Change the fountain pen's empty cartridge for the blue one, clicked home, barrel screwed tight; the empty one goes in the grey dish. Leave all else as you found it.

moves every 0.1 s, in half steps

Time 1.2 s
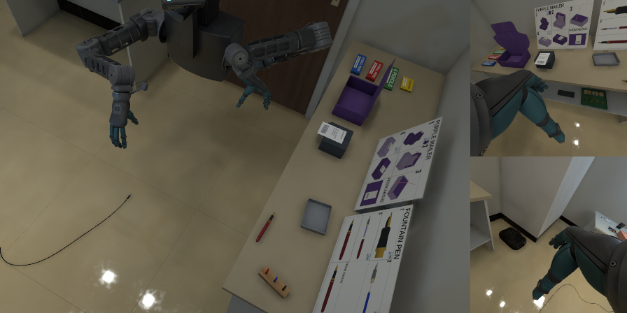C556 R425788459516599495473499404096t515488623i521606624m504606625r487607622e373777552 L543777493489594468402483486096t515512623i521394624m504394625r487393622e602730545

hold
R500496500 L500498500
R500490500e500490500 L500490500e500490500
R500478500e500478500 L500478500e500476500
R500466500e500466500 L500466500e500464500
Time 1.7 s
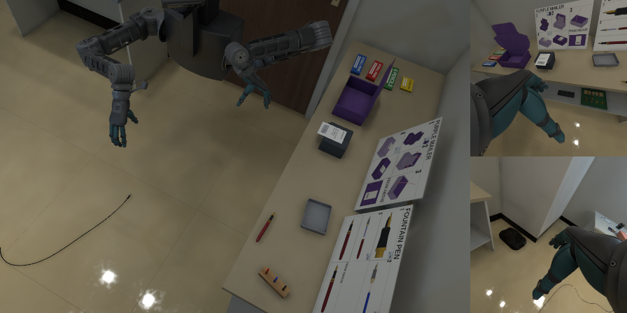C556 R425786459516599495473499404096t515488623i521606624m504606625r487607622e373775552 L543774493488594468402483486096t515512623i521394624m504394625r487393622e602728546

R500458500e500458500 L500458500e500458500
R500450500e500452500 L500450500e499454501
R500444500e501448499 L500444500e499454501
R500450500e501452499 L500450500e499456501
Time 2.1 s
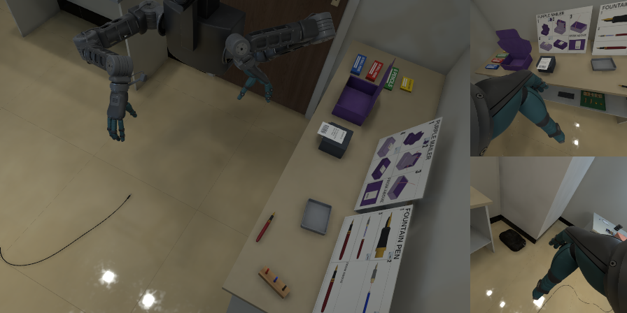C556 R425777459516599495473499404096t515488623i521606624m504606625r487607622e373765552 L543766493489594468402483486096t515512623i521394624m504394625r487393622e602719546

R500456500e500456500 L500456500e500458500
R500458500e500458500 L500458500e500458500
R500460500e500460500 L500458500e500458500
R500462500e500460500 L500462500e500458500
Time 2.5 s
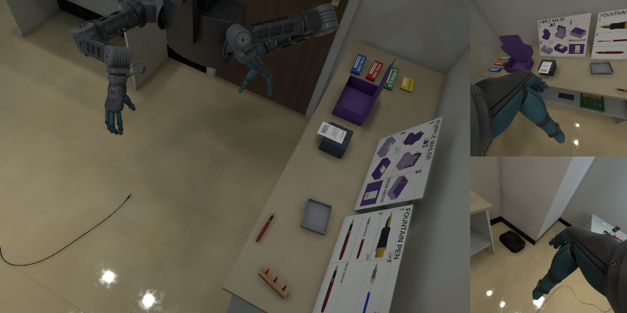C556 R425766459516599495473499404096t515488623i521606624m504606625r487607622e374756551 L543755493489594468402483486096t515512623i521394624m504394625r487393622e602710546

R500460500e500460500 L500460500e500458500
R500458500e500458500 L500460500e501458499
R500458500e500458500 L500458500e501458499
R500458500e500456500 L500456500e500456500
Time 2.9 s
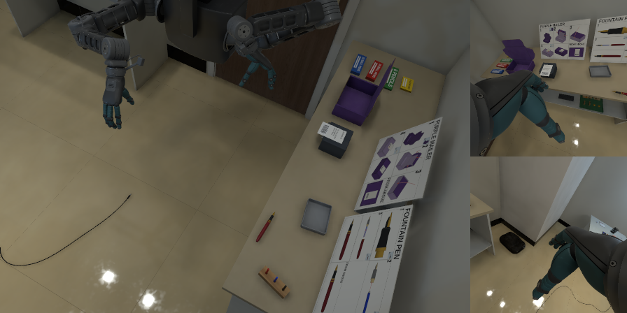C556 R425758459516599495473499404096t515488623i521606624m504606625r487607622e374747551 L543746493488594468402483486096t515512623i521394624m504394625r487393622e602701546

R500456500e500456500 L500456500e500456500
R500454500e500454500 L500454500e500456500
R500456500e500456500 L500456500e500456500
R500458500e500456500 L500456500e500456500
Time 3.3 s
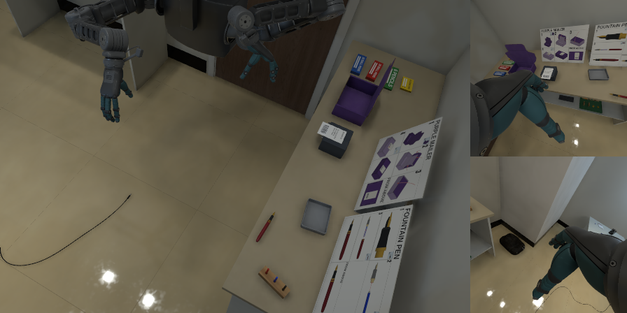C556 R425748459516599495473499404096t515488623i521606624m504606625r487607622e374738551 L543737493489594468402483486096t515512623i521394624m504394625r487393622e602692546

R500456500e500456500 L500458500e500456500
R500456500e500456500 L500456500e500456500
R500456500e500458500 L500458500e500456500
R500464500e499460501 L500464500e501458499
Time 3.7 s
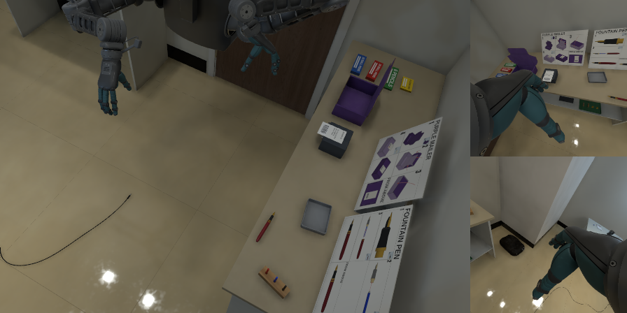C556 R425740459516599495473499404096t515488623i521606624m504606625r487607622e374729551 L543729493489594468402483486096t515512623i521394624m504394625r487393622e602683546

R500474500e499468501 L500474500e501464499
R499486499e499482501 L500484500e501478499
hold
hold
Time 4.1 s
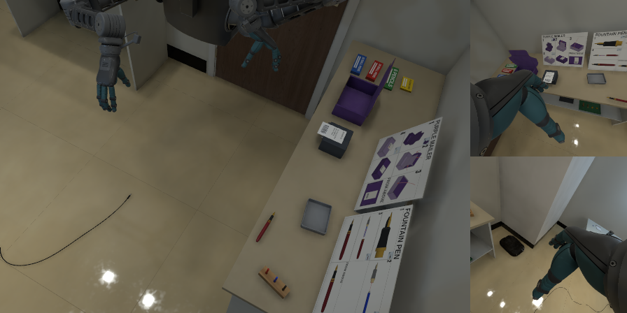C556 R425736458516599495473499404096t515488623i521606624m504606625r487607622e373725552 L543724493489594468402483486096t515512623i521394624m504394625r487393622e603678545

hold
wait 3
L500500500i498500500m500512501r500507501
Li496500500m500543488r500533498
Li495500500m501558464r502561474
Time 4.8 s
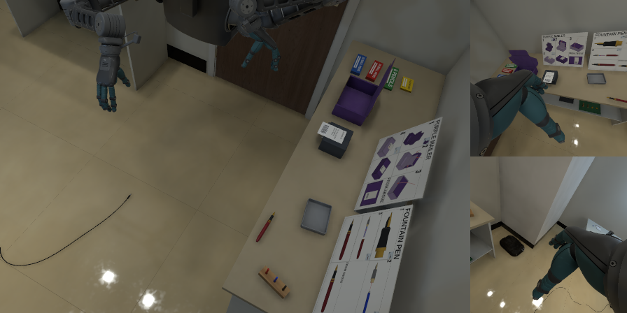C556 R425736458516599495473499404096t515488623i521606624m504606625r487607622e373725552 L543724493489594468402483486094t515512623i519394624m504411625r487405623e603678545

Lm502544455r502555453
Li498500500m502520466r504529451
Lm501505485r502507473
Lm501502493
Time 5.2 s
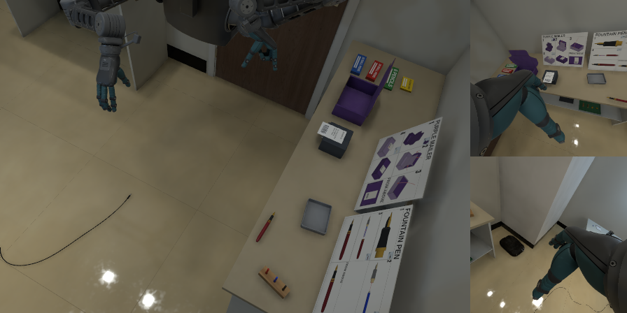C556 R425736458516599495473499404096t515488623i521606624m504606625r487607622e373725552 L543724493489594468402483486072t515512623i516395624m506456579r490460571e603678545

Lm500500495r500500495
Rm500499500
Ri498500500m500488501r500494501
Ri496500500m500457488r500467498
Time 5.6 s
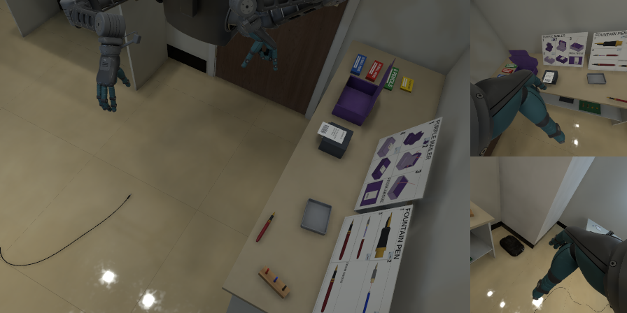C556 R425736458516599495473499404096t515488623i521606624m504603626r487605622e373725552 L543724493489594468402483486072t515512623i515395624m506456574r490460566e603678545

Ri495500500m502442464r502438474
Rm502456455r502445453
Ri498500500m502481466r504471450
Rm501495485r501494470
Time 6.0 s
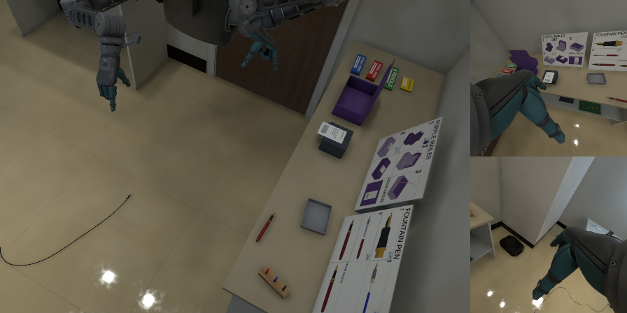C556 R425736458516599495473499404071t515488623i516604624m506545582r490541578e373725552 L543724493489594468402483486072t515512623i515395624m506456574r490460566e603678545

Rm500498493
Rm500500495r500500496
R493500507500500497500t500510501i500490501r500500498 L492500497500500503500t500490501i500510501e492488503
R477502517500500492500t500512501i500489501 L470498493501500507500t500488501i500511501e475468506
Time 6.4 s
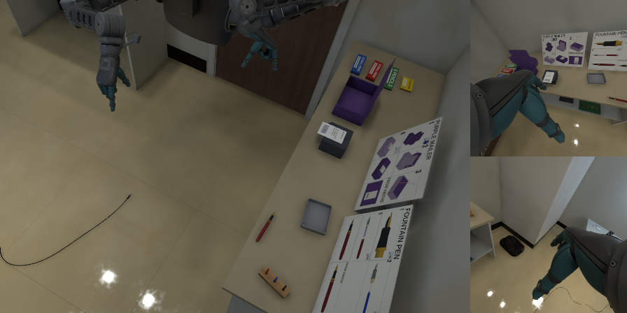C556 R425736459516599495473499404068t515490624i515603625m506544575r490540566e373725552 L542724492488594468403483486068t515510624i515397625m506456574r490460566e602677546

R465504524500500483500t500513501i500487500 L455498491504498516500t500487501i500513500e469464503
R463508522502502473500t500510497i499487490 L449498491506496525500t500490497i499513490e483484491
R470508518503502466500t500511490i500486484 L451496493507496533500t500489490i500514484e503504483
R474512514504502462500t501513483i501489484 L455496494508498537500t501487483i501511484
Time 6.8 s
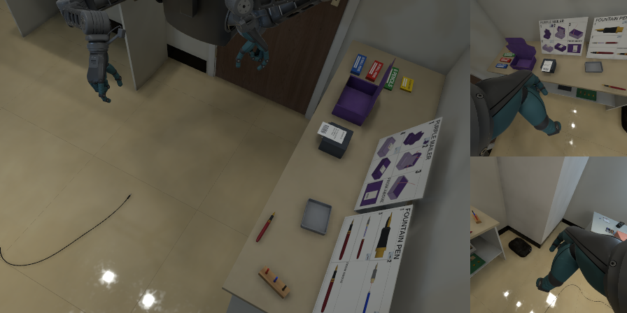C556 R419737463533594495472505404041t515507621i515582616m506544574r490540566e366731559 L532724491474592470407468483041t515493621i515418616m506456574r490460566e598673544

R476512513503502460500i502490492 L456496496508498540500i502510492
R474512514503502460500t500511491i501491497 L455498497508496540500t500489491i501509497
R474512514503502460500t499504498i500498499 L455498497507496538500t499496498i500502499
R476512513503502460500t501513496i502490496m500500498r500500498 L455498497508496537500t501487496i502510496m500500498r500500498
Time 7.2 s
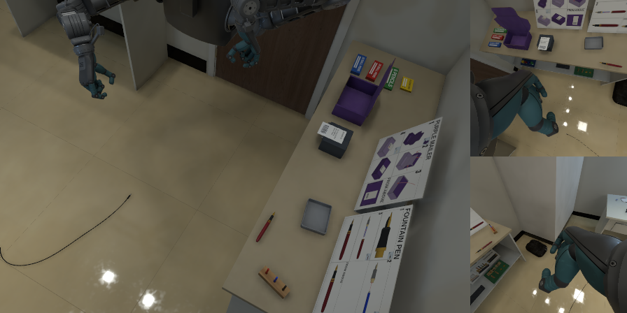C556 R415739466558582497474515405023t516520607i517572607m506544574r490540566e362739566 L522723490450583474420445478023t516480607i517428607m506456574r490460566e602679540

R476514513500502460500t501503499i500498500m500499500r500499500 L456494498510496538500t501497499i500502500m500501500r500501500e521542470
R474514514500504460500r500500501 L458492497510496538500m500500501e523550466
R476514515503504460500t500499501m500500501r500500501 L458488497510496538500t500501501m500500501r500500501
R477514514503504460500t500507498i501491497m500500499r500501499 L459484496511494537500t500493498i501509497m500500498r500499499
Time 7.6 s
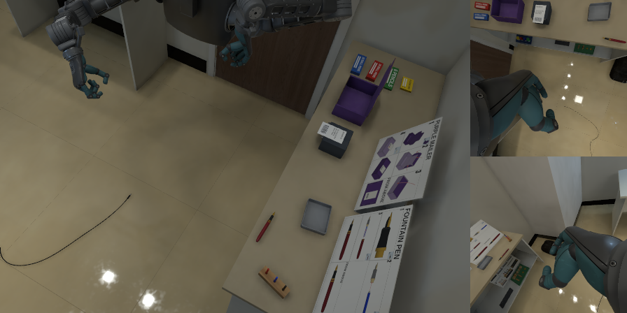C556 R410741469578562496477523405017t517523606i517569607m506543574r490540566e360748573 L512721489430568478438427472018t517477606i517431607m506457574r490460566e606688534

R477514514502506462500t500501500i500500501m500501500r501500500 L462476496513494538500t500499500i500500501m500499500r500499500
R477516514502508462500i500502501r500500501 L463472494514494537500i500498501m500500501
R479514515502508462500m500500501r500500501 L465468496515494535500m500500501
R479516515503508460500 L466464494515494535500
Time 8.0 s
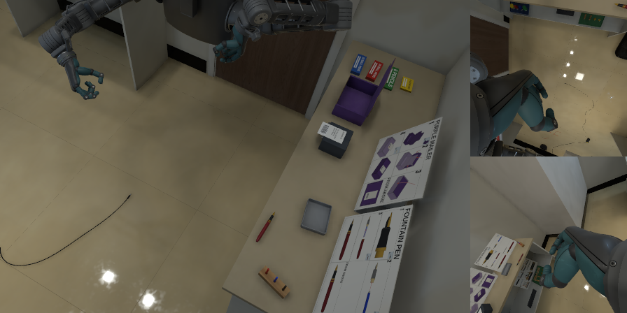C556 R406743472592538492480530407016t517525606i517569608m506544574r490540566e359757581 L503715488415549480461416462016t517475606i517431608m506457574r490459566e608695529

R480516514503508460500 L466462494515494535500
R480516514502510462500 L466464494515494535500
R480514514502510462500 L466464494515494535500
R482516515502508462500 L469462494515494535500
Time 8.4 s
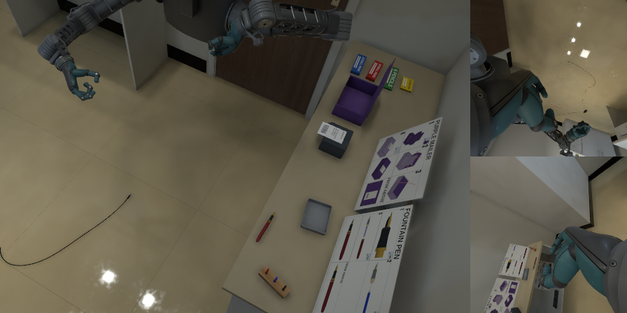C556 R402745475598512487483537409016t517525606i517569608m506543574r490540566e360765589 L496706487406528480485414451017t517475606i517431608m506457574r490459566e609702524

R482516515503508460500 L470460493517494534500
R482516515504510462500 L473460490520494534500
R482516515504510462500 L476458487521494533500e501526484
R482516515504512462500 L482456484521494533500e500520489
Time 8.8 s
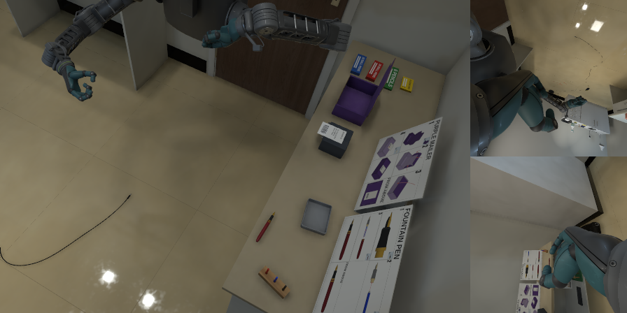C556 R399747478597485480488543411016t517525606i517569608m506543574r490540566e363773596 L490697485403507478508421440017t517475606i517431608m506457574r490459566e609709520

R484514515504512462500 L486456483522494531500e499520487
R484514515504512462500 L487452482524494533500
R483516514504510462500 L489452480524494533500
R484516515504510462500 L490452479524494530500
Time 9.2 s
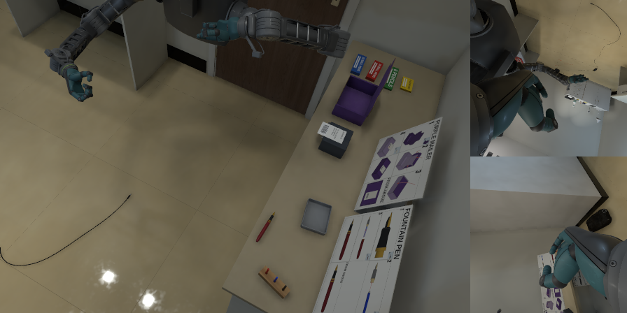C556 R395750480587460471494549413016t517525606i517569608m506543574r490540566e367780603 L488686481404489473527436428017t517475606i517431608m506457574r490459566e609714517

R486514517506510463500 L492452480524494530500
R484514515506512463500 L490452479524496530500
R486512514506512463500 L492454477524496530500e487532473
R486514514507510462500 L493456473527496530500e489528477
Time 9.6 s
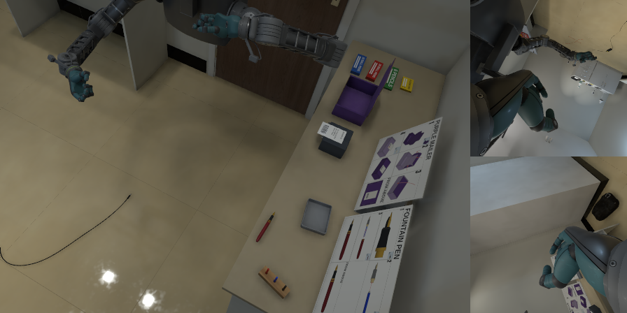C556 R391752483571441462500554416016t517525606i517569608m506543574r490540566e372786610 L486676476409474467541457420017t517475606i517431608m506457574r490459566e607720511

R487512515507510462500 L496458470528494528500
R487514515507510462500 L497462469528496526500
R487512515507510462500 L497464466528496526500e486526480
R486512514507510462500 L500466463530496527500
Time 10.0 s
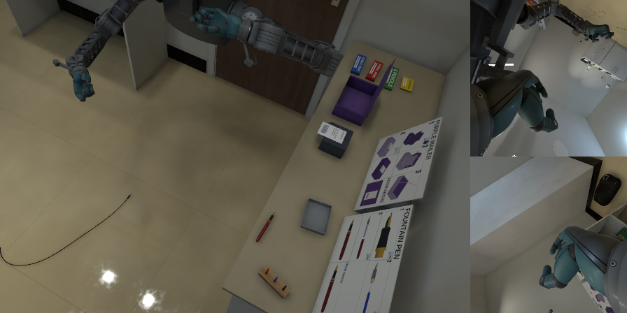C556 R387754486550426454510557418016t517525606i517569608m506543574r490540566e378790617 L486668469416465458550483415017t517475606i517431608m506457574r490459566e604725507

R487512515509510463500 L502470459531496526500
R487512515509510463500 L503472458531498523500
R487510515509508463500 L503470458531498523500
R489510514507508462500 L503472458531496523500
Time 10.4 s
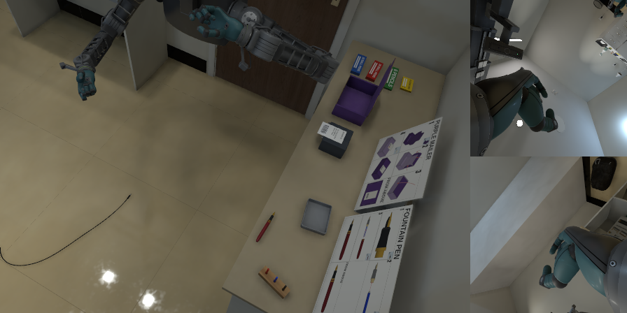C556 R384755489525419447520558421016t517525606i517569608m506543574r490540566e383793623 L487661460424461448552511415017t517475606i517431608m506457574r490459566e600730502

R489510514507508462500 L503474458531496523500
R489510514509508463500 L502478459532498521500
R487508515509508463500 L499482456534498520500
R487508515510508462500 L497488455534498520500
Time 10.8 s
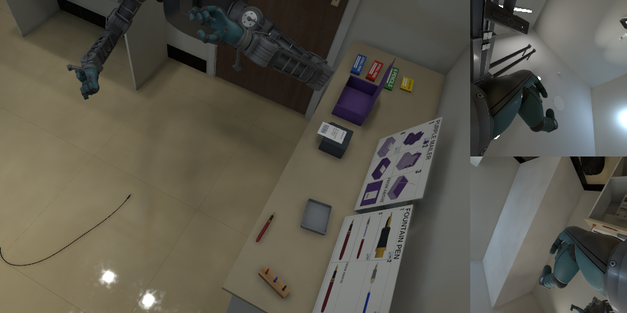C556 R381757491503419441529557423016t517525606i517569608m506543574r490540566e387794628 L488657452430463439551535421017t517475606i517431608m506457574r490459566e596735498

R489508514510508462500 L495494455535500519500
R487508513509506463500 L493500453535500516500
R486508514509506463500 L492504452535500516500
R487506515510506462500 L492506452537500514500
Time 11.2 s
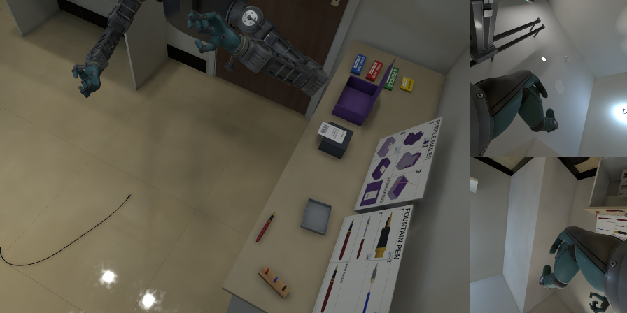C556 R376759494476427436542552425016t517525606i517569608m506543574r490540566e388794632 L487657441435472429544562435017t517475606i517431608m506457574r490459566e592738494

R487506515510506462500 L490508453537502514500
R486506514510506462500 L489508455537502514500
R487506513510506462500 L488512453535500513500
R486506514510506462500 L485514456537500512500
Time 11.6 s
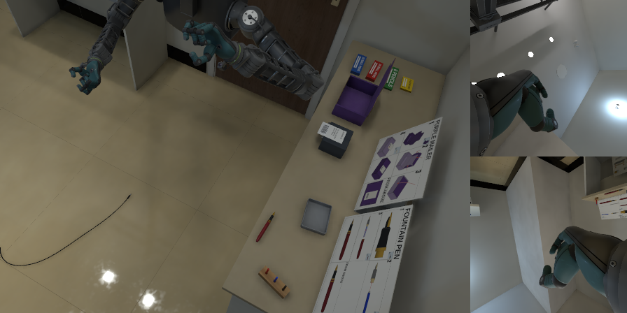C556 R373761497455442432552544427016t517525606i517569608m506543574r490540566e385791636 L485659430437485424535581454017t517475606i517431608m506457574r490459566e587739491

R486506514512506463500 L482518459538502510500
R486504514512506463500 L478522463538504510500
R484504513512506463500 L473526465537504509500
R484504513512506463500 L469530469538504507500
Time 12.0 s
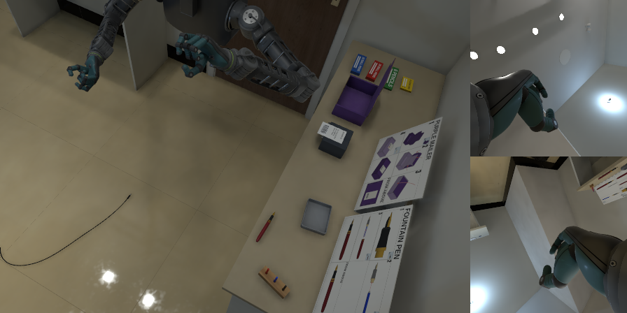C556 R369763500439462431560535428016t517525606i517569608m506543574r490540566e381787639 L481665422435501424528593477017t517475606i517431608m506457574r490459566e583739488

R486504514512506463500 L468534470540504506500
R484504513512506463500 L466536472538504504500
R484502513512506463500 L463536474538506504500
R482502513512508463500 L462538476538506504500
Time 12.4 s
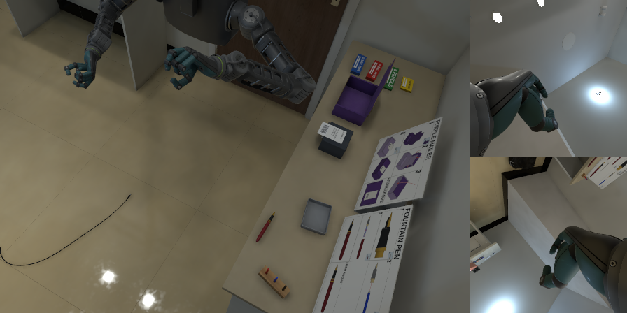C556 R365765502429486431565525428016t517525606i517569608m506543574r490540566e376782640 L473673416432519429523597503017t517475606i517431608m506457574r490459566e579738484

R483502514512508463500 L462538479538504504500
R483504514514506463500e476482498 L459540484538504502500
R482504513514506463500e475480497 L456542493538506499500
R483502511513508465500e476478496 L453544498538508499500
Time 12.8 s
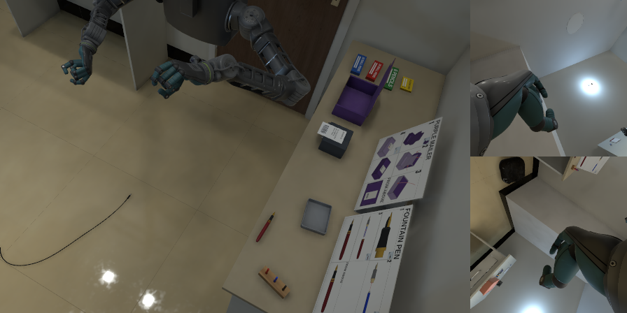C556 R361766505425512435566514426016t517525606i517569608m506543574r490540566e371778640 L465682413429536439522593529017t517475606i517431608m506457574r490459566e573737481

R483502511513510465500e477478494 L450546504537508497500
R482504513514510463500e480480491 L449550508538508496500
R479504513513510465500e482482490 L448548512538508493500
R480502511514512466500 L446548514538508493500
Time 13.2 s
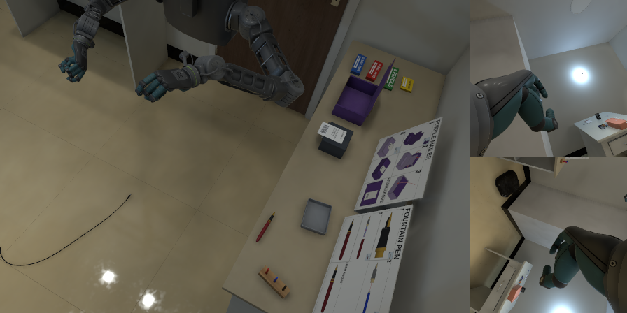C556 R357768508427537442563505423016t517525606i517569608m506543574r490540566e367774638 L454693415427552456526581552017t517475606i517431608m506457574r490459566e567736478

R480504511516512465500 L448548518537508492500
R480504511516512465500 L448548524537510492500
R482504510511510472500 L457538522530510493500
L477522514516506496500
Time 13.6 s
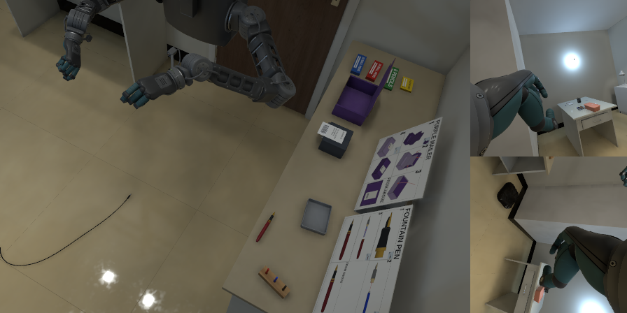C556 R354770510433557452558499418016t517525606i517569608m506543574r490540566e364771635 L444702420427563474533566568017t517475606i517431608m506457574r490459566e559736476

R499500501501500496500
hold
R500500500500500500500
R496500501503502494500 L490506507506502497500
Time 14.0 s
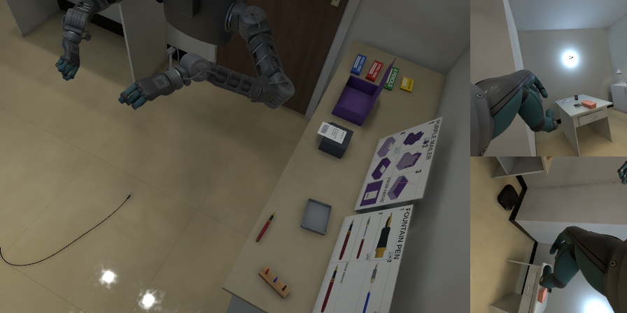C556 R353770511435561454557498418016t517525606i517569608m506543574r490540566e364771635 L442704421428565477535563569017t517475606i517431608m506457574r490459566e559736476

R489502506509508480500 L473524524520506492500
R480504508513512470500 L457540539530512487500
R477504511514514466500 L452544551533514485500
R477506511514514466500 L453542558531514483500
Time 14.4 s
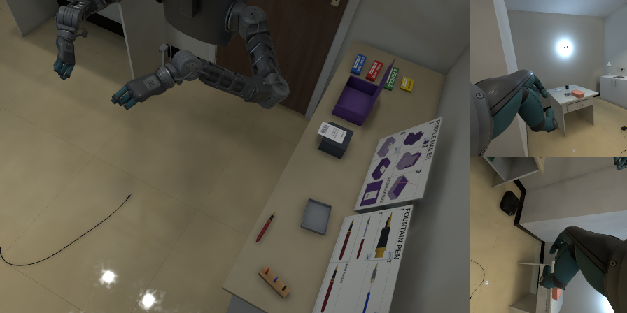C556 R350771513445575463550495414016t517525606i517569608m506543574r490540566e362769633 L435711429432573495544547577017t517475606i517431608m506457574r490459566e553736474

R477506511513516468500 L454542562533516482500
R479506510513518468500 L456544561531516480500
R479506510513520468500 L453548561530518482500e456494496
R479506510513520468500 L452556551524520485500
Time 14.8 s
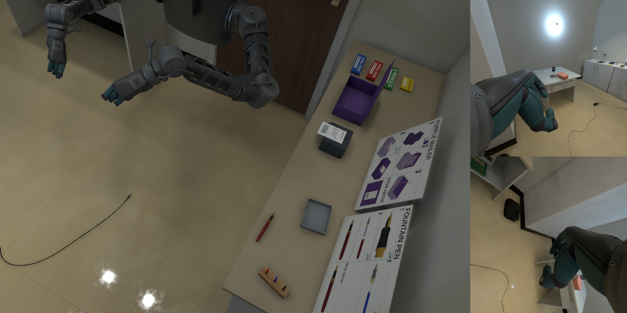C556 R346773515461589477537493408016t517525606i517569608m506543574r490540566e360768629 L426720443442579520558522578017t517475606i517431608m506457574r490459566e543735473

R477506511511520469500 L453564535518522487500
R477506511511520469500 L457568520511520492500
R477508511511520469500 L463562508506518497500
R477512511513520470500 L472552500500516500500
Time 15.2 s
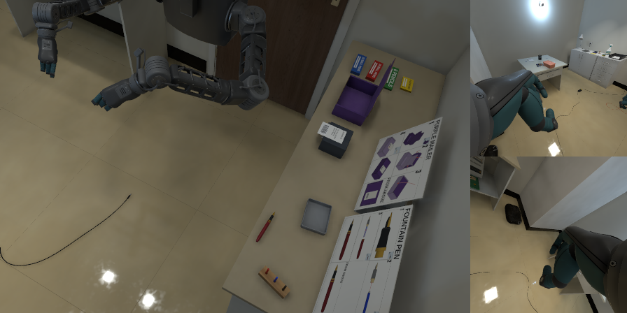C556 R342775518480597489522494403016t517525606i517569608m506543574r490540566e359768625 L417734448451580535570511571017t517475606i517431608m506457574r490459566e535739473

R474522514514520469500 L480540494499512501500
R472540517511518472500 L487526493
R469562520509512480500 L494512497500502500500
R472572520506506489500
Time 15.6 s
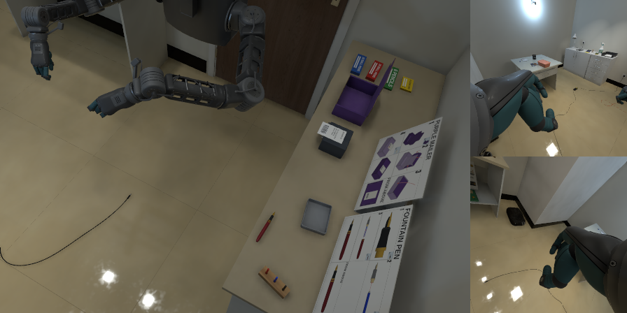C556 R338781521497600498510498401016t517525606i517569608m506543574r490540566e359769624 L414739448453580537574512567017t517475606i517431608m506457574r490459566e533742474

R477568517
R482556513 L500500500
R486542511
R491528506
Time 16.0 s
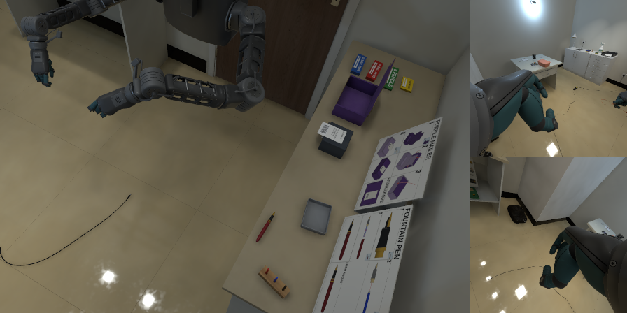C556 R333795525500600500508500400016t517525606i517569608m506543574r490540566e362771627 L414740448453580537574512566017t517475606i517431608m506457574r490459566e533742474

hold
hold
hold
R499500501
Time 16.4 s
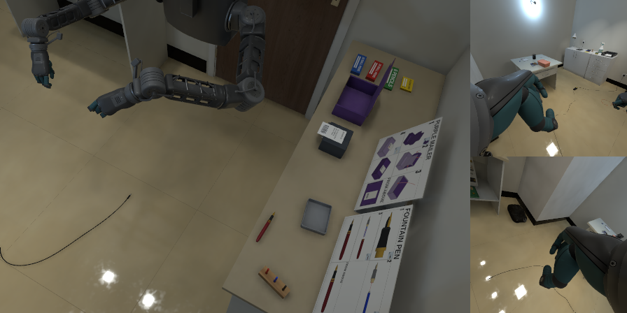C556 R333797525500600500508500400016t517525606i517569608m506543574r490540566e362772628 L414740448453580537574512566017t517475606i517431608m506457574r490459566e533742474

Le509478494
Le520458492
Le523448492
Le520450494
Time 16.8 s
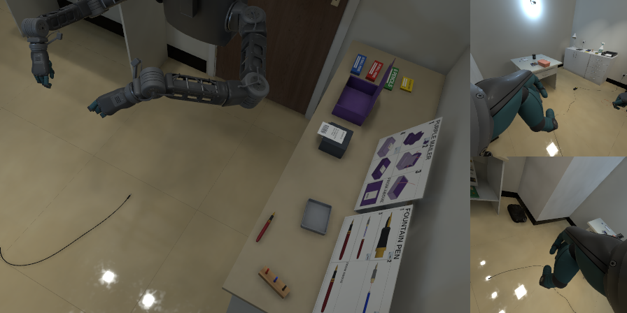C556 R332797525500600500508500400016t517525606i517569608m506543574r490540566e362772628 L414740448453580537574512566017t517475606i517431608m506457574r490459566e536735473

L500502500e518446496
Le517448497
Re503506497 Le514450500
Le510450501
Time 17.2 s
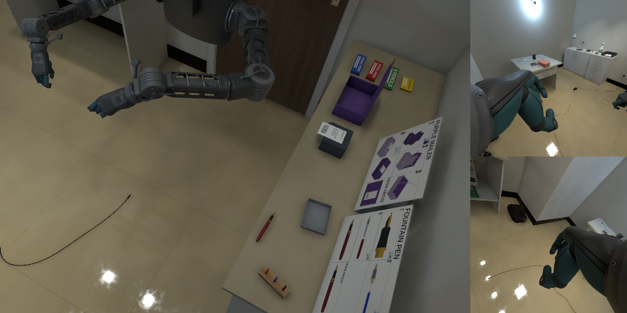C556 R332797525500600500508500400016t517525606i517569608m506543574r490540566e363772628 L414740448453580537574512566017t517475606i517431608m506457574r490459566e539724472

L501502499e504460501
R500498500 Le504480501
hold
hold
hold
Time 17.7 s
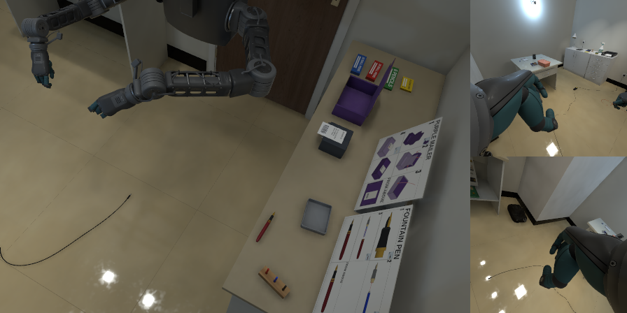C556 R332797525500600500508500400016t517525606i517569608m506543574r490540566e363773627 L414740448453580537574512566017t517475606i517431608m506457574r490459566e540719472

B500502502
B500507509
B500515519
B500524530
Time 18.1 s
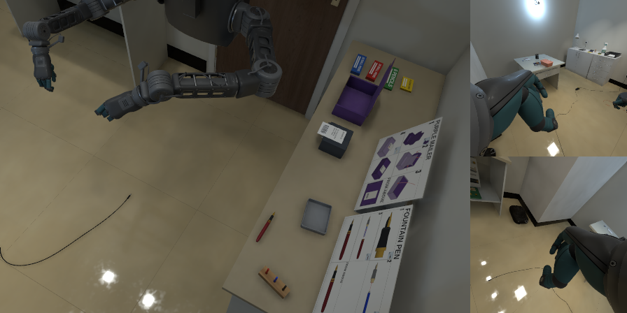C556 R338796518500600500512500401016t517525606i517569608m506543574r490540566e364773623 L422740444452580536571512569017t517475606i517431608m506457574r490459566e546719473

B500533539
B501540548
B503547556
B505554564
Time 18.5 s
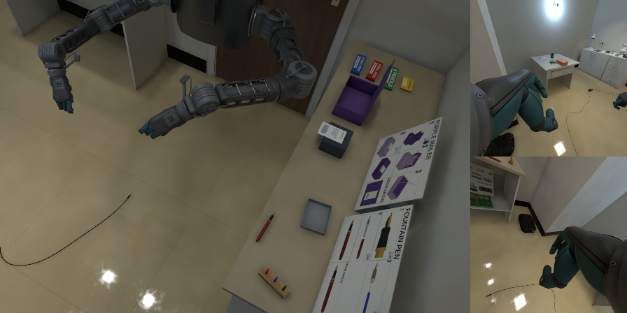C556 R361797493500600500524500403016t517525606i517569608m506543574r490540566e375773599 L454740430448580529562512577017t517475606i517431608m506457574r490459566e575719474

B508560570
B513565575
B517567578
B521569581
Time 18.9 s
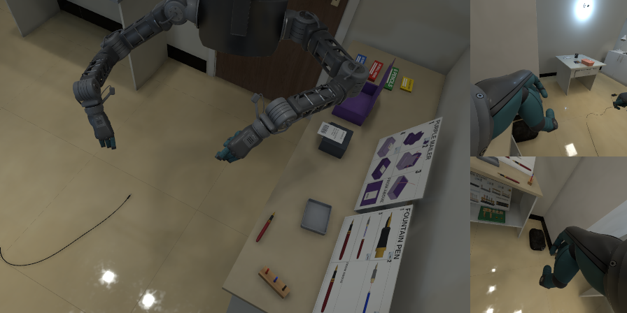C556 R414797447500600500547500412016t517525606i517569608m506543574r490540566e399772559 L520740408442580516542513590017t517475606i517431608m506457574r490459566e621719479

B525568582
B529566582
B532563580
B535558577
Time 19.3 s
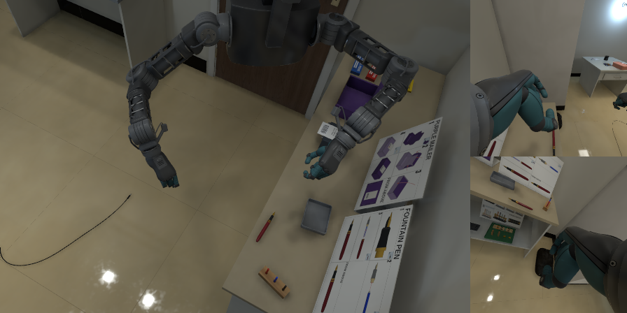C556 R473797410500600500566500425016t517525606i517569608m506543574r490540566e432772515 L585740396440580502520512597017t517475606i517431608m506457574r490459566e667719490

B536552572
B535546567
B533540561
B530533553
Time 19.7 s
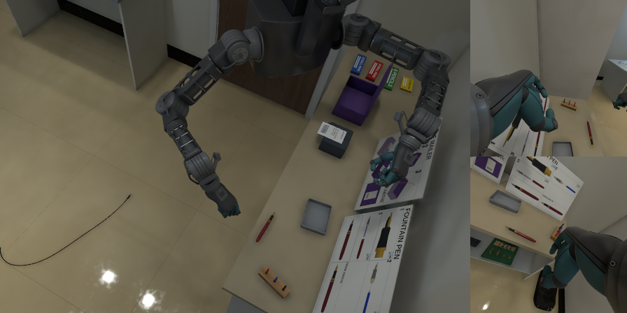C556 R523797386500600500579500439016t517525606i517569608m506543574r490540566e465772480 L636740393441580491501512599017t517475606i517431608m506457574r490459566e700719502

B526526545
B521519535
B515513526
B509507515
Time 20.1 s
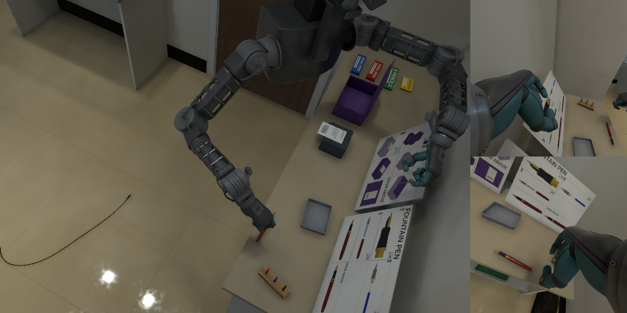C556 R549797376500600500585500447016t517525606i517569608m506543574r490540566e484772463 L660740394442580485492512599017t517475606i517431608m506457574r490459566e715719510

hold
hold
hold
hold
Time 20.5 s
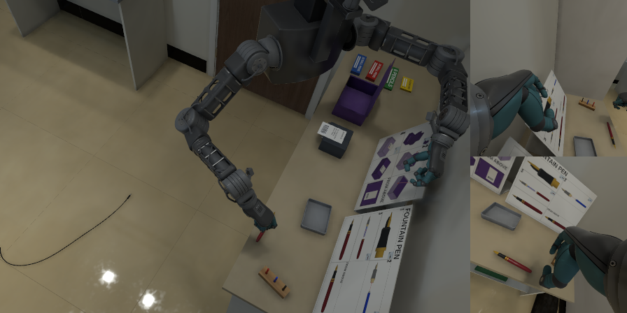C556 R549797376500600500585500447016t517525606i517569608m506543574r490540566e485772461 L660740395442580485491512599017t517475606i517431608m506457574r490459566e716719510

hold
hold
hold
R501524501
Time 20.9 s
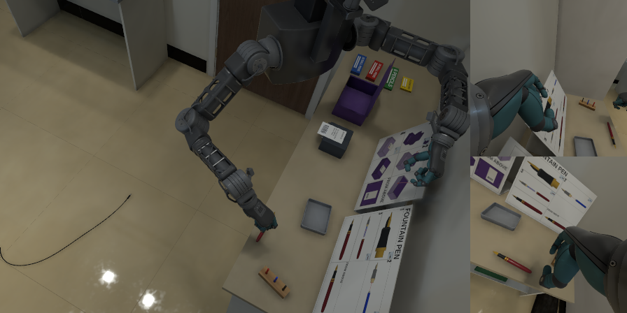C556 R549797376500600500585500447016t517525606i517569608m506543574r490540566e485773461 L660740394442580485491512599017t517475606i517431608m506457574r490459566e716719510

R503550500
R504572501500498500500
R504578501
R504576501500498500500
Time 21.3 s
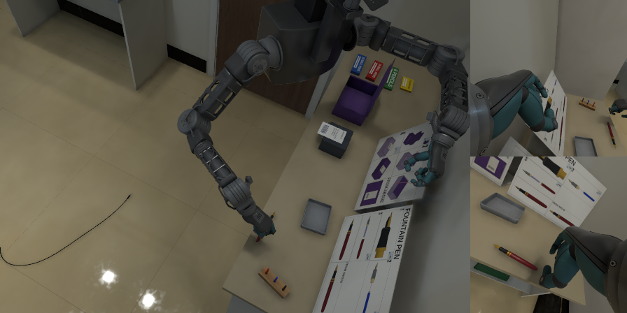C556 R550812376500600500585500448016t517525606i517569608m506543574r490540566e487776464 L660740394442580485491512599017t517475606i517431608m506457574r490459566e716719510

R504566501
R503550500
R501536499
R500520500
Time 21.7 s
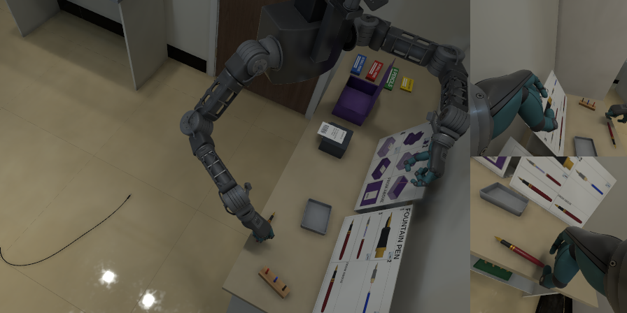C556 R550821376500600500586500448016t517525606i517569608m506543574r490540566e489780466 L660740394442580485491512599017t517475606i517431608m506457574r490459566e716719510

hold
R500500500
hold
R503502500t500502501i500499500
R511518503t500505499i500495498m500500499r500500499
R520536503t500503500i500497500m501500500
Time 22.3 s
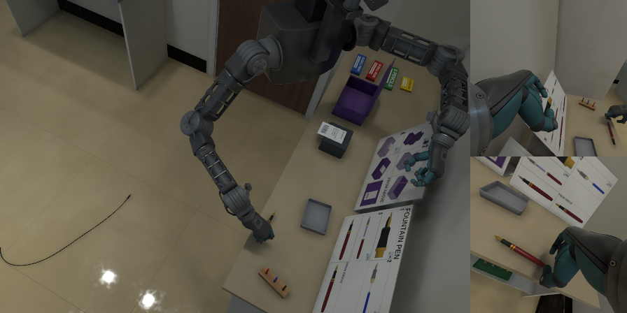C556 R551823376500600500585500448014t517526606i517568607m506543574r490541566e490780466 L660740394442580485491512599017t517475606i517431608m506457574r490459566e716719510

R521546504t501506498i501494498m500500499r500500498
R517546503t500499501i500500501m500500501r500500501
R510540501t501503499i501495499m500500499r500500499
R504530501t500497501i500502501m500500501r500500501
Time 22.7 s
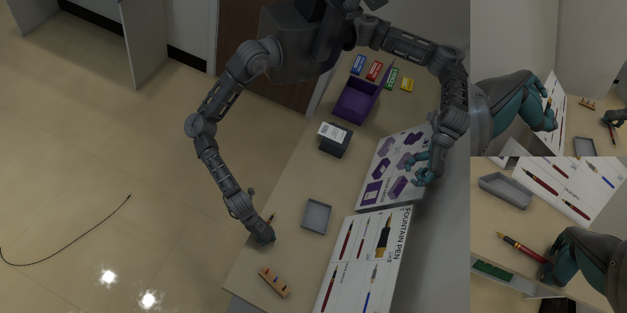C556 R555832377500600500585500448009t517529606i518564607m506543574r490540566e493784467 L660740394442580485491512599017t517475606i517431608m506457574r490459566e716719510

R500516500
Ri499503501
hold
hold
R503502500
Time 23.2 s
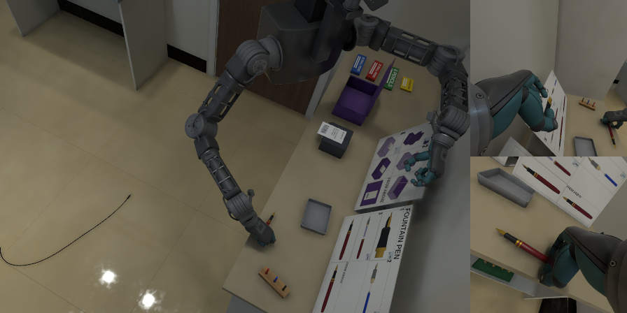C556 R555834377500600500586500448012t517527606i517566608m506543575r490540566e494784467 L660740394442580485491512599017t517475606i517431608m506457574r490459566e716719510

R504506499
R504508499499500499500
R504508499
R501510499
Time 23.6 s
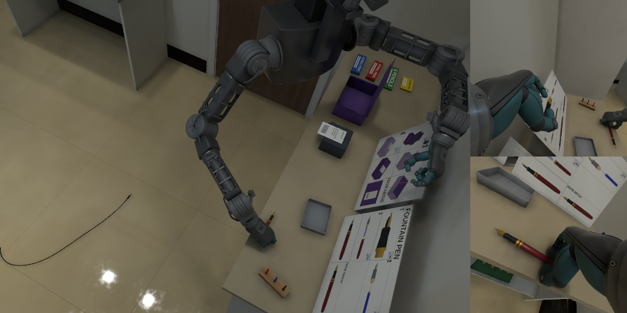C556 R556835376501600499585499448012t517527606i518565607m506543575r490540566e494785467 L660740394442580485491512599017t517475606i517431608m506457574r490459566e716719510

R500500500
Ri500502501
hold
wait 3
R500498500t500502500i500499501
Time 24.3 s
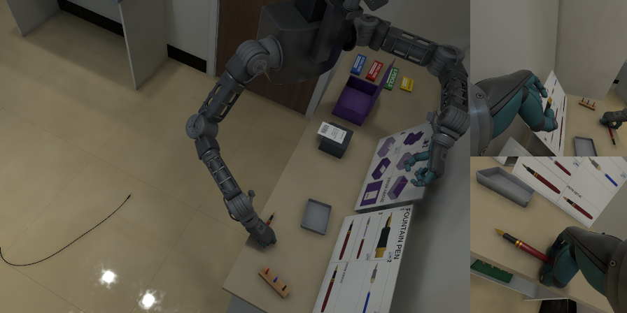C556 R556835376500600500586499448012t518527606i518566607m506543575r490540566e494785467 L660740394442580485491512599017t517475606i517431608m506457574r490459566e716719510

R500496500501500501500t500505500i500496500
Ri500495500
R500498500i500495500
Rt500502500i501495500
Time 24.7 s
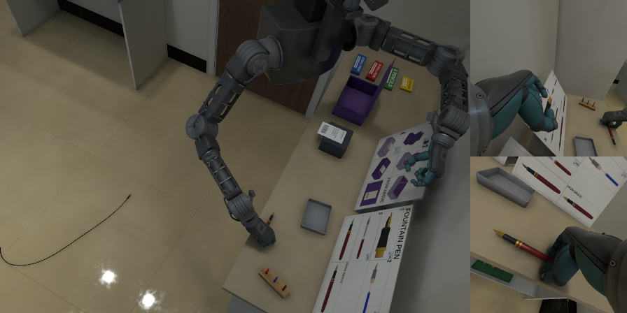C556 R555835376500600500586500448005t518532606i518562608m506543575r490540566e494785467 L660740394442580485491512599017t517475606i517431608m506457574r490459566e716719510

Ri501495500
Rt500497500i501495500
Rt500501499i500497499m500500499
Rt501509496i501493495m500500497r500500498
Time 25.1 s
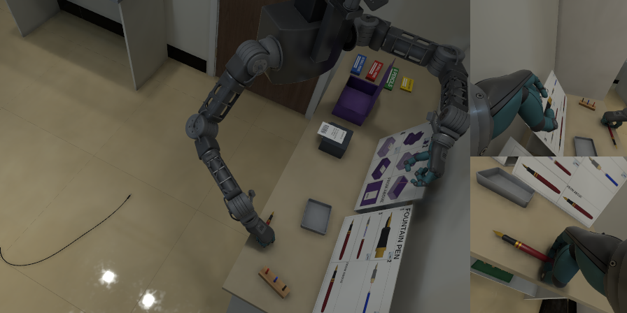C556 R555835376500600500586500448004t518531607i519557608m506543575r490540566e494784467 L660740394442580485491512599017t517475606i517431608m506457574r490459566e716719510

Rt501516492i502489492r500500497
Rt502516491i503487491m500500497
Rt502516492i503485491m500500497r500500497
Rm500500497r500500497
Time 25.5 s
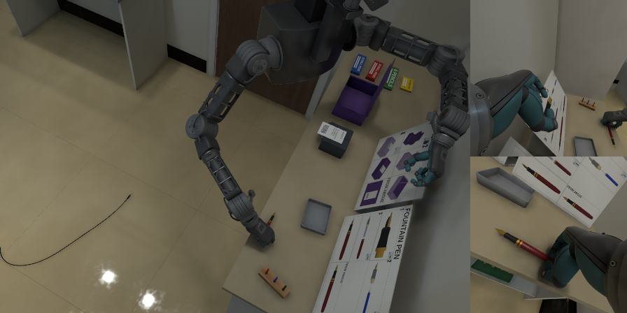C556 R555835376500600500586500448001t518534605i519557608m506543571r490541563e494784467 L660740394442580485491512599017t517475606i517431608m506457574r490459566e716719510

Ri503484490m500500497
Rm500500497r500500497
hold
Rm500500497r500501497
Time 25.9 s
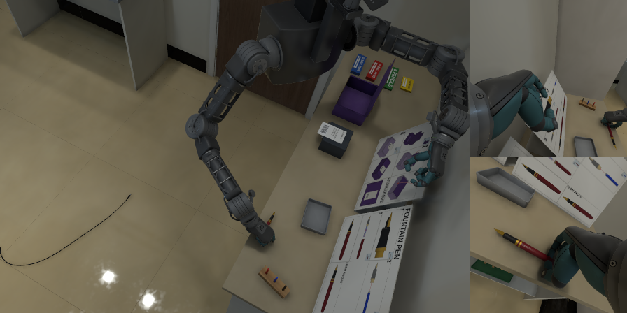C556 R555835376500600500586500448001t518535606i519557608m506543567r490541559e494784467 L660740394442580485491512599017t517475606i517431608m506457574r490459566e716719510

R500494500 Li500501499
R501474501 Lt500496499i500505498m500500499r500500499
R504452501497502500500m500501498r500501498 Lt500499500i500501500m500499500r500501500
R513430504493506499500 Lt501494499i501505499m500500499r500500499
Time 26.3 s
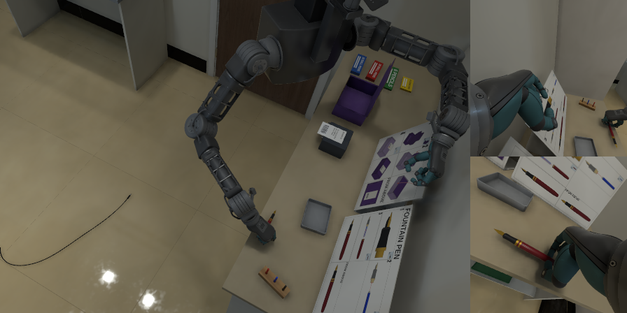C556 R556830377500600499585500448001t518535606i519557608m506544564r490542557e493783466 L660740394442580485491512599013t517473605i517433607m506457574r490460566e716719510

R525420509487510499500 Lt500501501i500500501m500500501r500500501
R541424516479514501500 Lt500496499i500505499m500500499r500500499
R554436517472518500500 Lt500502501i499498501m500500501r500500501
R561448522469520500500
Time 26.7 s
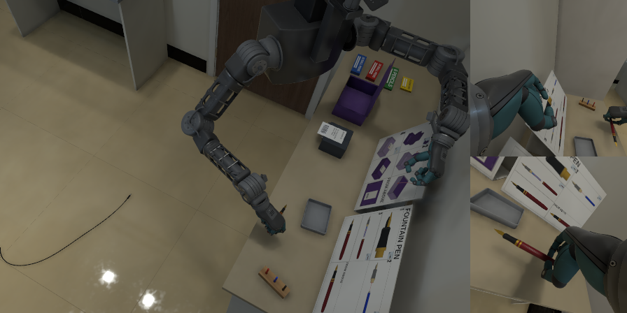C556 R563814379499599485580491440001t518535606i519557608m506544563r490542556e490783469 L660740394442580485491512599010t517471605i518436607m506457573r490460565e716719510

R564454522467520498500e528536528
R562458520467520498500e539544528
R562458520467520498500e549546527
R559458520469520500500
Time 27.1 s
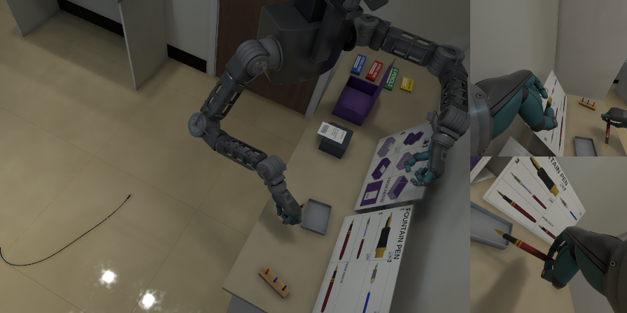C556 R576805382497593463570476433001t518535606i519557608m506544563r490542556e497791475 L660740394442580485491512599013t517473606i517433608m506457574r490460566e716719510

R562458520467520501500 L499504501
R564458519466520500500 L494524503
R564458519466520500500 L489550506
R561458519467520498500 L483574508
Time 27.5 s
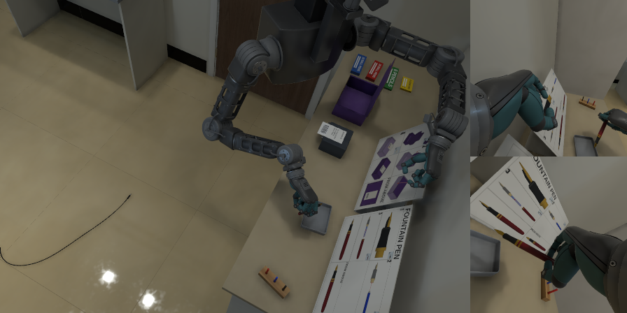C556 R589796386491582444560460431001t518535606i519557608m506544563r490542556e511800480 L659745395442580485491512599013t517473606i517433608m506457574r490460566e717721511

R561458519466522500500 L479588510
R559460517466522500500 L477598511e506530506
R559462517469520500500e547516510 L477604514e503530503
R556468514472518500500e557504500 L477604514e499534501
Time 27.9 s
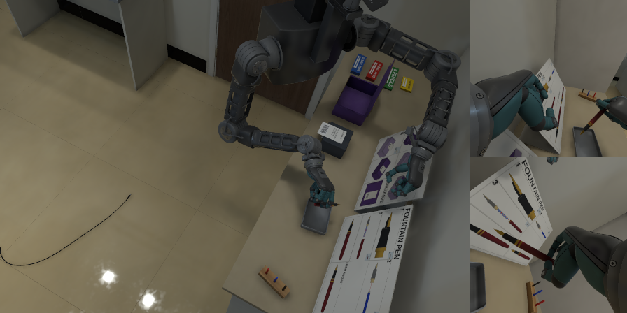C556 R602787390482568428550443434001t518535606i519557608m506544563r490542556e527805484 L654764397442580485491512599013t517473606i517433608m506457574r490460566e717728512

R552476510473518501500e548498489 L476602510e496536499
R552490510477514500500e535496476 L477596511
R547496507480510500500e520490463 L482584510
R537506503486508500500e513488462 L482572507
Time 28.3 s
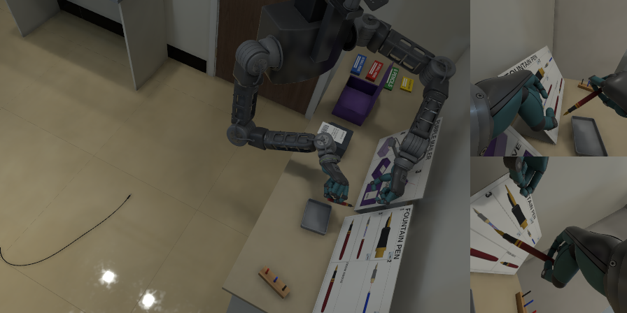C556 R612783392475555420543433440001t518535606i519557608m506544563r490542556e535804479 L650784400442580485492512599014t517473606i517433608m506457574r490460566e716735511

R527510502490506501500e509488466 L486560506
R514508500494504500500e503492480 L490546504
L493532504
L496516504
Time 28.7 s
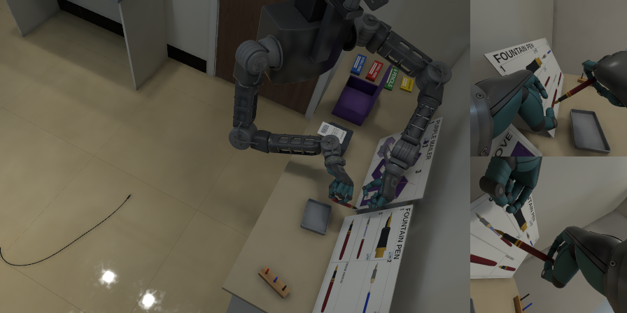C556 R616785392472551419541430442001t518535606i519557608m506544563r490542556e536802475 L647794401442580485491512599014t517473606i517433608m506457574r490460566e715740510

L499506501501500501500
hold
L500500500500500500500
hold
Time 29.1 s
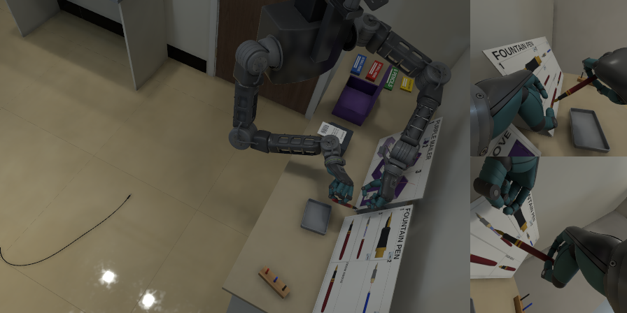C556 R616785392472551419541430442001t518535606i519557608m506544563r490542556e536802475 L647795401442580485491512599014t517473606i517433608m506457574r490460566e715740510

L500500500
L496500496
Ri503484488m500501499r500501500 L480500483500498503500
L465500470500498506500
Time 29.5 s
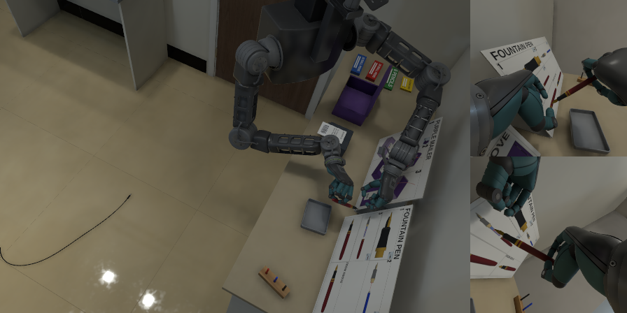C556 R616785392472551419541430442001t518535606i519557608m506545563r490543556e536802475 L646795400442580485491512599014t517473606i517433608m506457574r490460566e714741509

L456508467499498507500
L458514471500500506500
L466520483
L477518489
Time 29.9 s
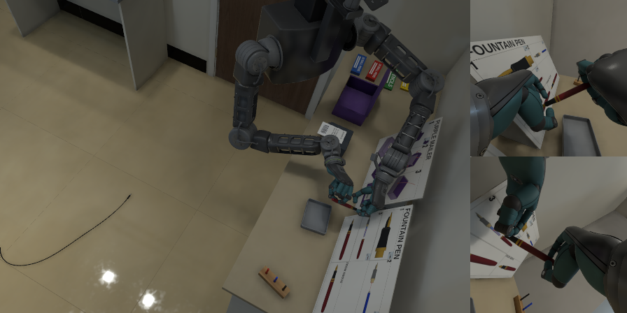C556 R616785392472551419541430442001t518535606i518557608m506545562r490543556e536802475 L637798394438577485490511599014t517473606i517433608m506457574r490460566e708744503

L490512496
hold
hold
hold
Lt500499500i500501500
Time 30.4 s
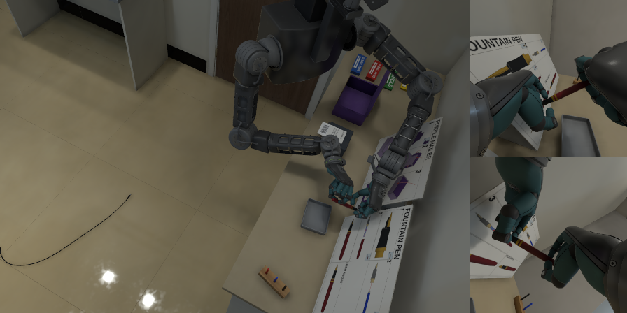C556 R616785392472551419541430442001t518535606i518557608m506545562r490543556e536802475 L636799393439577485490511599014t517473606i517433608m506457574r490460566e707745502

L500498497499504499500t500495500i500505500
L500498494499508496500e494484489
L500496492499508496500i501505500
L500494492499508499500t500498500i501505500
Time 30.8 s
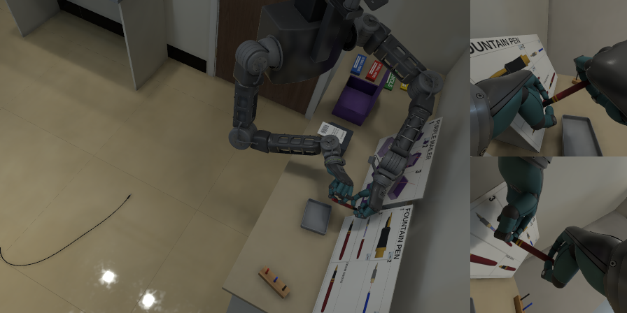C556 R616785392472551419541430442001t518535606i518557608m506545562r490543556e536802475 L636799392440579487494513599007t517469606i518438608m506457574r490460566e706743500

Li501505500
Lt500503500i500505500
Li500505500
Lt500503500i500505500
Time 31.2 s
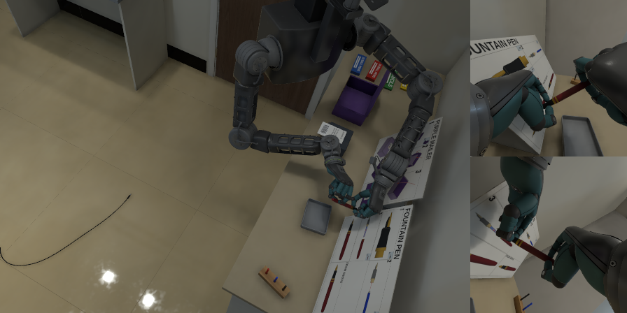C556 R616785392472551419541430442001t518534606i518557608m506545562r490543556e536802475 L636799392439579488496513599005t517470606i518443608m506457574r490460566e705743500

Li501505500
Lt500498499i500502498r500500499
Lt501491496i501507495m500500498r500500498
Lt502483492i503512490m500500497r500500497
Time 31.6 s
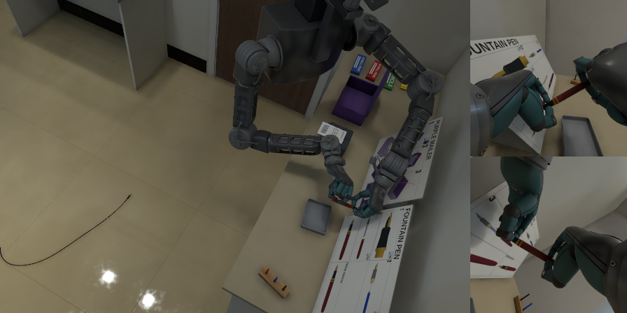C556 R616785392472551419541430442001t518535606i518557608m506545562r490543556e536802475 L636799392439579488496513599002t517469606i519447607m506457574r490460565e705743500

Lt502481490i504516488m500500497r500500497
Rt501515493 Lt502484491m500500497r500500497
L500500500501500499500t502482491i504519488m500500497r500500497
R500500500494496500500 L500500500504502499500m500500497r500500497
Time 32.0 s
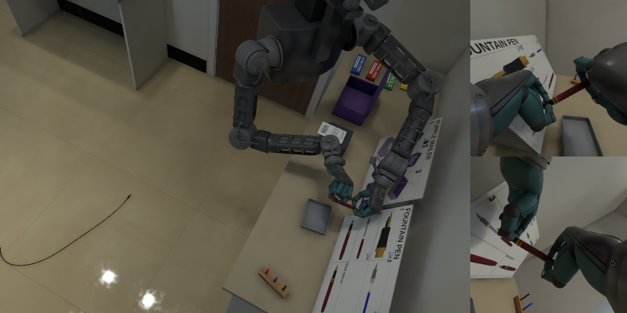C556 R616785392472551419541430442001t518535606i518557608m506545562r490543556e536802475 L636799392439579488496512599000t518466606i519446608m506456570r490459562e705743500

R500500500490494501500 L501500499510506499500t502483490i504519487m500500497r500500497
R499502501484490501500 L499502499516508499500
R499500501480488500500 L499502499518510499500i504519486m500500497r500499497
R497500500477486500500 L499500499518512499500
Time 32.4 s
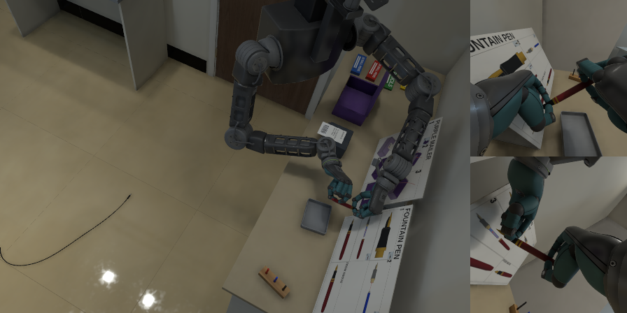C556 R616784392477542412545425452001t518535606i518557608m506545562r490543556e531802474 L636799392440580499501503600000t518466606i519447608m507456567r490459558e703744498

R500500500476486501500 L500500497521514499500m500500497
R500502500476486501500 L500500497521514499500m500499498r500499499
R499502499476486501500 L500500497521514499500
R499502501484490501500
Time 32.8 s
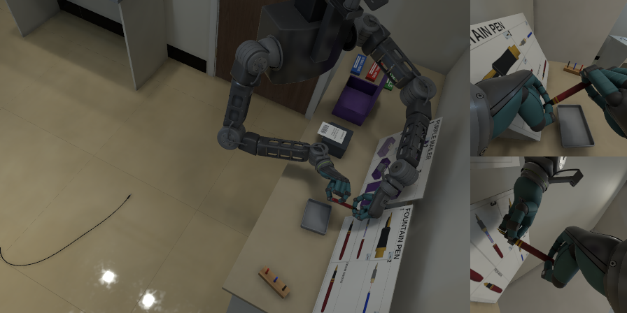C556 R616784392486527405550418470001t518535606i518557608m506545562r490543556e523800472 L636799393441579517511488599000t518466606i519447608m507456564r490458556e697745493

hold
L501500501501500499500
hold
hold
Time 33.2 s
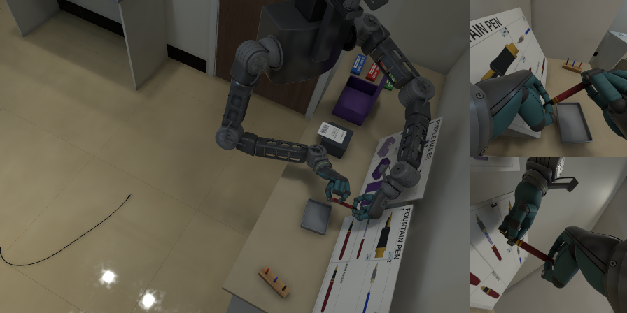C556 R616784392488524404550418473001t518535606i518557608m506545562r490543556e522799472 L636799393441579519513485598000t518466606i519447608m507455564r490458556e696745492

hold
hold
Rt500508497i502491495
Rt501500500i500499500
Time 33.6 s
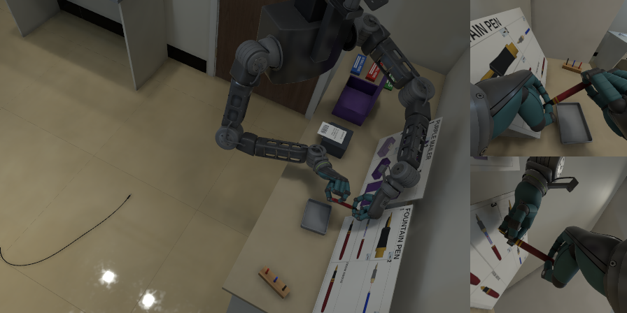C556 R616784392488524404550418473001t518534606i518557608m506545562r490543556e522799472 L636799393441579519513485598000t518466606i519447608m507455564r490458556e696745492

Rt500498500i500502500
Rt500496500i499504500
Rt499490499i499512499m500499503r500499502
Rt498487501i498513499m500498507r500499505
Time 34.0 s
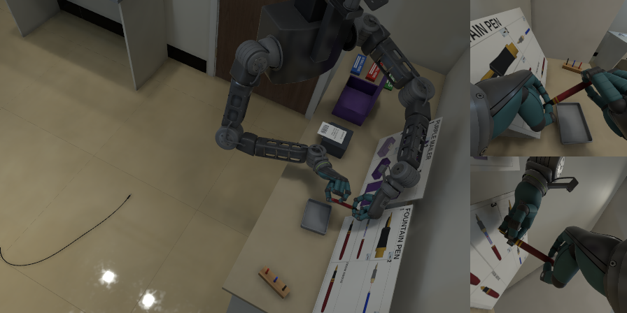C556 R616784392488524404550418473006t519531606i518560608m506545562r490543556e522799472 L636799393441579519513485598000t518466606i519447608m507455564r490458556e696745492

Rt499493501i499509499m500498507r500499505
Rt499499500m500499507r500499505
R494496503501498499500i500499500m500500505r500499505
R484488507506492497500i500499500r500499504
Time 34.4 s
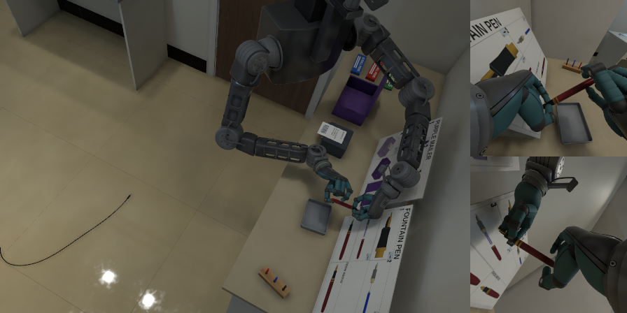C556 R616784392489525404550418473019t517523606i517571607m506543572r490541563e521799472 L636799393441579519513485598000t518466606i519447608m507455564r490458556e696745492

R474480514509486494500m500500502r500499503
R467476518513482493500m500500501
R467476521513480493500
R470478518510482493500
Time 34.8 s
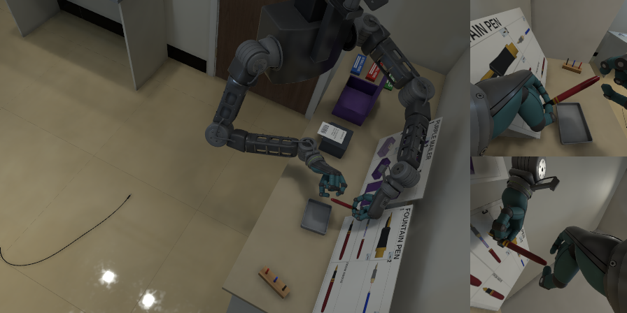C556 R610779395501532405550418473018t517523606i517570607m506543574r490540566e510796473 L636799393441579519513485598000t518466606i519447608m507455564r490458556e696745492

R479484513507486496500
hold
hold
hold
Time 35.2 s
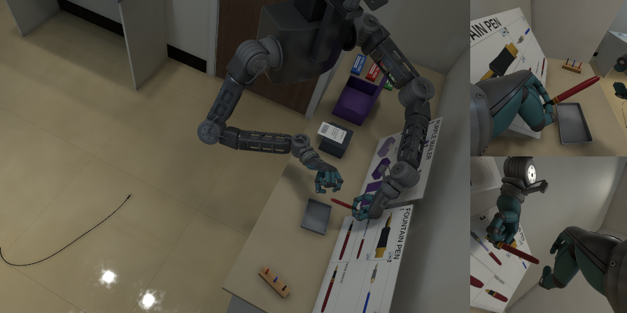C556 R608777397508535407550418473018t517523606i517570607m506543574r490540566e504794473 L636799393441579519513485598000t518466606i519447608m507455564r490458556e696745492

R500500500
Rt500499501i500501502m500500501
Rt501495509i500508511m499501512
Rt502482517i501522517m498513534
Rt499471515i505530513m499544547
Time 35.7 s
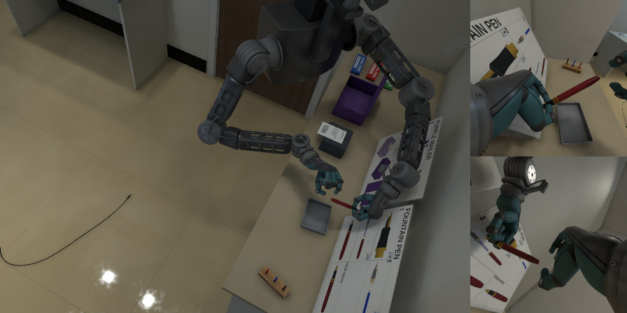C556 R608777397508535407550418473030t518517616i517581619m506544589r490540566e504794473 L636799393441579519513485598000t518466606i519447608m507455564r490458556e696745492

Rt500472508i506522506m501558537
Rt498483501i505509501m502542516
Rt498492499i503504499m501525502
hold
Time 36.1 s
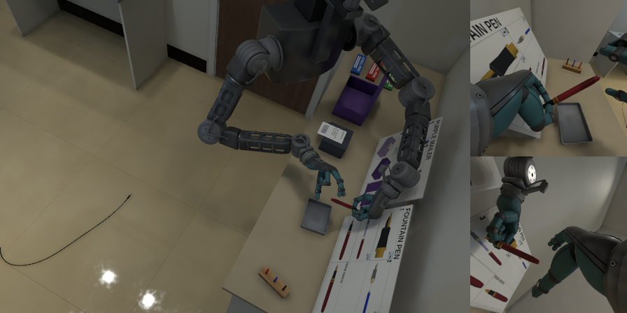C556 R608777397508535407550418473096t516489624i523603625m506600626r490540566e504794473 L636799393441579519513485598000t518466606i519447608m507455564r490458556e696745492

Ri501503499
hold
R499500499503496497500t500511501i500484501m500489499
R497498497509486494500e475482489 L500500500500498500500
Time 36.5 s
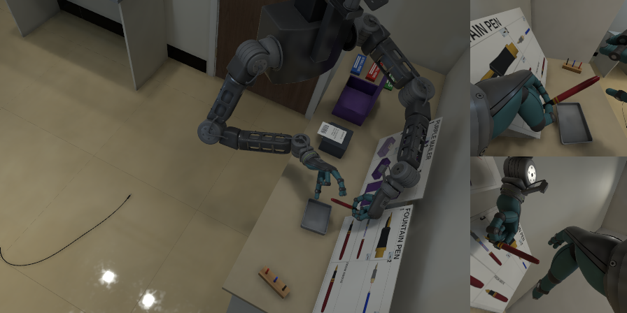C556 R608777397509536407550418473096t515490624i524602625m506603625r490540566e504793473 L636799393441579519513485598000t518466606i519447608m507455564r490458556e696745492

R493498496514478492500t500514501i500487501m500488500 L500500500503496500500
R492498494516472490500t500512500i500488500m500487500 L500498500503496500500
R493500493517470489500t500512500i500488500m500488500 L499498501501496499500
R493500493520470489500t500512500i500490500m500488500
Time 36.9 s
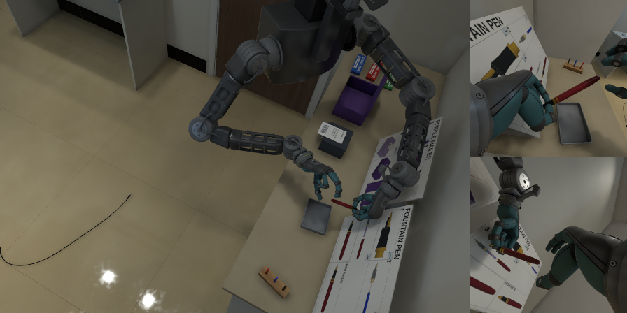C556 R607778396528544415550417473061t515507624i524582626m506586625r490540566e495787470 L636799393441579519510484598000t518466606i519447608m507455564r490458556e696744493

R493500493520470489500t500511500i500495500m500490500 L500500500501498499500
R492498491518468487500t500503500i500497500m500495500
R494500491518468487500t500503500m500496500
R494500491520468489500i500498500m500499500
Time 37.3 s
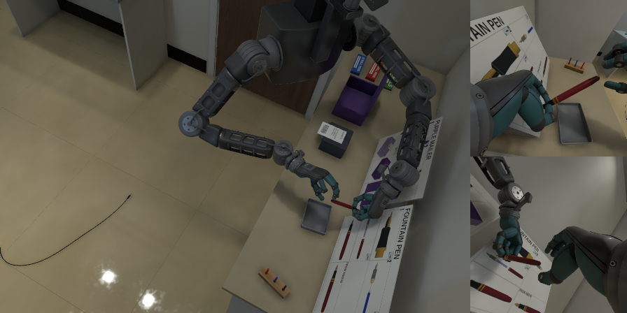C556 R607778395549552430549417473046t515516625i524576626m506577625r490540566e486778467 L636799393441579518509483598000t518466606i519447608m507455564r490458556e696744492

R494500491520470489500t500512498i500493499m500494499r500500499
R493498490520470489500t500504500i500497500m500498500r500500501
R494502491518468487500t500499500i500501500m501501500
R496502490517468489500r500500501
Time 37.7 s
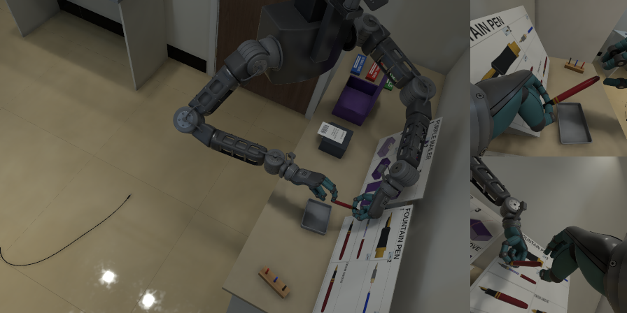C556 R606778395567556451549417472037t515521624i524573625m506574625r490540566e482773466 L636799393441579518509483598000t518466606i519447608m507455564r490458556e696744492

R496502490518470490500i500503500
R494500489520470489500 L500500500500498500500
R494500489518468487500
R497502492518468487500e518508485
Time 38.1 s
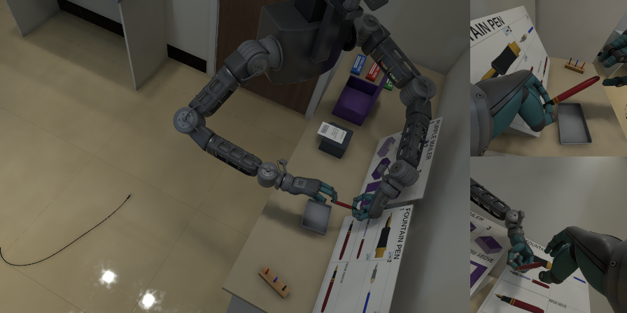C556 R606778393580555476549417472042t515518624i524576625m507576625r490540566e483772463 L636799393441579518508483598000t518466606i519447608m507455564r490458556e697743493

R499502493516472490500 Lt501483490i504519485m500499499r500499499
R499502493514474492500
R497500494509478494500
R499500496503482494500
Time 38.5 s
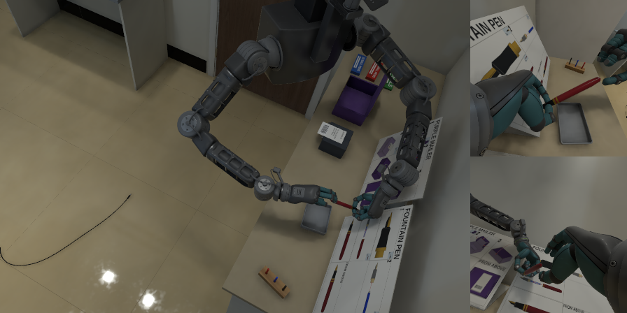C556 R605778393586552497549417473042t515518624i524576625m507576625r490540566e487773459 L636799393441579518508483598000t517466606i519446608m506454563r490457555e697743493

R500500497499486496500
hold
hold
hold
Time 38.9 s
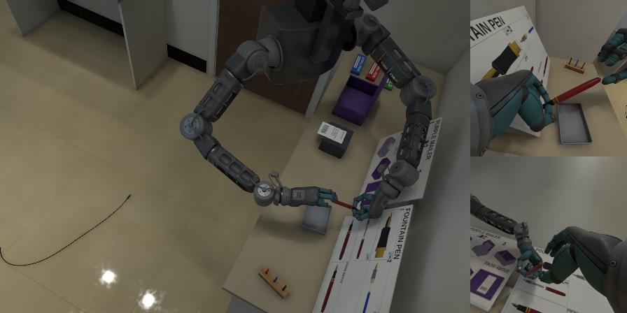C556 R605778393587550502549416476042t515518624i524576625m507576625r490540566e489773458 L636799393441579518508483598000t517466606i519446608m506454563r490457555e697743493

R507510504501504499500t500505500i500495500m500495500
R516520510501508496500
R528524511t500505500i500495500
R534522506500504497500t500504500i500495500m500496500
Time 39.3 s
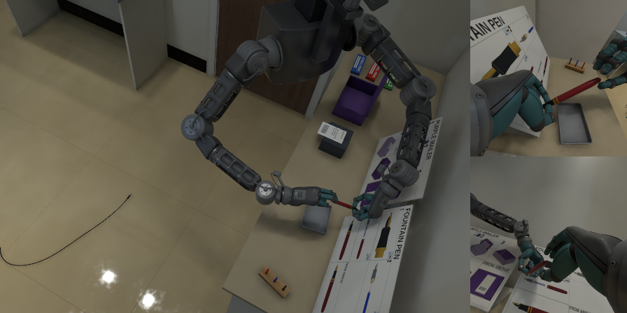C556 R608782394588548499547415474033t515523624i524571625m507571625r490540566e491777460 L636799393441579518508483598000t517466606i519446608m506454563r490457555e697743493

R533516499t500504500i500495500m500496500
R525514497t500504500i500495500m500496500
R514508500t500504500i500495500m500496500
Rt499504500i500495500m500496500
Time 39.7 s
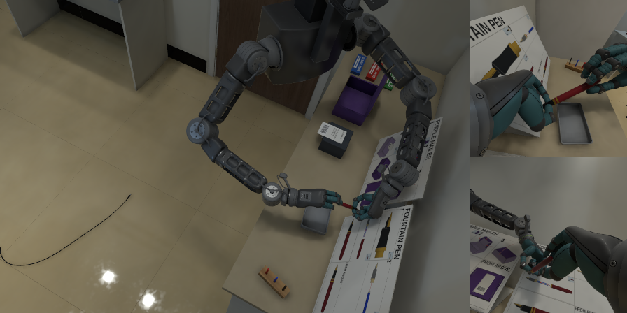C556 R614784394588548499546415474023t516527624i524565625m507567625r490540566e495780459 L636799393441579518508483598000t517466606i519446608m506454563r490457555e697743493

Rt499504500i500495500m500496500
Rt500504500i500495500m500496500
Rt500504500i500495500m500495500
Rt500504500i500494500m500495500
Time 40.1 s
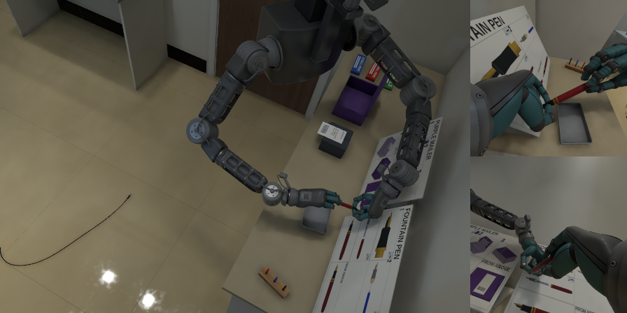C556 R614784394588548498546415474013t515532624i524559626m507561625r490540566e495780459 L636799393441579518508483598000t517466606i519446608m506454563r490457555e697743493

Rt500504500i500494500m500495500
R500500500496498501500t500501500i500499499m500495500
R500500500476488501500t500500499m500495500
R501500499453474501500m500495500
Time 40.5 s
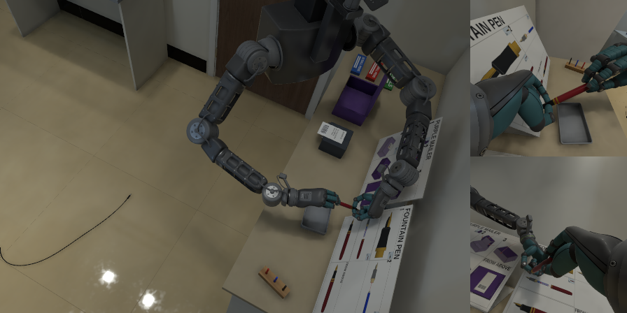C556 R614784394588548498547414481008t515533625i524557625m507555625r490540566e496780458 L636799393441579518508483598000t517466606i519446608m506454563r490457555e697743493

R501498499431462501500t500505499i499497500m499500500
R501498499414454504500t500511497i499494499m499499498r500500498
R500500500405450504500t501514496i499493498m499497497r500500497
R500500500405448504500t501513496i499493497m500495497r500500497
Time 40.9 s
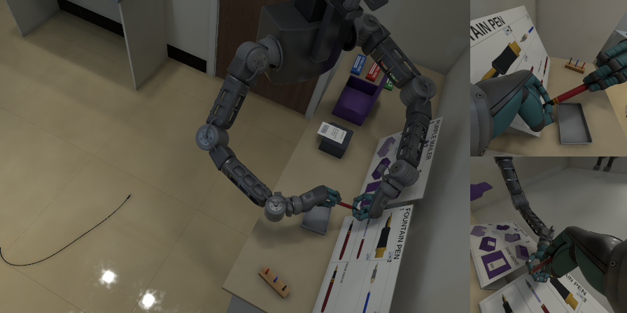C556 R614784394588548498546418535006t515534624i524556626m506555625r490540565e506778450 L636799393441579518508483598000t517466606i519446608m506454563r490457555e697743493

R500500500405448504500t502513496i498492497m500495498r500500497
R501498499405448504500t502514496r500500497
R500500500405448504500t502511497r500500497
R501500501405448504500t502512497r500500497
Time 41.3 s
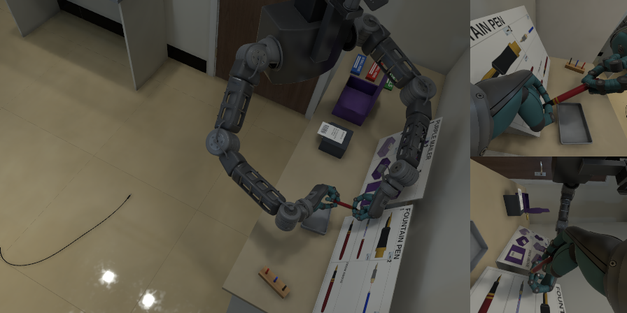C556 R614784394588547498517472595004t514536624i524556626m506554625r490540561e515770439 L636799393441579518508483598000t517466606i519446608m506454563r490457555e697743493

R501500501405448504500t502512496i498491497r500501497
R501500501405450504500t502513496
R500500500405450504500r500501498
R500500500405450504500r500501498
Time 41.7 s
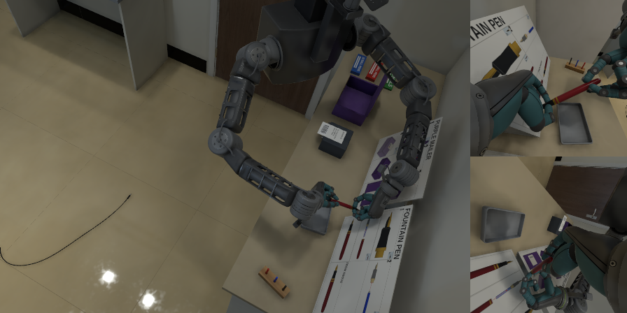C556 R614784394588547498481539590004t515536624i524556626m506554625r490541558e516763435 L636799393441579518508483598000t517466606i519446608m506454563r490457555e697743493

R500500500405448504500
R500500500405448504500
R501500501405450504500
R501500501405450501500
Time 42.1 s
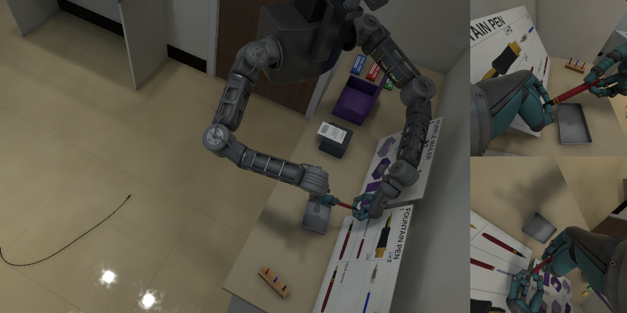C556 R614784394588548498456583534004t515536624i524556626m506554625r490542556e510758434 L636799393441579518508483598000t517466606i519446608m506454563r490457555e697743493

R501500501405448501500i497490496r500501499
R500502500407448502500
R500502500407450502500
R500500500405450501500
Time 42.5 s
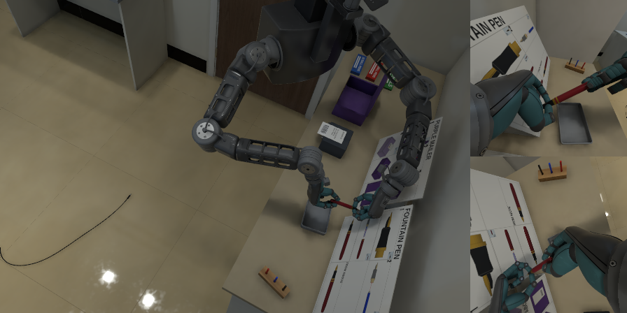C556 R614784394588547499456580458004t514535624i524556626m506554625r490543555e500756438 L636799393441579518508483598000t517466606i519446608m506454563r490457555e697743493

R500500500405450501500
R500500500407452502500
R501500501419458501500
R501500501438466500500
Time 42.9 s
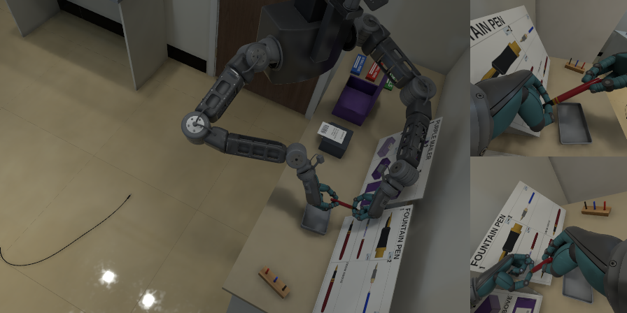C556 R614784394588548498480534408004t514535624i524556626m506554625r490543555e490756445 L636799393441579518508483598000t517466606i519446608m506454563r490457555e697743493

R500502500466480500500
hold
hold
R501500499500502500500
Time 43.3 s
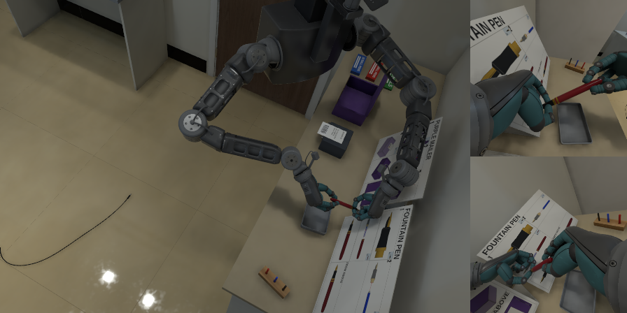C556 R614784394588548499489519402004t514535624i524556626m506554625r490543555e488756446 L636799393441579518508483598000t517466606i519446608m506454563r490457555e697743493

hold
hold
Rt502510497i499492497m500497499
R500500500t501503499i500497499m500499499
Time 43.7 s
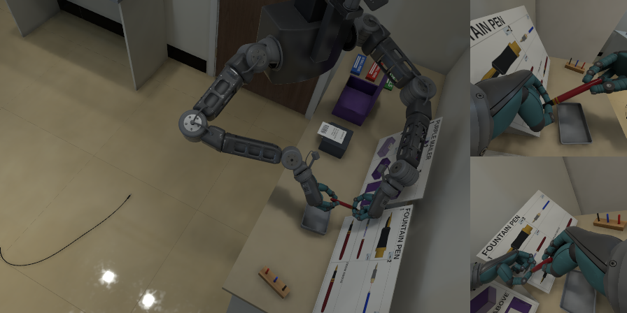C556 R614784394588548498488519403004t514535624i524555626m506554625r490543555e488756446 L636799393441579518508483598000t517466606i519446608m506454563r490457555e697743493

Rt500499500i500501500m500501500
Rt500497500i500504500m500503500
Rt500495500i500505500m500505500
Rt501483499i499518499m500520500r500498504
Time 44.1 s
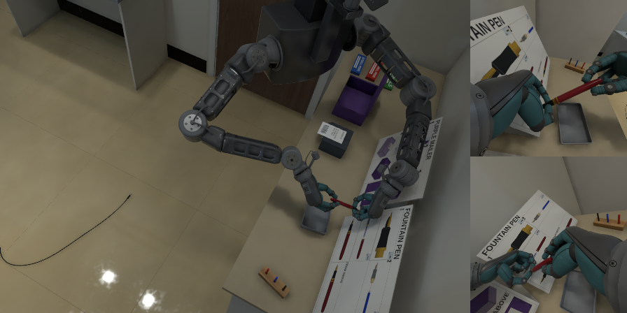C556 R614784394588548498488519403011t514532624i524559626m506557624r490543555e488756446 L636799393441579518508483598000t517466606i519446608m506454563r490457555e697743493

Rt501486500i499518500m500520501r500499505
Ri499513500m500514501r500499505
Ri500504500m500504500r500499506
Rr500499505
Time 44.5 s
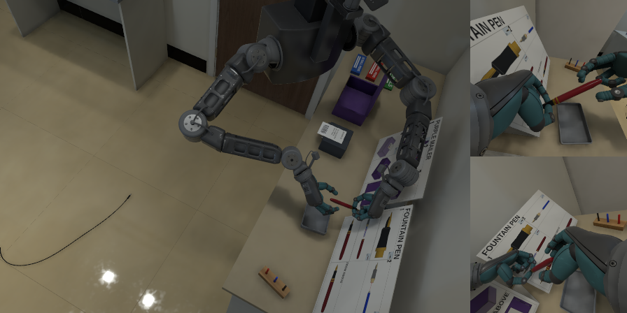C556 R614784394588548498488519403042t515518624i523576625m506576625r490541562e488756446 L636799393441579518508483598000t517466606i519446608m506454563r490457555e697743493

Rr500499504
hold
R497498500
R486494500r500500501
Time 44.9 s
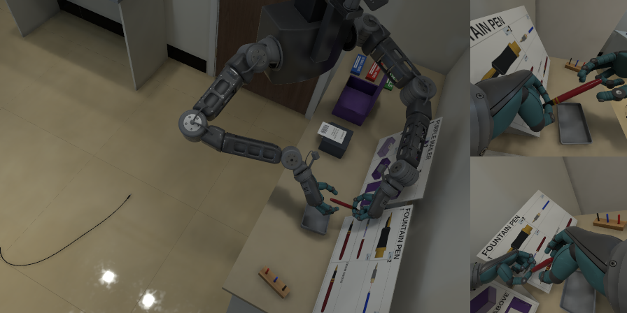C556 R613784394588548498488519403042t515518624i524575625m506575625r490540565e488756446 L636799393441579518508483598000t517466606i519446608m506454563r490457555e697743493

R475486500 Lt503483490
R460480500
R456476501504502499500
R467484501524512499500
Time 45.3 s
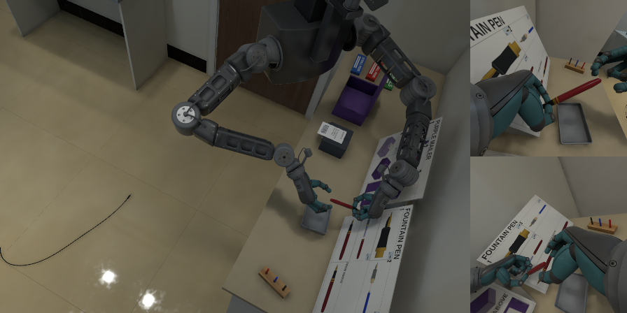C556 R605780394588547498486522403042t515518624i524575625m506575625r490540566e482750449 L636799393441579518508483598000t517466606i519446608m506454563r490457555e697743493

R489492500547524499500
R501498499569538499500
R503500497585546498500
R501500499593550498500
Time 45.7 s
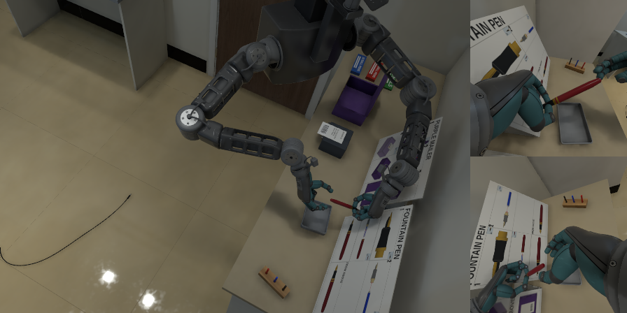C556 R605780394588547498466560427042t515518624i524575625m506575625r490540566e486750445 L636799393441579518508483598000t517466606i519446608m506454563r490457555e697743493

R500500500595550499500
R501500501595550499500
R501500501596550498500
R501498501596550498500
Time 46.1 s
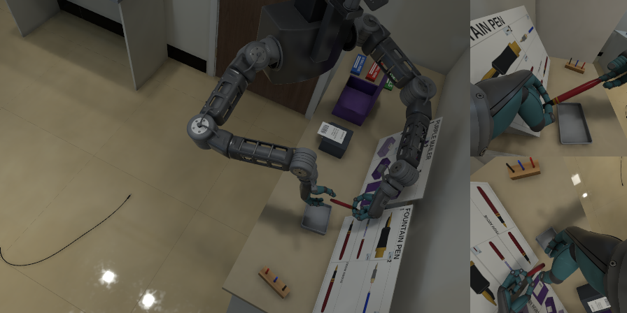C556 R605780394588547498453588506042t515518624i524575625m506575625r490540566e497753438 L636799393441579518508483598000t517466606i519446608m506454563r490457555e697743493

R500500500596550498500
R501500499593550498500
R500500500593550498500
R500500500595550496500
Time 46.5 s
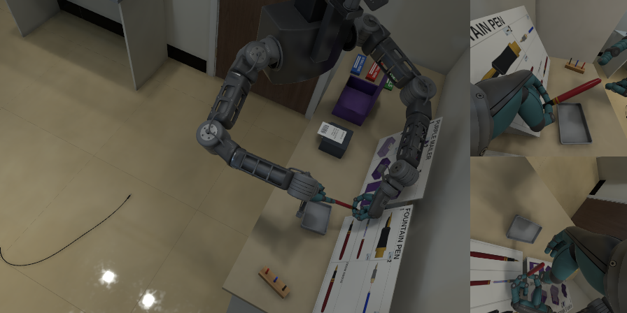C556 R605779394588548498470560574042t515518624i524575625m506575625r490540566e506756435 L636799393441579518508483598000t517466606i519446608m506454563r490457555e697743493

R500502500596552498500
R500500500596552498500
R500500500593550498500
R500500500593550498500
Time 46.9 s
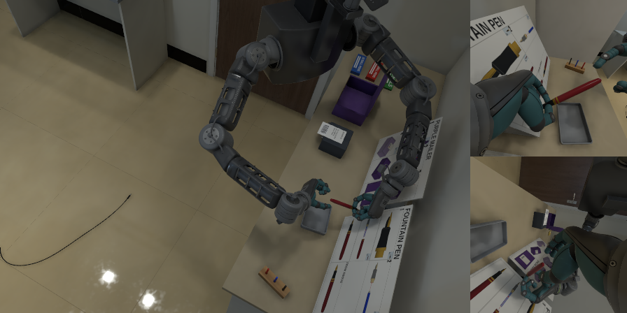C556 R605779394588548498504497600042t515518624i524575625m506575625r490540566e508761437 L636799393441579518508483598000t517466606i519446608m506454563r490457555e697743493

R500502500595552496500
R499502499595552496500
R497500500595552496500
R500500500595550496500
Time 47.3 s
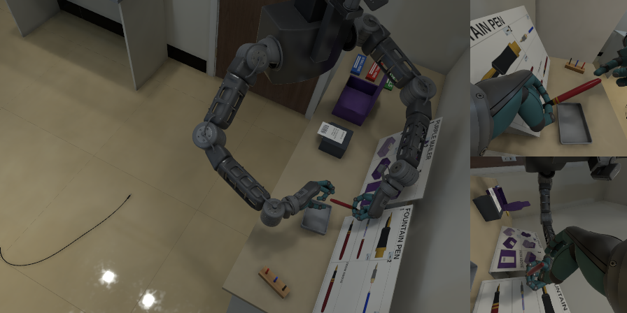C556 R605779394587548498537436567042t515518624i524575625m506575625r490540566e502768443 L636799393441579518508483598000t517466606i519446608m506454563r490457555e697743493

R500502500595550496500
R500502500595552496500
R497502500591552498500
R497500500578544496500
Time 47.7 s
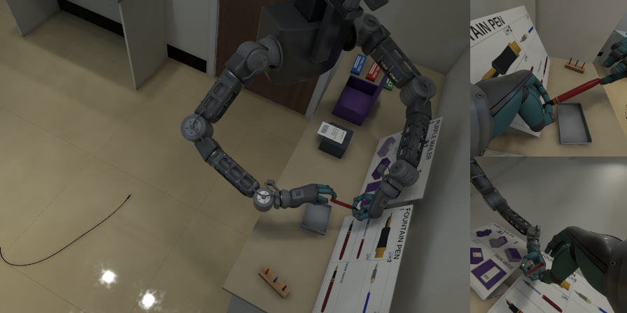C556 R605780394587549499549413498042t515518624i524575625m506575625r490540566e490770454 L636799393441579518508483598000t517466606i519446608m506454563r490457555e697743493

R500500500561534496500
R500500500535520499500
hold
hold
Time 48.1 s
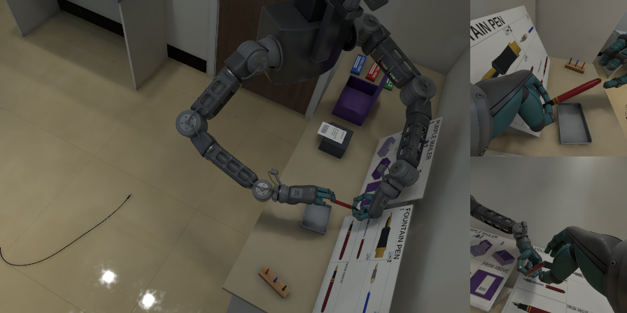C556 R605780394588548499546415473042t515518624i524575625m506575625r490540566e485769458 L636799393441579518508483598000t517466606i519446608m506454563r490457555e697743493

hold
R516506499497500497500t500505500i500495500m500496500
R528512500496500496500
R537516500t500505500i500495500m500496500
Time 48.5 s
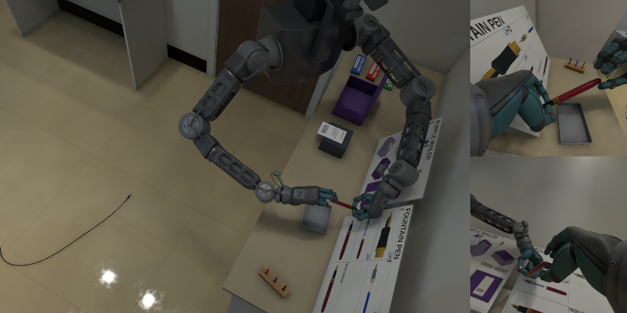C556 R609781394589546498544414475035t515522624i524571625m506572625r490540566e488772458 L636799393441579518508483598000t517466606i519446608m506454563r490457555e697743493

R535518499t500504500i500495500m500496500
R530516499t500504500i500495500m500496500
R524512499t500504500i500495500m500496500
R514508500t500504500i500495500m500496500
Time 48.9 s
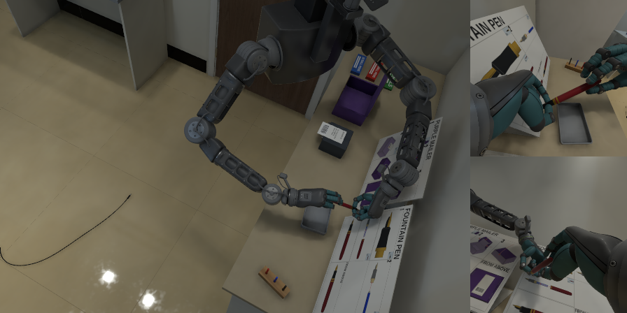C556 R614784394589546498544414475025t515526624i524565625m506567625r490540566e493775456 L636799393441579518508483598000t517466606i519446608m506454563r490457555e697743493

Rt500504500i500495500m500496500
Rt500504500i500495500m500496500
Rt500504500i500495500m500496500
Rt500504500i500495500m500496500
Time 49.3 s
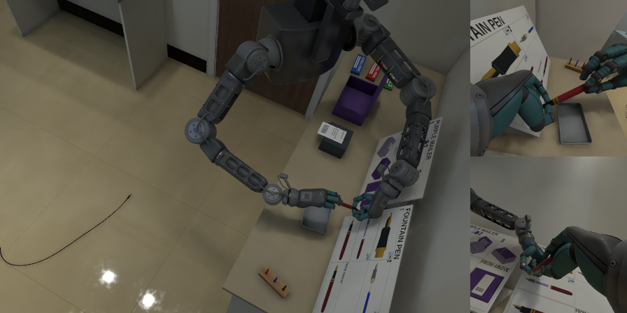C556 R615784394589546498544414475016t515530624i524560625m506563625r490540566e494775456 L636799393441579518508483598000t517466606i519446608m506454563r490457555e697743493

Rt500505500i500495500m500496500
Rt500505500i500495500m500495500
R500500500496498499500t499500500i500497500m500495500
R500500500477488500500i500499499m500495500
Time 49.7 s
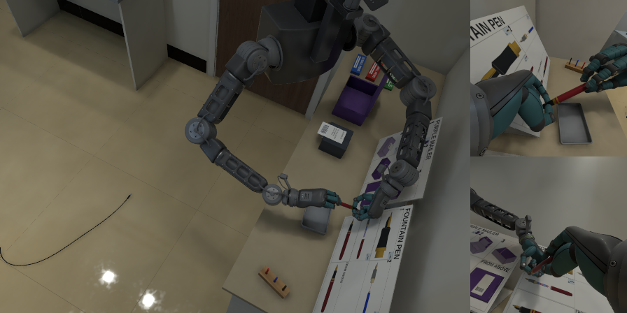C556 R614784394589546498544413478008t515532625i524556626m506557625r490540566e494776456 L636799393441579518508483598000t517466606i519446608m506454563r490457555e697743493

R500500500453476501500m500495500
R501498499429464502500m500495500
R501498499414456504500t500505499i499498500m500500499
R501498499405452504500t501511497i499495499m500499498r500500498
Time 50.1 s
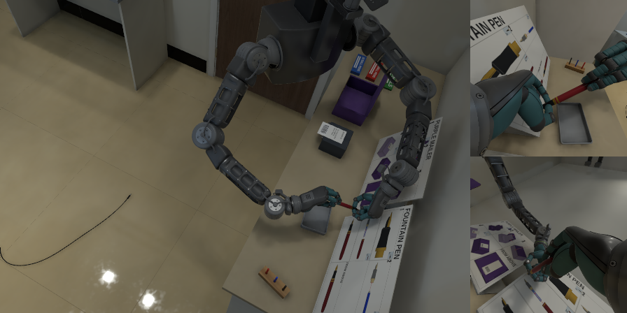C556 R614784394589546497545415527008t515532625i524556625m506553626r490540566e501775450 L636799393441579518508483598000t517466606i519447608m506454563r490457555e697743493

R500500500404450505500t501516495i498493498m500497497r500500497 L500498500
R500500500404450505500t501515495i498492497m500494497
R501500501404450505500r500500497
R501498501404450505500r500500497
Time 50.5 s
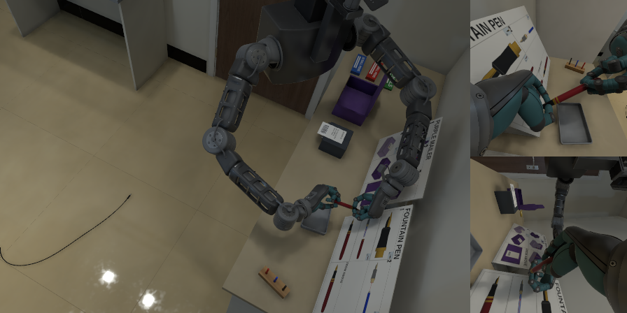C556 R615784394589545497521465591005t515535624i524555626m507554625r490540562e511769440 L636799393441579518508483598000t517466606i519446608m506454563r490457555e697743493

R500500500404452505500
R500500500404452505500t502514496r500500497
R500500500404452505500
R501498499404452505500
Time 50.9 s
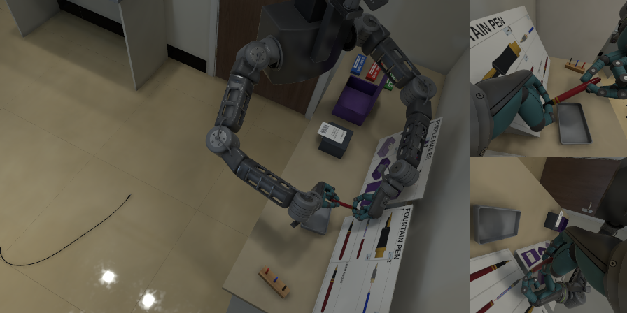C556 R614784394589545496487533594005t515534624i524555626m507554625r490540559e514761434 L636799393441579518508483598000t517466606i519446608m506454563r490457555e697743493

R500500500404452505500r500501498
R501500501404450505500
R501500501404450505500
R500500500405452504500i499492497r500501498
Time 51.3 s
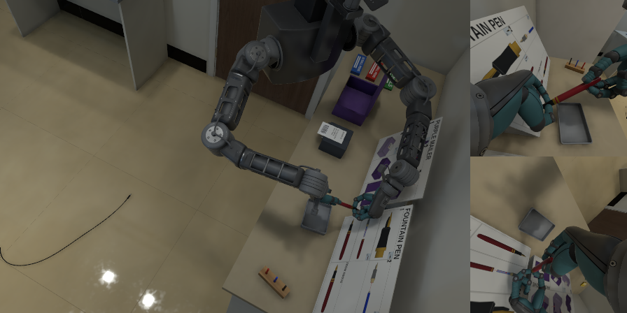C556 R614784394589546497462578550005t515534624i524555626m507554625r490541557e510756433 L636799393441579518508483598000t517466606i519446608m506454563r490457555e697743493

R500502500405452504500 Lt504483490
R500500500405452504500
R501500501404452502500
R501500501404452502500
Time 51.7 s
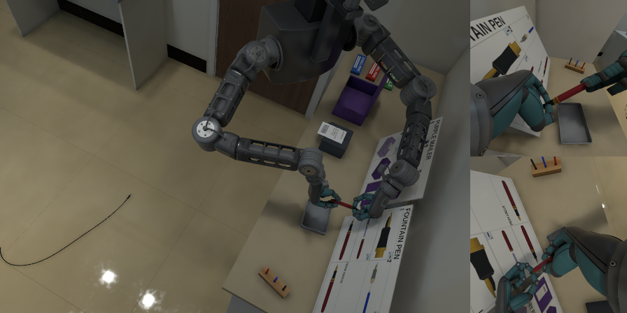C556 R614784394589545497456583466005t515535624i525555625m507554625r490542556e501753436 L636799393441579518508483598000t518466606i519447608m506454563r490457555e697743493

R500502500404452502500
R500500500404452502500
R501500501407452502500
R501500501421460502500
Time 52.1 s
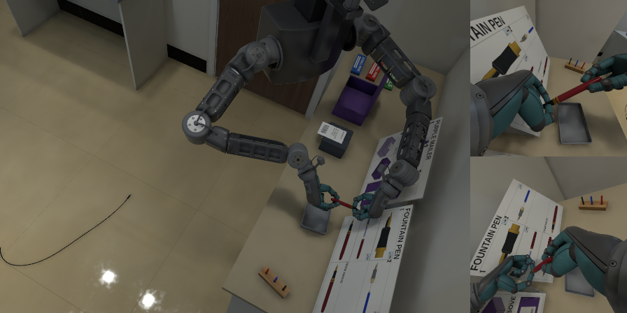C556 R614784394589546498478539411005t515535624i525555625m507554625r490542556e491753442 L636799393441579518508483598000t518466606i519447608m506454563r490457555e697743493

R500502500438468503500
R500502500463482500500
hold
hold
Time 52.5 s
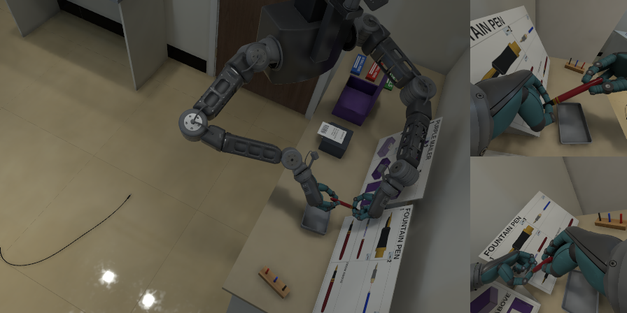C556 R614784394589545497488518402005t515535624i525555625m507554625r490542556e488754445 L636799393441579518508484598000t518466606i519447608m506454563r490457555e697743493

hold
Rt502510497i498494498m499496499r500501500
Rt501503499i499498499m500499499
Rt500499500i500501500m500501500r500499500
Rt500497500i500503500m501504500r500499500
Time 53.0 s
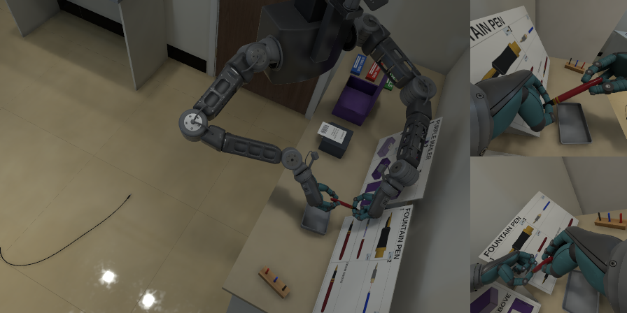C556 R614784394589545497488518402007t515533624i525557626m507555625r490542556e488754445 L636799393441579518508484598000t518466606i519447608m506454563r490457555e697743493

R500500500t500495500i500505500m500505500
Rt500484500i501518499m500519500r500499504
Rt500486500i501522499m500524500r500498507
Ri499516499m499518500r500499508
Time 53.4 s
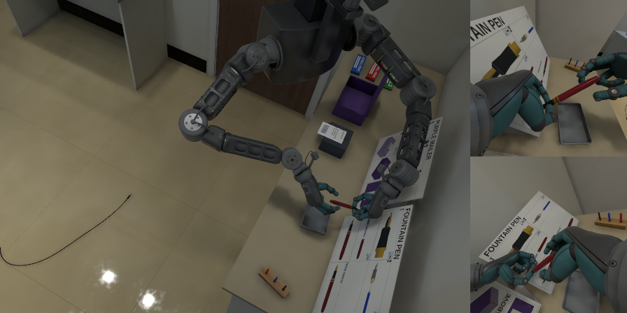C556 R614784394589545497488518402041t515520625i526576625m507576625r490540561e488754445 L636799393441579518508483598000t518466606i519447608m506454563r490457555e697743493

Ri498504500m499505500
Rm500497501r500500503
R497498500i500497501r500500502
R489492500
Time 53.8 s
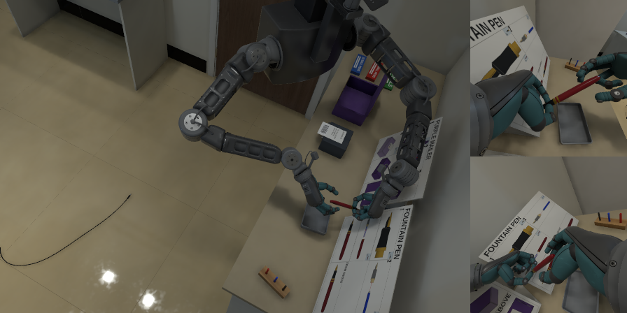C556 R614784394589545497488518402043t515518624i524576626m507576626r490540565e488754445 L636799393441579518508483598000t518466606i519447608m506454563r490457555e697743493

R475486500i500499500
R459480501
R453478501503502500500
R467484501523512500500
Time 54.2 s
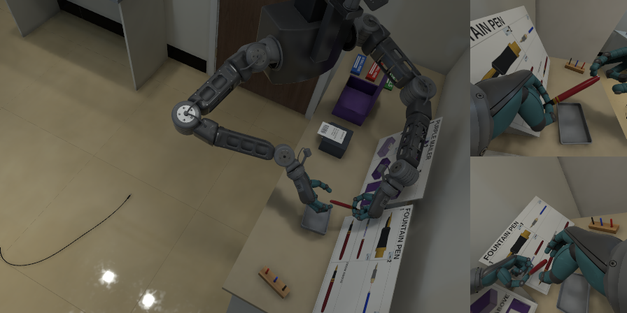C556 R606780394589545497486520403043t515518624i524575625m507576626r490540566e482748448 L636799393441579518508483598000t518466606i519447608m506454563r490457555e697743493

R489492500547524499500
R503498500571536498500
R503500497586544496500e538496465
R501500499595548496500
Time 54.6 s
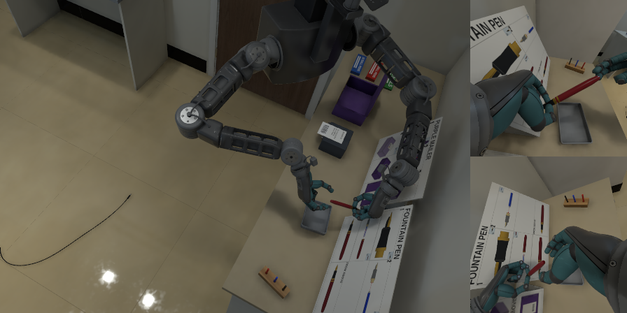C556 R606780394589545497467559426043t515518624i524575625m507576626r490540566e486747444 L636799393441579518508483598000t518466606i519447608m506454563r490457555e697743493

R500500500598548496500
R501500501598548496500
R501500501596548498500
R501500501596548498500
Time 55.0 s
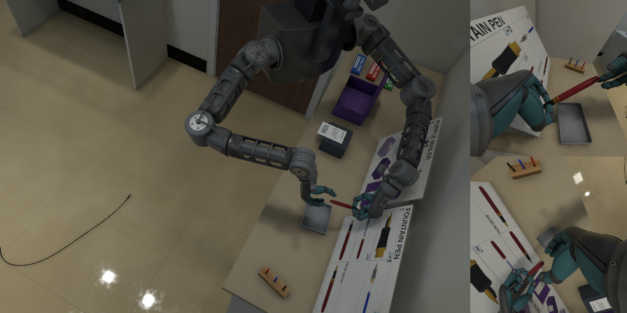C556 R605780394589546496455589505043t515518624i524575625m507576626r490540566e495748438 L636799393441579518508483598000t518466606i519447608m506454563r490457555e697743493

R500500500596548495500
R500500500596548495500
R500500500596548495500
R503500500595548496500
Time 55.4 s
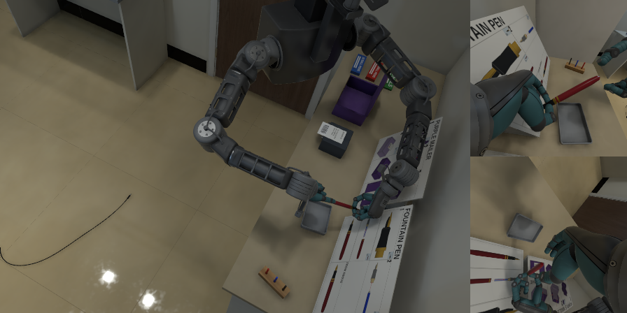C556 R605780394589545496472561574043t515518624i524575625m507576626r490540566e503752435 L636799393441579518508483598000t518466606i519447608m506454563r490457555e697743493

R501500499595548496500
R500500500596548495500
R500502500596548495500
R500500500596548495500
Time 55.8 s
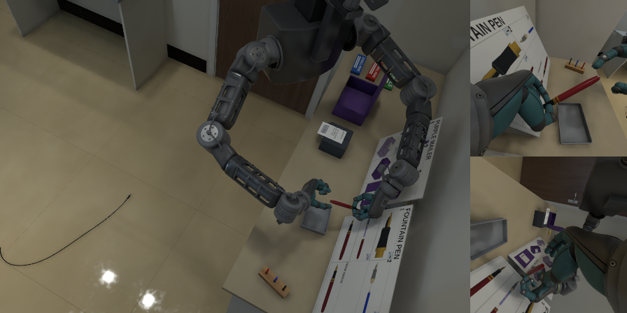C556 R606780394589546497505498600043t515518624i524575625m507576626r490540566e506757436 L636799393441579518508483598000t518466606i519447608m506454563r490457555e697743493

R500500500596550495500
R499500499595550496500 Lt501483490i504519484
R497502500595548496500e459522535
R499502501596548495500 Le500494497
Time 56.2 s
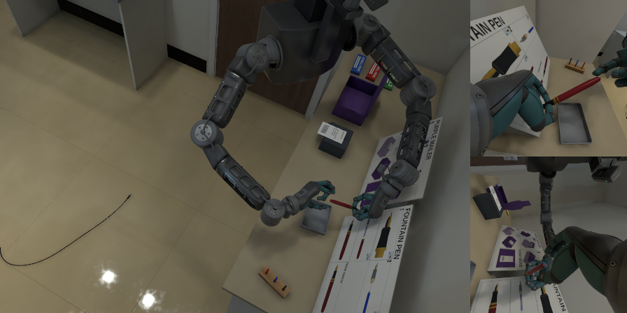C556 R606780394589546497536436569043t515518624i524575625m507576626r490540566e500763442 L636799393441579518508483598000t518466606i519447608m506454563r490457555e697743493

R499502501596550495500
R500500500596550495500
R499500499593548495500
R500502500579542495500
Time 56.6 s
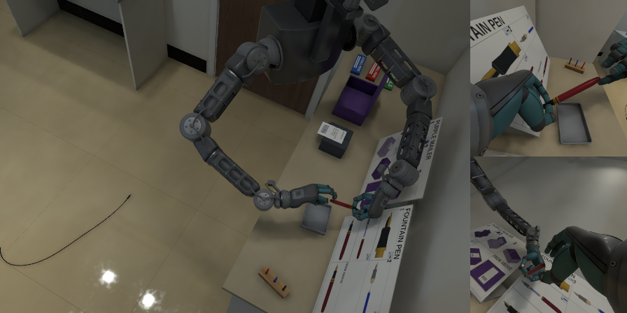C556 R606780394589546498546411499043t515518624i524575625m507576626r490540566e489765451 L636799393441579518508483598000t518466606i519447608m506454563r490457555e697743492

R499502501562532497500
R500500500535518499500
hold
R500500497500502500500
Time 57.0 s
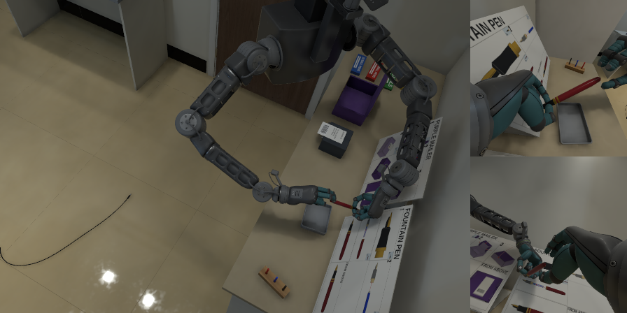C556 R606780394589546498544414474043t515518624i524575625m507576626r490540566e485765455 L636799393441579518508483598000t518466606i519447608m506454563r490457555e697743492

R500500500
hold
R503500500t500505500i500495500m500494500
R518506496500496500500
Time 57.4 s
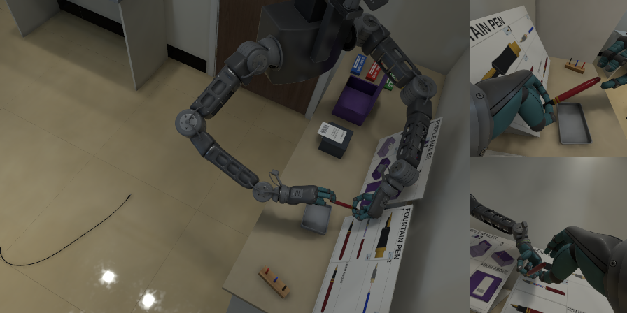C556 R606780394589546497544414475041t515518624i524574625m507574626r490540566e485765455 L636799393441579518508483598000t518466606i519447608m506454563r490457555e697743492

R534514492500494500500t500505500i500495500m500494500
R541518493t500504500i500495500m500494500
R537518497500498500500t500504500i500495500m500494500
R521512502t500504500i500495500m500494500
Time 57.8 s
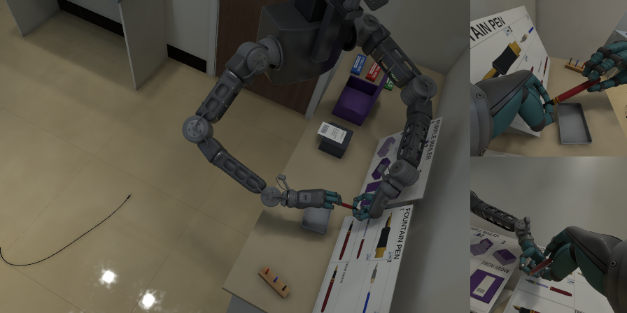C556 R614783393589546500545414476026t515525624i524567625m507565626r490540566e491769452 L636799393441579518508483598000t518466606i519447608m506454563r490457555e697743492

Rt500505500i500495500m500494500
Rt500505500i500495500m500494500
Rt500505500i500495500m500494500
Rt500505500i500495500m500494499
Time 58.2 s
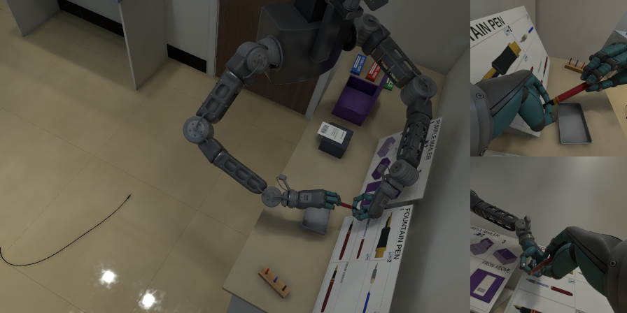C556 R614784393589546500545414476013t515531624i524561625m507558626r490540566e492769451 L636799393441579518508483598000t518466606i519447608m506454563r490457555e697743492

Rt500505500i500495500m500494499
Rt500505500i500495500m500494500
R500500500496498499500t500501500i500495500m499500500
R500500500476488498500t500502500i500497500m499499500
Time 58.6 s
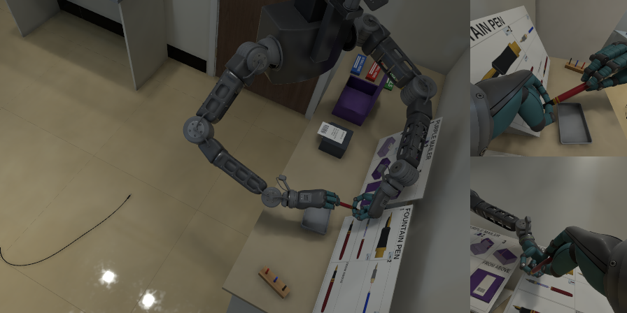C556 R614784393589545500544413479007t515532625i524556626m506554626r490540566e492769451 L636799393441579518508483598000t518466606i519447608m506454563r490457555e697743492

R501500499453476501500t500508498i499497499m499497498
R501498499428464501500t501513496i499496498m500494497r500500497
R501498499412456502500t501511497m500495498
R503498500405452501500t501511497i499495498m500495498r500500497
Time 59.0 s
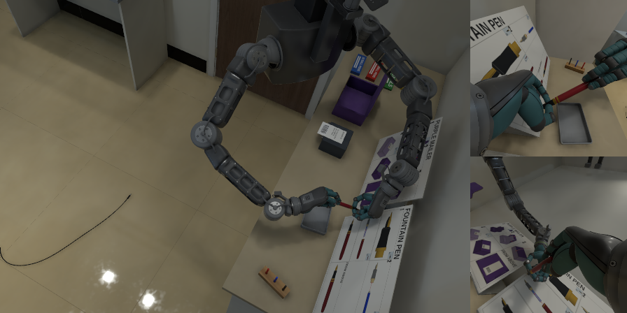C556 R614784393589546499543418537005t515535625i524556626m506553625r490540563e499768445 L636799393441579518508483598000t518466606i519447608m506454563r490457555e697743492

R503498500404450502500t501512496i498494497r500500497
R501500501404450502500t501513495i498493497m500494497
R500500500404450502500t501515495i498492497r500500497
R500500500404450502500t501514495r500500497
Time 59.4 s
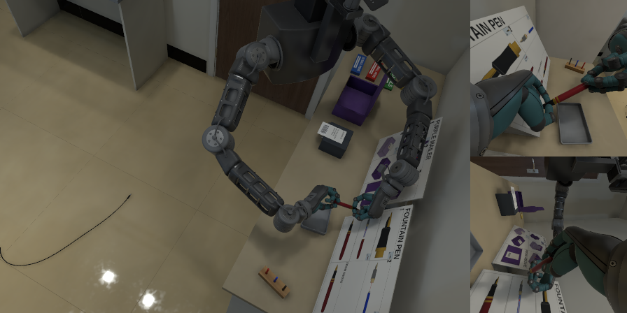C556 R614784393589545499518465592004t515535624i524556625m507553625r490541560e510763437 L636799393441579518508483598000t518466606i519447608m506454563r490457555e697743492

R500498500404450502500
R500500500404452502500r500501498
R500500500404452502500
R500500500404452502500
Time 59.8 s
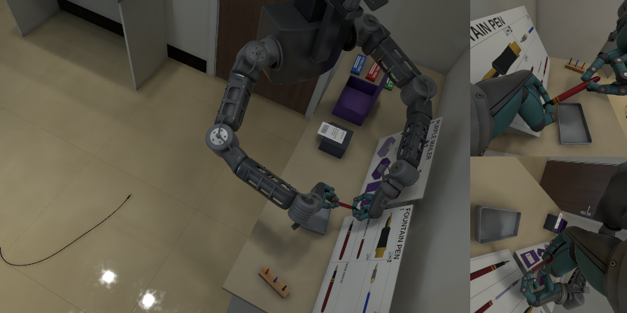C556 R614784393589545499484533593004t516535624i524556625m507553625r490541557e513756432 L636799393441579518508483598000t518466606i519447608m506454563r490457555e697743492

R500500500404452502500r500501499
R500500500405452501500
R500500500405452501500
R500500500404452502500m499494497r499501499
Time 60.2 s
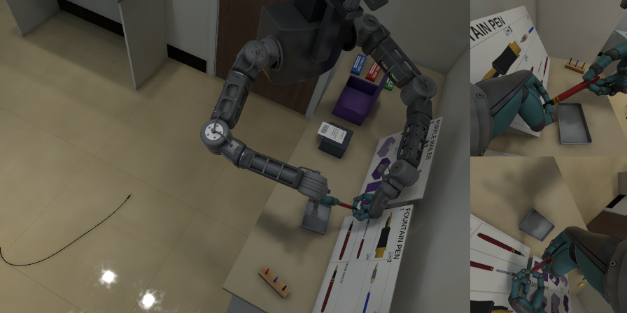C556 R614784393589545500459581541004t516535624i524556625m507553625r490542557e508751432 L636799393441579518508483598000t518466606i519447608m506454563r490457555e697743492

R500500500402452501500
R500500500404452500500
R500500500405452501500
R500500500405452501500
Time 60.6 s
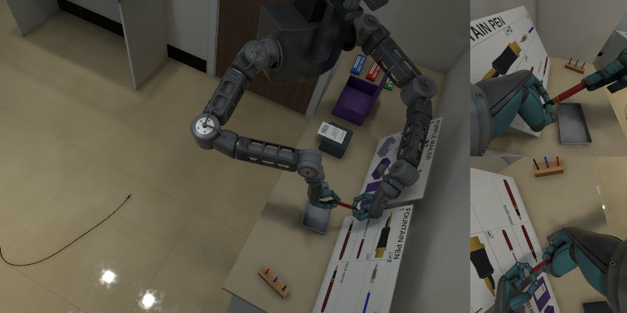C556 R614784393589545500456586474004t516535624i524556625m506553625r489543556e500748435 L636799393441579518508483598000t518466606i519447608m506454563r490457555e697743492

R500500500404452500500
R500500500404452500500
R499500501407454500500e459500529
R500500503419460498500
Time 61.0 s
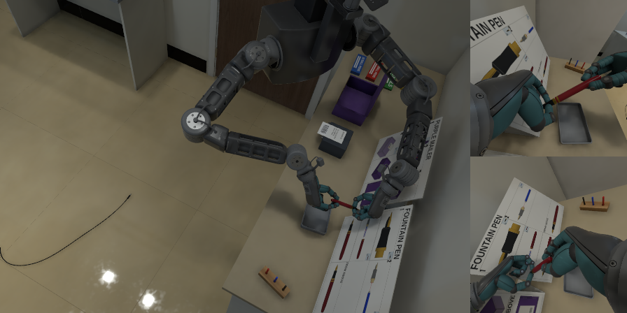C556 R614784393589546500480539410004t516535624i524556625m506553625r489543556e490748441 L636799393441579518508483598000t518466606i519447608m506454563r490457555e697743492

R501500501436468498500
R500500500463482500500
hold
R501498499t499510497i499495498m500496498
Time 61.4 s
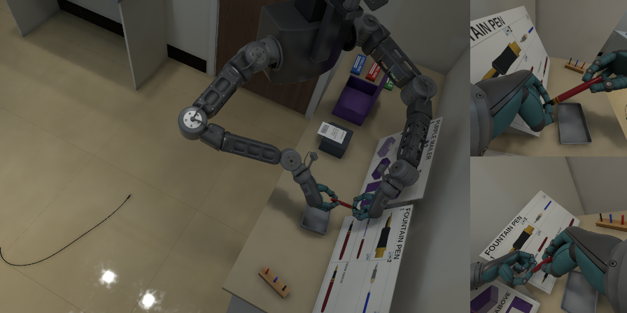C556 R614784394589546500491518402004t516535624i524556625m506553625r489543556e487749444 L636799393441579518508483598000t517466606i519447608m506454563r490457555e697743493

hold
hold
hold
hold
R501498499
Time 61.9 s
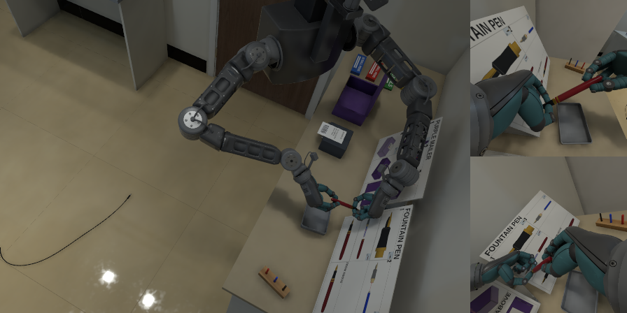C556 R614784393589546500490518402005t516535624i524556625m507553625r489543556e487749444 L636799393441579518508483598000t517466606i519447608m506454563r490457555e697743492

hold
Rt499511497i498494498
hold
Rt499512496
Rt500506498i500497499m500498499
Rt500499500i501500500m500499500
Rt500498500i500502500m500502500
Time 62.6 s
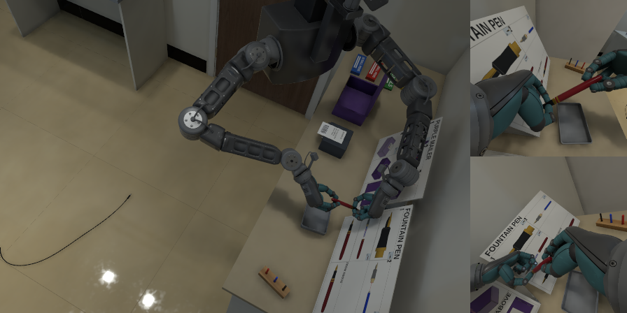C556 R614783393589546500490518402007t516533625i525557626m507553625r489543556e487749444 L636799393441579518508483598000t517466606i519447608m506454563r490457555e697743492

Rt500496500i500504500m500505500
Rt500490500i500511500m500515500r500499502
R499500499t500484500i500518500m500525500r501498506
Rt500488500i499514500m500518500r501497507
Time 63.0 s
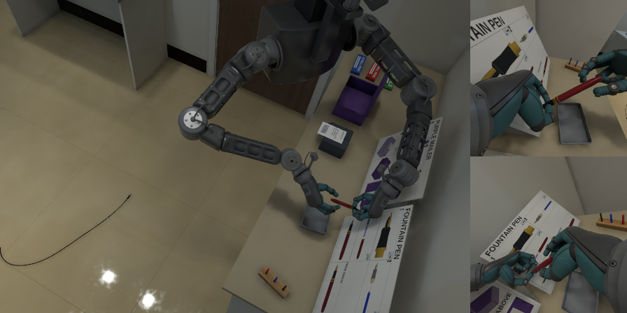C556 R614783393589546500491518402035t516521625i524571626m507572625r490541560e487749444 L636799393441579518508483598000t517466606i519447608m506454563r490457555e697743492

Rm500508500r501498506
Rr500499504
Rr500500503
hold
hold
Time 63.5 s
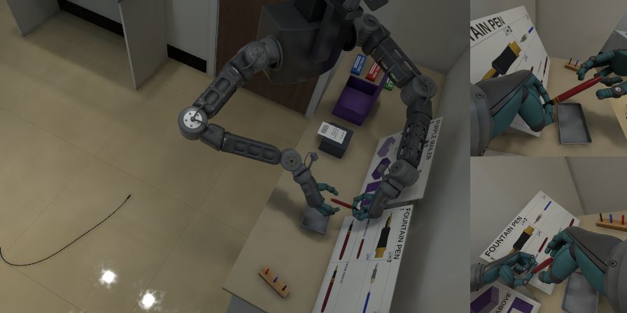C556 R614783393589545500491518402043t516517625i523575626m507576625r490540565e487749444 L636799393441579518508483598000t517466606i519447608m506454563r490457555e697743492

R493498501
R482492501
R467484501
R455476500
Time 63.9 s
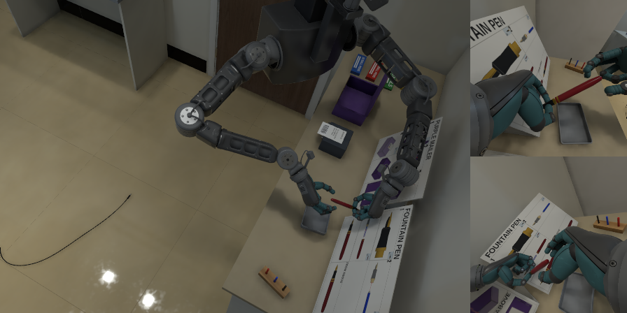C556 R609781393589546500490518402043t516517625i523575626m507576625r490540566e484747446 L636799393441579518508483598000t517466606i519447608m506454563r490457555e697743492

R459478498511506500500
R479488498535516499500
R496496499559530497500
R503498497581540499500
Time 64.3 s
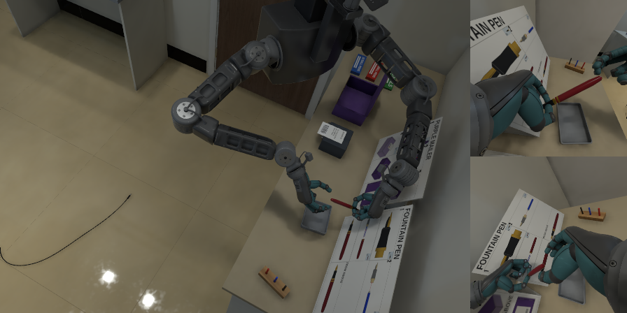C556 R605779393590544500477546414043t516517625i523575626m507576625r490540566e482743446 L636799393441579518508483598000t517466606i519447608m506454563r490457555e697743492

R501500499592546502500
R501500501596548500500
R501500501596548500500e548500463
R501500501596548500500
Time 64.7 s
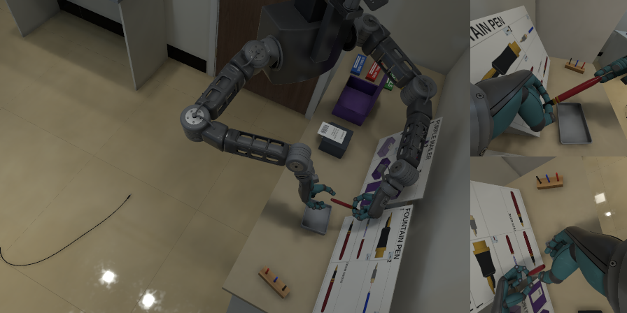C556 R605779393589545499456586475043t516517625i523575626m507576625r490540566e491743439 L636799393441579518508483598000t517466606i519447608m506454563r490457555e697743492

R500500500596548500500
R500500500598548499500
R503500500596548498500
R503500500595548499500
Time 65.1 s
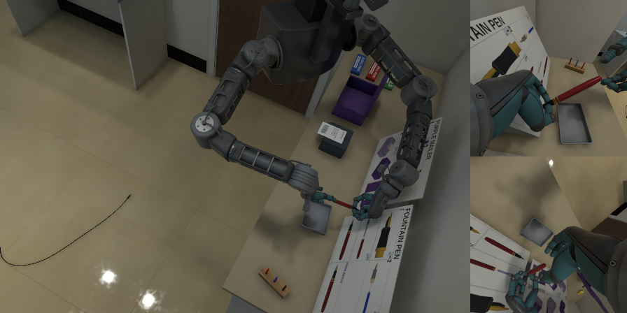C556 R605779393589545499461577550043t516517625i523575626m507576625r490540566e500745434 L636799393441579518508483598000t517466606i519447608m506454563r490457555e697743492

R500500500595548499500
R500500500596548498500
R500502500596548498500e516520499
R500502500598548499500
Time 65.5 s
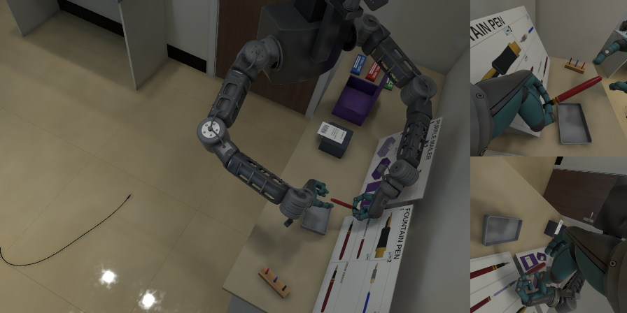C556 R605779393589546499488524596043t516517625i523575626m507576625r490540566e505750433 L636799393441579518508483598000t517466606i519447608m506454563r490457555e697743492

R499500499596548500500
R500500500595550499500
R500500500596550498500t499501500
R499502501596550498500
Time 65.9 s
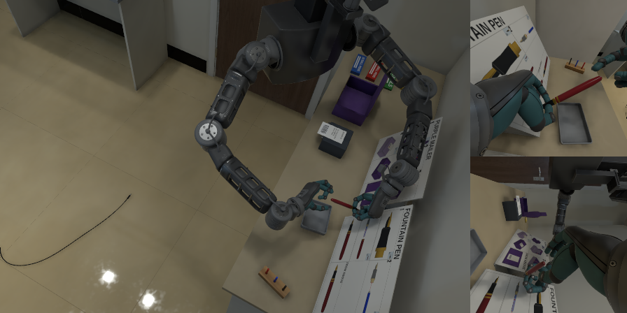C556 R605779393589546499519464591043t515518625i523575626m507576625r490540566e503756436 L636799393441579518508483598000t517466606i519447608m506454563r490457555e697743492

R499500501596548498500
R499500501596548498500
R499500499595550499500
R499502499595550499500
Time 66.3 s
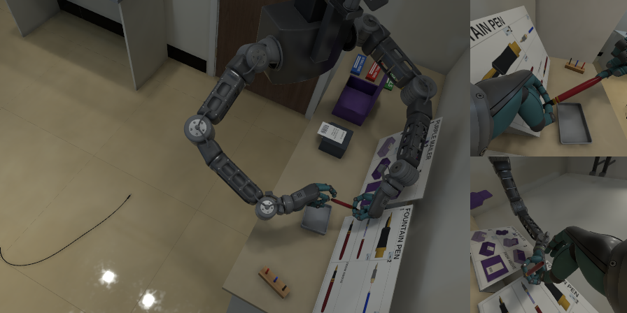C556 R605779393588547500545415527042t515518625i523575626m507576625r490540566e493760444 L636799393441579518508483598000t517466606i519447608m506454563r490457555e697743492

R499502499588546498500
R499502501572538499500
R499500501547526499500
R500500500521512499500
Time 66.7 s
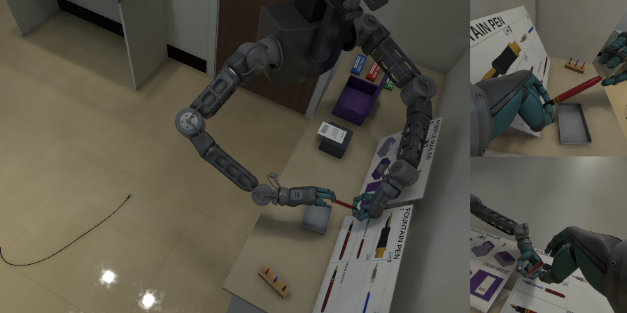C556 R605779393589546500545414477042t515518625i523575626m507576625r490540566e485759451 L636799393441579518508483598000t517466606i519447608m506454563r490457555e697743492

hold
hold
hold
R513502501499502504500t500505500i500495500m500495500
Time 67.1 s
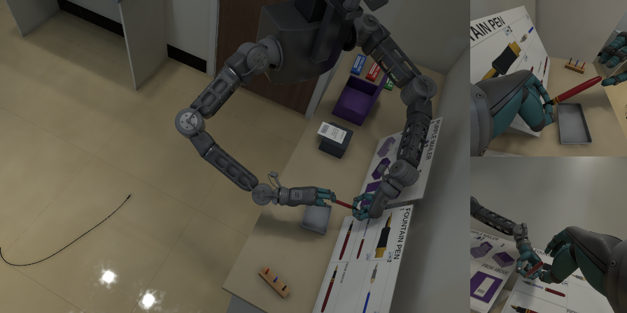C556 R605779393589546500544414476042t515518625i523575626m507576625r490540566e484759451 L636799393441579518508483598000t517466606i519447608m506454563r490457555e697743492

R527504504500504508500
R535510504t500505500i500495500m500495500
R535514502t500505500i500495500m500495500
R531518500t500505500i500495500m500495500
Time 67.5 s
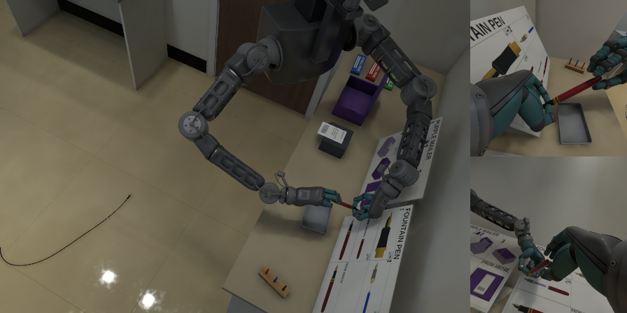C556 R611781394587549499547415475030t515524625i523569626m507569625r490540566e488761450 L636799393441579518508483598000t517466606i519447608m506454563r490457555e697743492

R525514500t500505500i500495500m500495500
R513508499t500505500i500494500m500495500
R504502499t500505500i500494500m500495500
Rt500505500i500494500m500495500
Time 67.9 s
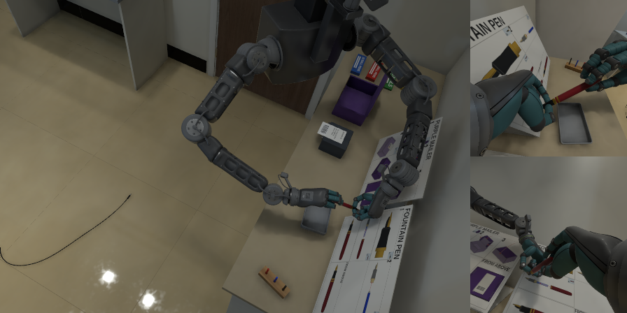C556 R615783394587549499547415475016t515531625i523561626m507562625r490540566e490764449 L636799393441579518508483598000t517466606i519447608m506454563r490457555e697743492

Rt500505500i500494500m500495500
Rt500505500i500494500m500495500
Rt500506500i500494500m500495500
Rt500500499i500499499m500495500
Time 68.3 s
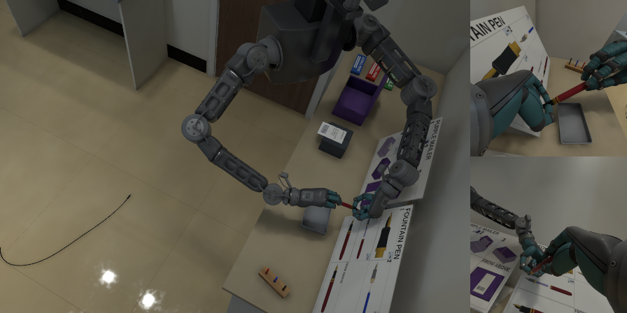C556 R615783394587549499547415475007t515534625i524557627m507556625r490540566e490764449 L636799393441579518508483598000t517466606i519447608m506454563r490457555e697743492

R500500500496498501500t500500499m500495500
R500500500479488501500t501507498i499495498m500499499
R501500499456474501500t501514497i499493499m499499499r500500499
R501498499431460501500t501516496i499492498m499498498r500500497
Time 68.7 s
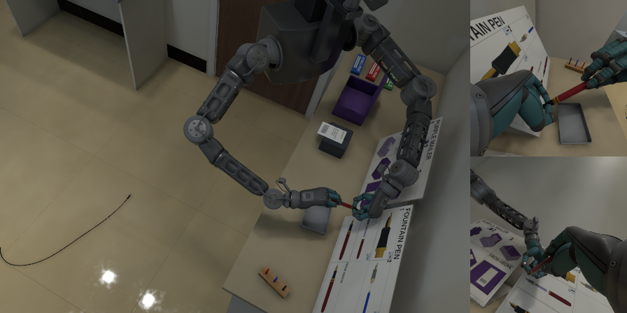C556 R615783394587549499549413500005t515535625i524556626m506555625r490540565e492763447 L636799393441579518508483598000t517466606i519447608m506454563r490457555e697743492

R501498499414452504500t501514496m499496498
R500500500407448502500t502513496i498490497m500495497r500500497
R500500500405446504500t502515495m500494497r500500497
R501500501405446504500t503516494i497489496
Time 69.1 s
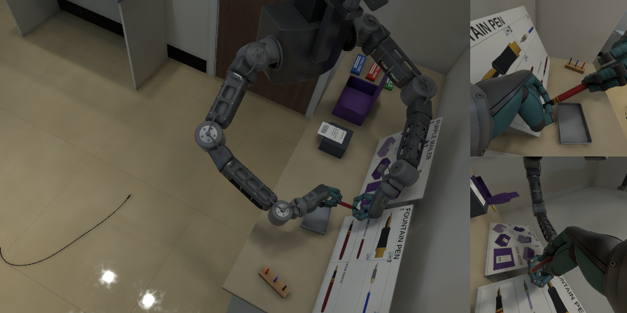C556 R614783394587549498537438569004t514536625i525556626m506554625r490540561e503761439 L636799393441579518508483598000t517466606i519447608m506454563r490457555e697743492

R503498500405446504500r500500497
R501500499405446504500e540458466
R501498499405448504500r500501497
R500498500405448504500
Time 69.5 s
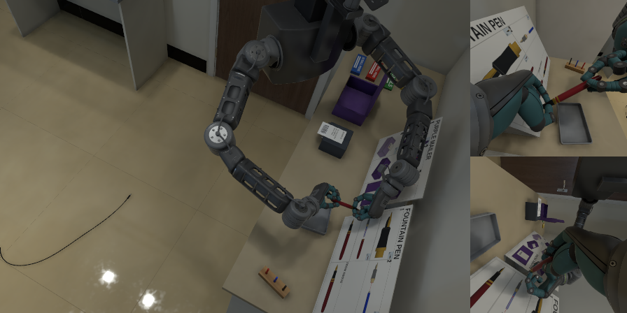C556 R614783394587549498503498600004t514536624i525555626m506554625r490541558e511753432 L636799393441579518508483598000t517466606i519447608m506454563r490457555e697742492

R501500501405448504500
R501500501405448504500r500501499
R500500500405448504500
R500500500405448504500
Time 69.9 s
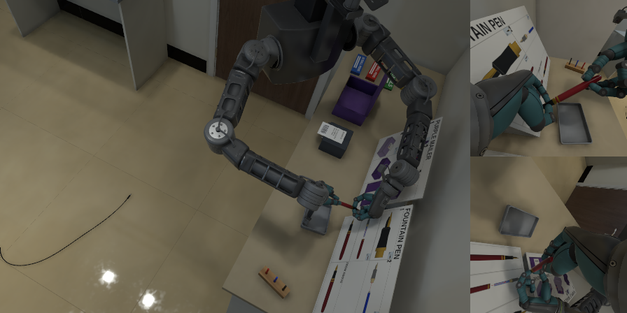C556 R614783394587549498468561573004t514536624i525555626m506554624r490542557e511746430 L636799393441579518508483598000t517466606i519447608m506454563r490457555e697742492

R500500500407448502500r499501499
R501500501407448502500
R500500500407448502500
R500500500407448502500
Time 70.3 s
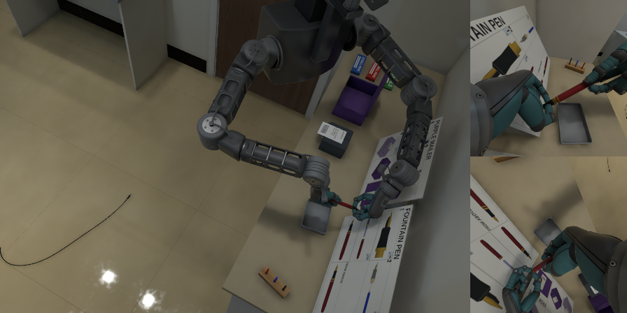C556 R614783394587549498452587504004t514536624i525555626m506554624r489543556e505742431 L636799393441579518508483598000t517466606i519447608m506454563r490457555e697742492

R500500500407448502500
R501500501407448502500
R501500501407448502500
R500500500405448501500e456500527
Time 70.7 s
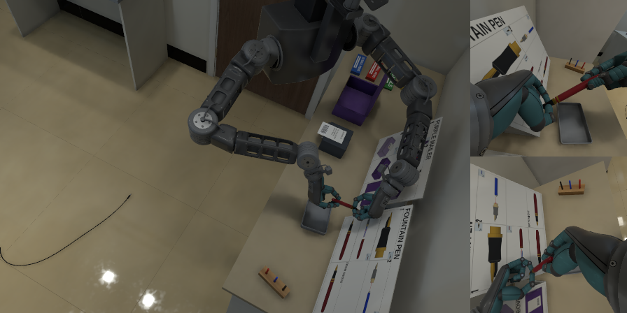C556 R614783394587549499463564433004t514536624i525555626m506554624r489543556e496742435 L636799393441579518508483598000t517466606i519447608m506454563r490457555e697742493

R500502500408450501500
R500500500421456500500
R501500501439466501500
R501500501465480501500
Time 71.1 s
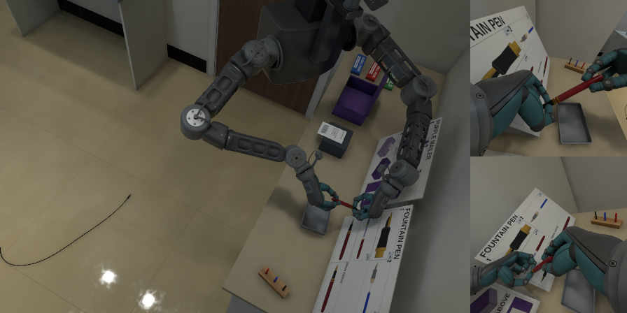C556 R614783394587549499487520403003t514536624i525555626m506554624r489543556e489743440 L636799393441579518508483598000t517466606i519447608m506454563r490457555e697743493

Rt504517495i497489496
hold
hold
Rt502508498i498494498m500498499
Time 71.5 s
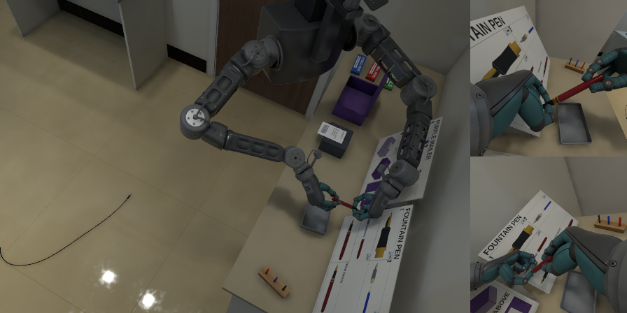C556 R614783394587549499489518402004t514536625i525556626m506554624r489543556e489744441 L636799393441579518508483598000t517466606i519447608m506454563r490457555e697743493

Rt500500499i500499500m500499500
Rt500498500i500502500m500502500
Rt500496500i500504500m500504500
Rt500491499i501514499m500512500r500499502
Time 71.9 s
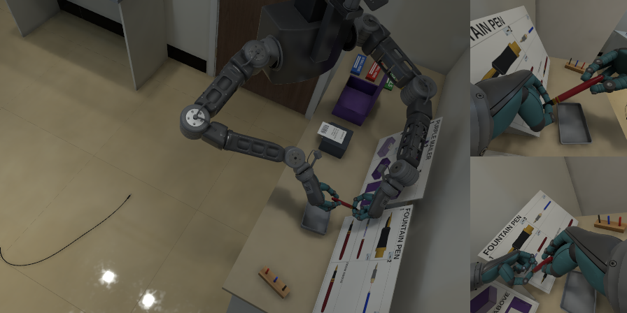C556 R615783394587549499489518402010t514532625i525559626m506557624r489543556e489744441 L636799393441579518508483598000t517466606i519447608m506454563r490457555e697743493

Rt501489499i499514498m500515500r500499505
Rt501494500i499508499m500510501r500499506
Rm500503501r501499506
Rt500501500i500498500r501499505
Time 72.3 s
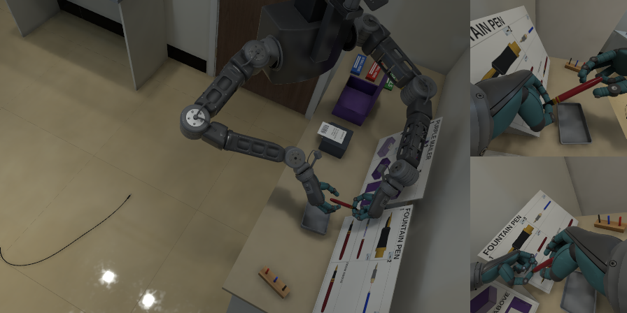C556 R615783394587549499488518402029t515525625i524569625m506569625r490541563e489744441 L636799393441579518508483598000t517466606i519447608m506454563r490457555e697743492

hold
R492496500i500499500r500499502
R479488501
R467480501508504500500r500500501
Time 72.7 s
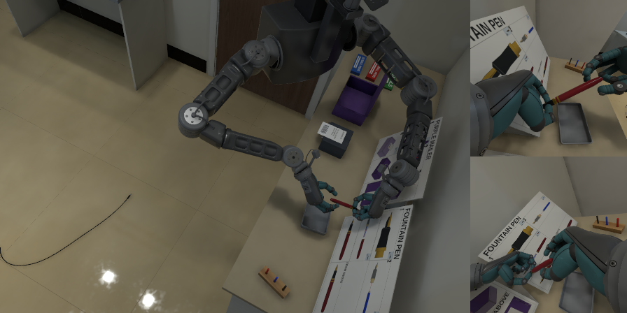C556 R612781394587549499488519402027t515525624i524568625m506568625r490540566e487743442 L636799393441579518508483598000t517466606i519447608m506454563r490457555e697743492

R459476501521512499500
R466478500535520499500
R483488500547526499500
R497496500564534499500
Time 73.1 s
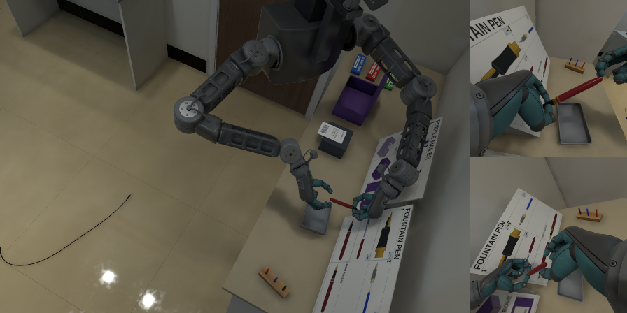C556 R606778394587549499474545414027t515525624i524568625m506568625r490540566e484738443 L636799393441579518508483598000t517466606i519447608m506454563r490457555e697743492

R501500499581546499500
R501500499592552499500e544492465
R501500499595554499500
R501498499598554499500
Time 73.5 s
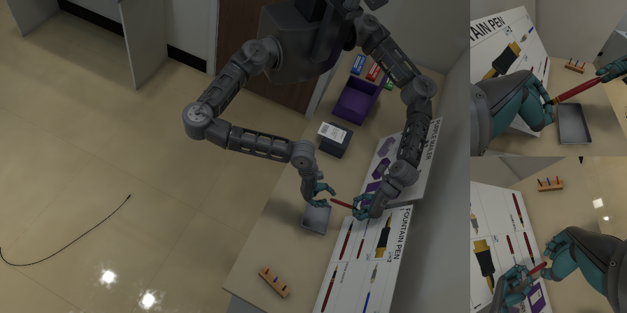C556 R606778394587549498452584473027t515525624i524568625m506568625r490540566e492737437 L636799393441579518508483598000t517466606i519447608m506454563r490457555e697742492

R501500501598552499500
R501498501596552498500
R500500500596554498500e535506482
R501500499596554498500
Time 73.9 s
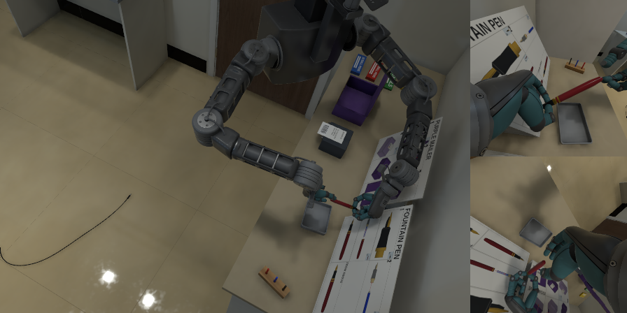C556 R606778394587549498458576550027t515525624i524568625m506568625r490540566e501739432 L636799393441579518508483598000t517466606i519447608m506454563r490457555e697743492

R501500499596554498500
R501500501596554498500
R500500500596554498500
R499500499595554496500
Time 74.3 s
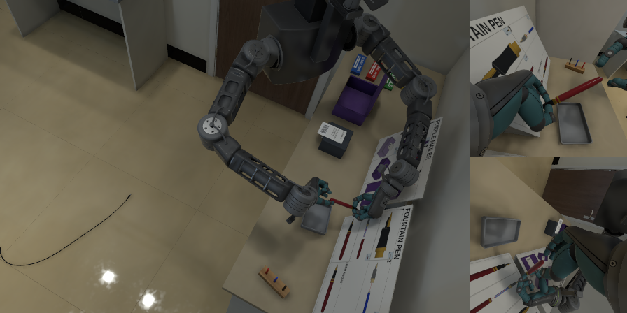C556 R606778394587550498490522597027t515525624i524568625m506568625r490540566e505743431 L636799393441579518508483598000t517466606i519447608m506454563r490457555e697742492

R500502500595554496500
R500502500595554496500
R499502499596554498500
R499500499596554498500
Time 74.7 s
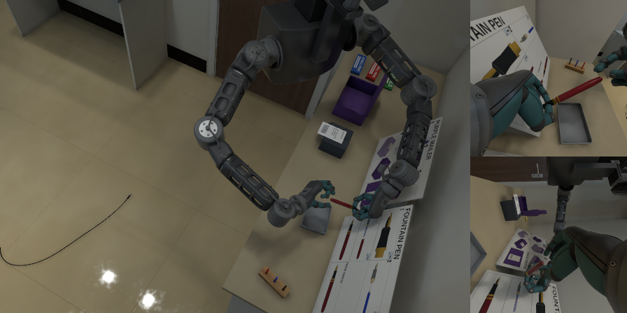C556 R606778394586550498527456585027t515525624i524568625m506568625r490540566e502750435 L636799393441579518508483598000t517466606i519447608m506454563r490457555e697743492

R497500500595554496500
R499502501586550496500
R499502501574542498500e459504529
R500502500550528499500
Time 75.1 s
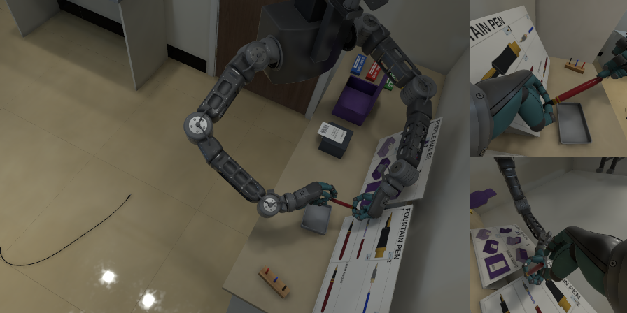C556 R606778394586550499548419534027t515525624i524568625m506568625r490540566e492754442 L636799393441579518508483598000t517466606i519447608m506454563r490457555e697742492

R500500500521512499500
R500500500504504499500
R500500500
hold
Rt500499501i499502501
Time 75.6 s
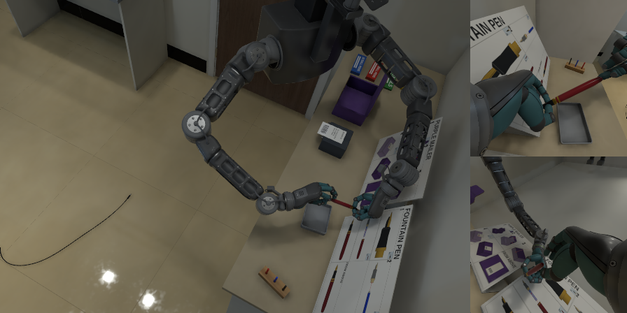C556 R606778394587550499548417528027t515525624i524568625m506568625r490540566e491753443 L636799393441579518508483598000t517466606i519447608m506454563r490457555e697742492

Rt500491502i499511503m500492494
Rt500478502i496524502m499481478
Rt500469499i494531498m499479463
Rt501472497i493525496m500487461
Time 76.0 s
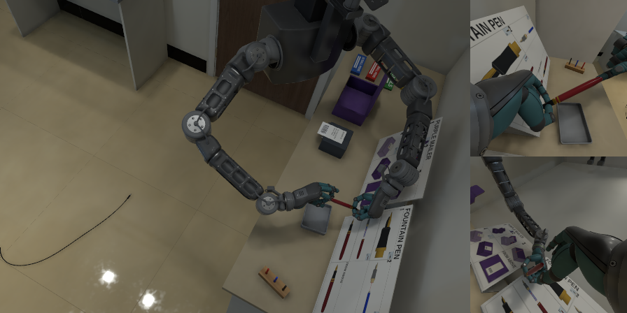C556 R606778394587550499548417529050t515505626i520592628m505549603r490540566e491753443 L636799393441579518508483598000t517466606i519447608m506454563r490457555e697742492

Ri495514496
Rt500492498m501497490
Rm501498494
hold
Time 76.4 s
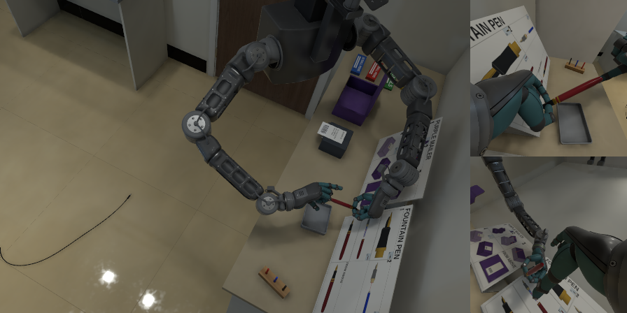C556 R606778394587550499548417529071t515488623i515605624m506543578r490540566e491753443 L636799393441579518508483598000t517466606i519447608m506454563r490457555e697742492

hold
R501500504500510503500t500509501i500484501
R501500507501522504500t500512502i500482498
R501500510500530506500t500514501i500485495
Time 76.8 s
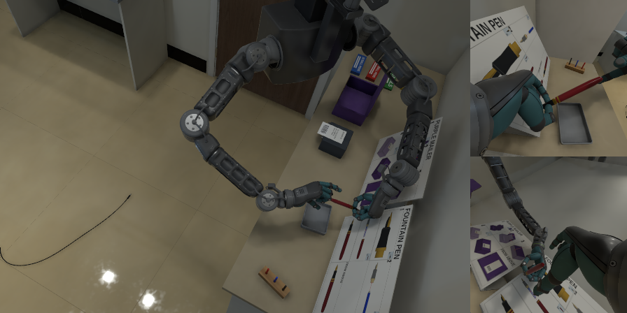C556 R607778394586551493551418525057t515495624i515591624m506543574r490540566e488753445 L636799393441579518508483598000t517466606i519447608m506454563r490457555e697742492

R501500510500536506500t500511496i501486483
R503500511499538507500t500510491i501489486
R503502514500538508500t501512483i501490490
R504502513500538508500t501510485i501491497
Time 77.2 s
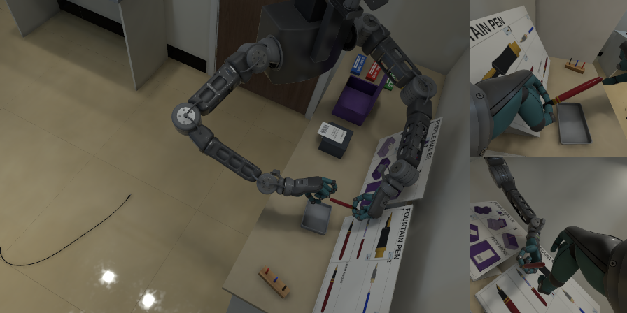C556 R607778395579555473559420513036t516508619i516577609m506543574r490540566e481752451 L636799393441579518508483598000t517466606i519447608m506454563r490457555e697742492

R507502513501536507500t501511490i501494499
R507500513501536507500t500510497i500495500
R507500513499538507500t500505500i500498500
R504502513499538507500t499500500i500496499m500500499r500500499
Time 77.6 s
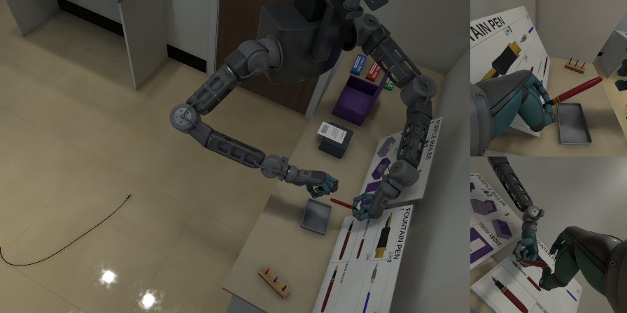C556 R608778398565559452564424494018t516523607i517569608m506543574r490540566e480766461 L636799393441579518508483598000t517466606i519447608m506454563r490457555e697742492

R504502510500538508500t500501500i500499500m500501500r499500500
R504500507500538508500t501503500r499500500
R504500507499540507500t501504500r500500501
R507500510499540507500t500501499i500498499r501500500
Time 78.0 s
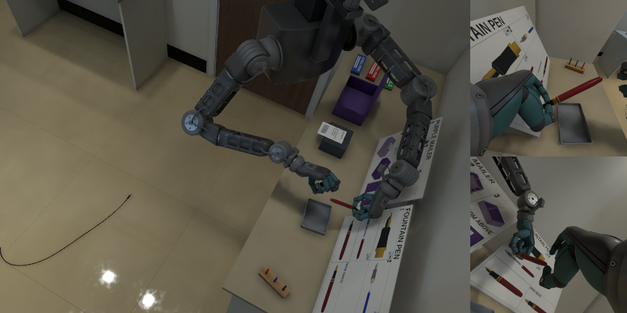C556 R608779399546562436564427476016t517525607i517568608m506544574r489540566e492787475 L636799393441579518508483598000t517466606i519447608m506454563r490457555e697742492

R508500511500538508500t500504498i501495498m500500497r501500498 Lt503483491
R508500509500538508500t500501500i500499500m500499500r500500499
R507500507500538508500t500504499i500497499m500499499r500500499
R508500509499538507500t500500501i499503501m500500502r500500501
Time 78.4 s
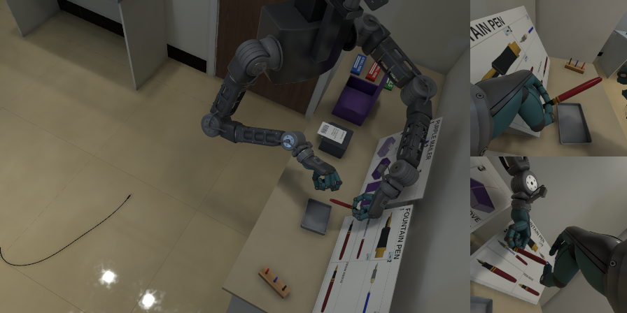C556 R608779400523564427559431458011t517527606i518565607m506543573r490540565e511801487 L636799393441579518508483598000t517466606i519447608m506454563r490457555e697742492

R508500509499538507500
R508500506500538508500e588524532
R508500506500538508500e569512507
R507498504499536507500e551504489
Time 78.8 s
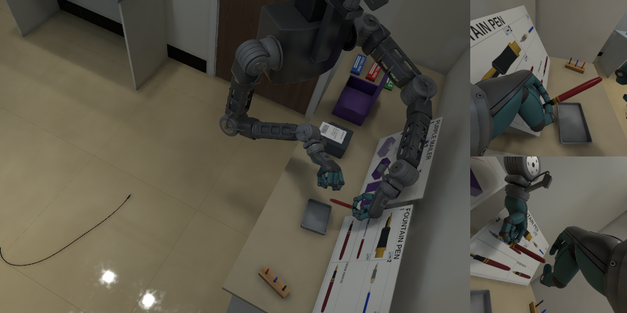C556 R609779401499564424549434443013t517527606i517567607m506544575r490540566e528807494 L636799393441579518508483598000t517466606i519447608m506454563r490457555e697743492

R506500506499532507500e540500478
R504500504500526506500e530498470
R504500504500522506500e523496466
R503500503500518503500e519494470
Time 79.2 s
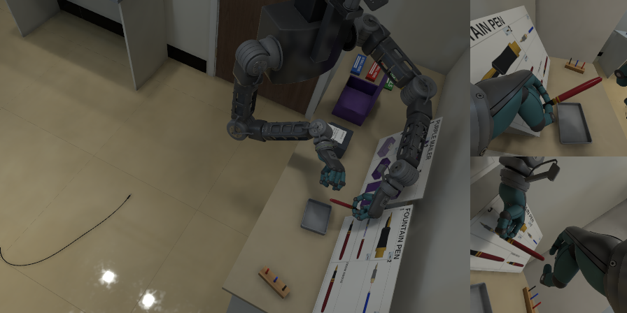C556 R609779403481564425539435435013t517527606i517567607m506544575r490540566e535806489 L636799393441579518508483598000t517466606i519447608m506454563r490457555e697743492

R501500501500514503500e514494477
hold
hold
R500502500500502500500
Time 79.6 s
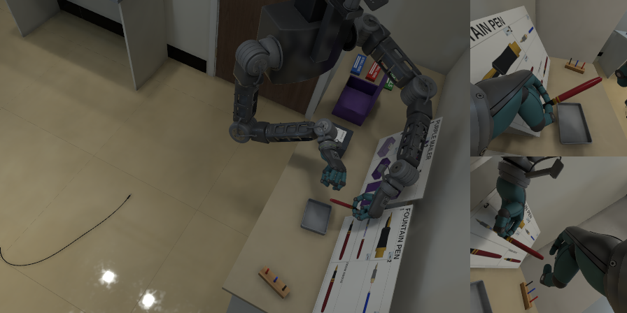C556 R609779403476563427536435433013t517527606i517567607m506544575r490540566e537806486 L636799393441579518508483598000t517466606i519447608m506454563r490457555e697742492

hold
R501500499500500500500
R503500497
R511504489e499494476
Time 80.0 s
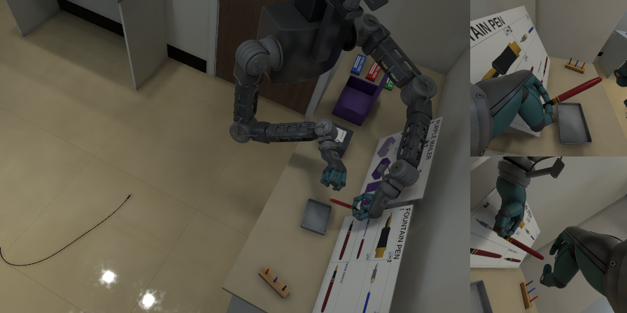C556 R609779402475563427535435432013t517527606i517567607m506544575r490540566e537806486 L636799393441579518508483598000t517466606i519447608m506454563r490457555e697743492

R521508479500500497500e499488453
R526512466e500484443
R526516463500500497500e502482448
R519520465500500497500e502486465
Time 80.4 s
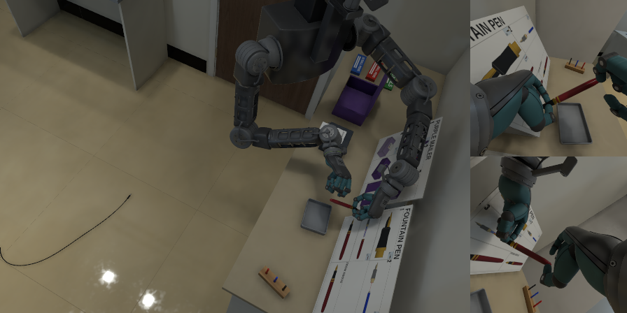C556 R614782397476564427534435432013t517527606i517567607m506544575r490540566e538803476 L636799393441579518508483598000t517466606i519447608m506454563r490457555e697743492

R510520470e502492482
R502518476
R499512484
R497508492
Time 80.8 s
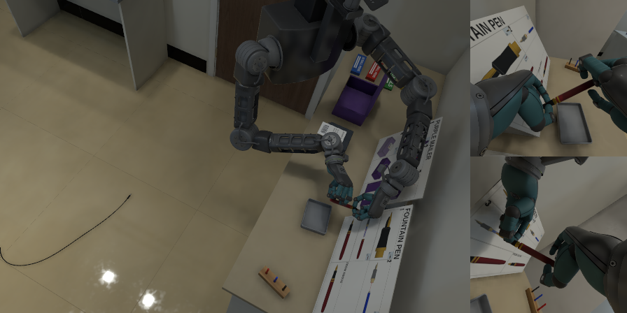C556 R615785391477564427534435432013t517527606i517567607m506544575r490540566e537801473 L636799393441579518508483598000t517466606i519447608m506454563r490457555e697742492

hold
hold
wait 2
R497498500t501505500i501495500
R496496499
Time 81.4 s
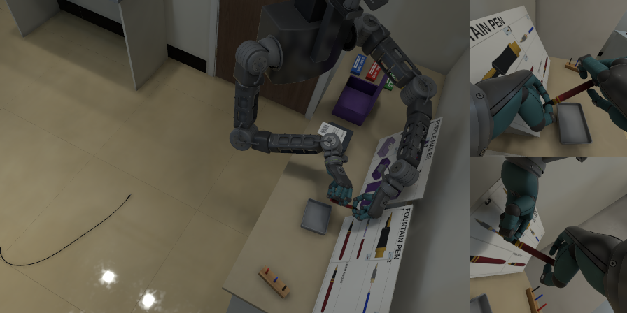C556 R615786391477564427534435432010t517529606i518565607m506544575r490540566e537802473 L636799393441579518508483598000t517466606i519447608m506454563r490457555e697742492

hold
Rt500502500i500495500
hold
Rt500501500i500496500
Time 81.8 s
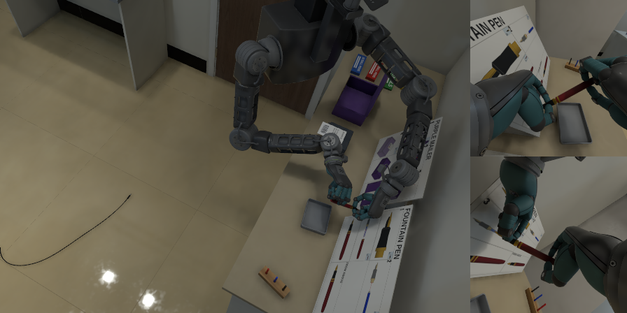C556 R615785391477564427534435432004t518532607i518560608m506544575r490540566e537801473 L636799393441579518508483598000t517466606i519447608m506454563r490457555e697742492

Rt500502500i501495500
Rt500499500i500499500
Rt500505497i501495497m500500498r500500499
Rt501511494i502491494m500500497r500500497
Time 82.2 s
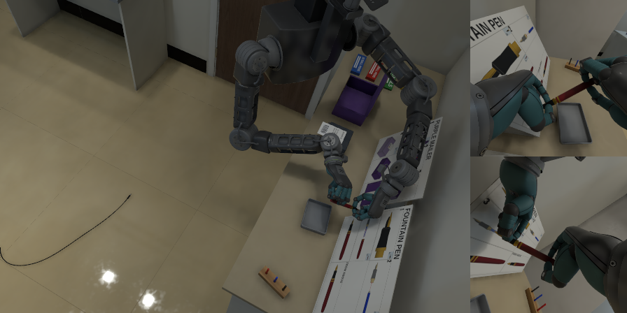C556 R615785391477564427534435432002t518533606i519558607m506544574r490540565e537801473 L636799393441579518508483598000t517466606i519447608m506454563r490457555e697742492

Rt502515492i503487492m500500497
Rm500500497r500500497
Rt502514493i503486492m500500497r500500497
Rm500500497
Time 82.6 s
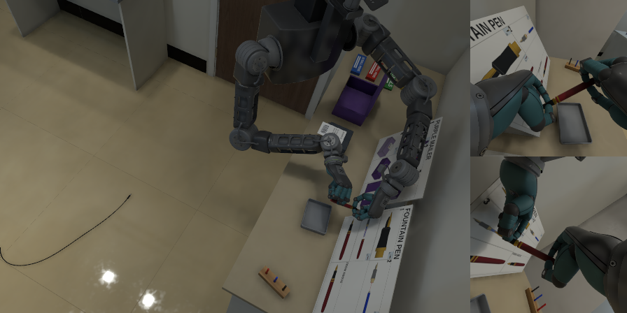C556 R615785391477564427534435432001t518535605i518557607m507544570r490540562e537801473 L636799393441579518508483598000t517466606i519447608m506454563r490457555e697742492

R500500500497500500500m500500497r500500497
R499500501490494499500m500500497
R499502501480490500500m500500497r500501497
R497502500473486501500
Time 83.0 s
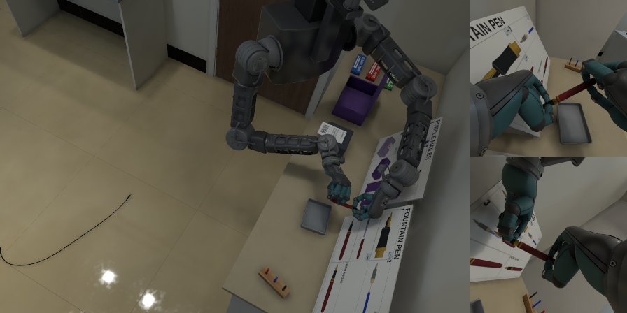C556 R615785391480559422536430438001t518535605i518557607m507544566r490541558e533801473 L636799393441579518508483598000t517466606i519447608m506454563r490457555e697742492

R497502500467484501500m500500497
R497500500466482500500r500501499
R499500501466482500500
R497500500467482501500m500501499r499501499
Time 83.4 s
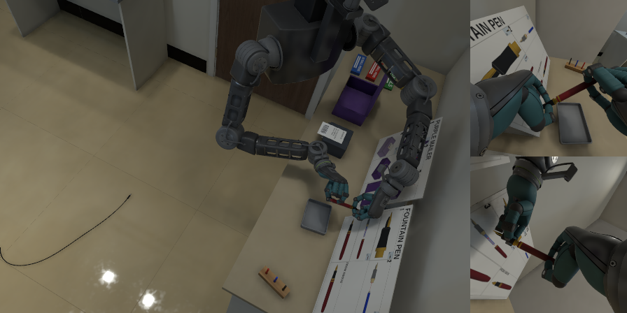C556 R615784391492536407543417464001t518535605i518557607m507544563r490542557e523800472 L636799393441579518508483598000t517466606i519447608m506454563r490457555e697742492

R496500501470484501500
R492498500483490500500
R492496500493496499500
R492494500
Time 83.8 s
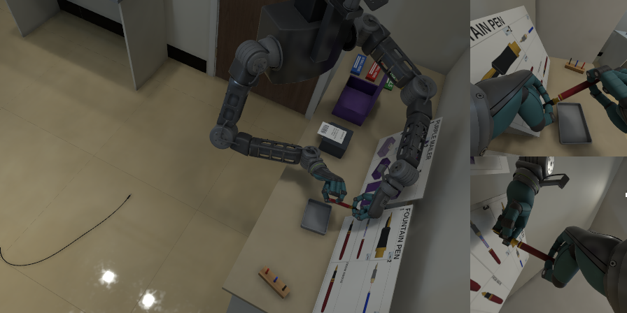C556 R614784391498525403545414476001t518535605i518557607m507545563r489543556e516798471 L636799393441579518508483598000t517466606i519447608m506454563r490457555e697742492

R492496500
hold
hold
hold
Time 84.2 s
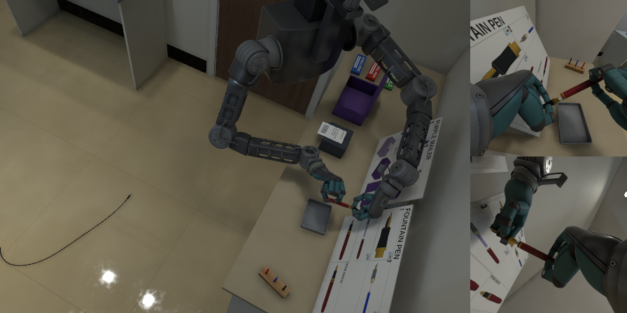C556 R613783391497525403545414476001t518535605i518557607m507545563r489543556e515797471 L636799393441579518508483598000t517466606i519447608m506454563r490457555e697743492

R480488500
R456476501e456484496
R431464501
R418460500503502500500
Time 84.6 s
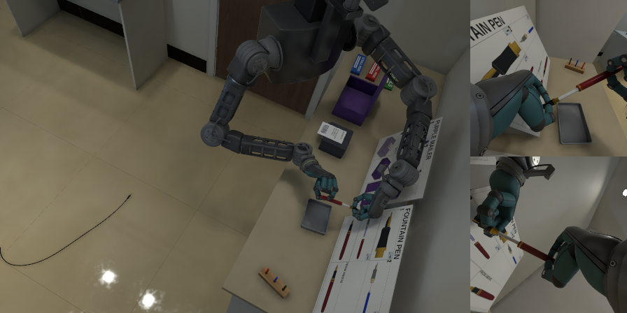C556 R602778391497525403545414476001t518535605i518557607m507545563r489543556e507794471 L636799393441579518508483598000t517466606i519447608m506454563r490457555e697743492

R419470495510502499500t501513494r500501500
R429488488517504494500
R453512481527506490500
R477534477534508489500e501500499
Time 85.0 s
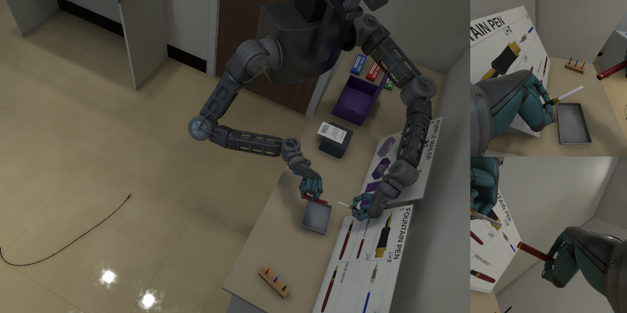C556 R590777388496540408540417462001t518535605i518557607m507545563r489543556e496789472 L636799393441579518508483598000t517466606i519447608m506454563r490457555e697743492

R493544476537510489500e516508496
R494546475535510487500e520508494
R493546473535508487500e520508494
R492548475537508489500
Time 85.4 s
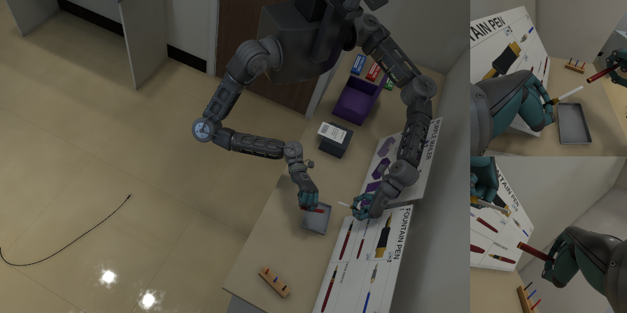C556 R588788383495562422530427439001t518535605i518557607m507545563r489543556e499790471 L636799393441579518508483598000t517466606i519447608m506454563r490457555e697742492

R492546475537508489500
R492546475537508489500
R492546472537508489500
R492546472535508487500i503485490
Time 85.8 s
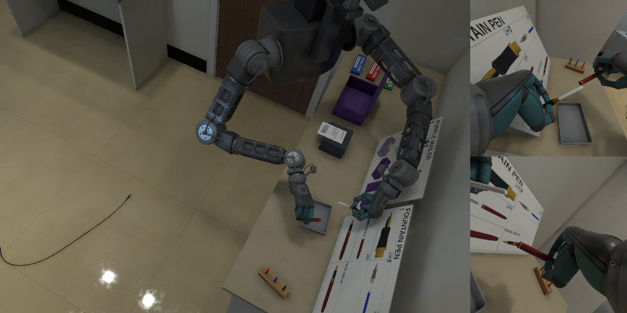C556 R587799378497581441521443420001t518535605i518557607m507545563r489543556e503792469 L636799393441579518508483598000t517466606i519447608m506454563r490457555e697743492

R490546473535508487500
R492548475537508489500e516496479
R490546473537508489500
R490548470535508487500
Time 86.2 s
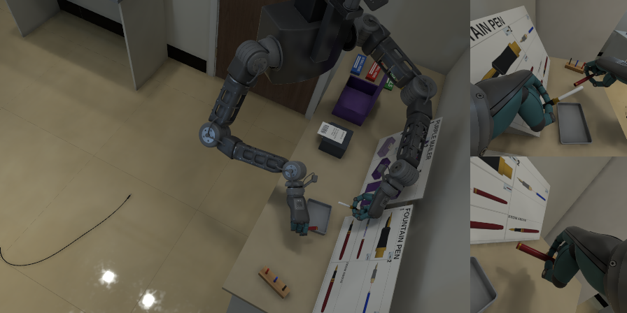C556 R585808374501592462513462409001t518535605i520557608m507545563r489543556e507791465 L636799393441579518508483598000t517466606i519447608m506454563r490457555e697743492

R490550470535508487500
R490550473534508489500
R490554476533508490500
R494560480530506490500
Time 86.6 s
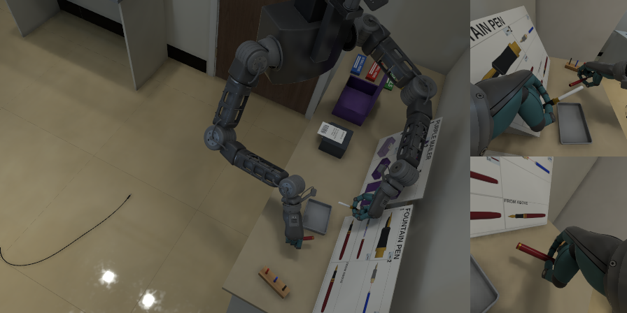C556 R583821369508599488504488401001t518535605i520557608m507545563r489543556e512791462 L636799393441579518508483598000t517466606i519447608m506454563r490457555e697743492

R496562487524504493500
R497560492517504494500
R499548496511504497500
R499536499507502499500
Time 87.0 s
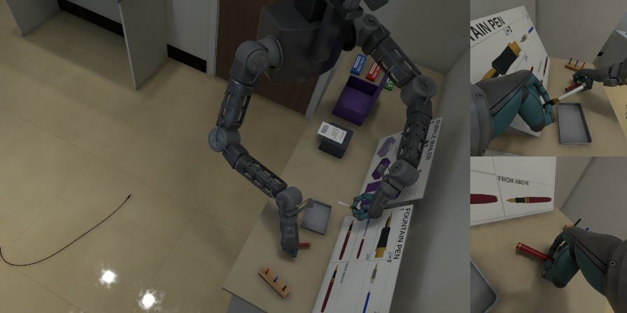C556 R583832367511599500502500400001t518535605i520557608m507545563r489543556e516792461 L636799393441579518508483598000t517466606i519447608m506454563r490457555e697743492

R500518500
R500508500501500499500
hold
hold
hold
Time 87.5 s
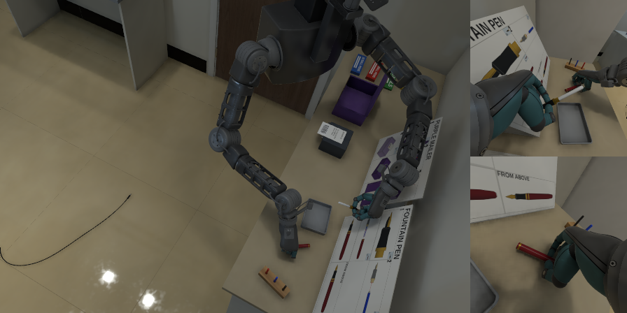C556 R583834367512599501502501400001t518535605i520557608m507545563r489543556e517792461 L636799393441579518508483598000t517466606i519447608m506454563r490457555e697743492

R500502500t502512495
R500506500
R500510500
R500510500
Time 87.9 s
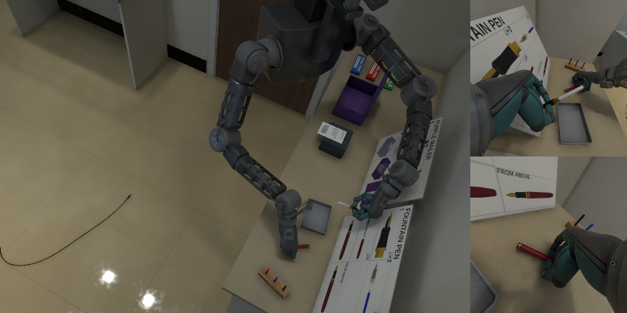C556 R583835367512599501502501400001t518535606i520557607m507545563r489543556e517792461 L636799393441579518508483598000t517466606i519447608m506454563r490457555e697743492

R500510500
R500500500
hold
hold
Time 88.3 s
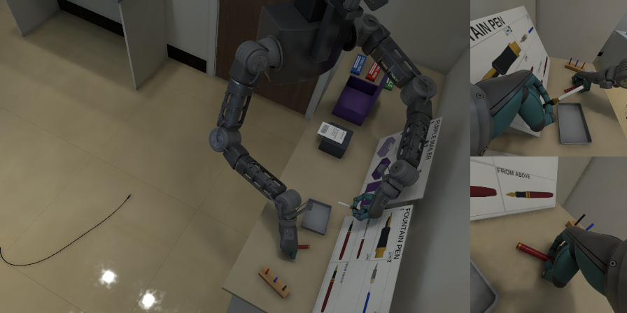C556 R583835367512599501502501400001t518535606i520557607m507545563r489543556e517792461 L636799393441579518508483598000t517466606i519447608m506454563r490457555e697743492

hold
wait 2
Rt502510496i502489493
Rt500503499i500496498
Rt500499500i498501500
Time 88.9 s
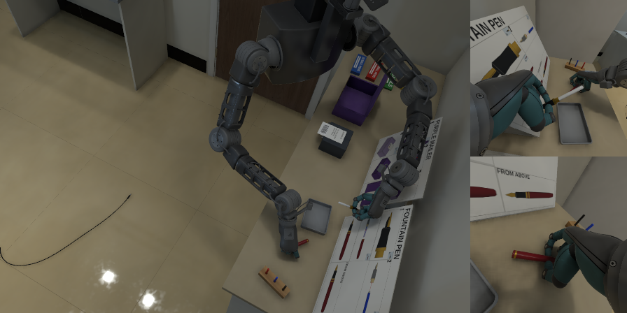C556 R583835367512599501502501400001t517534606i525556607m507545563r489543556e517792461 L636799393441579518508483598000t517466606i519447608m506454563r490457555e697743492

Rt501496500i494504500
Rt501495501i498505500
Rt500492500i499509500m500499505r500498504
Rt499496500i498507500m500499506r501497506
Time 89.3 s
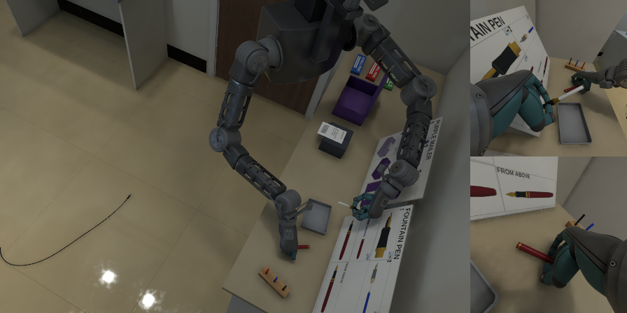C556 R583835367512599501502501400012t518527607i519565607m507544565r489542558e517792461 L636799393441579518508483598000t517466606i519447608m506454563r490457555e697743492

Rt499499499i498504500m500500506r501497507
R500496500m500500506r500499505
R500476500t500501500m500500505r500500504
R501452501
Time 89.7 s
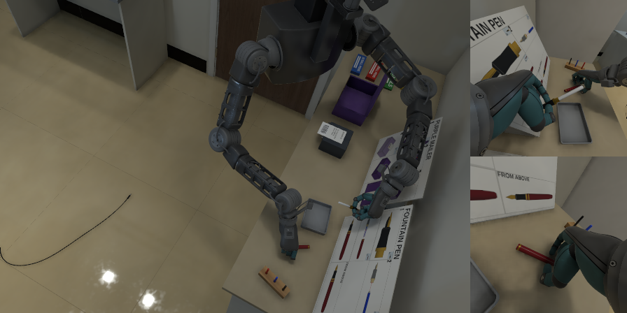C556 R583832367512599501502500400013t517527606i518567607m507544573r490540565e517792461 L636799393441579518508483598000t517466606i519447608m506454563r490457555e697743492

R504426504496500501500m500500502
R508412511493498504500
R518412530484496510500
R531422545476494515500
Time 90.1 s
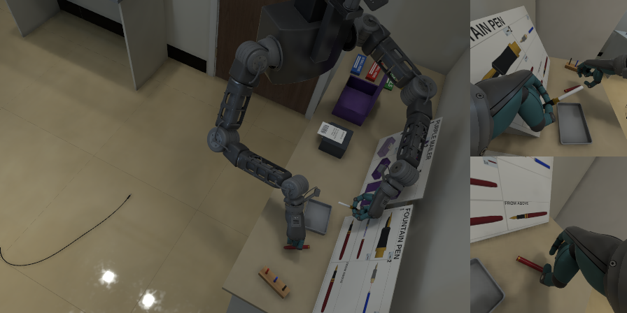C556 R585817370509599495503494400012t517528606i518567607m507544574r490540566e515791459 L636799393441579518508483598000t517466606i519447608m506454563r490457555e697743492

R539436557470492518500
R541442558467492518500
R541446558467492518500
R539446557467492518500
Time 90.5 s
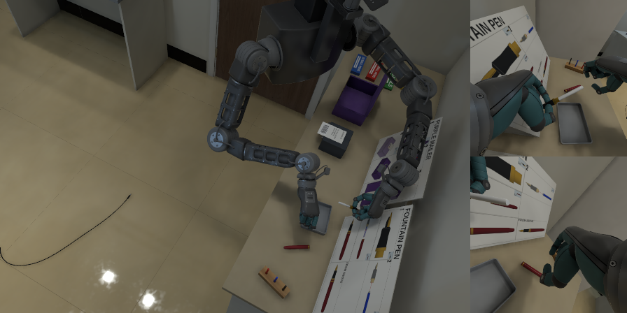C556 R593802383496595469512470405012t517528606i518567607m507544574r490540566e515792461 L636799393441579518508483598000t517466606i519447608m506454563r490457555e697743492

R541448558466492520500e508500497
R541448558466492520500
R541448555469492520500
R541448555469492520500
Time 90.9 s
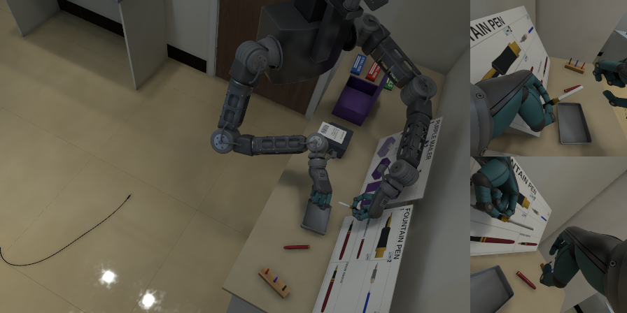C556 R601791394486584447522451416012t517528606i518567607m507544574r490540566e518792461 L636799393441579518508483598000t517466606i519447608m506454563r490457555e697742492

R539448557467492518500
R538452555467492518500
R537462545470492518500
R534472531473494515500
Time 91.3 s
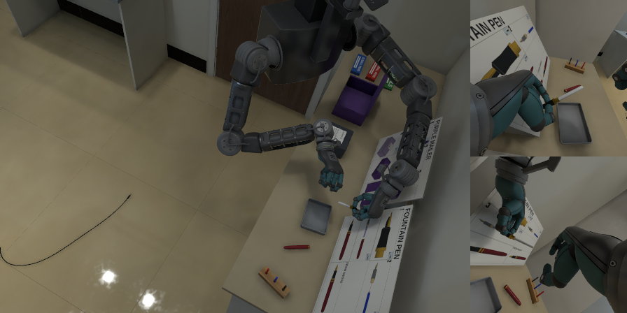C556 R609781404479567429534437430012t517528606i518567607m507544574r490540566e523793459 L636799393441579518508483598000t517466606i519447608m506454563r490457555e697742492

R528490514477494514500e513494487
R524504502482496510500
R517516489486496508500
R513520485491498506500
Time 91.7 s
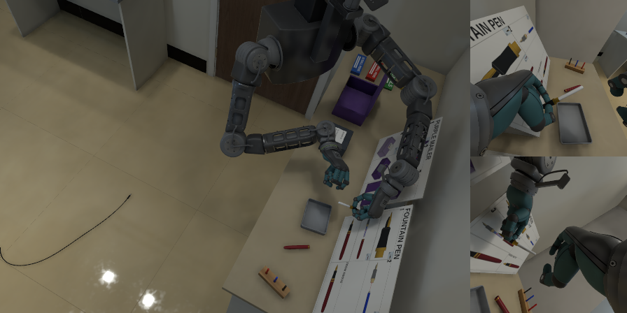C556 R613781404477557421540431439012t517528606i518567607m507544574r490540566e525792458 L636799393441579518508483598000t517466606i519447608m506454563r490457555e697743492

R507516487
hold
hold
hold
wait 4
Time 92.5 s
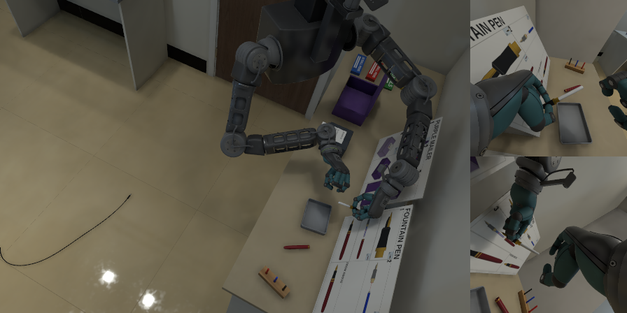C556 R614783402477555420541431440012t517528606i518567607m507544574r490540566e526792458 L636799393441579518508483598000t517466606i519447608m506454563r490457555e697743492

R513504490t500499500
R526508480499498499500
R537510472
R537512469500500497500
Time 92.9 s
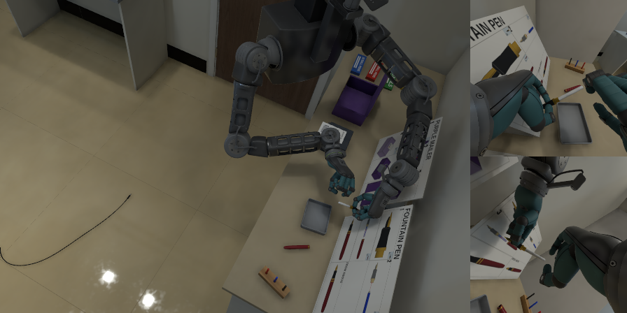C556 R620785398478555420541430441013t517527606i518567607m507544574r490540566e529792457 L636799393441579518508483598000t517466606i519447608m506454563r490457555e697743492

R526516466500500497500
R513518470
R502516476e499494490
R500512483
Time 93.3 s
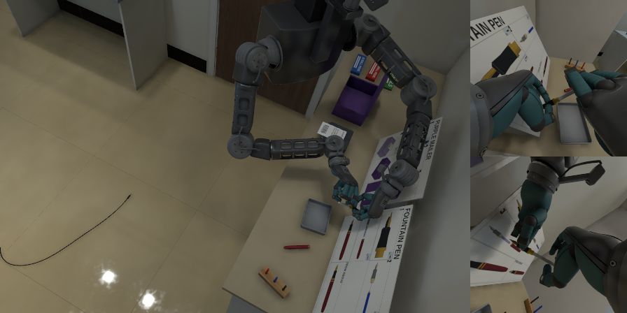C556 R622788392478555420540430441013t517527606i518567607m507544574r490540566e533791456 L636799393441579518508483598000t517466606i519447608m506454563r490457555e697743492

R500506489
hold
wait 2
R499500499501500499500t500505500i500496500
hold
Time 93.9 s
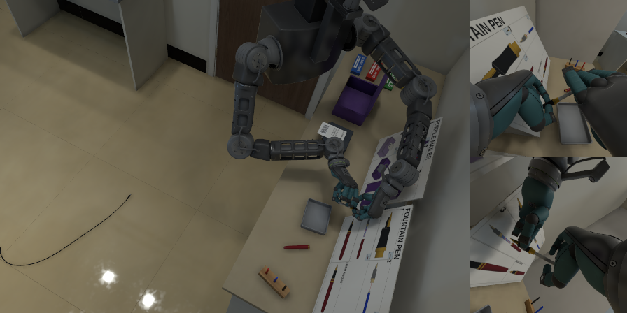C556 R622788391479556420540430441012t517528606i517566607m507544574r490540566e532791455 L636799393441579518508483598000t517466606i519447608m506454563r490457555e697743492

Ri500496500 Lt504483490i504519485
Rt500502500i500495500
hold
Rt500498500i500495500
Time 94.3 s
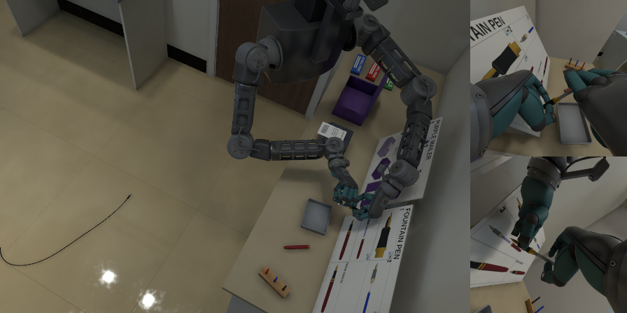C556 R622788391479556420540430440005t517532606i518560608m507544574r490540566e532791455 L636799393441579518508483598000t519466606i519447608m506454563r490457555e697743492

Rt500496500i500495500
Ri500495500
Rt500498500i501495500
Ri501495500
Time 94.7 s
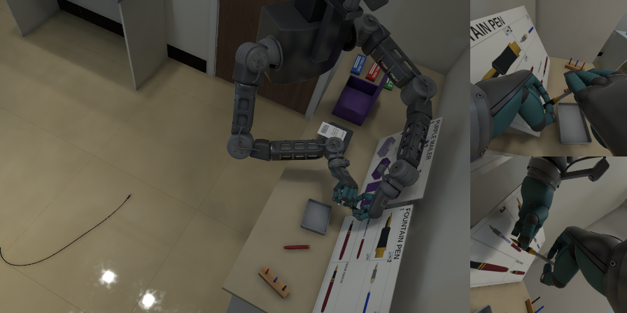C556 R622788391479556420540430440005t517529606i519555608m507544574r490540566e532791455 L636799393441579518508483598000t519466606i519447608m506454563r490457555e697743492

Rt500503499i500498499
Rt501510496i501494495m500500498r500500498
Rt502516493i503488491m500500497r500500497
Rt502518491i503486489m500500497r500500497
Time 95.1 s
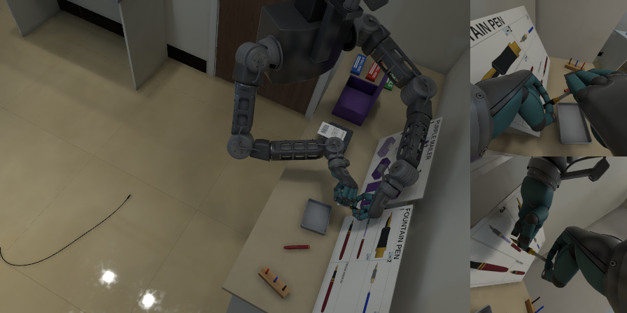C556 R622788391479556420540430440000t518537603i520548604m507544572r490540564e532791455 L636799393441579518508483598000t519466606i519447608m506454563r490457555e697743492

Rt502515493i503487492m500500497r500500497
Rt501512495i502489494m500500497r500500497
Rt499502503i499502503m499500504r500500504
Ri499503502
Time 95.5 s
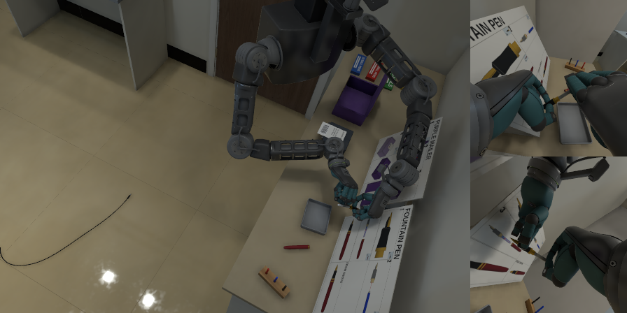C556 R622788391479556420540430440000t518538605i520549606m507544570r490540562e532791455 L636799393441579518508483598000t519466606i519447608m506454563r490457555e697743492

Rt500503501
Rt500500499m500500501 Lt501483490
Rt501501498i501498499m500500498r500500499
Rm500500497r500500497
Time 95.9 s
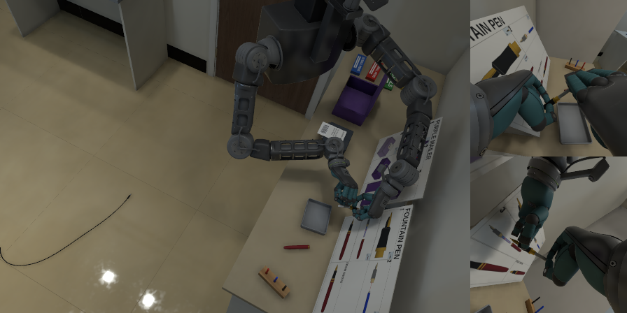C556 R622788391479556420540430440000t517539606i519552608m506544574r490540566e532791455 L636799393441579518508483598000t520466606i519447608m506454563r490457555e697743492

Rt502509495i502492495m500500497
Rt501505497i501496497m500500497r500500497
Rt500501500i500499500m500500497r500500497
Ri501500500m500500497r500500497
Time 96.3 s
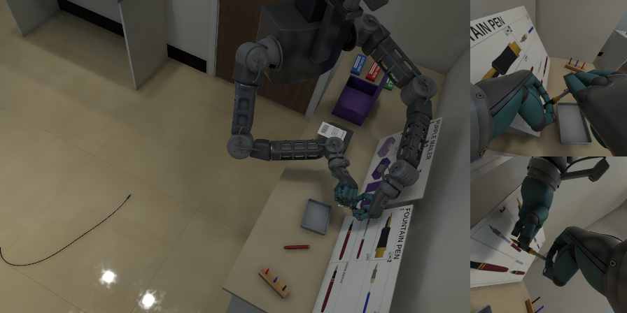C556 R622788391479556420540430440000t518539606i520550607m506544570r490541562e532791455 L636799393441579518508483598000t519466606i519447608m506454563r490457555e697743492

Ri499500500m500500497r500501498
Rt500501499i500500499m500500499
hold
Lt500483490i505519484
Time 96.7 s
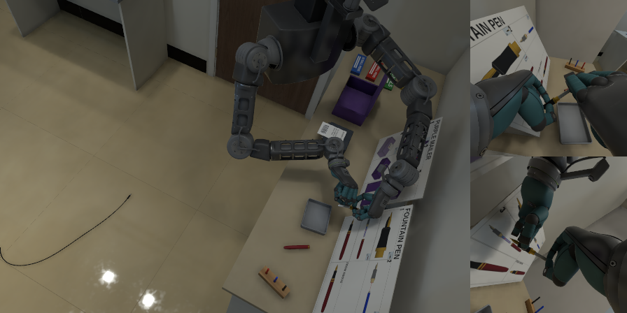C556 R622788391479556420540430440000t517539606i520551607m506544567r490541560e532791455 L636799393441579518508483598000t519466606i519447608m506454563r490457555e697743492

Ri500499500
hold
hold
Rt500498500i499503500m500500502r500500502
Rt500493501i498510501m500501503r500499504
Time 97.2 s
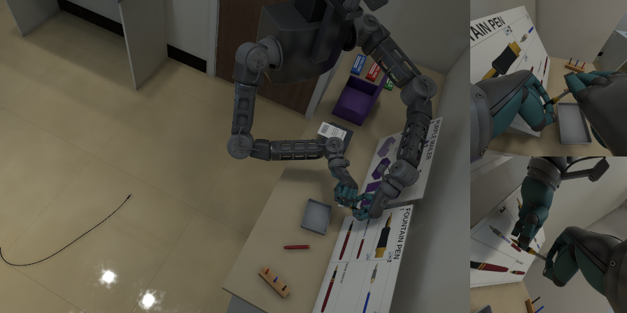C556 R622788391479556420540430440000t517538606i519552607m506544568r490541560e532791455 L636799393441579518508483598000t519466606i519447608m507454563r490457555e697743492

Rt500489502i498515501m500501504r500499505
Ri498514501m500501503r500499504
Rt500495500i499507500m500500502
Rm500500502
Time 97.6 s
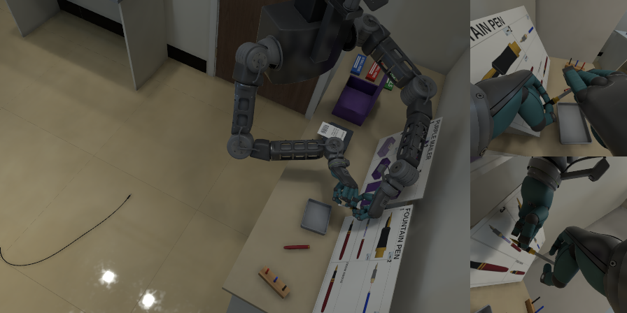C556 R622788391479556420540430440012t517528607i517567608m506545572r490540566e532791455 L636799393441579518508483598000t519466606i519447608m507454563r490457555e697743492

hold
Rm500499501
Ri500499500m500499501
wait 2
R500502497499494499500t500505500i500495500
R500502494500488497500
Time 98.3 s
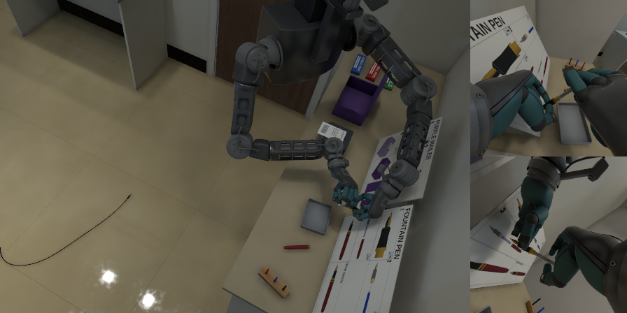C556 R622789391481556419541430442009t517530606i518564608m506543574r490540566e532791455 L636799393441579518508483598000t519466606i519447608m507454563r490457555e697743492

R499502493500486497500i500495500
R499502493500488497500i501495500 Lt500484491
R499502493500490500500t500501500i501495500
R499502496500492500500t500501500i501495500
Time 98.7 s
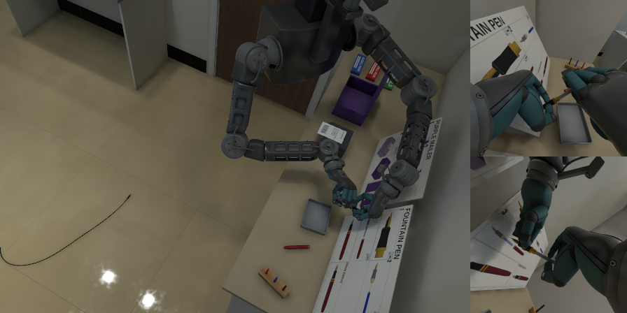C556 R622789389488556418545429445002t517533606i519558608m506543574r490540566e527790454 L636799393441579518508483598000t518466606i519447608m507454563r490457555e697743492

R499500496t500503500i500495500
Rt500503500i500495500
Rt500504500i500495500
Rt500499499i500499499
Rt501506496i502493495m500500499r500500499
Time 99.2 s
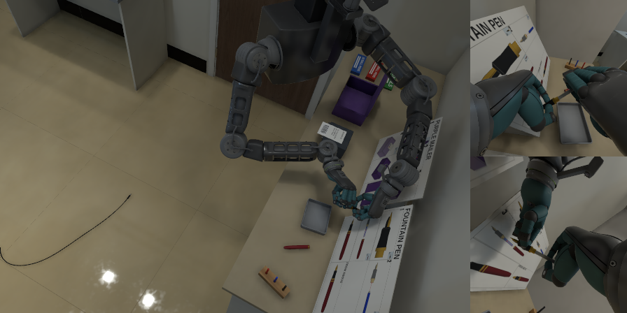C556 R622789389489556418545429446000t517535607i519554609m506543574r490540566e526789454 L636799393441579518508483598000t518466606i519447608m507454563r490457555e697743492

Rt502513491i503487490m500500497r500500497
Rt503518489i504483488
Ri503485489m500500497r500500497
Rt502518490i503485490m500500497r500500497
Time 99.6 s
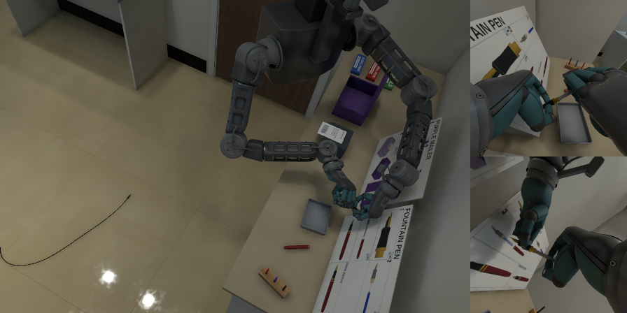C556 R622789389489556418545429446000t518537604i520550606m506544570r490540563e526789454 L636799393441579518508483598000t517466606i519447608m507454563r490457555e697743493

Rm500500497
Rt502518490m500500497r500500497
Rt503520488i504484488m500500497r500501497
hold
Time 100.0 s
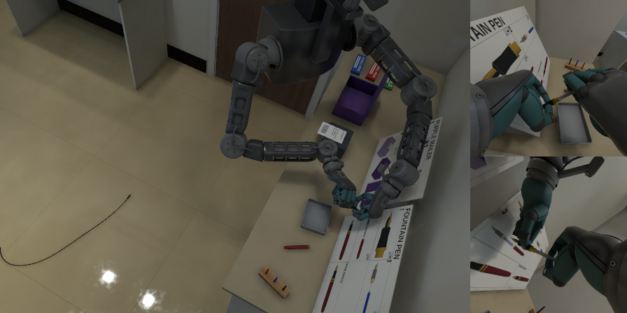C556 R622789389489556418545429446000t518539605i520549606m506545567r490540560e526789454 L636799393441579518508484598000t517466606i519447608m507454563r490457555e697743493

Ri504483487m500500497r500501498
Rt502517489i503486489m500500499r500500499
Rt501506497i501498495m500499503r500499503
Rt500494500i498512500m500499505r500500507
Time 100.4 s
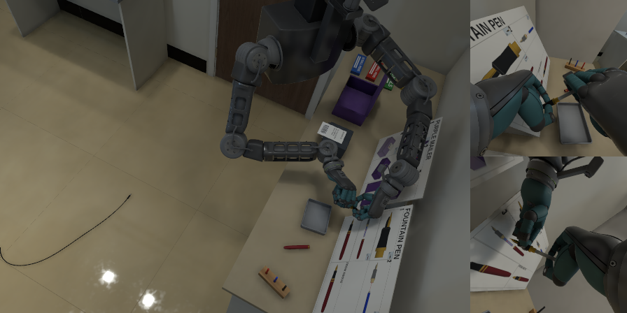C556 R622789389489556418545429446000t518539606i520549607m507545564r490541558e526789454 L636799393441579518508483598000t517466606i519447608m507454563r490457555e697743493

Rt500488502i498517501m500499508r500500507
Rt500487502i498515501m500500508r500500506
Ri499508501m499500506
Rt500498499
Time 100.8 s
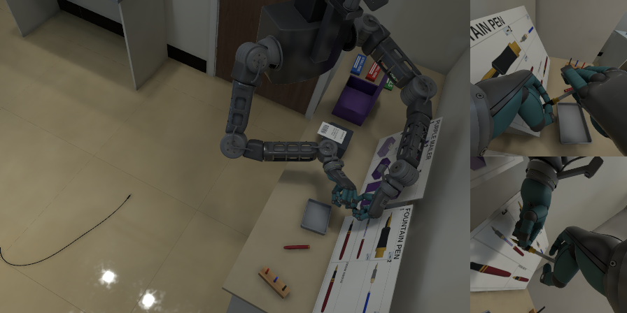C556 R622789389489556418545429446012t517527608i518566608m506544573r490540566e526789454 L636799393441579518508483598000t517466606i519447608m507454563r490457555e697743492

hold
R500500500m500500501
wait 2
R501500504500510503500t500505500i500495500
R503502506499520504500
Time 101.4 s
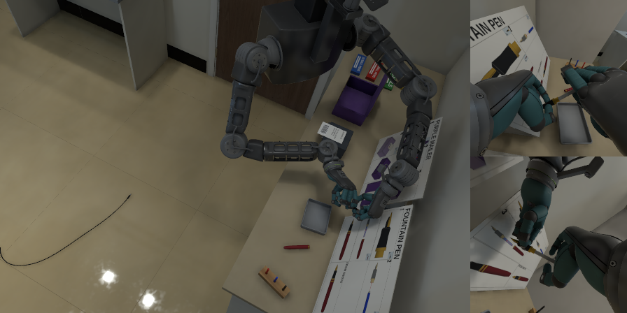C556 R622789389487556418544430445011t518529606i517566608m506543575r490540566e527790454 L636799393441579518508483598000t517466606i519447608m507454563r490457555e697743492

R504500507499516504500i501495500m500500499
R503500503i501495500
Rt500501500i501495500
Rt500501500i500495500
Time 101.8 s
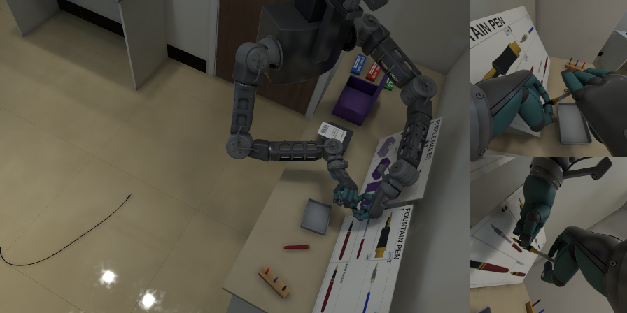C556 R622789390480555419542430442004t518533606i518560608m506543574r490540566e531791455 L636799393441579518508483598000t517466606i519447608m507454563r490457555e697743492

Rt500503500i500494500
Rt500503500i500494500
Rt500503500i501494499m500500501
Rt500503500
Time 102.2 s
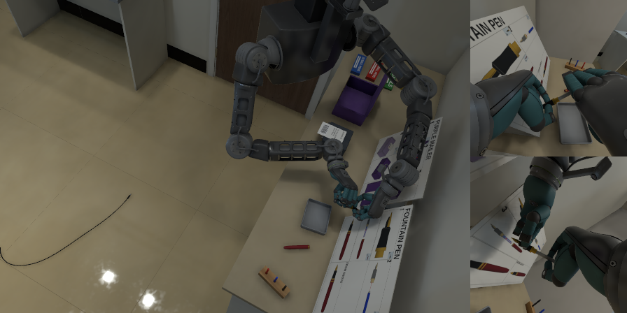C556 R622789390480555419542430442000t518535607i519554609m506543574r490540566e531791455 L636799393441579518508483598000t517466606i519447608m507454563r490457555e697743492

Rt500502498i501496497r500500499
Rt501510494i502490493m500500498r500500497
Rt502516489i503484488m500500497
Rt503518489i504484488m500500497r500500497
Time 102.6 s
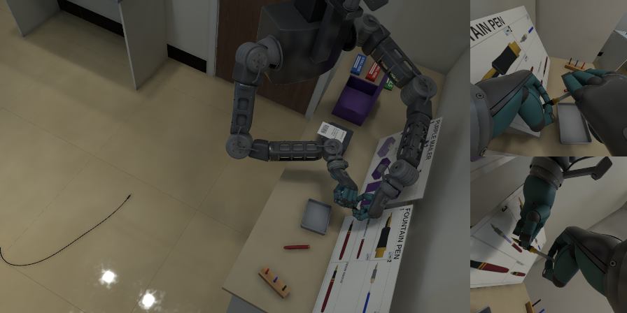C556 R622789390480555419542430442000t518537605i520550607m506543572r490540564e531791455 L636799393441579518508483598000t517466606i519447608m507454563r490457555e697743492

Rt503519488i504484488m500500497r500500497
Ri503485489m500500497r500500497
Rt503519489i504484488m500500497r500500497
Rt503520488m500500497r500500497
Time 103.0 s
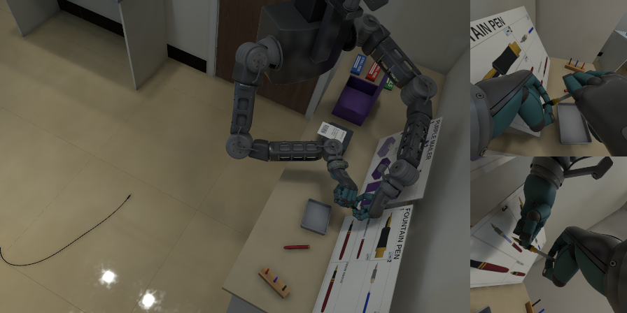C556 R622789390480555419542430442000t518538606i520548607m506544568r490541561e531791455 L636799393441579518508484598000t516466606i519447608m507454563r490457555e697743493

Ri504484486m500500497
Rt503520487i504483486m500500497r500501497
Rt503518488i504485487m500500499r500500499
Rt501507497i501498495m500499503r500500503
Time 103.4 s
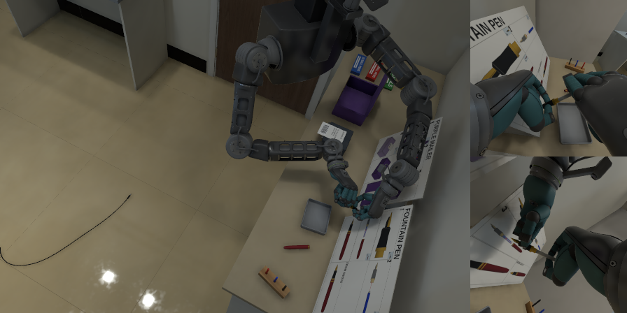C556 R622789390480555419542430442000t518539606i520548607m506544564r490541557e531791455 L636799393441579518508484598000t516466606i519447608m507454563r490457555e697743493

Rt500494499i499512499m500499505r500500507
Rt500488502i498517501m500499508r500500507
Rt500487502i498516501m500500508r500500505
Rt499492501
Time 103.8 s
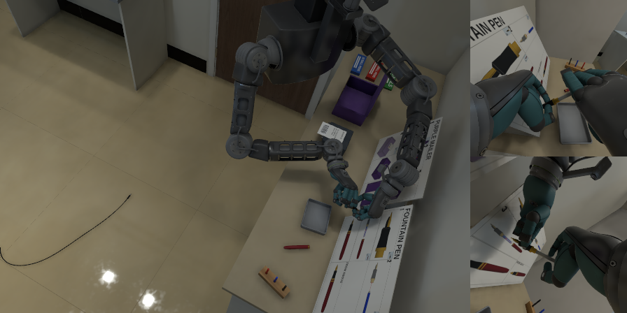C556 R622789390480555419542430442009t518530607i518564608m506543572r490541565e531791455 L636799393441579518508483598000t516466606i519447608m507454563r490457555e697743492

Ri499502500
Rt500500499
hold
hold
R499500501501508501500t500505500i500495500
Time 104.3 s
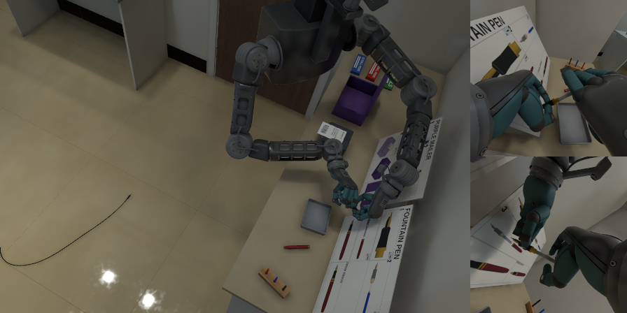C556 R622789390480555419542430442012t517528607i517566608m506544574r490541566e531791455 L636799393441579518508483598000t516466606i519447608m507454563r490457555e697743492

R500500503501514504500
R501500501500512503500i501495500
R501500501t500502500i500495500
Ri500495500
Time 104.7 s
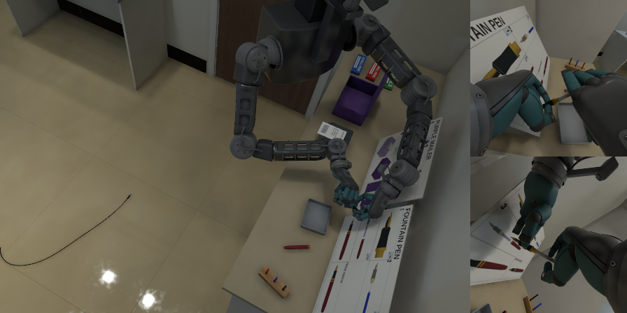C556 R622789391474555421539431439004t517533607i518560608m506544574r490541566e535792456 L636799393441579518508483598000t516466606i519447608m507454563r490457555e697743492

Rt500502500i500495500
Rt500503500i501495500
Rt500503500i501495500
Rt500503500i501495500
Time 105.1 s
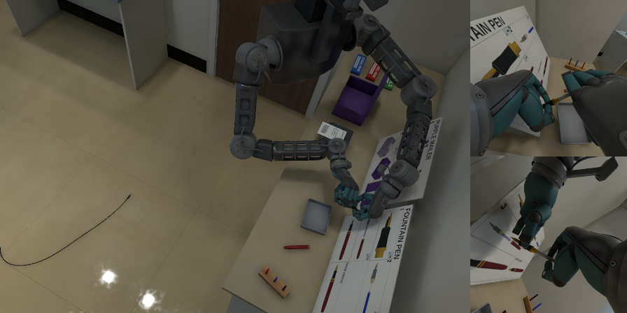C556 R622789391474555421539431439000t517535607i519554608m506544574r490541566e535792456 L636799393441579518508483598000t516466606i519447608m507454563r490457555e697743492

Rt500503500
Rt500502498i500497498
Rt502510493i502490493m500500498r500500498
Rt502516489i503485488m500500497r500500497
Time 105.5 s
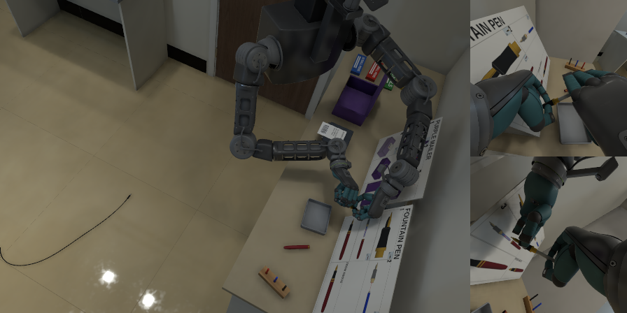C556 R622789391474555421539431439000t518537606i519550607m507544572r490541565e535792456 L636799393441579518508483598000t516466606i519447608m507454563r490457555e697743492

Rt503517489i504484488m500500497
Rt503519489i504484489m500500497r500500497
Rt503519489m500500497r500500497
Rt503520489m500500497
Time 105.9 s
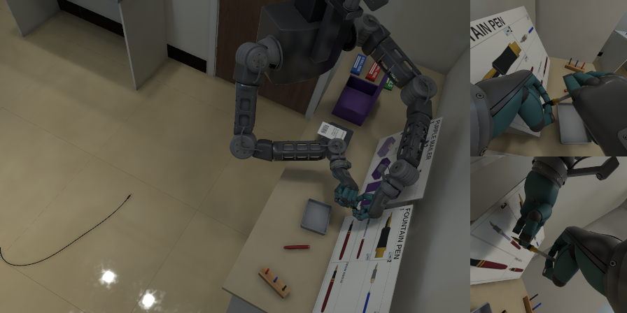C556 R622789390474555421539431439000t518539606i520548607m507545568r490541561e535792456 L636799393441579518508484598000t516466606i519447608m507454563r490457555e697743493

Rt503520487i504483486m500500497r500500497
Rt503520487i504483486
Rt502513492i503491491m500500501r499500500
Rt501499497i500505497m500499505r500500504
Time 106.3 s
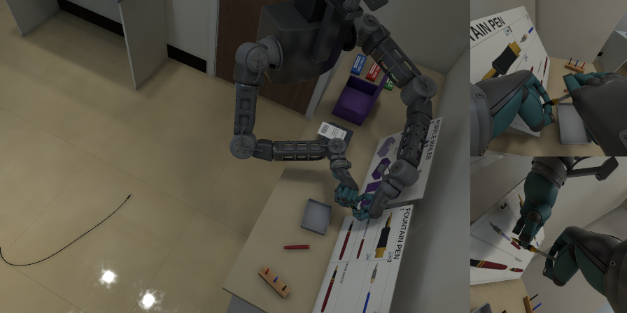C556 R622789391474555421539431439000t518539606i520549608m507545566r490541559e535792456 L636799393441579518508484598000t516466606i519447608m507454563r490457555e697743493

Rt500490500i498516500m500500505r500499506
Rt500487501i498516501m499501505r500500506
Rt499488502i498514501m499500503
Rt499495501i499505501m500500502
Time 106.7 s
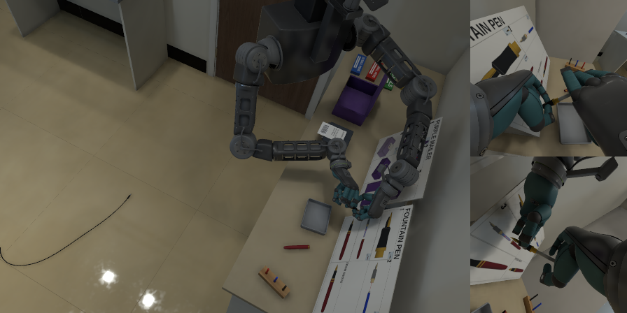C556 R622789391474555421539431439013t517527607i517567607m506545572r490540566e535792456 L636799393441579518508483598000t516466606i519447608m507454563r490457555e697743492

Rt500499500i500501500
Rm500500502
Rm500499502
Rt500501500
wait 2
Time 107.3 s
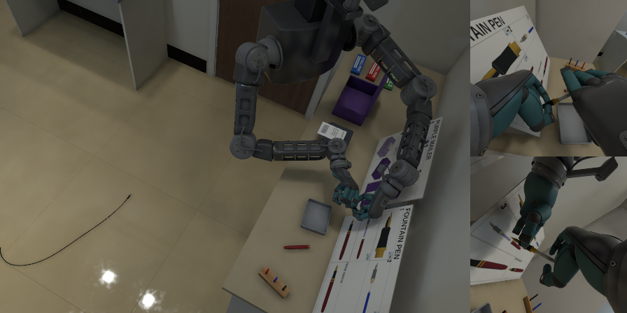C556 R622789391474555421539431439012t517527607i518567608m506543574r490541566e535792456 L636799393441579518508483598000t516466606i519447608m507454563r490457555e697743492

R501498504501502501500t500505500i500495500
R503494508
R504492510501502501500i500495500
R504494507500502503500i501495500
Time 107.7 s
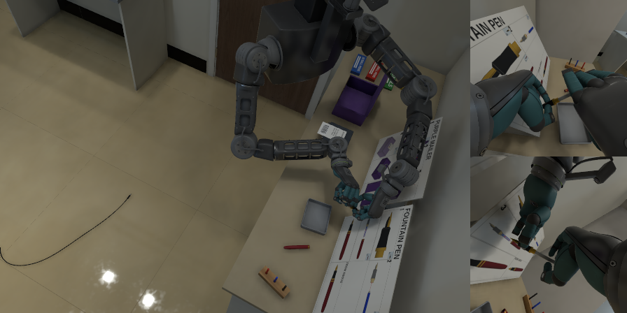C556 R622788392472556422538432438006t517532607i518562608m506543574r490541566e536792456 L636799393441579518508483598000t516466606i519447608m507454563r490457555e697743492

R501496504t500501500i501495500
Rt500502500i501495500
Rt500503500i500495500
Rt500503500i500495500
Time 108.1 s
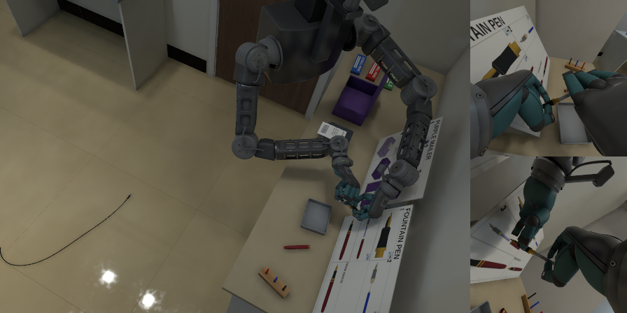C556 R623788392471555422539432438001t517534607i519556608m506543574r490541566e537792456 L636799393441579518508483598000t516466606i519447608m507454563r490457555e697743492

Rt500503500i500495500
Rt500503500
Rt501502498i501497498
Rt501510493i502490493m500500497r500500497
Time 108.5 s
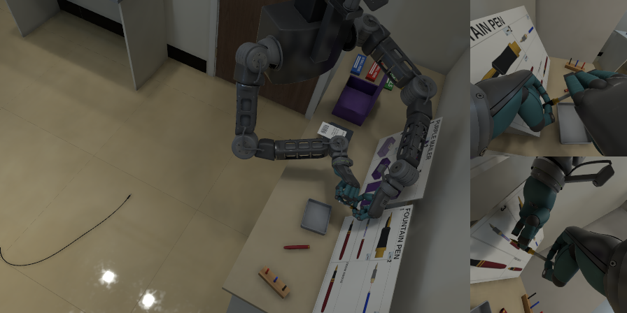C556 R623788392471555422539432438000t517536607i519553609m506543574r490541566e537792456 L636799393441579518508483598000t516466606i519447608m507454563r490457555e697743492

Rt502517488i504484488
Rt502518488i503483487m500500497r500500497
Rt502519488i503482487m500500497r500500497
Rm500500497
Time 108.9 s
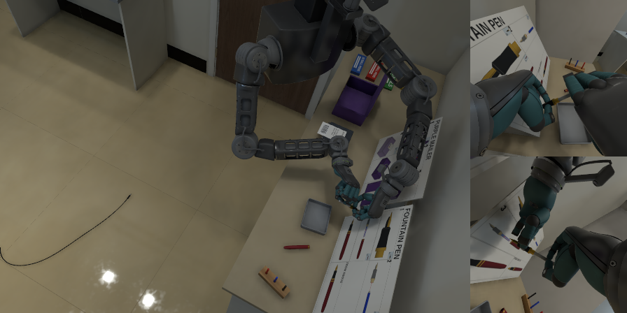C556 R622788392471555422539432438000t518537606i519553608m506543571r490541562e537792456 L636799393441579518508483598000t516466606i519447608m507454563r490457555e697743492

Rm500500497r500500497
Ri504482486m500500497r500501497 Lt504484491
hold
R494496500m500500497r500501497
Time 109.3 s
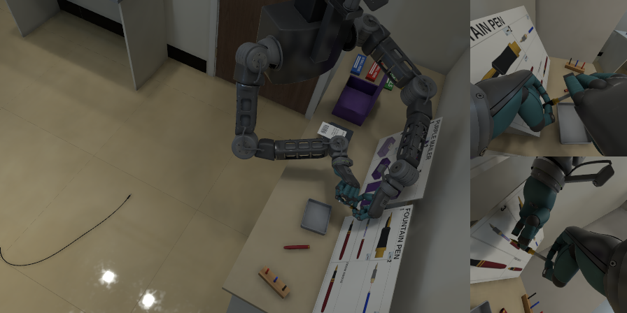C556 R623788392471555422539432438000t518537606i519553608m507544567r490541559e537792456 L636799393441579518508483598000t517466606i519447608m507454563r490457555e697743492

R489494500
R484492501m500500497r500501498
R483490500e486494494
R482488501500502500500e484492493
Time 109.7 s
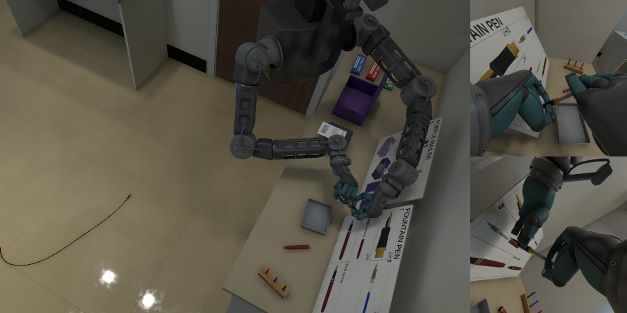C556 R621787393472555422539432438000t518537606i519552608m507544564r490542556e535792456 L635798393441579518508484598000t518466606i519447608m507454563r490457555e697742492

R480484500m500502499
R480486500
R486492503
hold
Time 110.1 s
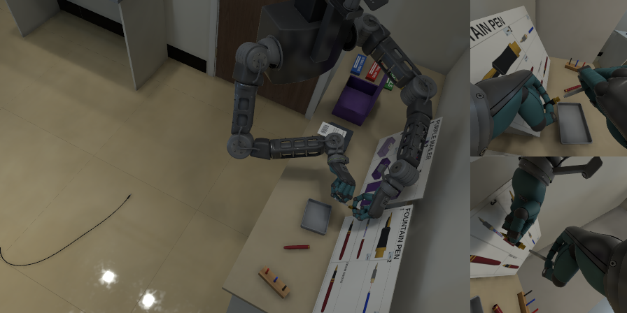C556 R617785393471555422538432438000t518537606i519552608m507545563r490543556e532791455 L636799393441579518508483598000t519466606i519447608m507454563r490457555e697742492

hold
R500498500
hold
R497498500 L501498501
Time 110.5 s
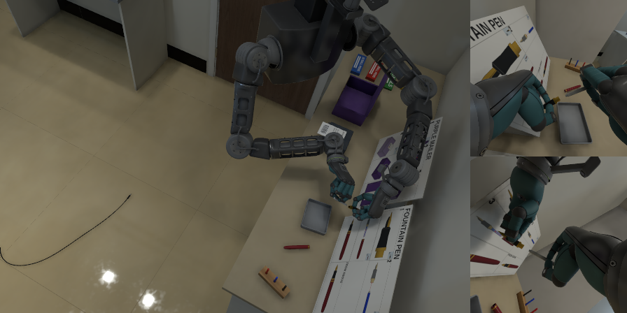C556 R617784393471555422538432438000t518537606i519552608m507545563r490543556e531791455 L636799393441579518508483598000t519466606i519447608m507454563r490457555e697742492

R482490498 L513488513
R465484498501500499500 L528478526
R458492500511502494500 L537472534
R462510504521504490500 L535472533
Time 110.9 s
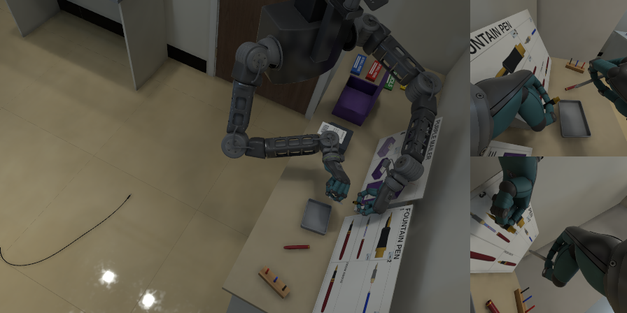C556 R611782393472558424537433435000t518537606i519552608m507545563r490543556e526790455 L640795397441579518508484598000t519466606i519447608m507454563r490457555e703741497

R476526507528506486500 L530476527t500483491
R489538508530506485500 L523482520
R497544508533506485500 L511490511
R497544508533506485500 L504496504
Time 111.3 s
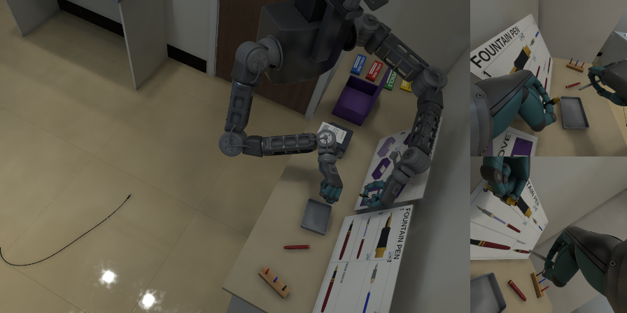C556 R607790395476576439528445421000t518537607i519552608m507545563r490543556e526793459 L645791402441579518508484598000t519466606i519447608m507454563r490457555e708739501

R499544510534506483500e508512514
R497546508533506485500e506510514
R497546508533506485500e504510516
R497546508531508483500
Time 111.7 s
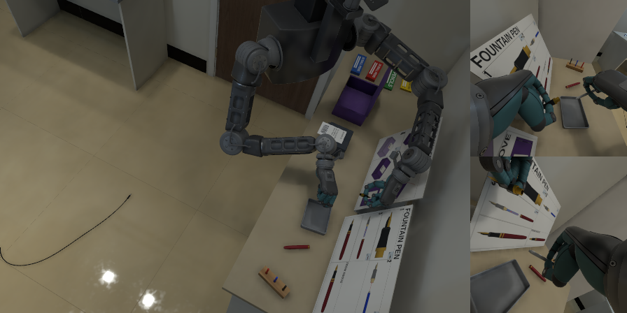C556 R607800398483590460519463409000t518537607i519552608m507545563r490543556e527795462 L645791402441579518508484598000t519466606i519447608m507454563r490457555e708739501

R497546508531508483500
R497546508531506483500
R496544507530504485500
R496546507528504486500
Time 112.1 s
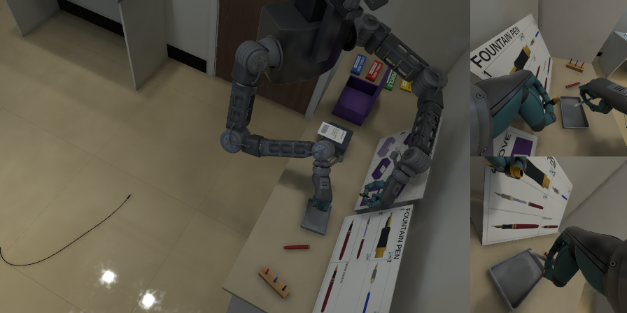C556 R607810400493598482511483402000t518537607i519552608m507545563r490543556e528798467 L645791402441579518508483598000t519466606i519447608m507454563r490457555e708739501

R496548504526504489500
R499548504521504490500
R499544501516504490500
R500538500510502493500
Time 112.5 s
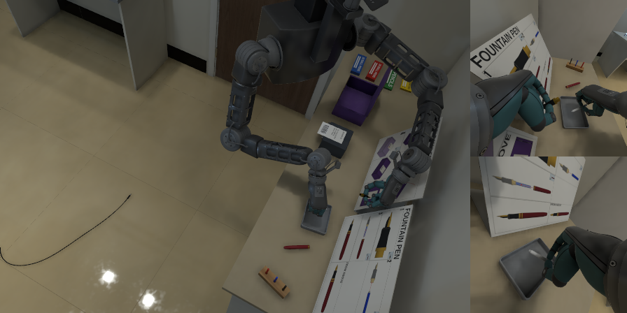C556 R607820401501600498508498400000t518537607i519552608m507545563r490543556e528800470 L645791402441579518508483598000t519466606i519447608m507454563r490457555e708739501

R499522499506500497500
R499508499
hold
hold
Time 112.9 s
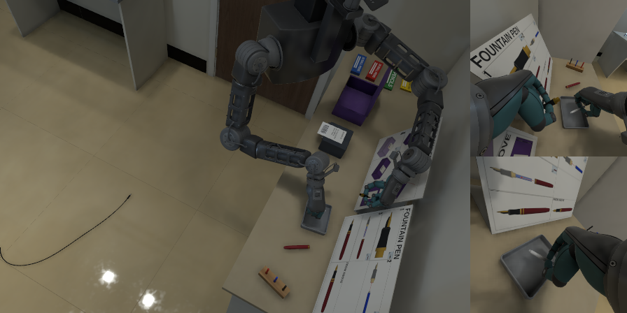C556 R606823401502600500508500400000t518537607i519552608m507545563r490543556e528800471 L645791402441579518508484598000t519466606i519447608m507454563r490457555e708739501

R501518501 Lt500483491i505520483
R501536501e493502504
R501544501
R499540499
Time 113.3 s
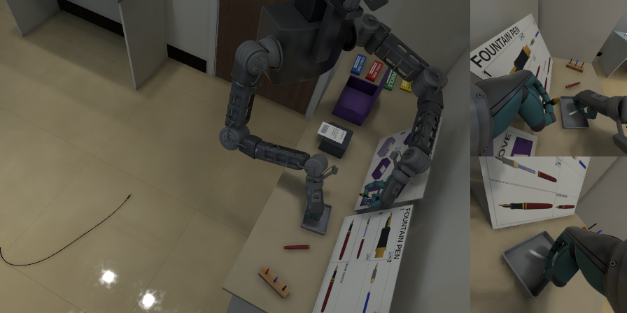C556 R607829401502600500508500400000t518537607i519552608m507545563r490543556e527800472 L645791402441579518508483598000t518466606i519447608m507454563r490457555e708739501

R500532500
R500524500
R501514501
hold
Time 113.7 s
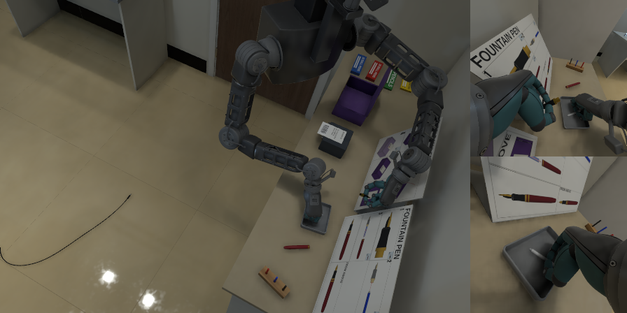C556 R607834401502600500508500400000t518537607i519552608m507545563r490543556e527801473 L645791402441579518508484598000t518466606i519447608m507454563r490457555e708739501

hold
hold
Rt501510494i502490494
Rt500501500i500499500
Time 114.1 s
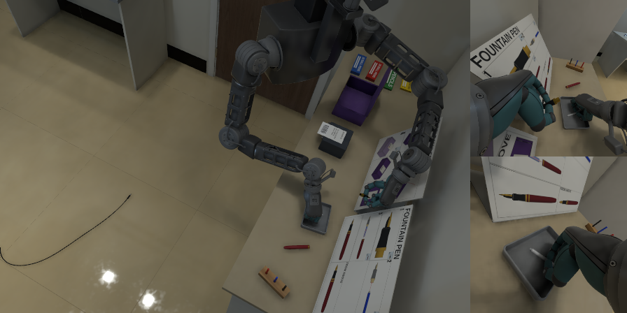C556 R607834401502600500508500400000t518537607i519552608m507545563r490543556e527801473 L645791402441579518508484598000t518466606i519447608m507454563r490457555e708739501

Rt500498500i500502500
Rt500496500i500504500
Rt500491501i499511499m500499503r500499502
Rt500491501m500499506r500499505
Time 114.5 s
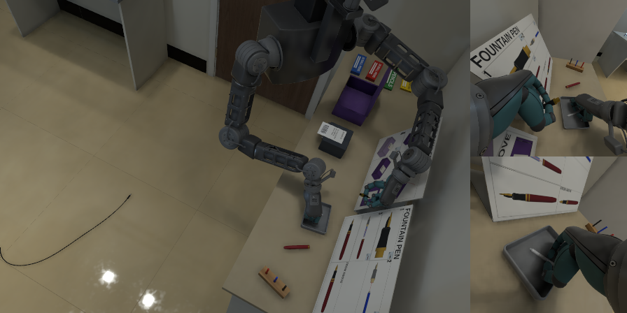C556 R607834402502600500508500400007t518530607i519560608m507545564r490542557e527801473 L645791402441579518508483598000t518466606i519447608m507454563r490457555e708739501

Rt500498500i499506500r500498506
Rt499502499m500500506r500498506
R499488499m500500505r500499505
R499466499m500499505
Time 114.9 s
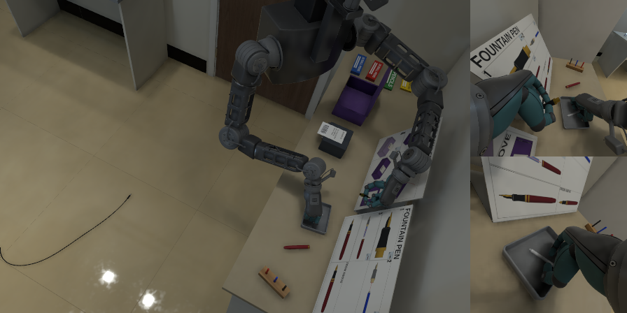C556 R607834402502600500508500400008t517530607i518563608m507544571r490540564e527801473 L645791402441579518508483598000t518466606i519447608m507454563r490457555e708739501

R500440497
R501420499r500500501
R497412494492500500500
R493420487480498500500
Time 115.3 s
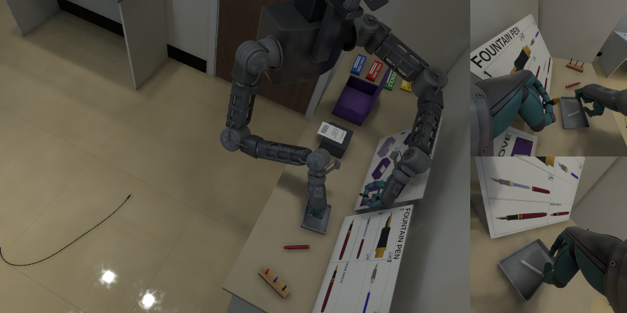C556 R606816400502600496508496400007t517531607i518563608m507543574r490540566e528800470 L645791402441579518508484598000t518466606i519447608m507454563r490457555e708739501

R489442480470496501500e472488486
R486470477465492501500
R486488474463492503500
R486498477463490503500
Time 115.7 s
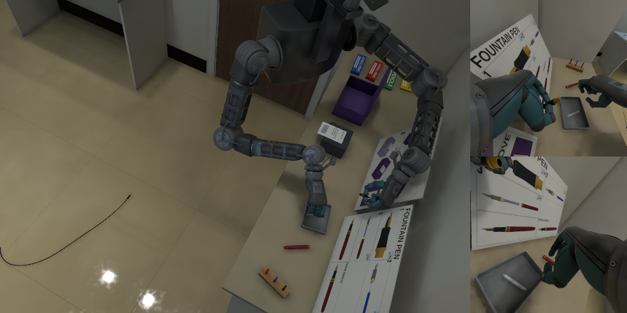C556 R604810395502596472513472405007t517531607i518563608m507543574r490540566e521798469 L645791402441579518508484598000t518466606i519447608m507454563r490457555e708739501

R487496476465488501500
R486498474465486504500
R485496473466484505500 Lt500484491i505519484
R486498474467484507500
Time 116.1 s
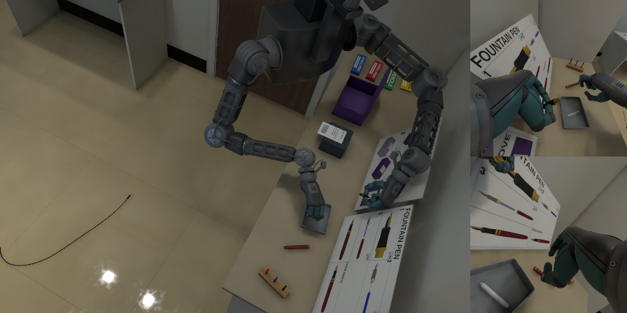C556 R601809389503586449524450417007t517531607i518563608m507543574r490540566e512796470 L645791402441579518508483598000t517466606i519447608m507454563r490457555e708739501

R486496474467482507500
R486498474469480508500
R486496474470480510500
R487496473472478511500
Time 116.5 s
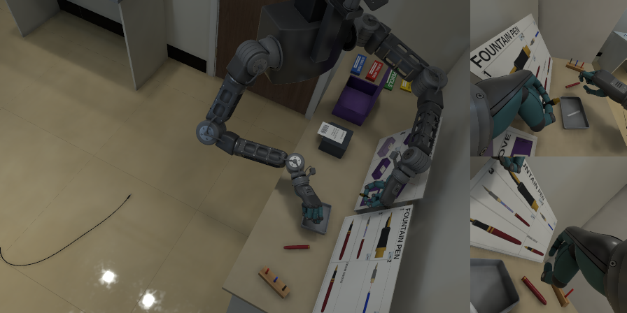C556 R598807383506573432538435434007t517531607i518563608m507543574r490540566e503792470 L645791402441579518508484598000t517466606i519447608m507454563r490457555e708739501

R487496473472478514500
R485496473473476515500
R485498473476476515500
R485496473477476517500e469470483
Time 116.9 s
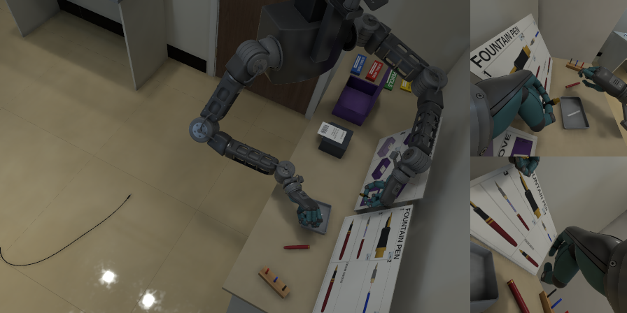C556 R596806377511560421556430455007t517531607i518563608m507543574r490540566e496787468 L645791402441579518508484598000t517466606i519447608m507454563r490457555e708739501

R487494473479476518500
R486494472480476520500
R486496472482476521500
R486494472481476524500
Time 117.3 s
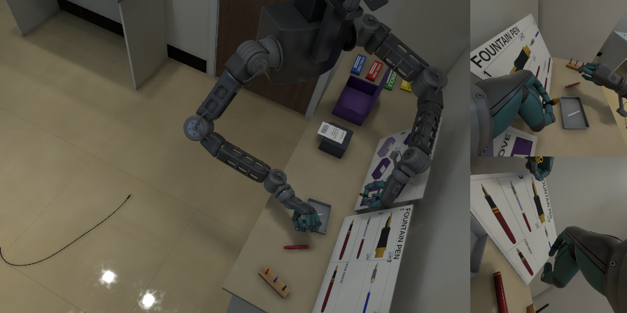C556 R593805371517550415572435476007t517531607i518563608m507543574r490540566e491781465 L645791402441579518508484598000t517466606i519447608m507454563r490457555e708739501

R486492472484476524500
R486494472486476525500
R486494472486476525500
R487492470486478525500
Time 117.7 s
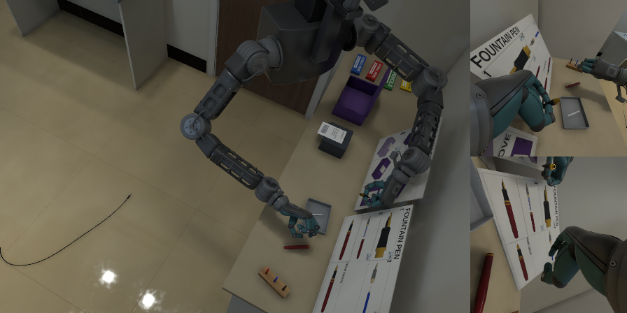C556 R590803365523545413586448496007t517531607i518563608m507543574r490540566e489777462 L645791402441579518508484598000t517466606i519447608m507454563r490457555e708739501

R487494470487478527500
R487494470489478528500
R486494472489476528500
R485492470489476528500
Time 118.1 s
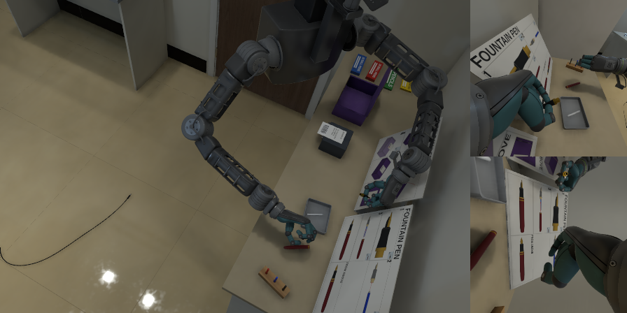C556 R588802359528542414593467515007t517531607i518563608m507543574r490540566e491778461 L645791402441579518508484598000t517466606i519447608m507454563r490457555e708739501

R485496470490476527500
R485492467489476525500
R486496469487476524500
R487500473487476521500
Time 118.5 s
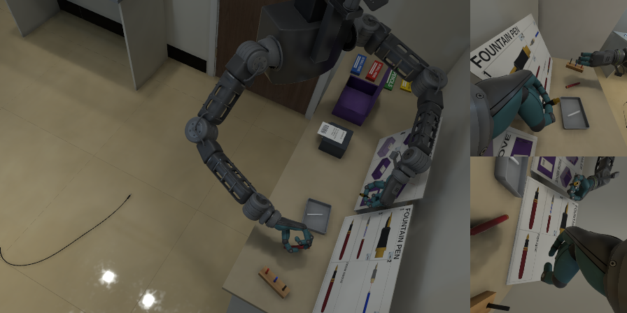C556 R585801352536540416593486533007t517531607i518563608m507543574r490540566e494778457 L645791402441579518508484598000t517466606i519447608m507454563r490457555e708739501

R492508480489478517500
R493514487489480514500
R496518493490484510500
R496518496490488507500
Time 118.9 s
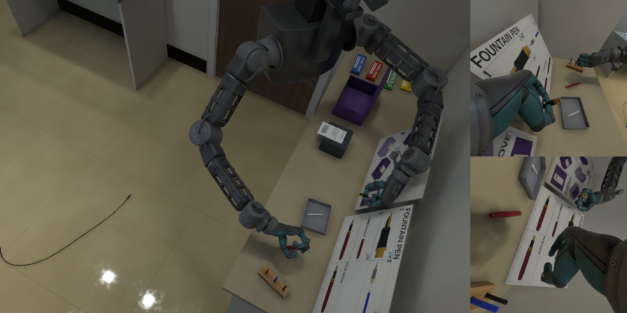C556 R584803350543537418589497545007t517531607i518563608m507543574r490540566e498778454 L645791402441579518508484598000t517466606i519447608m507454563r490457555e708739501

R499514499493492504500
hold
R500502500
hold
hold
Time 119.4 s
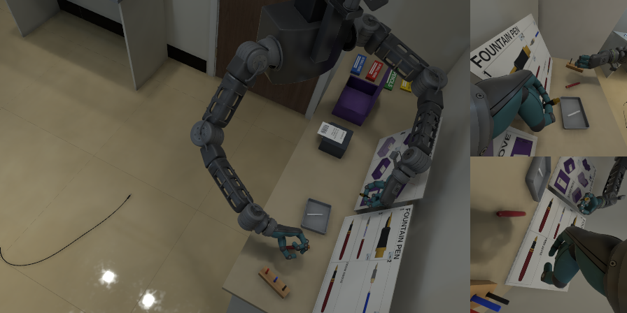C556 R584805350545536418587500549007t517531607i518563608m507543574r490540566e500779454 L645791402441579518508484598000t517466606i519447608m507454563r490457555e708739501

R485506484t500498500i499502500
R468512467
R458516455i500501500
R455518452
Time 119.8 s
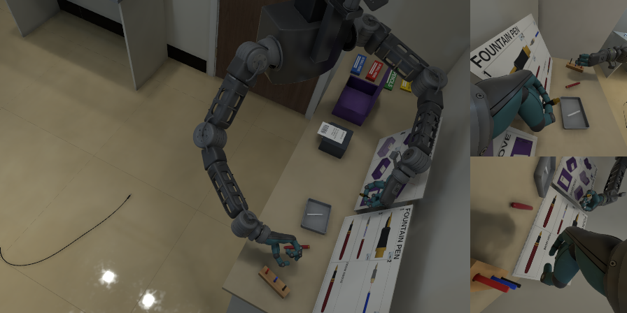C556 R577808343546536418587500549010t517529606i517565608m507543574r490540566e502779452 L645791402441579518508484598000t517466606i519447608m507454563r490457555e708739501

R454518450500500503500
R452520452
R461528460
R472536472500500500500
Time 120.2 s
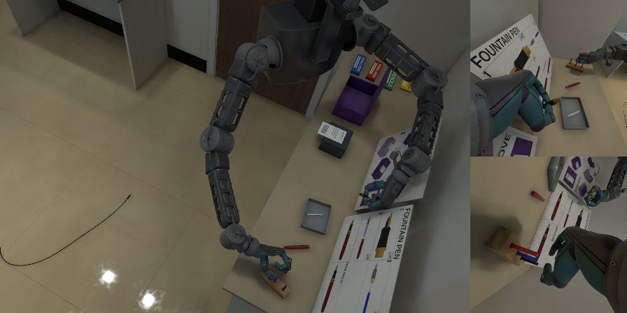C556 R568813334546536419587501549010t517529606i518565608m507543574r490540566e509776446 L645791402441579518508484598000t517466606i519447608m507454563r490457555e708739501

R486536486
R494528494
R499516499
hold
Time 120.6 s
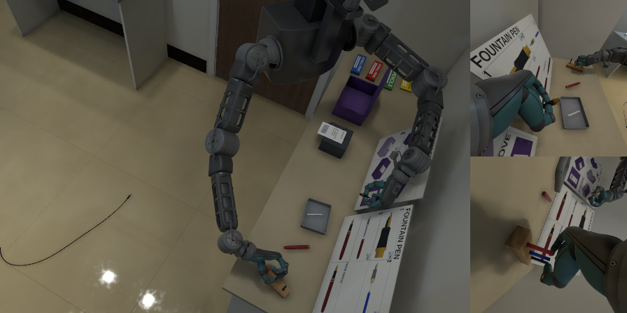C556 R567818333546536419587500549010t517529606i518565608m507543574r490540566e514775444 L645791402441579518508484598000t517466606i519447608m507454563r490457555e708739501

hold
hold
R499508501t500505500i500495500
R497514506
R497514506i501495500
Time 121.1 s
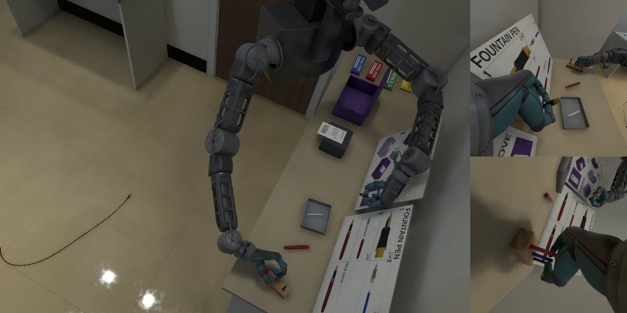C556 R567820334546536419587500549004t517533606i518561608m507543574r490540566e514776444 L645791402441579518508484598000t517466606i519447608m507454563r490457555e708739501

R497510506499500501500i501494500
R499506501i501494500
Rt500497500i500494500
Ri500494499
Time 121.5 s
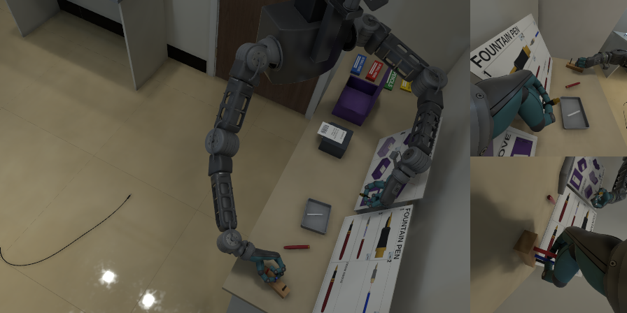C556 R567821334545536418587501549001t517533606i519554608m507543574r490540566e514776444 L645791402441579518508483598000t517466606i519447608m507454563r490457555e708739501

Rt501502499i501498498
Rt500504500i500498499
Rt500505500
Rt500500499i500498499
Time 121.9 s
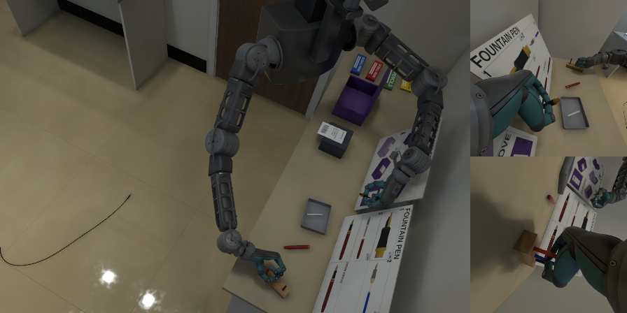C556 R567821334545536418587501549000t517535607i519553608m507543574r490540566e514776444 L645791402441579518508483598000t517466606i519447608m507454563r490457555e708739501

Rt501503497i501495497m500500498r500500498
Rt501506496i502492495m500500497r500500497
Rm500500497
Rt501507497i501492496m500500497r500500497
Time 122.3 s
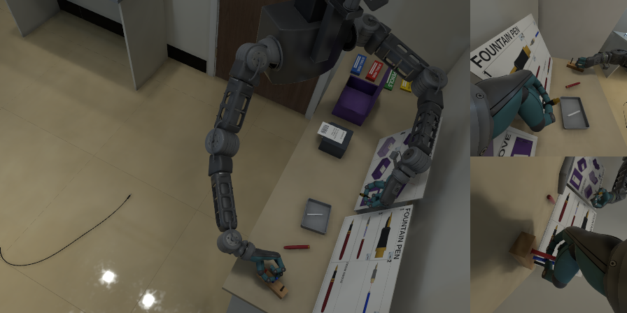C556 R567821334546536418587501549000t517535606i523552608m507543571r490540563e514776444 L645791402441579518508484598000t517466606i519447608m507454563r490457555e708739501

Rm500500497r500500497
Rt501505498i498494497m500500497
Rt501503498i498496497m500500497r500501497
Rt501502499r500500498
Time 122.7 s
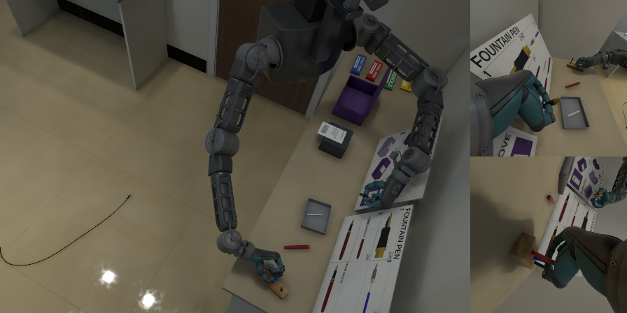C556 R567821334545536418587501549000t517535606i521552608m507543567r490541559e514776444 L645791402441579518508483598000t517466606i519447608m507454563r490457555e708739501

Rt500501499i500499499m500500501r500500501
Rt500499500i502501500
Rt500496500i502503500
Rt500494500i502505500
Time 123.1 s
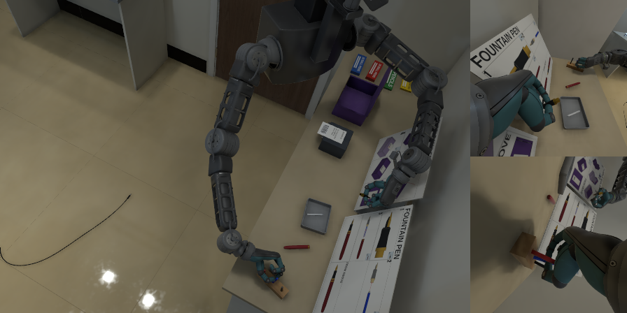C556 R567821334545536418587501549001t517532606i522553608m507543568r490540561e514776444 L645791402441579518508483598000t517466606i519447608m507454563r490457555e708739501

Ri499511500m500500503r500500502
Rt500499500i497509500m500500504r500500504
Rt500501500i496506500m500500504
Rm500500503r500500503
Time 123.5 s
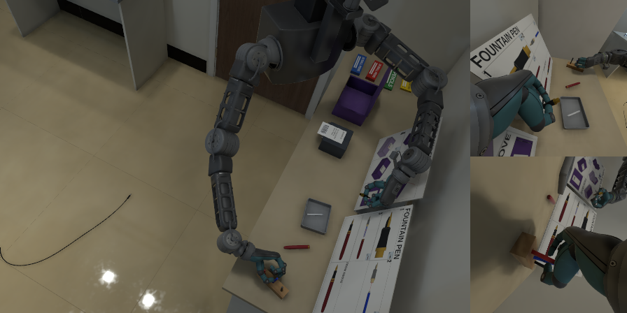C556 R567821334545536418587501549008t517530606i519563608m507543572r490540565e514776444 L645791402441579518508483598000t517466606i519447608m507454563r490457555e708739501

Ri498500500
hold
hold
R501500499t500505500i500495500
R503502497
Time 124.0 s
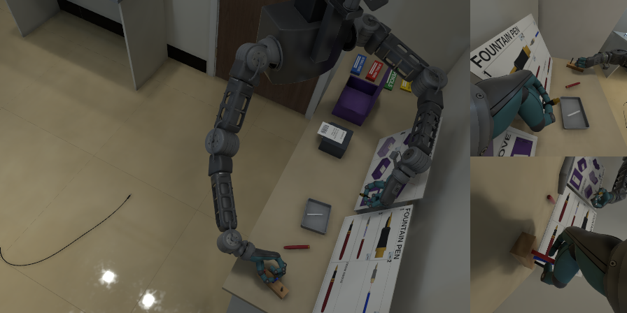C556 R567821334545536418587501549006t517531606i518562608m507543574r490540566e514776444 L645791402441579518508483598000t517466606i519447608m507454563r490457555e708739501

Ri500495500
Ri500495500
Rt500497500i500495500
Ri501495500
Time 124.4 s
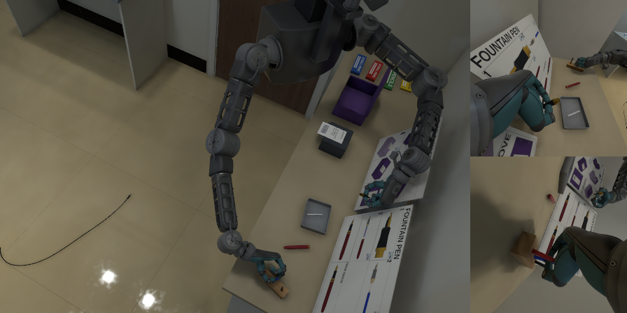C556 R567821333545536418587501549000t517534606i519556608m507543574r490540566e514776444 L645791402441579518508483598000t517466606i519447608m507454563r490457555e708739501

Rt500499500i500499499
Rt501504499i501498498m499500499r500500499
Rt501507498i501496497m500500497r500500497
Rt500504500i500497500m500500501r500500501
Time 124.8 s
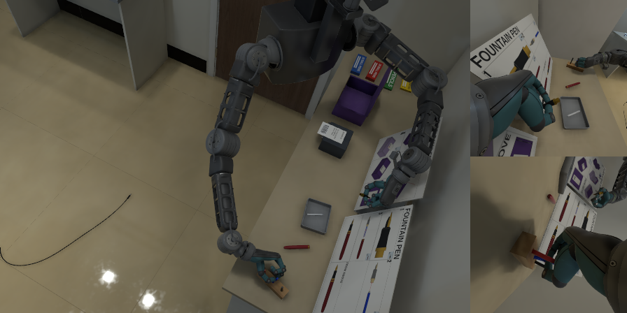C556 R567821334545536418587501549000t518535606i519553607m506543573r490540565e514776444 L645791402441579518508484598000t517466606i519447608m507454563r490457555e708739501

Rt500501500i500499500r500500501
Rt500504498i500497498m499500500r500500499
Ri501496497m500500497r500500497
Rt501506497i501494497
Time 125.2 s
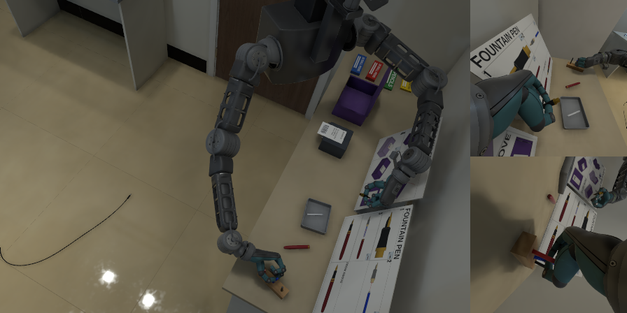C556 R567821334545536418587501549000t517536606i519553608m506543572r490540563e514776444 L645791402441579518508484598000t517466606i519447608m507454563r490457555e708739501

Rt501507497i501493497m500500497r500500497
Ri502493496m500500497r500500497
Rt501508496i502492495m500500497
Rm500500497r500501497
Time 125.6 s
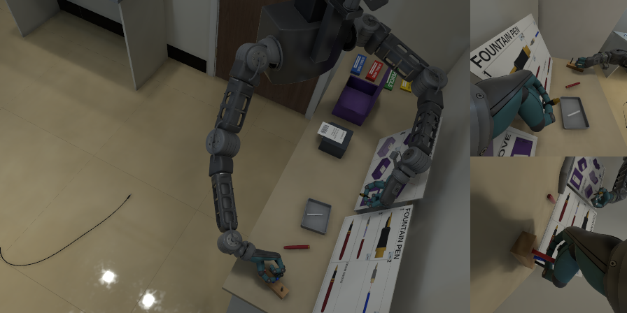C556 R567821334546536418587501549000t517536606i523552608m506543568r490540560e514776444 L645791402441579518508484598000t517466606i519447608m507454563r490457555e708739501

R500496500
R499478499t501509496m500500497r500501497
R499454499
R499428499
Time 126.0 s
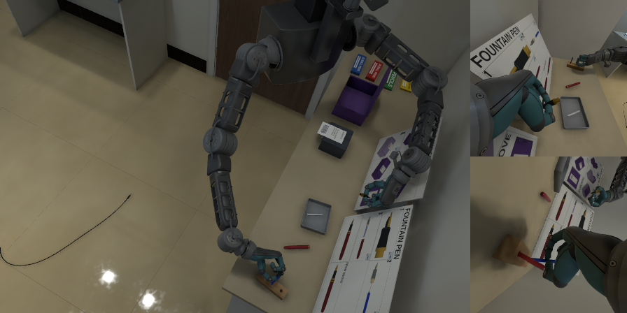C556 R567815333545536418587501549000t516536607i524552608m506543565r490542557e512776444 L645791402441579518508483598000t517466606i519447608m507454563r490457555e708739501

R501414501t503509496i497492495m500501498r500501499
R507406510499504493500e457494517
R515412521497508489500e456504529
R527440538494514480500
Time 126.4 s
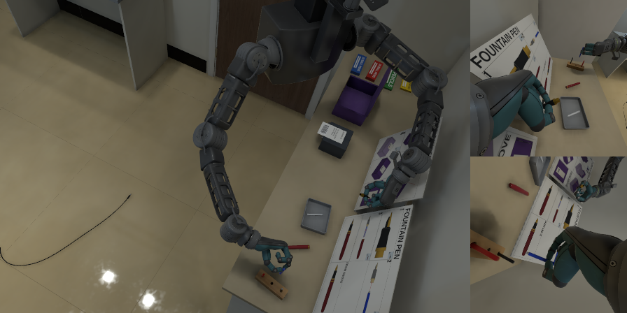C556 R569796336543533416589498545000t517536607i520552609m506544563r490542556e503774448 L645791402441579518508484598000t517466606i519447608m507454563r490457555e708739501

R535470550493518473500
R539486557496522470500
R539488557497522469500
R537486551500522469500
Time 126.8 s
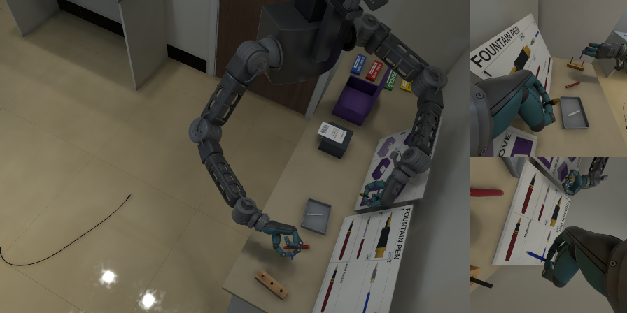C556 R577792347536522409593479532000t518536607i520552609m506544563r490542556e498783461 L645791402441579518508483598000t517466606i519447608m507454563r490457555e708739501

R535488550502520467500
R535488550504520467500
R537490548507520468500
R535486547509518469500
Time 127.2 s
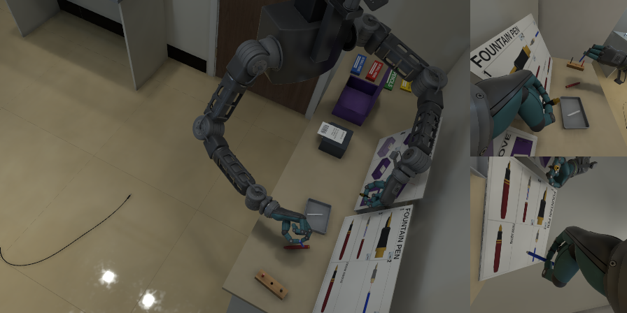C556 R584789357527519406589457517000t518536607i520552609m506544563r490542556e501792472 L645791402441579518508483598000t517466606i519447608m507454563r490457555e708739501

R534486545511518469500
R534486545513518470500
R534488545514516469500
R532486544516514470500
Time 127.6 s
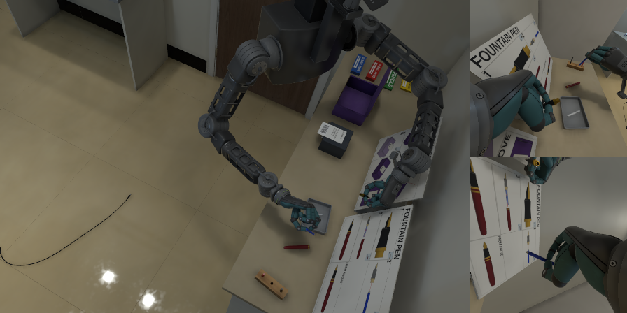C556 R590787367520523405578438501000t518536607i520552609m506544563r490542556e505798481 L645791402441579518508483598000t517466606i519447608m507454563r490457555e708739501

R532486544519514470500 L499502499
R531484543520514472500 L486510486
R531484543521512473500e510506513 L472522474
R529484541523512475500e501500499 L465528467
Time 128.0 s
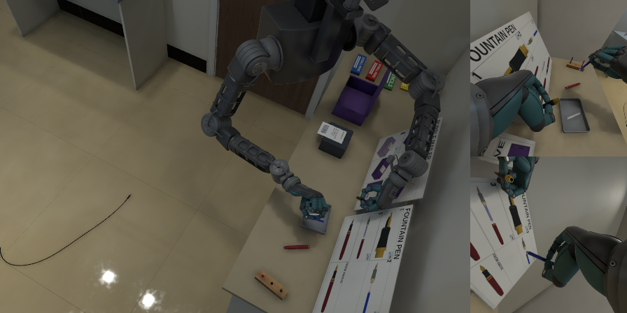C556 R596784376517534407564425484000t518536607i520552609m506544563r490542556e508800486 L642794398441579518508483598000t517466606i519447608m507454563r490457555e705740499

R529484541526512478500e500498492 L463528466
R531484540530510482500e502496482 L469524472
R531484540533510487500 L479518479
R532490536533510493500 L490510490
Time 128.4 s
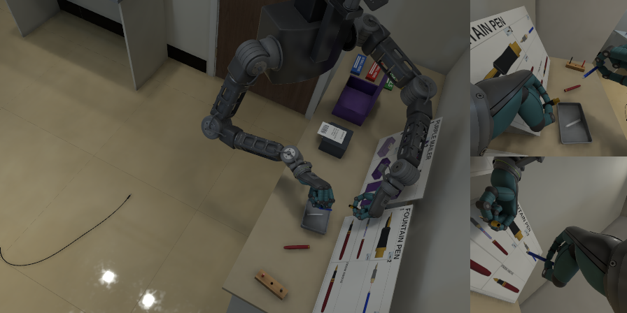C556 R602781383515549414553423465000t518536607i520552609m506544563r490542556e509800483 L636798393441579518508483598000t517466606i519447608m507454563r490457555e697743493

R537496531530510496500
R542504523524510496500
R547512516518510496500
R542516509511508494500 L500500500
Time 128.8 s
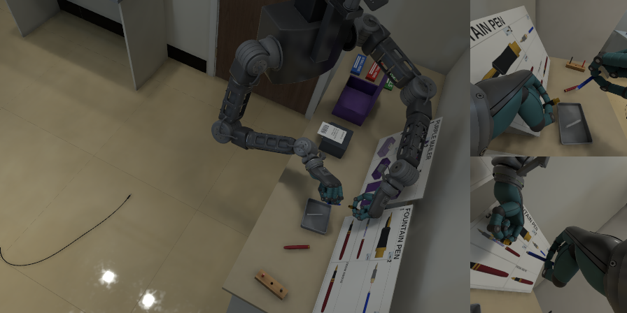C556 R611783389511564424546429447000t518536607i520552609m506544563r490542556e519802481 L636799393441579518508483598000t517466606i519447608m507454563r490457555e697743493

R534514506506506494500
R520510503503504497500
R506502500501502499500
hold
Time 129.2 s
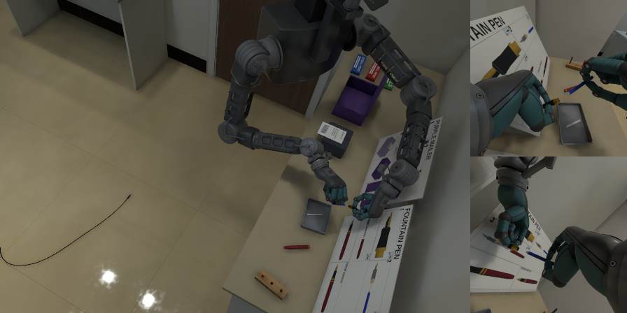C556 R614785390510565425544429444000t518536607i520552609m506544563r490542556e526804482 L636799393441579518508483598000t517466606i519447608m507454563r490457555e697743493

R499500499
Rt502508496m500501499r500499503
hold
hold
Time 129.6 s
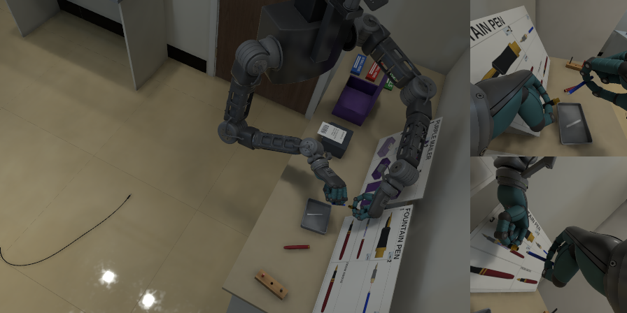C556 R614785390510565425543429444000t518536607i520552608m506545562r490542558e526804482 L636799393441579518508483598000t517466606i519447608m507454563r490457555e697743493

Ri501492494r499499503
hold
Rr499500503
Rr499500503
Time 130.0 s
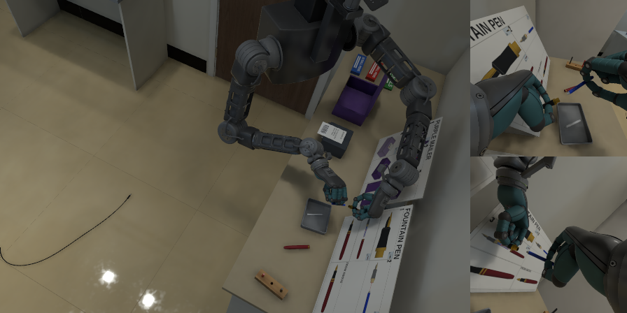C556 R614785390510565425543429444000t518536607i520552608m506545562r489541561e526804482 L636799393441579518508483598000t517466606i519447608m507454563r490457555e697743493

Rr499500503
Rr500500503
Rr500500503
Rr500500503
Rr500500503
Rr500500503
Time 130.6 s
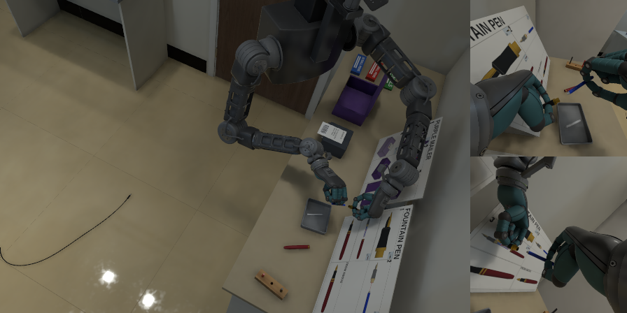C556 R614785389510565425543429444000t518536607i520552608m506545562r488541567e525804482 L636799393441579518508483598000t517466606i519447608m507454563r490457555e697743493

Rr500502508
R503500503499504501500r500502508
R506502506496508501500r500502508
R507504507494510503500r500503508
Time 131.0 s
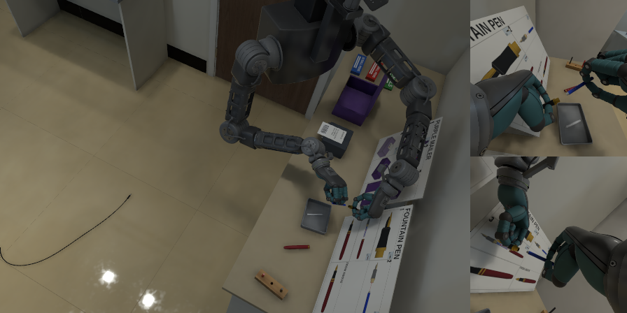C556 R615785390507564423542429444000t518536607i520552608m506545562r488543577e527804483 L636799393441579518508483598000t517466606i519447608m507454563r490457555e697743493

R507504507496510504500r500504508
R508502506496510504500r500505508
R507502504496508504500e514502503
R506502506496508504500e508500497
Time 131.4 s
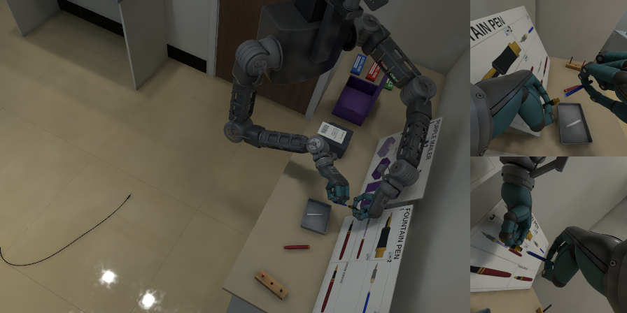C556 R616785391501562422541428443000t518536607i520552608m506545562r488547586e532805485 L636799393441579518508483598000t517466606i519447608m507454563r490457555e697743493

R506502506494510506500e506498492
R506502506494510503500e506498489 Lt502483490
R508502506494508503500e504498487
hold
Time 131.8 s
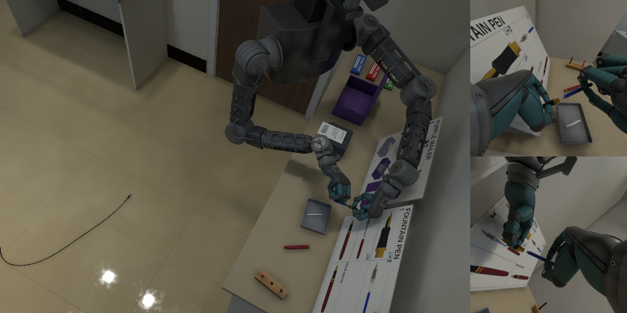C556 R617786392494559419539427444000t518536607i520552608m506545562r488548586e533805483 L636799393441579518508483598000t517466606i519447608m507454563r490457555e697743493

hold
hold
Rr501496502
Rr500499504
Rr500502505
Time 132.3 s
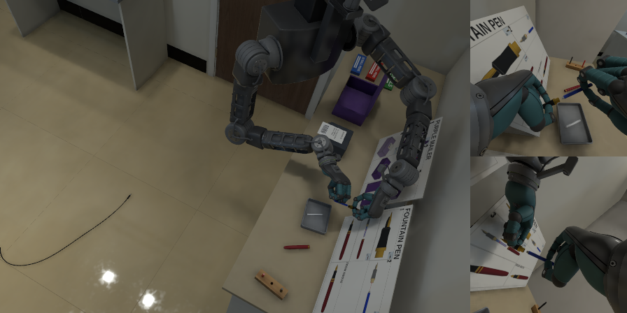C556 R617786392493559419539427444000t518536607i520552608m506545562r488546589e533805483 L636799393441579518508483598000t517466606i519447608m507454563r490457555e697743493

Rr500503506
Rr500502505
Rr500501505
Rr500501504
Rr500501504
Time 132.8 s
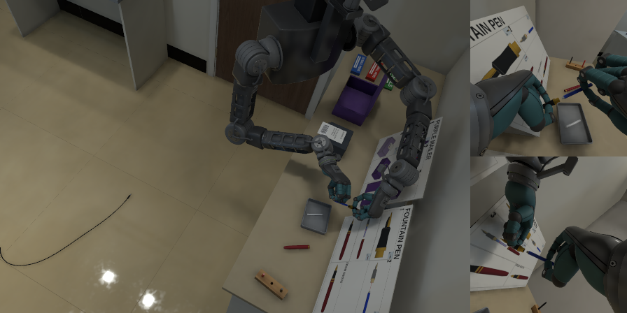C556 R617786392493559419539427444000t518536607i520552608m506545562r489549598e533805483 L636799393441579518508483598000t517466606i519447608m507454563r490457555e697743493

hold
hold
Rr501493500
Rr501493500
Rr501493500
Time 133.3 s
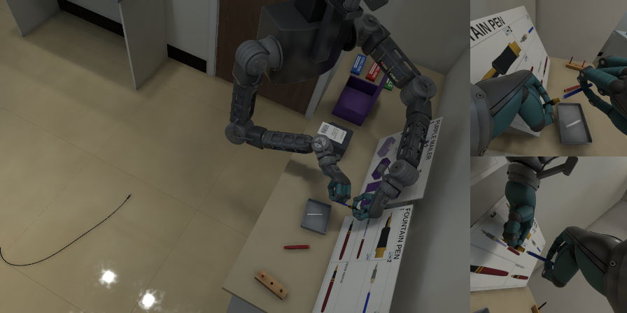C556 R617786392493559419539427444000t518536607i520552608m506545562r489544599e533805483 L636799393441579518508483598000t517466606i519447608m507454563r490457555e697743493

Rr501493500
Rr501493500
Rr500496501
hold
hold
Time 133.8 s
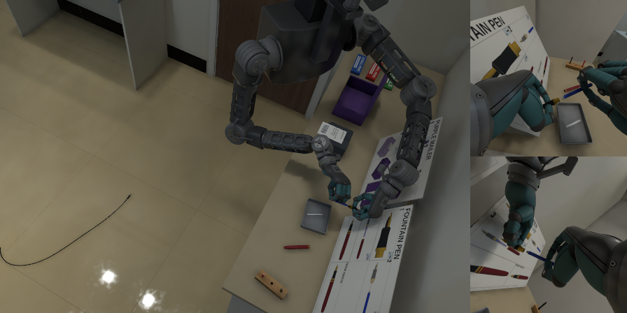C556 R617786392493559419539427444000t518536607i520552608m506545562r490537601e533805483 L636799393441579518508483598000t517466606i519447608m507454563r490457555e697743493

hold
Rr500501504
hold
Rr500501504
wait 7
R501502499
R504504499
R507506499e497496489
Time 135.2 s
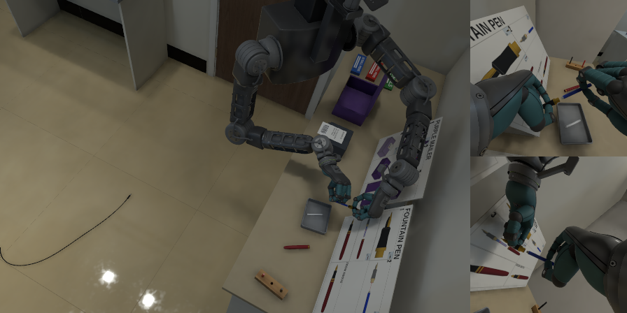C556 R618786392493559419539427444000t518536607i520552608m506545562r490538606e533805483 L636799393441579518508483598000t517466606i519447608m507454563r490457555e697743493

R508506500e494494480
R508504500e493492479
R508504500501500499500e499496484
R508506500
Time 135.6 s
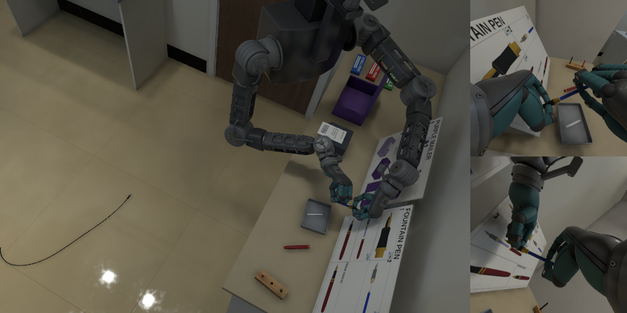C556 R619787392494559419539427444000t518536607i520552608m506545562r490538606e532804479 L636799393441579518508483598000t517466606i519447608m507454563r490457555e697743493

R510506499
R511506500
R499500501 L500500500
hold
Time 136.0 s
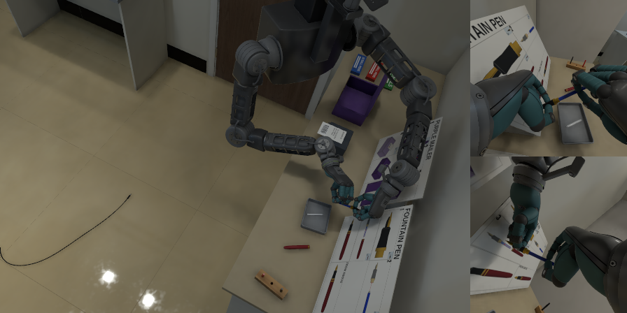C556 R621788392494559420538427443000t518536607i520552608m506545562r490538606e533804479 L636799393441579518508483598000t517466606i519447608m507454563r490457555e697744493

hold
hold
hold
hold
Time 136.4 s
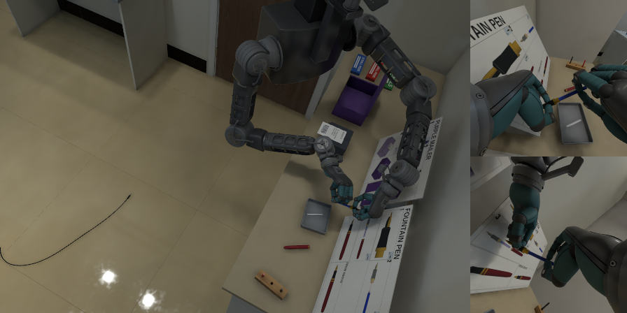C556 R620788392494559420538427443000t519536607i520552608m506545562r490538606e533804479 L636799393441579518508483598000t517466606i519447608m507454563r490457555e697744493

R506502500497502497500 L500500500501496499500
R511506500497502494500 L500500500503494500500
R517508500497502492500e511500497 L500500500504494499500
R518508502499502493500e510498490 L497498500503494500500
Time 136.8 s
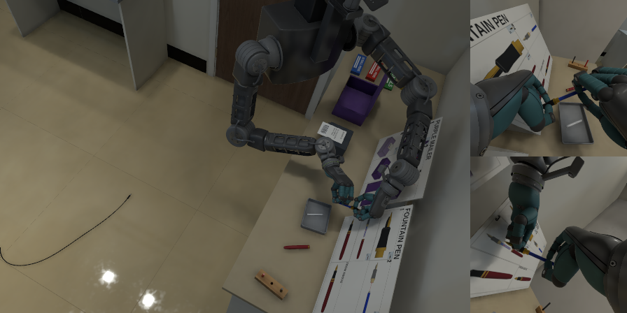C556 R621788392495558419535425444000t518536607i520552608m506545562r490538606e534804479 L637800393441579518504481598000t517466606i519447608m507454563r490457555e697743493

R513506501500502494500e509498492
L494498500500498500500
R504502501
hold
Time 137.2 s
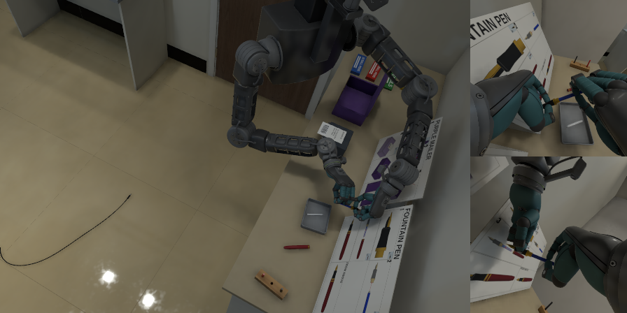C556 R623789392495558419533424444000t518536607i520552608m506545562r490538606e535804478 L637800393441579517502481598000t517466606i519446608m507454563r490457555e698742493

L494496500
R508502500500500497500
R513506501499502496500 L494498500501500499500
R517508503499502493500r500500501e510498496 L494498500
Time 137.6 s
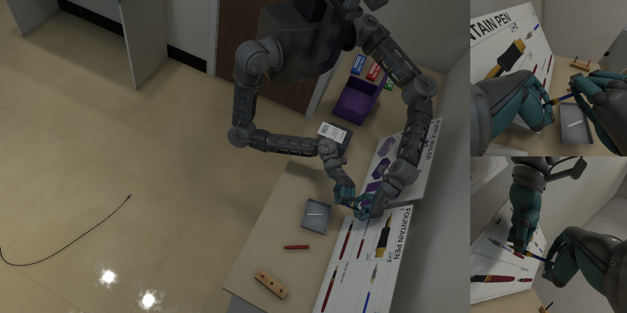C556 R623789392495558418531423444000t518536607i520552608m506545562r490538606e536804478 L637800393441579517502480598000t516466606i519446608m507454563r490457555e698742493

R517508503e506496489 L492496500500500497500
R518510502500500494500r500501502e504494484
R518510502500500494500e504494484 L487494501500500500500
R516508501499500496500 L484494501500500500500
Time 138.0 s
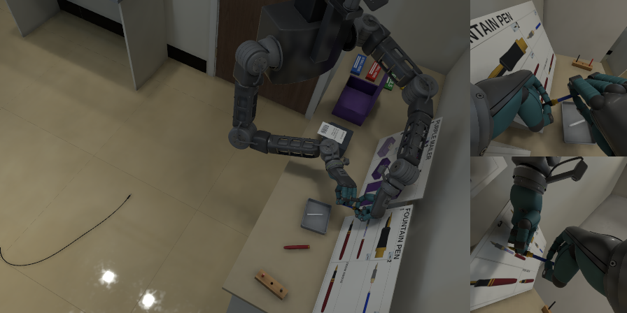C556 R625790392497557418528422444000t517536607i520552608m506545562r490538606e536803476 L638800393442580517501480598000t514465606i519446608m507454563r490457555e698741493

hold
L482494501
hold
hold
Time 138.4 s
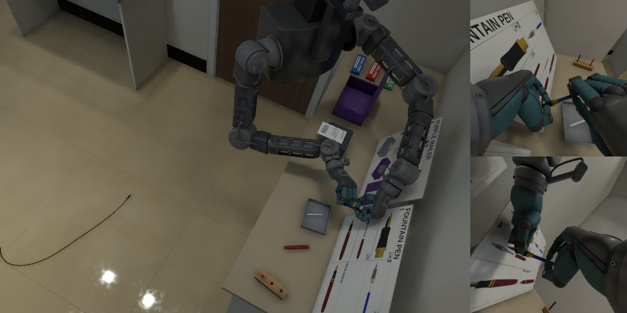C556 R626790392497557418527421445000t517535607i520552608m506545562r490539606e536802475 L639800393443580517500480598000t513465606i519446608m507454563r490457555e698741493

R513506501 L482494501500500497500
R516508501501500501500 L482496501501496496500
R516508501 L482494501501494493500
R517510503500500503500 L482494501501496493500
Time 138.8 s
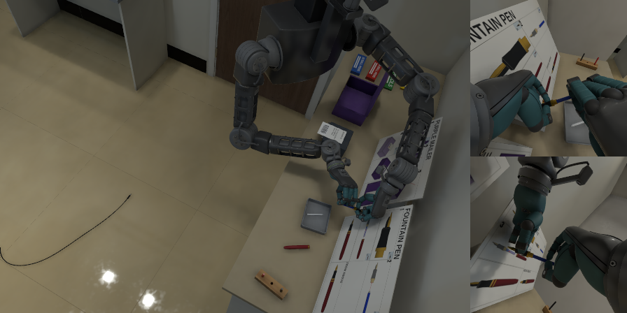C556 R626791392496557418528422444000t517536607i520552608m506545562r490538606e537802475 L639800393445582515495478598000t512465606i519446608m507454563r490457555e698739493

Lt507483489i504518486
hold
R510504501 L482494501500502500500
hold
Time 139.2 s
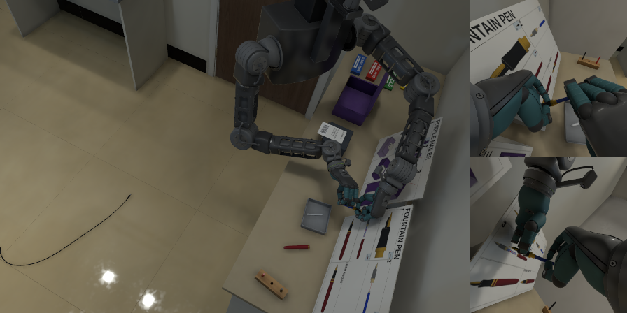C556 R627791392495557418529422445000t517535607i520552608m506545562r490538606e537802475 L639800393446583516494478597000t512464605i519446608m507454563r490457555e697738492

hold
R504502501501498501500 L482494501497504503500
R499500501501496504500 L480492503496508504500
R494498503503496506500 L483494503496510507500
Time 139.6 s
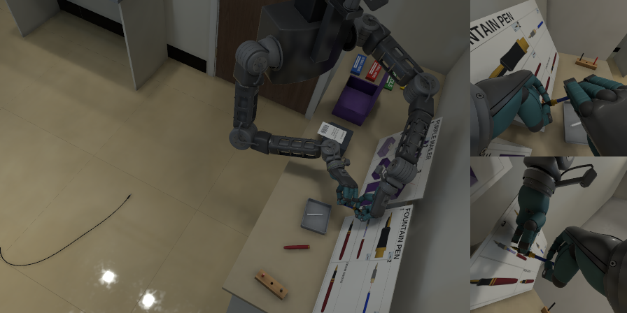C556 R626791392495557418531423445000t518536607i520552608m506545562r490538606e536802475 L638800393445582516497479598000t513464606i519446608m507454563r490457555e697739492

R493498501504496507500 L486496503496510507500
R493498501504496507500 L490496501496510507500
R492496500503496506500 L493496501494510506500
R489496500501496507500 L494496500496508507500
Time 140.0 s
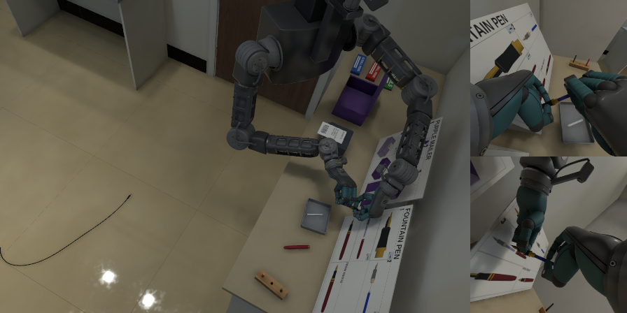C556 R624790392495559419536426444000t519536607i520553608m506545562r490538607e534802474 L636799393442580517505482598000t515465606i519446608m507454563r490457555e697742493

R489496500501498507500 L497498500497508506500
R492498500r500500499
Rt500508496r500500499 L503500500499502501500
hold
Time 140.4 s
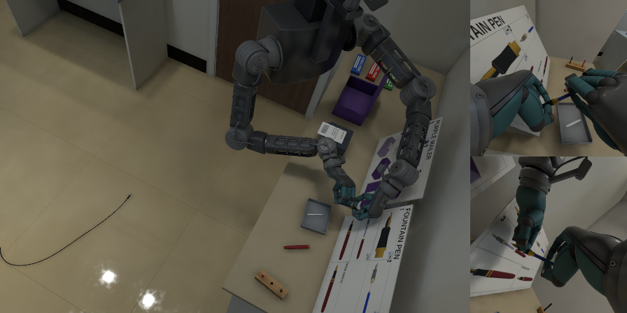C556 R623789392494559419538427444000t520536607i520553608m506545562r490539606e532802474 L636799393441579518508483598000t516465606i519446608m507454563r490457555e697744493

hold
Rt500506497i501494496
Rt500502499i500498499
Rt500499500i500501500
Rt500496500i500503500
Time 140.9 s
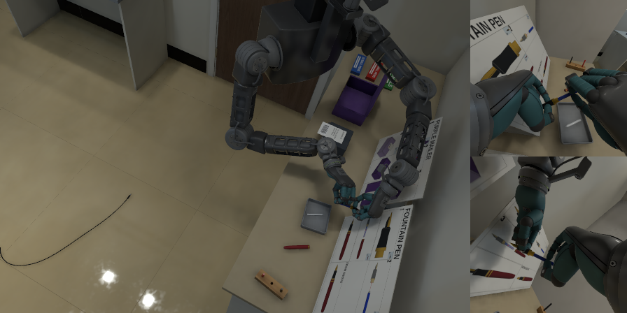C556 R623789392494559419538427444000t520536607i520553608m506545562r490539606e532802474 L636799393441579518508484598000t516465606i519446608m507454563r490457555e697744493

Rt500494501i500505500 Lt502483489i504519486
Rt498487500i498518499m500499505r500495480
R500500500500498500500t498492500i497518499m500498507r500495473
Rt498495499i498511499m500499508r501500470
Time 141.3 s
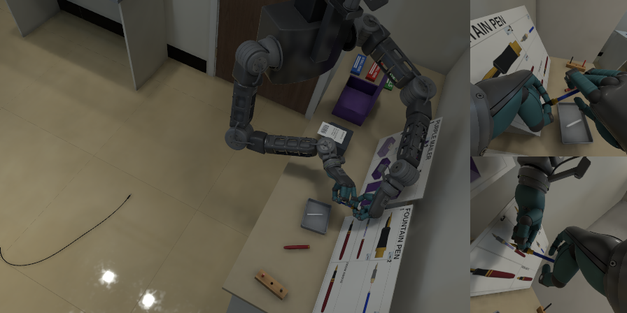C556 R623789392494559419538427444016t519525607i518568608m506544566r490534588e532802474 L636799393441579518508484598000t515465606i519446609m507454563r490457555e697744493

Ri499501500m500500506r501504481
Rm500500505
R497498500t499500500r500503494
R482490501
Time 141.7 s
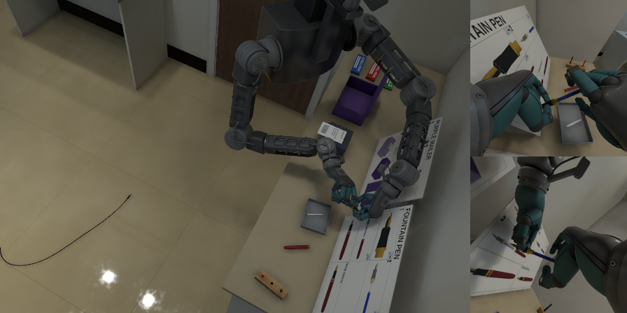C556 R622789392494559419539427444017t517524607i517570608m506543573r490538569e532802474 L636799393441579518508483598000t514465606i519446609m507454563r490457555e697744493

R459482501503502500500
R438482497507504499500r500501499
R427490491516506496500e450494501
R432510483524508493500
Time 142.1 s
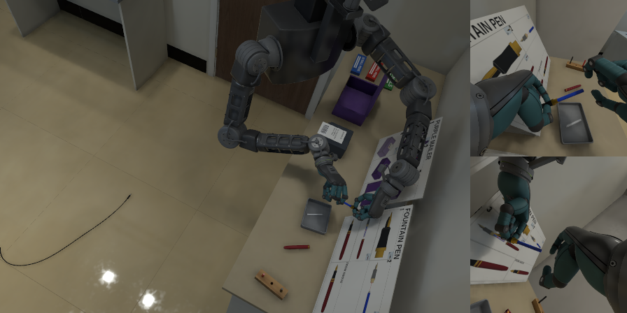C556 R613786392493562421537428441017t517524607i517569608m506543574r490540566e524801475 L636799393441579518508483598000t514464606i519446609m507454563r490457555e697744493

R445528476530510493500
R453538476534512492500
R456540476534512492500
R455540474534512492500
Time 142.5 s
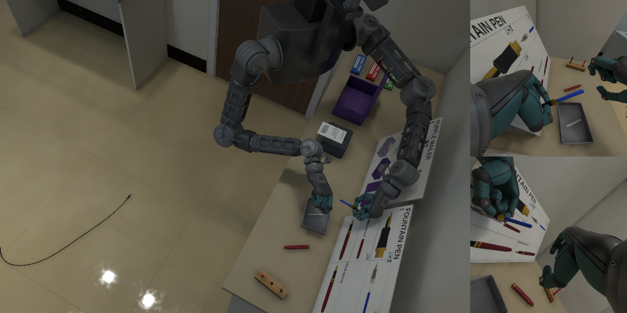C556 R602793388492578437528441424017t517524607i517569608m506543574r490540566e521801475 L636799393441579518508483598000t514464606i519446609m507454563r490457555e697744493

R453540473534512492500
R453538473534512492500
R453538473534514492500e500494486
R453538473534514492500
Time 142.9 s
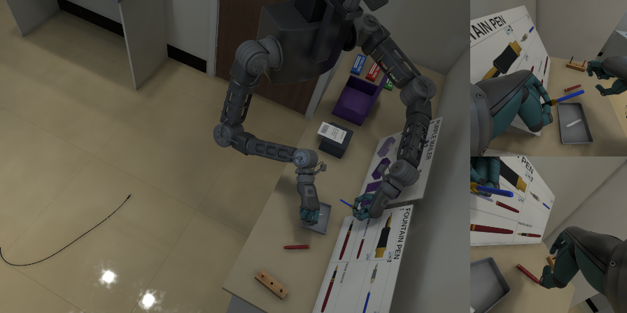C556 R591803382493592462517463408017t517524607i517569608m506543574r490540566e521800474 L636799393441579518508483598000t513464606i519446609m507454563r490457555e697744493

R453538473534512492500
R456540476534510492500
R462538479530510493500
R468536481525510494500
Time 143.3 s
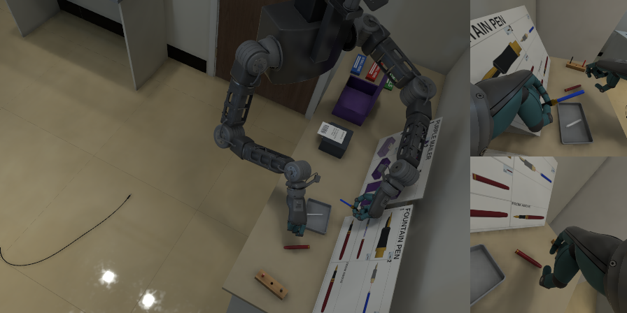C556 R582811378497599485508485401017t517524607i517569608m506543574r490540566e522799471 L636799393441579518508484598000t513464606i519446609m507454563r490457555e697744493

R475534486523508494500
R484534490518506496500
R492530494513504496500
R497520497507504499500 Lt503484490i504519485
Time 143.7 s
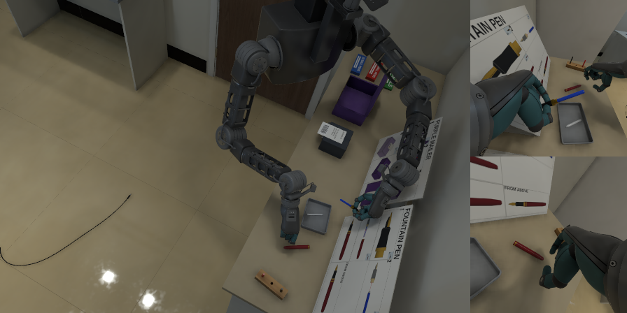C556 R578818376500600499503499400017t517524607i517569608m506543574r490540566e524799469 L636799393441579518508484598000t513464606i519446609m507454563r490457555e697744493

hold
R500500500
hold
Lt506486491i504518486
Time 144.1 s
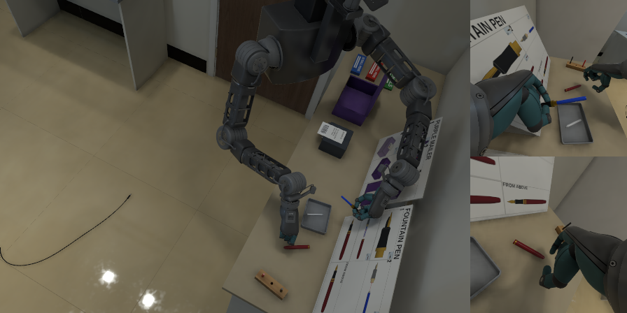C556 R578819376500600500502500400017t517524607i517569608m506543574r490540566e524799469 L636799393441579518508483598000t511464605i519446608m507454563r490457555e697744493

Lt505487492i503517487
Lt505489493i503516489
Lt505489494i503515490
Lt505490494
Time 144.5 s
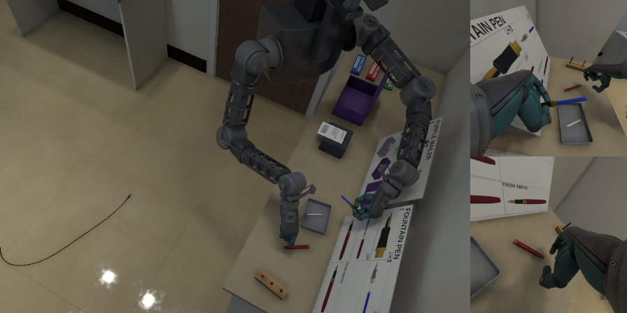C556 R578819376500600500502500400017t517524607i517569608m506543574r490540566e524799469 L636799393441579518508483598000t511464605i519446608m507454563r490457555e697744493

Li502514490
Lt505491494i503514490
Li502513491
hold
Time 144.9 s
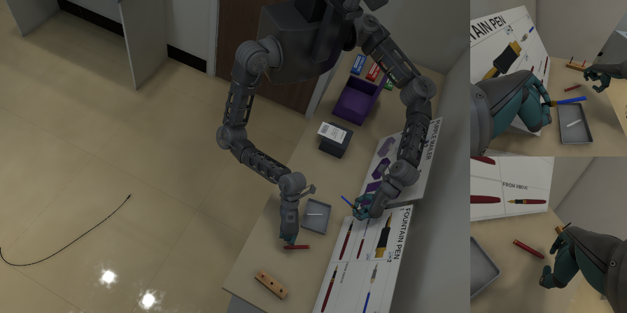C556 R578819376500600500502500400017t517524607i517569608m506543574r490540566e524799469 L636799393441579518508483598000t511464606i519446608m507454563r490457555e697744493

Lt505492495
Lt504494496i501511493
Lt504495497i501510494
Li501509494
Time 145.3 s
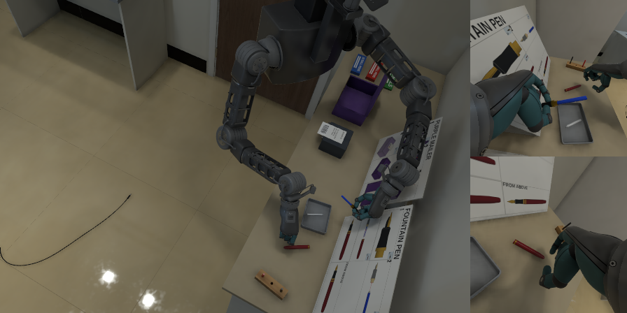C556 R578819376500600500502500400017t517524607i517569608m506543574r490540566e524799469 L636799393441579518508483598000t512465606i521446609m507454563r490457555e697744493

Lt503496497i500508495
Li499507495
Li498506496
hold
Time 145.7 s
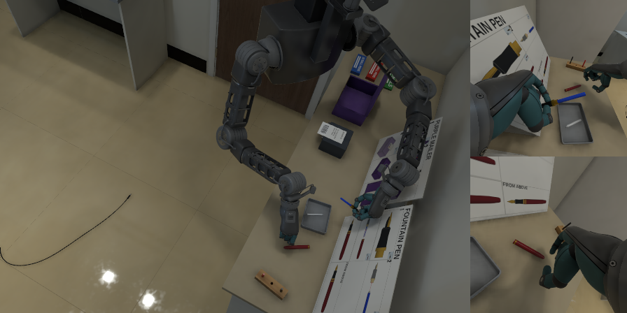C556 R578819376500600500502500400017t517524607i517569608m506543574r490540566e524799469 L636799393441579518508483598000t513465606i519446609m507454563r490457555e697744493

Lt502497497i501508495
R501496501t500502500i500499500
R504480504497500500500t500505498i500495498m500500499r500500499 Lt502497498
R513460510493498504500t500503500i500497500m500500501r499500500
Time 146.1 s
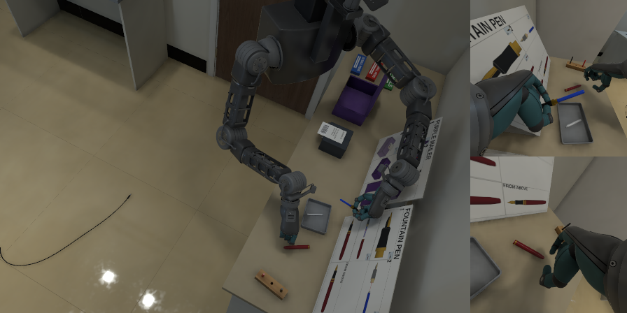C556 R578818376500600499502499400014t517526606i517568607m506543574r490540566e524799469 L636799393441579518508483598000t514465606i519445608m507454563r490457555e697744493

R527450524486498511500t501506498i501494498m500500499r500500499
R541446538479498515500t501500501i500500501m500500501r500500501
R552448550473496518500t501504499i501495499m500500499r500500499
R556450554472496520500t500497501i500502501m500500501r500500501
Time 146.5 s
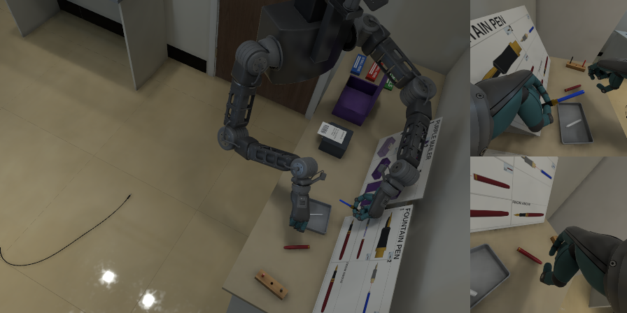C556 R585807383490598485504485401009t518530606i518564607m506543574r490540566e526799470 L636799393441579518508483598000t514465606i519446608m507454563r490457555e697744493

R558450553470496521500
R558448553470496521500i499503501e521498490
R558448553470496521500
R555448553470498521500
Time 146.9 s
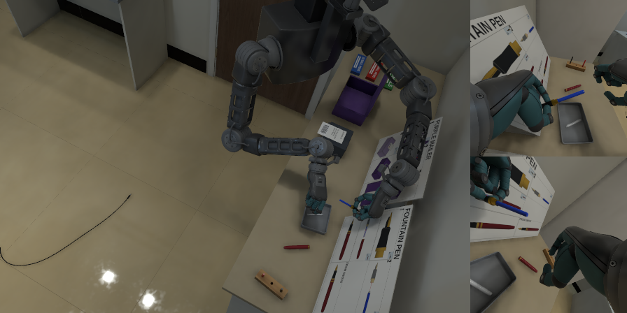C556 R597796394477590464511465407012t518527606i517566608m507543574r490540567e530799468 L636799393441579518508483598000t514465606i519446608m507454563r490457555e697744493

R558450553470498521500
R558452553470496521500
R555452550470496521500
R552456547472496520500e544498499
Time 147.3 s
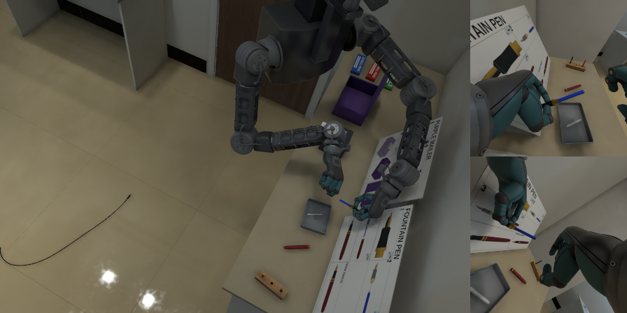C556 R608785404465576445519448417012t518527606i517566608m507543574r490540567e538798466 L636799393441579518508483598000t514465606i519446608m507454563r490457555e697744493

R548466540473496518500e544502510
R542478529477498517500e532502507
R532494510480498514500
R523506494483498511500
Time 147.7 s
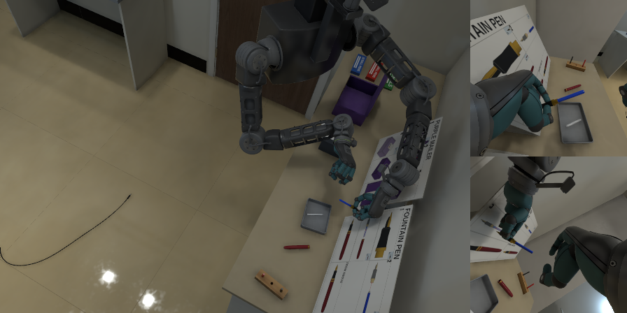C556 R616779410459562433527438426012t518527606i517566608m507543574r490540567e546798467 L636799394441579518508483598000t514465606i519446608m507454563r490457555e697744493

R513516485487498510500
R506520483491498506500
R503514489
hold
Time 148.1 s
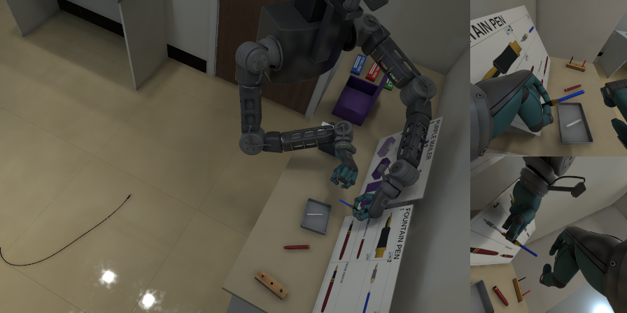C556 R619782407456553428531433432012t518527606i517566608m507543574r490540567e545798466 L636799393441579518508483598000t514465606i519446608m507454563r490457555e697744493

hold
hold
R509506486500496497500t500499500i500501500
R517512472500494494500
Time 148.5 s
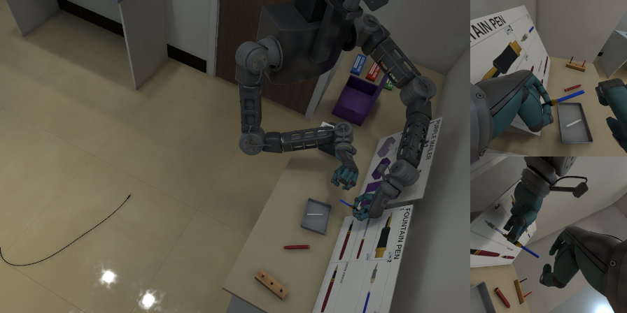C556 R620783405458554427531433433013t518527606i517566608m507543574r490540567e545798466 L636799393441579518508483598000t514465606i519446608m507454563r490457555e697744493

R521514462499492493500i500501500
R520516461497490492500
R513518462499492493500
R504518467499494496500
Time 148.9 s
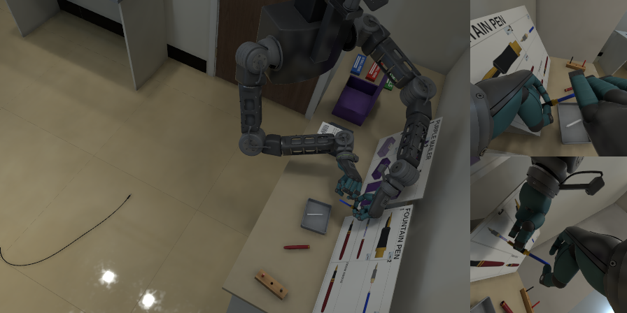C556 R624786397465555424532431435013t518527606i517567608m507543574r490540567e545797464 L636799393441579518508483598000t514465606i519446608m507454563r490457555e697744493

R500516475
R497512483
R499506490
R499502496
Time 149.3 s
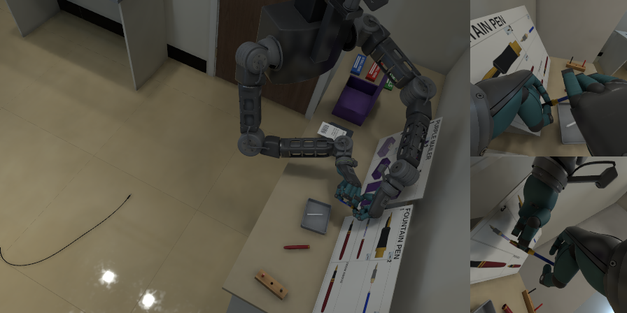C556 R623789394466555424532431436013t518527606i517567608m507543574r490540567e544797463 L636799393441579518508483598000t514465606i519446608m507454563r490457555e697744493

hold
hold
R501502501501500499500t500505500i501495500
hold
Ri500495500
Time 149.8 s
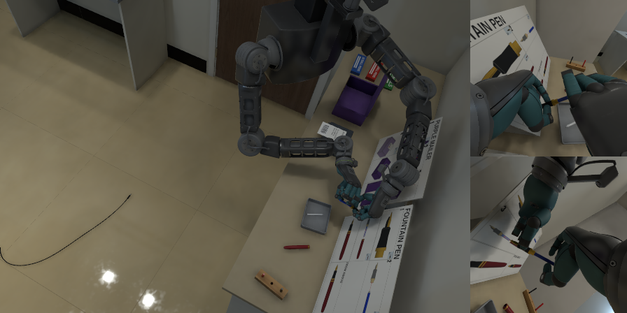C556 R624789394466556424532431435008t518530606i518564608m507543574r490540567e544797463 L636799393441579518508483598000t514465606i519446608m507454563r490457555e697744493

Rt500502500i500495500
Ri500495500
Rt500502500i501495500
Rt500503500i501495500
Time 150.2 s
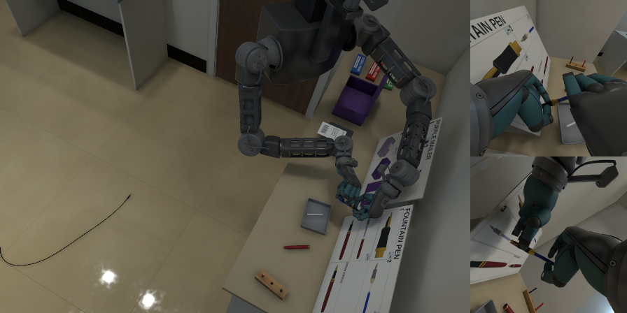C556 R624789394466556424532431435003t518532607i518558608m507543574r490540567e544797463 L636799393441579518508483598000t514465606i519446608m507454563r490457555e697744493

Rt500504500i501495500
Rt500504500i500495500
Rt500503500i500496500
Rt500499499i500499499r500500499
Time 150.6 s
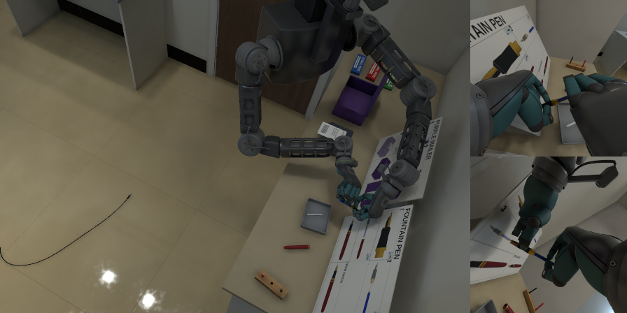C556 R624789394466556424532431435000t518536607i519553609m507543574r490540567e544797463 L636799393441579518508483598000t514465606i519446608m507454563r490457555e697744493

Rt500503497i501496497m500500499r500500498
Rm500500497r500500497
Rt500506497i501494497r500500497
Rm500500497
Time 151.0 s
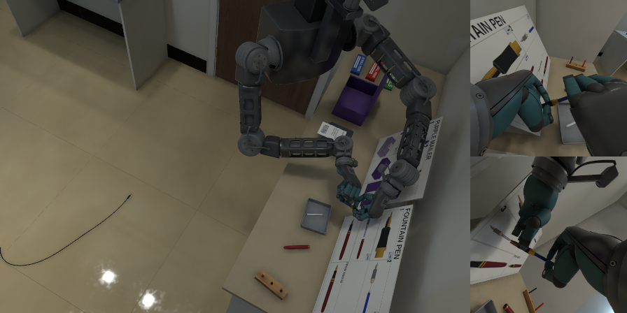C556 R624789394466556424532431435000t518535606i519553608m507543572r490540564e544797463 L636799393441579518508483598000t514465606i519446609m507454563r490457555e697744493

Rt501507497i502493496m500500497r500501498
Rt501508496i502492495r500501498
Rt501508496
Rt500509496i499491494m500500499r500500499
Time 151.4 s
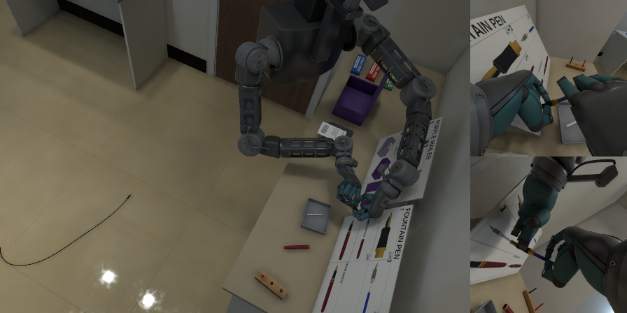C556 R623789394466556424532431435000t518536606i523553609m507543569r490541561e544797463 L636799393441579518508483598000t514465606i519446609m507454563r490457555e697744493

Ri497490493r500500499
Ri498489492m500500499
Rt502510495
Ri500488492m500501499r500500499
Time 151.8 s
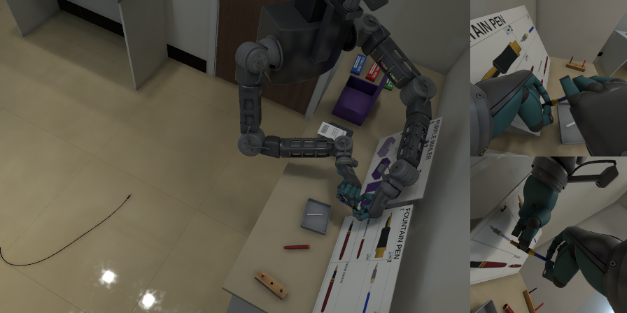C556 R624789394466556424532431435000t517537606i520552609m507543568r490541560e544797463 L636799393441579518508484598000t514465606i519446609m507454563r490457555e697744493

hold
Rt503512494i502487491m500500499
hold
Rt503513493i503487490m500500499r500501499
hold
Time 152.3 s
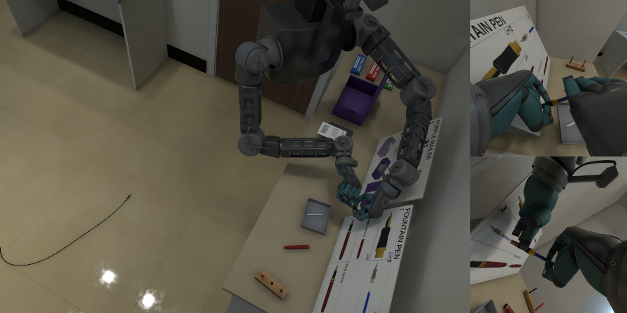C556 R624789394466556424532431435000t517536606i519552608m507544567r490541559e544797463 L636799393441579518508484598000t514465606i519446609m507454563r490457555e697744493

Rt503514492i503486489m500500499r500501499
hold
Rt503515491i504485488m500500499r500500499
hold
Rt503516490i504484487m500501498r500500499 Lt501497498i501506497
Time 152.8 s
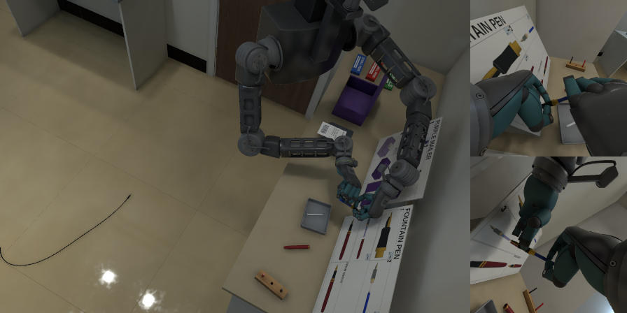C556 R624789394466556424532431435000t517536606i519552608m507544565r490542558e544797463 L636799393441579518508484598000t514465606i519446609m507454563r490457555e697744493

Lt500499499i500502499
Rt503517490i504483486 Lt500501500i500499500
Lt500504501i500497500
Rt503518489i504482485m500500499r500501499 Lt500506500i500495499
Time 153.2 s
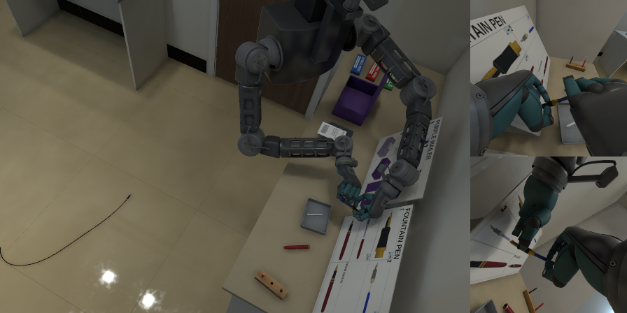C556 R624789394466556424532431435000t518537606i519552608m507545564r490542557e544797463 L636799393441579518508483598004t514468607i519443609m507454563r490457555e697744493

Lt501511501i498487499m500501505r500502504
Lt502505500i498489499m500502507r500503506
Lt503501500i499494500m500502507r500502508
Li500499500m500500506
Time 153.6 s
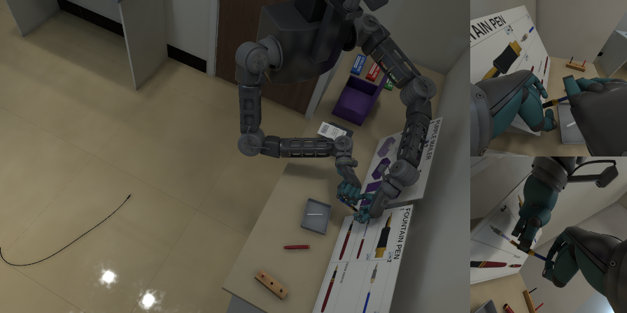C556 R624789394466556424532431435000t518537606i519552608m507545563r490543557e544797463 L636799393441579518508483598015t516474607i517432608m507457570r490460562e697744493

Li500501500m500500505r500500504
Ri504481484r500500499
Lt501500500r500500502
hold
R494500497504494499500 L499498501
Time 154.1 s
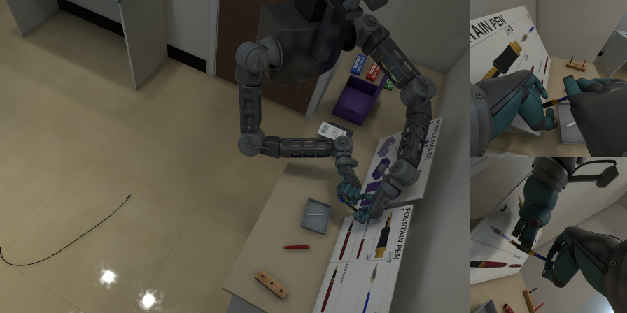C556 R624789394466556424532431435000t518537606i519552608m507545563r490543556e544797463 L636799393441579518508483598014t517473607i517433608m507457574r490459566e697744493

R490498493508488497500 L497498503499498499500
R489496491510484496500 L494498503
R490496493508484497500 L494498503499500499500
R492496494507488496500e469494491 L497498503499500499500
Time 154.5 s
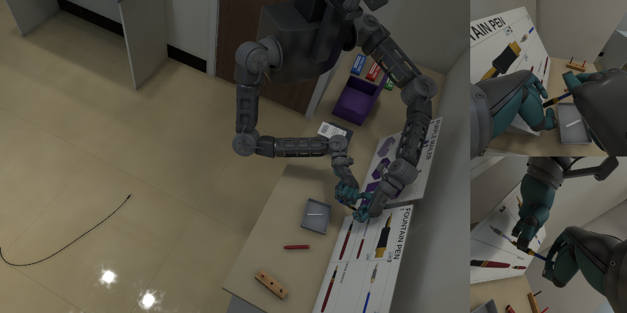C556 R622788392475561425537434434000t518537606i519552608m507545563r490543556e538797463 L636799394442579517507484599014t517473607i517433608m507457574r490459566e698743493

R493496496506490497500
L499500501
hold
hold
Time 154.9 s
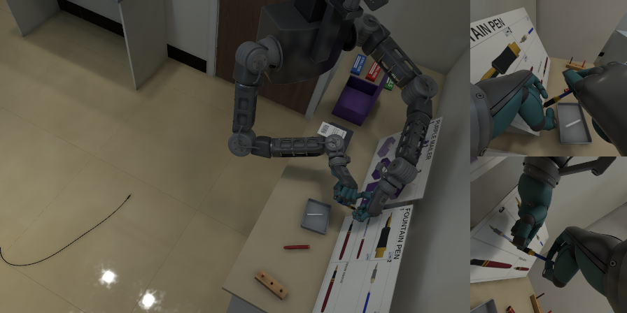C556 R621788392479563425539435435000t518537606i519552608m507545563r490543556e535796462 L635799394442580516507485599014t517473607i517433608m507457574r490459566e698743494

hold
hold
L496500499497502506500t500495500i501505500
L493500496499502510500
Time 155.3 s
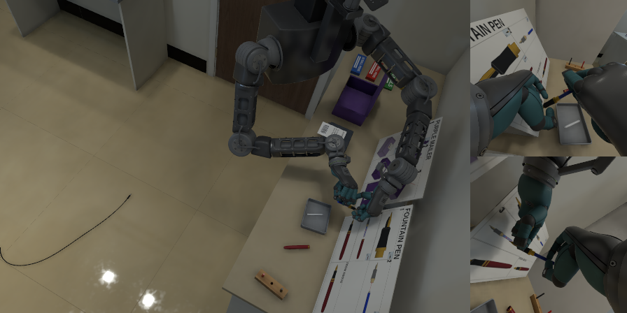C556 R621788392479563425539435435000t518537606i519552608m507545563r490543556e535796462 L635799394440579516508486599010t517471607i518435608m507457574r490459566e698744494

L496500496500502508500i501505500
Li500505500
Lt500499500i500505500
R500500500 Lt500498500i500505500
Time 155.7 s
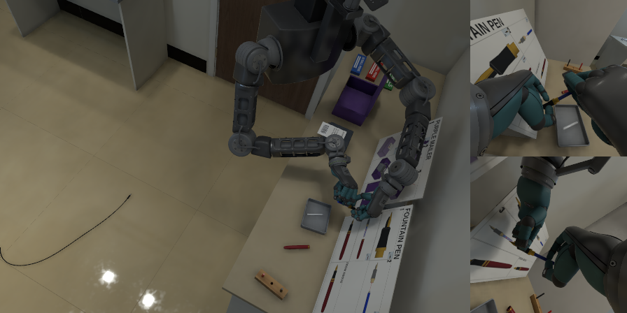C556 R621788392479563425539435435000t518537606i519552608m507545563r490543556e535796462 L634798393438577517509486599004t517468607i518441608m507457574r490459566e697745494

Lt500497500i501505500
Rt503518490 Lt500496500i501505500
Lt500501500i500503500
Lt501494496i501507496m500500499r500500499
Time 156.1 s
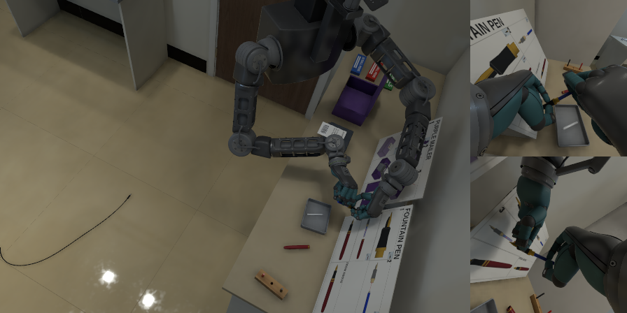C556 R621788392479563425539435435000t518537606i519552608m507545563r490543556e535796462 L634798393438577517509486599002t517467607i519445609m507457574r490459566e697745494

Lt502486491i503513490m500500497r500500497
Lt502480488i504517487
Lm500500497r500500497
Ri505481483 Lt502479488i504519487m500500497r500500497
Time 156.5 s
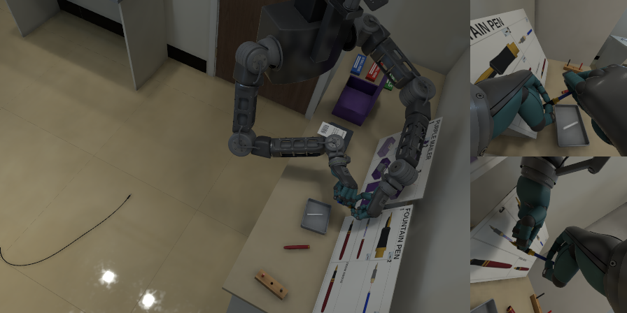C556 R621788392479563425539435435000t518537606i519552608m507545563r490543556e535796462 L634798393438577517509486599000t518466606i519445608m507456570r490459563e697745494

Lt502484491i503515490r500500498
Lt500495497i501505497m500500501r500500501
Lt500502500i500499500
Lt500504500i499497500m500500502
Lt500506500i499495500
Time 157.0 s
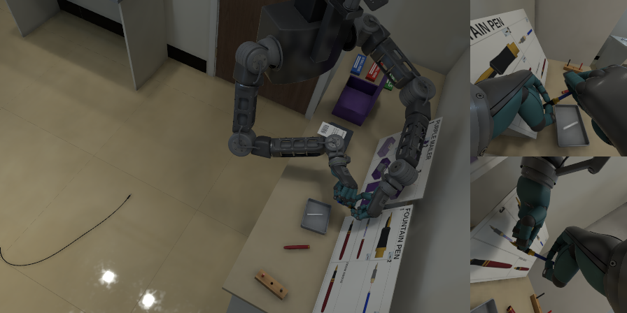C556 R621788392479563425539435435000t517537606i519552608m507545563r490543556e535796462 L634798393438577517509486599002t518467607i519444609m507457571r490459563e697745494

Lt499508500i498489499m500500502r500500502
Lt500503500i499492499
Lt500499500m500500502r500500502
Lt500498500m500500502r500500502
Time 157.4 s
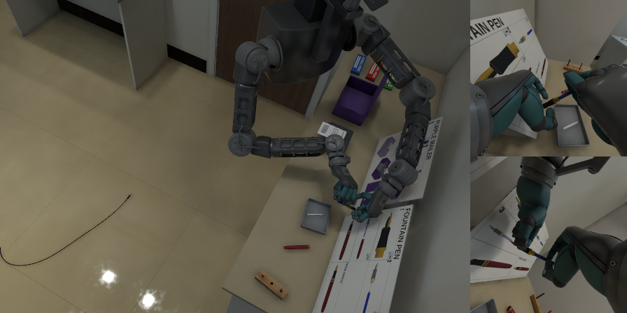C556 R621788392479563425539435435000t517537606i519552608m507545563r490543556e535796462 L634799393438577517509486599012t517473607i517434608m507457573r490459565e697745494

hold
Li500501500
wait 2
L499502501t500495500i500505500
hold
L499502501i500505500
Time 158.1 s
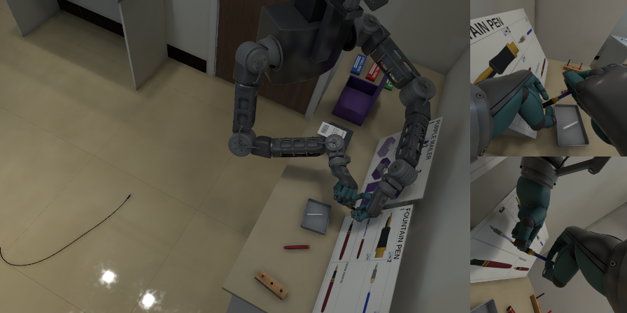C556 R621788392479563425539435435000t517537606i519552608m507545563r490543556e535796462 L634799394438577517509486599006t517468607i518438608m507457574r490459566e697745494

Rt503517491i505480482 Lt500498500i500505500
Li501505500
Lt500502500i501505500
Lt501499498i501503498
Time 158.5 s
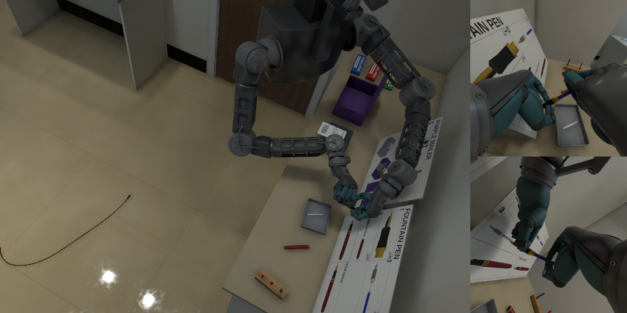C556 R621788392479563425539435435000t518537606i519552608m507545563r490543556e535796462 L634799394438577517509486599002t517467607i518443608m507457574r490459566e697746494

Lt502490494i502509494m500500498r500500497
Lt502482490i503514490m500500497
Lt502482490i503515489m500500497r500500497
Lt502482490i503517489m500500497r500500497
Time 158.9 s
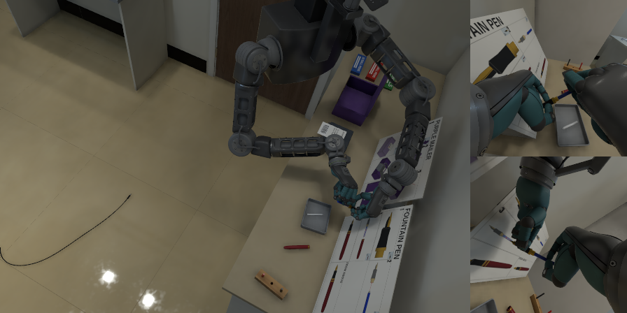C556 R621788392479563425539435435000t518537606i519552608m507545563r490543556e535796462 L634799394438577517509486599000t518465605i519445607m507457571r490459563e697746494

Li504517490m500500497
Lm500500497r500500497
Lt502482490i504517489m500500497r500499497
Rt503513494i504484487
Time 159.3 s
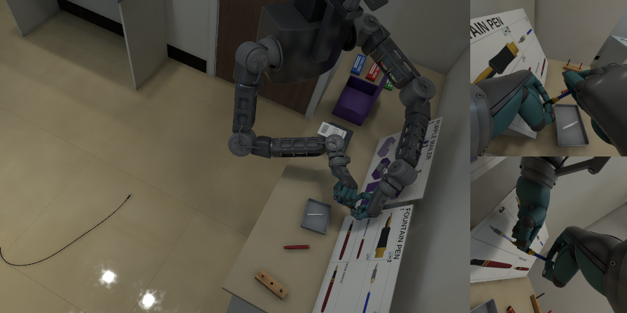C556 R621788392479563425539435434000t518537606i519552608m507545563r490543556e535796462 L634799394438577517509486599000t518464606i519445608m507456568r490459560e697746494

Rt501505498i501494496 Li504517488m500500497r500499497
Rt500499500i500501500
Rt500497500i500503500 Lm500500497r500499498
Rt500495501i500505500
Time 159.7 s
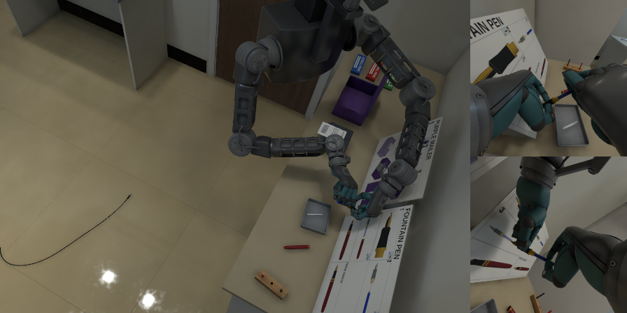C556 R621788392479563425539435435000t517535606i519553608m507545563r490543556e535796462 L634799394438577517509486599000t518464606i519445608m507456565r490458557e697746494

Rt499484500i498518499m500499505r500498504
Rt499488500i498515499m500498507r500497506 Lm500499499r500499499
Rt500495499m500498508r500498508
Rt500501500m499500506
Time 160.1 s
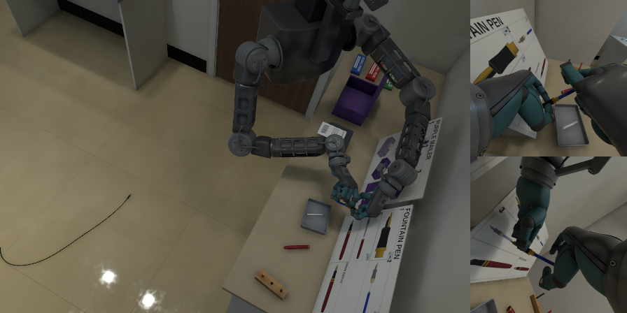C556 R621788392479563425539435435018t517523606i517569608m507543570r490540562e535796462 L634799394438577517509486599000t518464606i519445608m507456563r490457556e697746494

Rr500500504
R497498500m500501502
R480488500
R458480500501500499500m500500501r500500501
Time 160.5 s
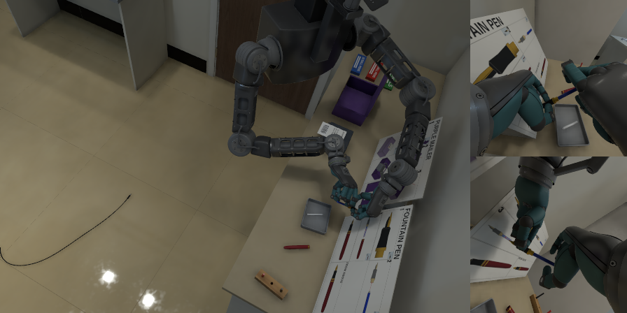C556 R620787392479563425539435435017t517524607i517570607m506544573r490540565e533796462 L634799394438577517509486599000t518464606i519445608m507455563r490456555e697746494

R435482494510502496500
R425494487517506492500
R431516478526510489500
R441536474531512486500e470500507
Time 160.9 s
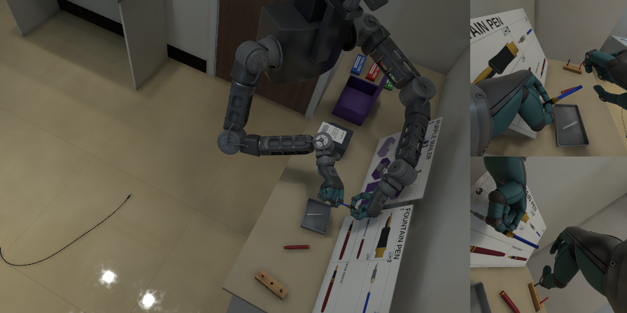C556 R606786390480572433533441426017t517524607i517570607m506544574r490540566e524795463 L634799394438577517509486599000t518464606i519445608m507455563r490456555e697746494

R448546473534512486500
R449548471535512485500
R449550471535512485500
R448550473534512483500
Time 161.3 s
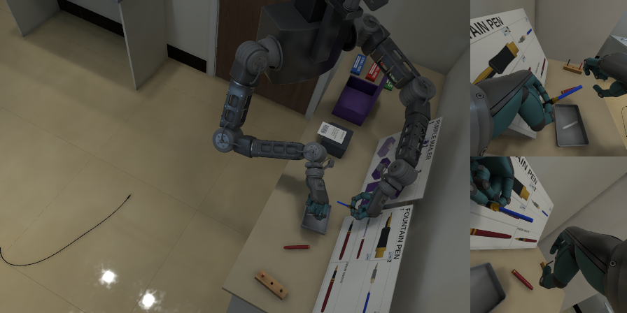C556 R595797384484588455521459411017t517524607i517570607m506544574r490540566e520796465 L634799394438577517509486599000t518464606i519445608m507455563r490456555e698746494

R446548471533512485500
R446548471534512486500
R451548473534510486500e489494497
R456546476531510486500e490494496
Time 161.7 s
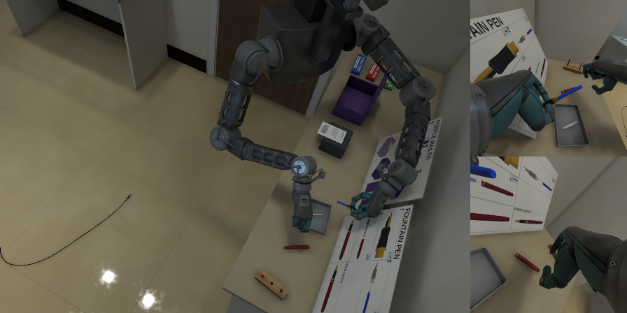C556 R585808379492597479510480402017t517524607i517570607m506544574r490540566e517795466 L634799394438577517509486599000t518464606i519445608m507455563r490456555e698746494

R462542479526510489500
R470540484521508490500
R482538490517506492500
R490536493514504494500
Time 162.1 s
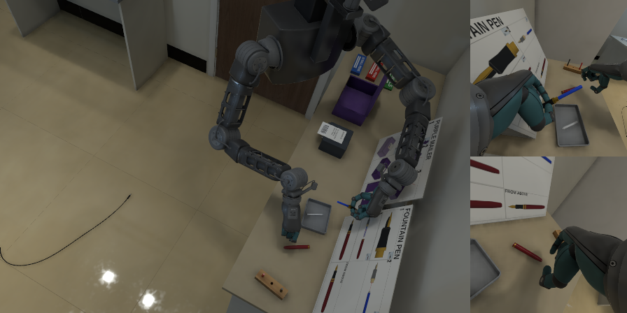C556 R578816376498600496503496400017t517524607i517570607m506544574r490540566e517795465 L634799394438577517509486599000t518464606i519445608m507455563r490456555e697746494

R496522496508502497500
hold
hold
R506512486500498500500t500503500i500496500
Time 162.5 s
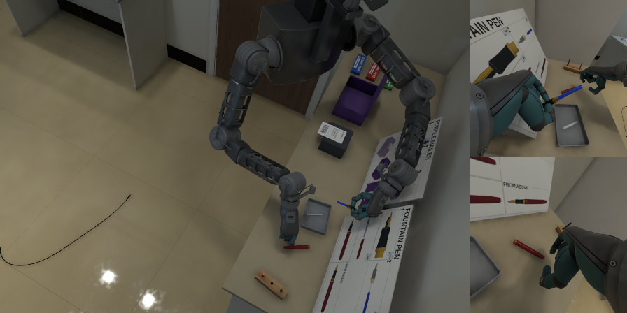C556 R578819376500600500502500400017t517524607i517570607m506544574r490540566e517795465 L634799394438577517509486599000t518464606i519445608m507455563r490456555e697746494

R513526470500496500500t501505499i501495499m500500499r500500499
R519536462500494500500t500503500i500497500m500500501r500499500
R520538461499494499500t501506498i501494498m500500499r500500499
R516540470499494499500t500499500i500500501m500500501r500500501
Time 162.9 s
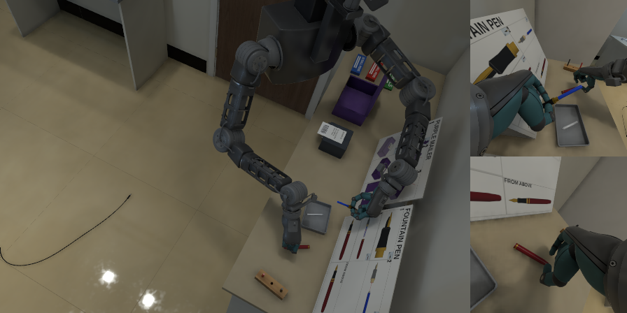C556 R581826369500600500506500400010t517529606i518565607m506543574r490540566e522794462 L634799394438577517509486599000t518464606i519445608m507455563r490456555e697746494

R510540482t500503499i501495499m500500499r500500499
R504536490t500497501i500503501m500500501r500500501
R501526496
R500512500i499503501
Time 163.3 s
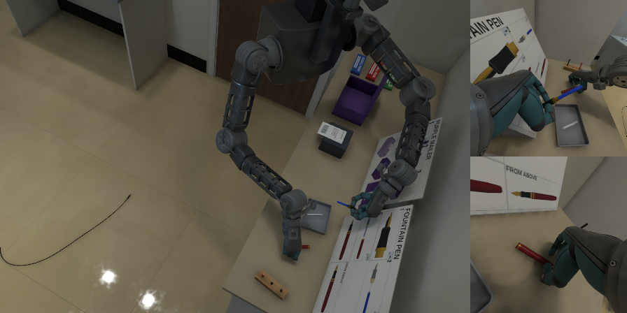C556 R583833366500600500507500400011t517528606i518565607m506543574r490540566e524794462 L634799394438577517509486599000t518464606i519445608m507455563r490456555e697746494

hold
R500502500
hold
hold
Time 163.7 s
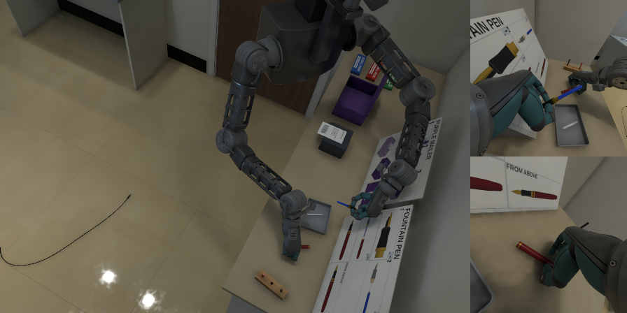C556 R583834366500600500507500400012t518527606i517566608m506543574r490540566e524795462 L634799394438577517509486599000t518464606i519445608m507455563r490456555e697746494

R500502500500498500500
R500506500501498501500
R500510500
R501508499
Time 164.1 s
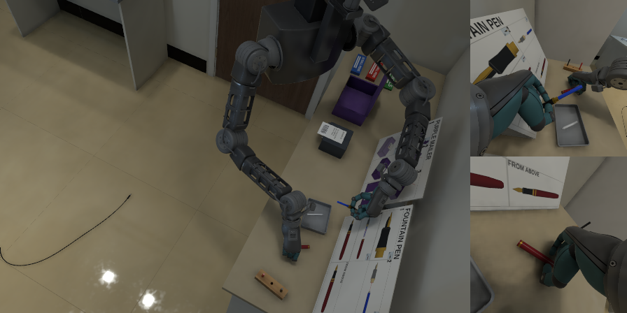C556 R583835366499600500508500400012t518527606i517566608m506543574r490540566e524795462 L634799394438577517509486599000t518464606i519445608m507455563r490456555e697746494

R500508500
R500508500
R500500500
Ri500501501
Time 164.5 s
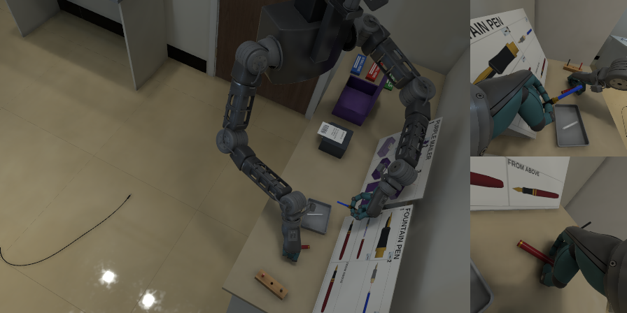C556 R583835366500600500508500400012t518527606i517566607m506543574r490540566e524795462 L634799394438577517509486599000t518464606i519445608m507455563r490456555e697746494

Li504518487
Ri500501500
hold
hold
R501498501t500502500i500499501
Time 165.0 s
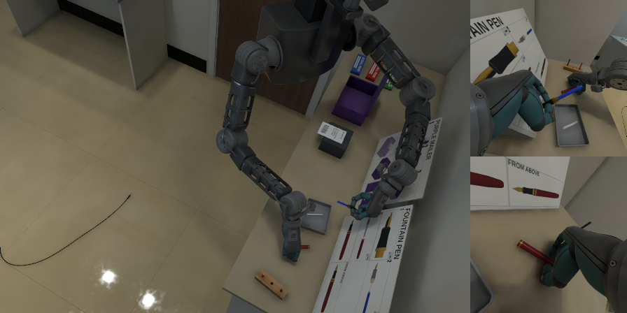C556 R583835366500600500508500400012t518527606i518566607m506543574r490540566e524795462 L634799394438577517509486599000t518464606i519445608m507455563r490456555e697746494

R501496501499498499500t500505500i500496501
R500496500i500495500
R497498500500500500500i501494500
Rt500502500i501494500
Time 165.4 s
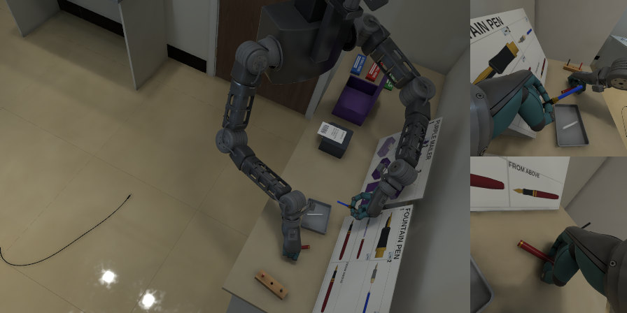C556 R583835366500600500509500400006t518532606i518563608m506543574r490540566e524795462 L634799394438577517509486599000t518464606i519445608m507455563r490456555e697746494

Ri501495500
Rt500497500i500494500
Rt500501499i500497498r500500499
Rt501509495i502492494m500500497r500500497
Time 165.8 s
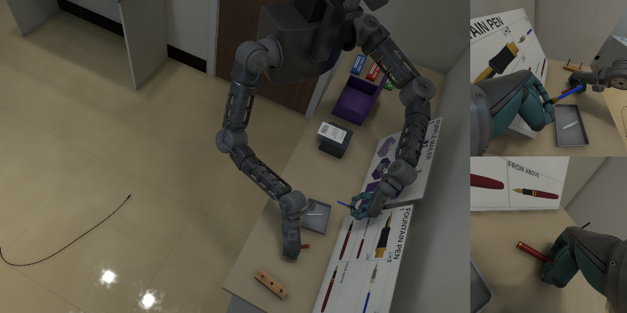C556 R583835366500600500509500400004t517531607i518556608m506543574r490540566e524795462 L634799394438577517509486599000t518464606i519445608m507455563r490456555e697746494

Rt502516492i503488491 Lt503483491
Rt502516491i503487491m500500497r500500497
Rt501516492i503484491m500500497r500500497
Rm500500497r500500497
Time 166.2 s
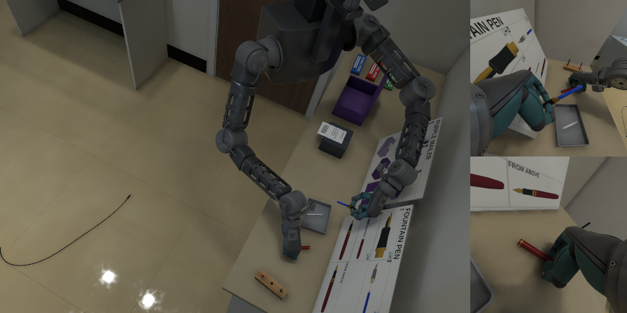C556 R583835366500600500509500400001t518534606i518557608m506543571r490540562e524795462 L634799394438577517509486599000t518464606i519445608m507455563r490456555e697746494

Rm500500497r500500497
R500496500i503484489m500500497r500501497
R500478500
R500454500i503484489m500500497r500501497
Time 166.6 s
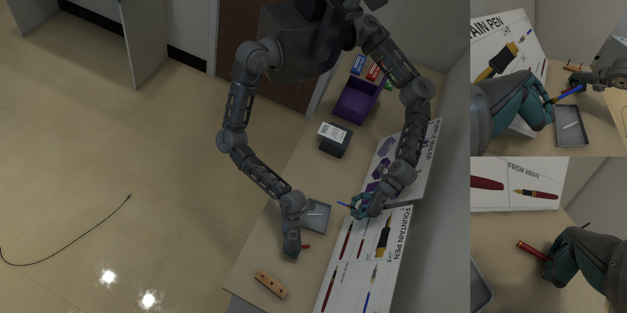C556 R583833366500600500509500400001t518534606i519556609m506543567r490541559e524794462 L634799394438577517509486599000t518464606i519445608m507455563r490456555e697746494

R501428501499500501500
R504412507493498504500m500500497r500501498
R510408518484496510500
R511416531477494514500
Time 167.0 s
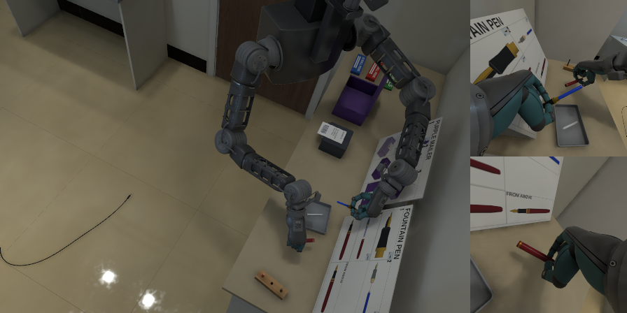C556 R583816368497600494510494401001t518534606i519556609m506543564r490542556e522793460 L634799394438577517509486599000t518464606i519445608m507455563r490456555e697746494

R514426537472494517500m500502499r500501500
R514434540467494518500
R517438540467494518500
R517440540467494518500
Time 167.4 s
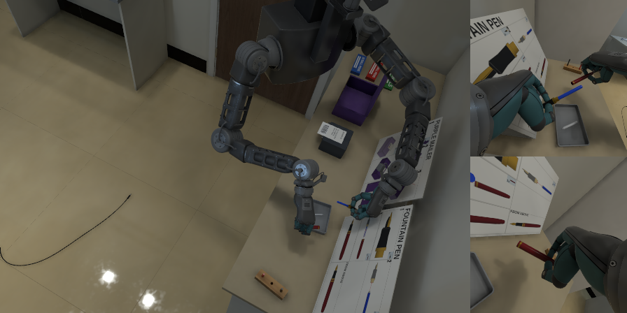C556 R586801375485595472516474405001t518534606i519556609m506545563r490543556e519793462 L634799394438577517509486599000t518464606i519445608m507455563r490456555e697746494

R515440538467494518500
R515440538467494518500e487494496
R515440538469494520500e487492493
R514440537469494520500
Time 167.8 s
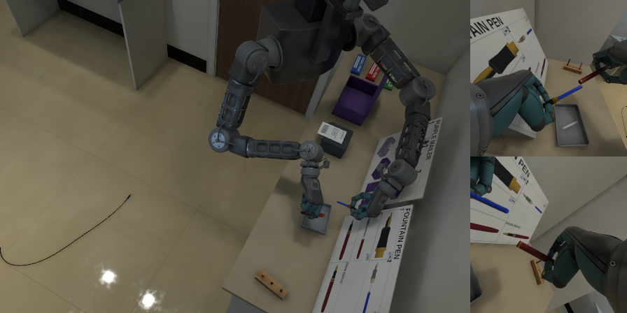C556 R589788383475583450525455414001t518534606i519556609m506545563r490543556e516793461 L634799394438577517509486599000t518464606i519445608m507455563r490456555e697746494

R514440537467494518500
R514442537467494518500
R515448535470494518500
R517456531473496515500
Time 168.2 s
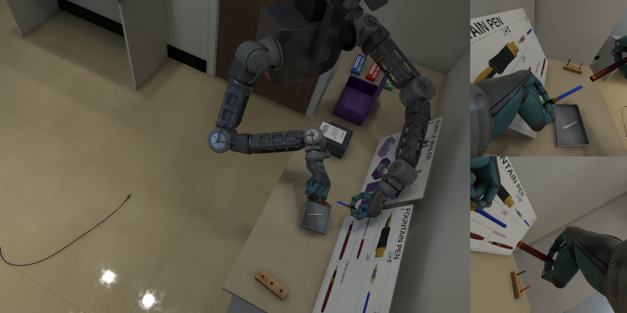C556 R591775390468565431535441428001t518534606i519556609m506545563r490543556e515791460 L634799394438577517509486599000t518464606i519445608m507455563r490456555e697746494

R523472523476496513500
R527488516480496511500
R530504507484496510500
R530512504489498506500
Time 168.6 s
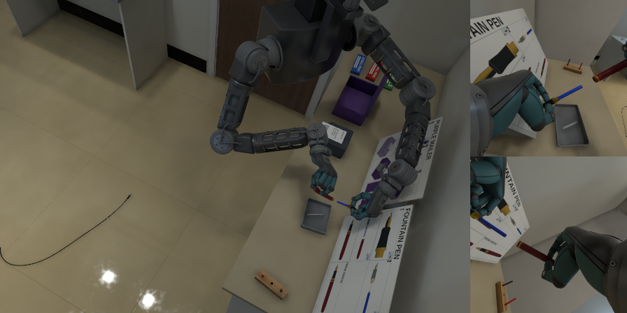C556 R597771393465551422542434438001t518534606i519556608m506545563r490543556e517791459 L634799394438577517509486599000t518464606i519445608m507455563r490456555e697746494

R520512500494500503500
hold
hold
hold
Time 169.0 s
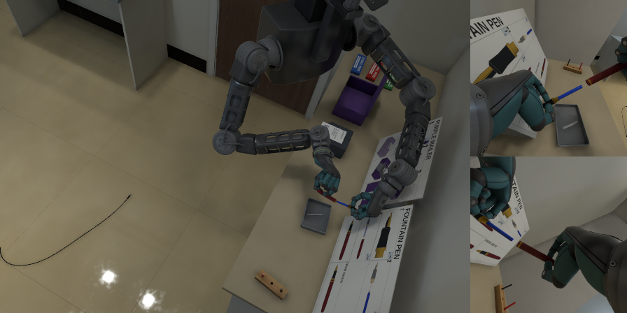C556 R599773393464549420543433440001t518534606i519556608m506545563r490543556e519792460 L634799394438577517509486599000t518464606i519445608m507455563r490456555e697746494

R500502500500498497500e493496496
R500506500501496493500
R499506499501496493500
R499506499503498492500
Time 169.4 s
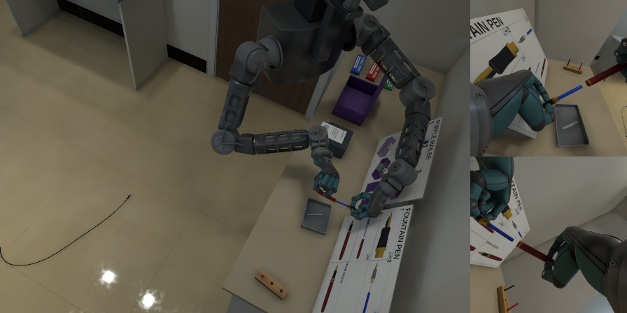C556 R599774393468550420542432440001t518534606i519556608m506545563r490543556e517792459 L634799394438577517509486599000t518464606i519445608m507455563r490456555e698746494

R500506497503498492500
R500508497501498493500
R500508497501496493500
R499506499501496493500
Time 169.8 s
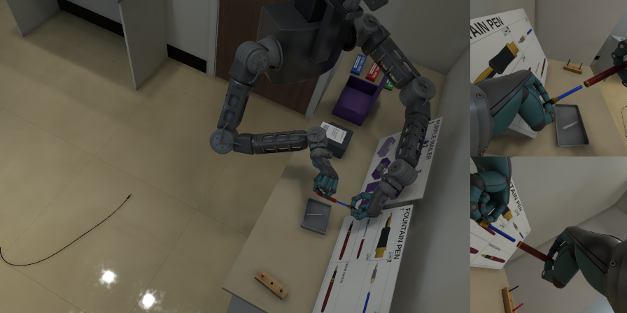C556 R599775392472553420539430440001t518534606i519556608m506545563r490543556e516792460 L634799394438577517509486599000t518464606i519445608m507455563r490456555e698746494

hold
R499500499500500497500
Li504518486
hold
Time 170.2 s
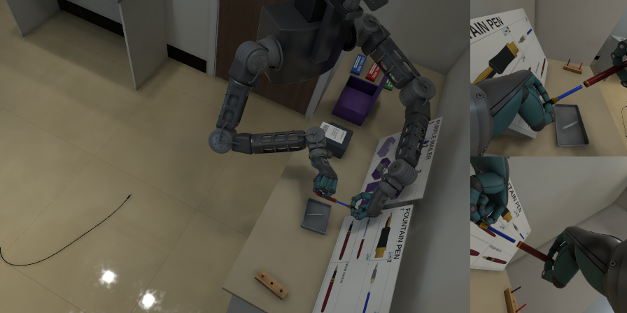C556 R599776392474554420538430440001t518534606i519556608m506545563r490543556e515792461 L634799394438577517509486599000t518464606i519445608m507455563r490456555e698746494

hold
R501502501
R503502500
R506504500
R508504500
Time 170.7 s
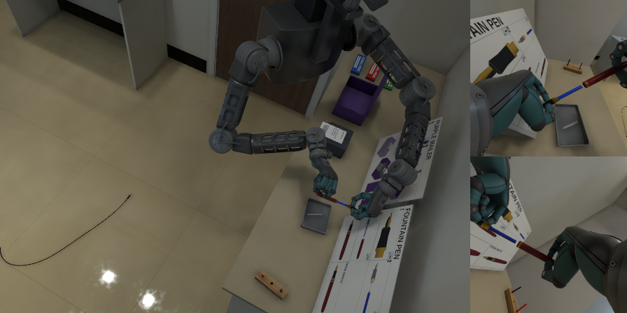C556 R600776392474554420538430440001t518534606i519556608m506545563r490543556e516792461 L634799394438577517509486599000t518464606i519445608m507455563r490456555e697746494

R510504499
R510504499
R511504500
R510506501
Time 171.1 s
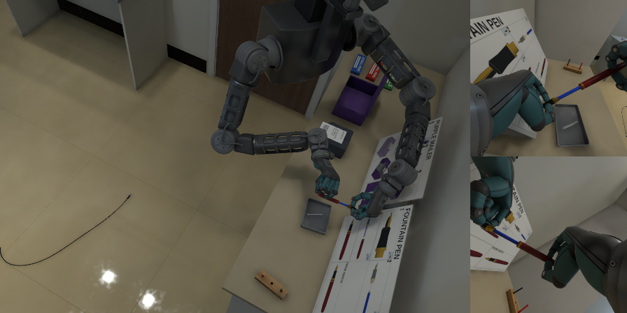C556 R602777392474554420538430440001t518534606i519556608m506545563r490543556e518793461 L634799394438577517509486599000t518464606i519445608m507455563r490456555e697746494

R506504500
hold
hold
R513508499
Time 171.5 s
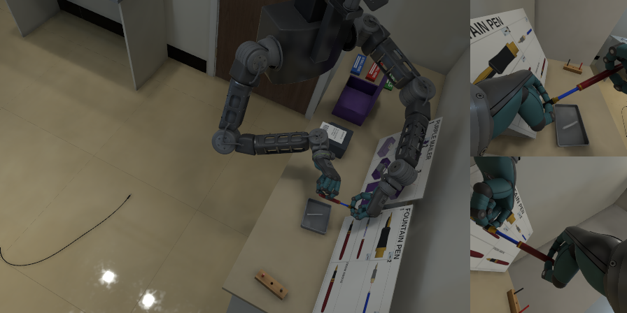C556 R602778392474554420538430440001t518534606i519556608m506545563r490543556e519793461 L634799394438577517509486599000t518464606i519445608m507455563r490456555e697746494

R525516500
R534518500
R531518500
R527516499
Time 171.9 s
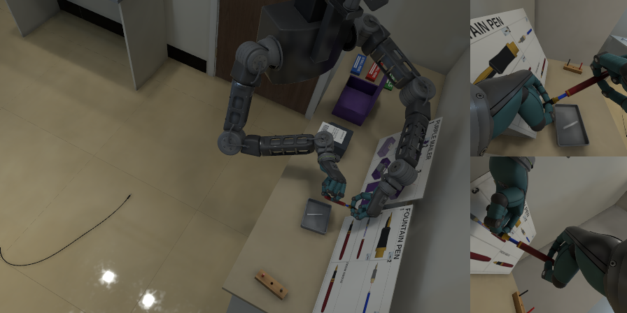C556 R609782392474554420538430440001t518534606i519556608m506545563r490543556e524794461 L634799394438577517509486599000t518464606i519445608m507455563r490456555e698746494

R523514500
R514506500
hold
hold
hold
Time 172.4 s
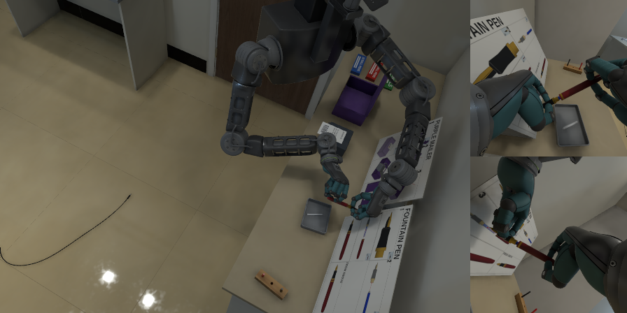C556 R611783392474554420538430440001t518534606i519556608m506545563r490543556e527795462 L634799394438577517509486599000t518464606i519445608m507455563r490456555e697746494

R500502500
R501502499t502515492i503484488
R503504500
R506504500e503496494
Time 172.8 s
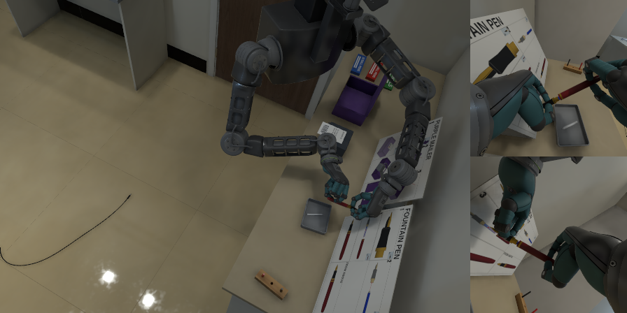C556 R612783392474554420538430440001t518534606i519556608m506545563r490543556e527795462 L634799394438577517509486599000t518464606i519445608m507455563r490456555e697746494

R508504500
R510504499
R508506500
R508506500
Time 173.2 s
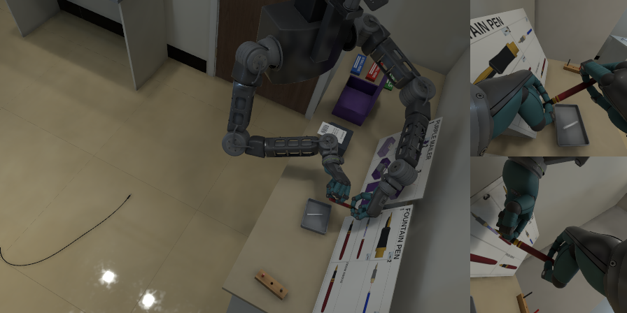C556 R613784392474554420538430440001t518534606i519556608m506545563r490543556e528795461 L634799394438577517509486599000t518464606i519445608m507455563r490456555e697746494

R507504499
R500500500 L500500500
hold
hold
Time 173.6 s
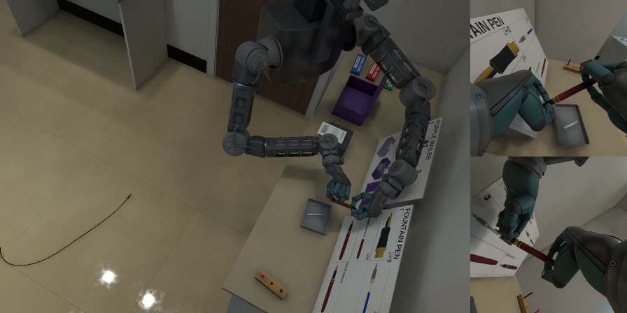C556 R614784392474554420538430440001t518534606i519556608m506545563r490543556e528795461 L634799394438577517509486599000t518464606i519445608m507455563r490456555e698746494

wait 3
Rt502513493i503486490
Rt501506497i501494496
Rt500499500i500501500
Rt500497500i500503500
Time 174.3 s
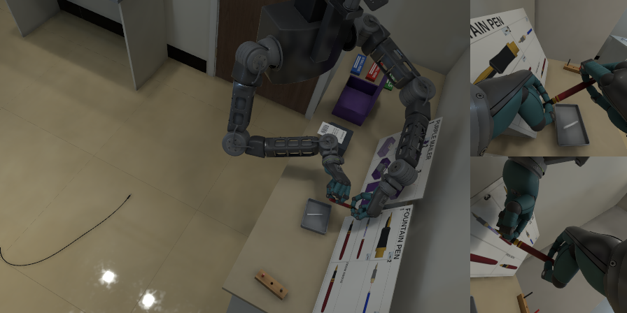C556 R614784392474554420538430440003t518533606i519558609m506545563r490543556e528795461 L634799394438577517509486599000t518465606i519445608m507455563r490456555e698746494

Rt500494502i500504500
Rt499488500i499514499m500499504r500499504
Ri499512499m500498507r500498506
Rt499496499i499508499m500498507r500497507
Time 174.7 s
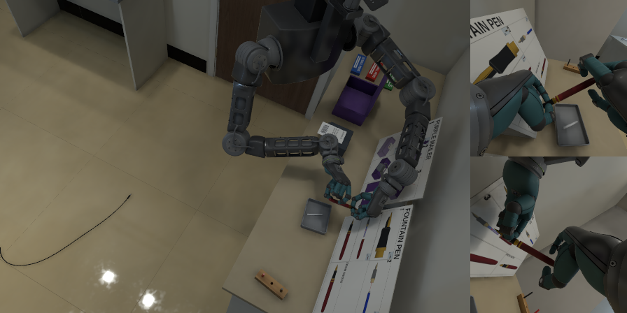C556 R614784392474554420538430440020t517522606i518570608m506544568r490541561e528795461 L634799394438577517509486599000t518465606i519445608m507455563r490456555e698746494

R499498501m500499507r500499505
R493492504503496497500i499500500r500499504
R483484508504490493500
R473476513507486487500m500501502
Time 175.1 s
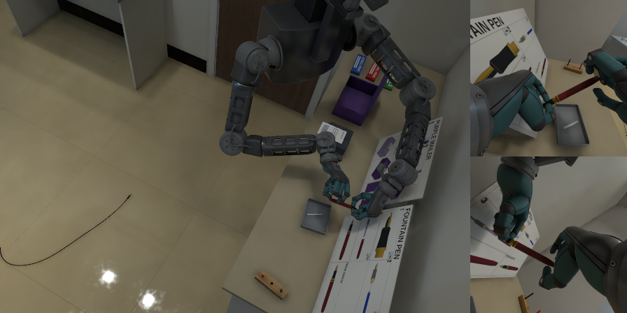C556 R612783393478556420538430440018t517523606i517571607m506543573r490540565e526795461 L634799394438577517509486599000t518465606i519445608m507455563r490456555e698746494

R469470514509484486500
R470470515509484486500
R474472514509486489500
R484484510506492492500
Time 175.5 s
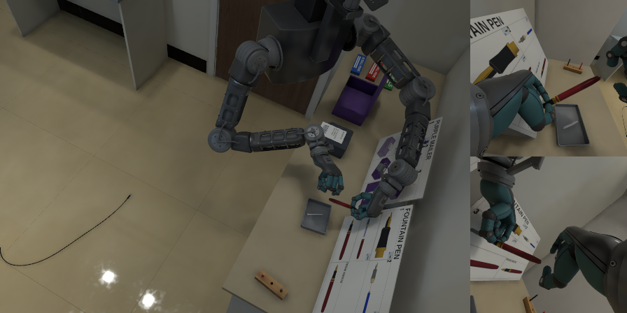C556 R606776396494563423538430440019t517523606i517571607m506544574r490540566e515792462 L634799394438577517509486599000t518465606i519445608m507455563r490456555e698746494

R494492503
hold
hold
hold
Rt500499503i500502504m500499502
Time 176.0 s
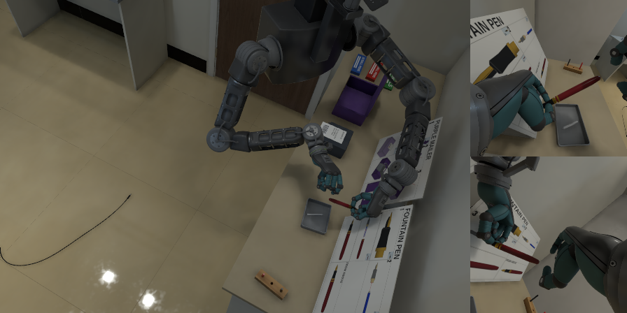C556 R606776396495563423538430440019t517523606i517571608m506544575r490540566e514792462 L634799394438577517509486599000t518465606i519445608m507455563r490456555e698746494

Rt501491512i500511514m499502518
Rt501479517i502524517m498522541
Rt501470513i505528511m499545544
Rt500474505i505521503m501554531
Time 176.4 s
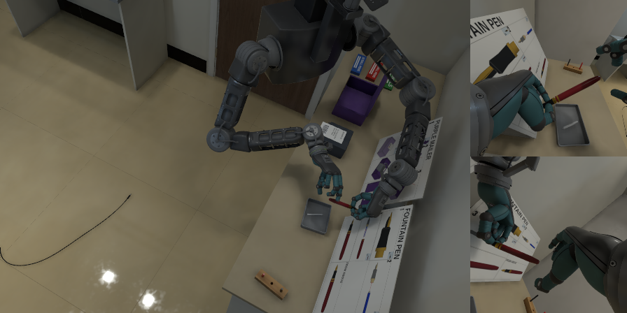C556 R606776396494563423538430440073t518498624i520599625m504574621r490540566e514792462 L634799394438577517509486599000t518465606i519445608m507455563r490456555e698746494

Rt498485500i505509500m502539510
Rt497494499i503504499m501523501
hold
R500500500500498500500t499504501i501497501m500496500
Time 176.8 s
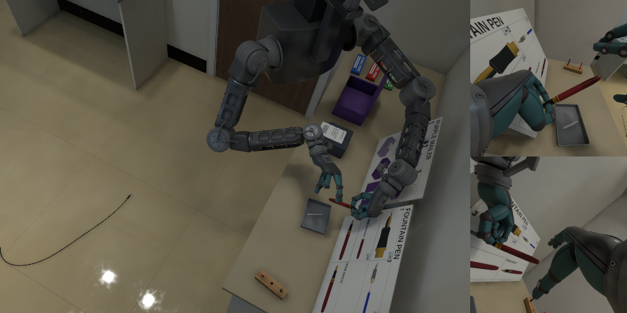C556 R606776396495563423538430440096t515488623i523603625m506606625r490540566e514792462 L634799394438577517509486599000t518465606i519445608m507455563r490456555e698746494

R499500499503492497500t500512501i501489500m500488500 Lt502483492i504518485
R496502499506484492500m500488500
R492502497507476487500t500512500i500492499m500488500
R490502496507470484500t499511500i500490499m500488500e429464500
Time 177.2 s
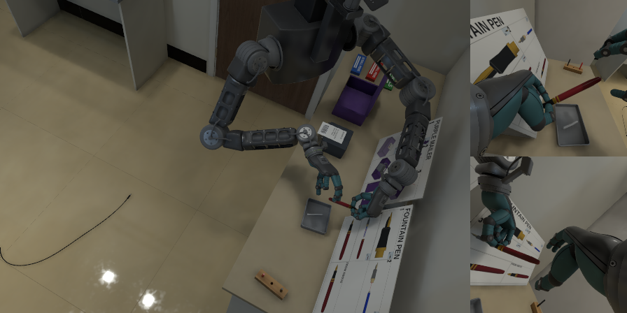C556 R606776396509566425541429442073t515502624i524591625m506590625r490540566e507790463 L634799394438577517509486599000t518465606i519445608m507455563r490456555e698746494

R492500494509468483500t499513500i500488500m500488500
R492500494509466483500t500513500i500488500m500488500
R493500496509466483500t500510500i500495500m500495500
R493502496509468483500t500503500i500495500m500496500
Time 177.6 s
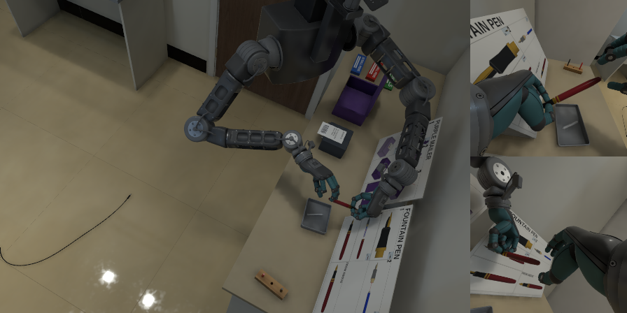C556 R605777396534568435546428449046t515517624i524579625m506577625r490540566e492780463 L634799394438577517509486599000t518465606i519445608m507455563r490456555e698746494

R492502494510468482500t500502500
R493502493510466482500t501504499i500497500m500496499
R493502493509466483500t500501500m500499500
R493500493509468483500t500507499i499496499m500496499
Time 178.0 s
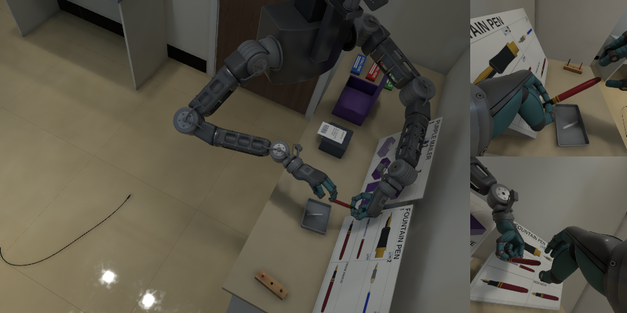C556 R605777395553567448549426454041t515519624i524576625m506575625r490540566e483771463 L634799394438577517509486599000t518465606i519445608m507455563r490456555e698746494

R494502494509468483500t500499500i500499500m500501500
R496502493509468483500i500501500
R494502491509466483500
R494502491509466483500
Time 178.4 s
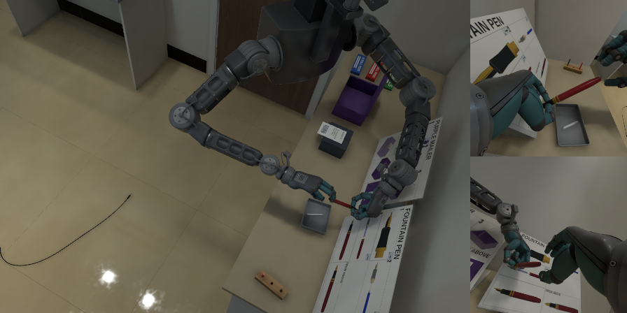C556 R604777395571562467550423461041t515519624i524575625m506575625r490540566e479765462 L634799394438577517509486599000t518465606i519445608m507455563r490456555e698746494

R496502493509468483500
R497504494510468482500
R497504494509468483500
R497502492506468483500e523506477
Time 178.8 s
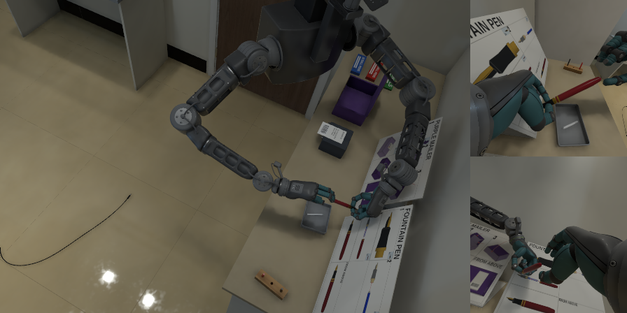C556 R604778394584553492548418468042t515518624i524576625m506575625r490540566e480761457 L634799394438577517509486599000t518465606i519445608m507455563r490456555e698746494

R497500494487466490500
R500500500463466497500
R503498500435460500500
R503498500417452501500
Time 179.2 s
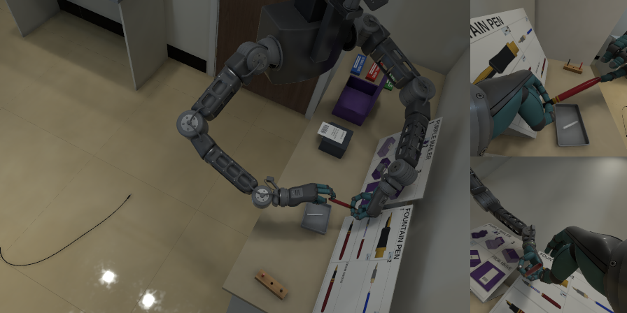C556 R604778394587550499549414509042t515518624i524576625m506575625r490540566e487763452 L634799394438577517509486599000t518465606i519445608m507455563r490456555e698746494

R503498500407446502500
R501498501405444504500
R500498500405444504500
R500500500407446502500
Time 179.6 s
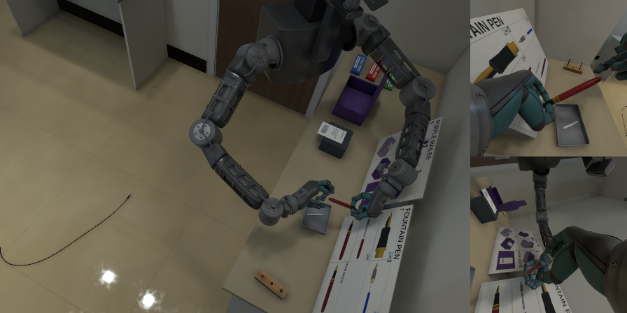C556 R604778393587550499533446577042t515518624i524576625m506575625r490540566e499763442 L634799394438577517509486599000t518465606i519445608m507455563r490456555e698746494

R501500501407446502500
R501500501405446504500
R501498501405444504500
R500498503405444504500
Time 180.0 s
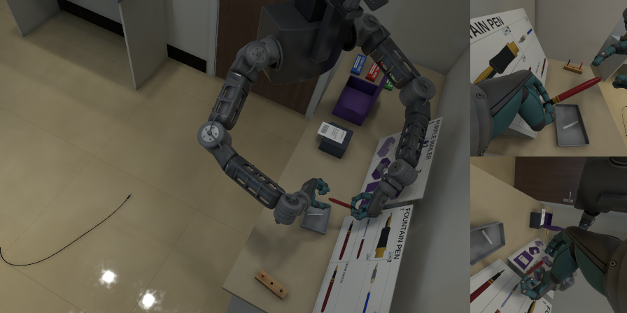C556 R604778394587550499496509599042t515518624i524576625m506575625r490540566e507757435 L634799394438577517509486599000t518465606i519445608m507455563r490456555e698746494

R501498501407446502500
R499500501407446502500
R500500500407446502500
R500500500407446502500
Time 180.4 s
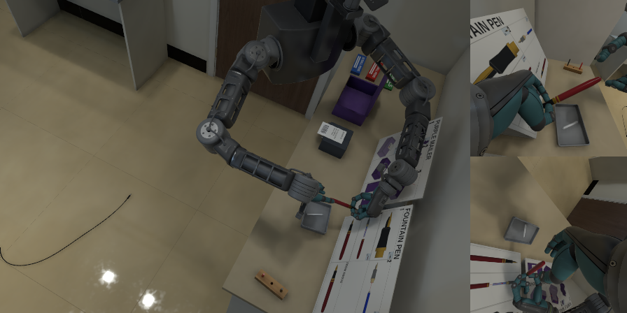C556 R604778394587550499465561571042t515518624i524576625m506575625r490540566e505751433 L634799394438577517509486599000t518465606i519445608m507455563r490456555e698746494

R501500501407446502500
R500500503407446502500
R499502501405446501500
R499502501405446501500
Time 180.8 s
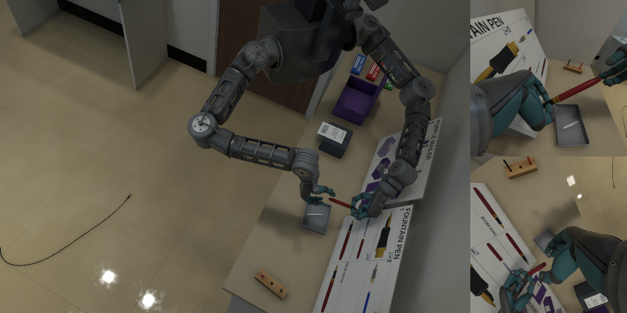C556 R604778394586550499450586490042t515518624i524576625m506575625r490540566e498748436 L634799394438577517509486599000t518465606i519445608m507455563r490456555e698746494

R499500501405446501500
R499500501405446501500
R499500501405448501500
R499500501408448501500
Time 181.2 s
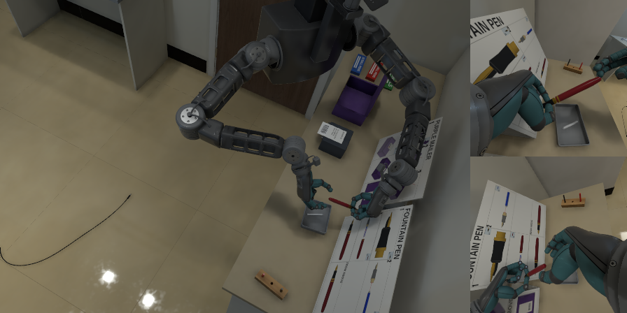C556 R604778394586550499467554422042t515518624i524576625m506575625r490540566e487747443 L634799394438577517509486599000t518465606i519445608m507455563r490456555e698746494

R499500501419454501500
R499500499434462501500
R500500500460476500500
R500500500484490499500
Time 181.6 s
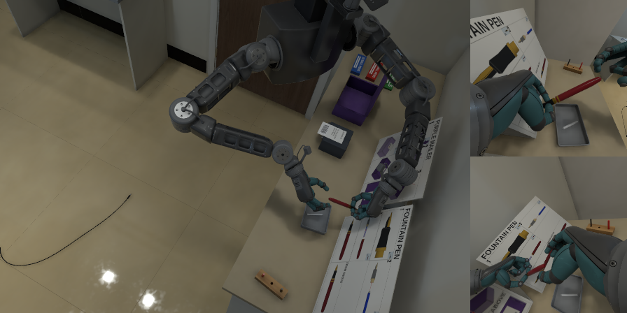C556 R604778394586551500489519402042t515518624i524576625m506575625r490540566e480745449 L634799394438577517509486599000t518465606i519445608m507455563r490456555e698746494

hold
R500500497
R500502497500502500500t500503500i500497500m500497500
R506512497500504497500t500504500i500496500m500496500
R514524494500504494500t500504500i500496500
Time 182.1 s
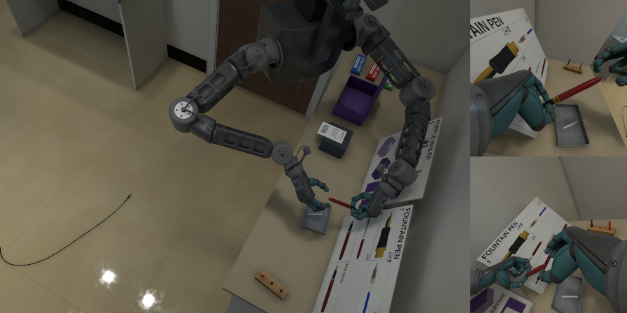C556 R604778394587550498488518402038t515520624i524573625m506573625r490540566e480746449 L634799394438577517509486599000t518465606i519445608m507455563r490456555e698746494

R525530494500504494500t500504500i500496500m500496500
R534526497i500496500m500496500e528526483
R533520499t500503500i500496500
R527514499t500503500i500496500m500496500
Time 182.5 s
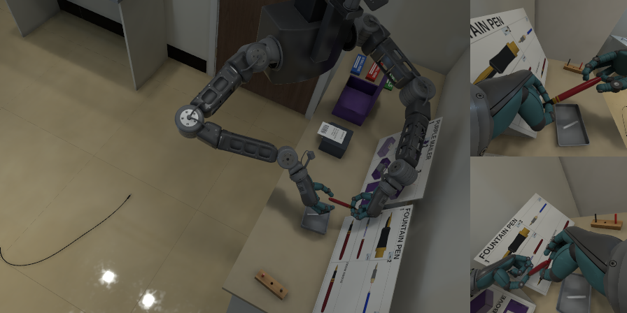C556 R610784393588548497487518403029t515524624i524568625m506568625r490540566e485752447 L634799394438577517509486599000t518465606i519445608m507455563r490456555e698746494

R517510500t500503500i500496500m500496500
Rt500503500i500496500
Rt500503500i500496500m500496500
Rt499503500i500496500m500496500
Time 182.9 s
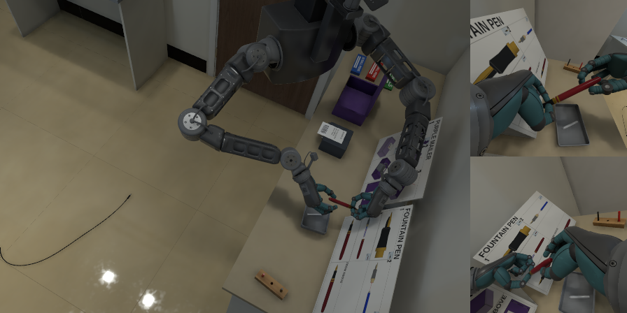C556 R612785393588548497486518403021t516528624i524564625m506564625r490540566e487754446 L634799394438577517509486599000t518465606i519445608m507455563r490456555e698746494

Rt499504500i500496500
Rt500498500i500496500m500496500
Rt500497500i500496500m500496500
Ri500496500m500496500
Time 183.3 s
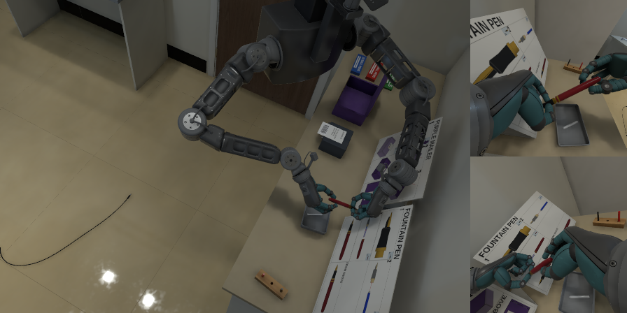C556 R612785393588548497486518403016t515528624i524559625m506559625r490540566e487753446 L634799394438577517509486599000t518465606i519445608m507455563r490456555e698746494

R501500499518510499500i500495500m500496500
R501500499542522497500i500495500m500496500
R501498499566536499500i500495500m500496500
R500498497583544499500i500496500m500496500
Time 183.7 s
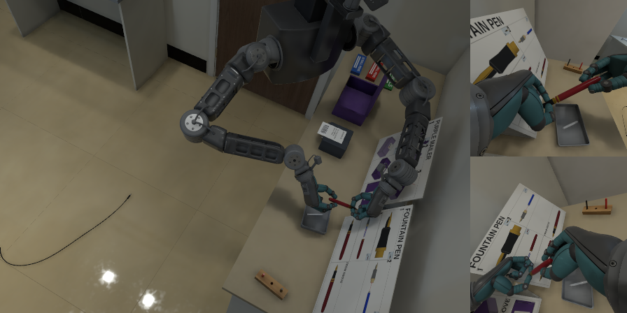C556 R612785393588547497473544414012t515526624i524553625m506554625r490540566e490753443 L634799394438577517509486599000t518465606i519445608m507455563r490456555e698746494

R500500500593550498500t500502500i500499500m501500500
R500500500595550496500t501508499i499498499m500499499
R501500501595550496500t501513497i499496498m500497498r500500497
R501500499596550498500t502516496i498494497m499494497
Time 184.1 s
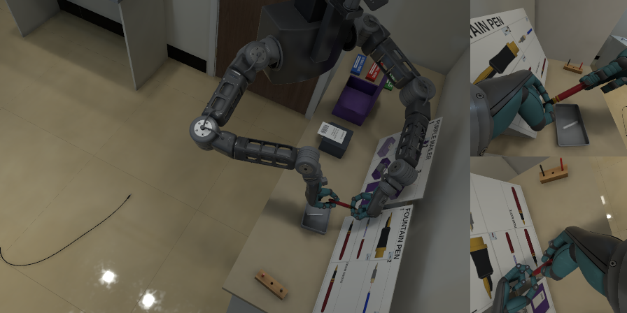C556 R612785393588547497454584473006t515530624i523550625m506553625r490540565e500754437 L634799394438577517509486599000t518464606i519445608m507455563r490456555e698746494

R501500499596550498500r500500497
R501500499595550496500t501512497i498494498m500493497r500500497
R500500500595552496500i499494498m500493497
R500500500595552496500r500500497
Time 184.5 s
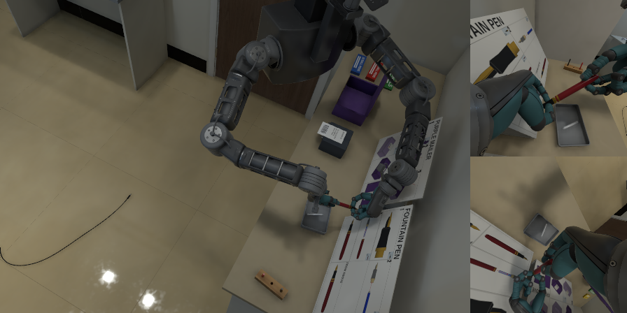C556 R612785393588548497457581540005t515531624i523550625m506553625r490540561e510757434 L634799394438577517509486599000t518464606i519445608m507455563r490456555e697746494

R499500499595550496500r500501497
R500500497595550496500
R500502497595552496500
R499502499595552496500t501513496i498496498r500501498
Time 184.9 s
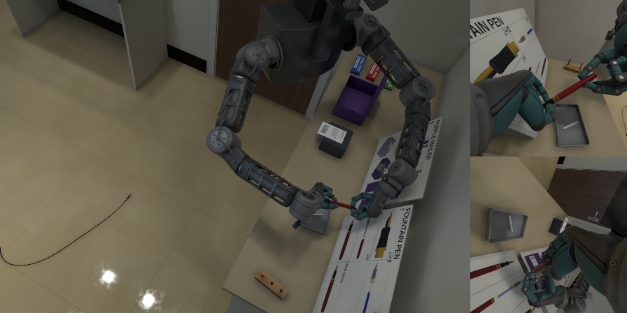C556 R612785393588548498489525596005t515531624i524549625m506553625r490541558e515762434 L634799394438577517509486599000t519464606i519445608m507455563r490456555e697746494

R499502499593552495500
R499502499593552495500
R499502499595552496500r500501499
R499502499595554496500
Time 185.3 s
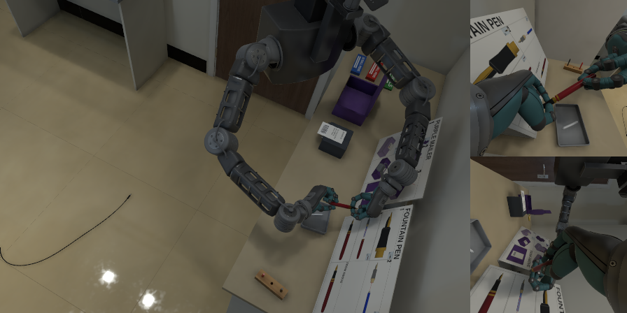C556 R612785393588547498524459588005t515531624i523550625m506553625r490542556e512769440 L634799394438577517509486599000t519464606i519445608m507455563r490456555e697746494

R499502499595554496500
R497504500595552496500
R497504500595552496500
R497502500592552496500
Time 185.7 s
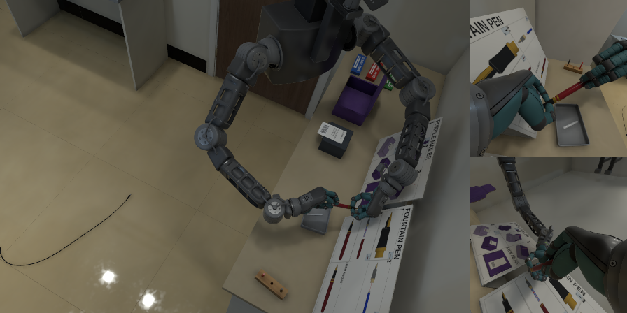C556 R612785393588547498546416529005t515531624i523550625m506553625r490543556e502776450 L634799394438577517509486599000t519464606i519445608m507455563r490456555e697746494

R497502500582548498500
R497502500566538499500
R499502499541524499500t500512497m499492496r500501500
hold
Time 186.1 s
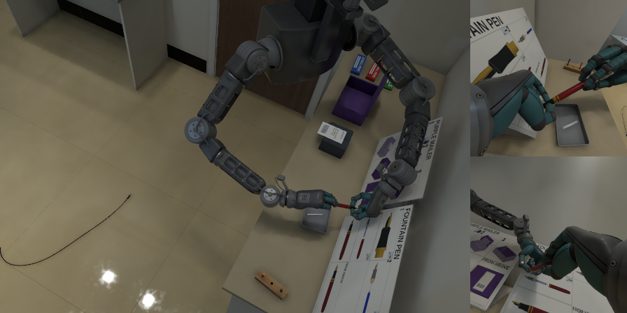C556 R612785393588547498546414477005t515531624i523550625m506553625r490543556e493776457 L634799394439577517509486599000t519464606i519445608m507455563r490456555e697745494

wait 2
Rt500510497m500494497
R499500501t500504499i500498500m500497499
Rt500499500i500501500m500501500
Rt500497500i500503500m500503500
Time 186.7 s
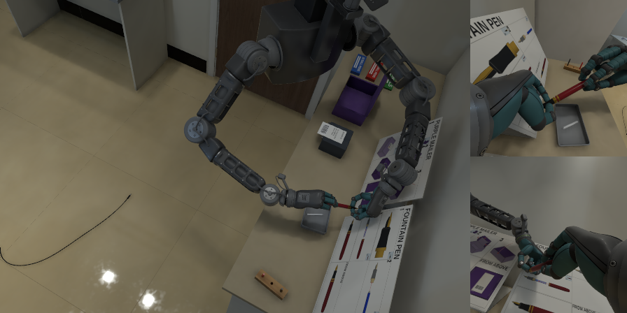C556 R612785393588547497545415473007t515530624i523551625m505554626r490543556e493776457 L634799394439577517509486599000t519464606i519445608m507455563r490456555e697745494

Rt500495500i500505500m500504500
Rt500487500i500518500m500518499r500498504
Rt500487500i501525499m500524498r500497506
Rt500493500i500526498r500497507
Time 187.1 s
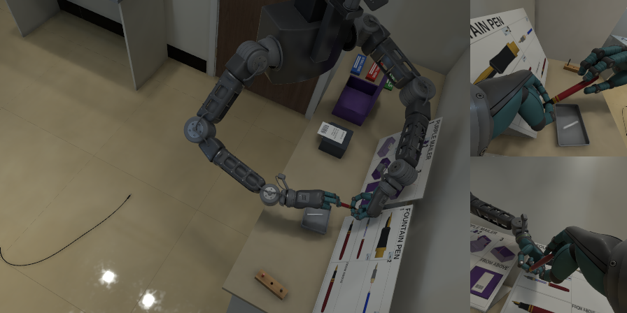C556 R612785393588547497545415474040t515518624i524573625m505575624r490541560e493776457 L634799394438577517509486599000t519464606i519445608m507455563r490456555e698745494

Ri499513499m501507500r500499505
Ri500500501m501498501r500500504
Ri500494501
R490494501
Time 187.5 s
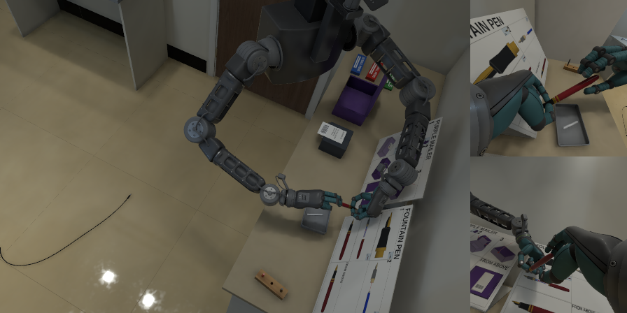C556 R612785393588547497545415474043t515518624i524577625m506576625r490540565e493776457 L634799394438577517509486599000t518464606i519445608m507455563r490456555e698746494

R477488500r500500501
R462480501
R453476501
R465480501482490501500
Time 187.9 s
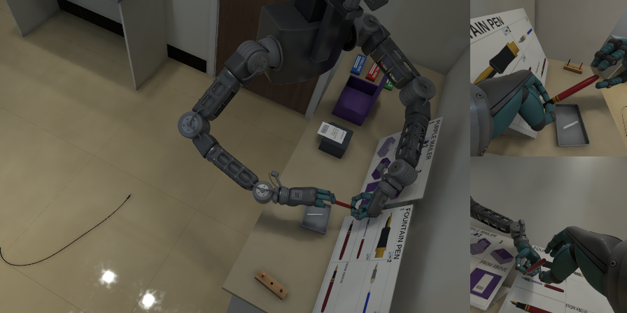C556 R604781393588548497545415475042t515518624i523576625m506576625r490540566e487773459 L634799394438577517509486599000t518464606i519445608m507455563r490456555e698746494

R486490500459478501500
R501496499434464501500
R504500501415454502500
R503500500407450505500
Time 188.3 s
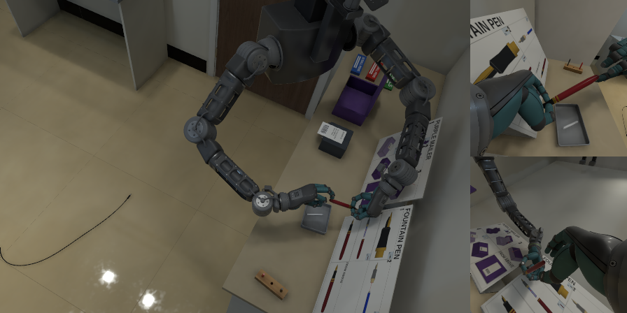C556 R604780393588547497545417532042t515518624i524576625m506576625r490540566e493773454 L634799394438577517509486599000t518464606i519445608m507455563r490456555e698746494

R500500500405448507500
R500498500405448504500
R500500500405448504500
R501500501407448505500
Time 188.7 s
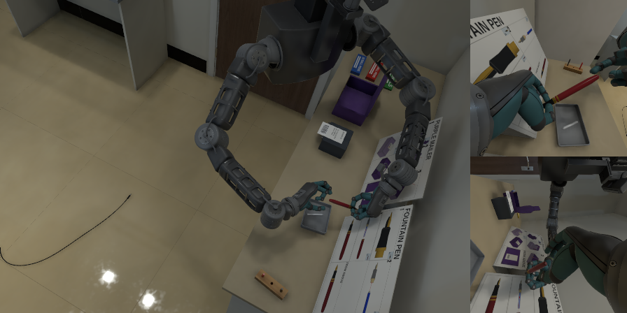C556 R603780393588547497524462589042t515518624i524576625m506576625r490540566e504769443 L634799394438577517509486599000t518464606i519445608m507455563r490456555e698746494

R501500501405450507500
R500500500404450505500
R499500501405448504500
R500498500407448505500
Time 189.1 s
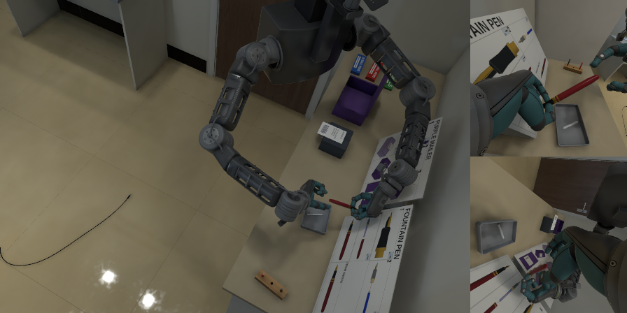C556 R603780393588547497488528595042t515518624i524576625m506576625r490540566e508762437 L634799394438577517509486599000t518464606i519445608m507455563r490456555e698746494

R501500501407450505500
R500500500405450504500
R499500501405450504500
R500500500405450504500
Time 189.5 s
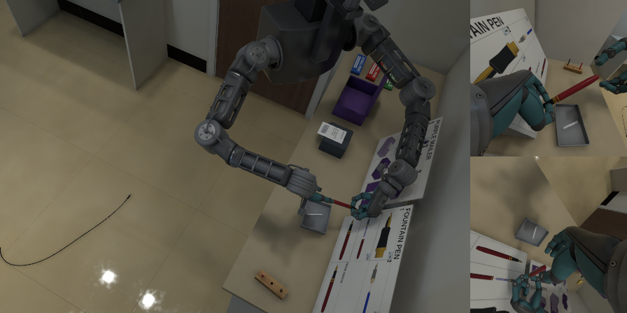C556 R603780393588547497459579546042t515518624i524576625m506576625r490540566e504756436 L634799394438577517509486599000t518464606i519445608m507455563r490456555e698746494

R500500500405450504500
R500500503405450504500
R499500501405450504500
R500500500405450504500
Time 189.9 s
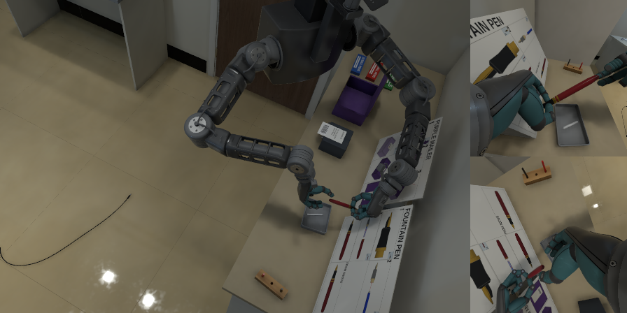C556 R603780393588548497454584471042t515518624i524576625m506576625r490540566e495753440 L634799394438577517509486599000t518464606i519445608m507455563r490456555e698746494

R500500500405450504500
R499500501405450504500
R499500501407450502500
R499500501418456502500
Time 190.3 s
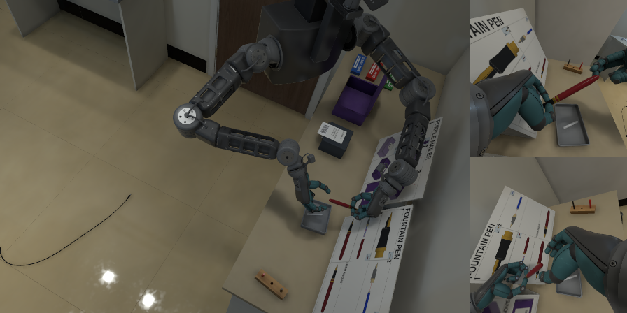C556 R603780393588548497475542413042t515518624i524576625m506576625r490540566e484751447 L634799394438577517509486599000t518464606i519445608m507455563r490456555e698746494

R500500500434464501500
R500500500459478501500
Lt500484491i504518484
hold
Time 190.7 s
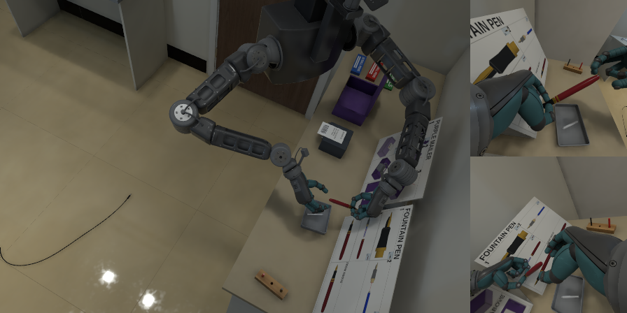C556 R603780394588548497487518403042t515518624i524576625m506576625r490540566e480750451 L634799394438577517509486599000t518464606i519445608m507455563r490456555e698746494

hold
hold
R513506501500504500500t500503500i500497500m500497500
R525514503t500505500i500496500m500496500
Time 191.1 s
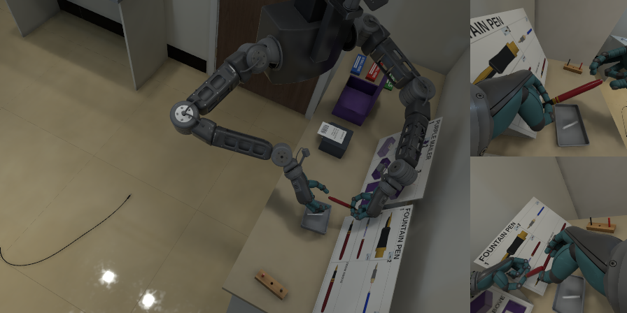C556 R605781394588548496485519403039t515519624i523574625m506574625r490540566e481751451 L634799394438577517509486599000t517465606i519445607m507455563r490456555e698746494

R535518502499504499500i500496500m500496500
R535518499t500504500i500496500m500496500
R530516499t500504500i500496500m500496500
R524514499t500504500i500496500m500496500
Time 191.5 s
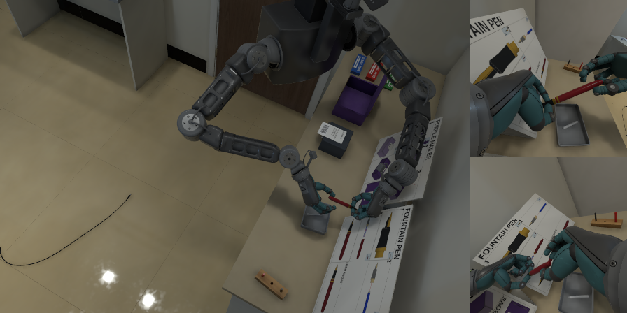C556 R612785393588547495484518403029t515524624i523569625m506569625r490540566e487758449 L634799394438577517509486599000t517465606i519445607m507455563r490456555e698746494

R514508500t500504500i500496500m500496500
Rt500505500i500496500m500496500
Rt500505500i500496500m500496500
Rt500499500i500496500m500496500
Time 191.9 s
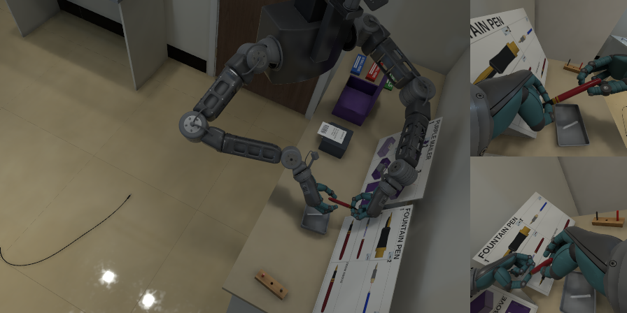C556 R613785393588547495484518403020t515529625i523564625m506564625r490540566e488760448 L634799394438577517509486599000t517465606i519445607m507455563r490456555e698746494

Ri500496500m500496500
Ri500496500m500496500 Lt502483492
Ri500496500m500496500
R500500500506502500500i500496500m500496500
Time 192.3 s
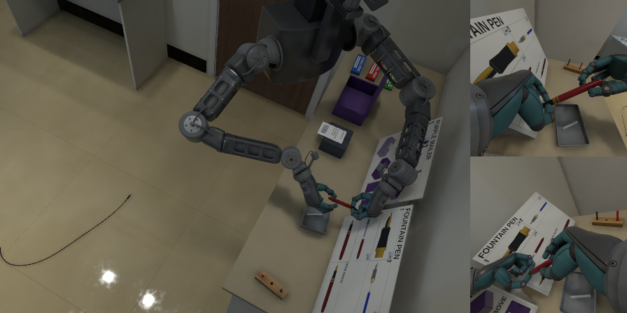C556 R613785393588547495484518403018t515526625i524559625m506559625r490540566e488760448 L634799394438577517509486599000t517465606i519445607m507455563r490456555e698746494

R500500500524512499500i500496500m500495500
R500500497545524497500i500496500m500495500
R500498497569538496500i500496500m500495500
R501500499586546496500i500495500m500495500
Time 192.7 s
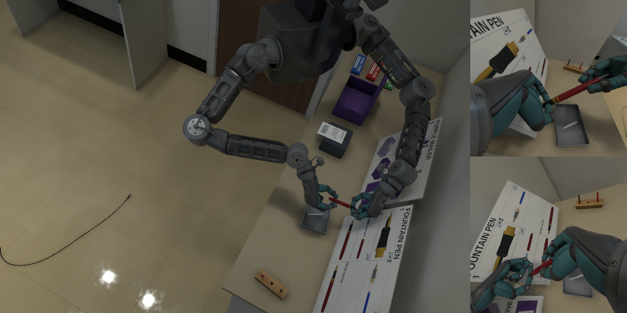C556 R613785393588547495467553422013t515526625i524554625m506553625r490540566e492760445 L634799394438577517509486599000t517465606i519445607m507455563r490456555e698746494

R503500500593550495500t500503500m500499500
R501500499596550495500t500508499i500499499m500499499r500500499
R500498500596550495500t501514497i499498498m499497498r500500497
R500498500596550495500t501516496i499496498m499493497
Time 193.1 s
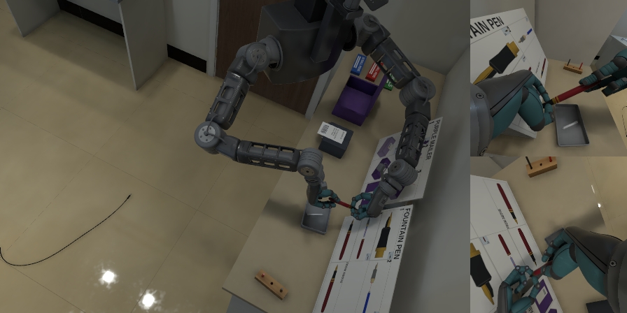C556 R613785393588547495453586479007t515530624i523551624m506553625r490540565e504762439 L634799394438577517509486599000t517465606i519445607m507455563r490456555e698746494

R500500500593550495500m499492496r500500497
R500500500593550495500i499497499m500490495r500500497
R501500499595550493500i499498500m500489495
R500498497595550493500r500500497
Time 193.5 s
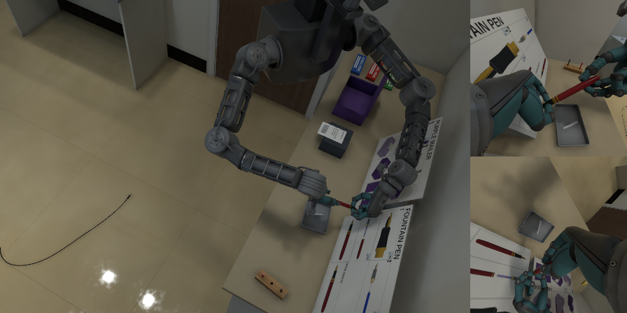C556 R613785393588547495465571561004t517532624i522548623m508553626r490540561e513764436 L634799394438577517509486599000t517465606i519445607m507455563r490456555e697746494

R499500499595550493500t499512496i500498499m498490495
R499500499595550493500m498491496r500501497
R500502500595552493500i500499499m498490495
R500502500596552495500 Lt502483491i504518485
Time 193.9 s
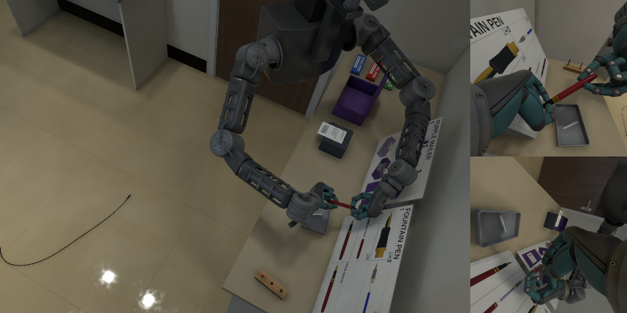C556 R613785394588547495493522597003t517532624i523547623m506553626r490541558e518769438 L634799394438577517509486599000t518465606i519445607m507455563r490456555e697746494

R499502499596552495500t498512497r500501498
R499500499595550493500
R499500499593550495500
R499502499593552495500
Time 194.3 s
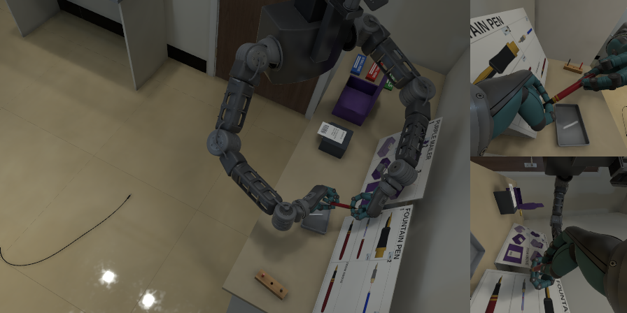C556 R613785393588548496531449580003t517532624i522547623m506553626r490542556e515777444 L634799394438577517509486599000t519465606i519445607m507455563r490456555e697746494

R497502500595552493500
R497502500595552493500t497511496m499489495r500501500
R497502500595552493500
R500500500591550495500
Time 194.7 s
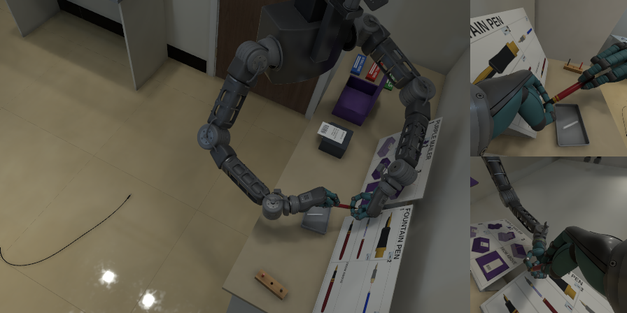C556 R613785393588547496547413515002t517533624i522547623m505553626r490543556e506784456 L634799394439577517509486599000t519465606i519445608m507455563r490456555e697745494

R499500501579544495500t496510497m500488494
R499500501561536496500
R497502500534520497500
R500500500511508500500
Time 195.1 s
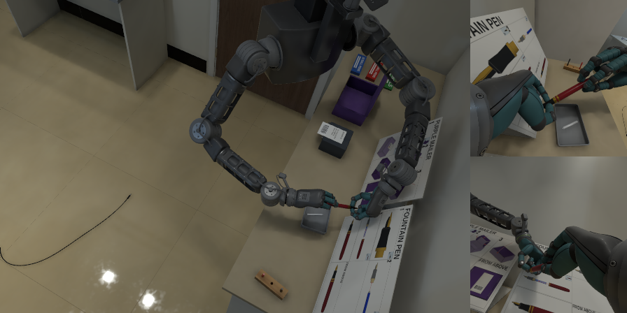C556 R613785393588547496544415472002t516533624i522547623m505553626r490543556e498785464 L634799394439577517509486599000t519465606i519445608m507455563r490456555e697745494

hold
hold
Rt496508498m500491495
R499500501t499503499i500499500m500497498
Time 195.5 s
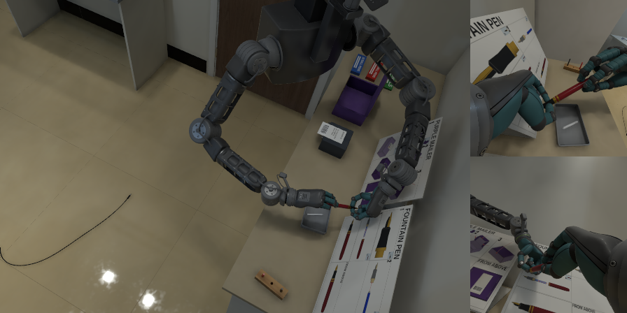C556 R613785393588547495544415472003t516532624i522547623m504553626r490543556e498785464 L634799394439577517509486599000t519465606i519445608m507455563r490456555e697745494

Rt500499500i500501500m500501500
Rt500497500i500504500m500503500
Rt500495500i501506500m500504500
Rt499484499i503523501m500521498r500498504
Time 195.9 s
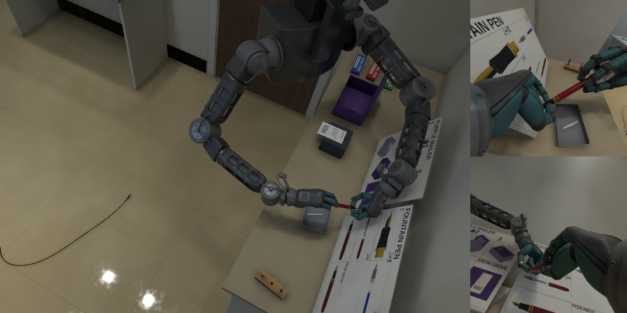C556 R613785393588547495544415472012t516528624i523553623m504559627r490543556e497785464 L634799394439577517509486599000t519465606i519445608m507455563r490456555e697745494

Rt499487500i503527501m501524497r500499505
Rt499492500i501529500m502518498r500499505
Ri498512500m501504500r500499506
Ri498500501m501497501
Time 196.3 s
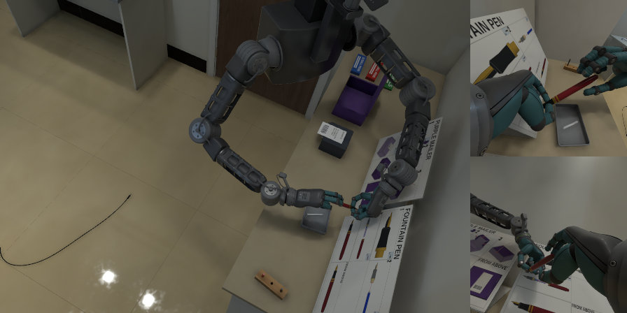C556 R613785393588547495544415473047t515518624i524581624m506578625r490541563e497785464 L634799394438577517509486599000t518465606i519445607m507455563r490456555e698746494

R499498501i499494501r500499504
R487492501i500495501
R475486503
R460480503
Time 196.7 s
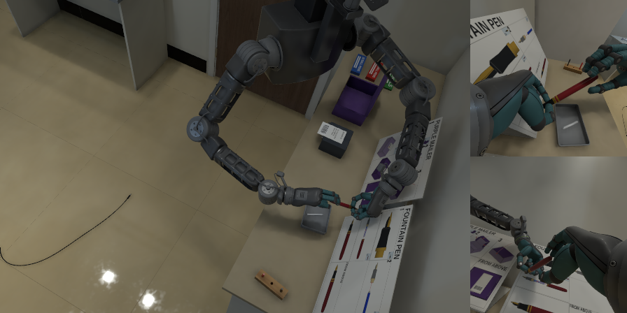C556 R610784394588547495544415473043t515518624i524576625m506576625r490540566e495784464 L634799394438577517509486599000t518465606i519445607m507455563r490456555e698746494

R455476503497498500500e473490513
R470484501477488500500e497500503
R490494501453474501500e526508483
R501498499429462505500e545504461
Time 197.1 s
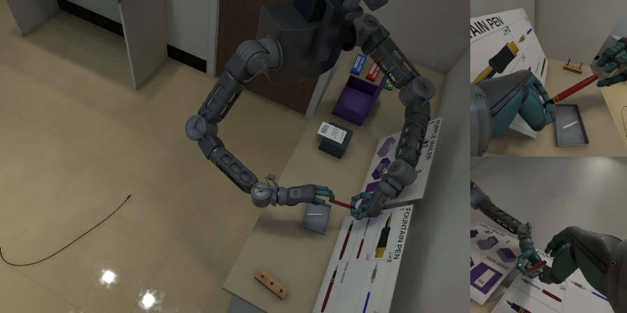C556 R604781394588547495546412491043t515518624i524575625m506576625r490540566e494783464 L634799394438577517509486599000t518465606i519445607m507455563r490456555e698746494

R501498499414454507500
R501498499405450507500
R501500501405448507500
R501500501405448507500
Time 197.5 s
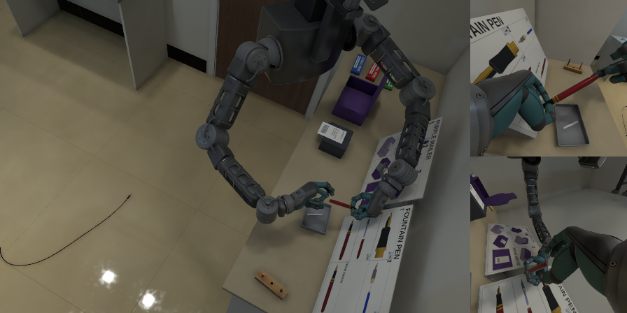C556 R604781394588547495538436567043t515518624i524575625m506576625r490540566e505780452 L634799394438577517509486599000t518465606i519445607m507455563r490456555e698746494

R500500500405448507500
R500500500405448507500
R500500500407450508500
R501498501405450507500
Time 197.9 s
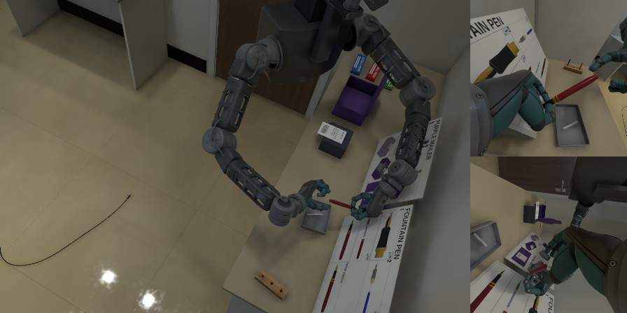C556 R604781394588547495511489599043t515518624i524575625m506576625r490540566e511772442 L634799394438577517509486599000t518465606i519445607m507455563r490456555e698746494

R499498501404450508500
R499500501405450507500
R500500500405450507500
R501500501405448507500
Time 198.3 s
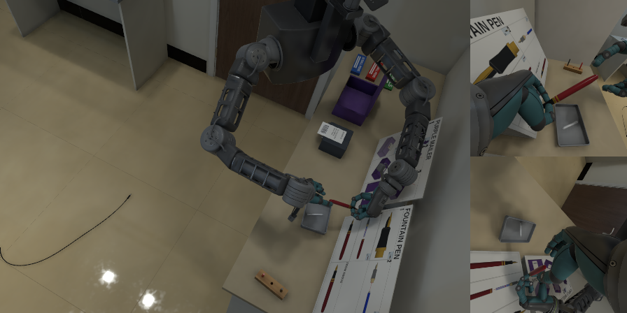C556 R604781394588547495476554581043t515518624i524575625m506576625r490540566e510765438 L634799394438577517509486599000t518465606i519445607m507455563r490456555e698746494

R501500501405448507500
R500500500405450507500
R500500500407450505500e457492517
R499500501407450505500
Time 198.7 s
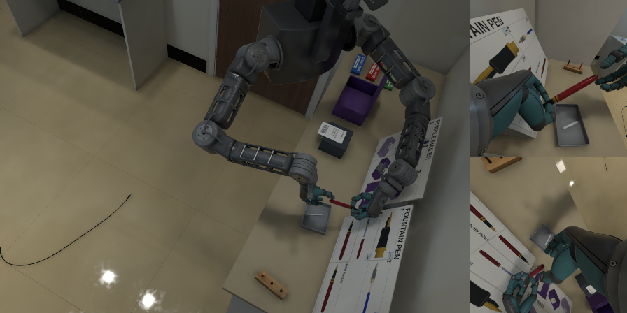C556 R604781394588547496453588506043t515518624i524575625m506576625r490540566e502762439 L634799394438577517509486599000t518465606i519445607m507455563r490456555e698746494

R500502503407450505500
R499500501404450505500
R500500500404450505500
R500500500407450505500
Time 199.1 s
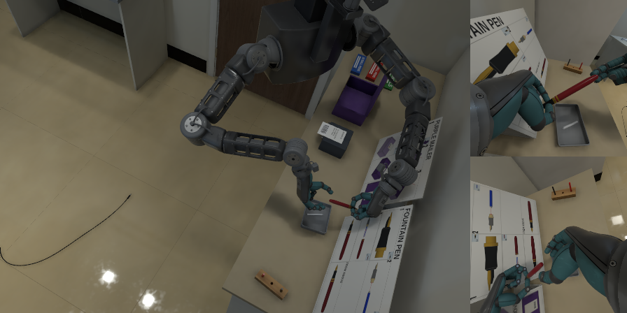C556 R604781394588548495461565434043t515518624i524575625m506576625r490540566e491759446 L634799394438577517509486599000t518465606i519445607m507455563r490456555e698746494

R499500501409452505500
R497500500419458504500
R499500501438466503500
R500500500465482501500
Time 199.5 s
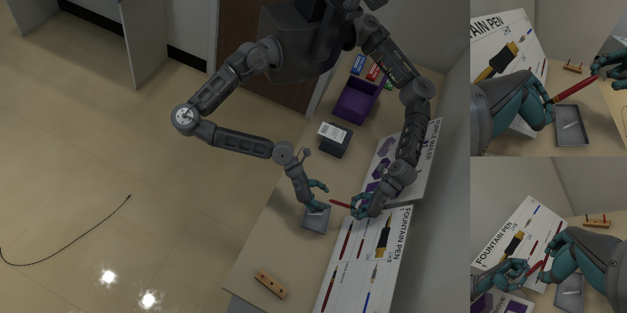C556 R604781394588548496484520403043t515518624i524575625m506576625r490540566e482756452 L634799394438577517509486599000t518465606i519445607m507455563r490456555e698746494

hold
R501498499499500499500
hold
hold
R504502490501494501500t500504500i500495500m500495500
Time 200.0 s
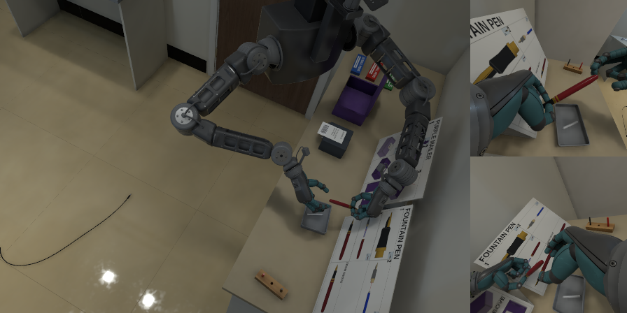C556 R604781394588548495485518403043t515518624i524575625m506576625r490540566e481756453 L634799394438577517509486599000t518465606i519445607m507455563r490456555e698746494

R511504483501488501500
R524510482500486500500t500504500i500495500m500495500
R535518490500488500500t500504500i500495500m500495500
R538520496t500504500i500495500m500495500 Lt500483491
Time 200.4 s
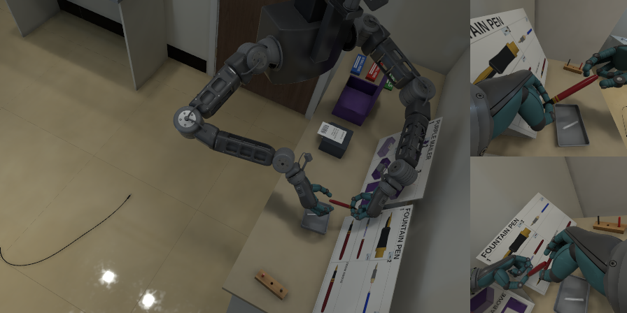C556 R609783391588548503493519402032t515522624i524569625m506570625r490540566e485758450 L634799394438577517509486599000t518465606i519445607m507455563r490456555e698746494

R533518499t500504500i500495500m500495500
R517510500t500504500i500495500m500495500
R506504500t500504500i500495500m500495500
Rt500505500i500494500m500495500
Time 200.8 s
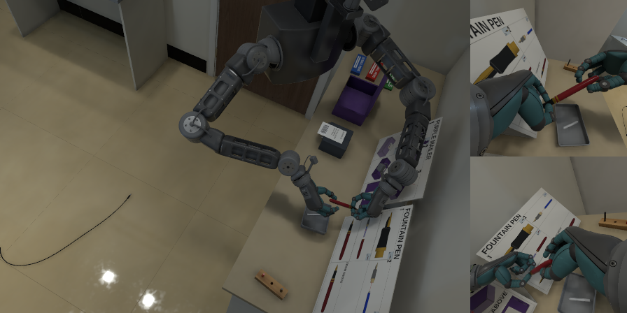C556 R613785391588548504494519402021t515526624i524563626m506563625r490540566e488761449 L634799394438577517509486599000t518465606i519445608m507455563r490456555e698746494

Rt500499500i500494500m500495500
R500500500i500494500m500495500
Ri500494500m500495500
Ri500494500m500495500
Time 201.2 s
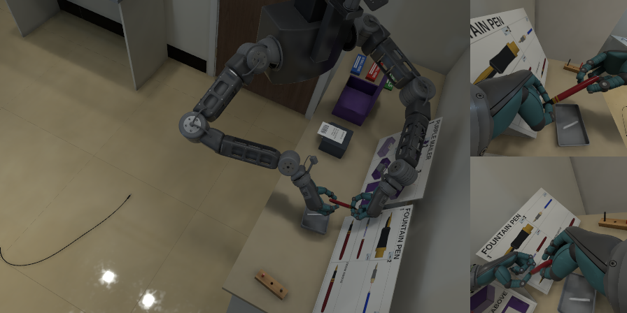C556 R613785391587548504494519402016t515525625i524556626m506557625r490540566e488761449 L634799394438577517509486599000t518465606i519445608m507455563r490456555e698746494

R500500500504502501500i500495500m500495500
R500500500523512503500t500503500m500497500
R501500499545526503500t500507499i499498499m500499499r500500499
R501498499569538502500t501512498i499496498m500498498r500500497
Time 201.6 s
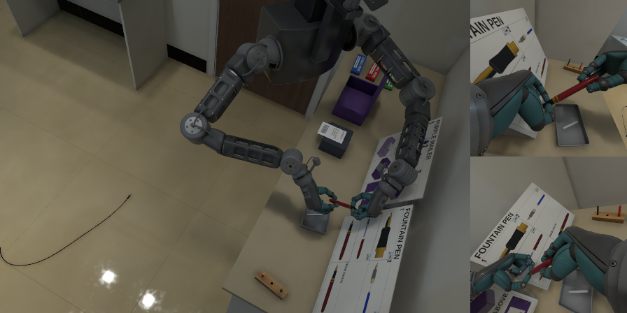C556 R613785392587549504488529405011t515526625i524551626m506553625r490540566e491762447 L634799394438577517509486599000t518464606i519445608m507455563r490456555e698746494

R501498499585548503500t502516496i498494497m499496497
R501498499593552503500r500500497
R501500499595552505500i497490496m500495498r500500497
R499500499595552505500t504512497i497489496m500496499
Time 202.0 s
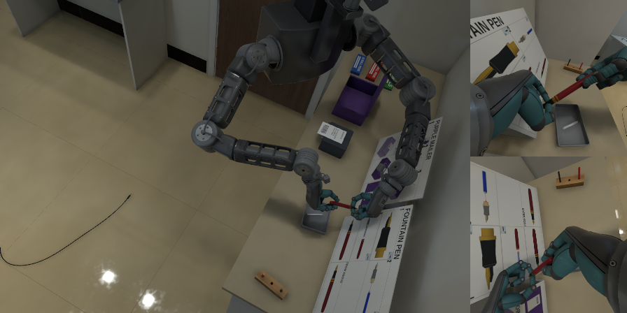C556 R613785391588548503458579456004t513531624i524552626m506550623r490540562e502763440 L634799394438577517508486599000t518465606i519445608m507455563r490456555e697746494

R499500499595552505500r500500497
R500500497596552503500
R500498497596552503500r500501497
R500498497596552503500
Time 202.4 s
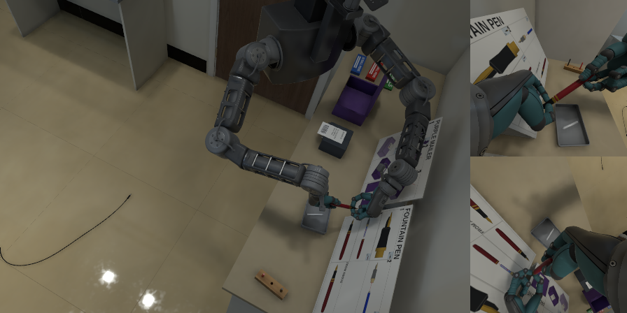C556 R613785392587548504453582531004t513530624i523551626m506549623r490541559e515764435 L634799394438577517508486599000t518465606i519445608m507455563r490456555e697745494

R500500497595552505500
R500502497595554505500r500501498
R500502497596554503500
R499502496596554503500
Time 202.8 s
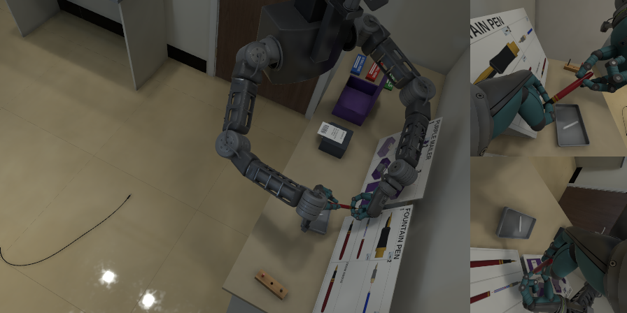C556 R613785392587549504474538589005t513530624i523551626m506549623r490542556e524766434 L634799394438577517508485599000t519465606i519445608m507455563r490456555e697745494

R499502496596554503500
R499502496593554503500
R497502497595554502500
R497502497596554503500t505513496r500501500
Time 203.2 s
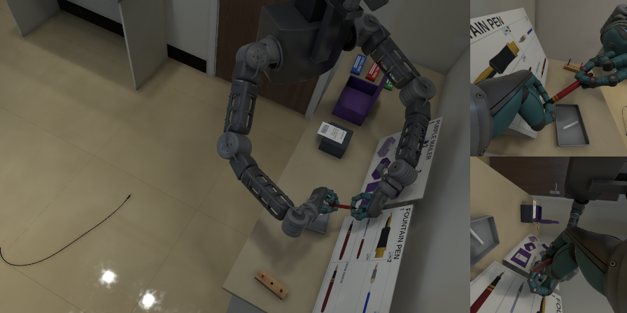C556 R613785392587548505510472596004t513530624i523551626m506549624r490542556e524773439 L634799394439577517508485599000t519464606i519445608m507455563r490456555e697745494

R497504497596556503500e467554552
R497504497595556505500
R497504497596556503500
R496502496595554502500
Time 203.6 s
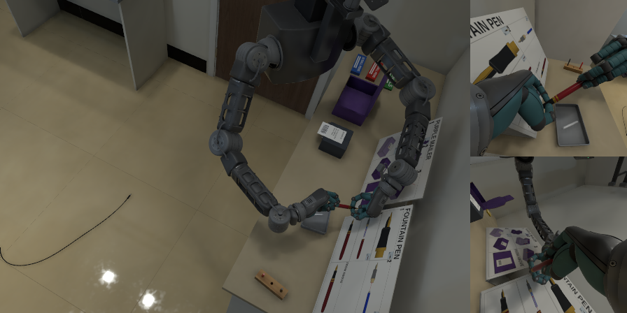C556 R613785392587549504539426556004t514531624i524552626m506549624r490543556e516783450 L634799394439577517509485599000t519464606i519445608m507455563r490456555e697745494

R496502496592554502500
R497502497579548503500
R496504499562538503500
R497502497535522502500
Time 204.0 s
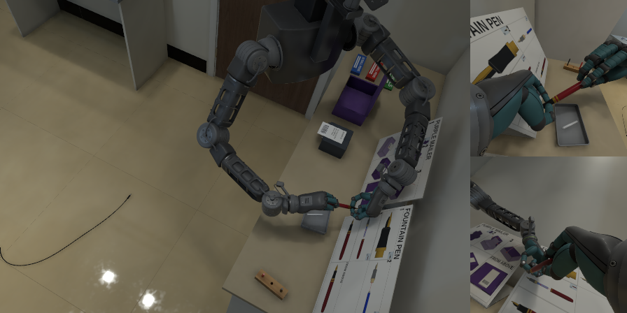C556 R613785392587548504549414484004t514531624i524552626m506549623r490543556e504786460 L634799394439577517509485599000t518464606i519445608m507455563r490456555e697745494

R497502497514510500500
hold
hold
Rt503510498i498492497
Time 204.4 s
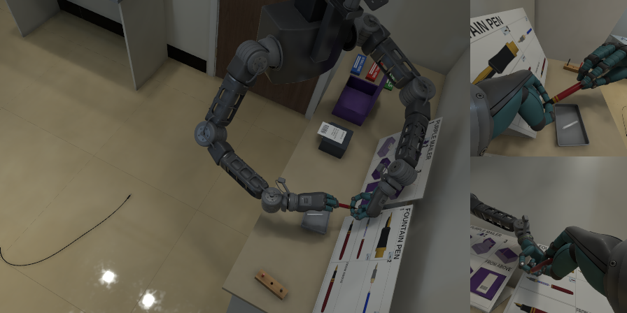C556 R613785392588548504547415476004t514531624i524552626m506549623r490543556e503786461 L634799394439577517509486599000t518464606i519445608m507455563r490456555e697745494

Rt501503499i499497499m500499499
R497502497t500499500i500501500m500501500
Rt500497500i500503500m500504500
Rt500495500i500505500m500505500
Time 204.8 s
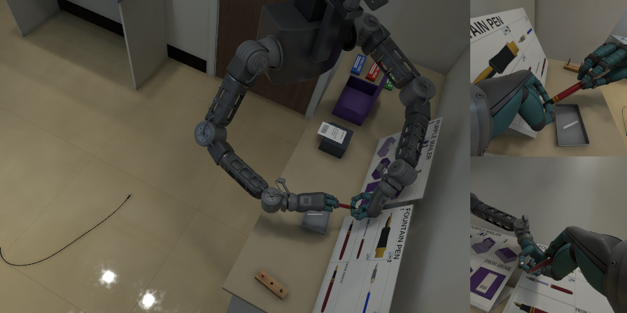C556 R613785392588548504547415477009t514528624i524555626m506551623r490543556e503786461 L634799394439577517509486599000t518464606i519445608m507455563r490456555e697745494

Rt500485500i500524499m500523501r500498504
Rt501487500i499525497m500523502r500499505
Rt501494500r500499505
Ri500504499r500499506
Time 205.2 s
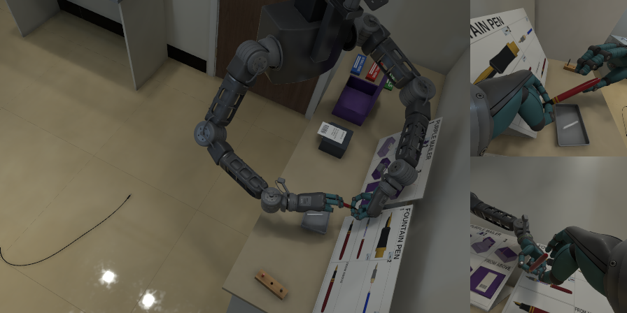C556 R613785391588548503548415477045t515517624i523580624m506574625r490542561e503786461 L634799394438577517509486599000t517464606i519445608m507455563r490456555e697745494

Ri500497501
R497500500t500501500r500499504
R489494500
R476486498e486496506
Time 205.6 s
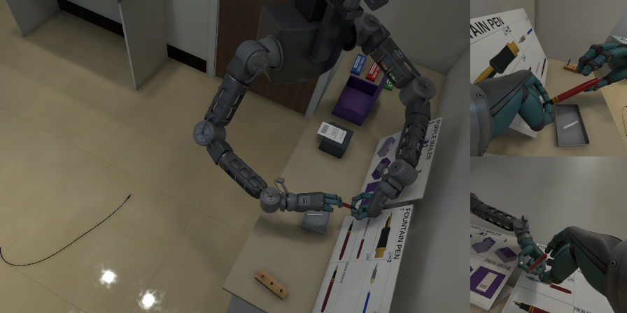C556 R611784391587548503548415477042t515518624i523576625m506575625r490540566e502786461 L634799394438577517509486599000t517464606i519445608m507455563r490456555e697746494

R462478498e476492507
R455476497496498501500e473488507
R467482498477488500500e497494494
R489492500453474498500m501501500
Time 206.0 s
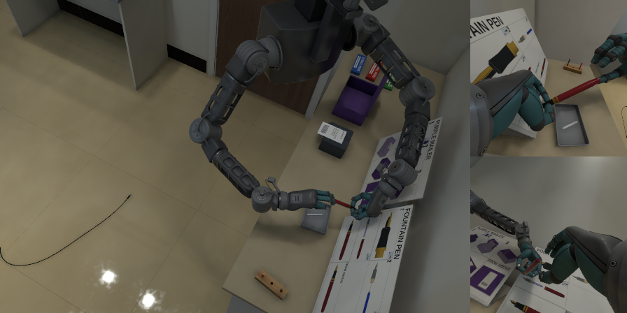C556 R604780391587549503549413489042t515518624i523576625m506575625r490540566e498784462 L634799394438577517509486599000t517464606i519445608m507455563r490456555e698746494

R503498500429460497500
R504500499415452497500
R501498499408448498500
R500498500405448498500
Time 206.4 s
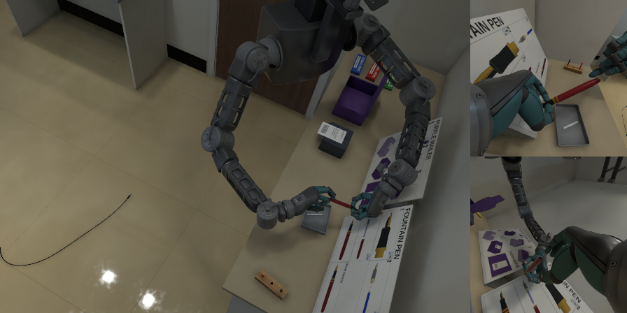C556 R604780391587548503539426555043t515518624i523576625m507576625r490540566e510782451 L634799394438577517509486599000t517464606i519445608m507455563r490456555e698746494

R501500501405448498500
R501500501405446498500
R500500500405446498500
R500500500405448498500
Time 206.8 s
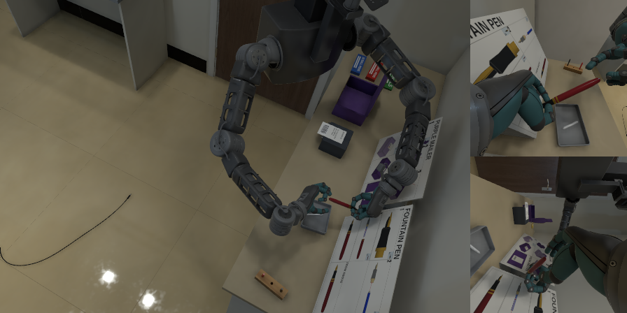C556 R604780391588548504507481598043t515518624i523576625m507576625r490540566e518772440 L634799394438577517509486599000t517464606i519445608m507455563r490456555e698746494

R499500501405448498500
R499498501405448498500
R500500500407448497500e477464486
R500500500407448497500
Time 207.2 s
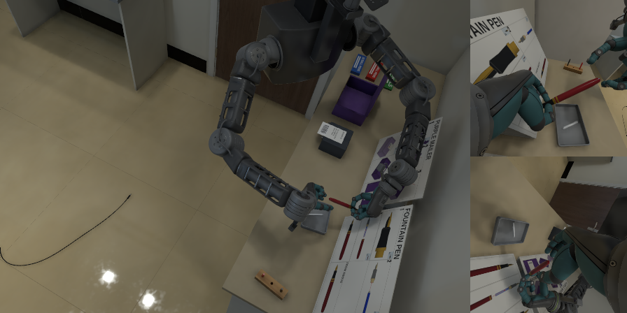C556 R604780391587548504471546584043t515518624i523576625m507576625r490540566e517765435 L634799394438577517509486599000t517464606i519445608m507455563r490456555e697746494

R500500500407448497500
R501500501407448497500
R501500501405448498500
R499500501404448497500
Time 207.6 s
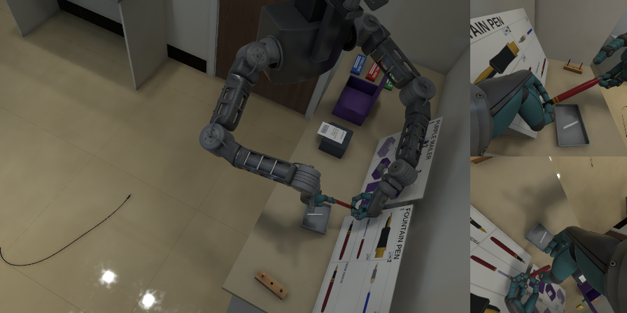C556 R604780391587549503451585521043t515518624i523576625m507576625r490540566e509761436 L634799394438577517509486599000t517464606i519445608m507455563r490456555e697746494

R499500501407448497500
R499500501407448497500
R500500500407448497500e438504539
R500500500405448495500
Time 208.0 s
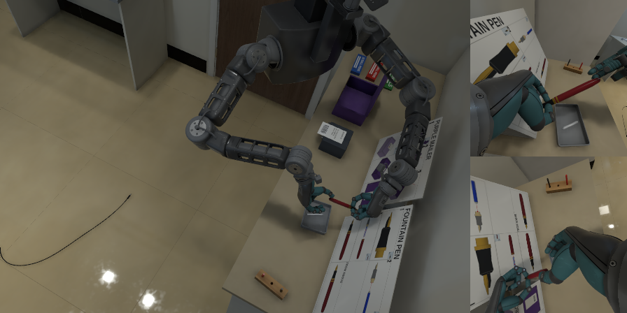C556 R604780391587549504460575447043t515518624i523576625m507576625r490540566e496760442 L634799394438577517509486599000t517464606i519445608m507455563r490456555e698746494

R499500501407448494500
R499498501408450495500
R499500501421458497500
R500502500439466498500
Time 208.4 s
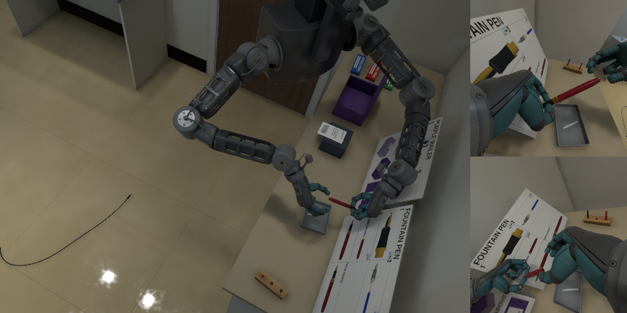C556 R604780391587549504485533407043t515518624i523576625m507576625r490540566e484758451 L634799394438577517509486599000t517464606i519445608m507455563r490456555e698746494

R500500500466480497500
hold
R499500499499500499500
hold
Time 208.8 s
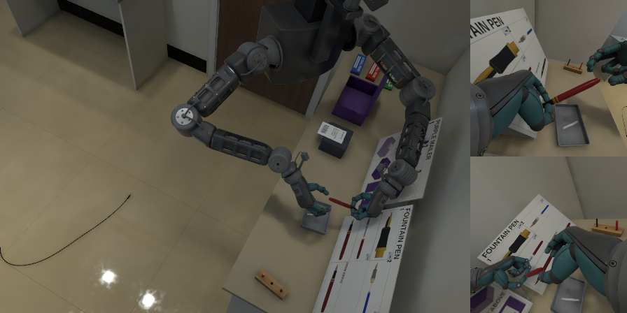C556 R604780391587549504494518402043t515518624i523576625m507576625r490540566e482757453 L634799394438577517509486599000t517464606i519445608m507455563r490456555e698746494

hold
R506504509501508499500t500505500i500496500m500495500
R513510516501512496500
R527516516500512494500i500496500m500495500
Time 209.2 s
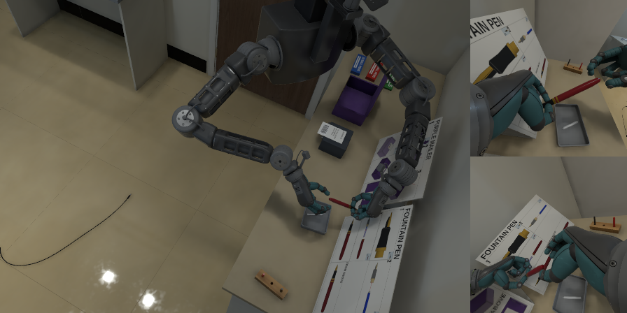C556 R606782393588547499489519402035t515522624i523572625m507571625r490540566e482760453 L634799394438577517509486599000t517464606i519445608m507455563r490456555e698746494

R538520510500508497500t500504500i500496500m500495500
R538520504i500496500m500495500
R531516500t500504500i500496500m500495500
R517510500t500504500i500496500m500495500
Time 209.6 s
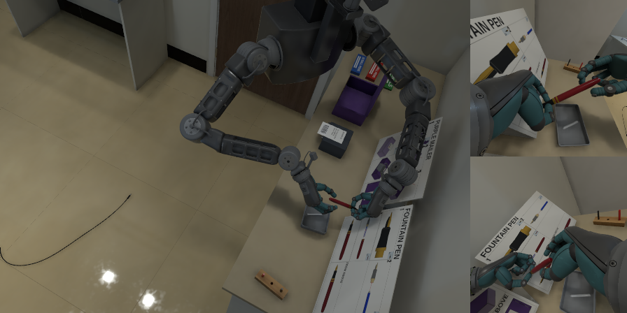C556 R613785394588547497487519403026t515526624i523568625m507566625r490540566e489768453 L634799394438577517509486599000t517464606i519445608m507455563r490456555e698746494

Rt500504500i500496500m500495500
Rt500504500i500496500m500495500
Rt500504500i500496500m500495500
Rt500504500i500496500m500495500
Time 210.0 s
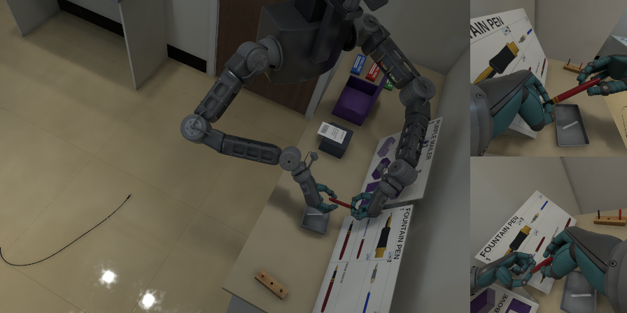C556 R613785394588547497487519403015t516530624i523563625m507559625r490540566e490769453 L634799394438577517509486599000t517464606i519445608m507455563r490456555e698746494

Rt499504500i500496500m500495500
Rt499504500i500496500m500495500
R500500500503502500500t500505500i500496500m500494500
R500500497521512499500t500499500i500496500
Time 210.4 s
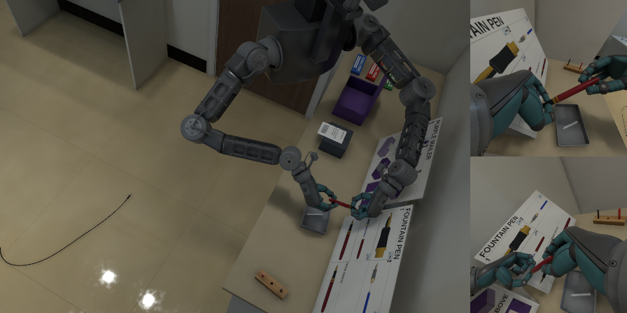C556 R613786394588547497485521403007t515533625i523558625m507553626r490540566e490769453 L634799394438577517509486599000t517464606i519445608m507455563r490456555e698746494

R500500497545524497500i500495500m499499500
R501500499571538498500t501511497i500497499m499496498r500500499 Lt502484492
R501500499588546498500t502523492i499495497m499492495r500500497
R503498500595548496500t504529488i498491495m499489493
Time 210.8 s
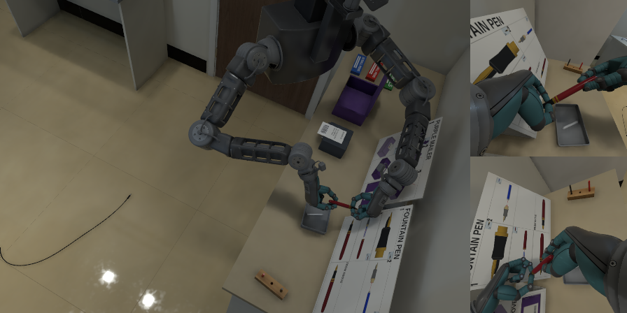C556 R613786394589546496463566435001t514537624i524559625m506549624r490540564e498771448 L634799394438577517509486599000t518464606i519445608m507455563r490456555e698746494

R501500499598548496500t504525490i497488495r500500497
R500500500596548498500t504520492i496483494m500497499r500500497
R500500500596550498500t505518493i496484494m500496498
R500500500596550498500t505519492i497482493m500495497r500500497
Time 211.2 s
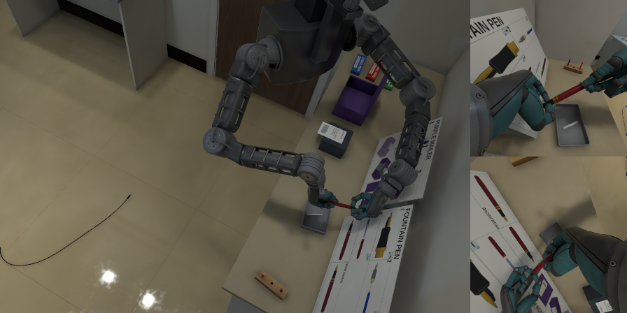C556 R613785394589546496454589507000t515539623i524560626m506545622r490540561e512772442 L634799394439577517509486599000t518464606i519445608m507455563r490456555e698746494

R500500497596548498500m499495497
R500500497595548496500r500501497
R500500500595550496500e534502492
R499500501596550495500
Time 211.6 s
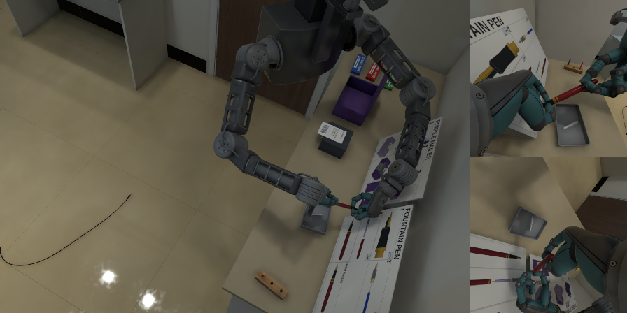C556 R613785394588547497471560575000t514539623i526558626m504544621r490541558e522773439 L634799394439577517509486599000t518464606i519445608m507455563r490456555e698746494

R499500499596550495500t505521492i495483493m501496498r500501498
R499500499595550496500
R500500500595550496500
R500502500595550496500 L500500500
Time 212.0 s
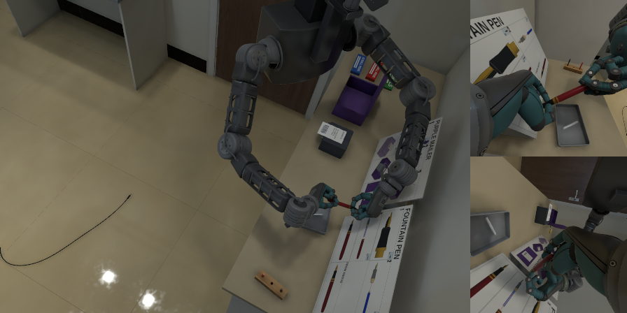C556 R613785394589546497505497600000t515539624i526559626m505544621r490542556e525777442 L634799394439577517509486599000t518464606i519445608m507455563r490456555e698746494

R499502499596550495500t505521491i494482492m500495497r500501500
R499500499596550495500
R499500501596550495500
R499500501595550496500
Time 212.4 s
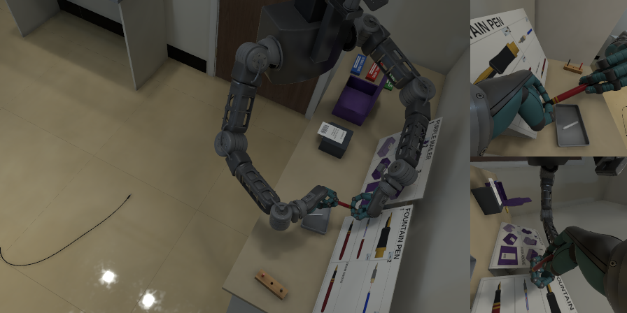C556 R613785394588547497533442574000t515539624i522560626m505543621r490543556e522786451 L634799394438577517509486599000t518464606i519445608m507455563r490456555e697746494

R500500500595550496500e474550576
R499500499595550493500
R499500499592550493500
R497500500579542495500
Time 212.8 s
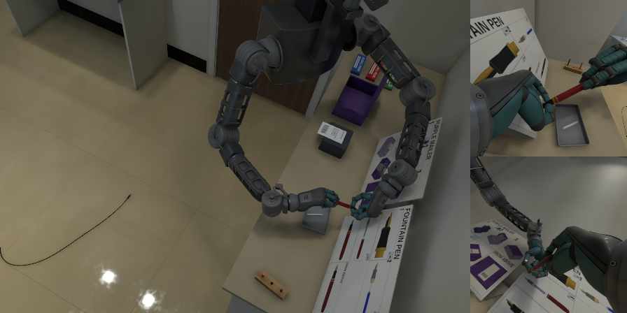C556 R613786394588546497546411498000t516539624i522560626m505543621r490543556e516795466 L634799394438577517509486599000t518464606i519445608m507455563r490456555e697746494

R497498500562534497500
R499498499535520499500
R501500499513508499500
R501500499
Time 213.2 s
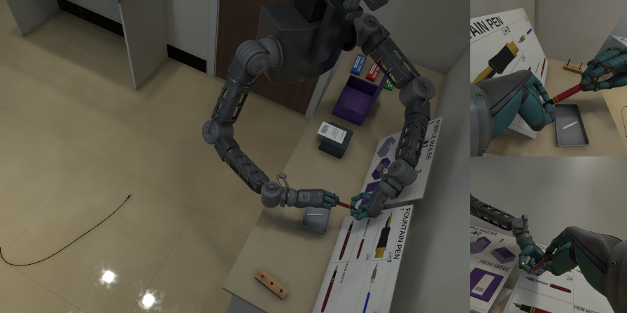C556 R613786394589546497544414473000t516539624i522560626m505543621r490543556e510796472 L634799394438577517509486599000t518464606i519445608m507455563r490456555e697746494

Rt503517493i499481493m500497499
Rt502510497i499487496m500499500
Rt501504499i499496499
R499498499t500499500i498502500m500501500
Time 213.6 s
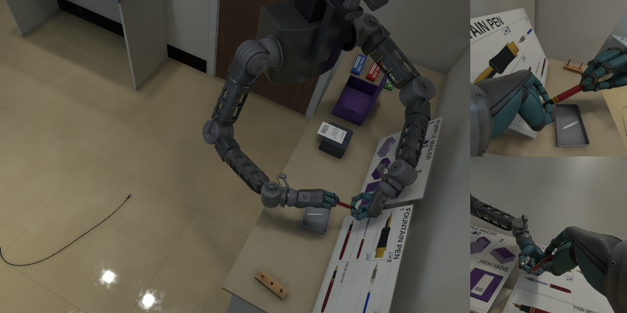C556 R613786394589546497544414473000t516537624i524560626m505543622r490543556e510796472 L634799394438577517509486599000t518464606i519445608m507455563r490456555e697746494

Rt500498500i498504500m500503500
Rt500496500i499505500m500506500
Rt499485500i500516499m500519502r500498504
Rt499482500i501517499m500526503r500497506
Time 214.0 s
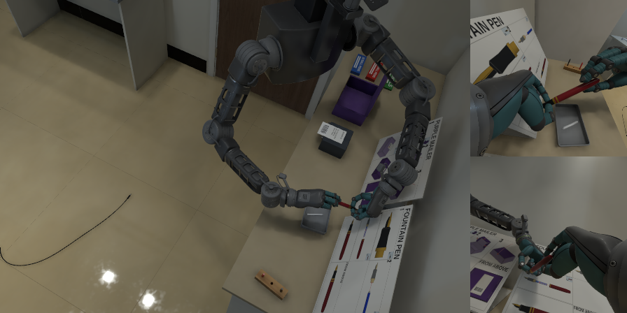C556 R613785393589546497544414473020t516528625i522572626m505555623r490542558e510796472 L634799394438577517509486599000t518464606i519445608m507455563r490456555e697746494

Rt499486500i501509499m501524503r500497507
Ri501500500r500499506
Rm501506501
hold
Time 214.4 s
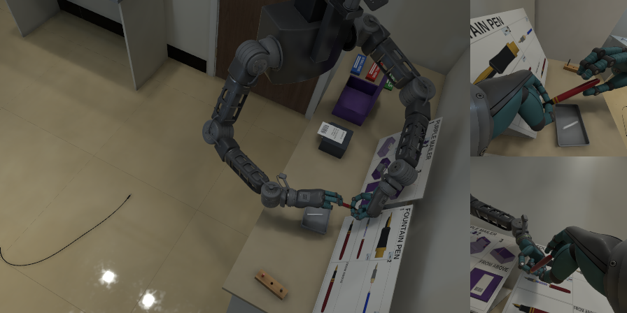C556 R613785394589546497544414473042t515518625i524575626m506575625r490540565e510796472 L634799394438577517509486599000t518464606i519445608m507455563r490456555e697746494

Rr500500501
R497500500
R487494501m500501500e497502506
R475486503
R460480503
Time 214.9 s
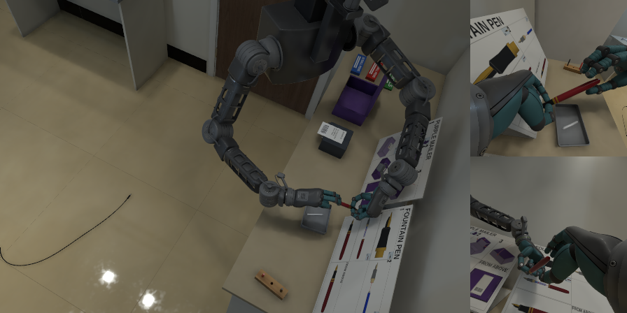C556 R611784394589546496544414473042t515518625i524575626m506575625r490540566e509796473 L634799394438577517509486599000t517464606i519445608m507455563r490456555e697746494

R453478501497498500500
R469484500479488501500
R489494500456476501500
R501498499432466502500
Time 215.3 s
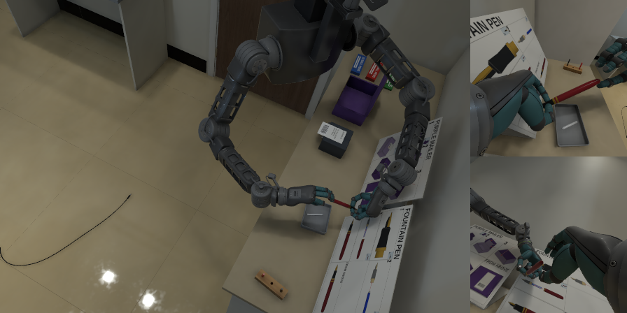C556 R604781394589546497546412490042t515518625i524575626m506576625r490540566e507795471 L634799394438577517509486599000t517464606i519445608m507455563r490456555e697746494

R503498500419458504500
R501498499412454505500
R500500500409452505500
R500500500409452505500e533458431
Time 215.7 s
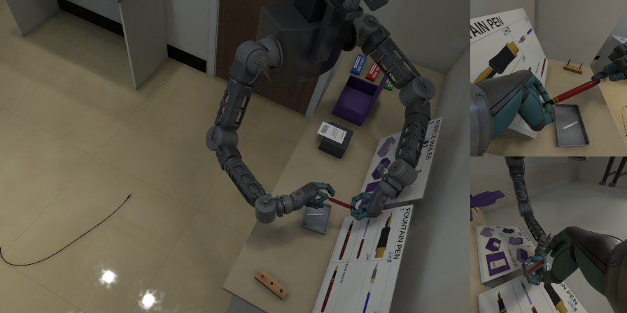C556 R604781394589546496542423548042t515518625i524575626m506576625r490540566e515789457 L634799394438577517509486599000t517464606i519445608m507455563r490456555e697746494

R500500500409454505500
R501500501411454504500
R500500500409452505500
R500500500409452505500
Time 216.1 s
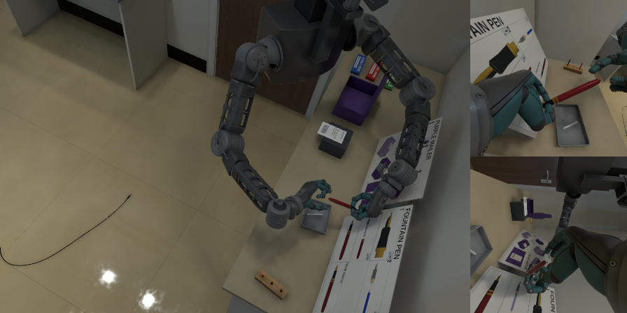C556 R604781394589546497514480597042t515518625i524575626m506576625r490540566e519780445 L634799394438577517509486599000t517464606i519445608m507455563r490456555e697746494

R500500500409454505500e486454466
R501500501411454504500
R499500501411454504500
R500500500411454504500
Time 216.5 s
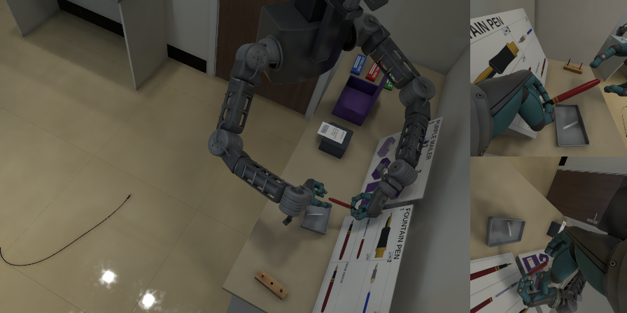C556 R604781394589546497481543588042t515518625i524575626m506576625r490540566e516772440 L634799394438577517509486599000t517464606i519445608m507455563r490456555e697746494

R501500501414454504500
R501500501425460504500
R500500500441470503500
R500500500467484501500
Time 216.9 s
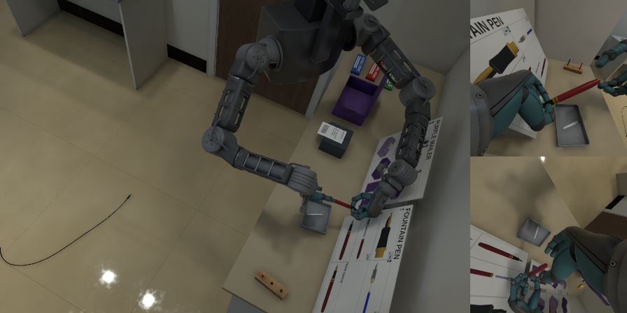C556 R604781394588547497460580545042t515518625i524575626m506576625r490540566e510769440 L634799394438577517509486599000t517464606i519445608m507455563r490456555e697746494

R500500500489494500500
R500500500
hold
R501502501t500506500i500494500m500495500 Lt503483491
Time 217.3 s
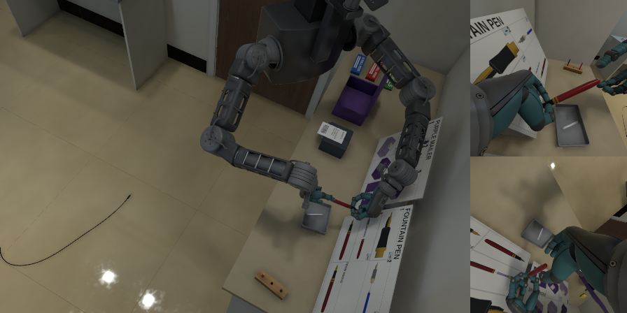C556 R604781394589546497459582540042t515518625i524575626m506576625r490540566e509768440 L634799394438577517509486599000t517464606i519445608m507455563r490456555e697746494

R516508507501502501500
R532516510500504503500i500494500m500495500
R540518509500504503500t500505500i500494500m500495500
R535518502t500504500i500494500m500495500
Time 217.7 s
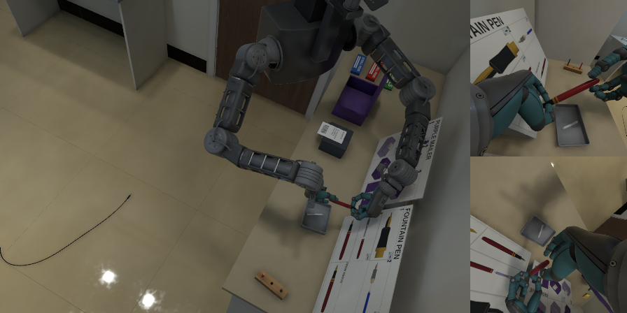C556 R610784395588548495458581541028t515525625i524567626m506569625r490540566e513770440 L634799394438577517509486599000t518464606i519445608m507455563r490456555e697746494

R521510499t500505500i500494500m500495500
Rt500505500i500494500m500495500
R500500500t500505500i500494500m501495500
Rt500505500i500494500m501495500
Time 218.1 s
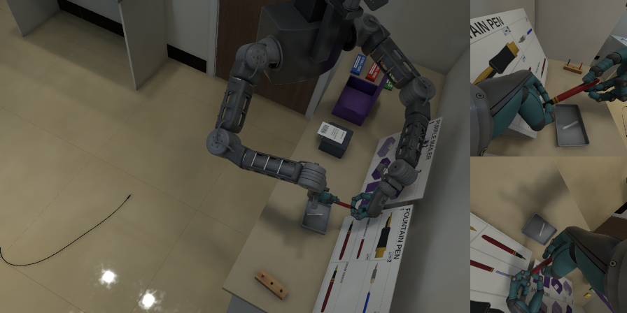C556 R612785395588548495458581541015t515531625i524559626m506562625r490540566e515770439 L634799394438577517509486599000t518464606i519445608m507455563r490456555e697746494

Rt500505500i500494500m500495500
Rt500505500i500493500m500495500
Rt500500499i500498500m500494500
R500500500503502500500i499499499m500494500
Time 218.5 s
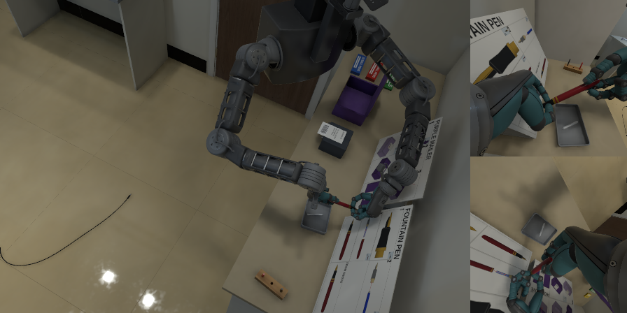C556 R612785395588548495458581541008t514532625i524556627m507556626r490540566e515770439 L634799394438577517509486599000t518464606i519445608m507455563r490456555e697746494

R500500500521512499500m500494500
R500500500544524496500t501507499i499494499m500499499
R500500500566536496500t501514497i499491498m499497497r500501498
R500500500582544495500t502519494i498489496m499495496r500500497
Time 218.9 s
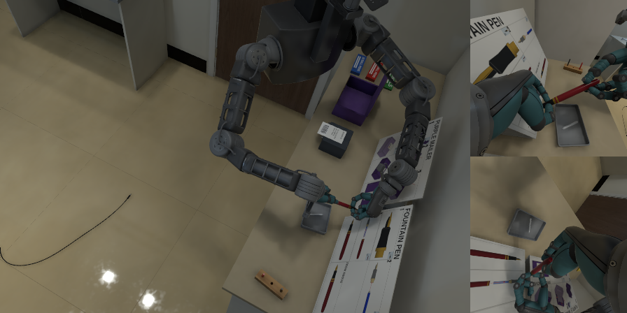C556 R612785395588548495471561574005t514534624i524554627m506553624r490540565e518771439 L634799394438577517509486599000t518464606i519445608m507455563r490456555e697746494

R501500499588546495500t503521493i497488495m499493496r500500497e530524510
R500500500589548493500t504522492i496487494m500493496r500500497
R500500500589548493500t505523491i496485494m500493496r500500497
R499500499589548493500t505524490i496483493m500492496r500500497
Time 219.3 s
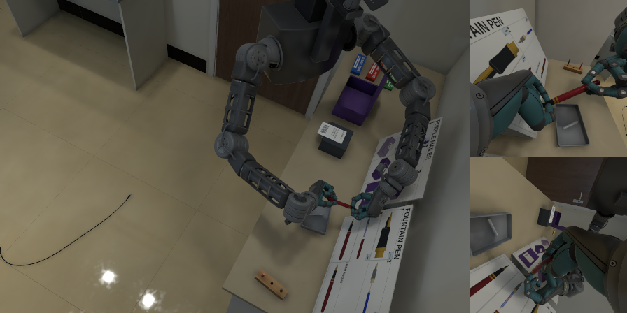C556 R612785395588548495504503600002t514536624i524555626m506552624r490540561e522777442 L634799394438577517509486599000t518464606i519445608m507455563r490456555e697746494

R499500499588548495500m499493496r500500497
R499500499588548495500m499492496r500501497
R499500501589548493500e486548554
R499500501589548493500t506522491i494486494r500501498
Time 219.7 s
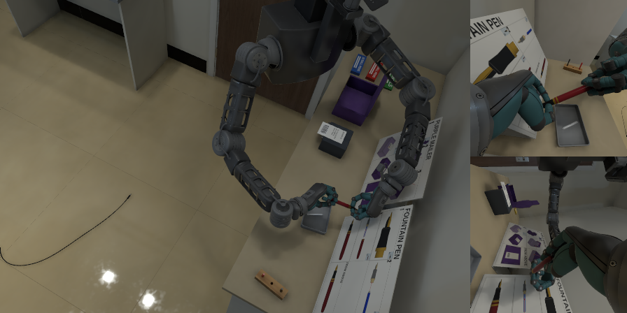C556 R612785395588548495532450581000t511538623i527554626m506550623r490541558e520785450 L634799394438577517509486599000t518464606i519445608m507455563r490456555e697746494

R499500501589548493500
R497500500589548493500
R497500500589550493500r500501499e468540576
R499500501586548493500
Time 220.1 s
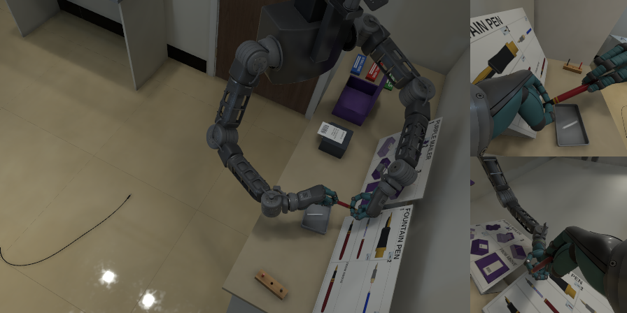C556 R612785395588548495547414521000t509539623i525554626m506552624r490542556e514794464 L634799394438577517509486599000t518465606i519445608m507455563r490456555e697746494

R499500501574542495500
R499500501558532496500
R499498501533518499500
hold
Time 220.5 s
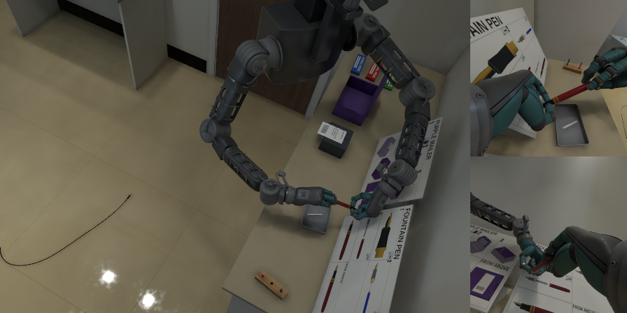C556 R612785395588547495544415472000t508539622i525553626m506553624r490542556e507796473 L634799394438577517509485599000t519464606i519445608m507455563r490456555e697746494

R501498501
R501498501500500500500
Rr500501500
Rt509512495i497493496m500496497r500500502
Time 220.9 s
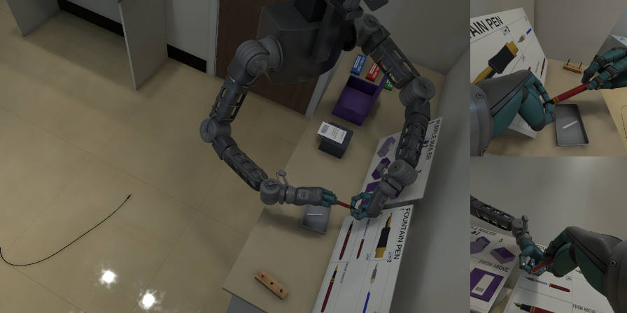C556 R612785395588547495544415472000t508540622i525553626m506553624r490543556e507796473 L634799394438577517509485599000t519464606i519445608m507455563r490456555e697746494

Rt508497500i499505499m501507500r500498506
Rt507487502i500514500m501514501r500499507
Rt507484503i498514500m501513502r500499506
Rt503487502i498511500m501510501r500499505
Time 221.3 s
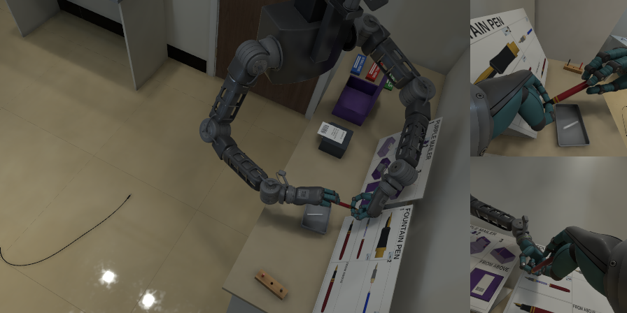C556 R612785395588547495544415472024t515527624i524567626m506567625r490541563e507796473 L634799394438577517509486599000t519464606i519445608m507455563r490456555e697746494

Rt501495501i499504500m500503501
Rt500499500
R497498500t499501500i500499500m500499500
R482492501
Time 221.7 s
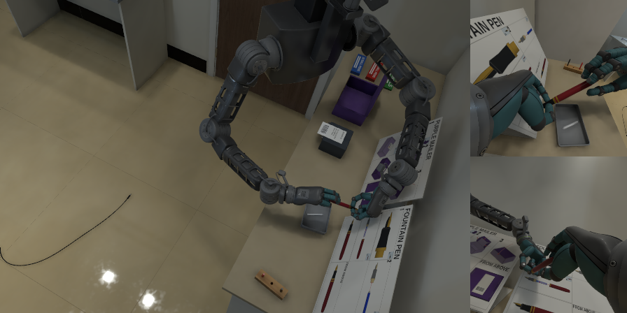C556 R612784395588547495544415472028t515525624i524569626m507569626r490540566e507795473 L634799394438577517509486599000t519464606i519445608m507455563r490456555e697746494

R463484503499500501500
R453478504e472492511
R455478503
R473484501
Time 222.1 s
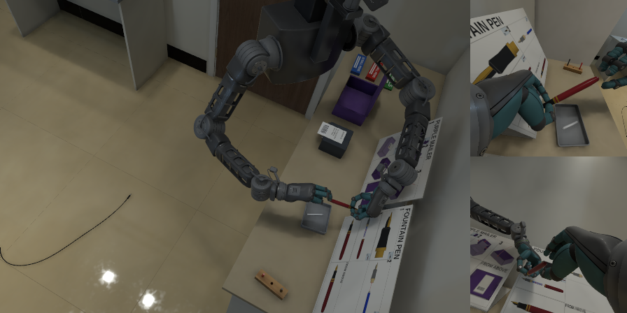C556 R603780396588548495545415473028t515525625i523568626m507569626r490540566e501794475 L634799394438577517509486599000t519464606i519445608m507455563r490456555e697746494

hold
R500498500
hold
hold
Re482484490
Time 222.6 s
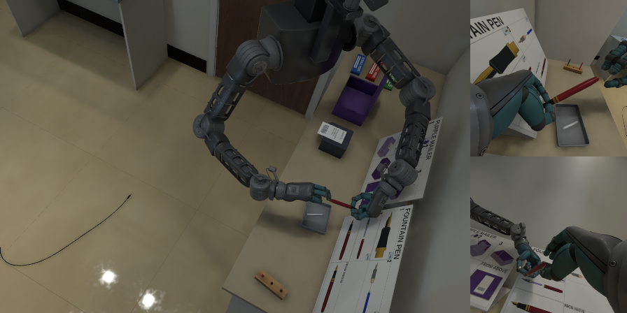C556 R602780396588548495545415473028t515525625i523568626m507569626r490540566e500793475 L634799394438577517509486599000t519464606i519445608m507455563r490456555e697746494

Re462466479
R499502499e455458474
Re461458474
R500502500e465458476
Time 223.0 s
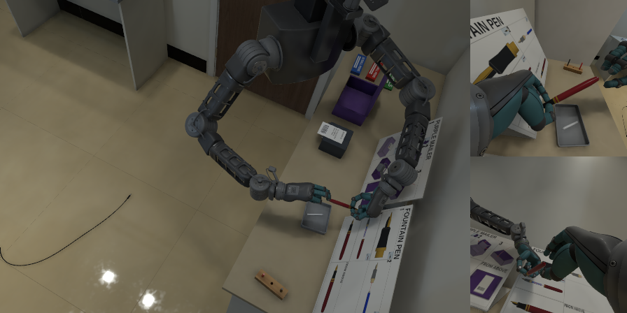C556 R602780396588548495545415473028t515525625i523568626m507569626r490540566e493786471 L634799394438577517509486599000t519464606i519445608m507455563r490456555e697746494

Re468460476
Re475466480 Lt501484492i504519484
R499500499
hold
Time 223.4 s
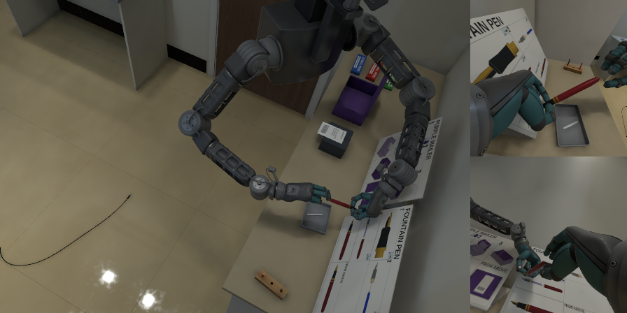C556 R602780396588547495545415473028t515525625i523568626m507569626r490540566e488779467 L634799394438577517509486599000t519465606i519445608m507455563r490456555e697746494

hold
hold
hold
Rt500499500i500501500m500499500
Rt500492501i499510502m499493496
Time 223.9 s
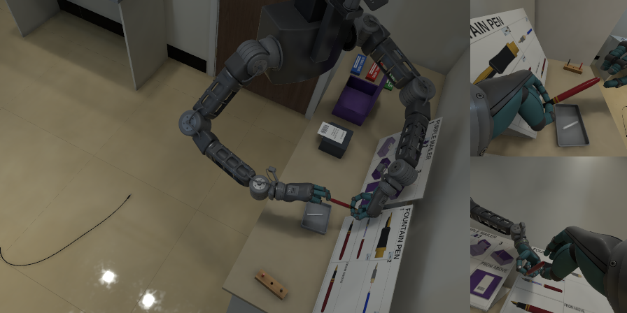C556 R602780396588547495544415473028t515525625i523568626m507568626r490540566e488779467 L634799394438577517509486599000t518465606i519445608m507455563r490456555e697746494

Rt500479502i497523502m498481479
Rt500469500i494531499m499478464
Rt500471497i494526496m501485458
Ri495515496m501494474
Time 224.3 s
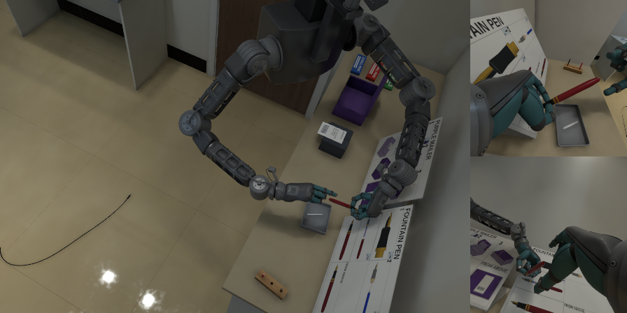C556 R602780396588547495544415473065t515493624i517602625m506544583r490540566e488779467 L634799394438577517509486599000t518465606i519445608m507455563r490456555e697746494

Rm501499486
Rm500500494
hold
R499500501501504501500t500515501i499489502m500500499
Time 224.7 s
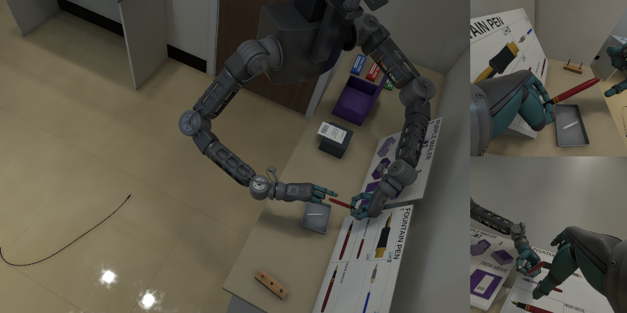C556 R602780396588547495544415473072t515488623i516606624m506544574r490540566e488779467 L634799394438577517509486599000t518465606i519445608m507455563r490456555e697746494

R496498504501514504500t500517499i499488502
R494498508497524506500t500515497i500487501
R496500513490530510500t500510491i500489493
R500502514486532511500t501511485i500489489
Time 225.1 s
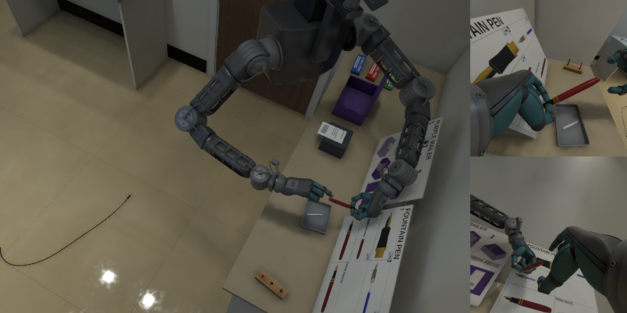C556 R601780397583552478544416469041t515509618i515586622m506544574r490540566e484778471 L634799394438577517509486599000t518465606i519445608m507455563r490456555e697746494

R504504513484534513500t501510486i501489483
R504504513483534511500t501511491i501490488
R504504513482532513500t501510497i502490494
R504504513482532513500t500505499i501490498
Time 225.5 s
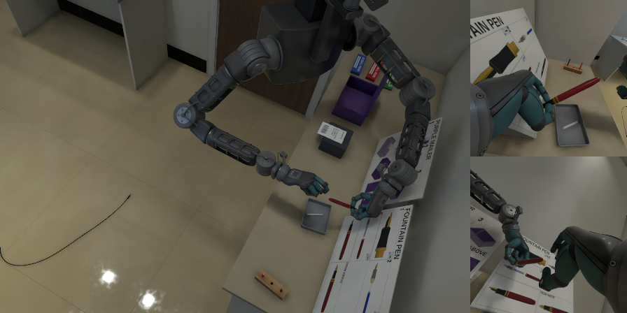C556 R602781398572553456543416469023t517521607i516574608m506544574r490540566e482779476 L634799394438577517509486599000t518465606i519445608m507455563r490456555e697746494

R506504511483532514500i501495500
R507506513483534514500i500496500
R507506513482534513500e520526511
R507506513483532511500t501503500e530534516
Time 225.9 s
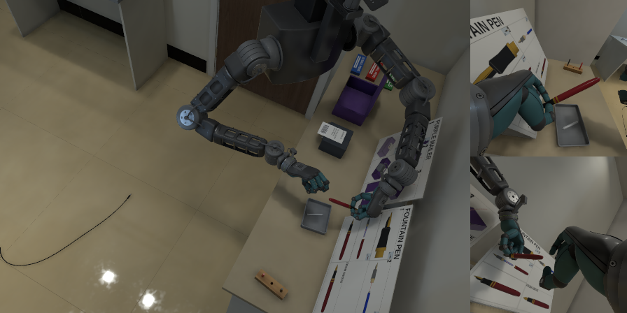C556 R602782400551551431544415469018t516523606i517568608m506544574r490540566e484783479 L634799394438577517509486599000t518465606i519445608m507455563r490456555e697746494

R508506511484532513500t501500500
R507506510483532514500t501504499i501495498m500500498r500500499
R507506510482534513500t500501500i500498499m500500499r499500500
R508506511482534513500t500506499i501495498m500500498r500500498
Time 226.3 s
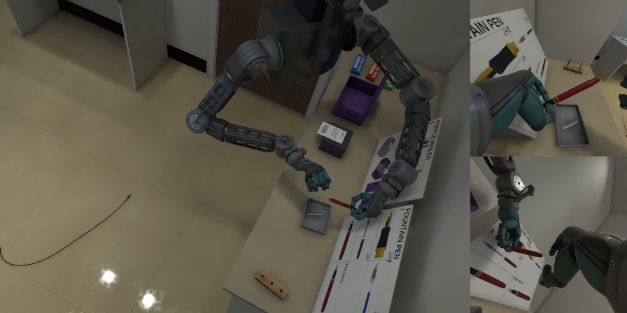C556 R602783402528545415544415469013t517526606i518565607m506544573r490540565e493792484 L634799394438577517509486599000t518465606i519445608m507455563r490456555e697746494

R508508511482532513500t500501501i500503501m500500501r500500501
R507506507484530513500
R506506506486530511500
R507506507486526511500t500499500
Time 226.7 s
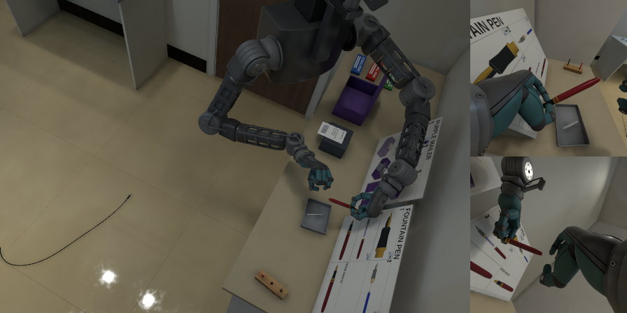C556 R603784403505536407544416469013t517527607i518567608m506544574r490540566e505800490 L634799394438577517509486599000t518465606i519445608m507455563r490456555e697746494

R507506507487522510500
R504504504490518507500
R501502501493514504500
R501502501494510503500
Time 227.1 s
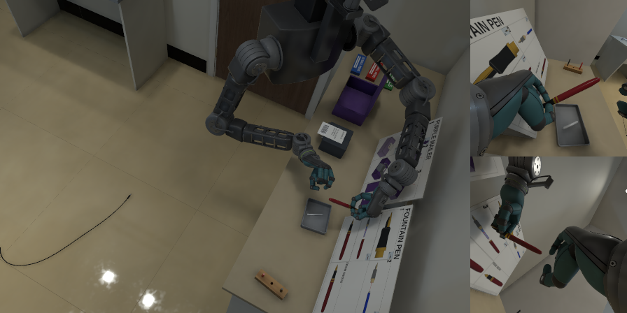C556 R603784404492530405544416470014t517527606i518568608m506544574r490540566e512803492 L634799394438577517509486599000t518465606i519445608m507455563r490456555e697746494

hold
hold
hold
R516496490501498501500e510500484
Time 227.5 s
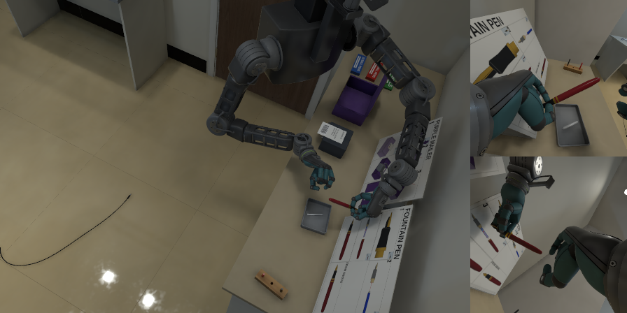C556 R603784404491529405544416470014t517527606i518568608m506544574r490540566e513803492 L634799394438577517509486599000t518465606i519445608m507455563r490456555e697746494

R531494480
R541492471499496501500
R543494466499496501500
R533500465501496501500
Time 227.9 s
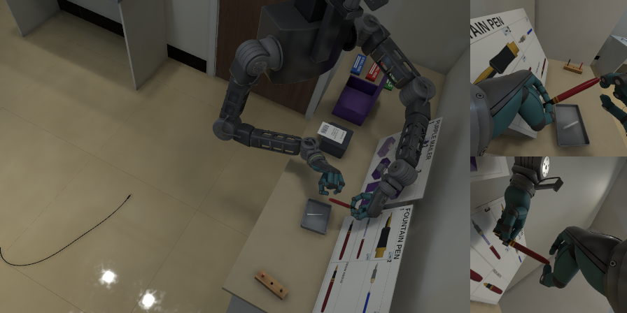C556 R612783398492528404546416471014t517527606i518568608m506544574r490540566e520804487 L634799394438577517509486599000t518465606i519445608m507455563r490456555e697746494

R520504466
R509506469
R503506477
R500504489
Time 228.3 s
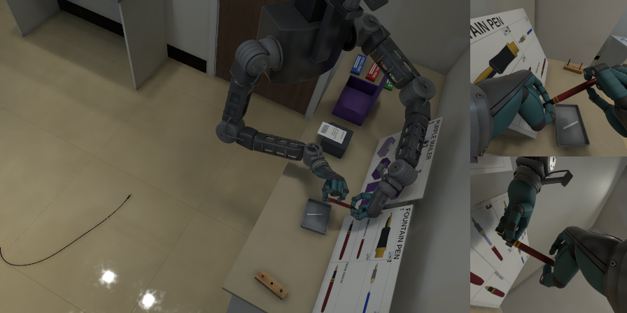C556 R614784392493529405546416471014t517527606i518568608m506544574r490540566e523804483 L634799394438577517509486599000t518465606i519445608m507455563r490456555e697746494

hold
R500500500
hold
Rt500505500i500495500
R503502500
R506504500499500501500i500495500
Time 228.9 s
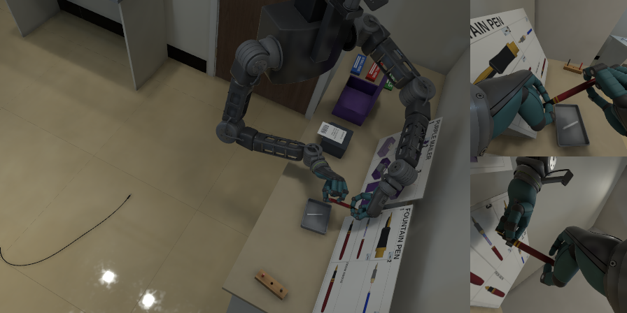C556 R614784392493529405546416471010t517529607i518565608m506544574r490540566e523804483 L634799394438577517509486599000t518465606i519445608m507455563r490456555e697746494

R506502500i500495500
Rt500501500i500495500
Rt501502500i501495500
Rt501503500i501495500
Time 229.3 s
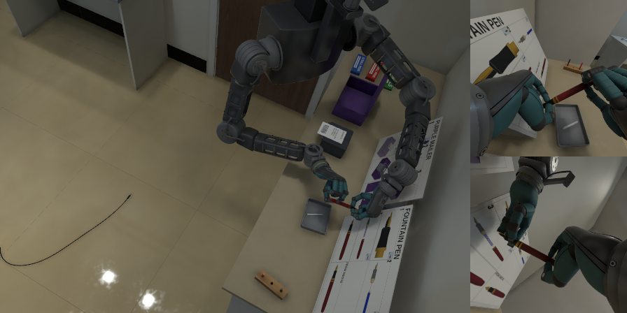C556 R615785392493529404547416472004t517532607i518559608m506544574r490540566e524804483 L634799394438577517509486599000t518465606i519445608m507455563r490456555e697746494

Rt500499500i500497500
Rt500506496i501493496m500500499r500500499
Rt502514492i503487491m500500497r500500497
Rt503520488i504483487
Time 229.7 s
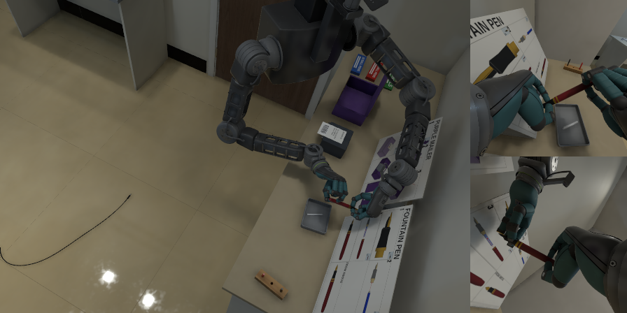C556 R615785392493529404547416472001t517533606i519556608m506544573r490540565e524804483 L634799394438577517509486599000t518465606i519445608m507455563r490456555e697746494

Ri504484489m500500497r500500497
Rt502520489i504482488m500500497r500500497
Rm500500497
Rm500500497r500500497
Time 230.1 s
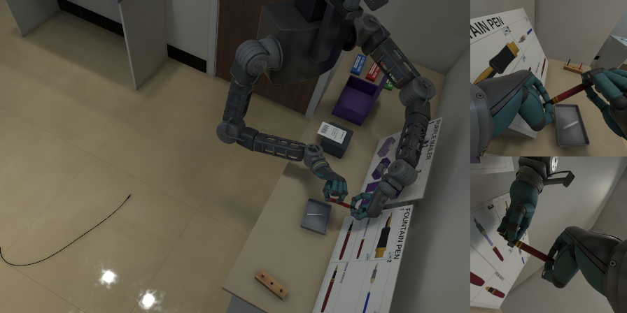C556 R615785392493529404547416472001t518535606i519557608m506544569r490540561e524804483 L634799394438577517509486599000t518464606i519445608m507455563r490456555e697746494

R500500500501500499500m500500497r500501497
R500500500508504500500 L500500500493496501500
R500500500516508499500m500500497r500501497 L501500501486492500500
R503500500520510500500 L503500503483490500500
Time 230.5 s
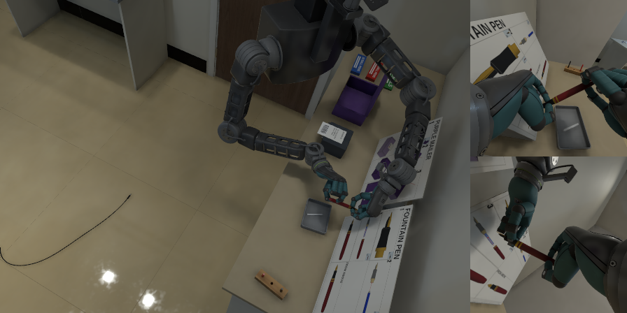C556 R614785392491534406546418466001t517535606i519557608m506544566r490541558e526804484 L634799394438577512506490599000t518464606i519445608m507455563r490456555e699746495

R503500500520510500500 L501498501483490500500
R501498499514508500500m500501498r500501499 L499500501487492501500
R500500500494496500500 L500500500506504500500
hold
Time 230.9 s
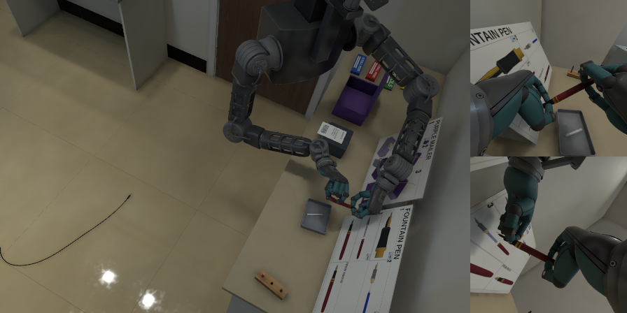C556 R615785392488540409544420459001t517535606i519557608m506545563r490542556e529805485 L635799394438578505503496600000t518464606i519445608m507455563r490456555e702746497

hold
hold
hold
Rt501511495i502489494
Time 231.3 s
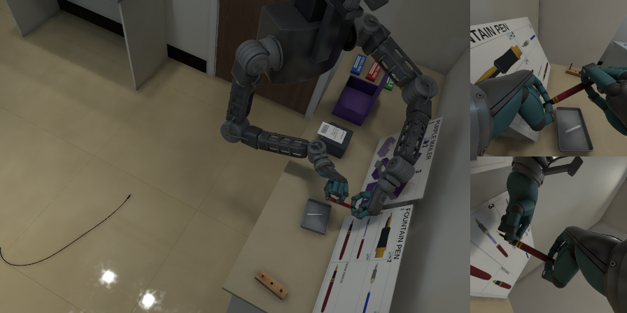C556 R615785392489538408545419462001t517535606i519557608m506545563r490542556e528805485 L635799394438578508505493600000t518464606i519445608m507455563r490456555e701746497

Rt500501500i500499500
Rt500498500i500502500
Rt500496500i500504500
Rt500492499i499510499m500499502r500499502
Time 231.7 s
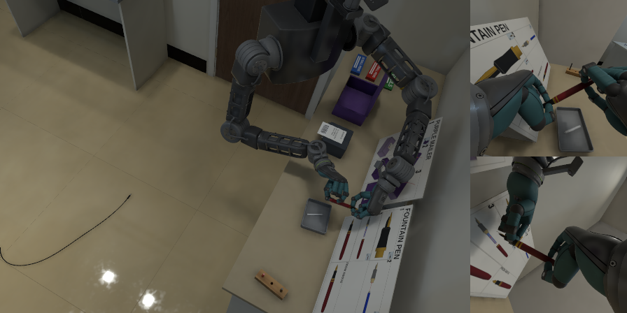C556 R615785392489538408545419461005t517532607i518559608m506545563r490542556e528805485 L635799394438578508505494600000t518464606i519445608m507455563r490456555e701746497

Rt500491500i499511499m500499506r500499505
Rt500496500i499506500m500500507r500498506
Rm500500506r500499506
R500500500497500500500t500502500i500499500m500500506r500499505 L500500497503500500500
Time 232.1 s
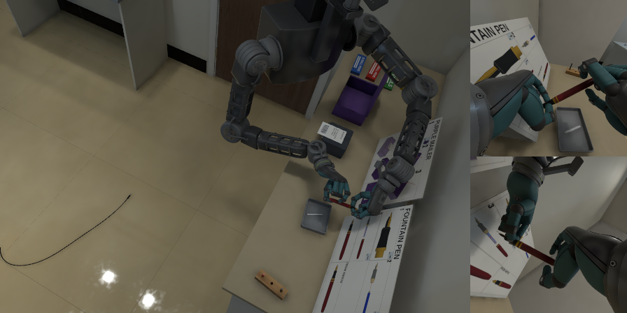C556 R615785392489538408545419461016t517525607i517568608m506544570r490540562e528805485 L634799394438578508505494600000t518464606i519445608m507455563r490456555e701746497

R503502500492496500500 L497498497507504499500
R504502501486494500500r500500502 L494496497510506499500
R504504501486494500500 L496496499510506501500
R504504501492496500500m500500501 L499498499507504501500
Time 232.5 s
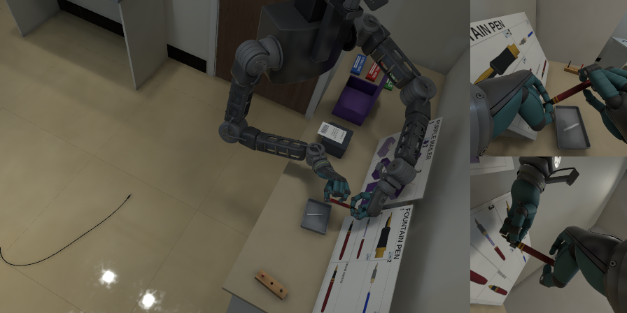C556 R615785392492531405546417469014t517527606i517568608m506544574r490540566e526804484 L634798393438577514508488599000t518464606i519445608m507455563r490456555e698746494

hold
hold
hold
R493496499499498501500t500505500i500495500
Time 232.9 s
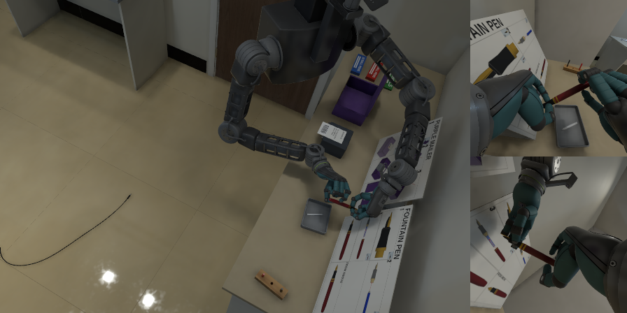C556 R616785392493529405546416471014t517527606i517567608m506544574r490540566e525804484 L634798393438577516509486599000t518464606i519445608m507455563r490456555e697746494

R490494499
R489494497499498501500i500495500
R493494499500498503500i501495500
R496496499i500495500
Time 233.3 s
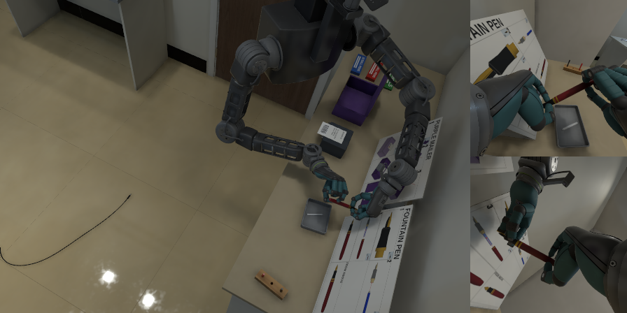C556 R614784392494528404548417472006t517532607i518562608m507544574r490540566e523804483 L634798393438577516509486599000t518464606i519445608m507455563r490456555e697746494

Rt500502500i500495500
Rt500503500i500495500
Rt500504500i500497500
Rt501506496i501494496m500500499r500500499
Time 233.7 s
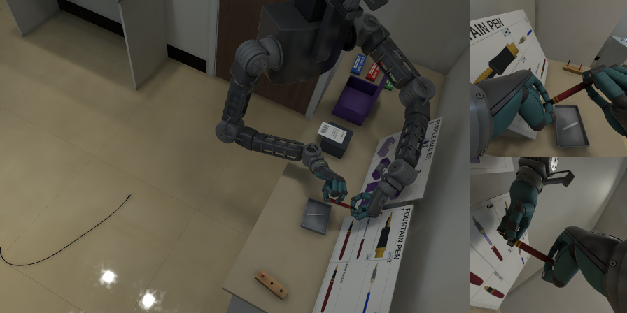C556 R614784391494529404548417472002t517533607i518558609m507544574r490540566e523804483 L634798393438577516509486599000t518464606i519445608m507455563r490456555e697746494

Rt502513492i503487491m500500497r500500497
Rt503518488i504482487
Ri504483488m500500497r500500497
Rt502519489i504481488m500500497r500500497
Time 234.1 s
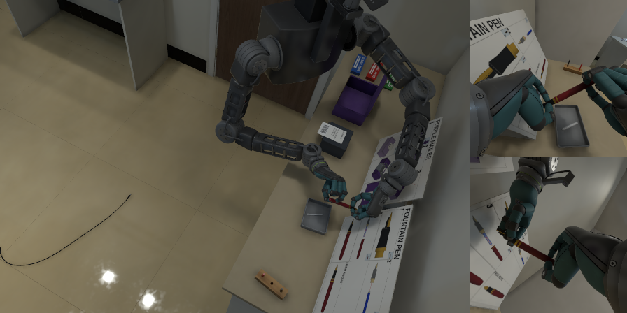C556 R614784391494529404548417472001t518534606i519557608m507544571r490540562e523804483 L634798393438577516509486599000t518464606i519445608m507455563r490456555e697746494

Rm500500497
Rm500500497r500500497
R501500499507504499500 L500500500494496500500
R501500499516508499500t502519488m500500497r500501497 L499500501486492500500
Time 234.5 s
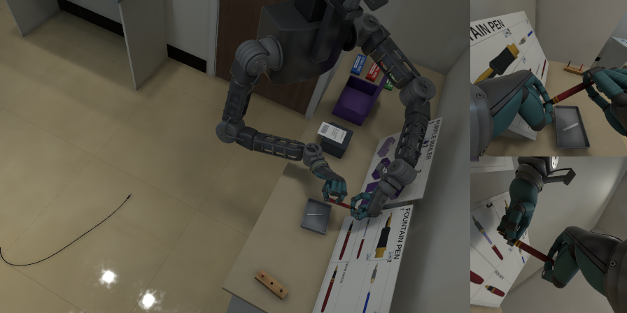C556 R613784391492531405548418469001t518534607i519556608m507544567r490540559e523804483 L634798393438577513507489599000t518464606i519445608m507455563r490456555e698746494

R503500500520510500500 L500500503483490500500
R501500501520510500500m500500497r500501498 L500500503483490500500
R499500499494498500500 L499500499506502500500t501485493i505519482
Rm500501498r500501499 L499500499511506500500
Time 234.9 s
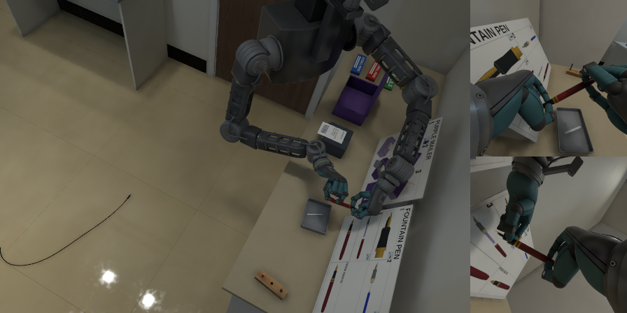C556 R614784391491535407547419465001t518534607i519557608m507544564r490542557e527805485 L634799393438578510505491600000t518464606i519445608m507455563r490456555e701746496

hold
R501498501
hold
Lt501490496i503513490
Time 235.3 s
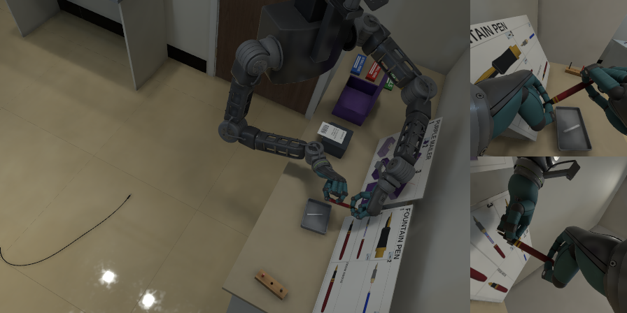C556 R614784391491534406547419466001t518534607i519557608m507545563r490542556e525804485 L634799394438578510505491599000t518464606i519445608m507455563r490456555e700746496

Lt500498500i500503499
Lt500502500i500498500
Lt500504501i500496499
Lt500507500i499491499m500500502r500501502
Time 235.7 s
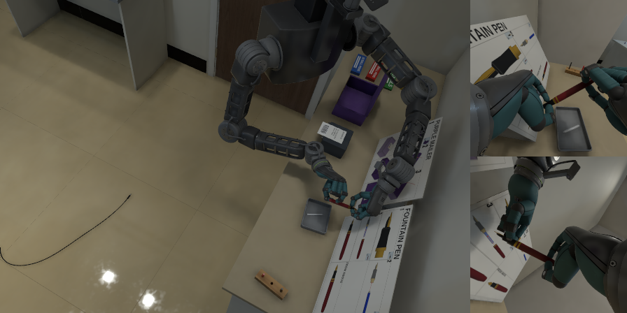C556 R614784391491534406547419466001t517534607i519557609m507545563r490542556e525804485 L634799393438578510505491599004t518467607i519442608m507455563r490457555e700746496

Lt499513501i498486499m500501506r500501505
Lt499508501i499490500r500501505
Lt499503500m499500506r500501505
Lm499500506r500501505
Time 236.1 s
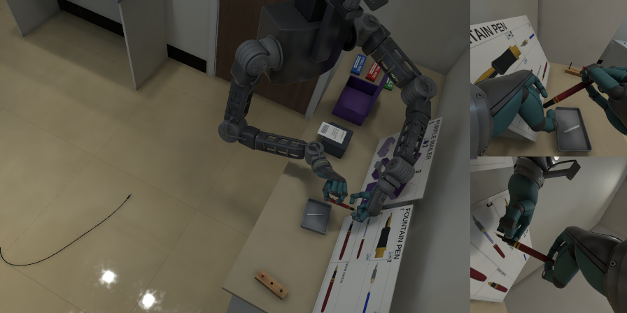C556 R614784391491534406547419466001t517534607i519557609m507545563r490542556e526804485 L634799393438578510505491599018t517476607i517430607m506456570r490458562e700746496

Lr500501504
Lm500500503r500501503
Ri504481485m500500499r500501499 Lr500501502
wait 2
L514484497
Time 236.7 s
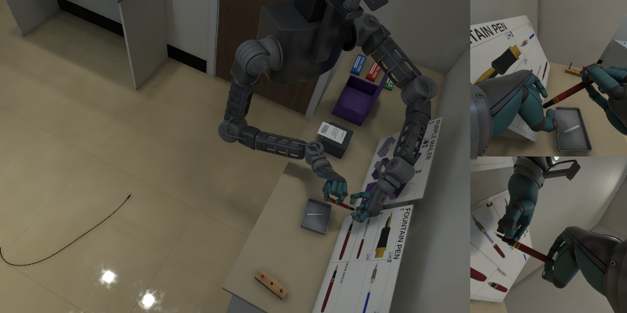C556 R614784391491534406547419466001t517534606i519557609m507545562r490543555e526804485 L634799393438578510505491599017t517476607i517430607m506456574r490460566e700746496

L527464496
L540444495
R497498500 L544432499
R479490498503498500500 L544418504
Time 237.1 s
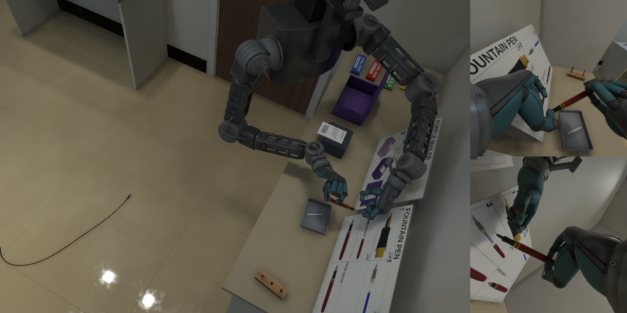C556 R613784391491534406547419466001t517534606i519557609m507545562r490543555e525804485 L641788393438578510505492600017t517476607i517430607m506456574r490460566e703742497

R460486497506498500500 L538410510e527458516
R445496493516494501500 L534406511e527452519
R441512488525490503500 L532410513e524454519
R442524484531488503500 L530418513
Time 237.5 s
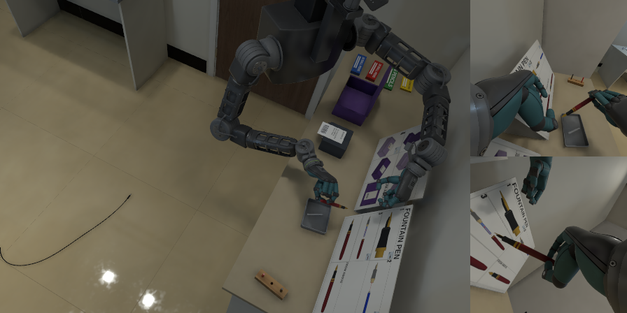C556 R605783390494541409549422461001t517534606i519557609m507545562r490543555e515803485 L648772395438578509505492600017t517476607i517430607m506456574r490460566e708733501

R448532481534486503500e428468478 L525426511
R451536481534486503500e425458470 L521436510
R449536483534486503500 L521448507
R449538483535486504500 L516460507
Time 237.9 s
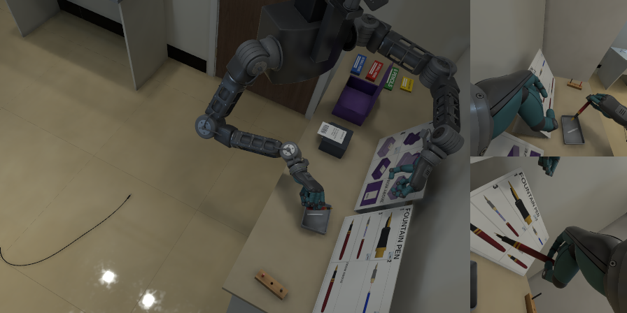C556 R593791386501563423556435448001t517534606i519557609m507545562r490543555e500795479 L654756397438578510505492600017t517476607i517430607m506456574r490460566e711727503

R451538484537486503500 L511470506
R451536481537486503500 L506484503
R449536480537486503500 L503494500
R451538481535486504500
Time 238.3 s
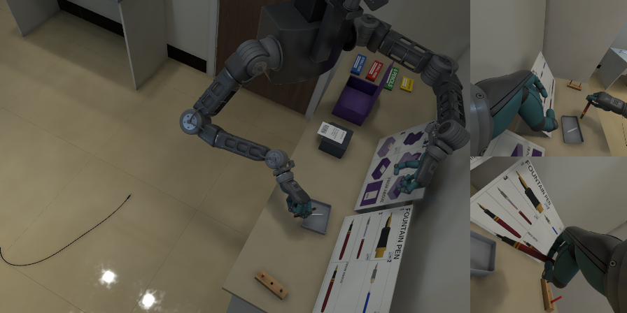C556 R583800383506581442564452440001t517534606i519557609m507545562r490543555e486781472 L655752398438578510505491600017t517476607i517430607m506456574r490460566e711726504

R451538481535486504500
R451538481537486503500
R451538481537486503500
R451538481535486502500
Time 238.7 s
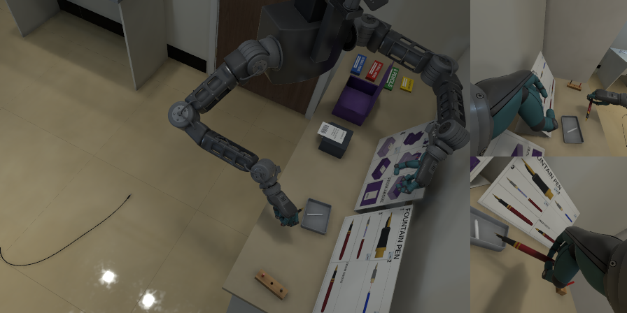C556 R573808380508593464571470437001t517534606i519557609m507545562r490543555e477764464 L655752398438578510505491600017t517476607i517430607m506456574r490460566e711726504

R452538480535486502500
R453538481537486503500
R456540481535486502500
R463548486533486502500t503519489
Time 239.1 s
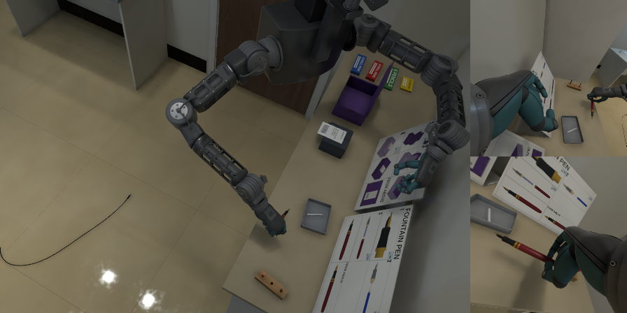C556 R563816376508599489578487439001t517534606i519557609m507545562r490543555e477757458 L655752398438578510505491600017t517476607i517430607m506456574r490460566e711726504

R473554490530488502500
R483558494524490502500
R490554496517492500500
R497546497511494500500
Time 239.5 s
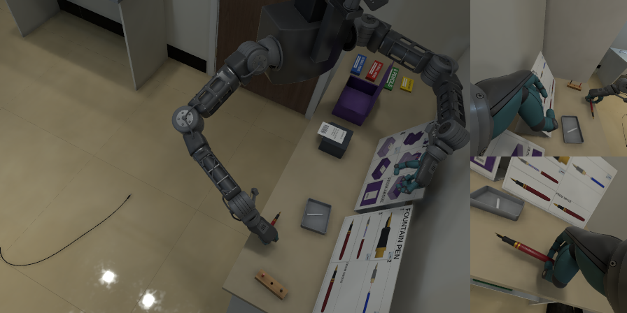C556 R558828375507600507582498443001t517534607i519557609m507545562r490543555e483763455 L655752398438578510505491600017t517476607i517430607m506456574r490460566e711726504

R500534500507496501500
R501520501
R500506500
hold
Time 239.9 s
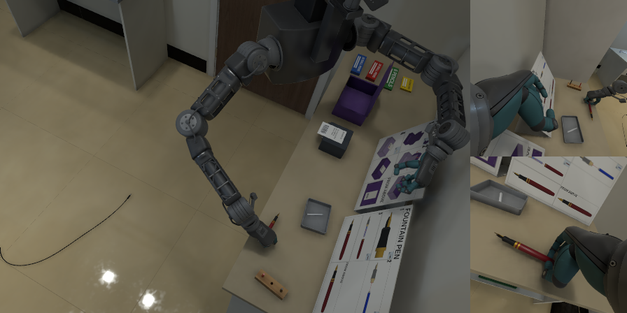C556 R558833375506599510583500445001t517534607i519557609m507545562r490543555e486766455 L655752398438578510505491600017t517476607i517430607m506456574r490460566e711726504

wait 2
R500500500
R500504500
R500508500
R500510500
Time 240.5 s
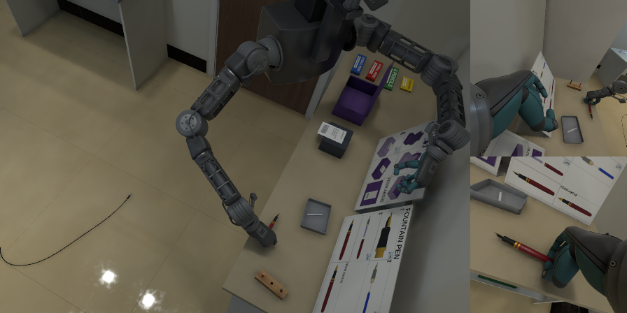C556 R558834375506599510583500444001t517534607i519557609m507545562r490543555e486766455 L655752398438578510505491600017t517476607i517430607m506456574r490460566e711726504

R500510500
R500508500
R500510500
R500500500t502518490i504481485
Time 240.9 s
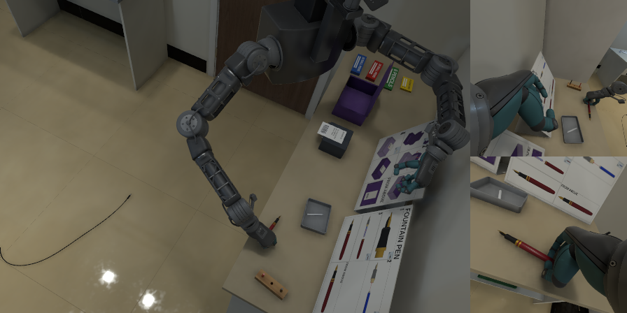C556 R558835375507599510583500444001t518535606i519556608m507545562r490543555e486767455 L655752398438578510505491600017t517476607i517430607m506456574r490460566e711726504

hold
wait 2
R500498500
hold
Rt501510496i502489493
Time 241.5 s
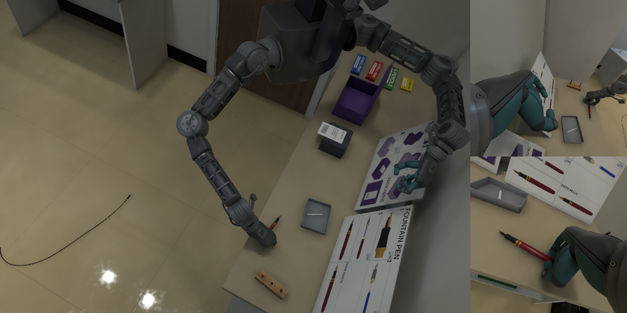C556 R558835375506599510583500444001t518535606i519556608m507545562r490543555e486766455 L655752398438578510505491600017t517476607i517430607m506456574r490460566e711726504

Rt500501500i500499500
Rt500498500i500502500
Rt500495501i500504499
Rt499491500i499510499m500499502r500499502
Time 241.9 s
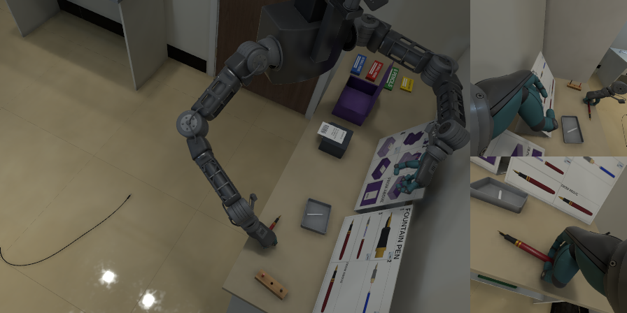C556 R558835375506599510583500444006t518531607i519560608m507545562r490543555e486766455 L655752398438578510505491600017t517476607i517430607m506456574r490460566e711726504

Rt499488501i498512499m500499506r500498506
Rt499494500i498508500r500498508
Rt499499499i499503500m500500506r500498506
R500490500t500502499m500500506r500499505
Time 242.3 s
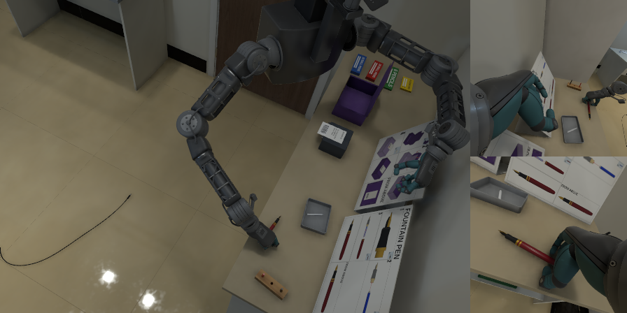C556 R558835375506599510583500444018t517523606i517570608m507544570r490540563e486766455 L655752398438578510505491600017t517476607i517430607m506456574r490460566e711726504

R499470501
R497448506m500500503
R497430514r500500501
R496420527
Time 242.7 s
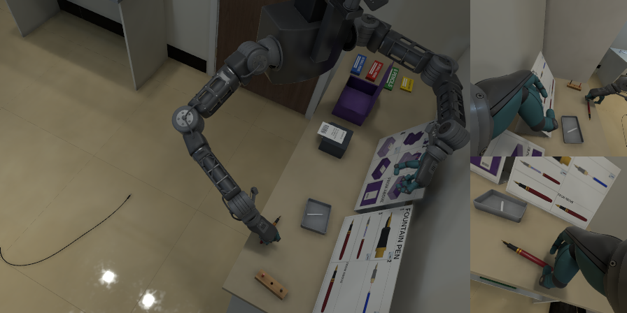C556 R558823377506599510583500444017t517524606i517569608m507544574r490540566e482762455 L655752398438578510505491600017t517476607i517430607m506456574r490460566e711726504

R491418542
R490426552
R490434555
R493444549
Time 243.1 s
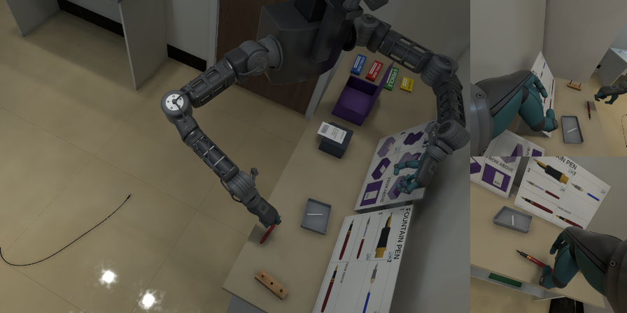C556 R556808388506599509583500445017t517524606i517569608m507544574r490540566e472748459 L655752398438578510505491599017t517476607i517430607m506456574r490460566e711726504

R493452541
R496462533
R496470527
R497480517
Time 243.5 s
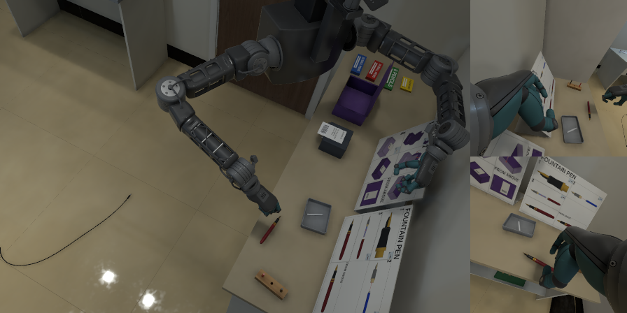C556 R555800394506599510583500445017t517524606i517569608m507544574r490540566e468735462 L655752398438578510505491600017t517476607i517430607m506456574r490460566e711726504

hold
R501498501
hold
R500500500
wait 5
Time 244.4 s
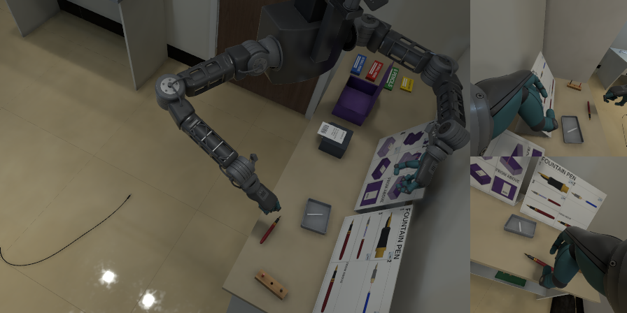C556 R555800395507599510583500445017t517524606i517569608m507544574r490540566e467733462 L655752398438578510505491600017t517476607i517430607m506456574r490460566e711726504

R500500500500502500500
hold
hold
hold
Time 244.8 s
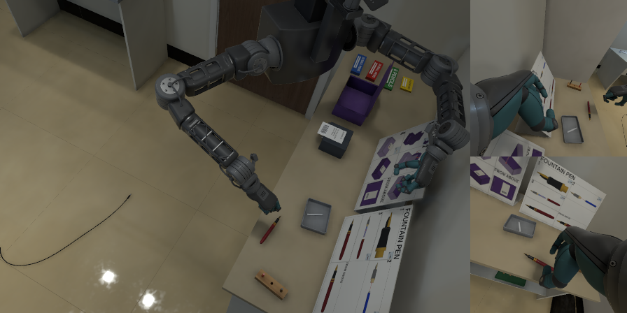C556 R555800395507599510583500444017t517524606i517569608m507544574r490540566e467733462 L655752398438578510505491600017t517476607i517430607m506456574r490460566e711726504

hold
hold
hold
hold
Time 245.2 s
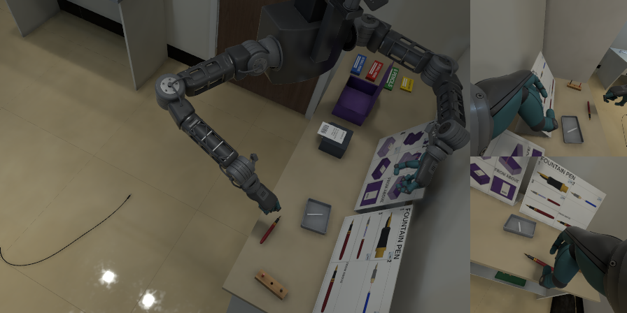C556 R555800395507599510583500444017t517524606i517569608m507544574r490540566e467733462 L655752398438578510505491600017t517476607i517430607m506456574r490460566e711726504

done
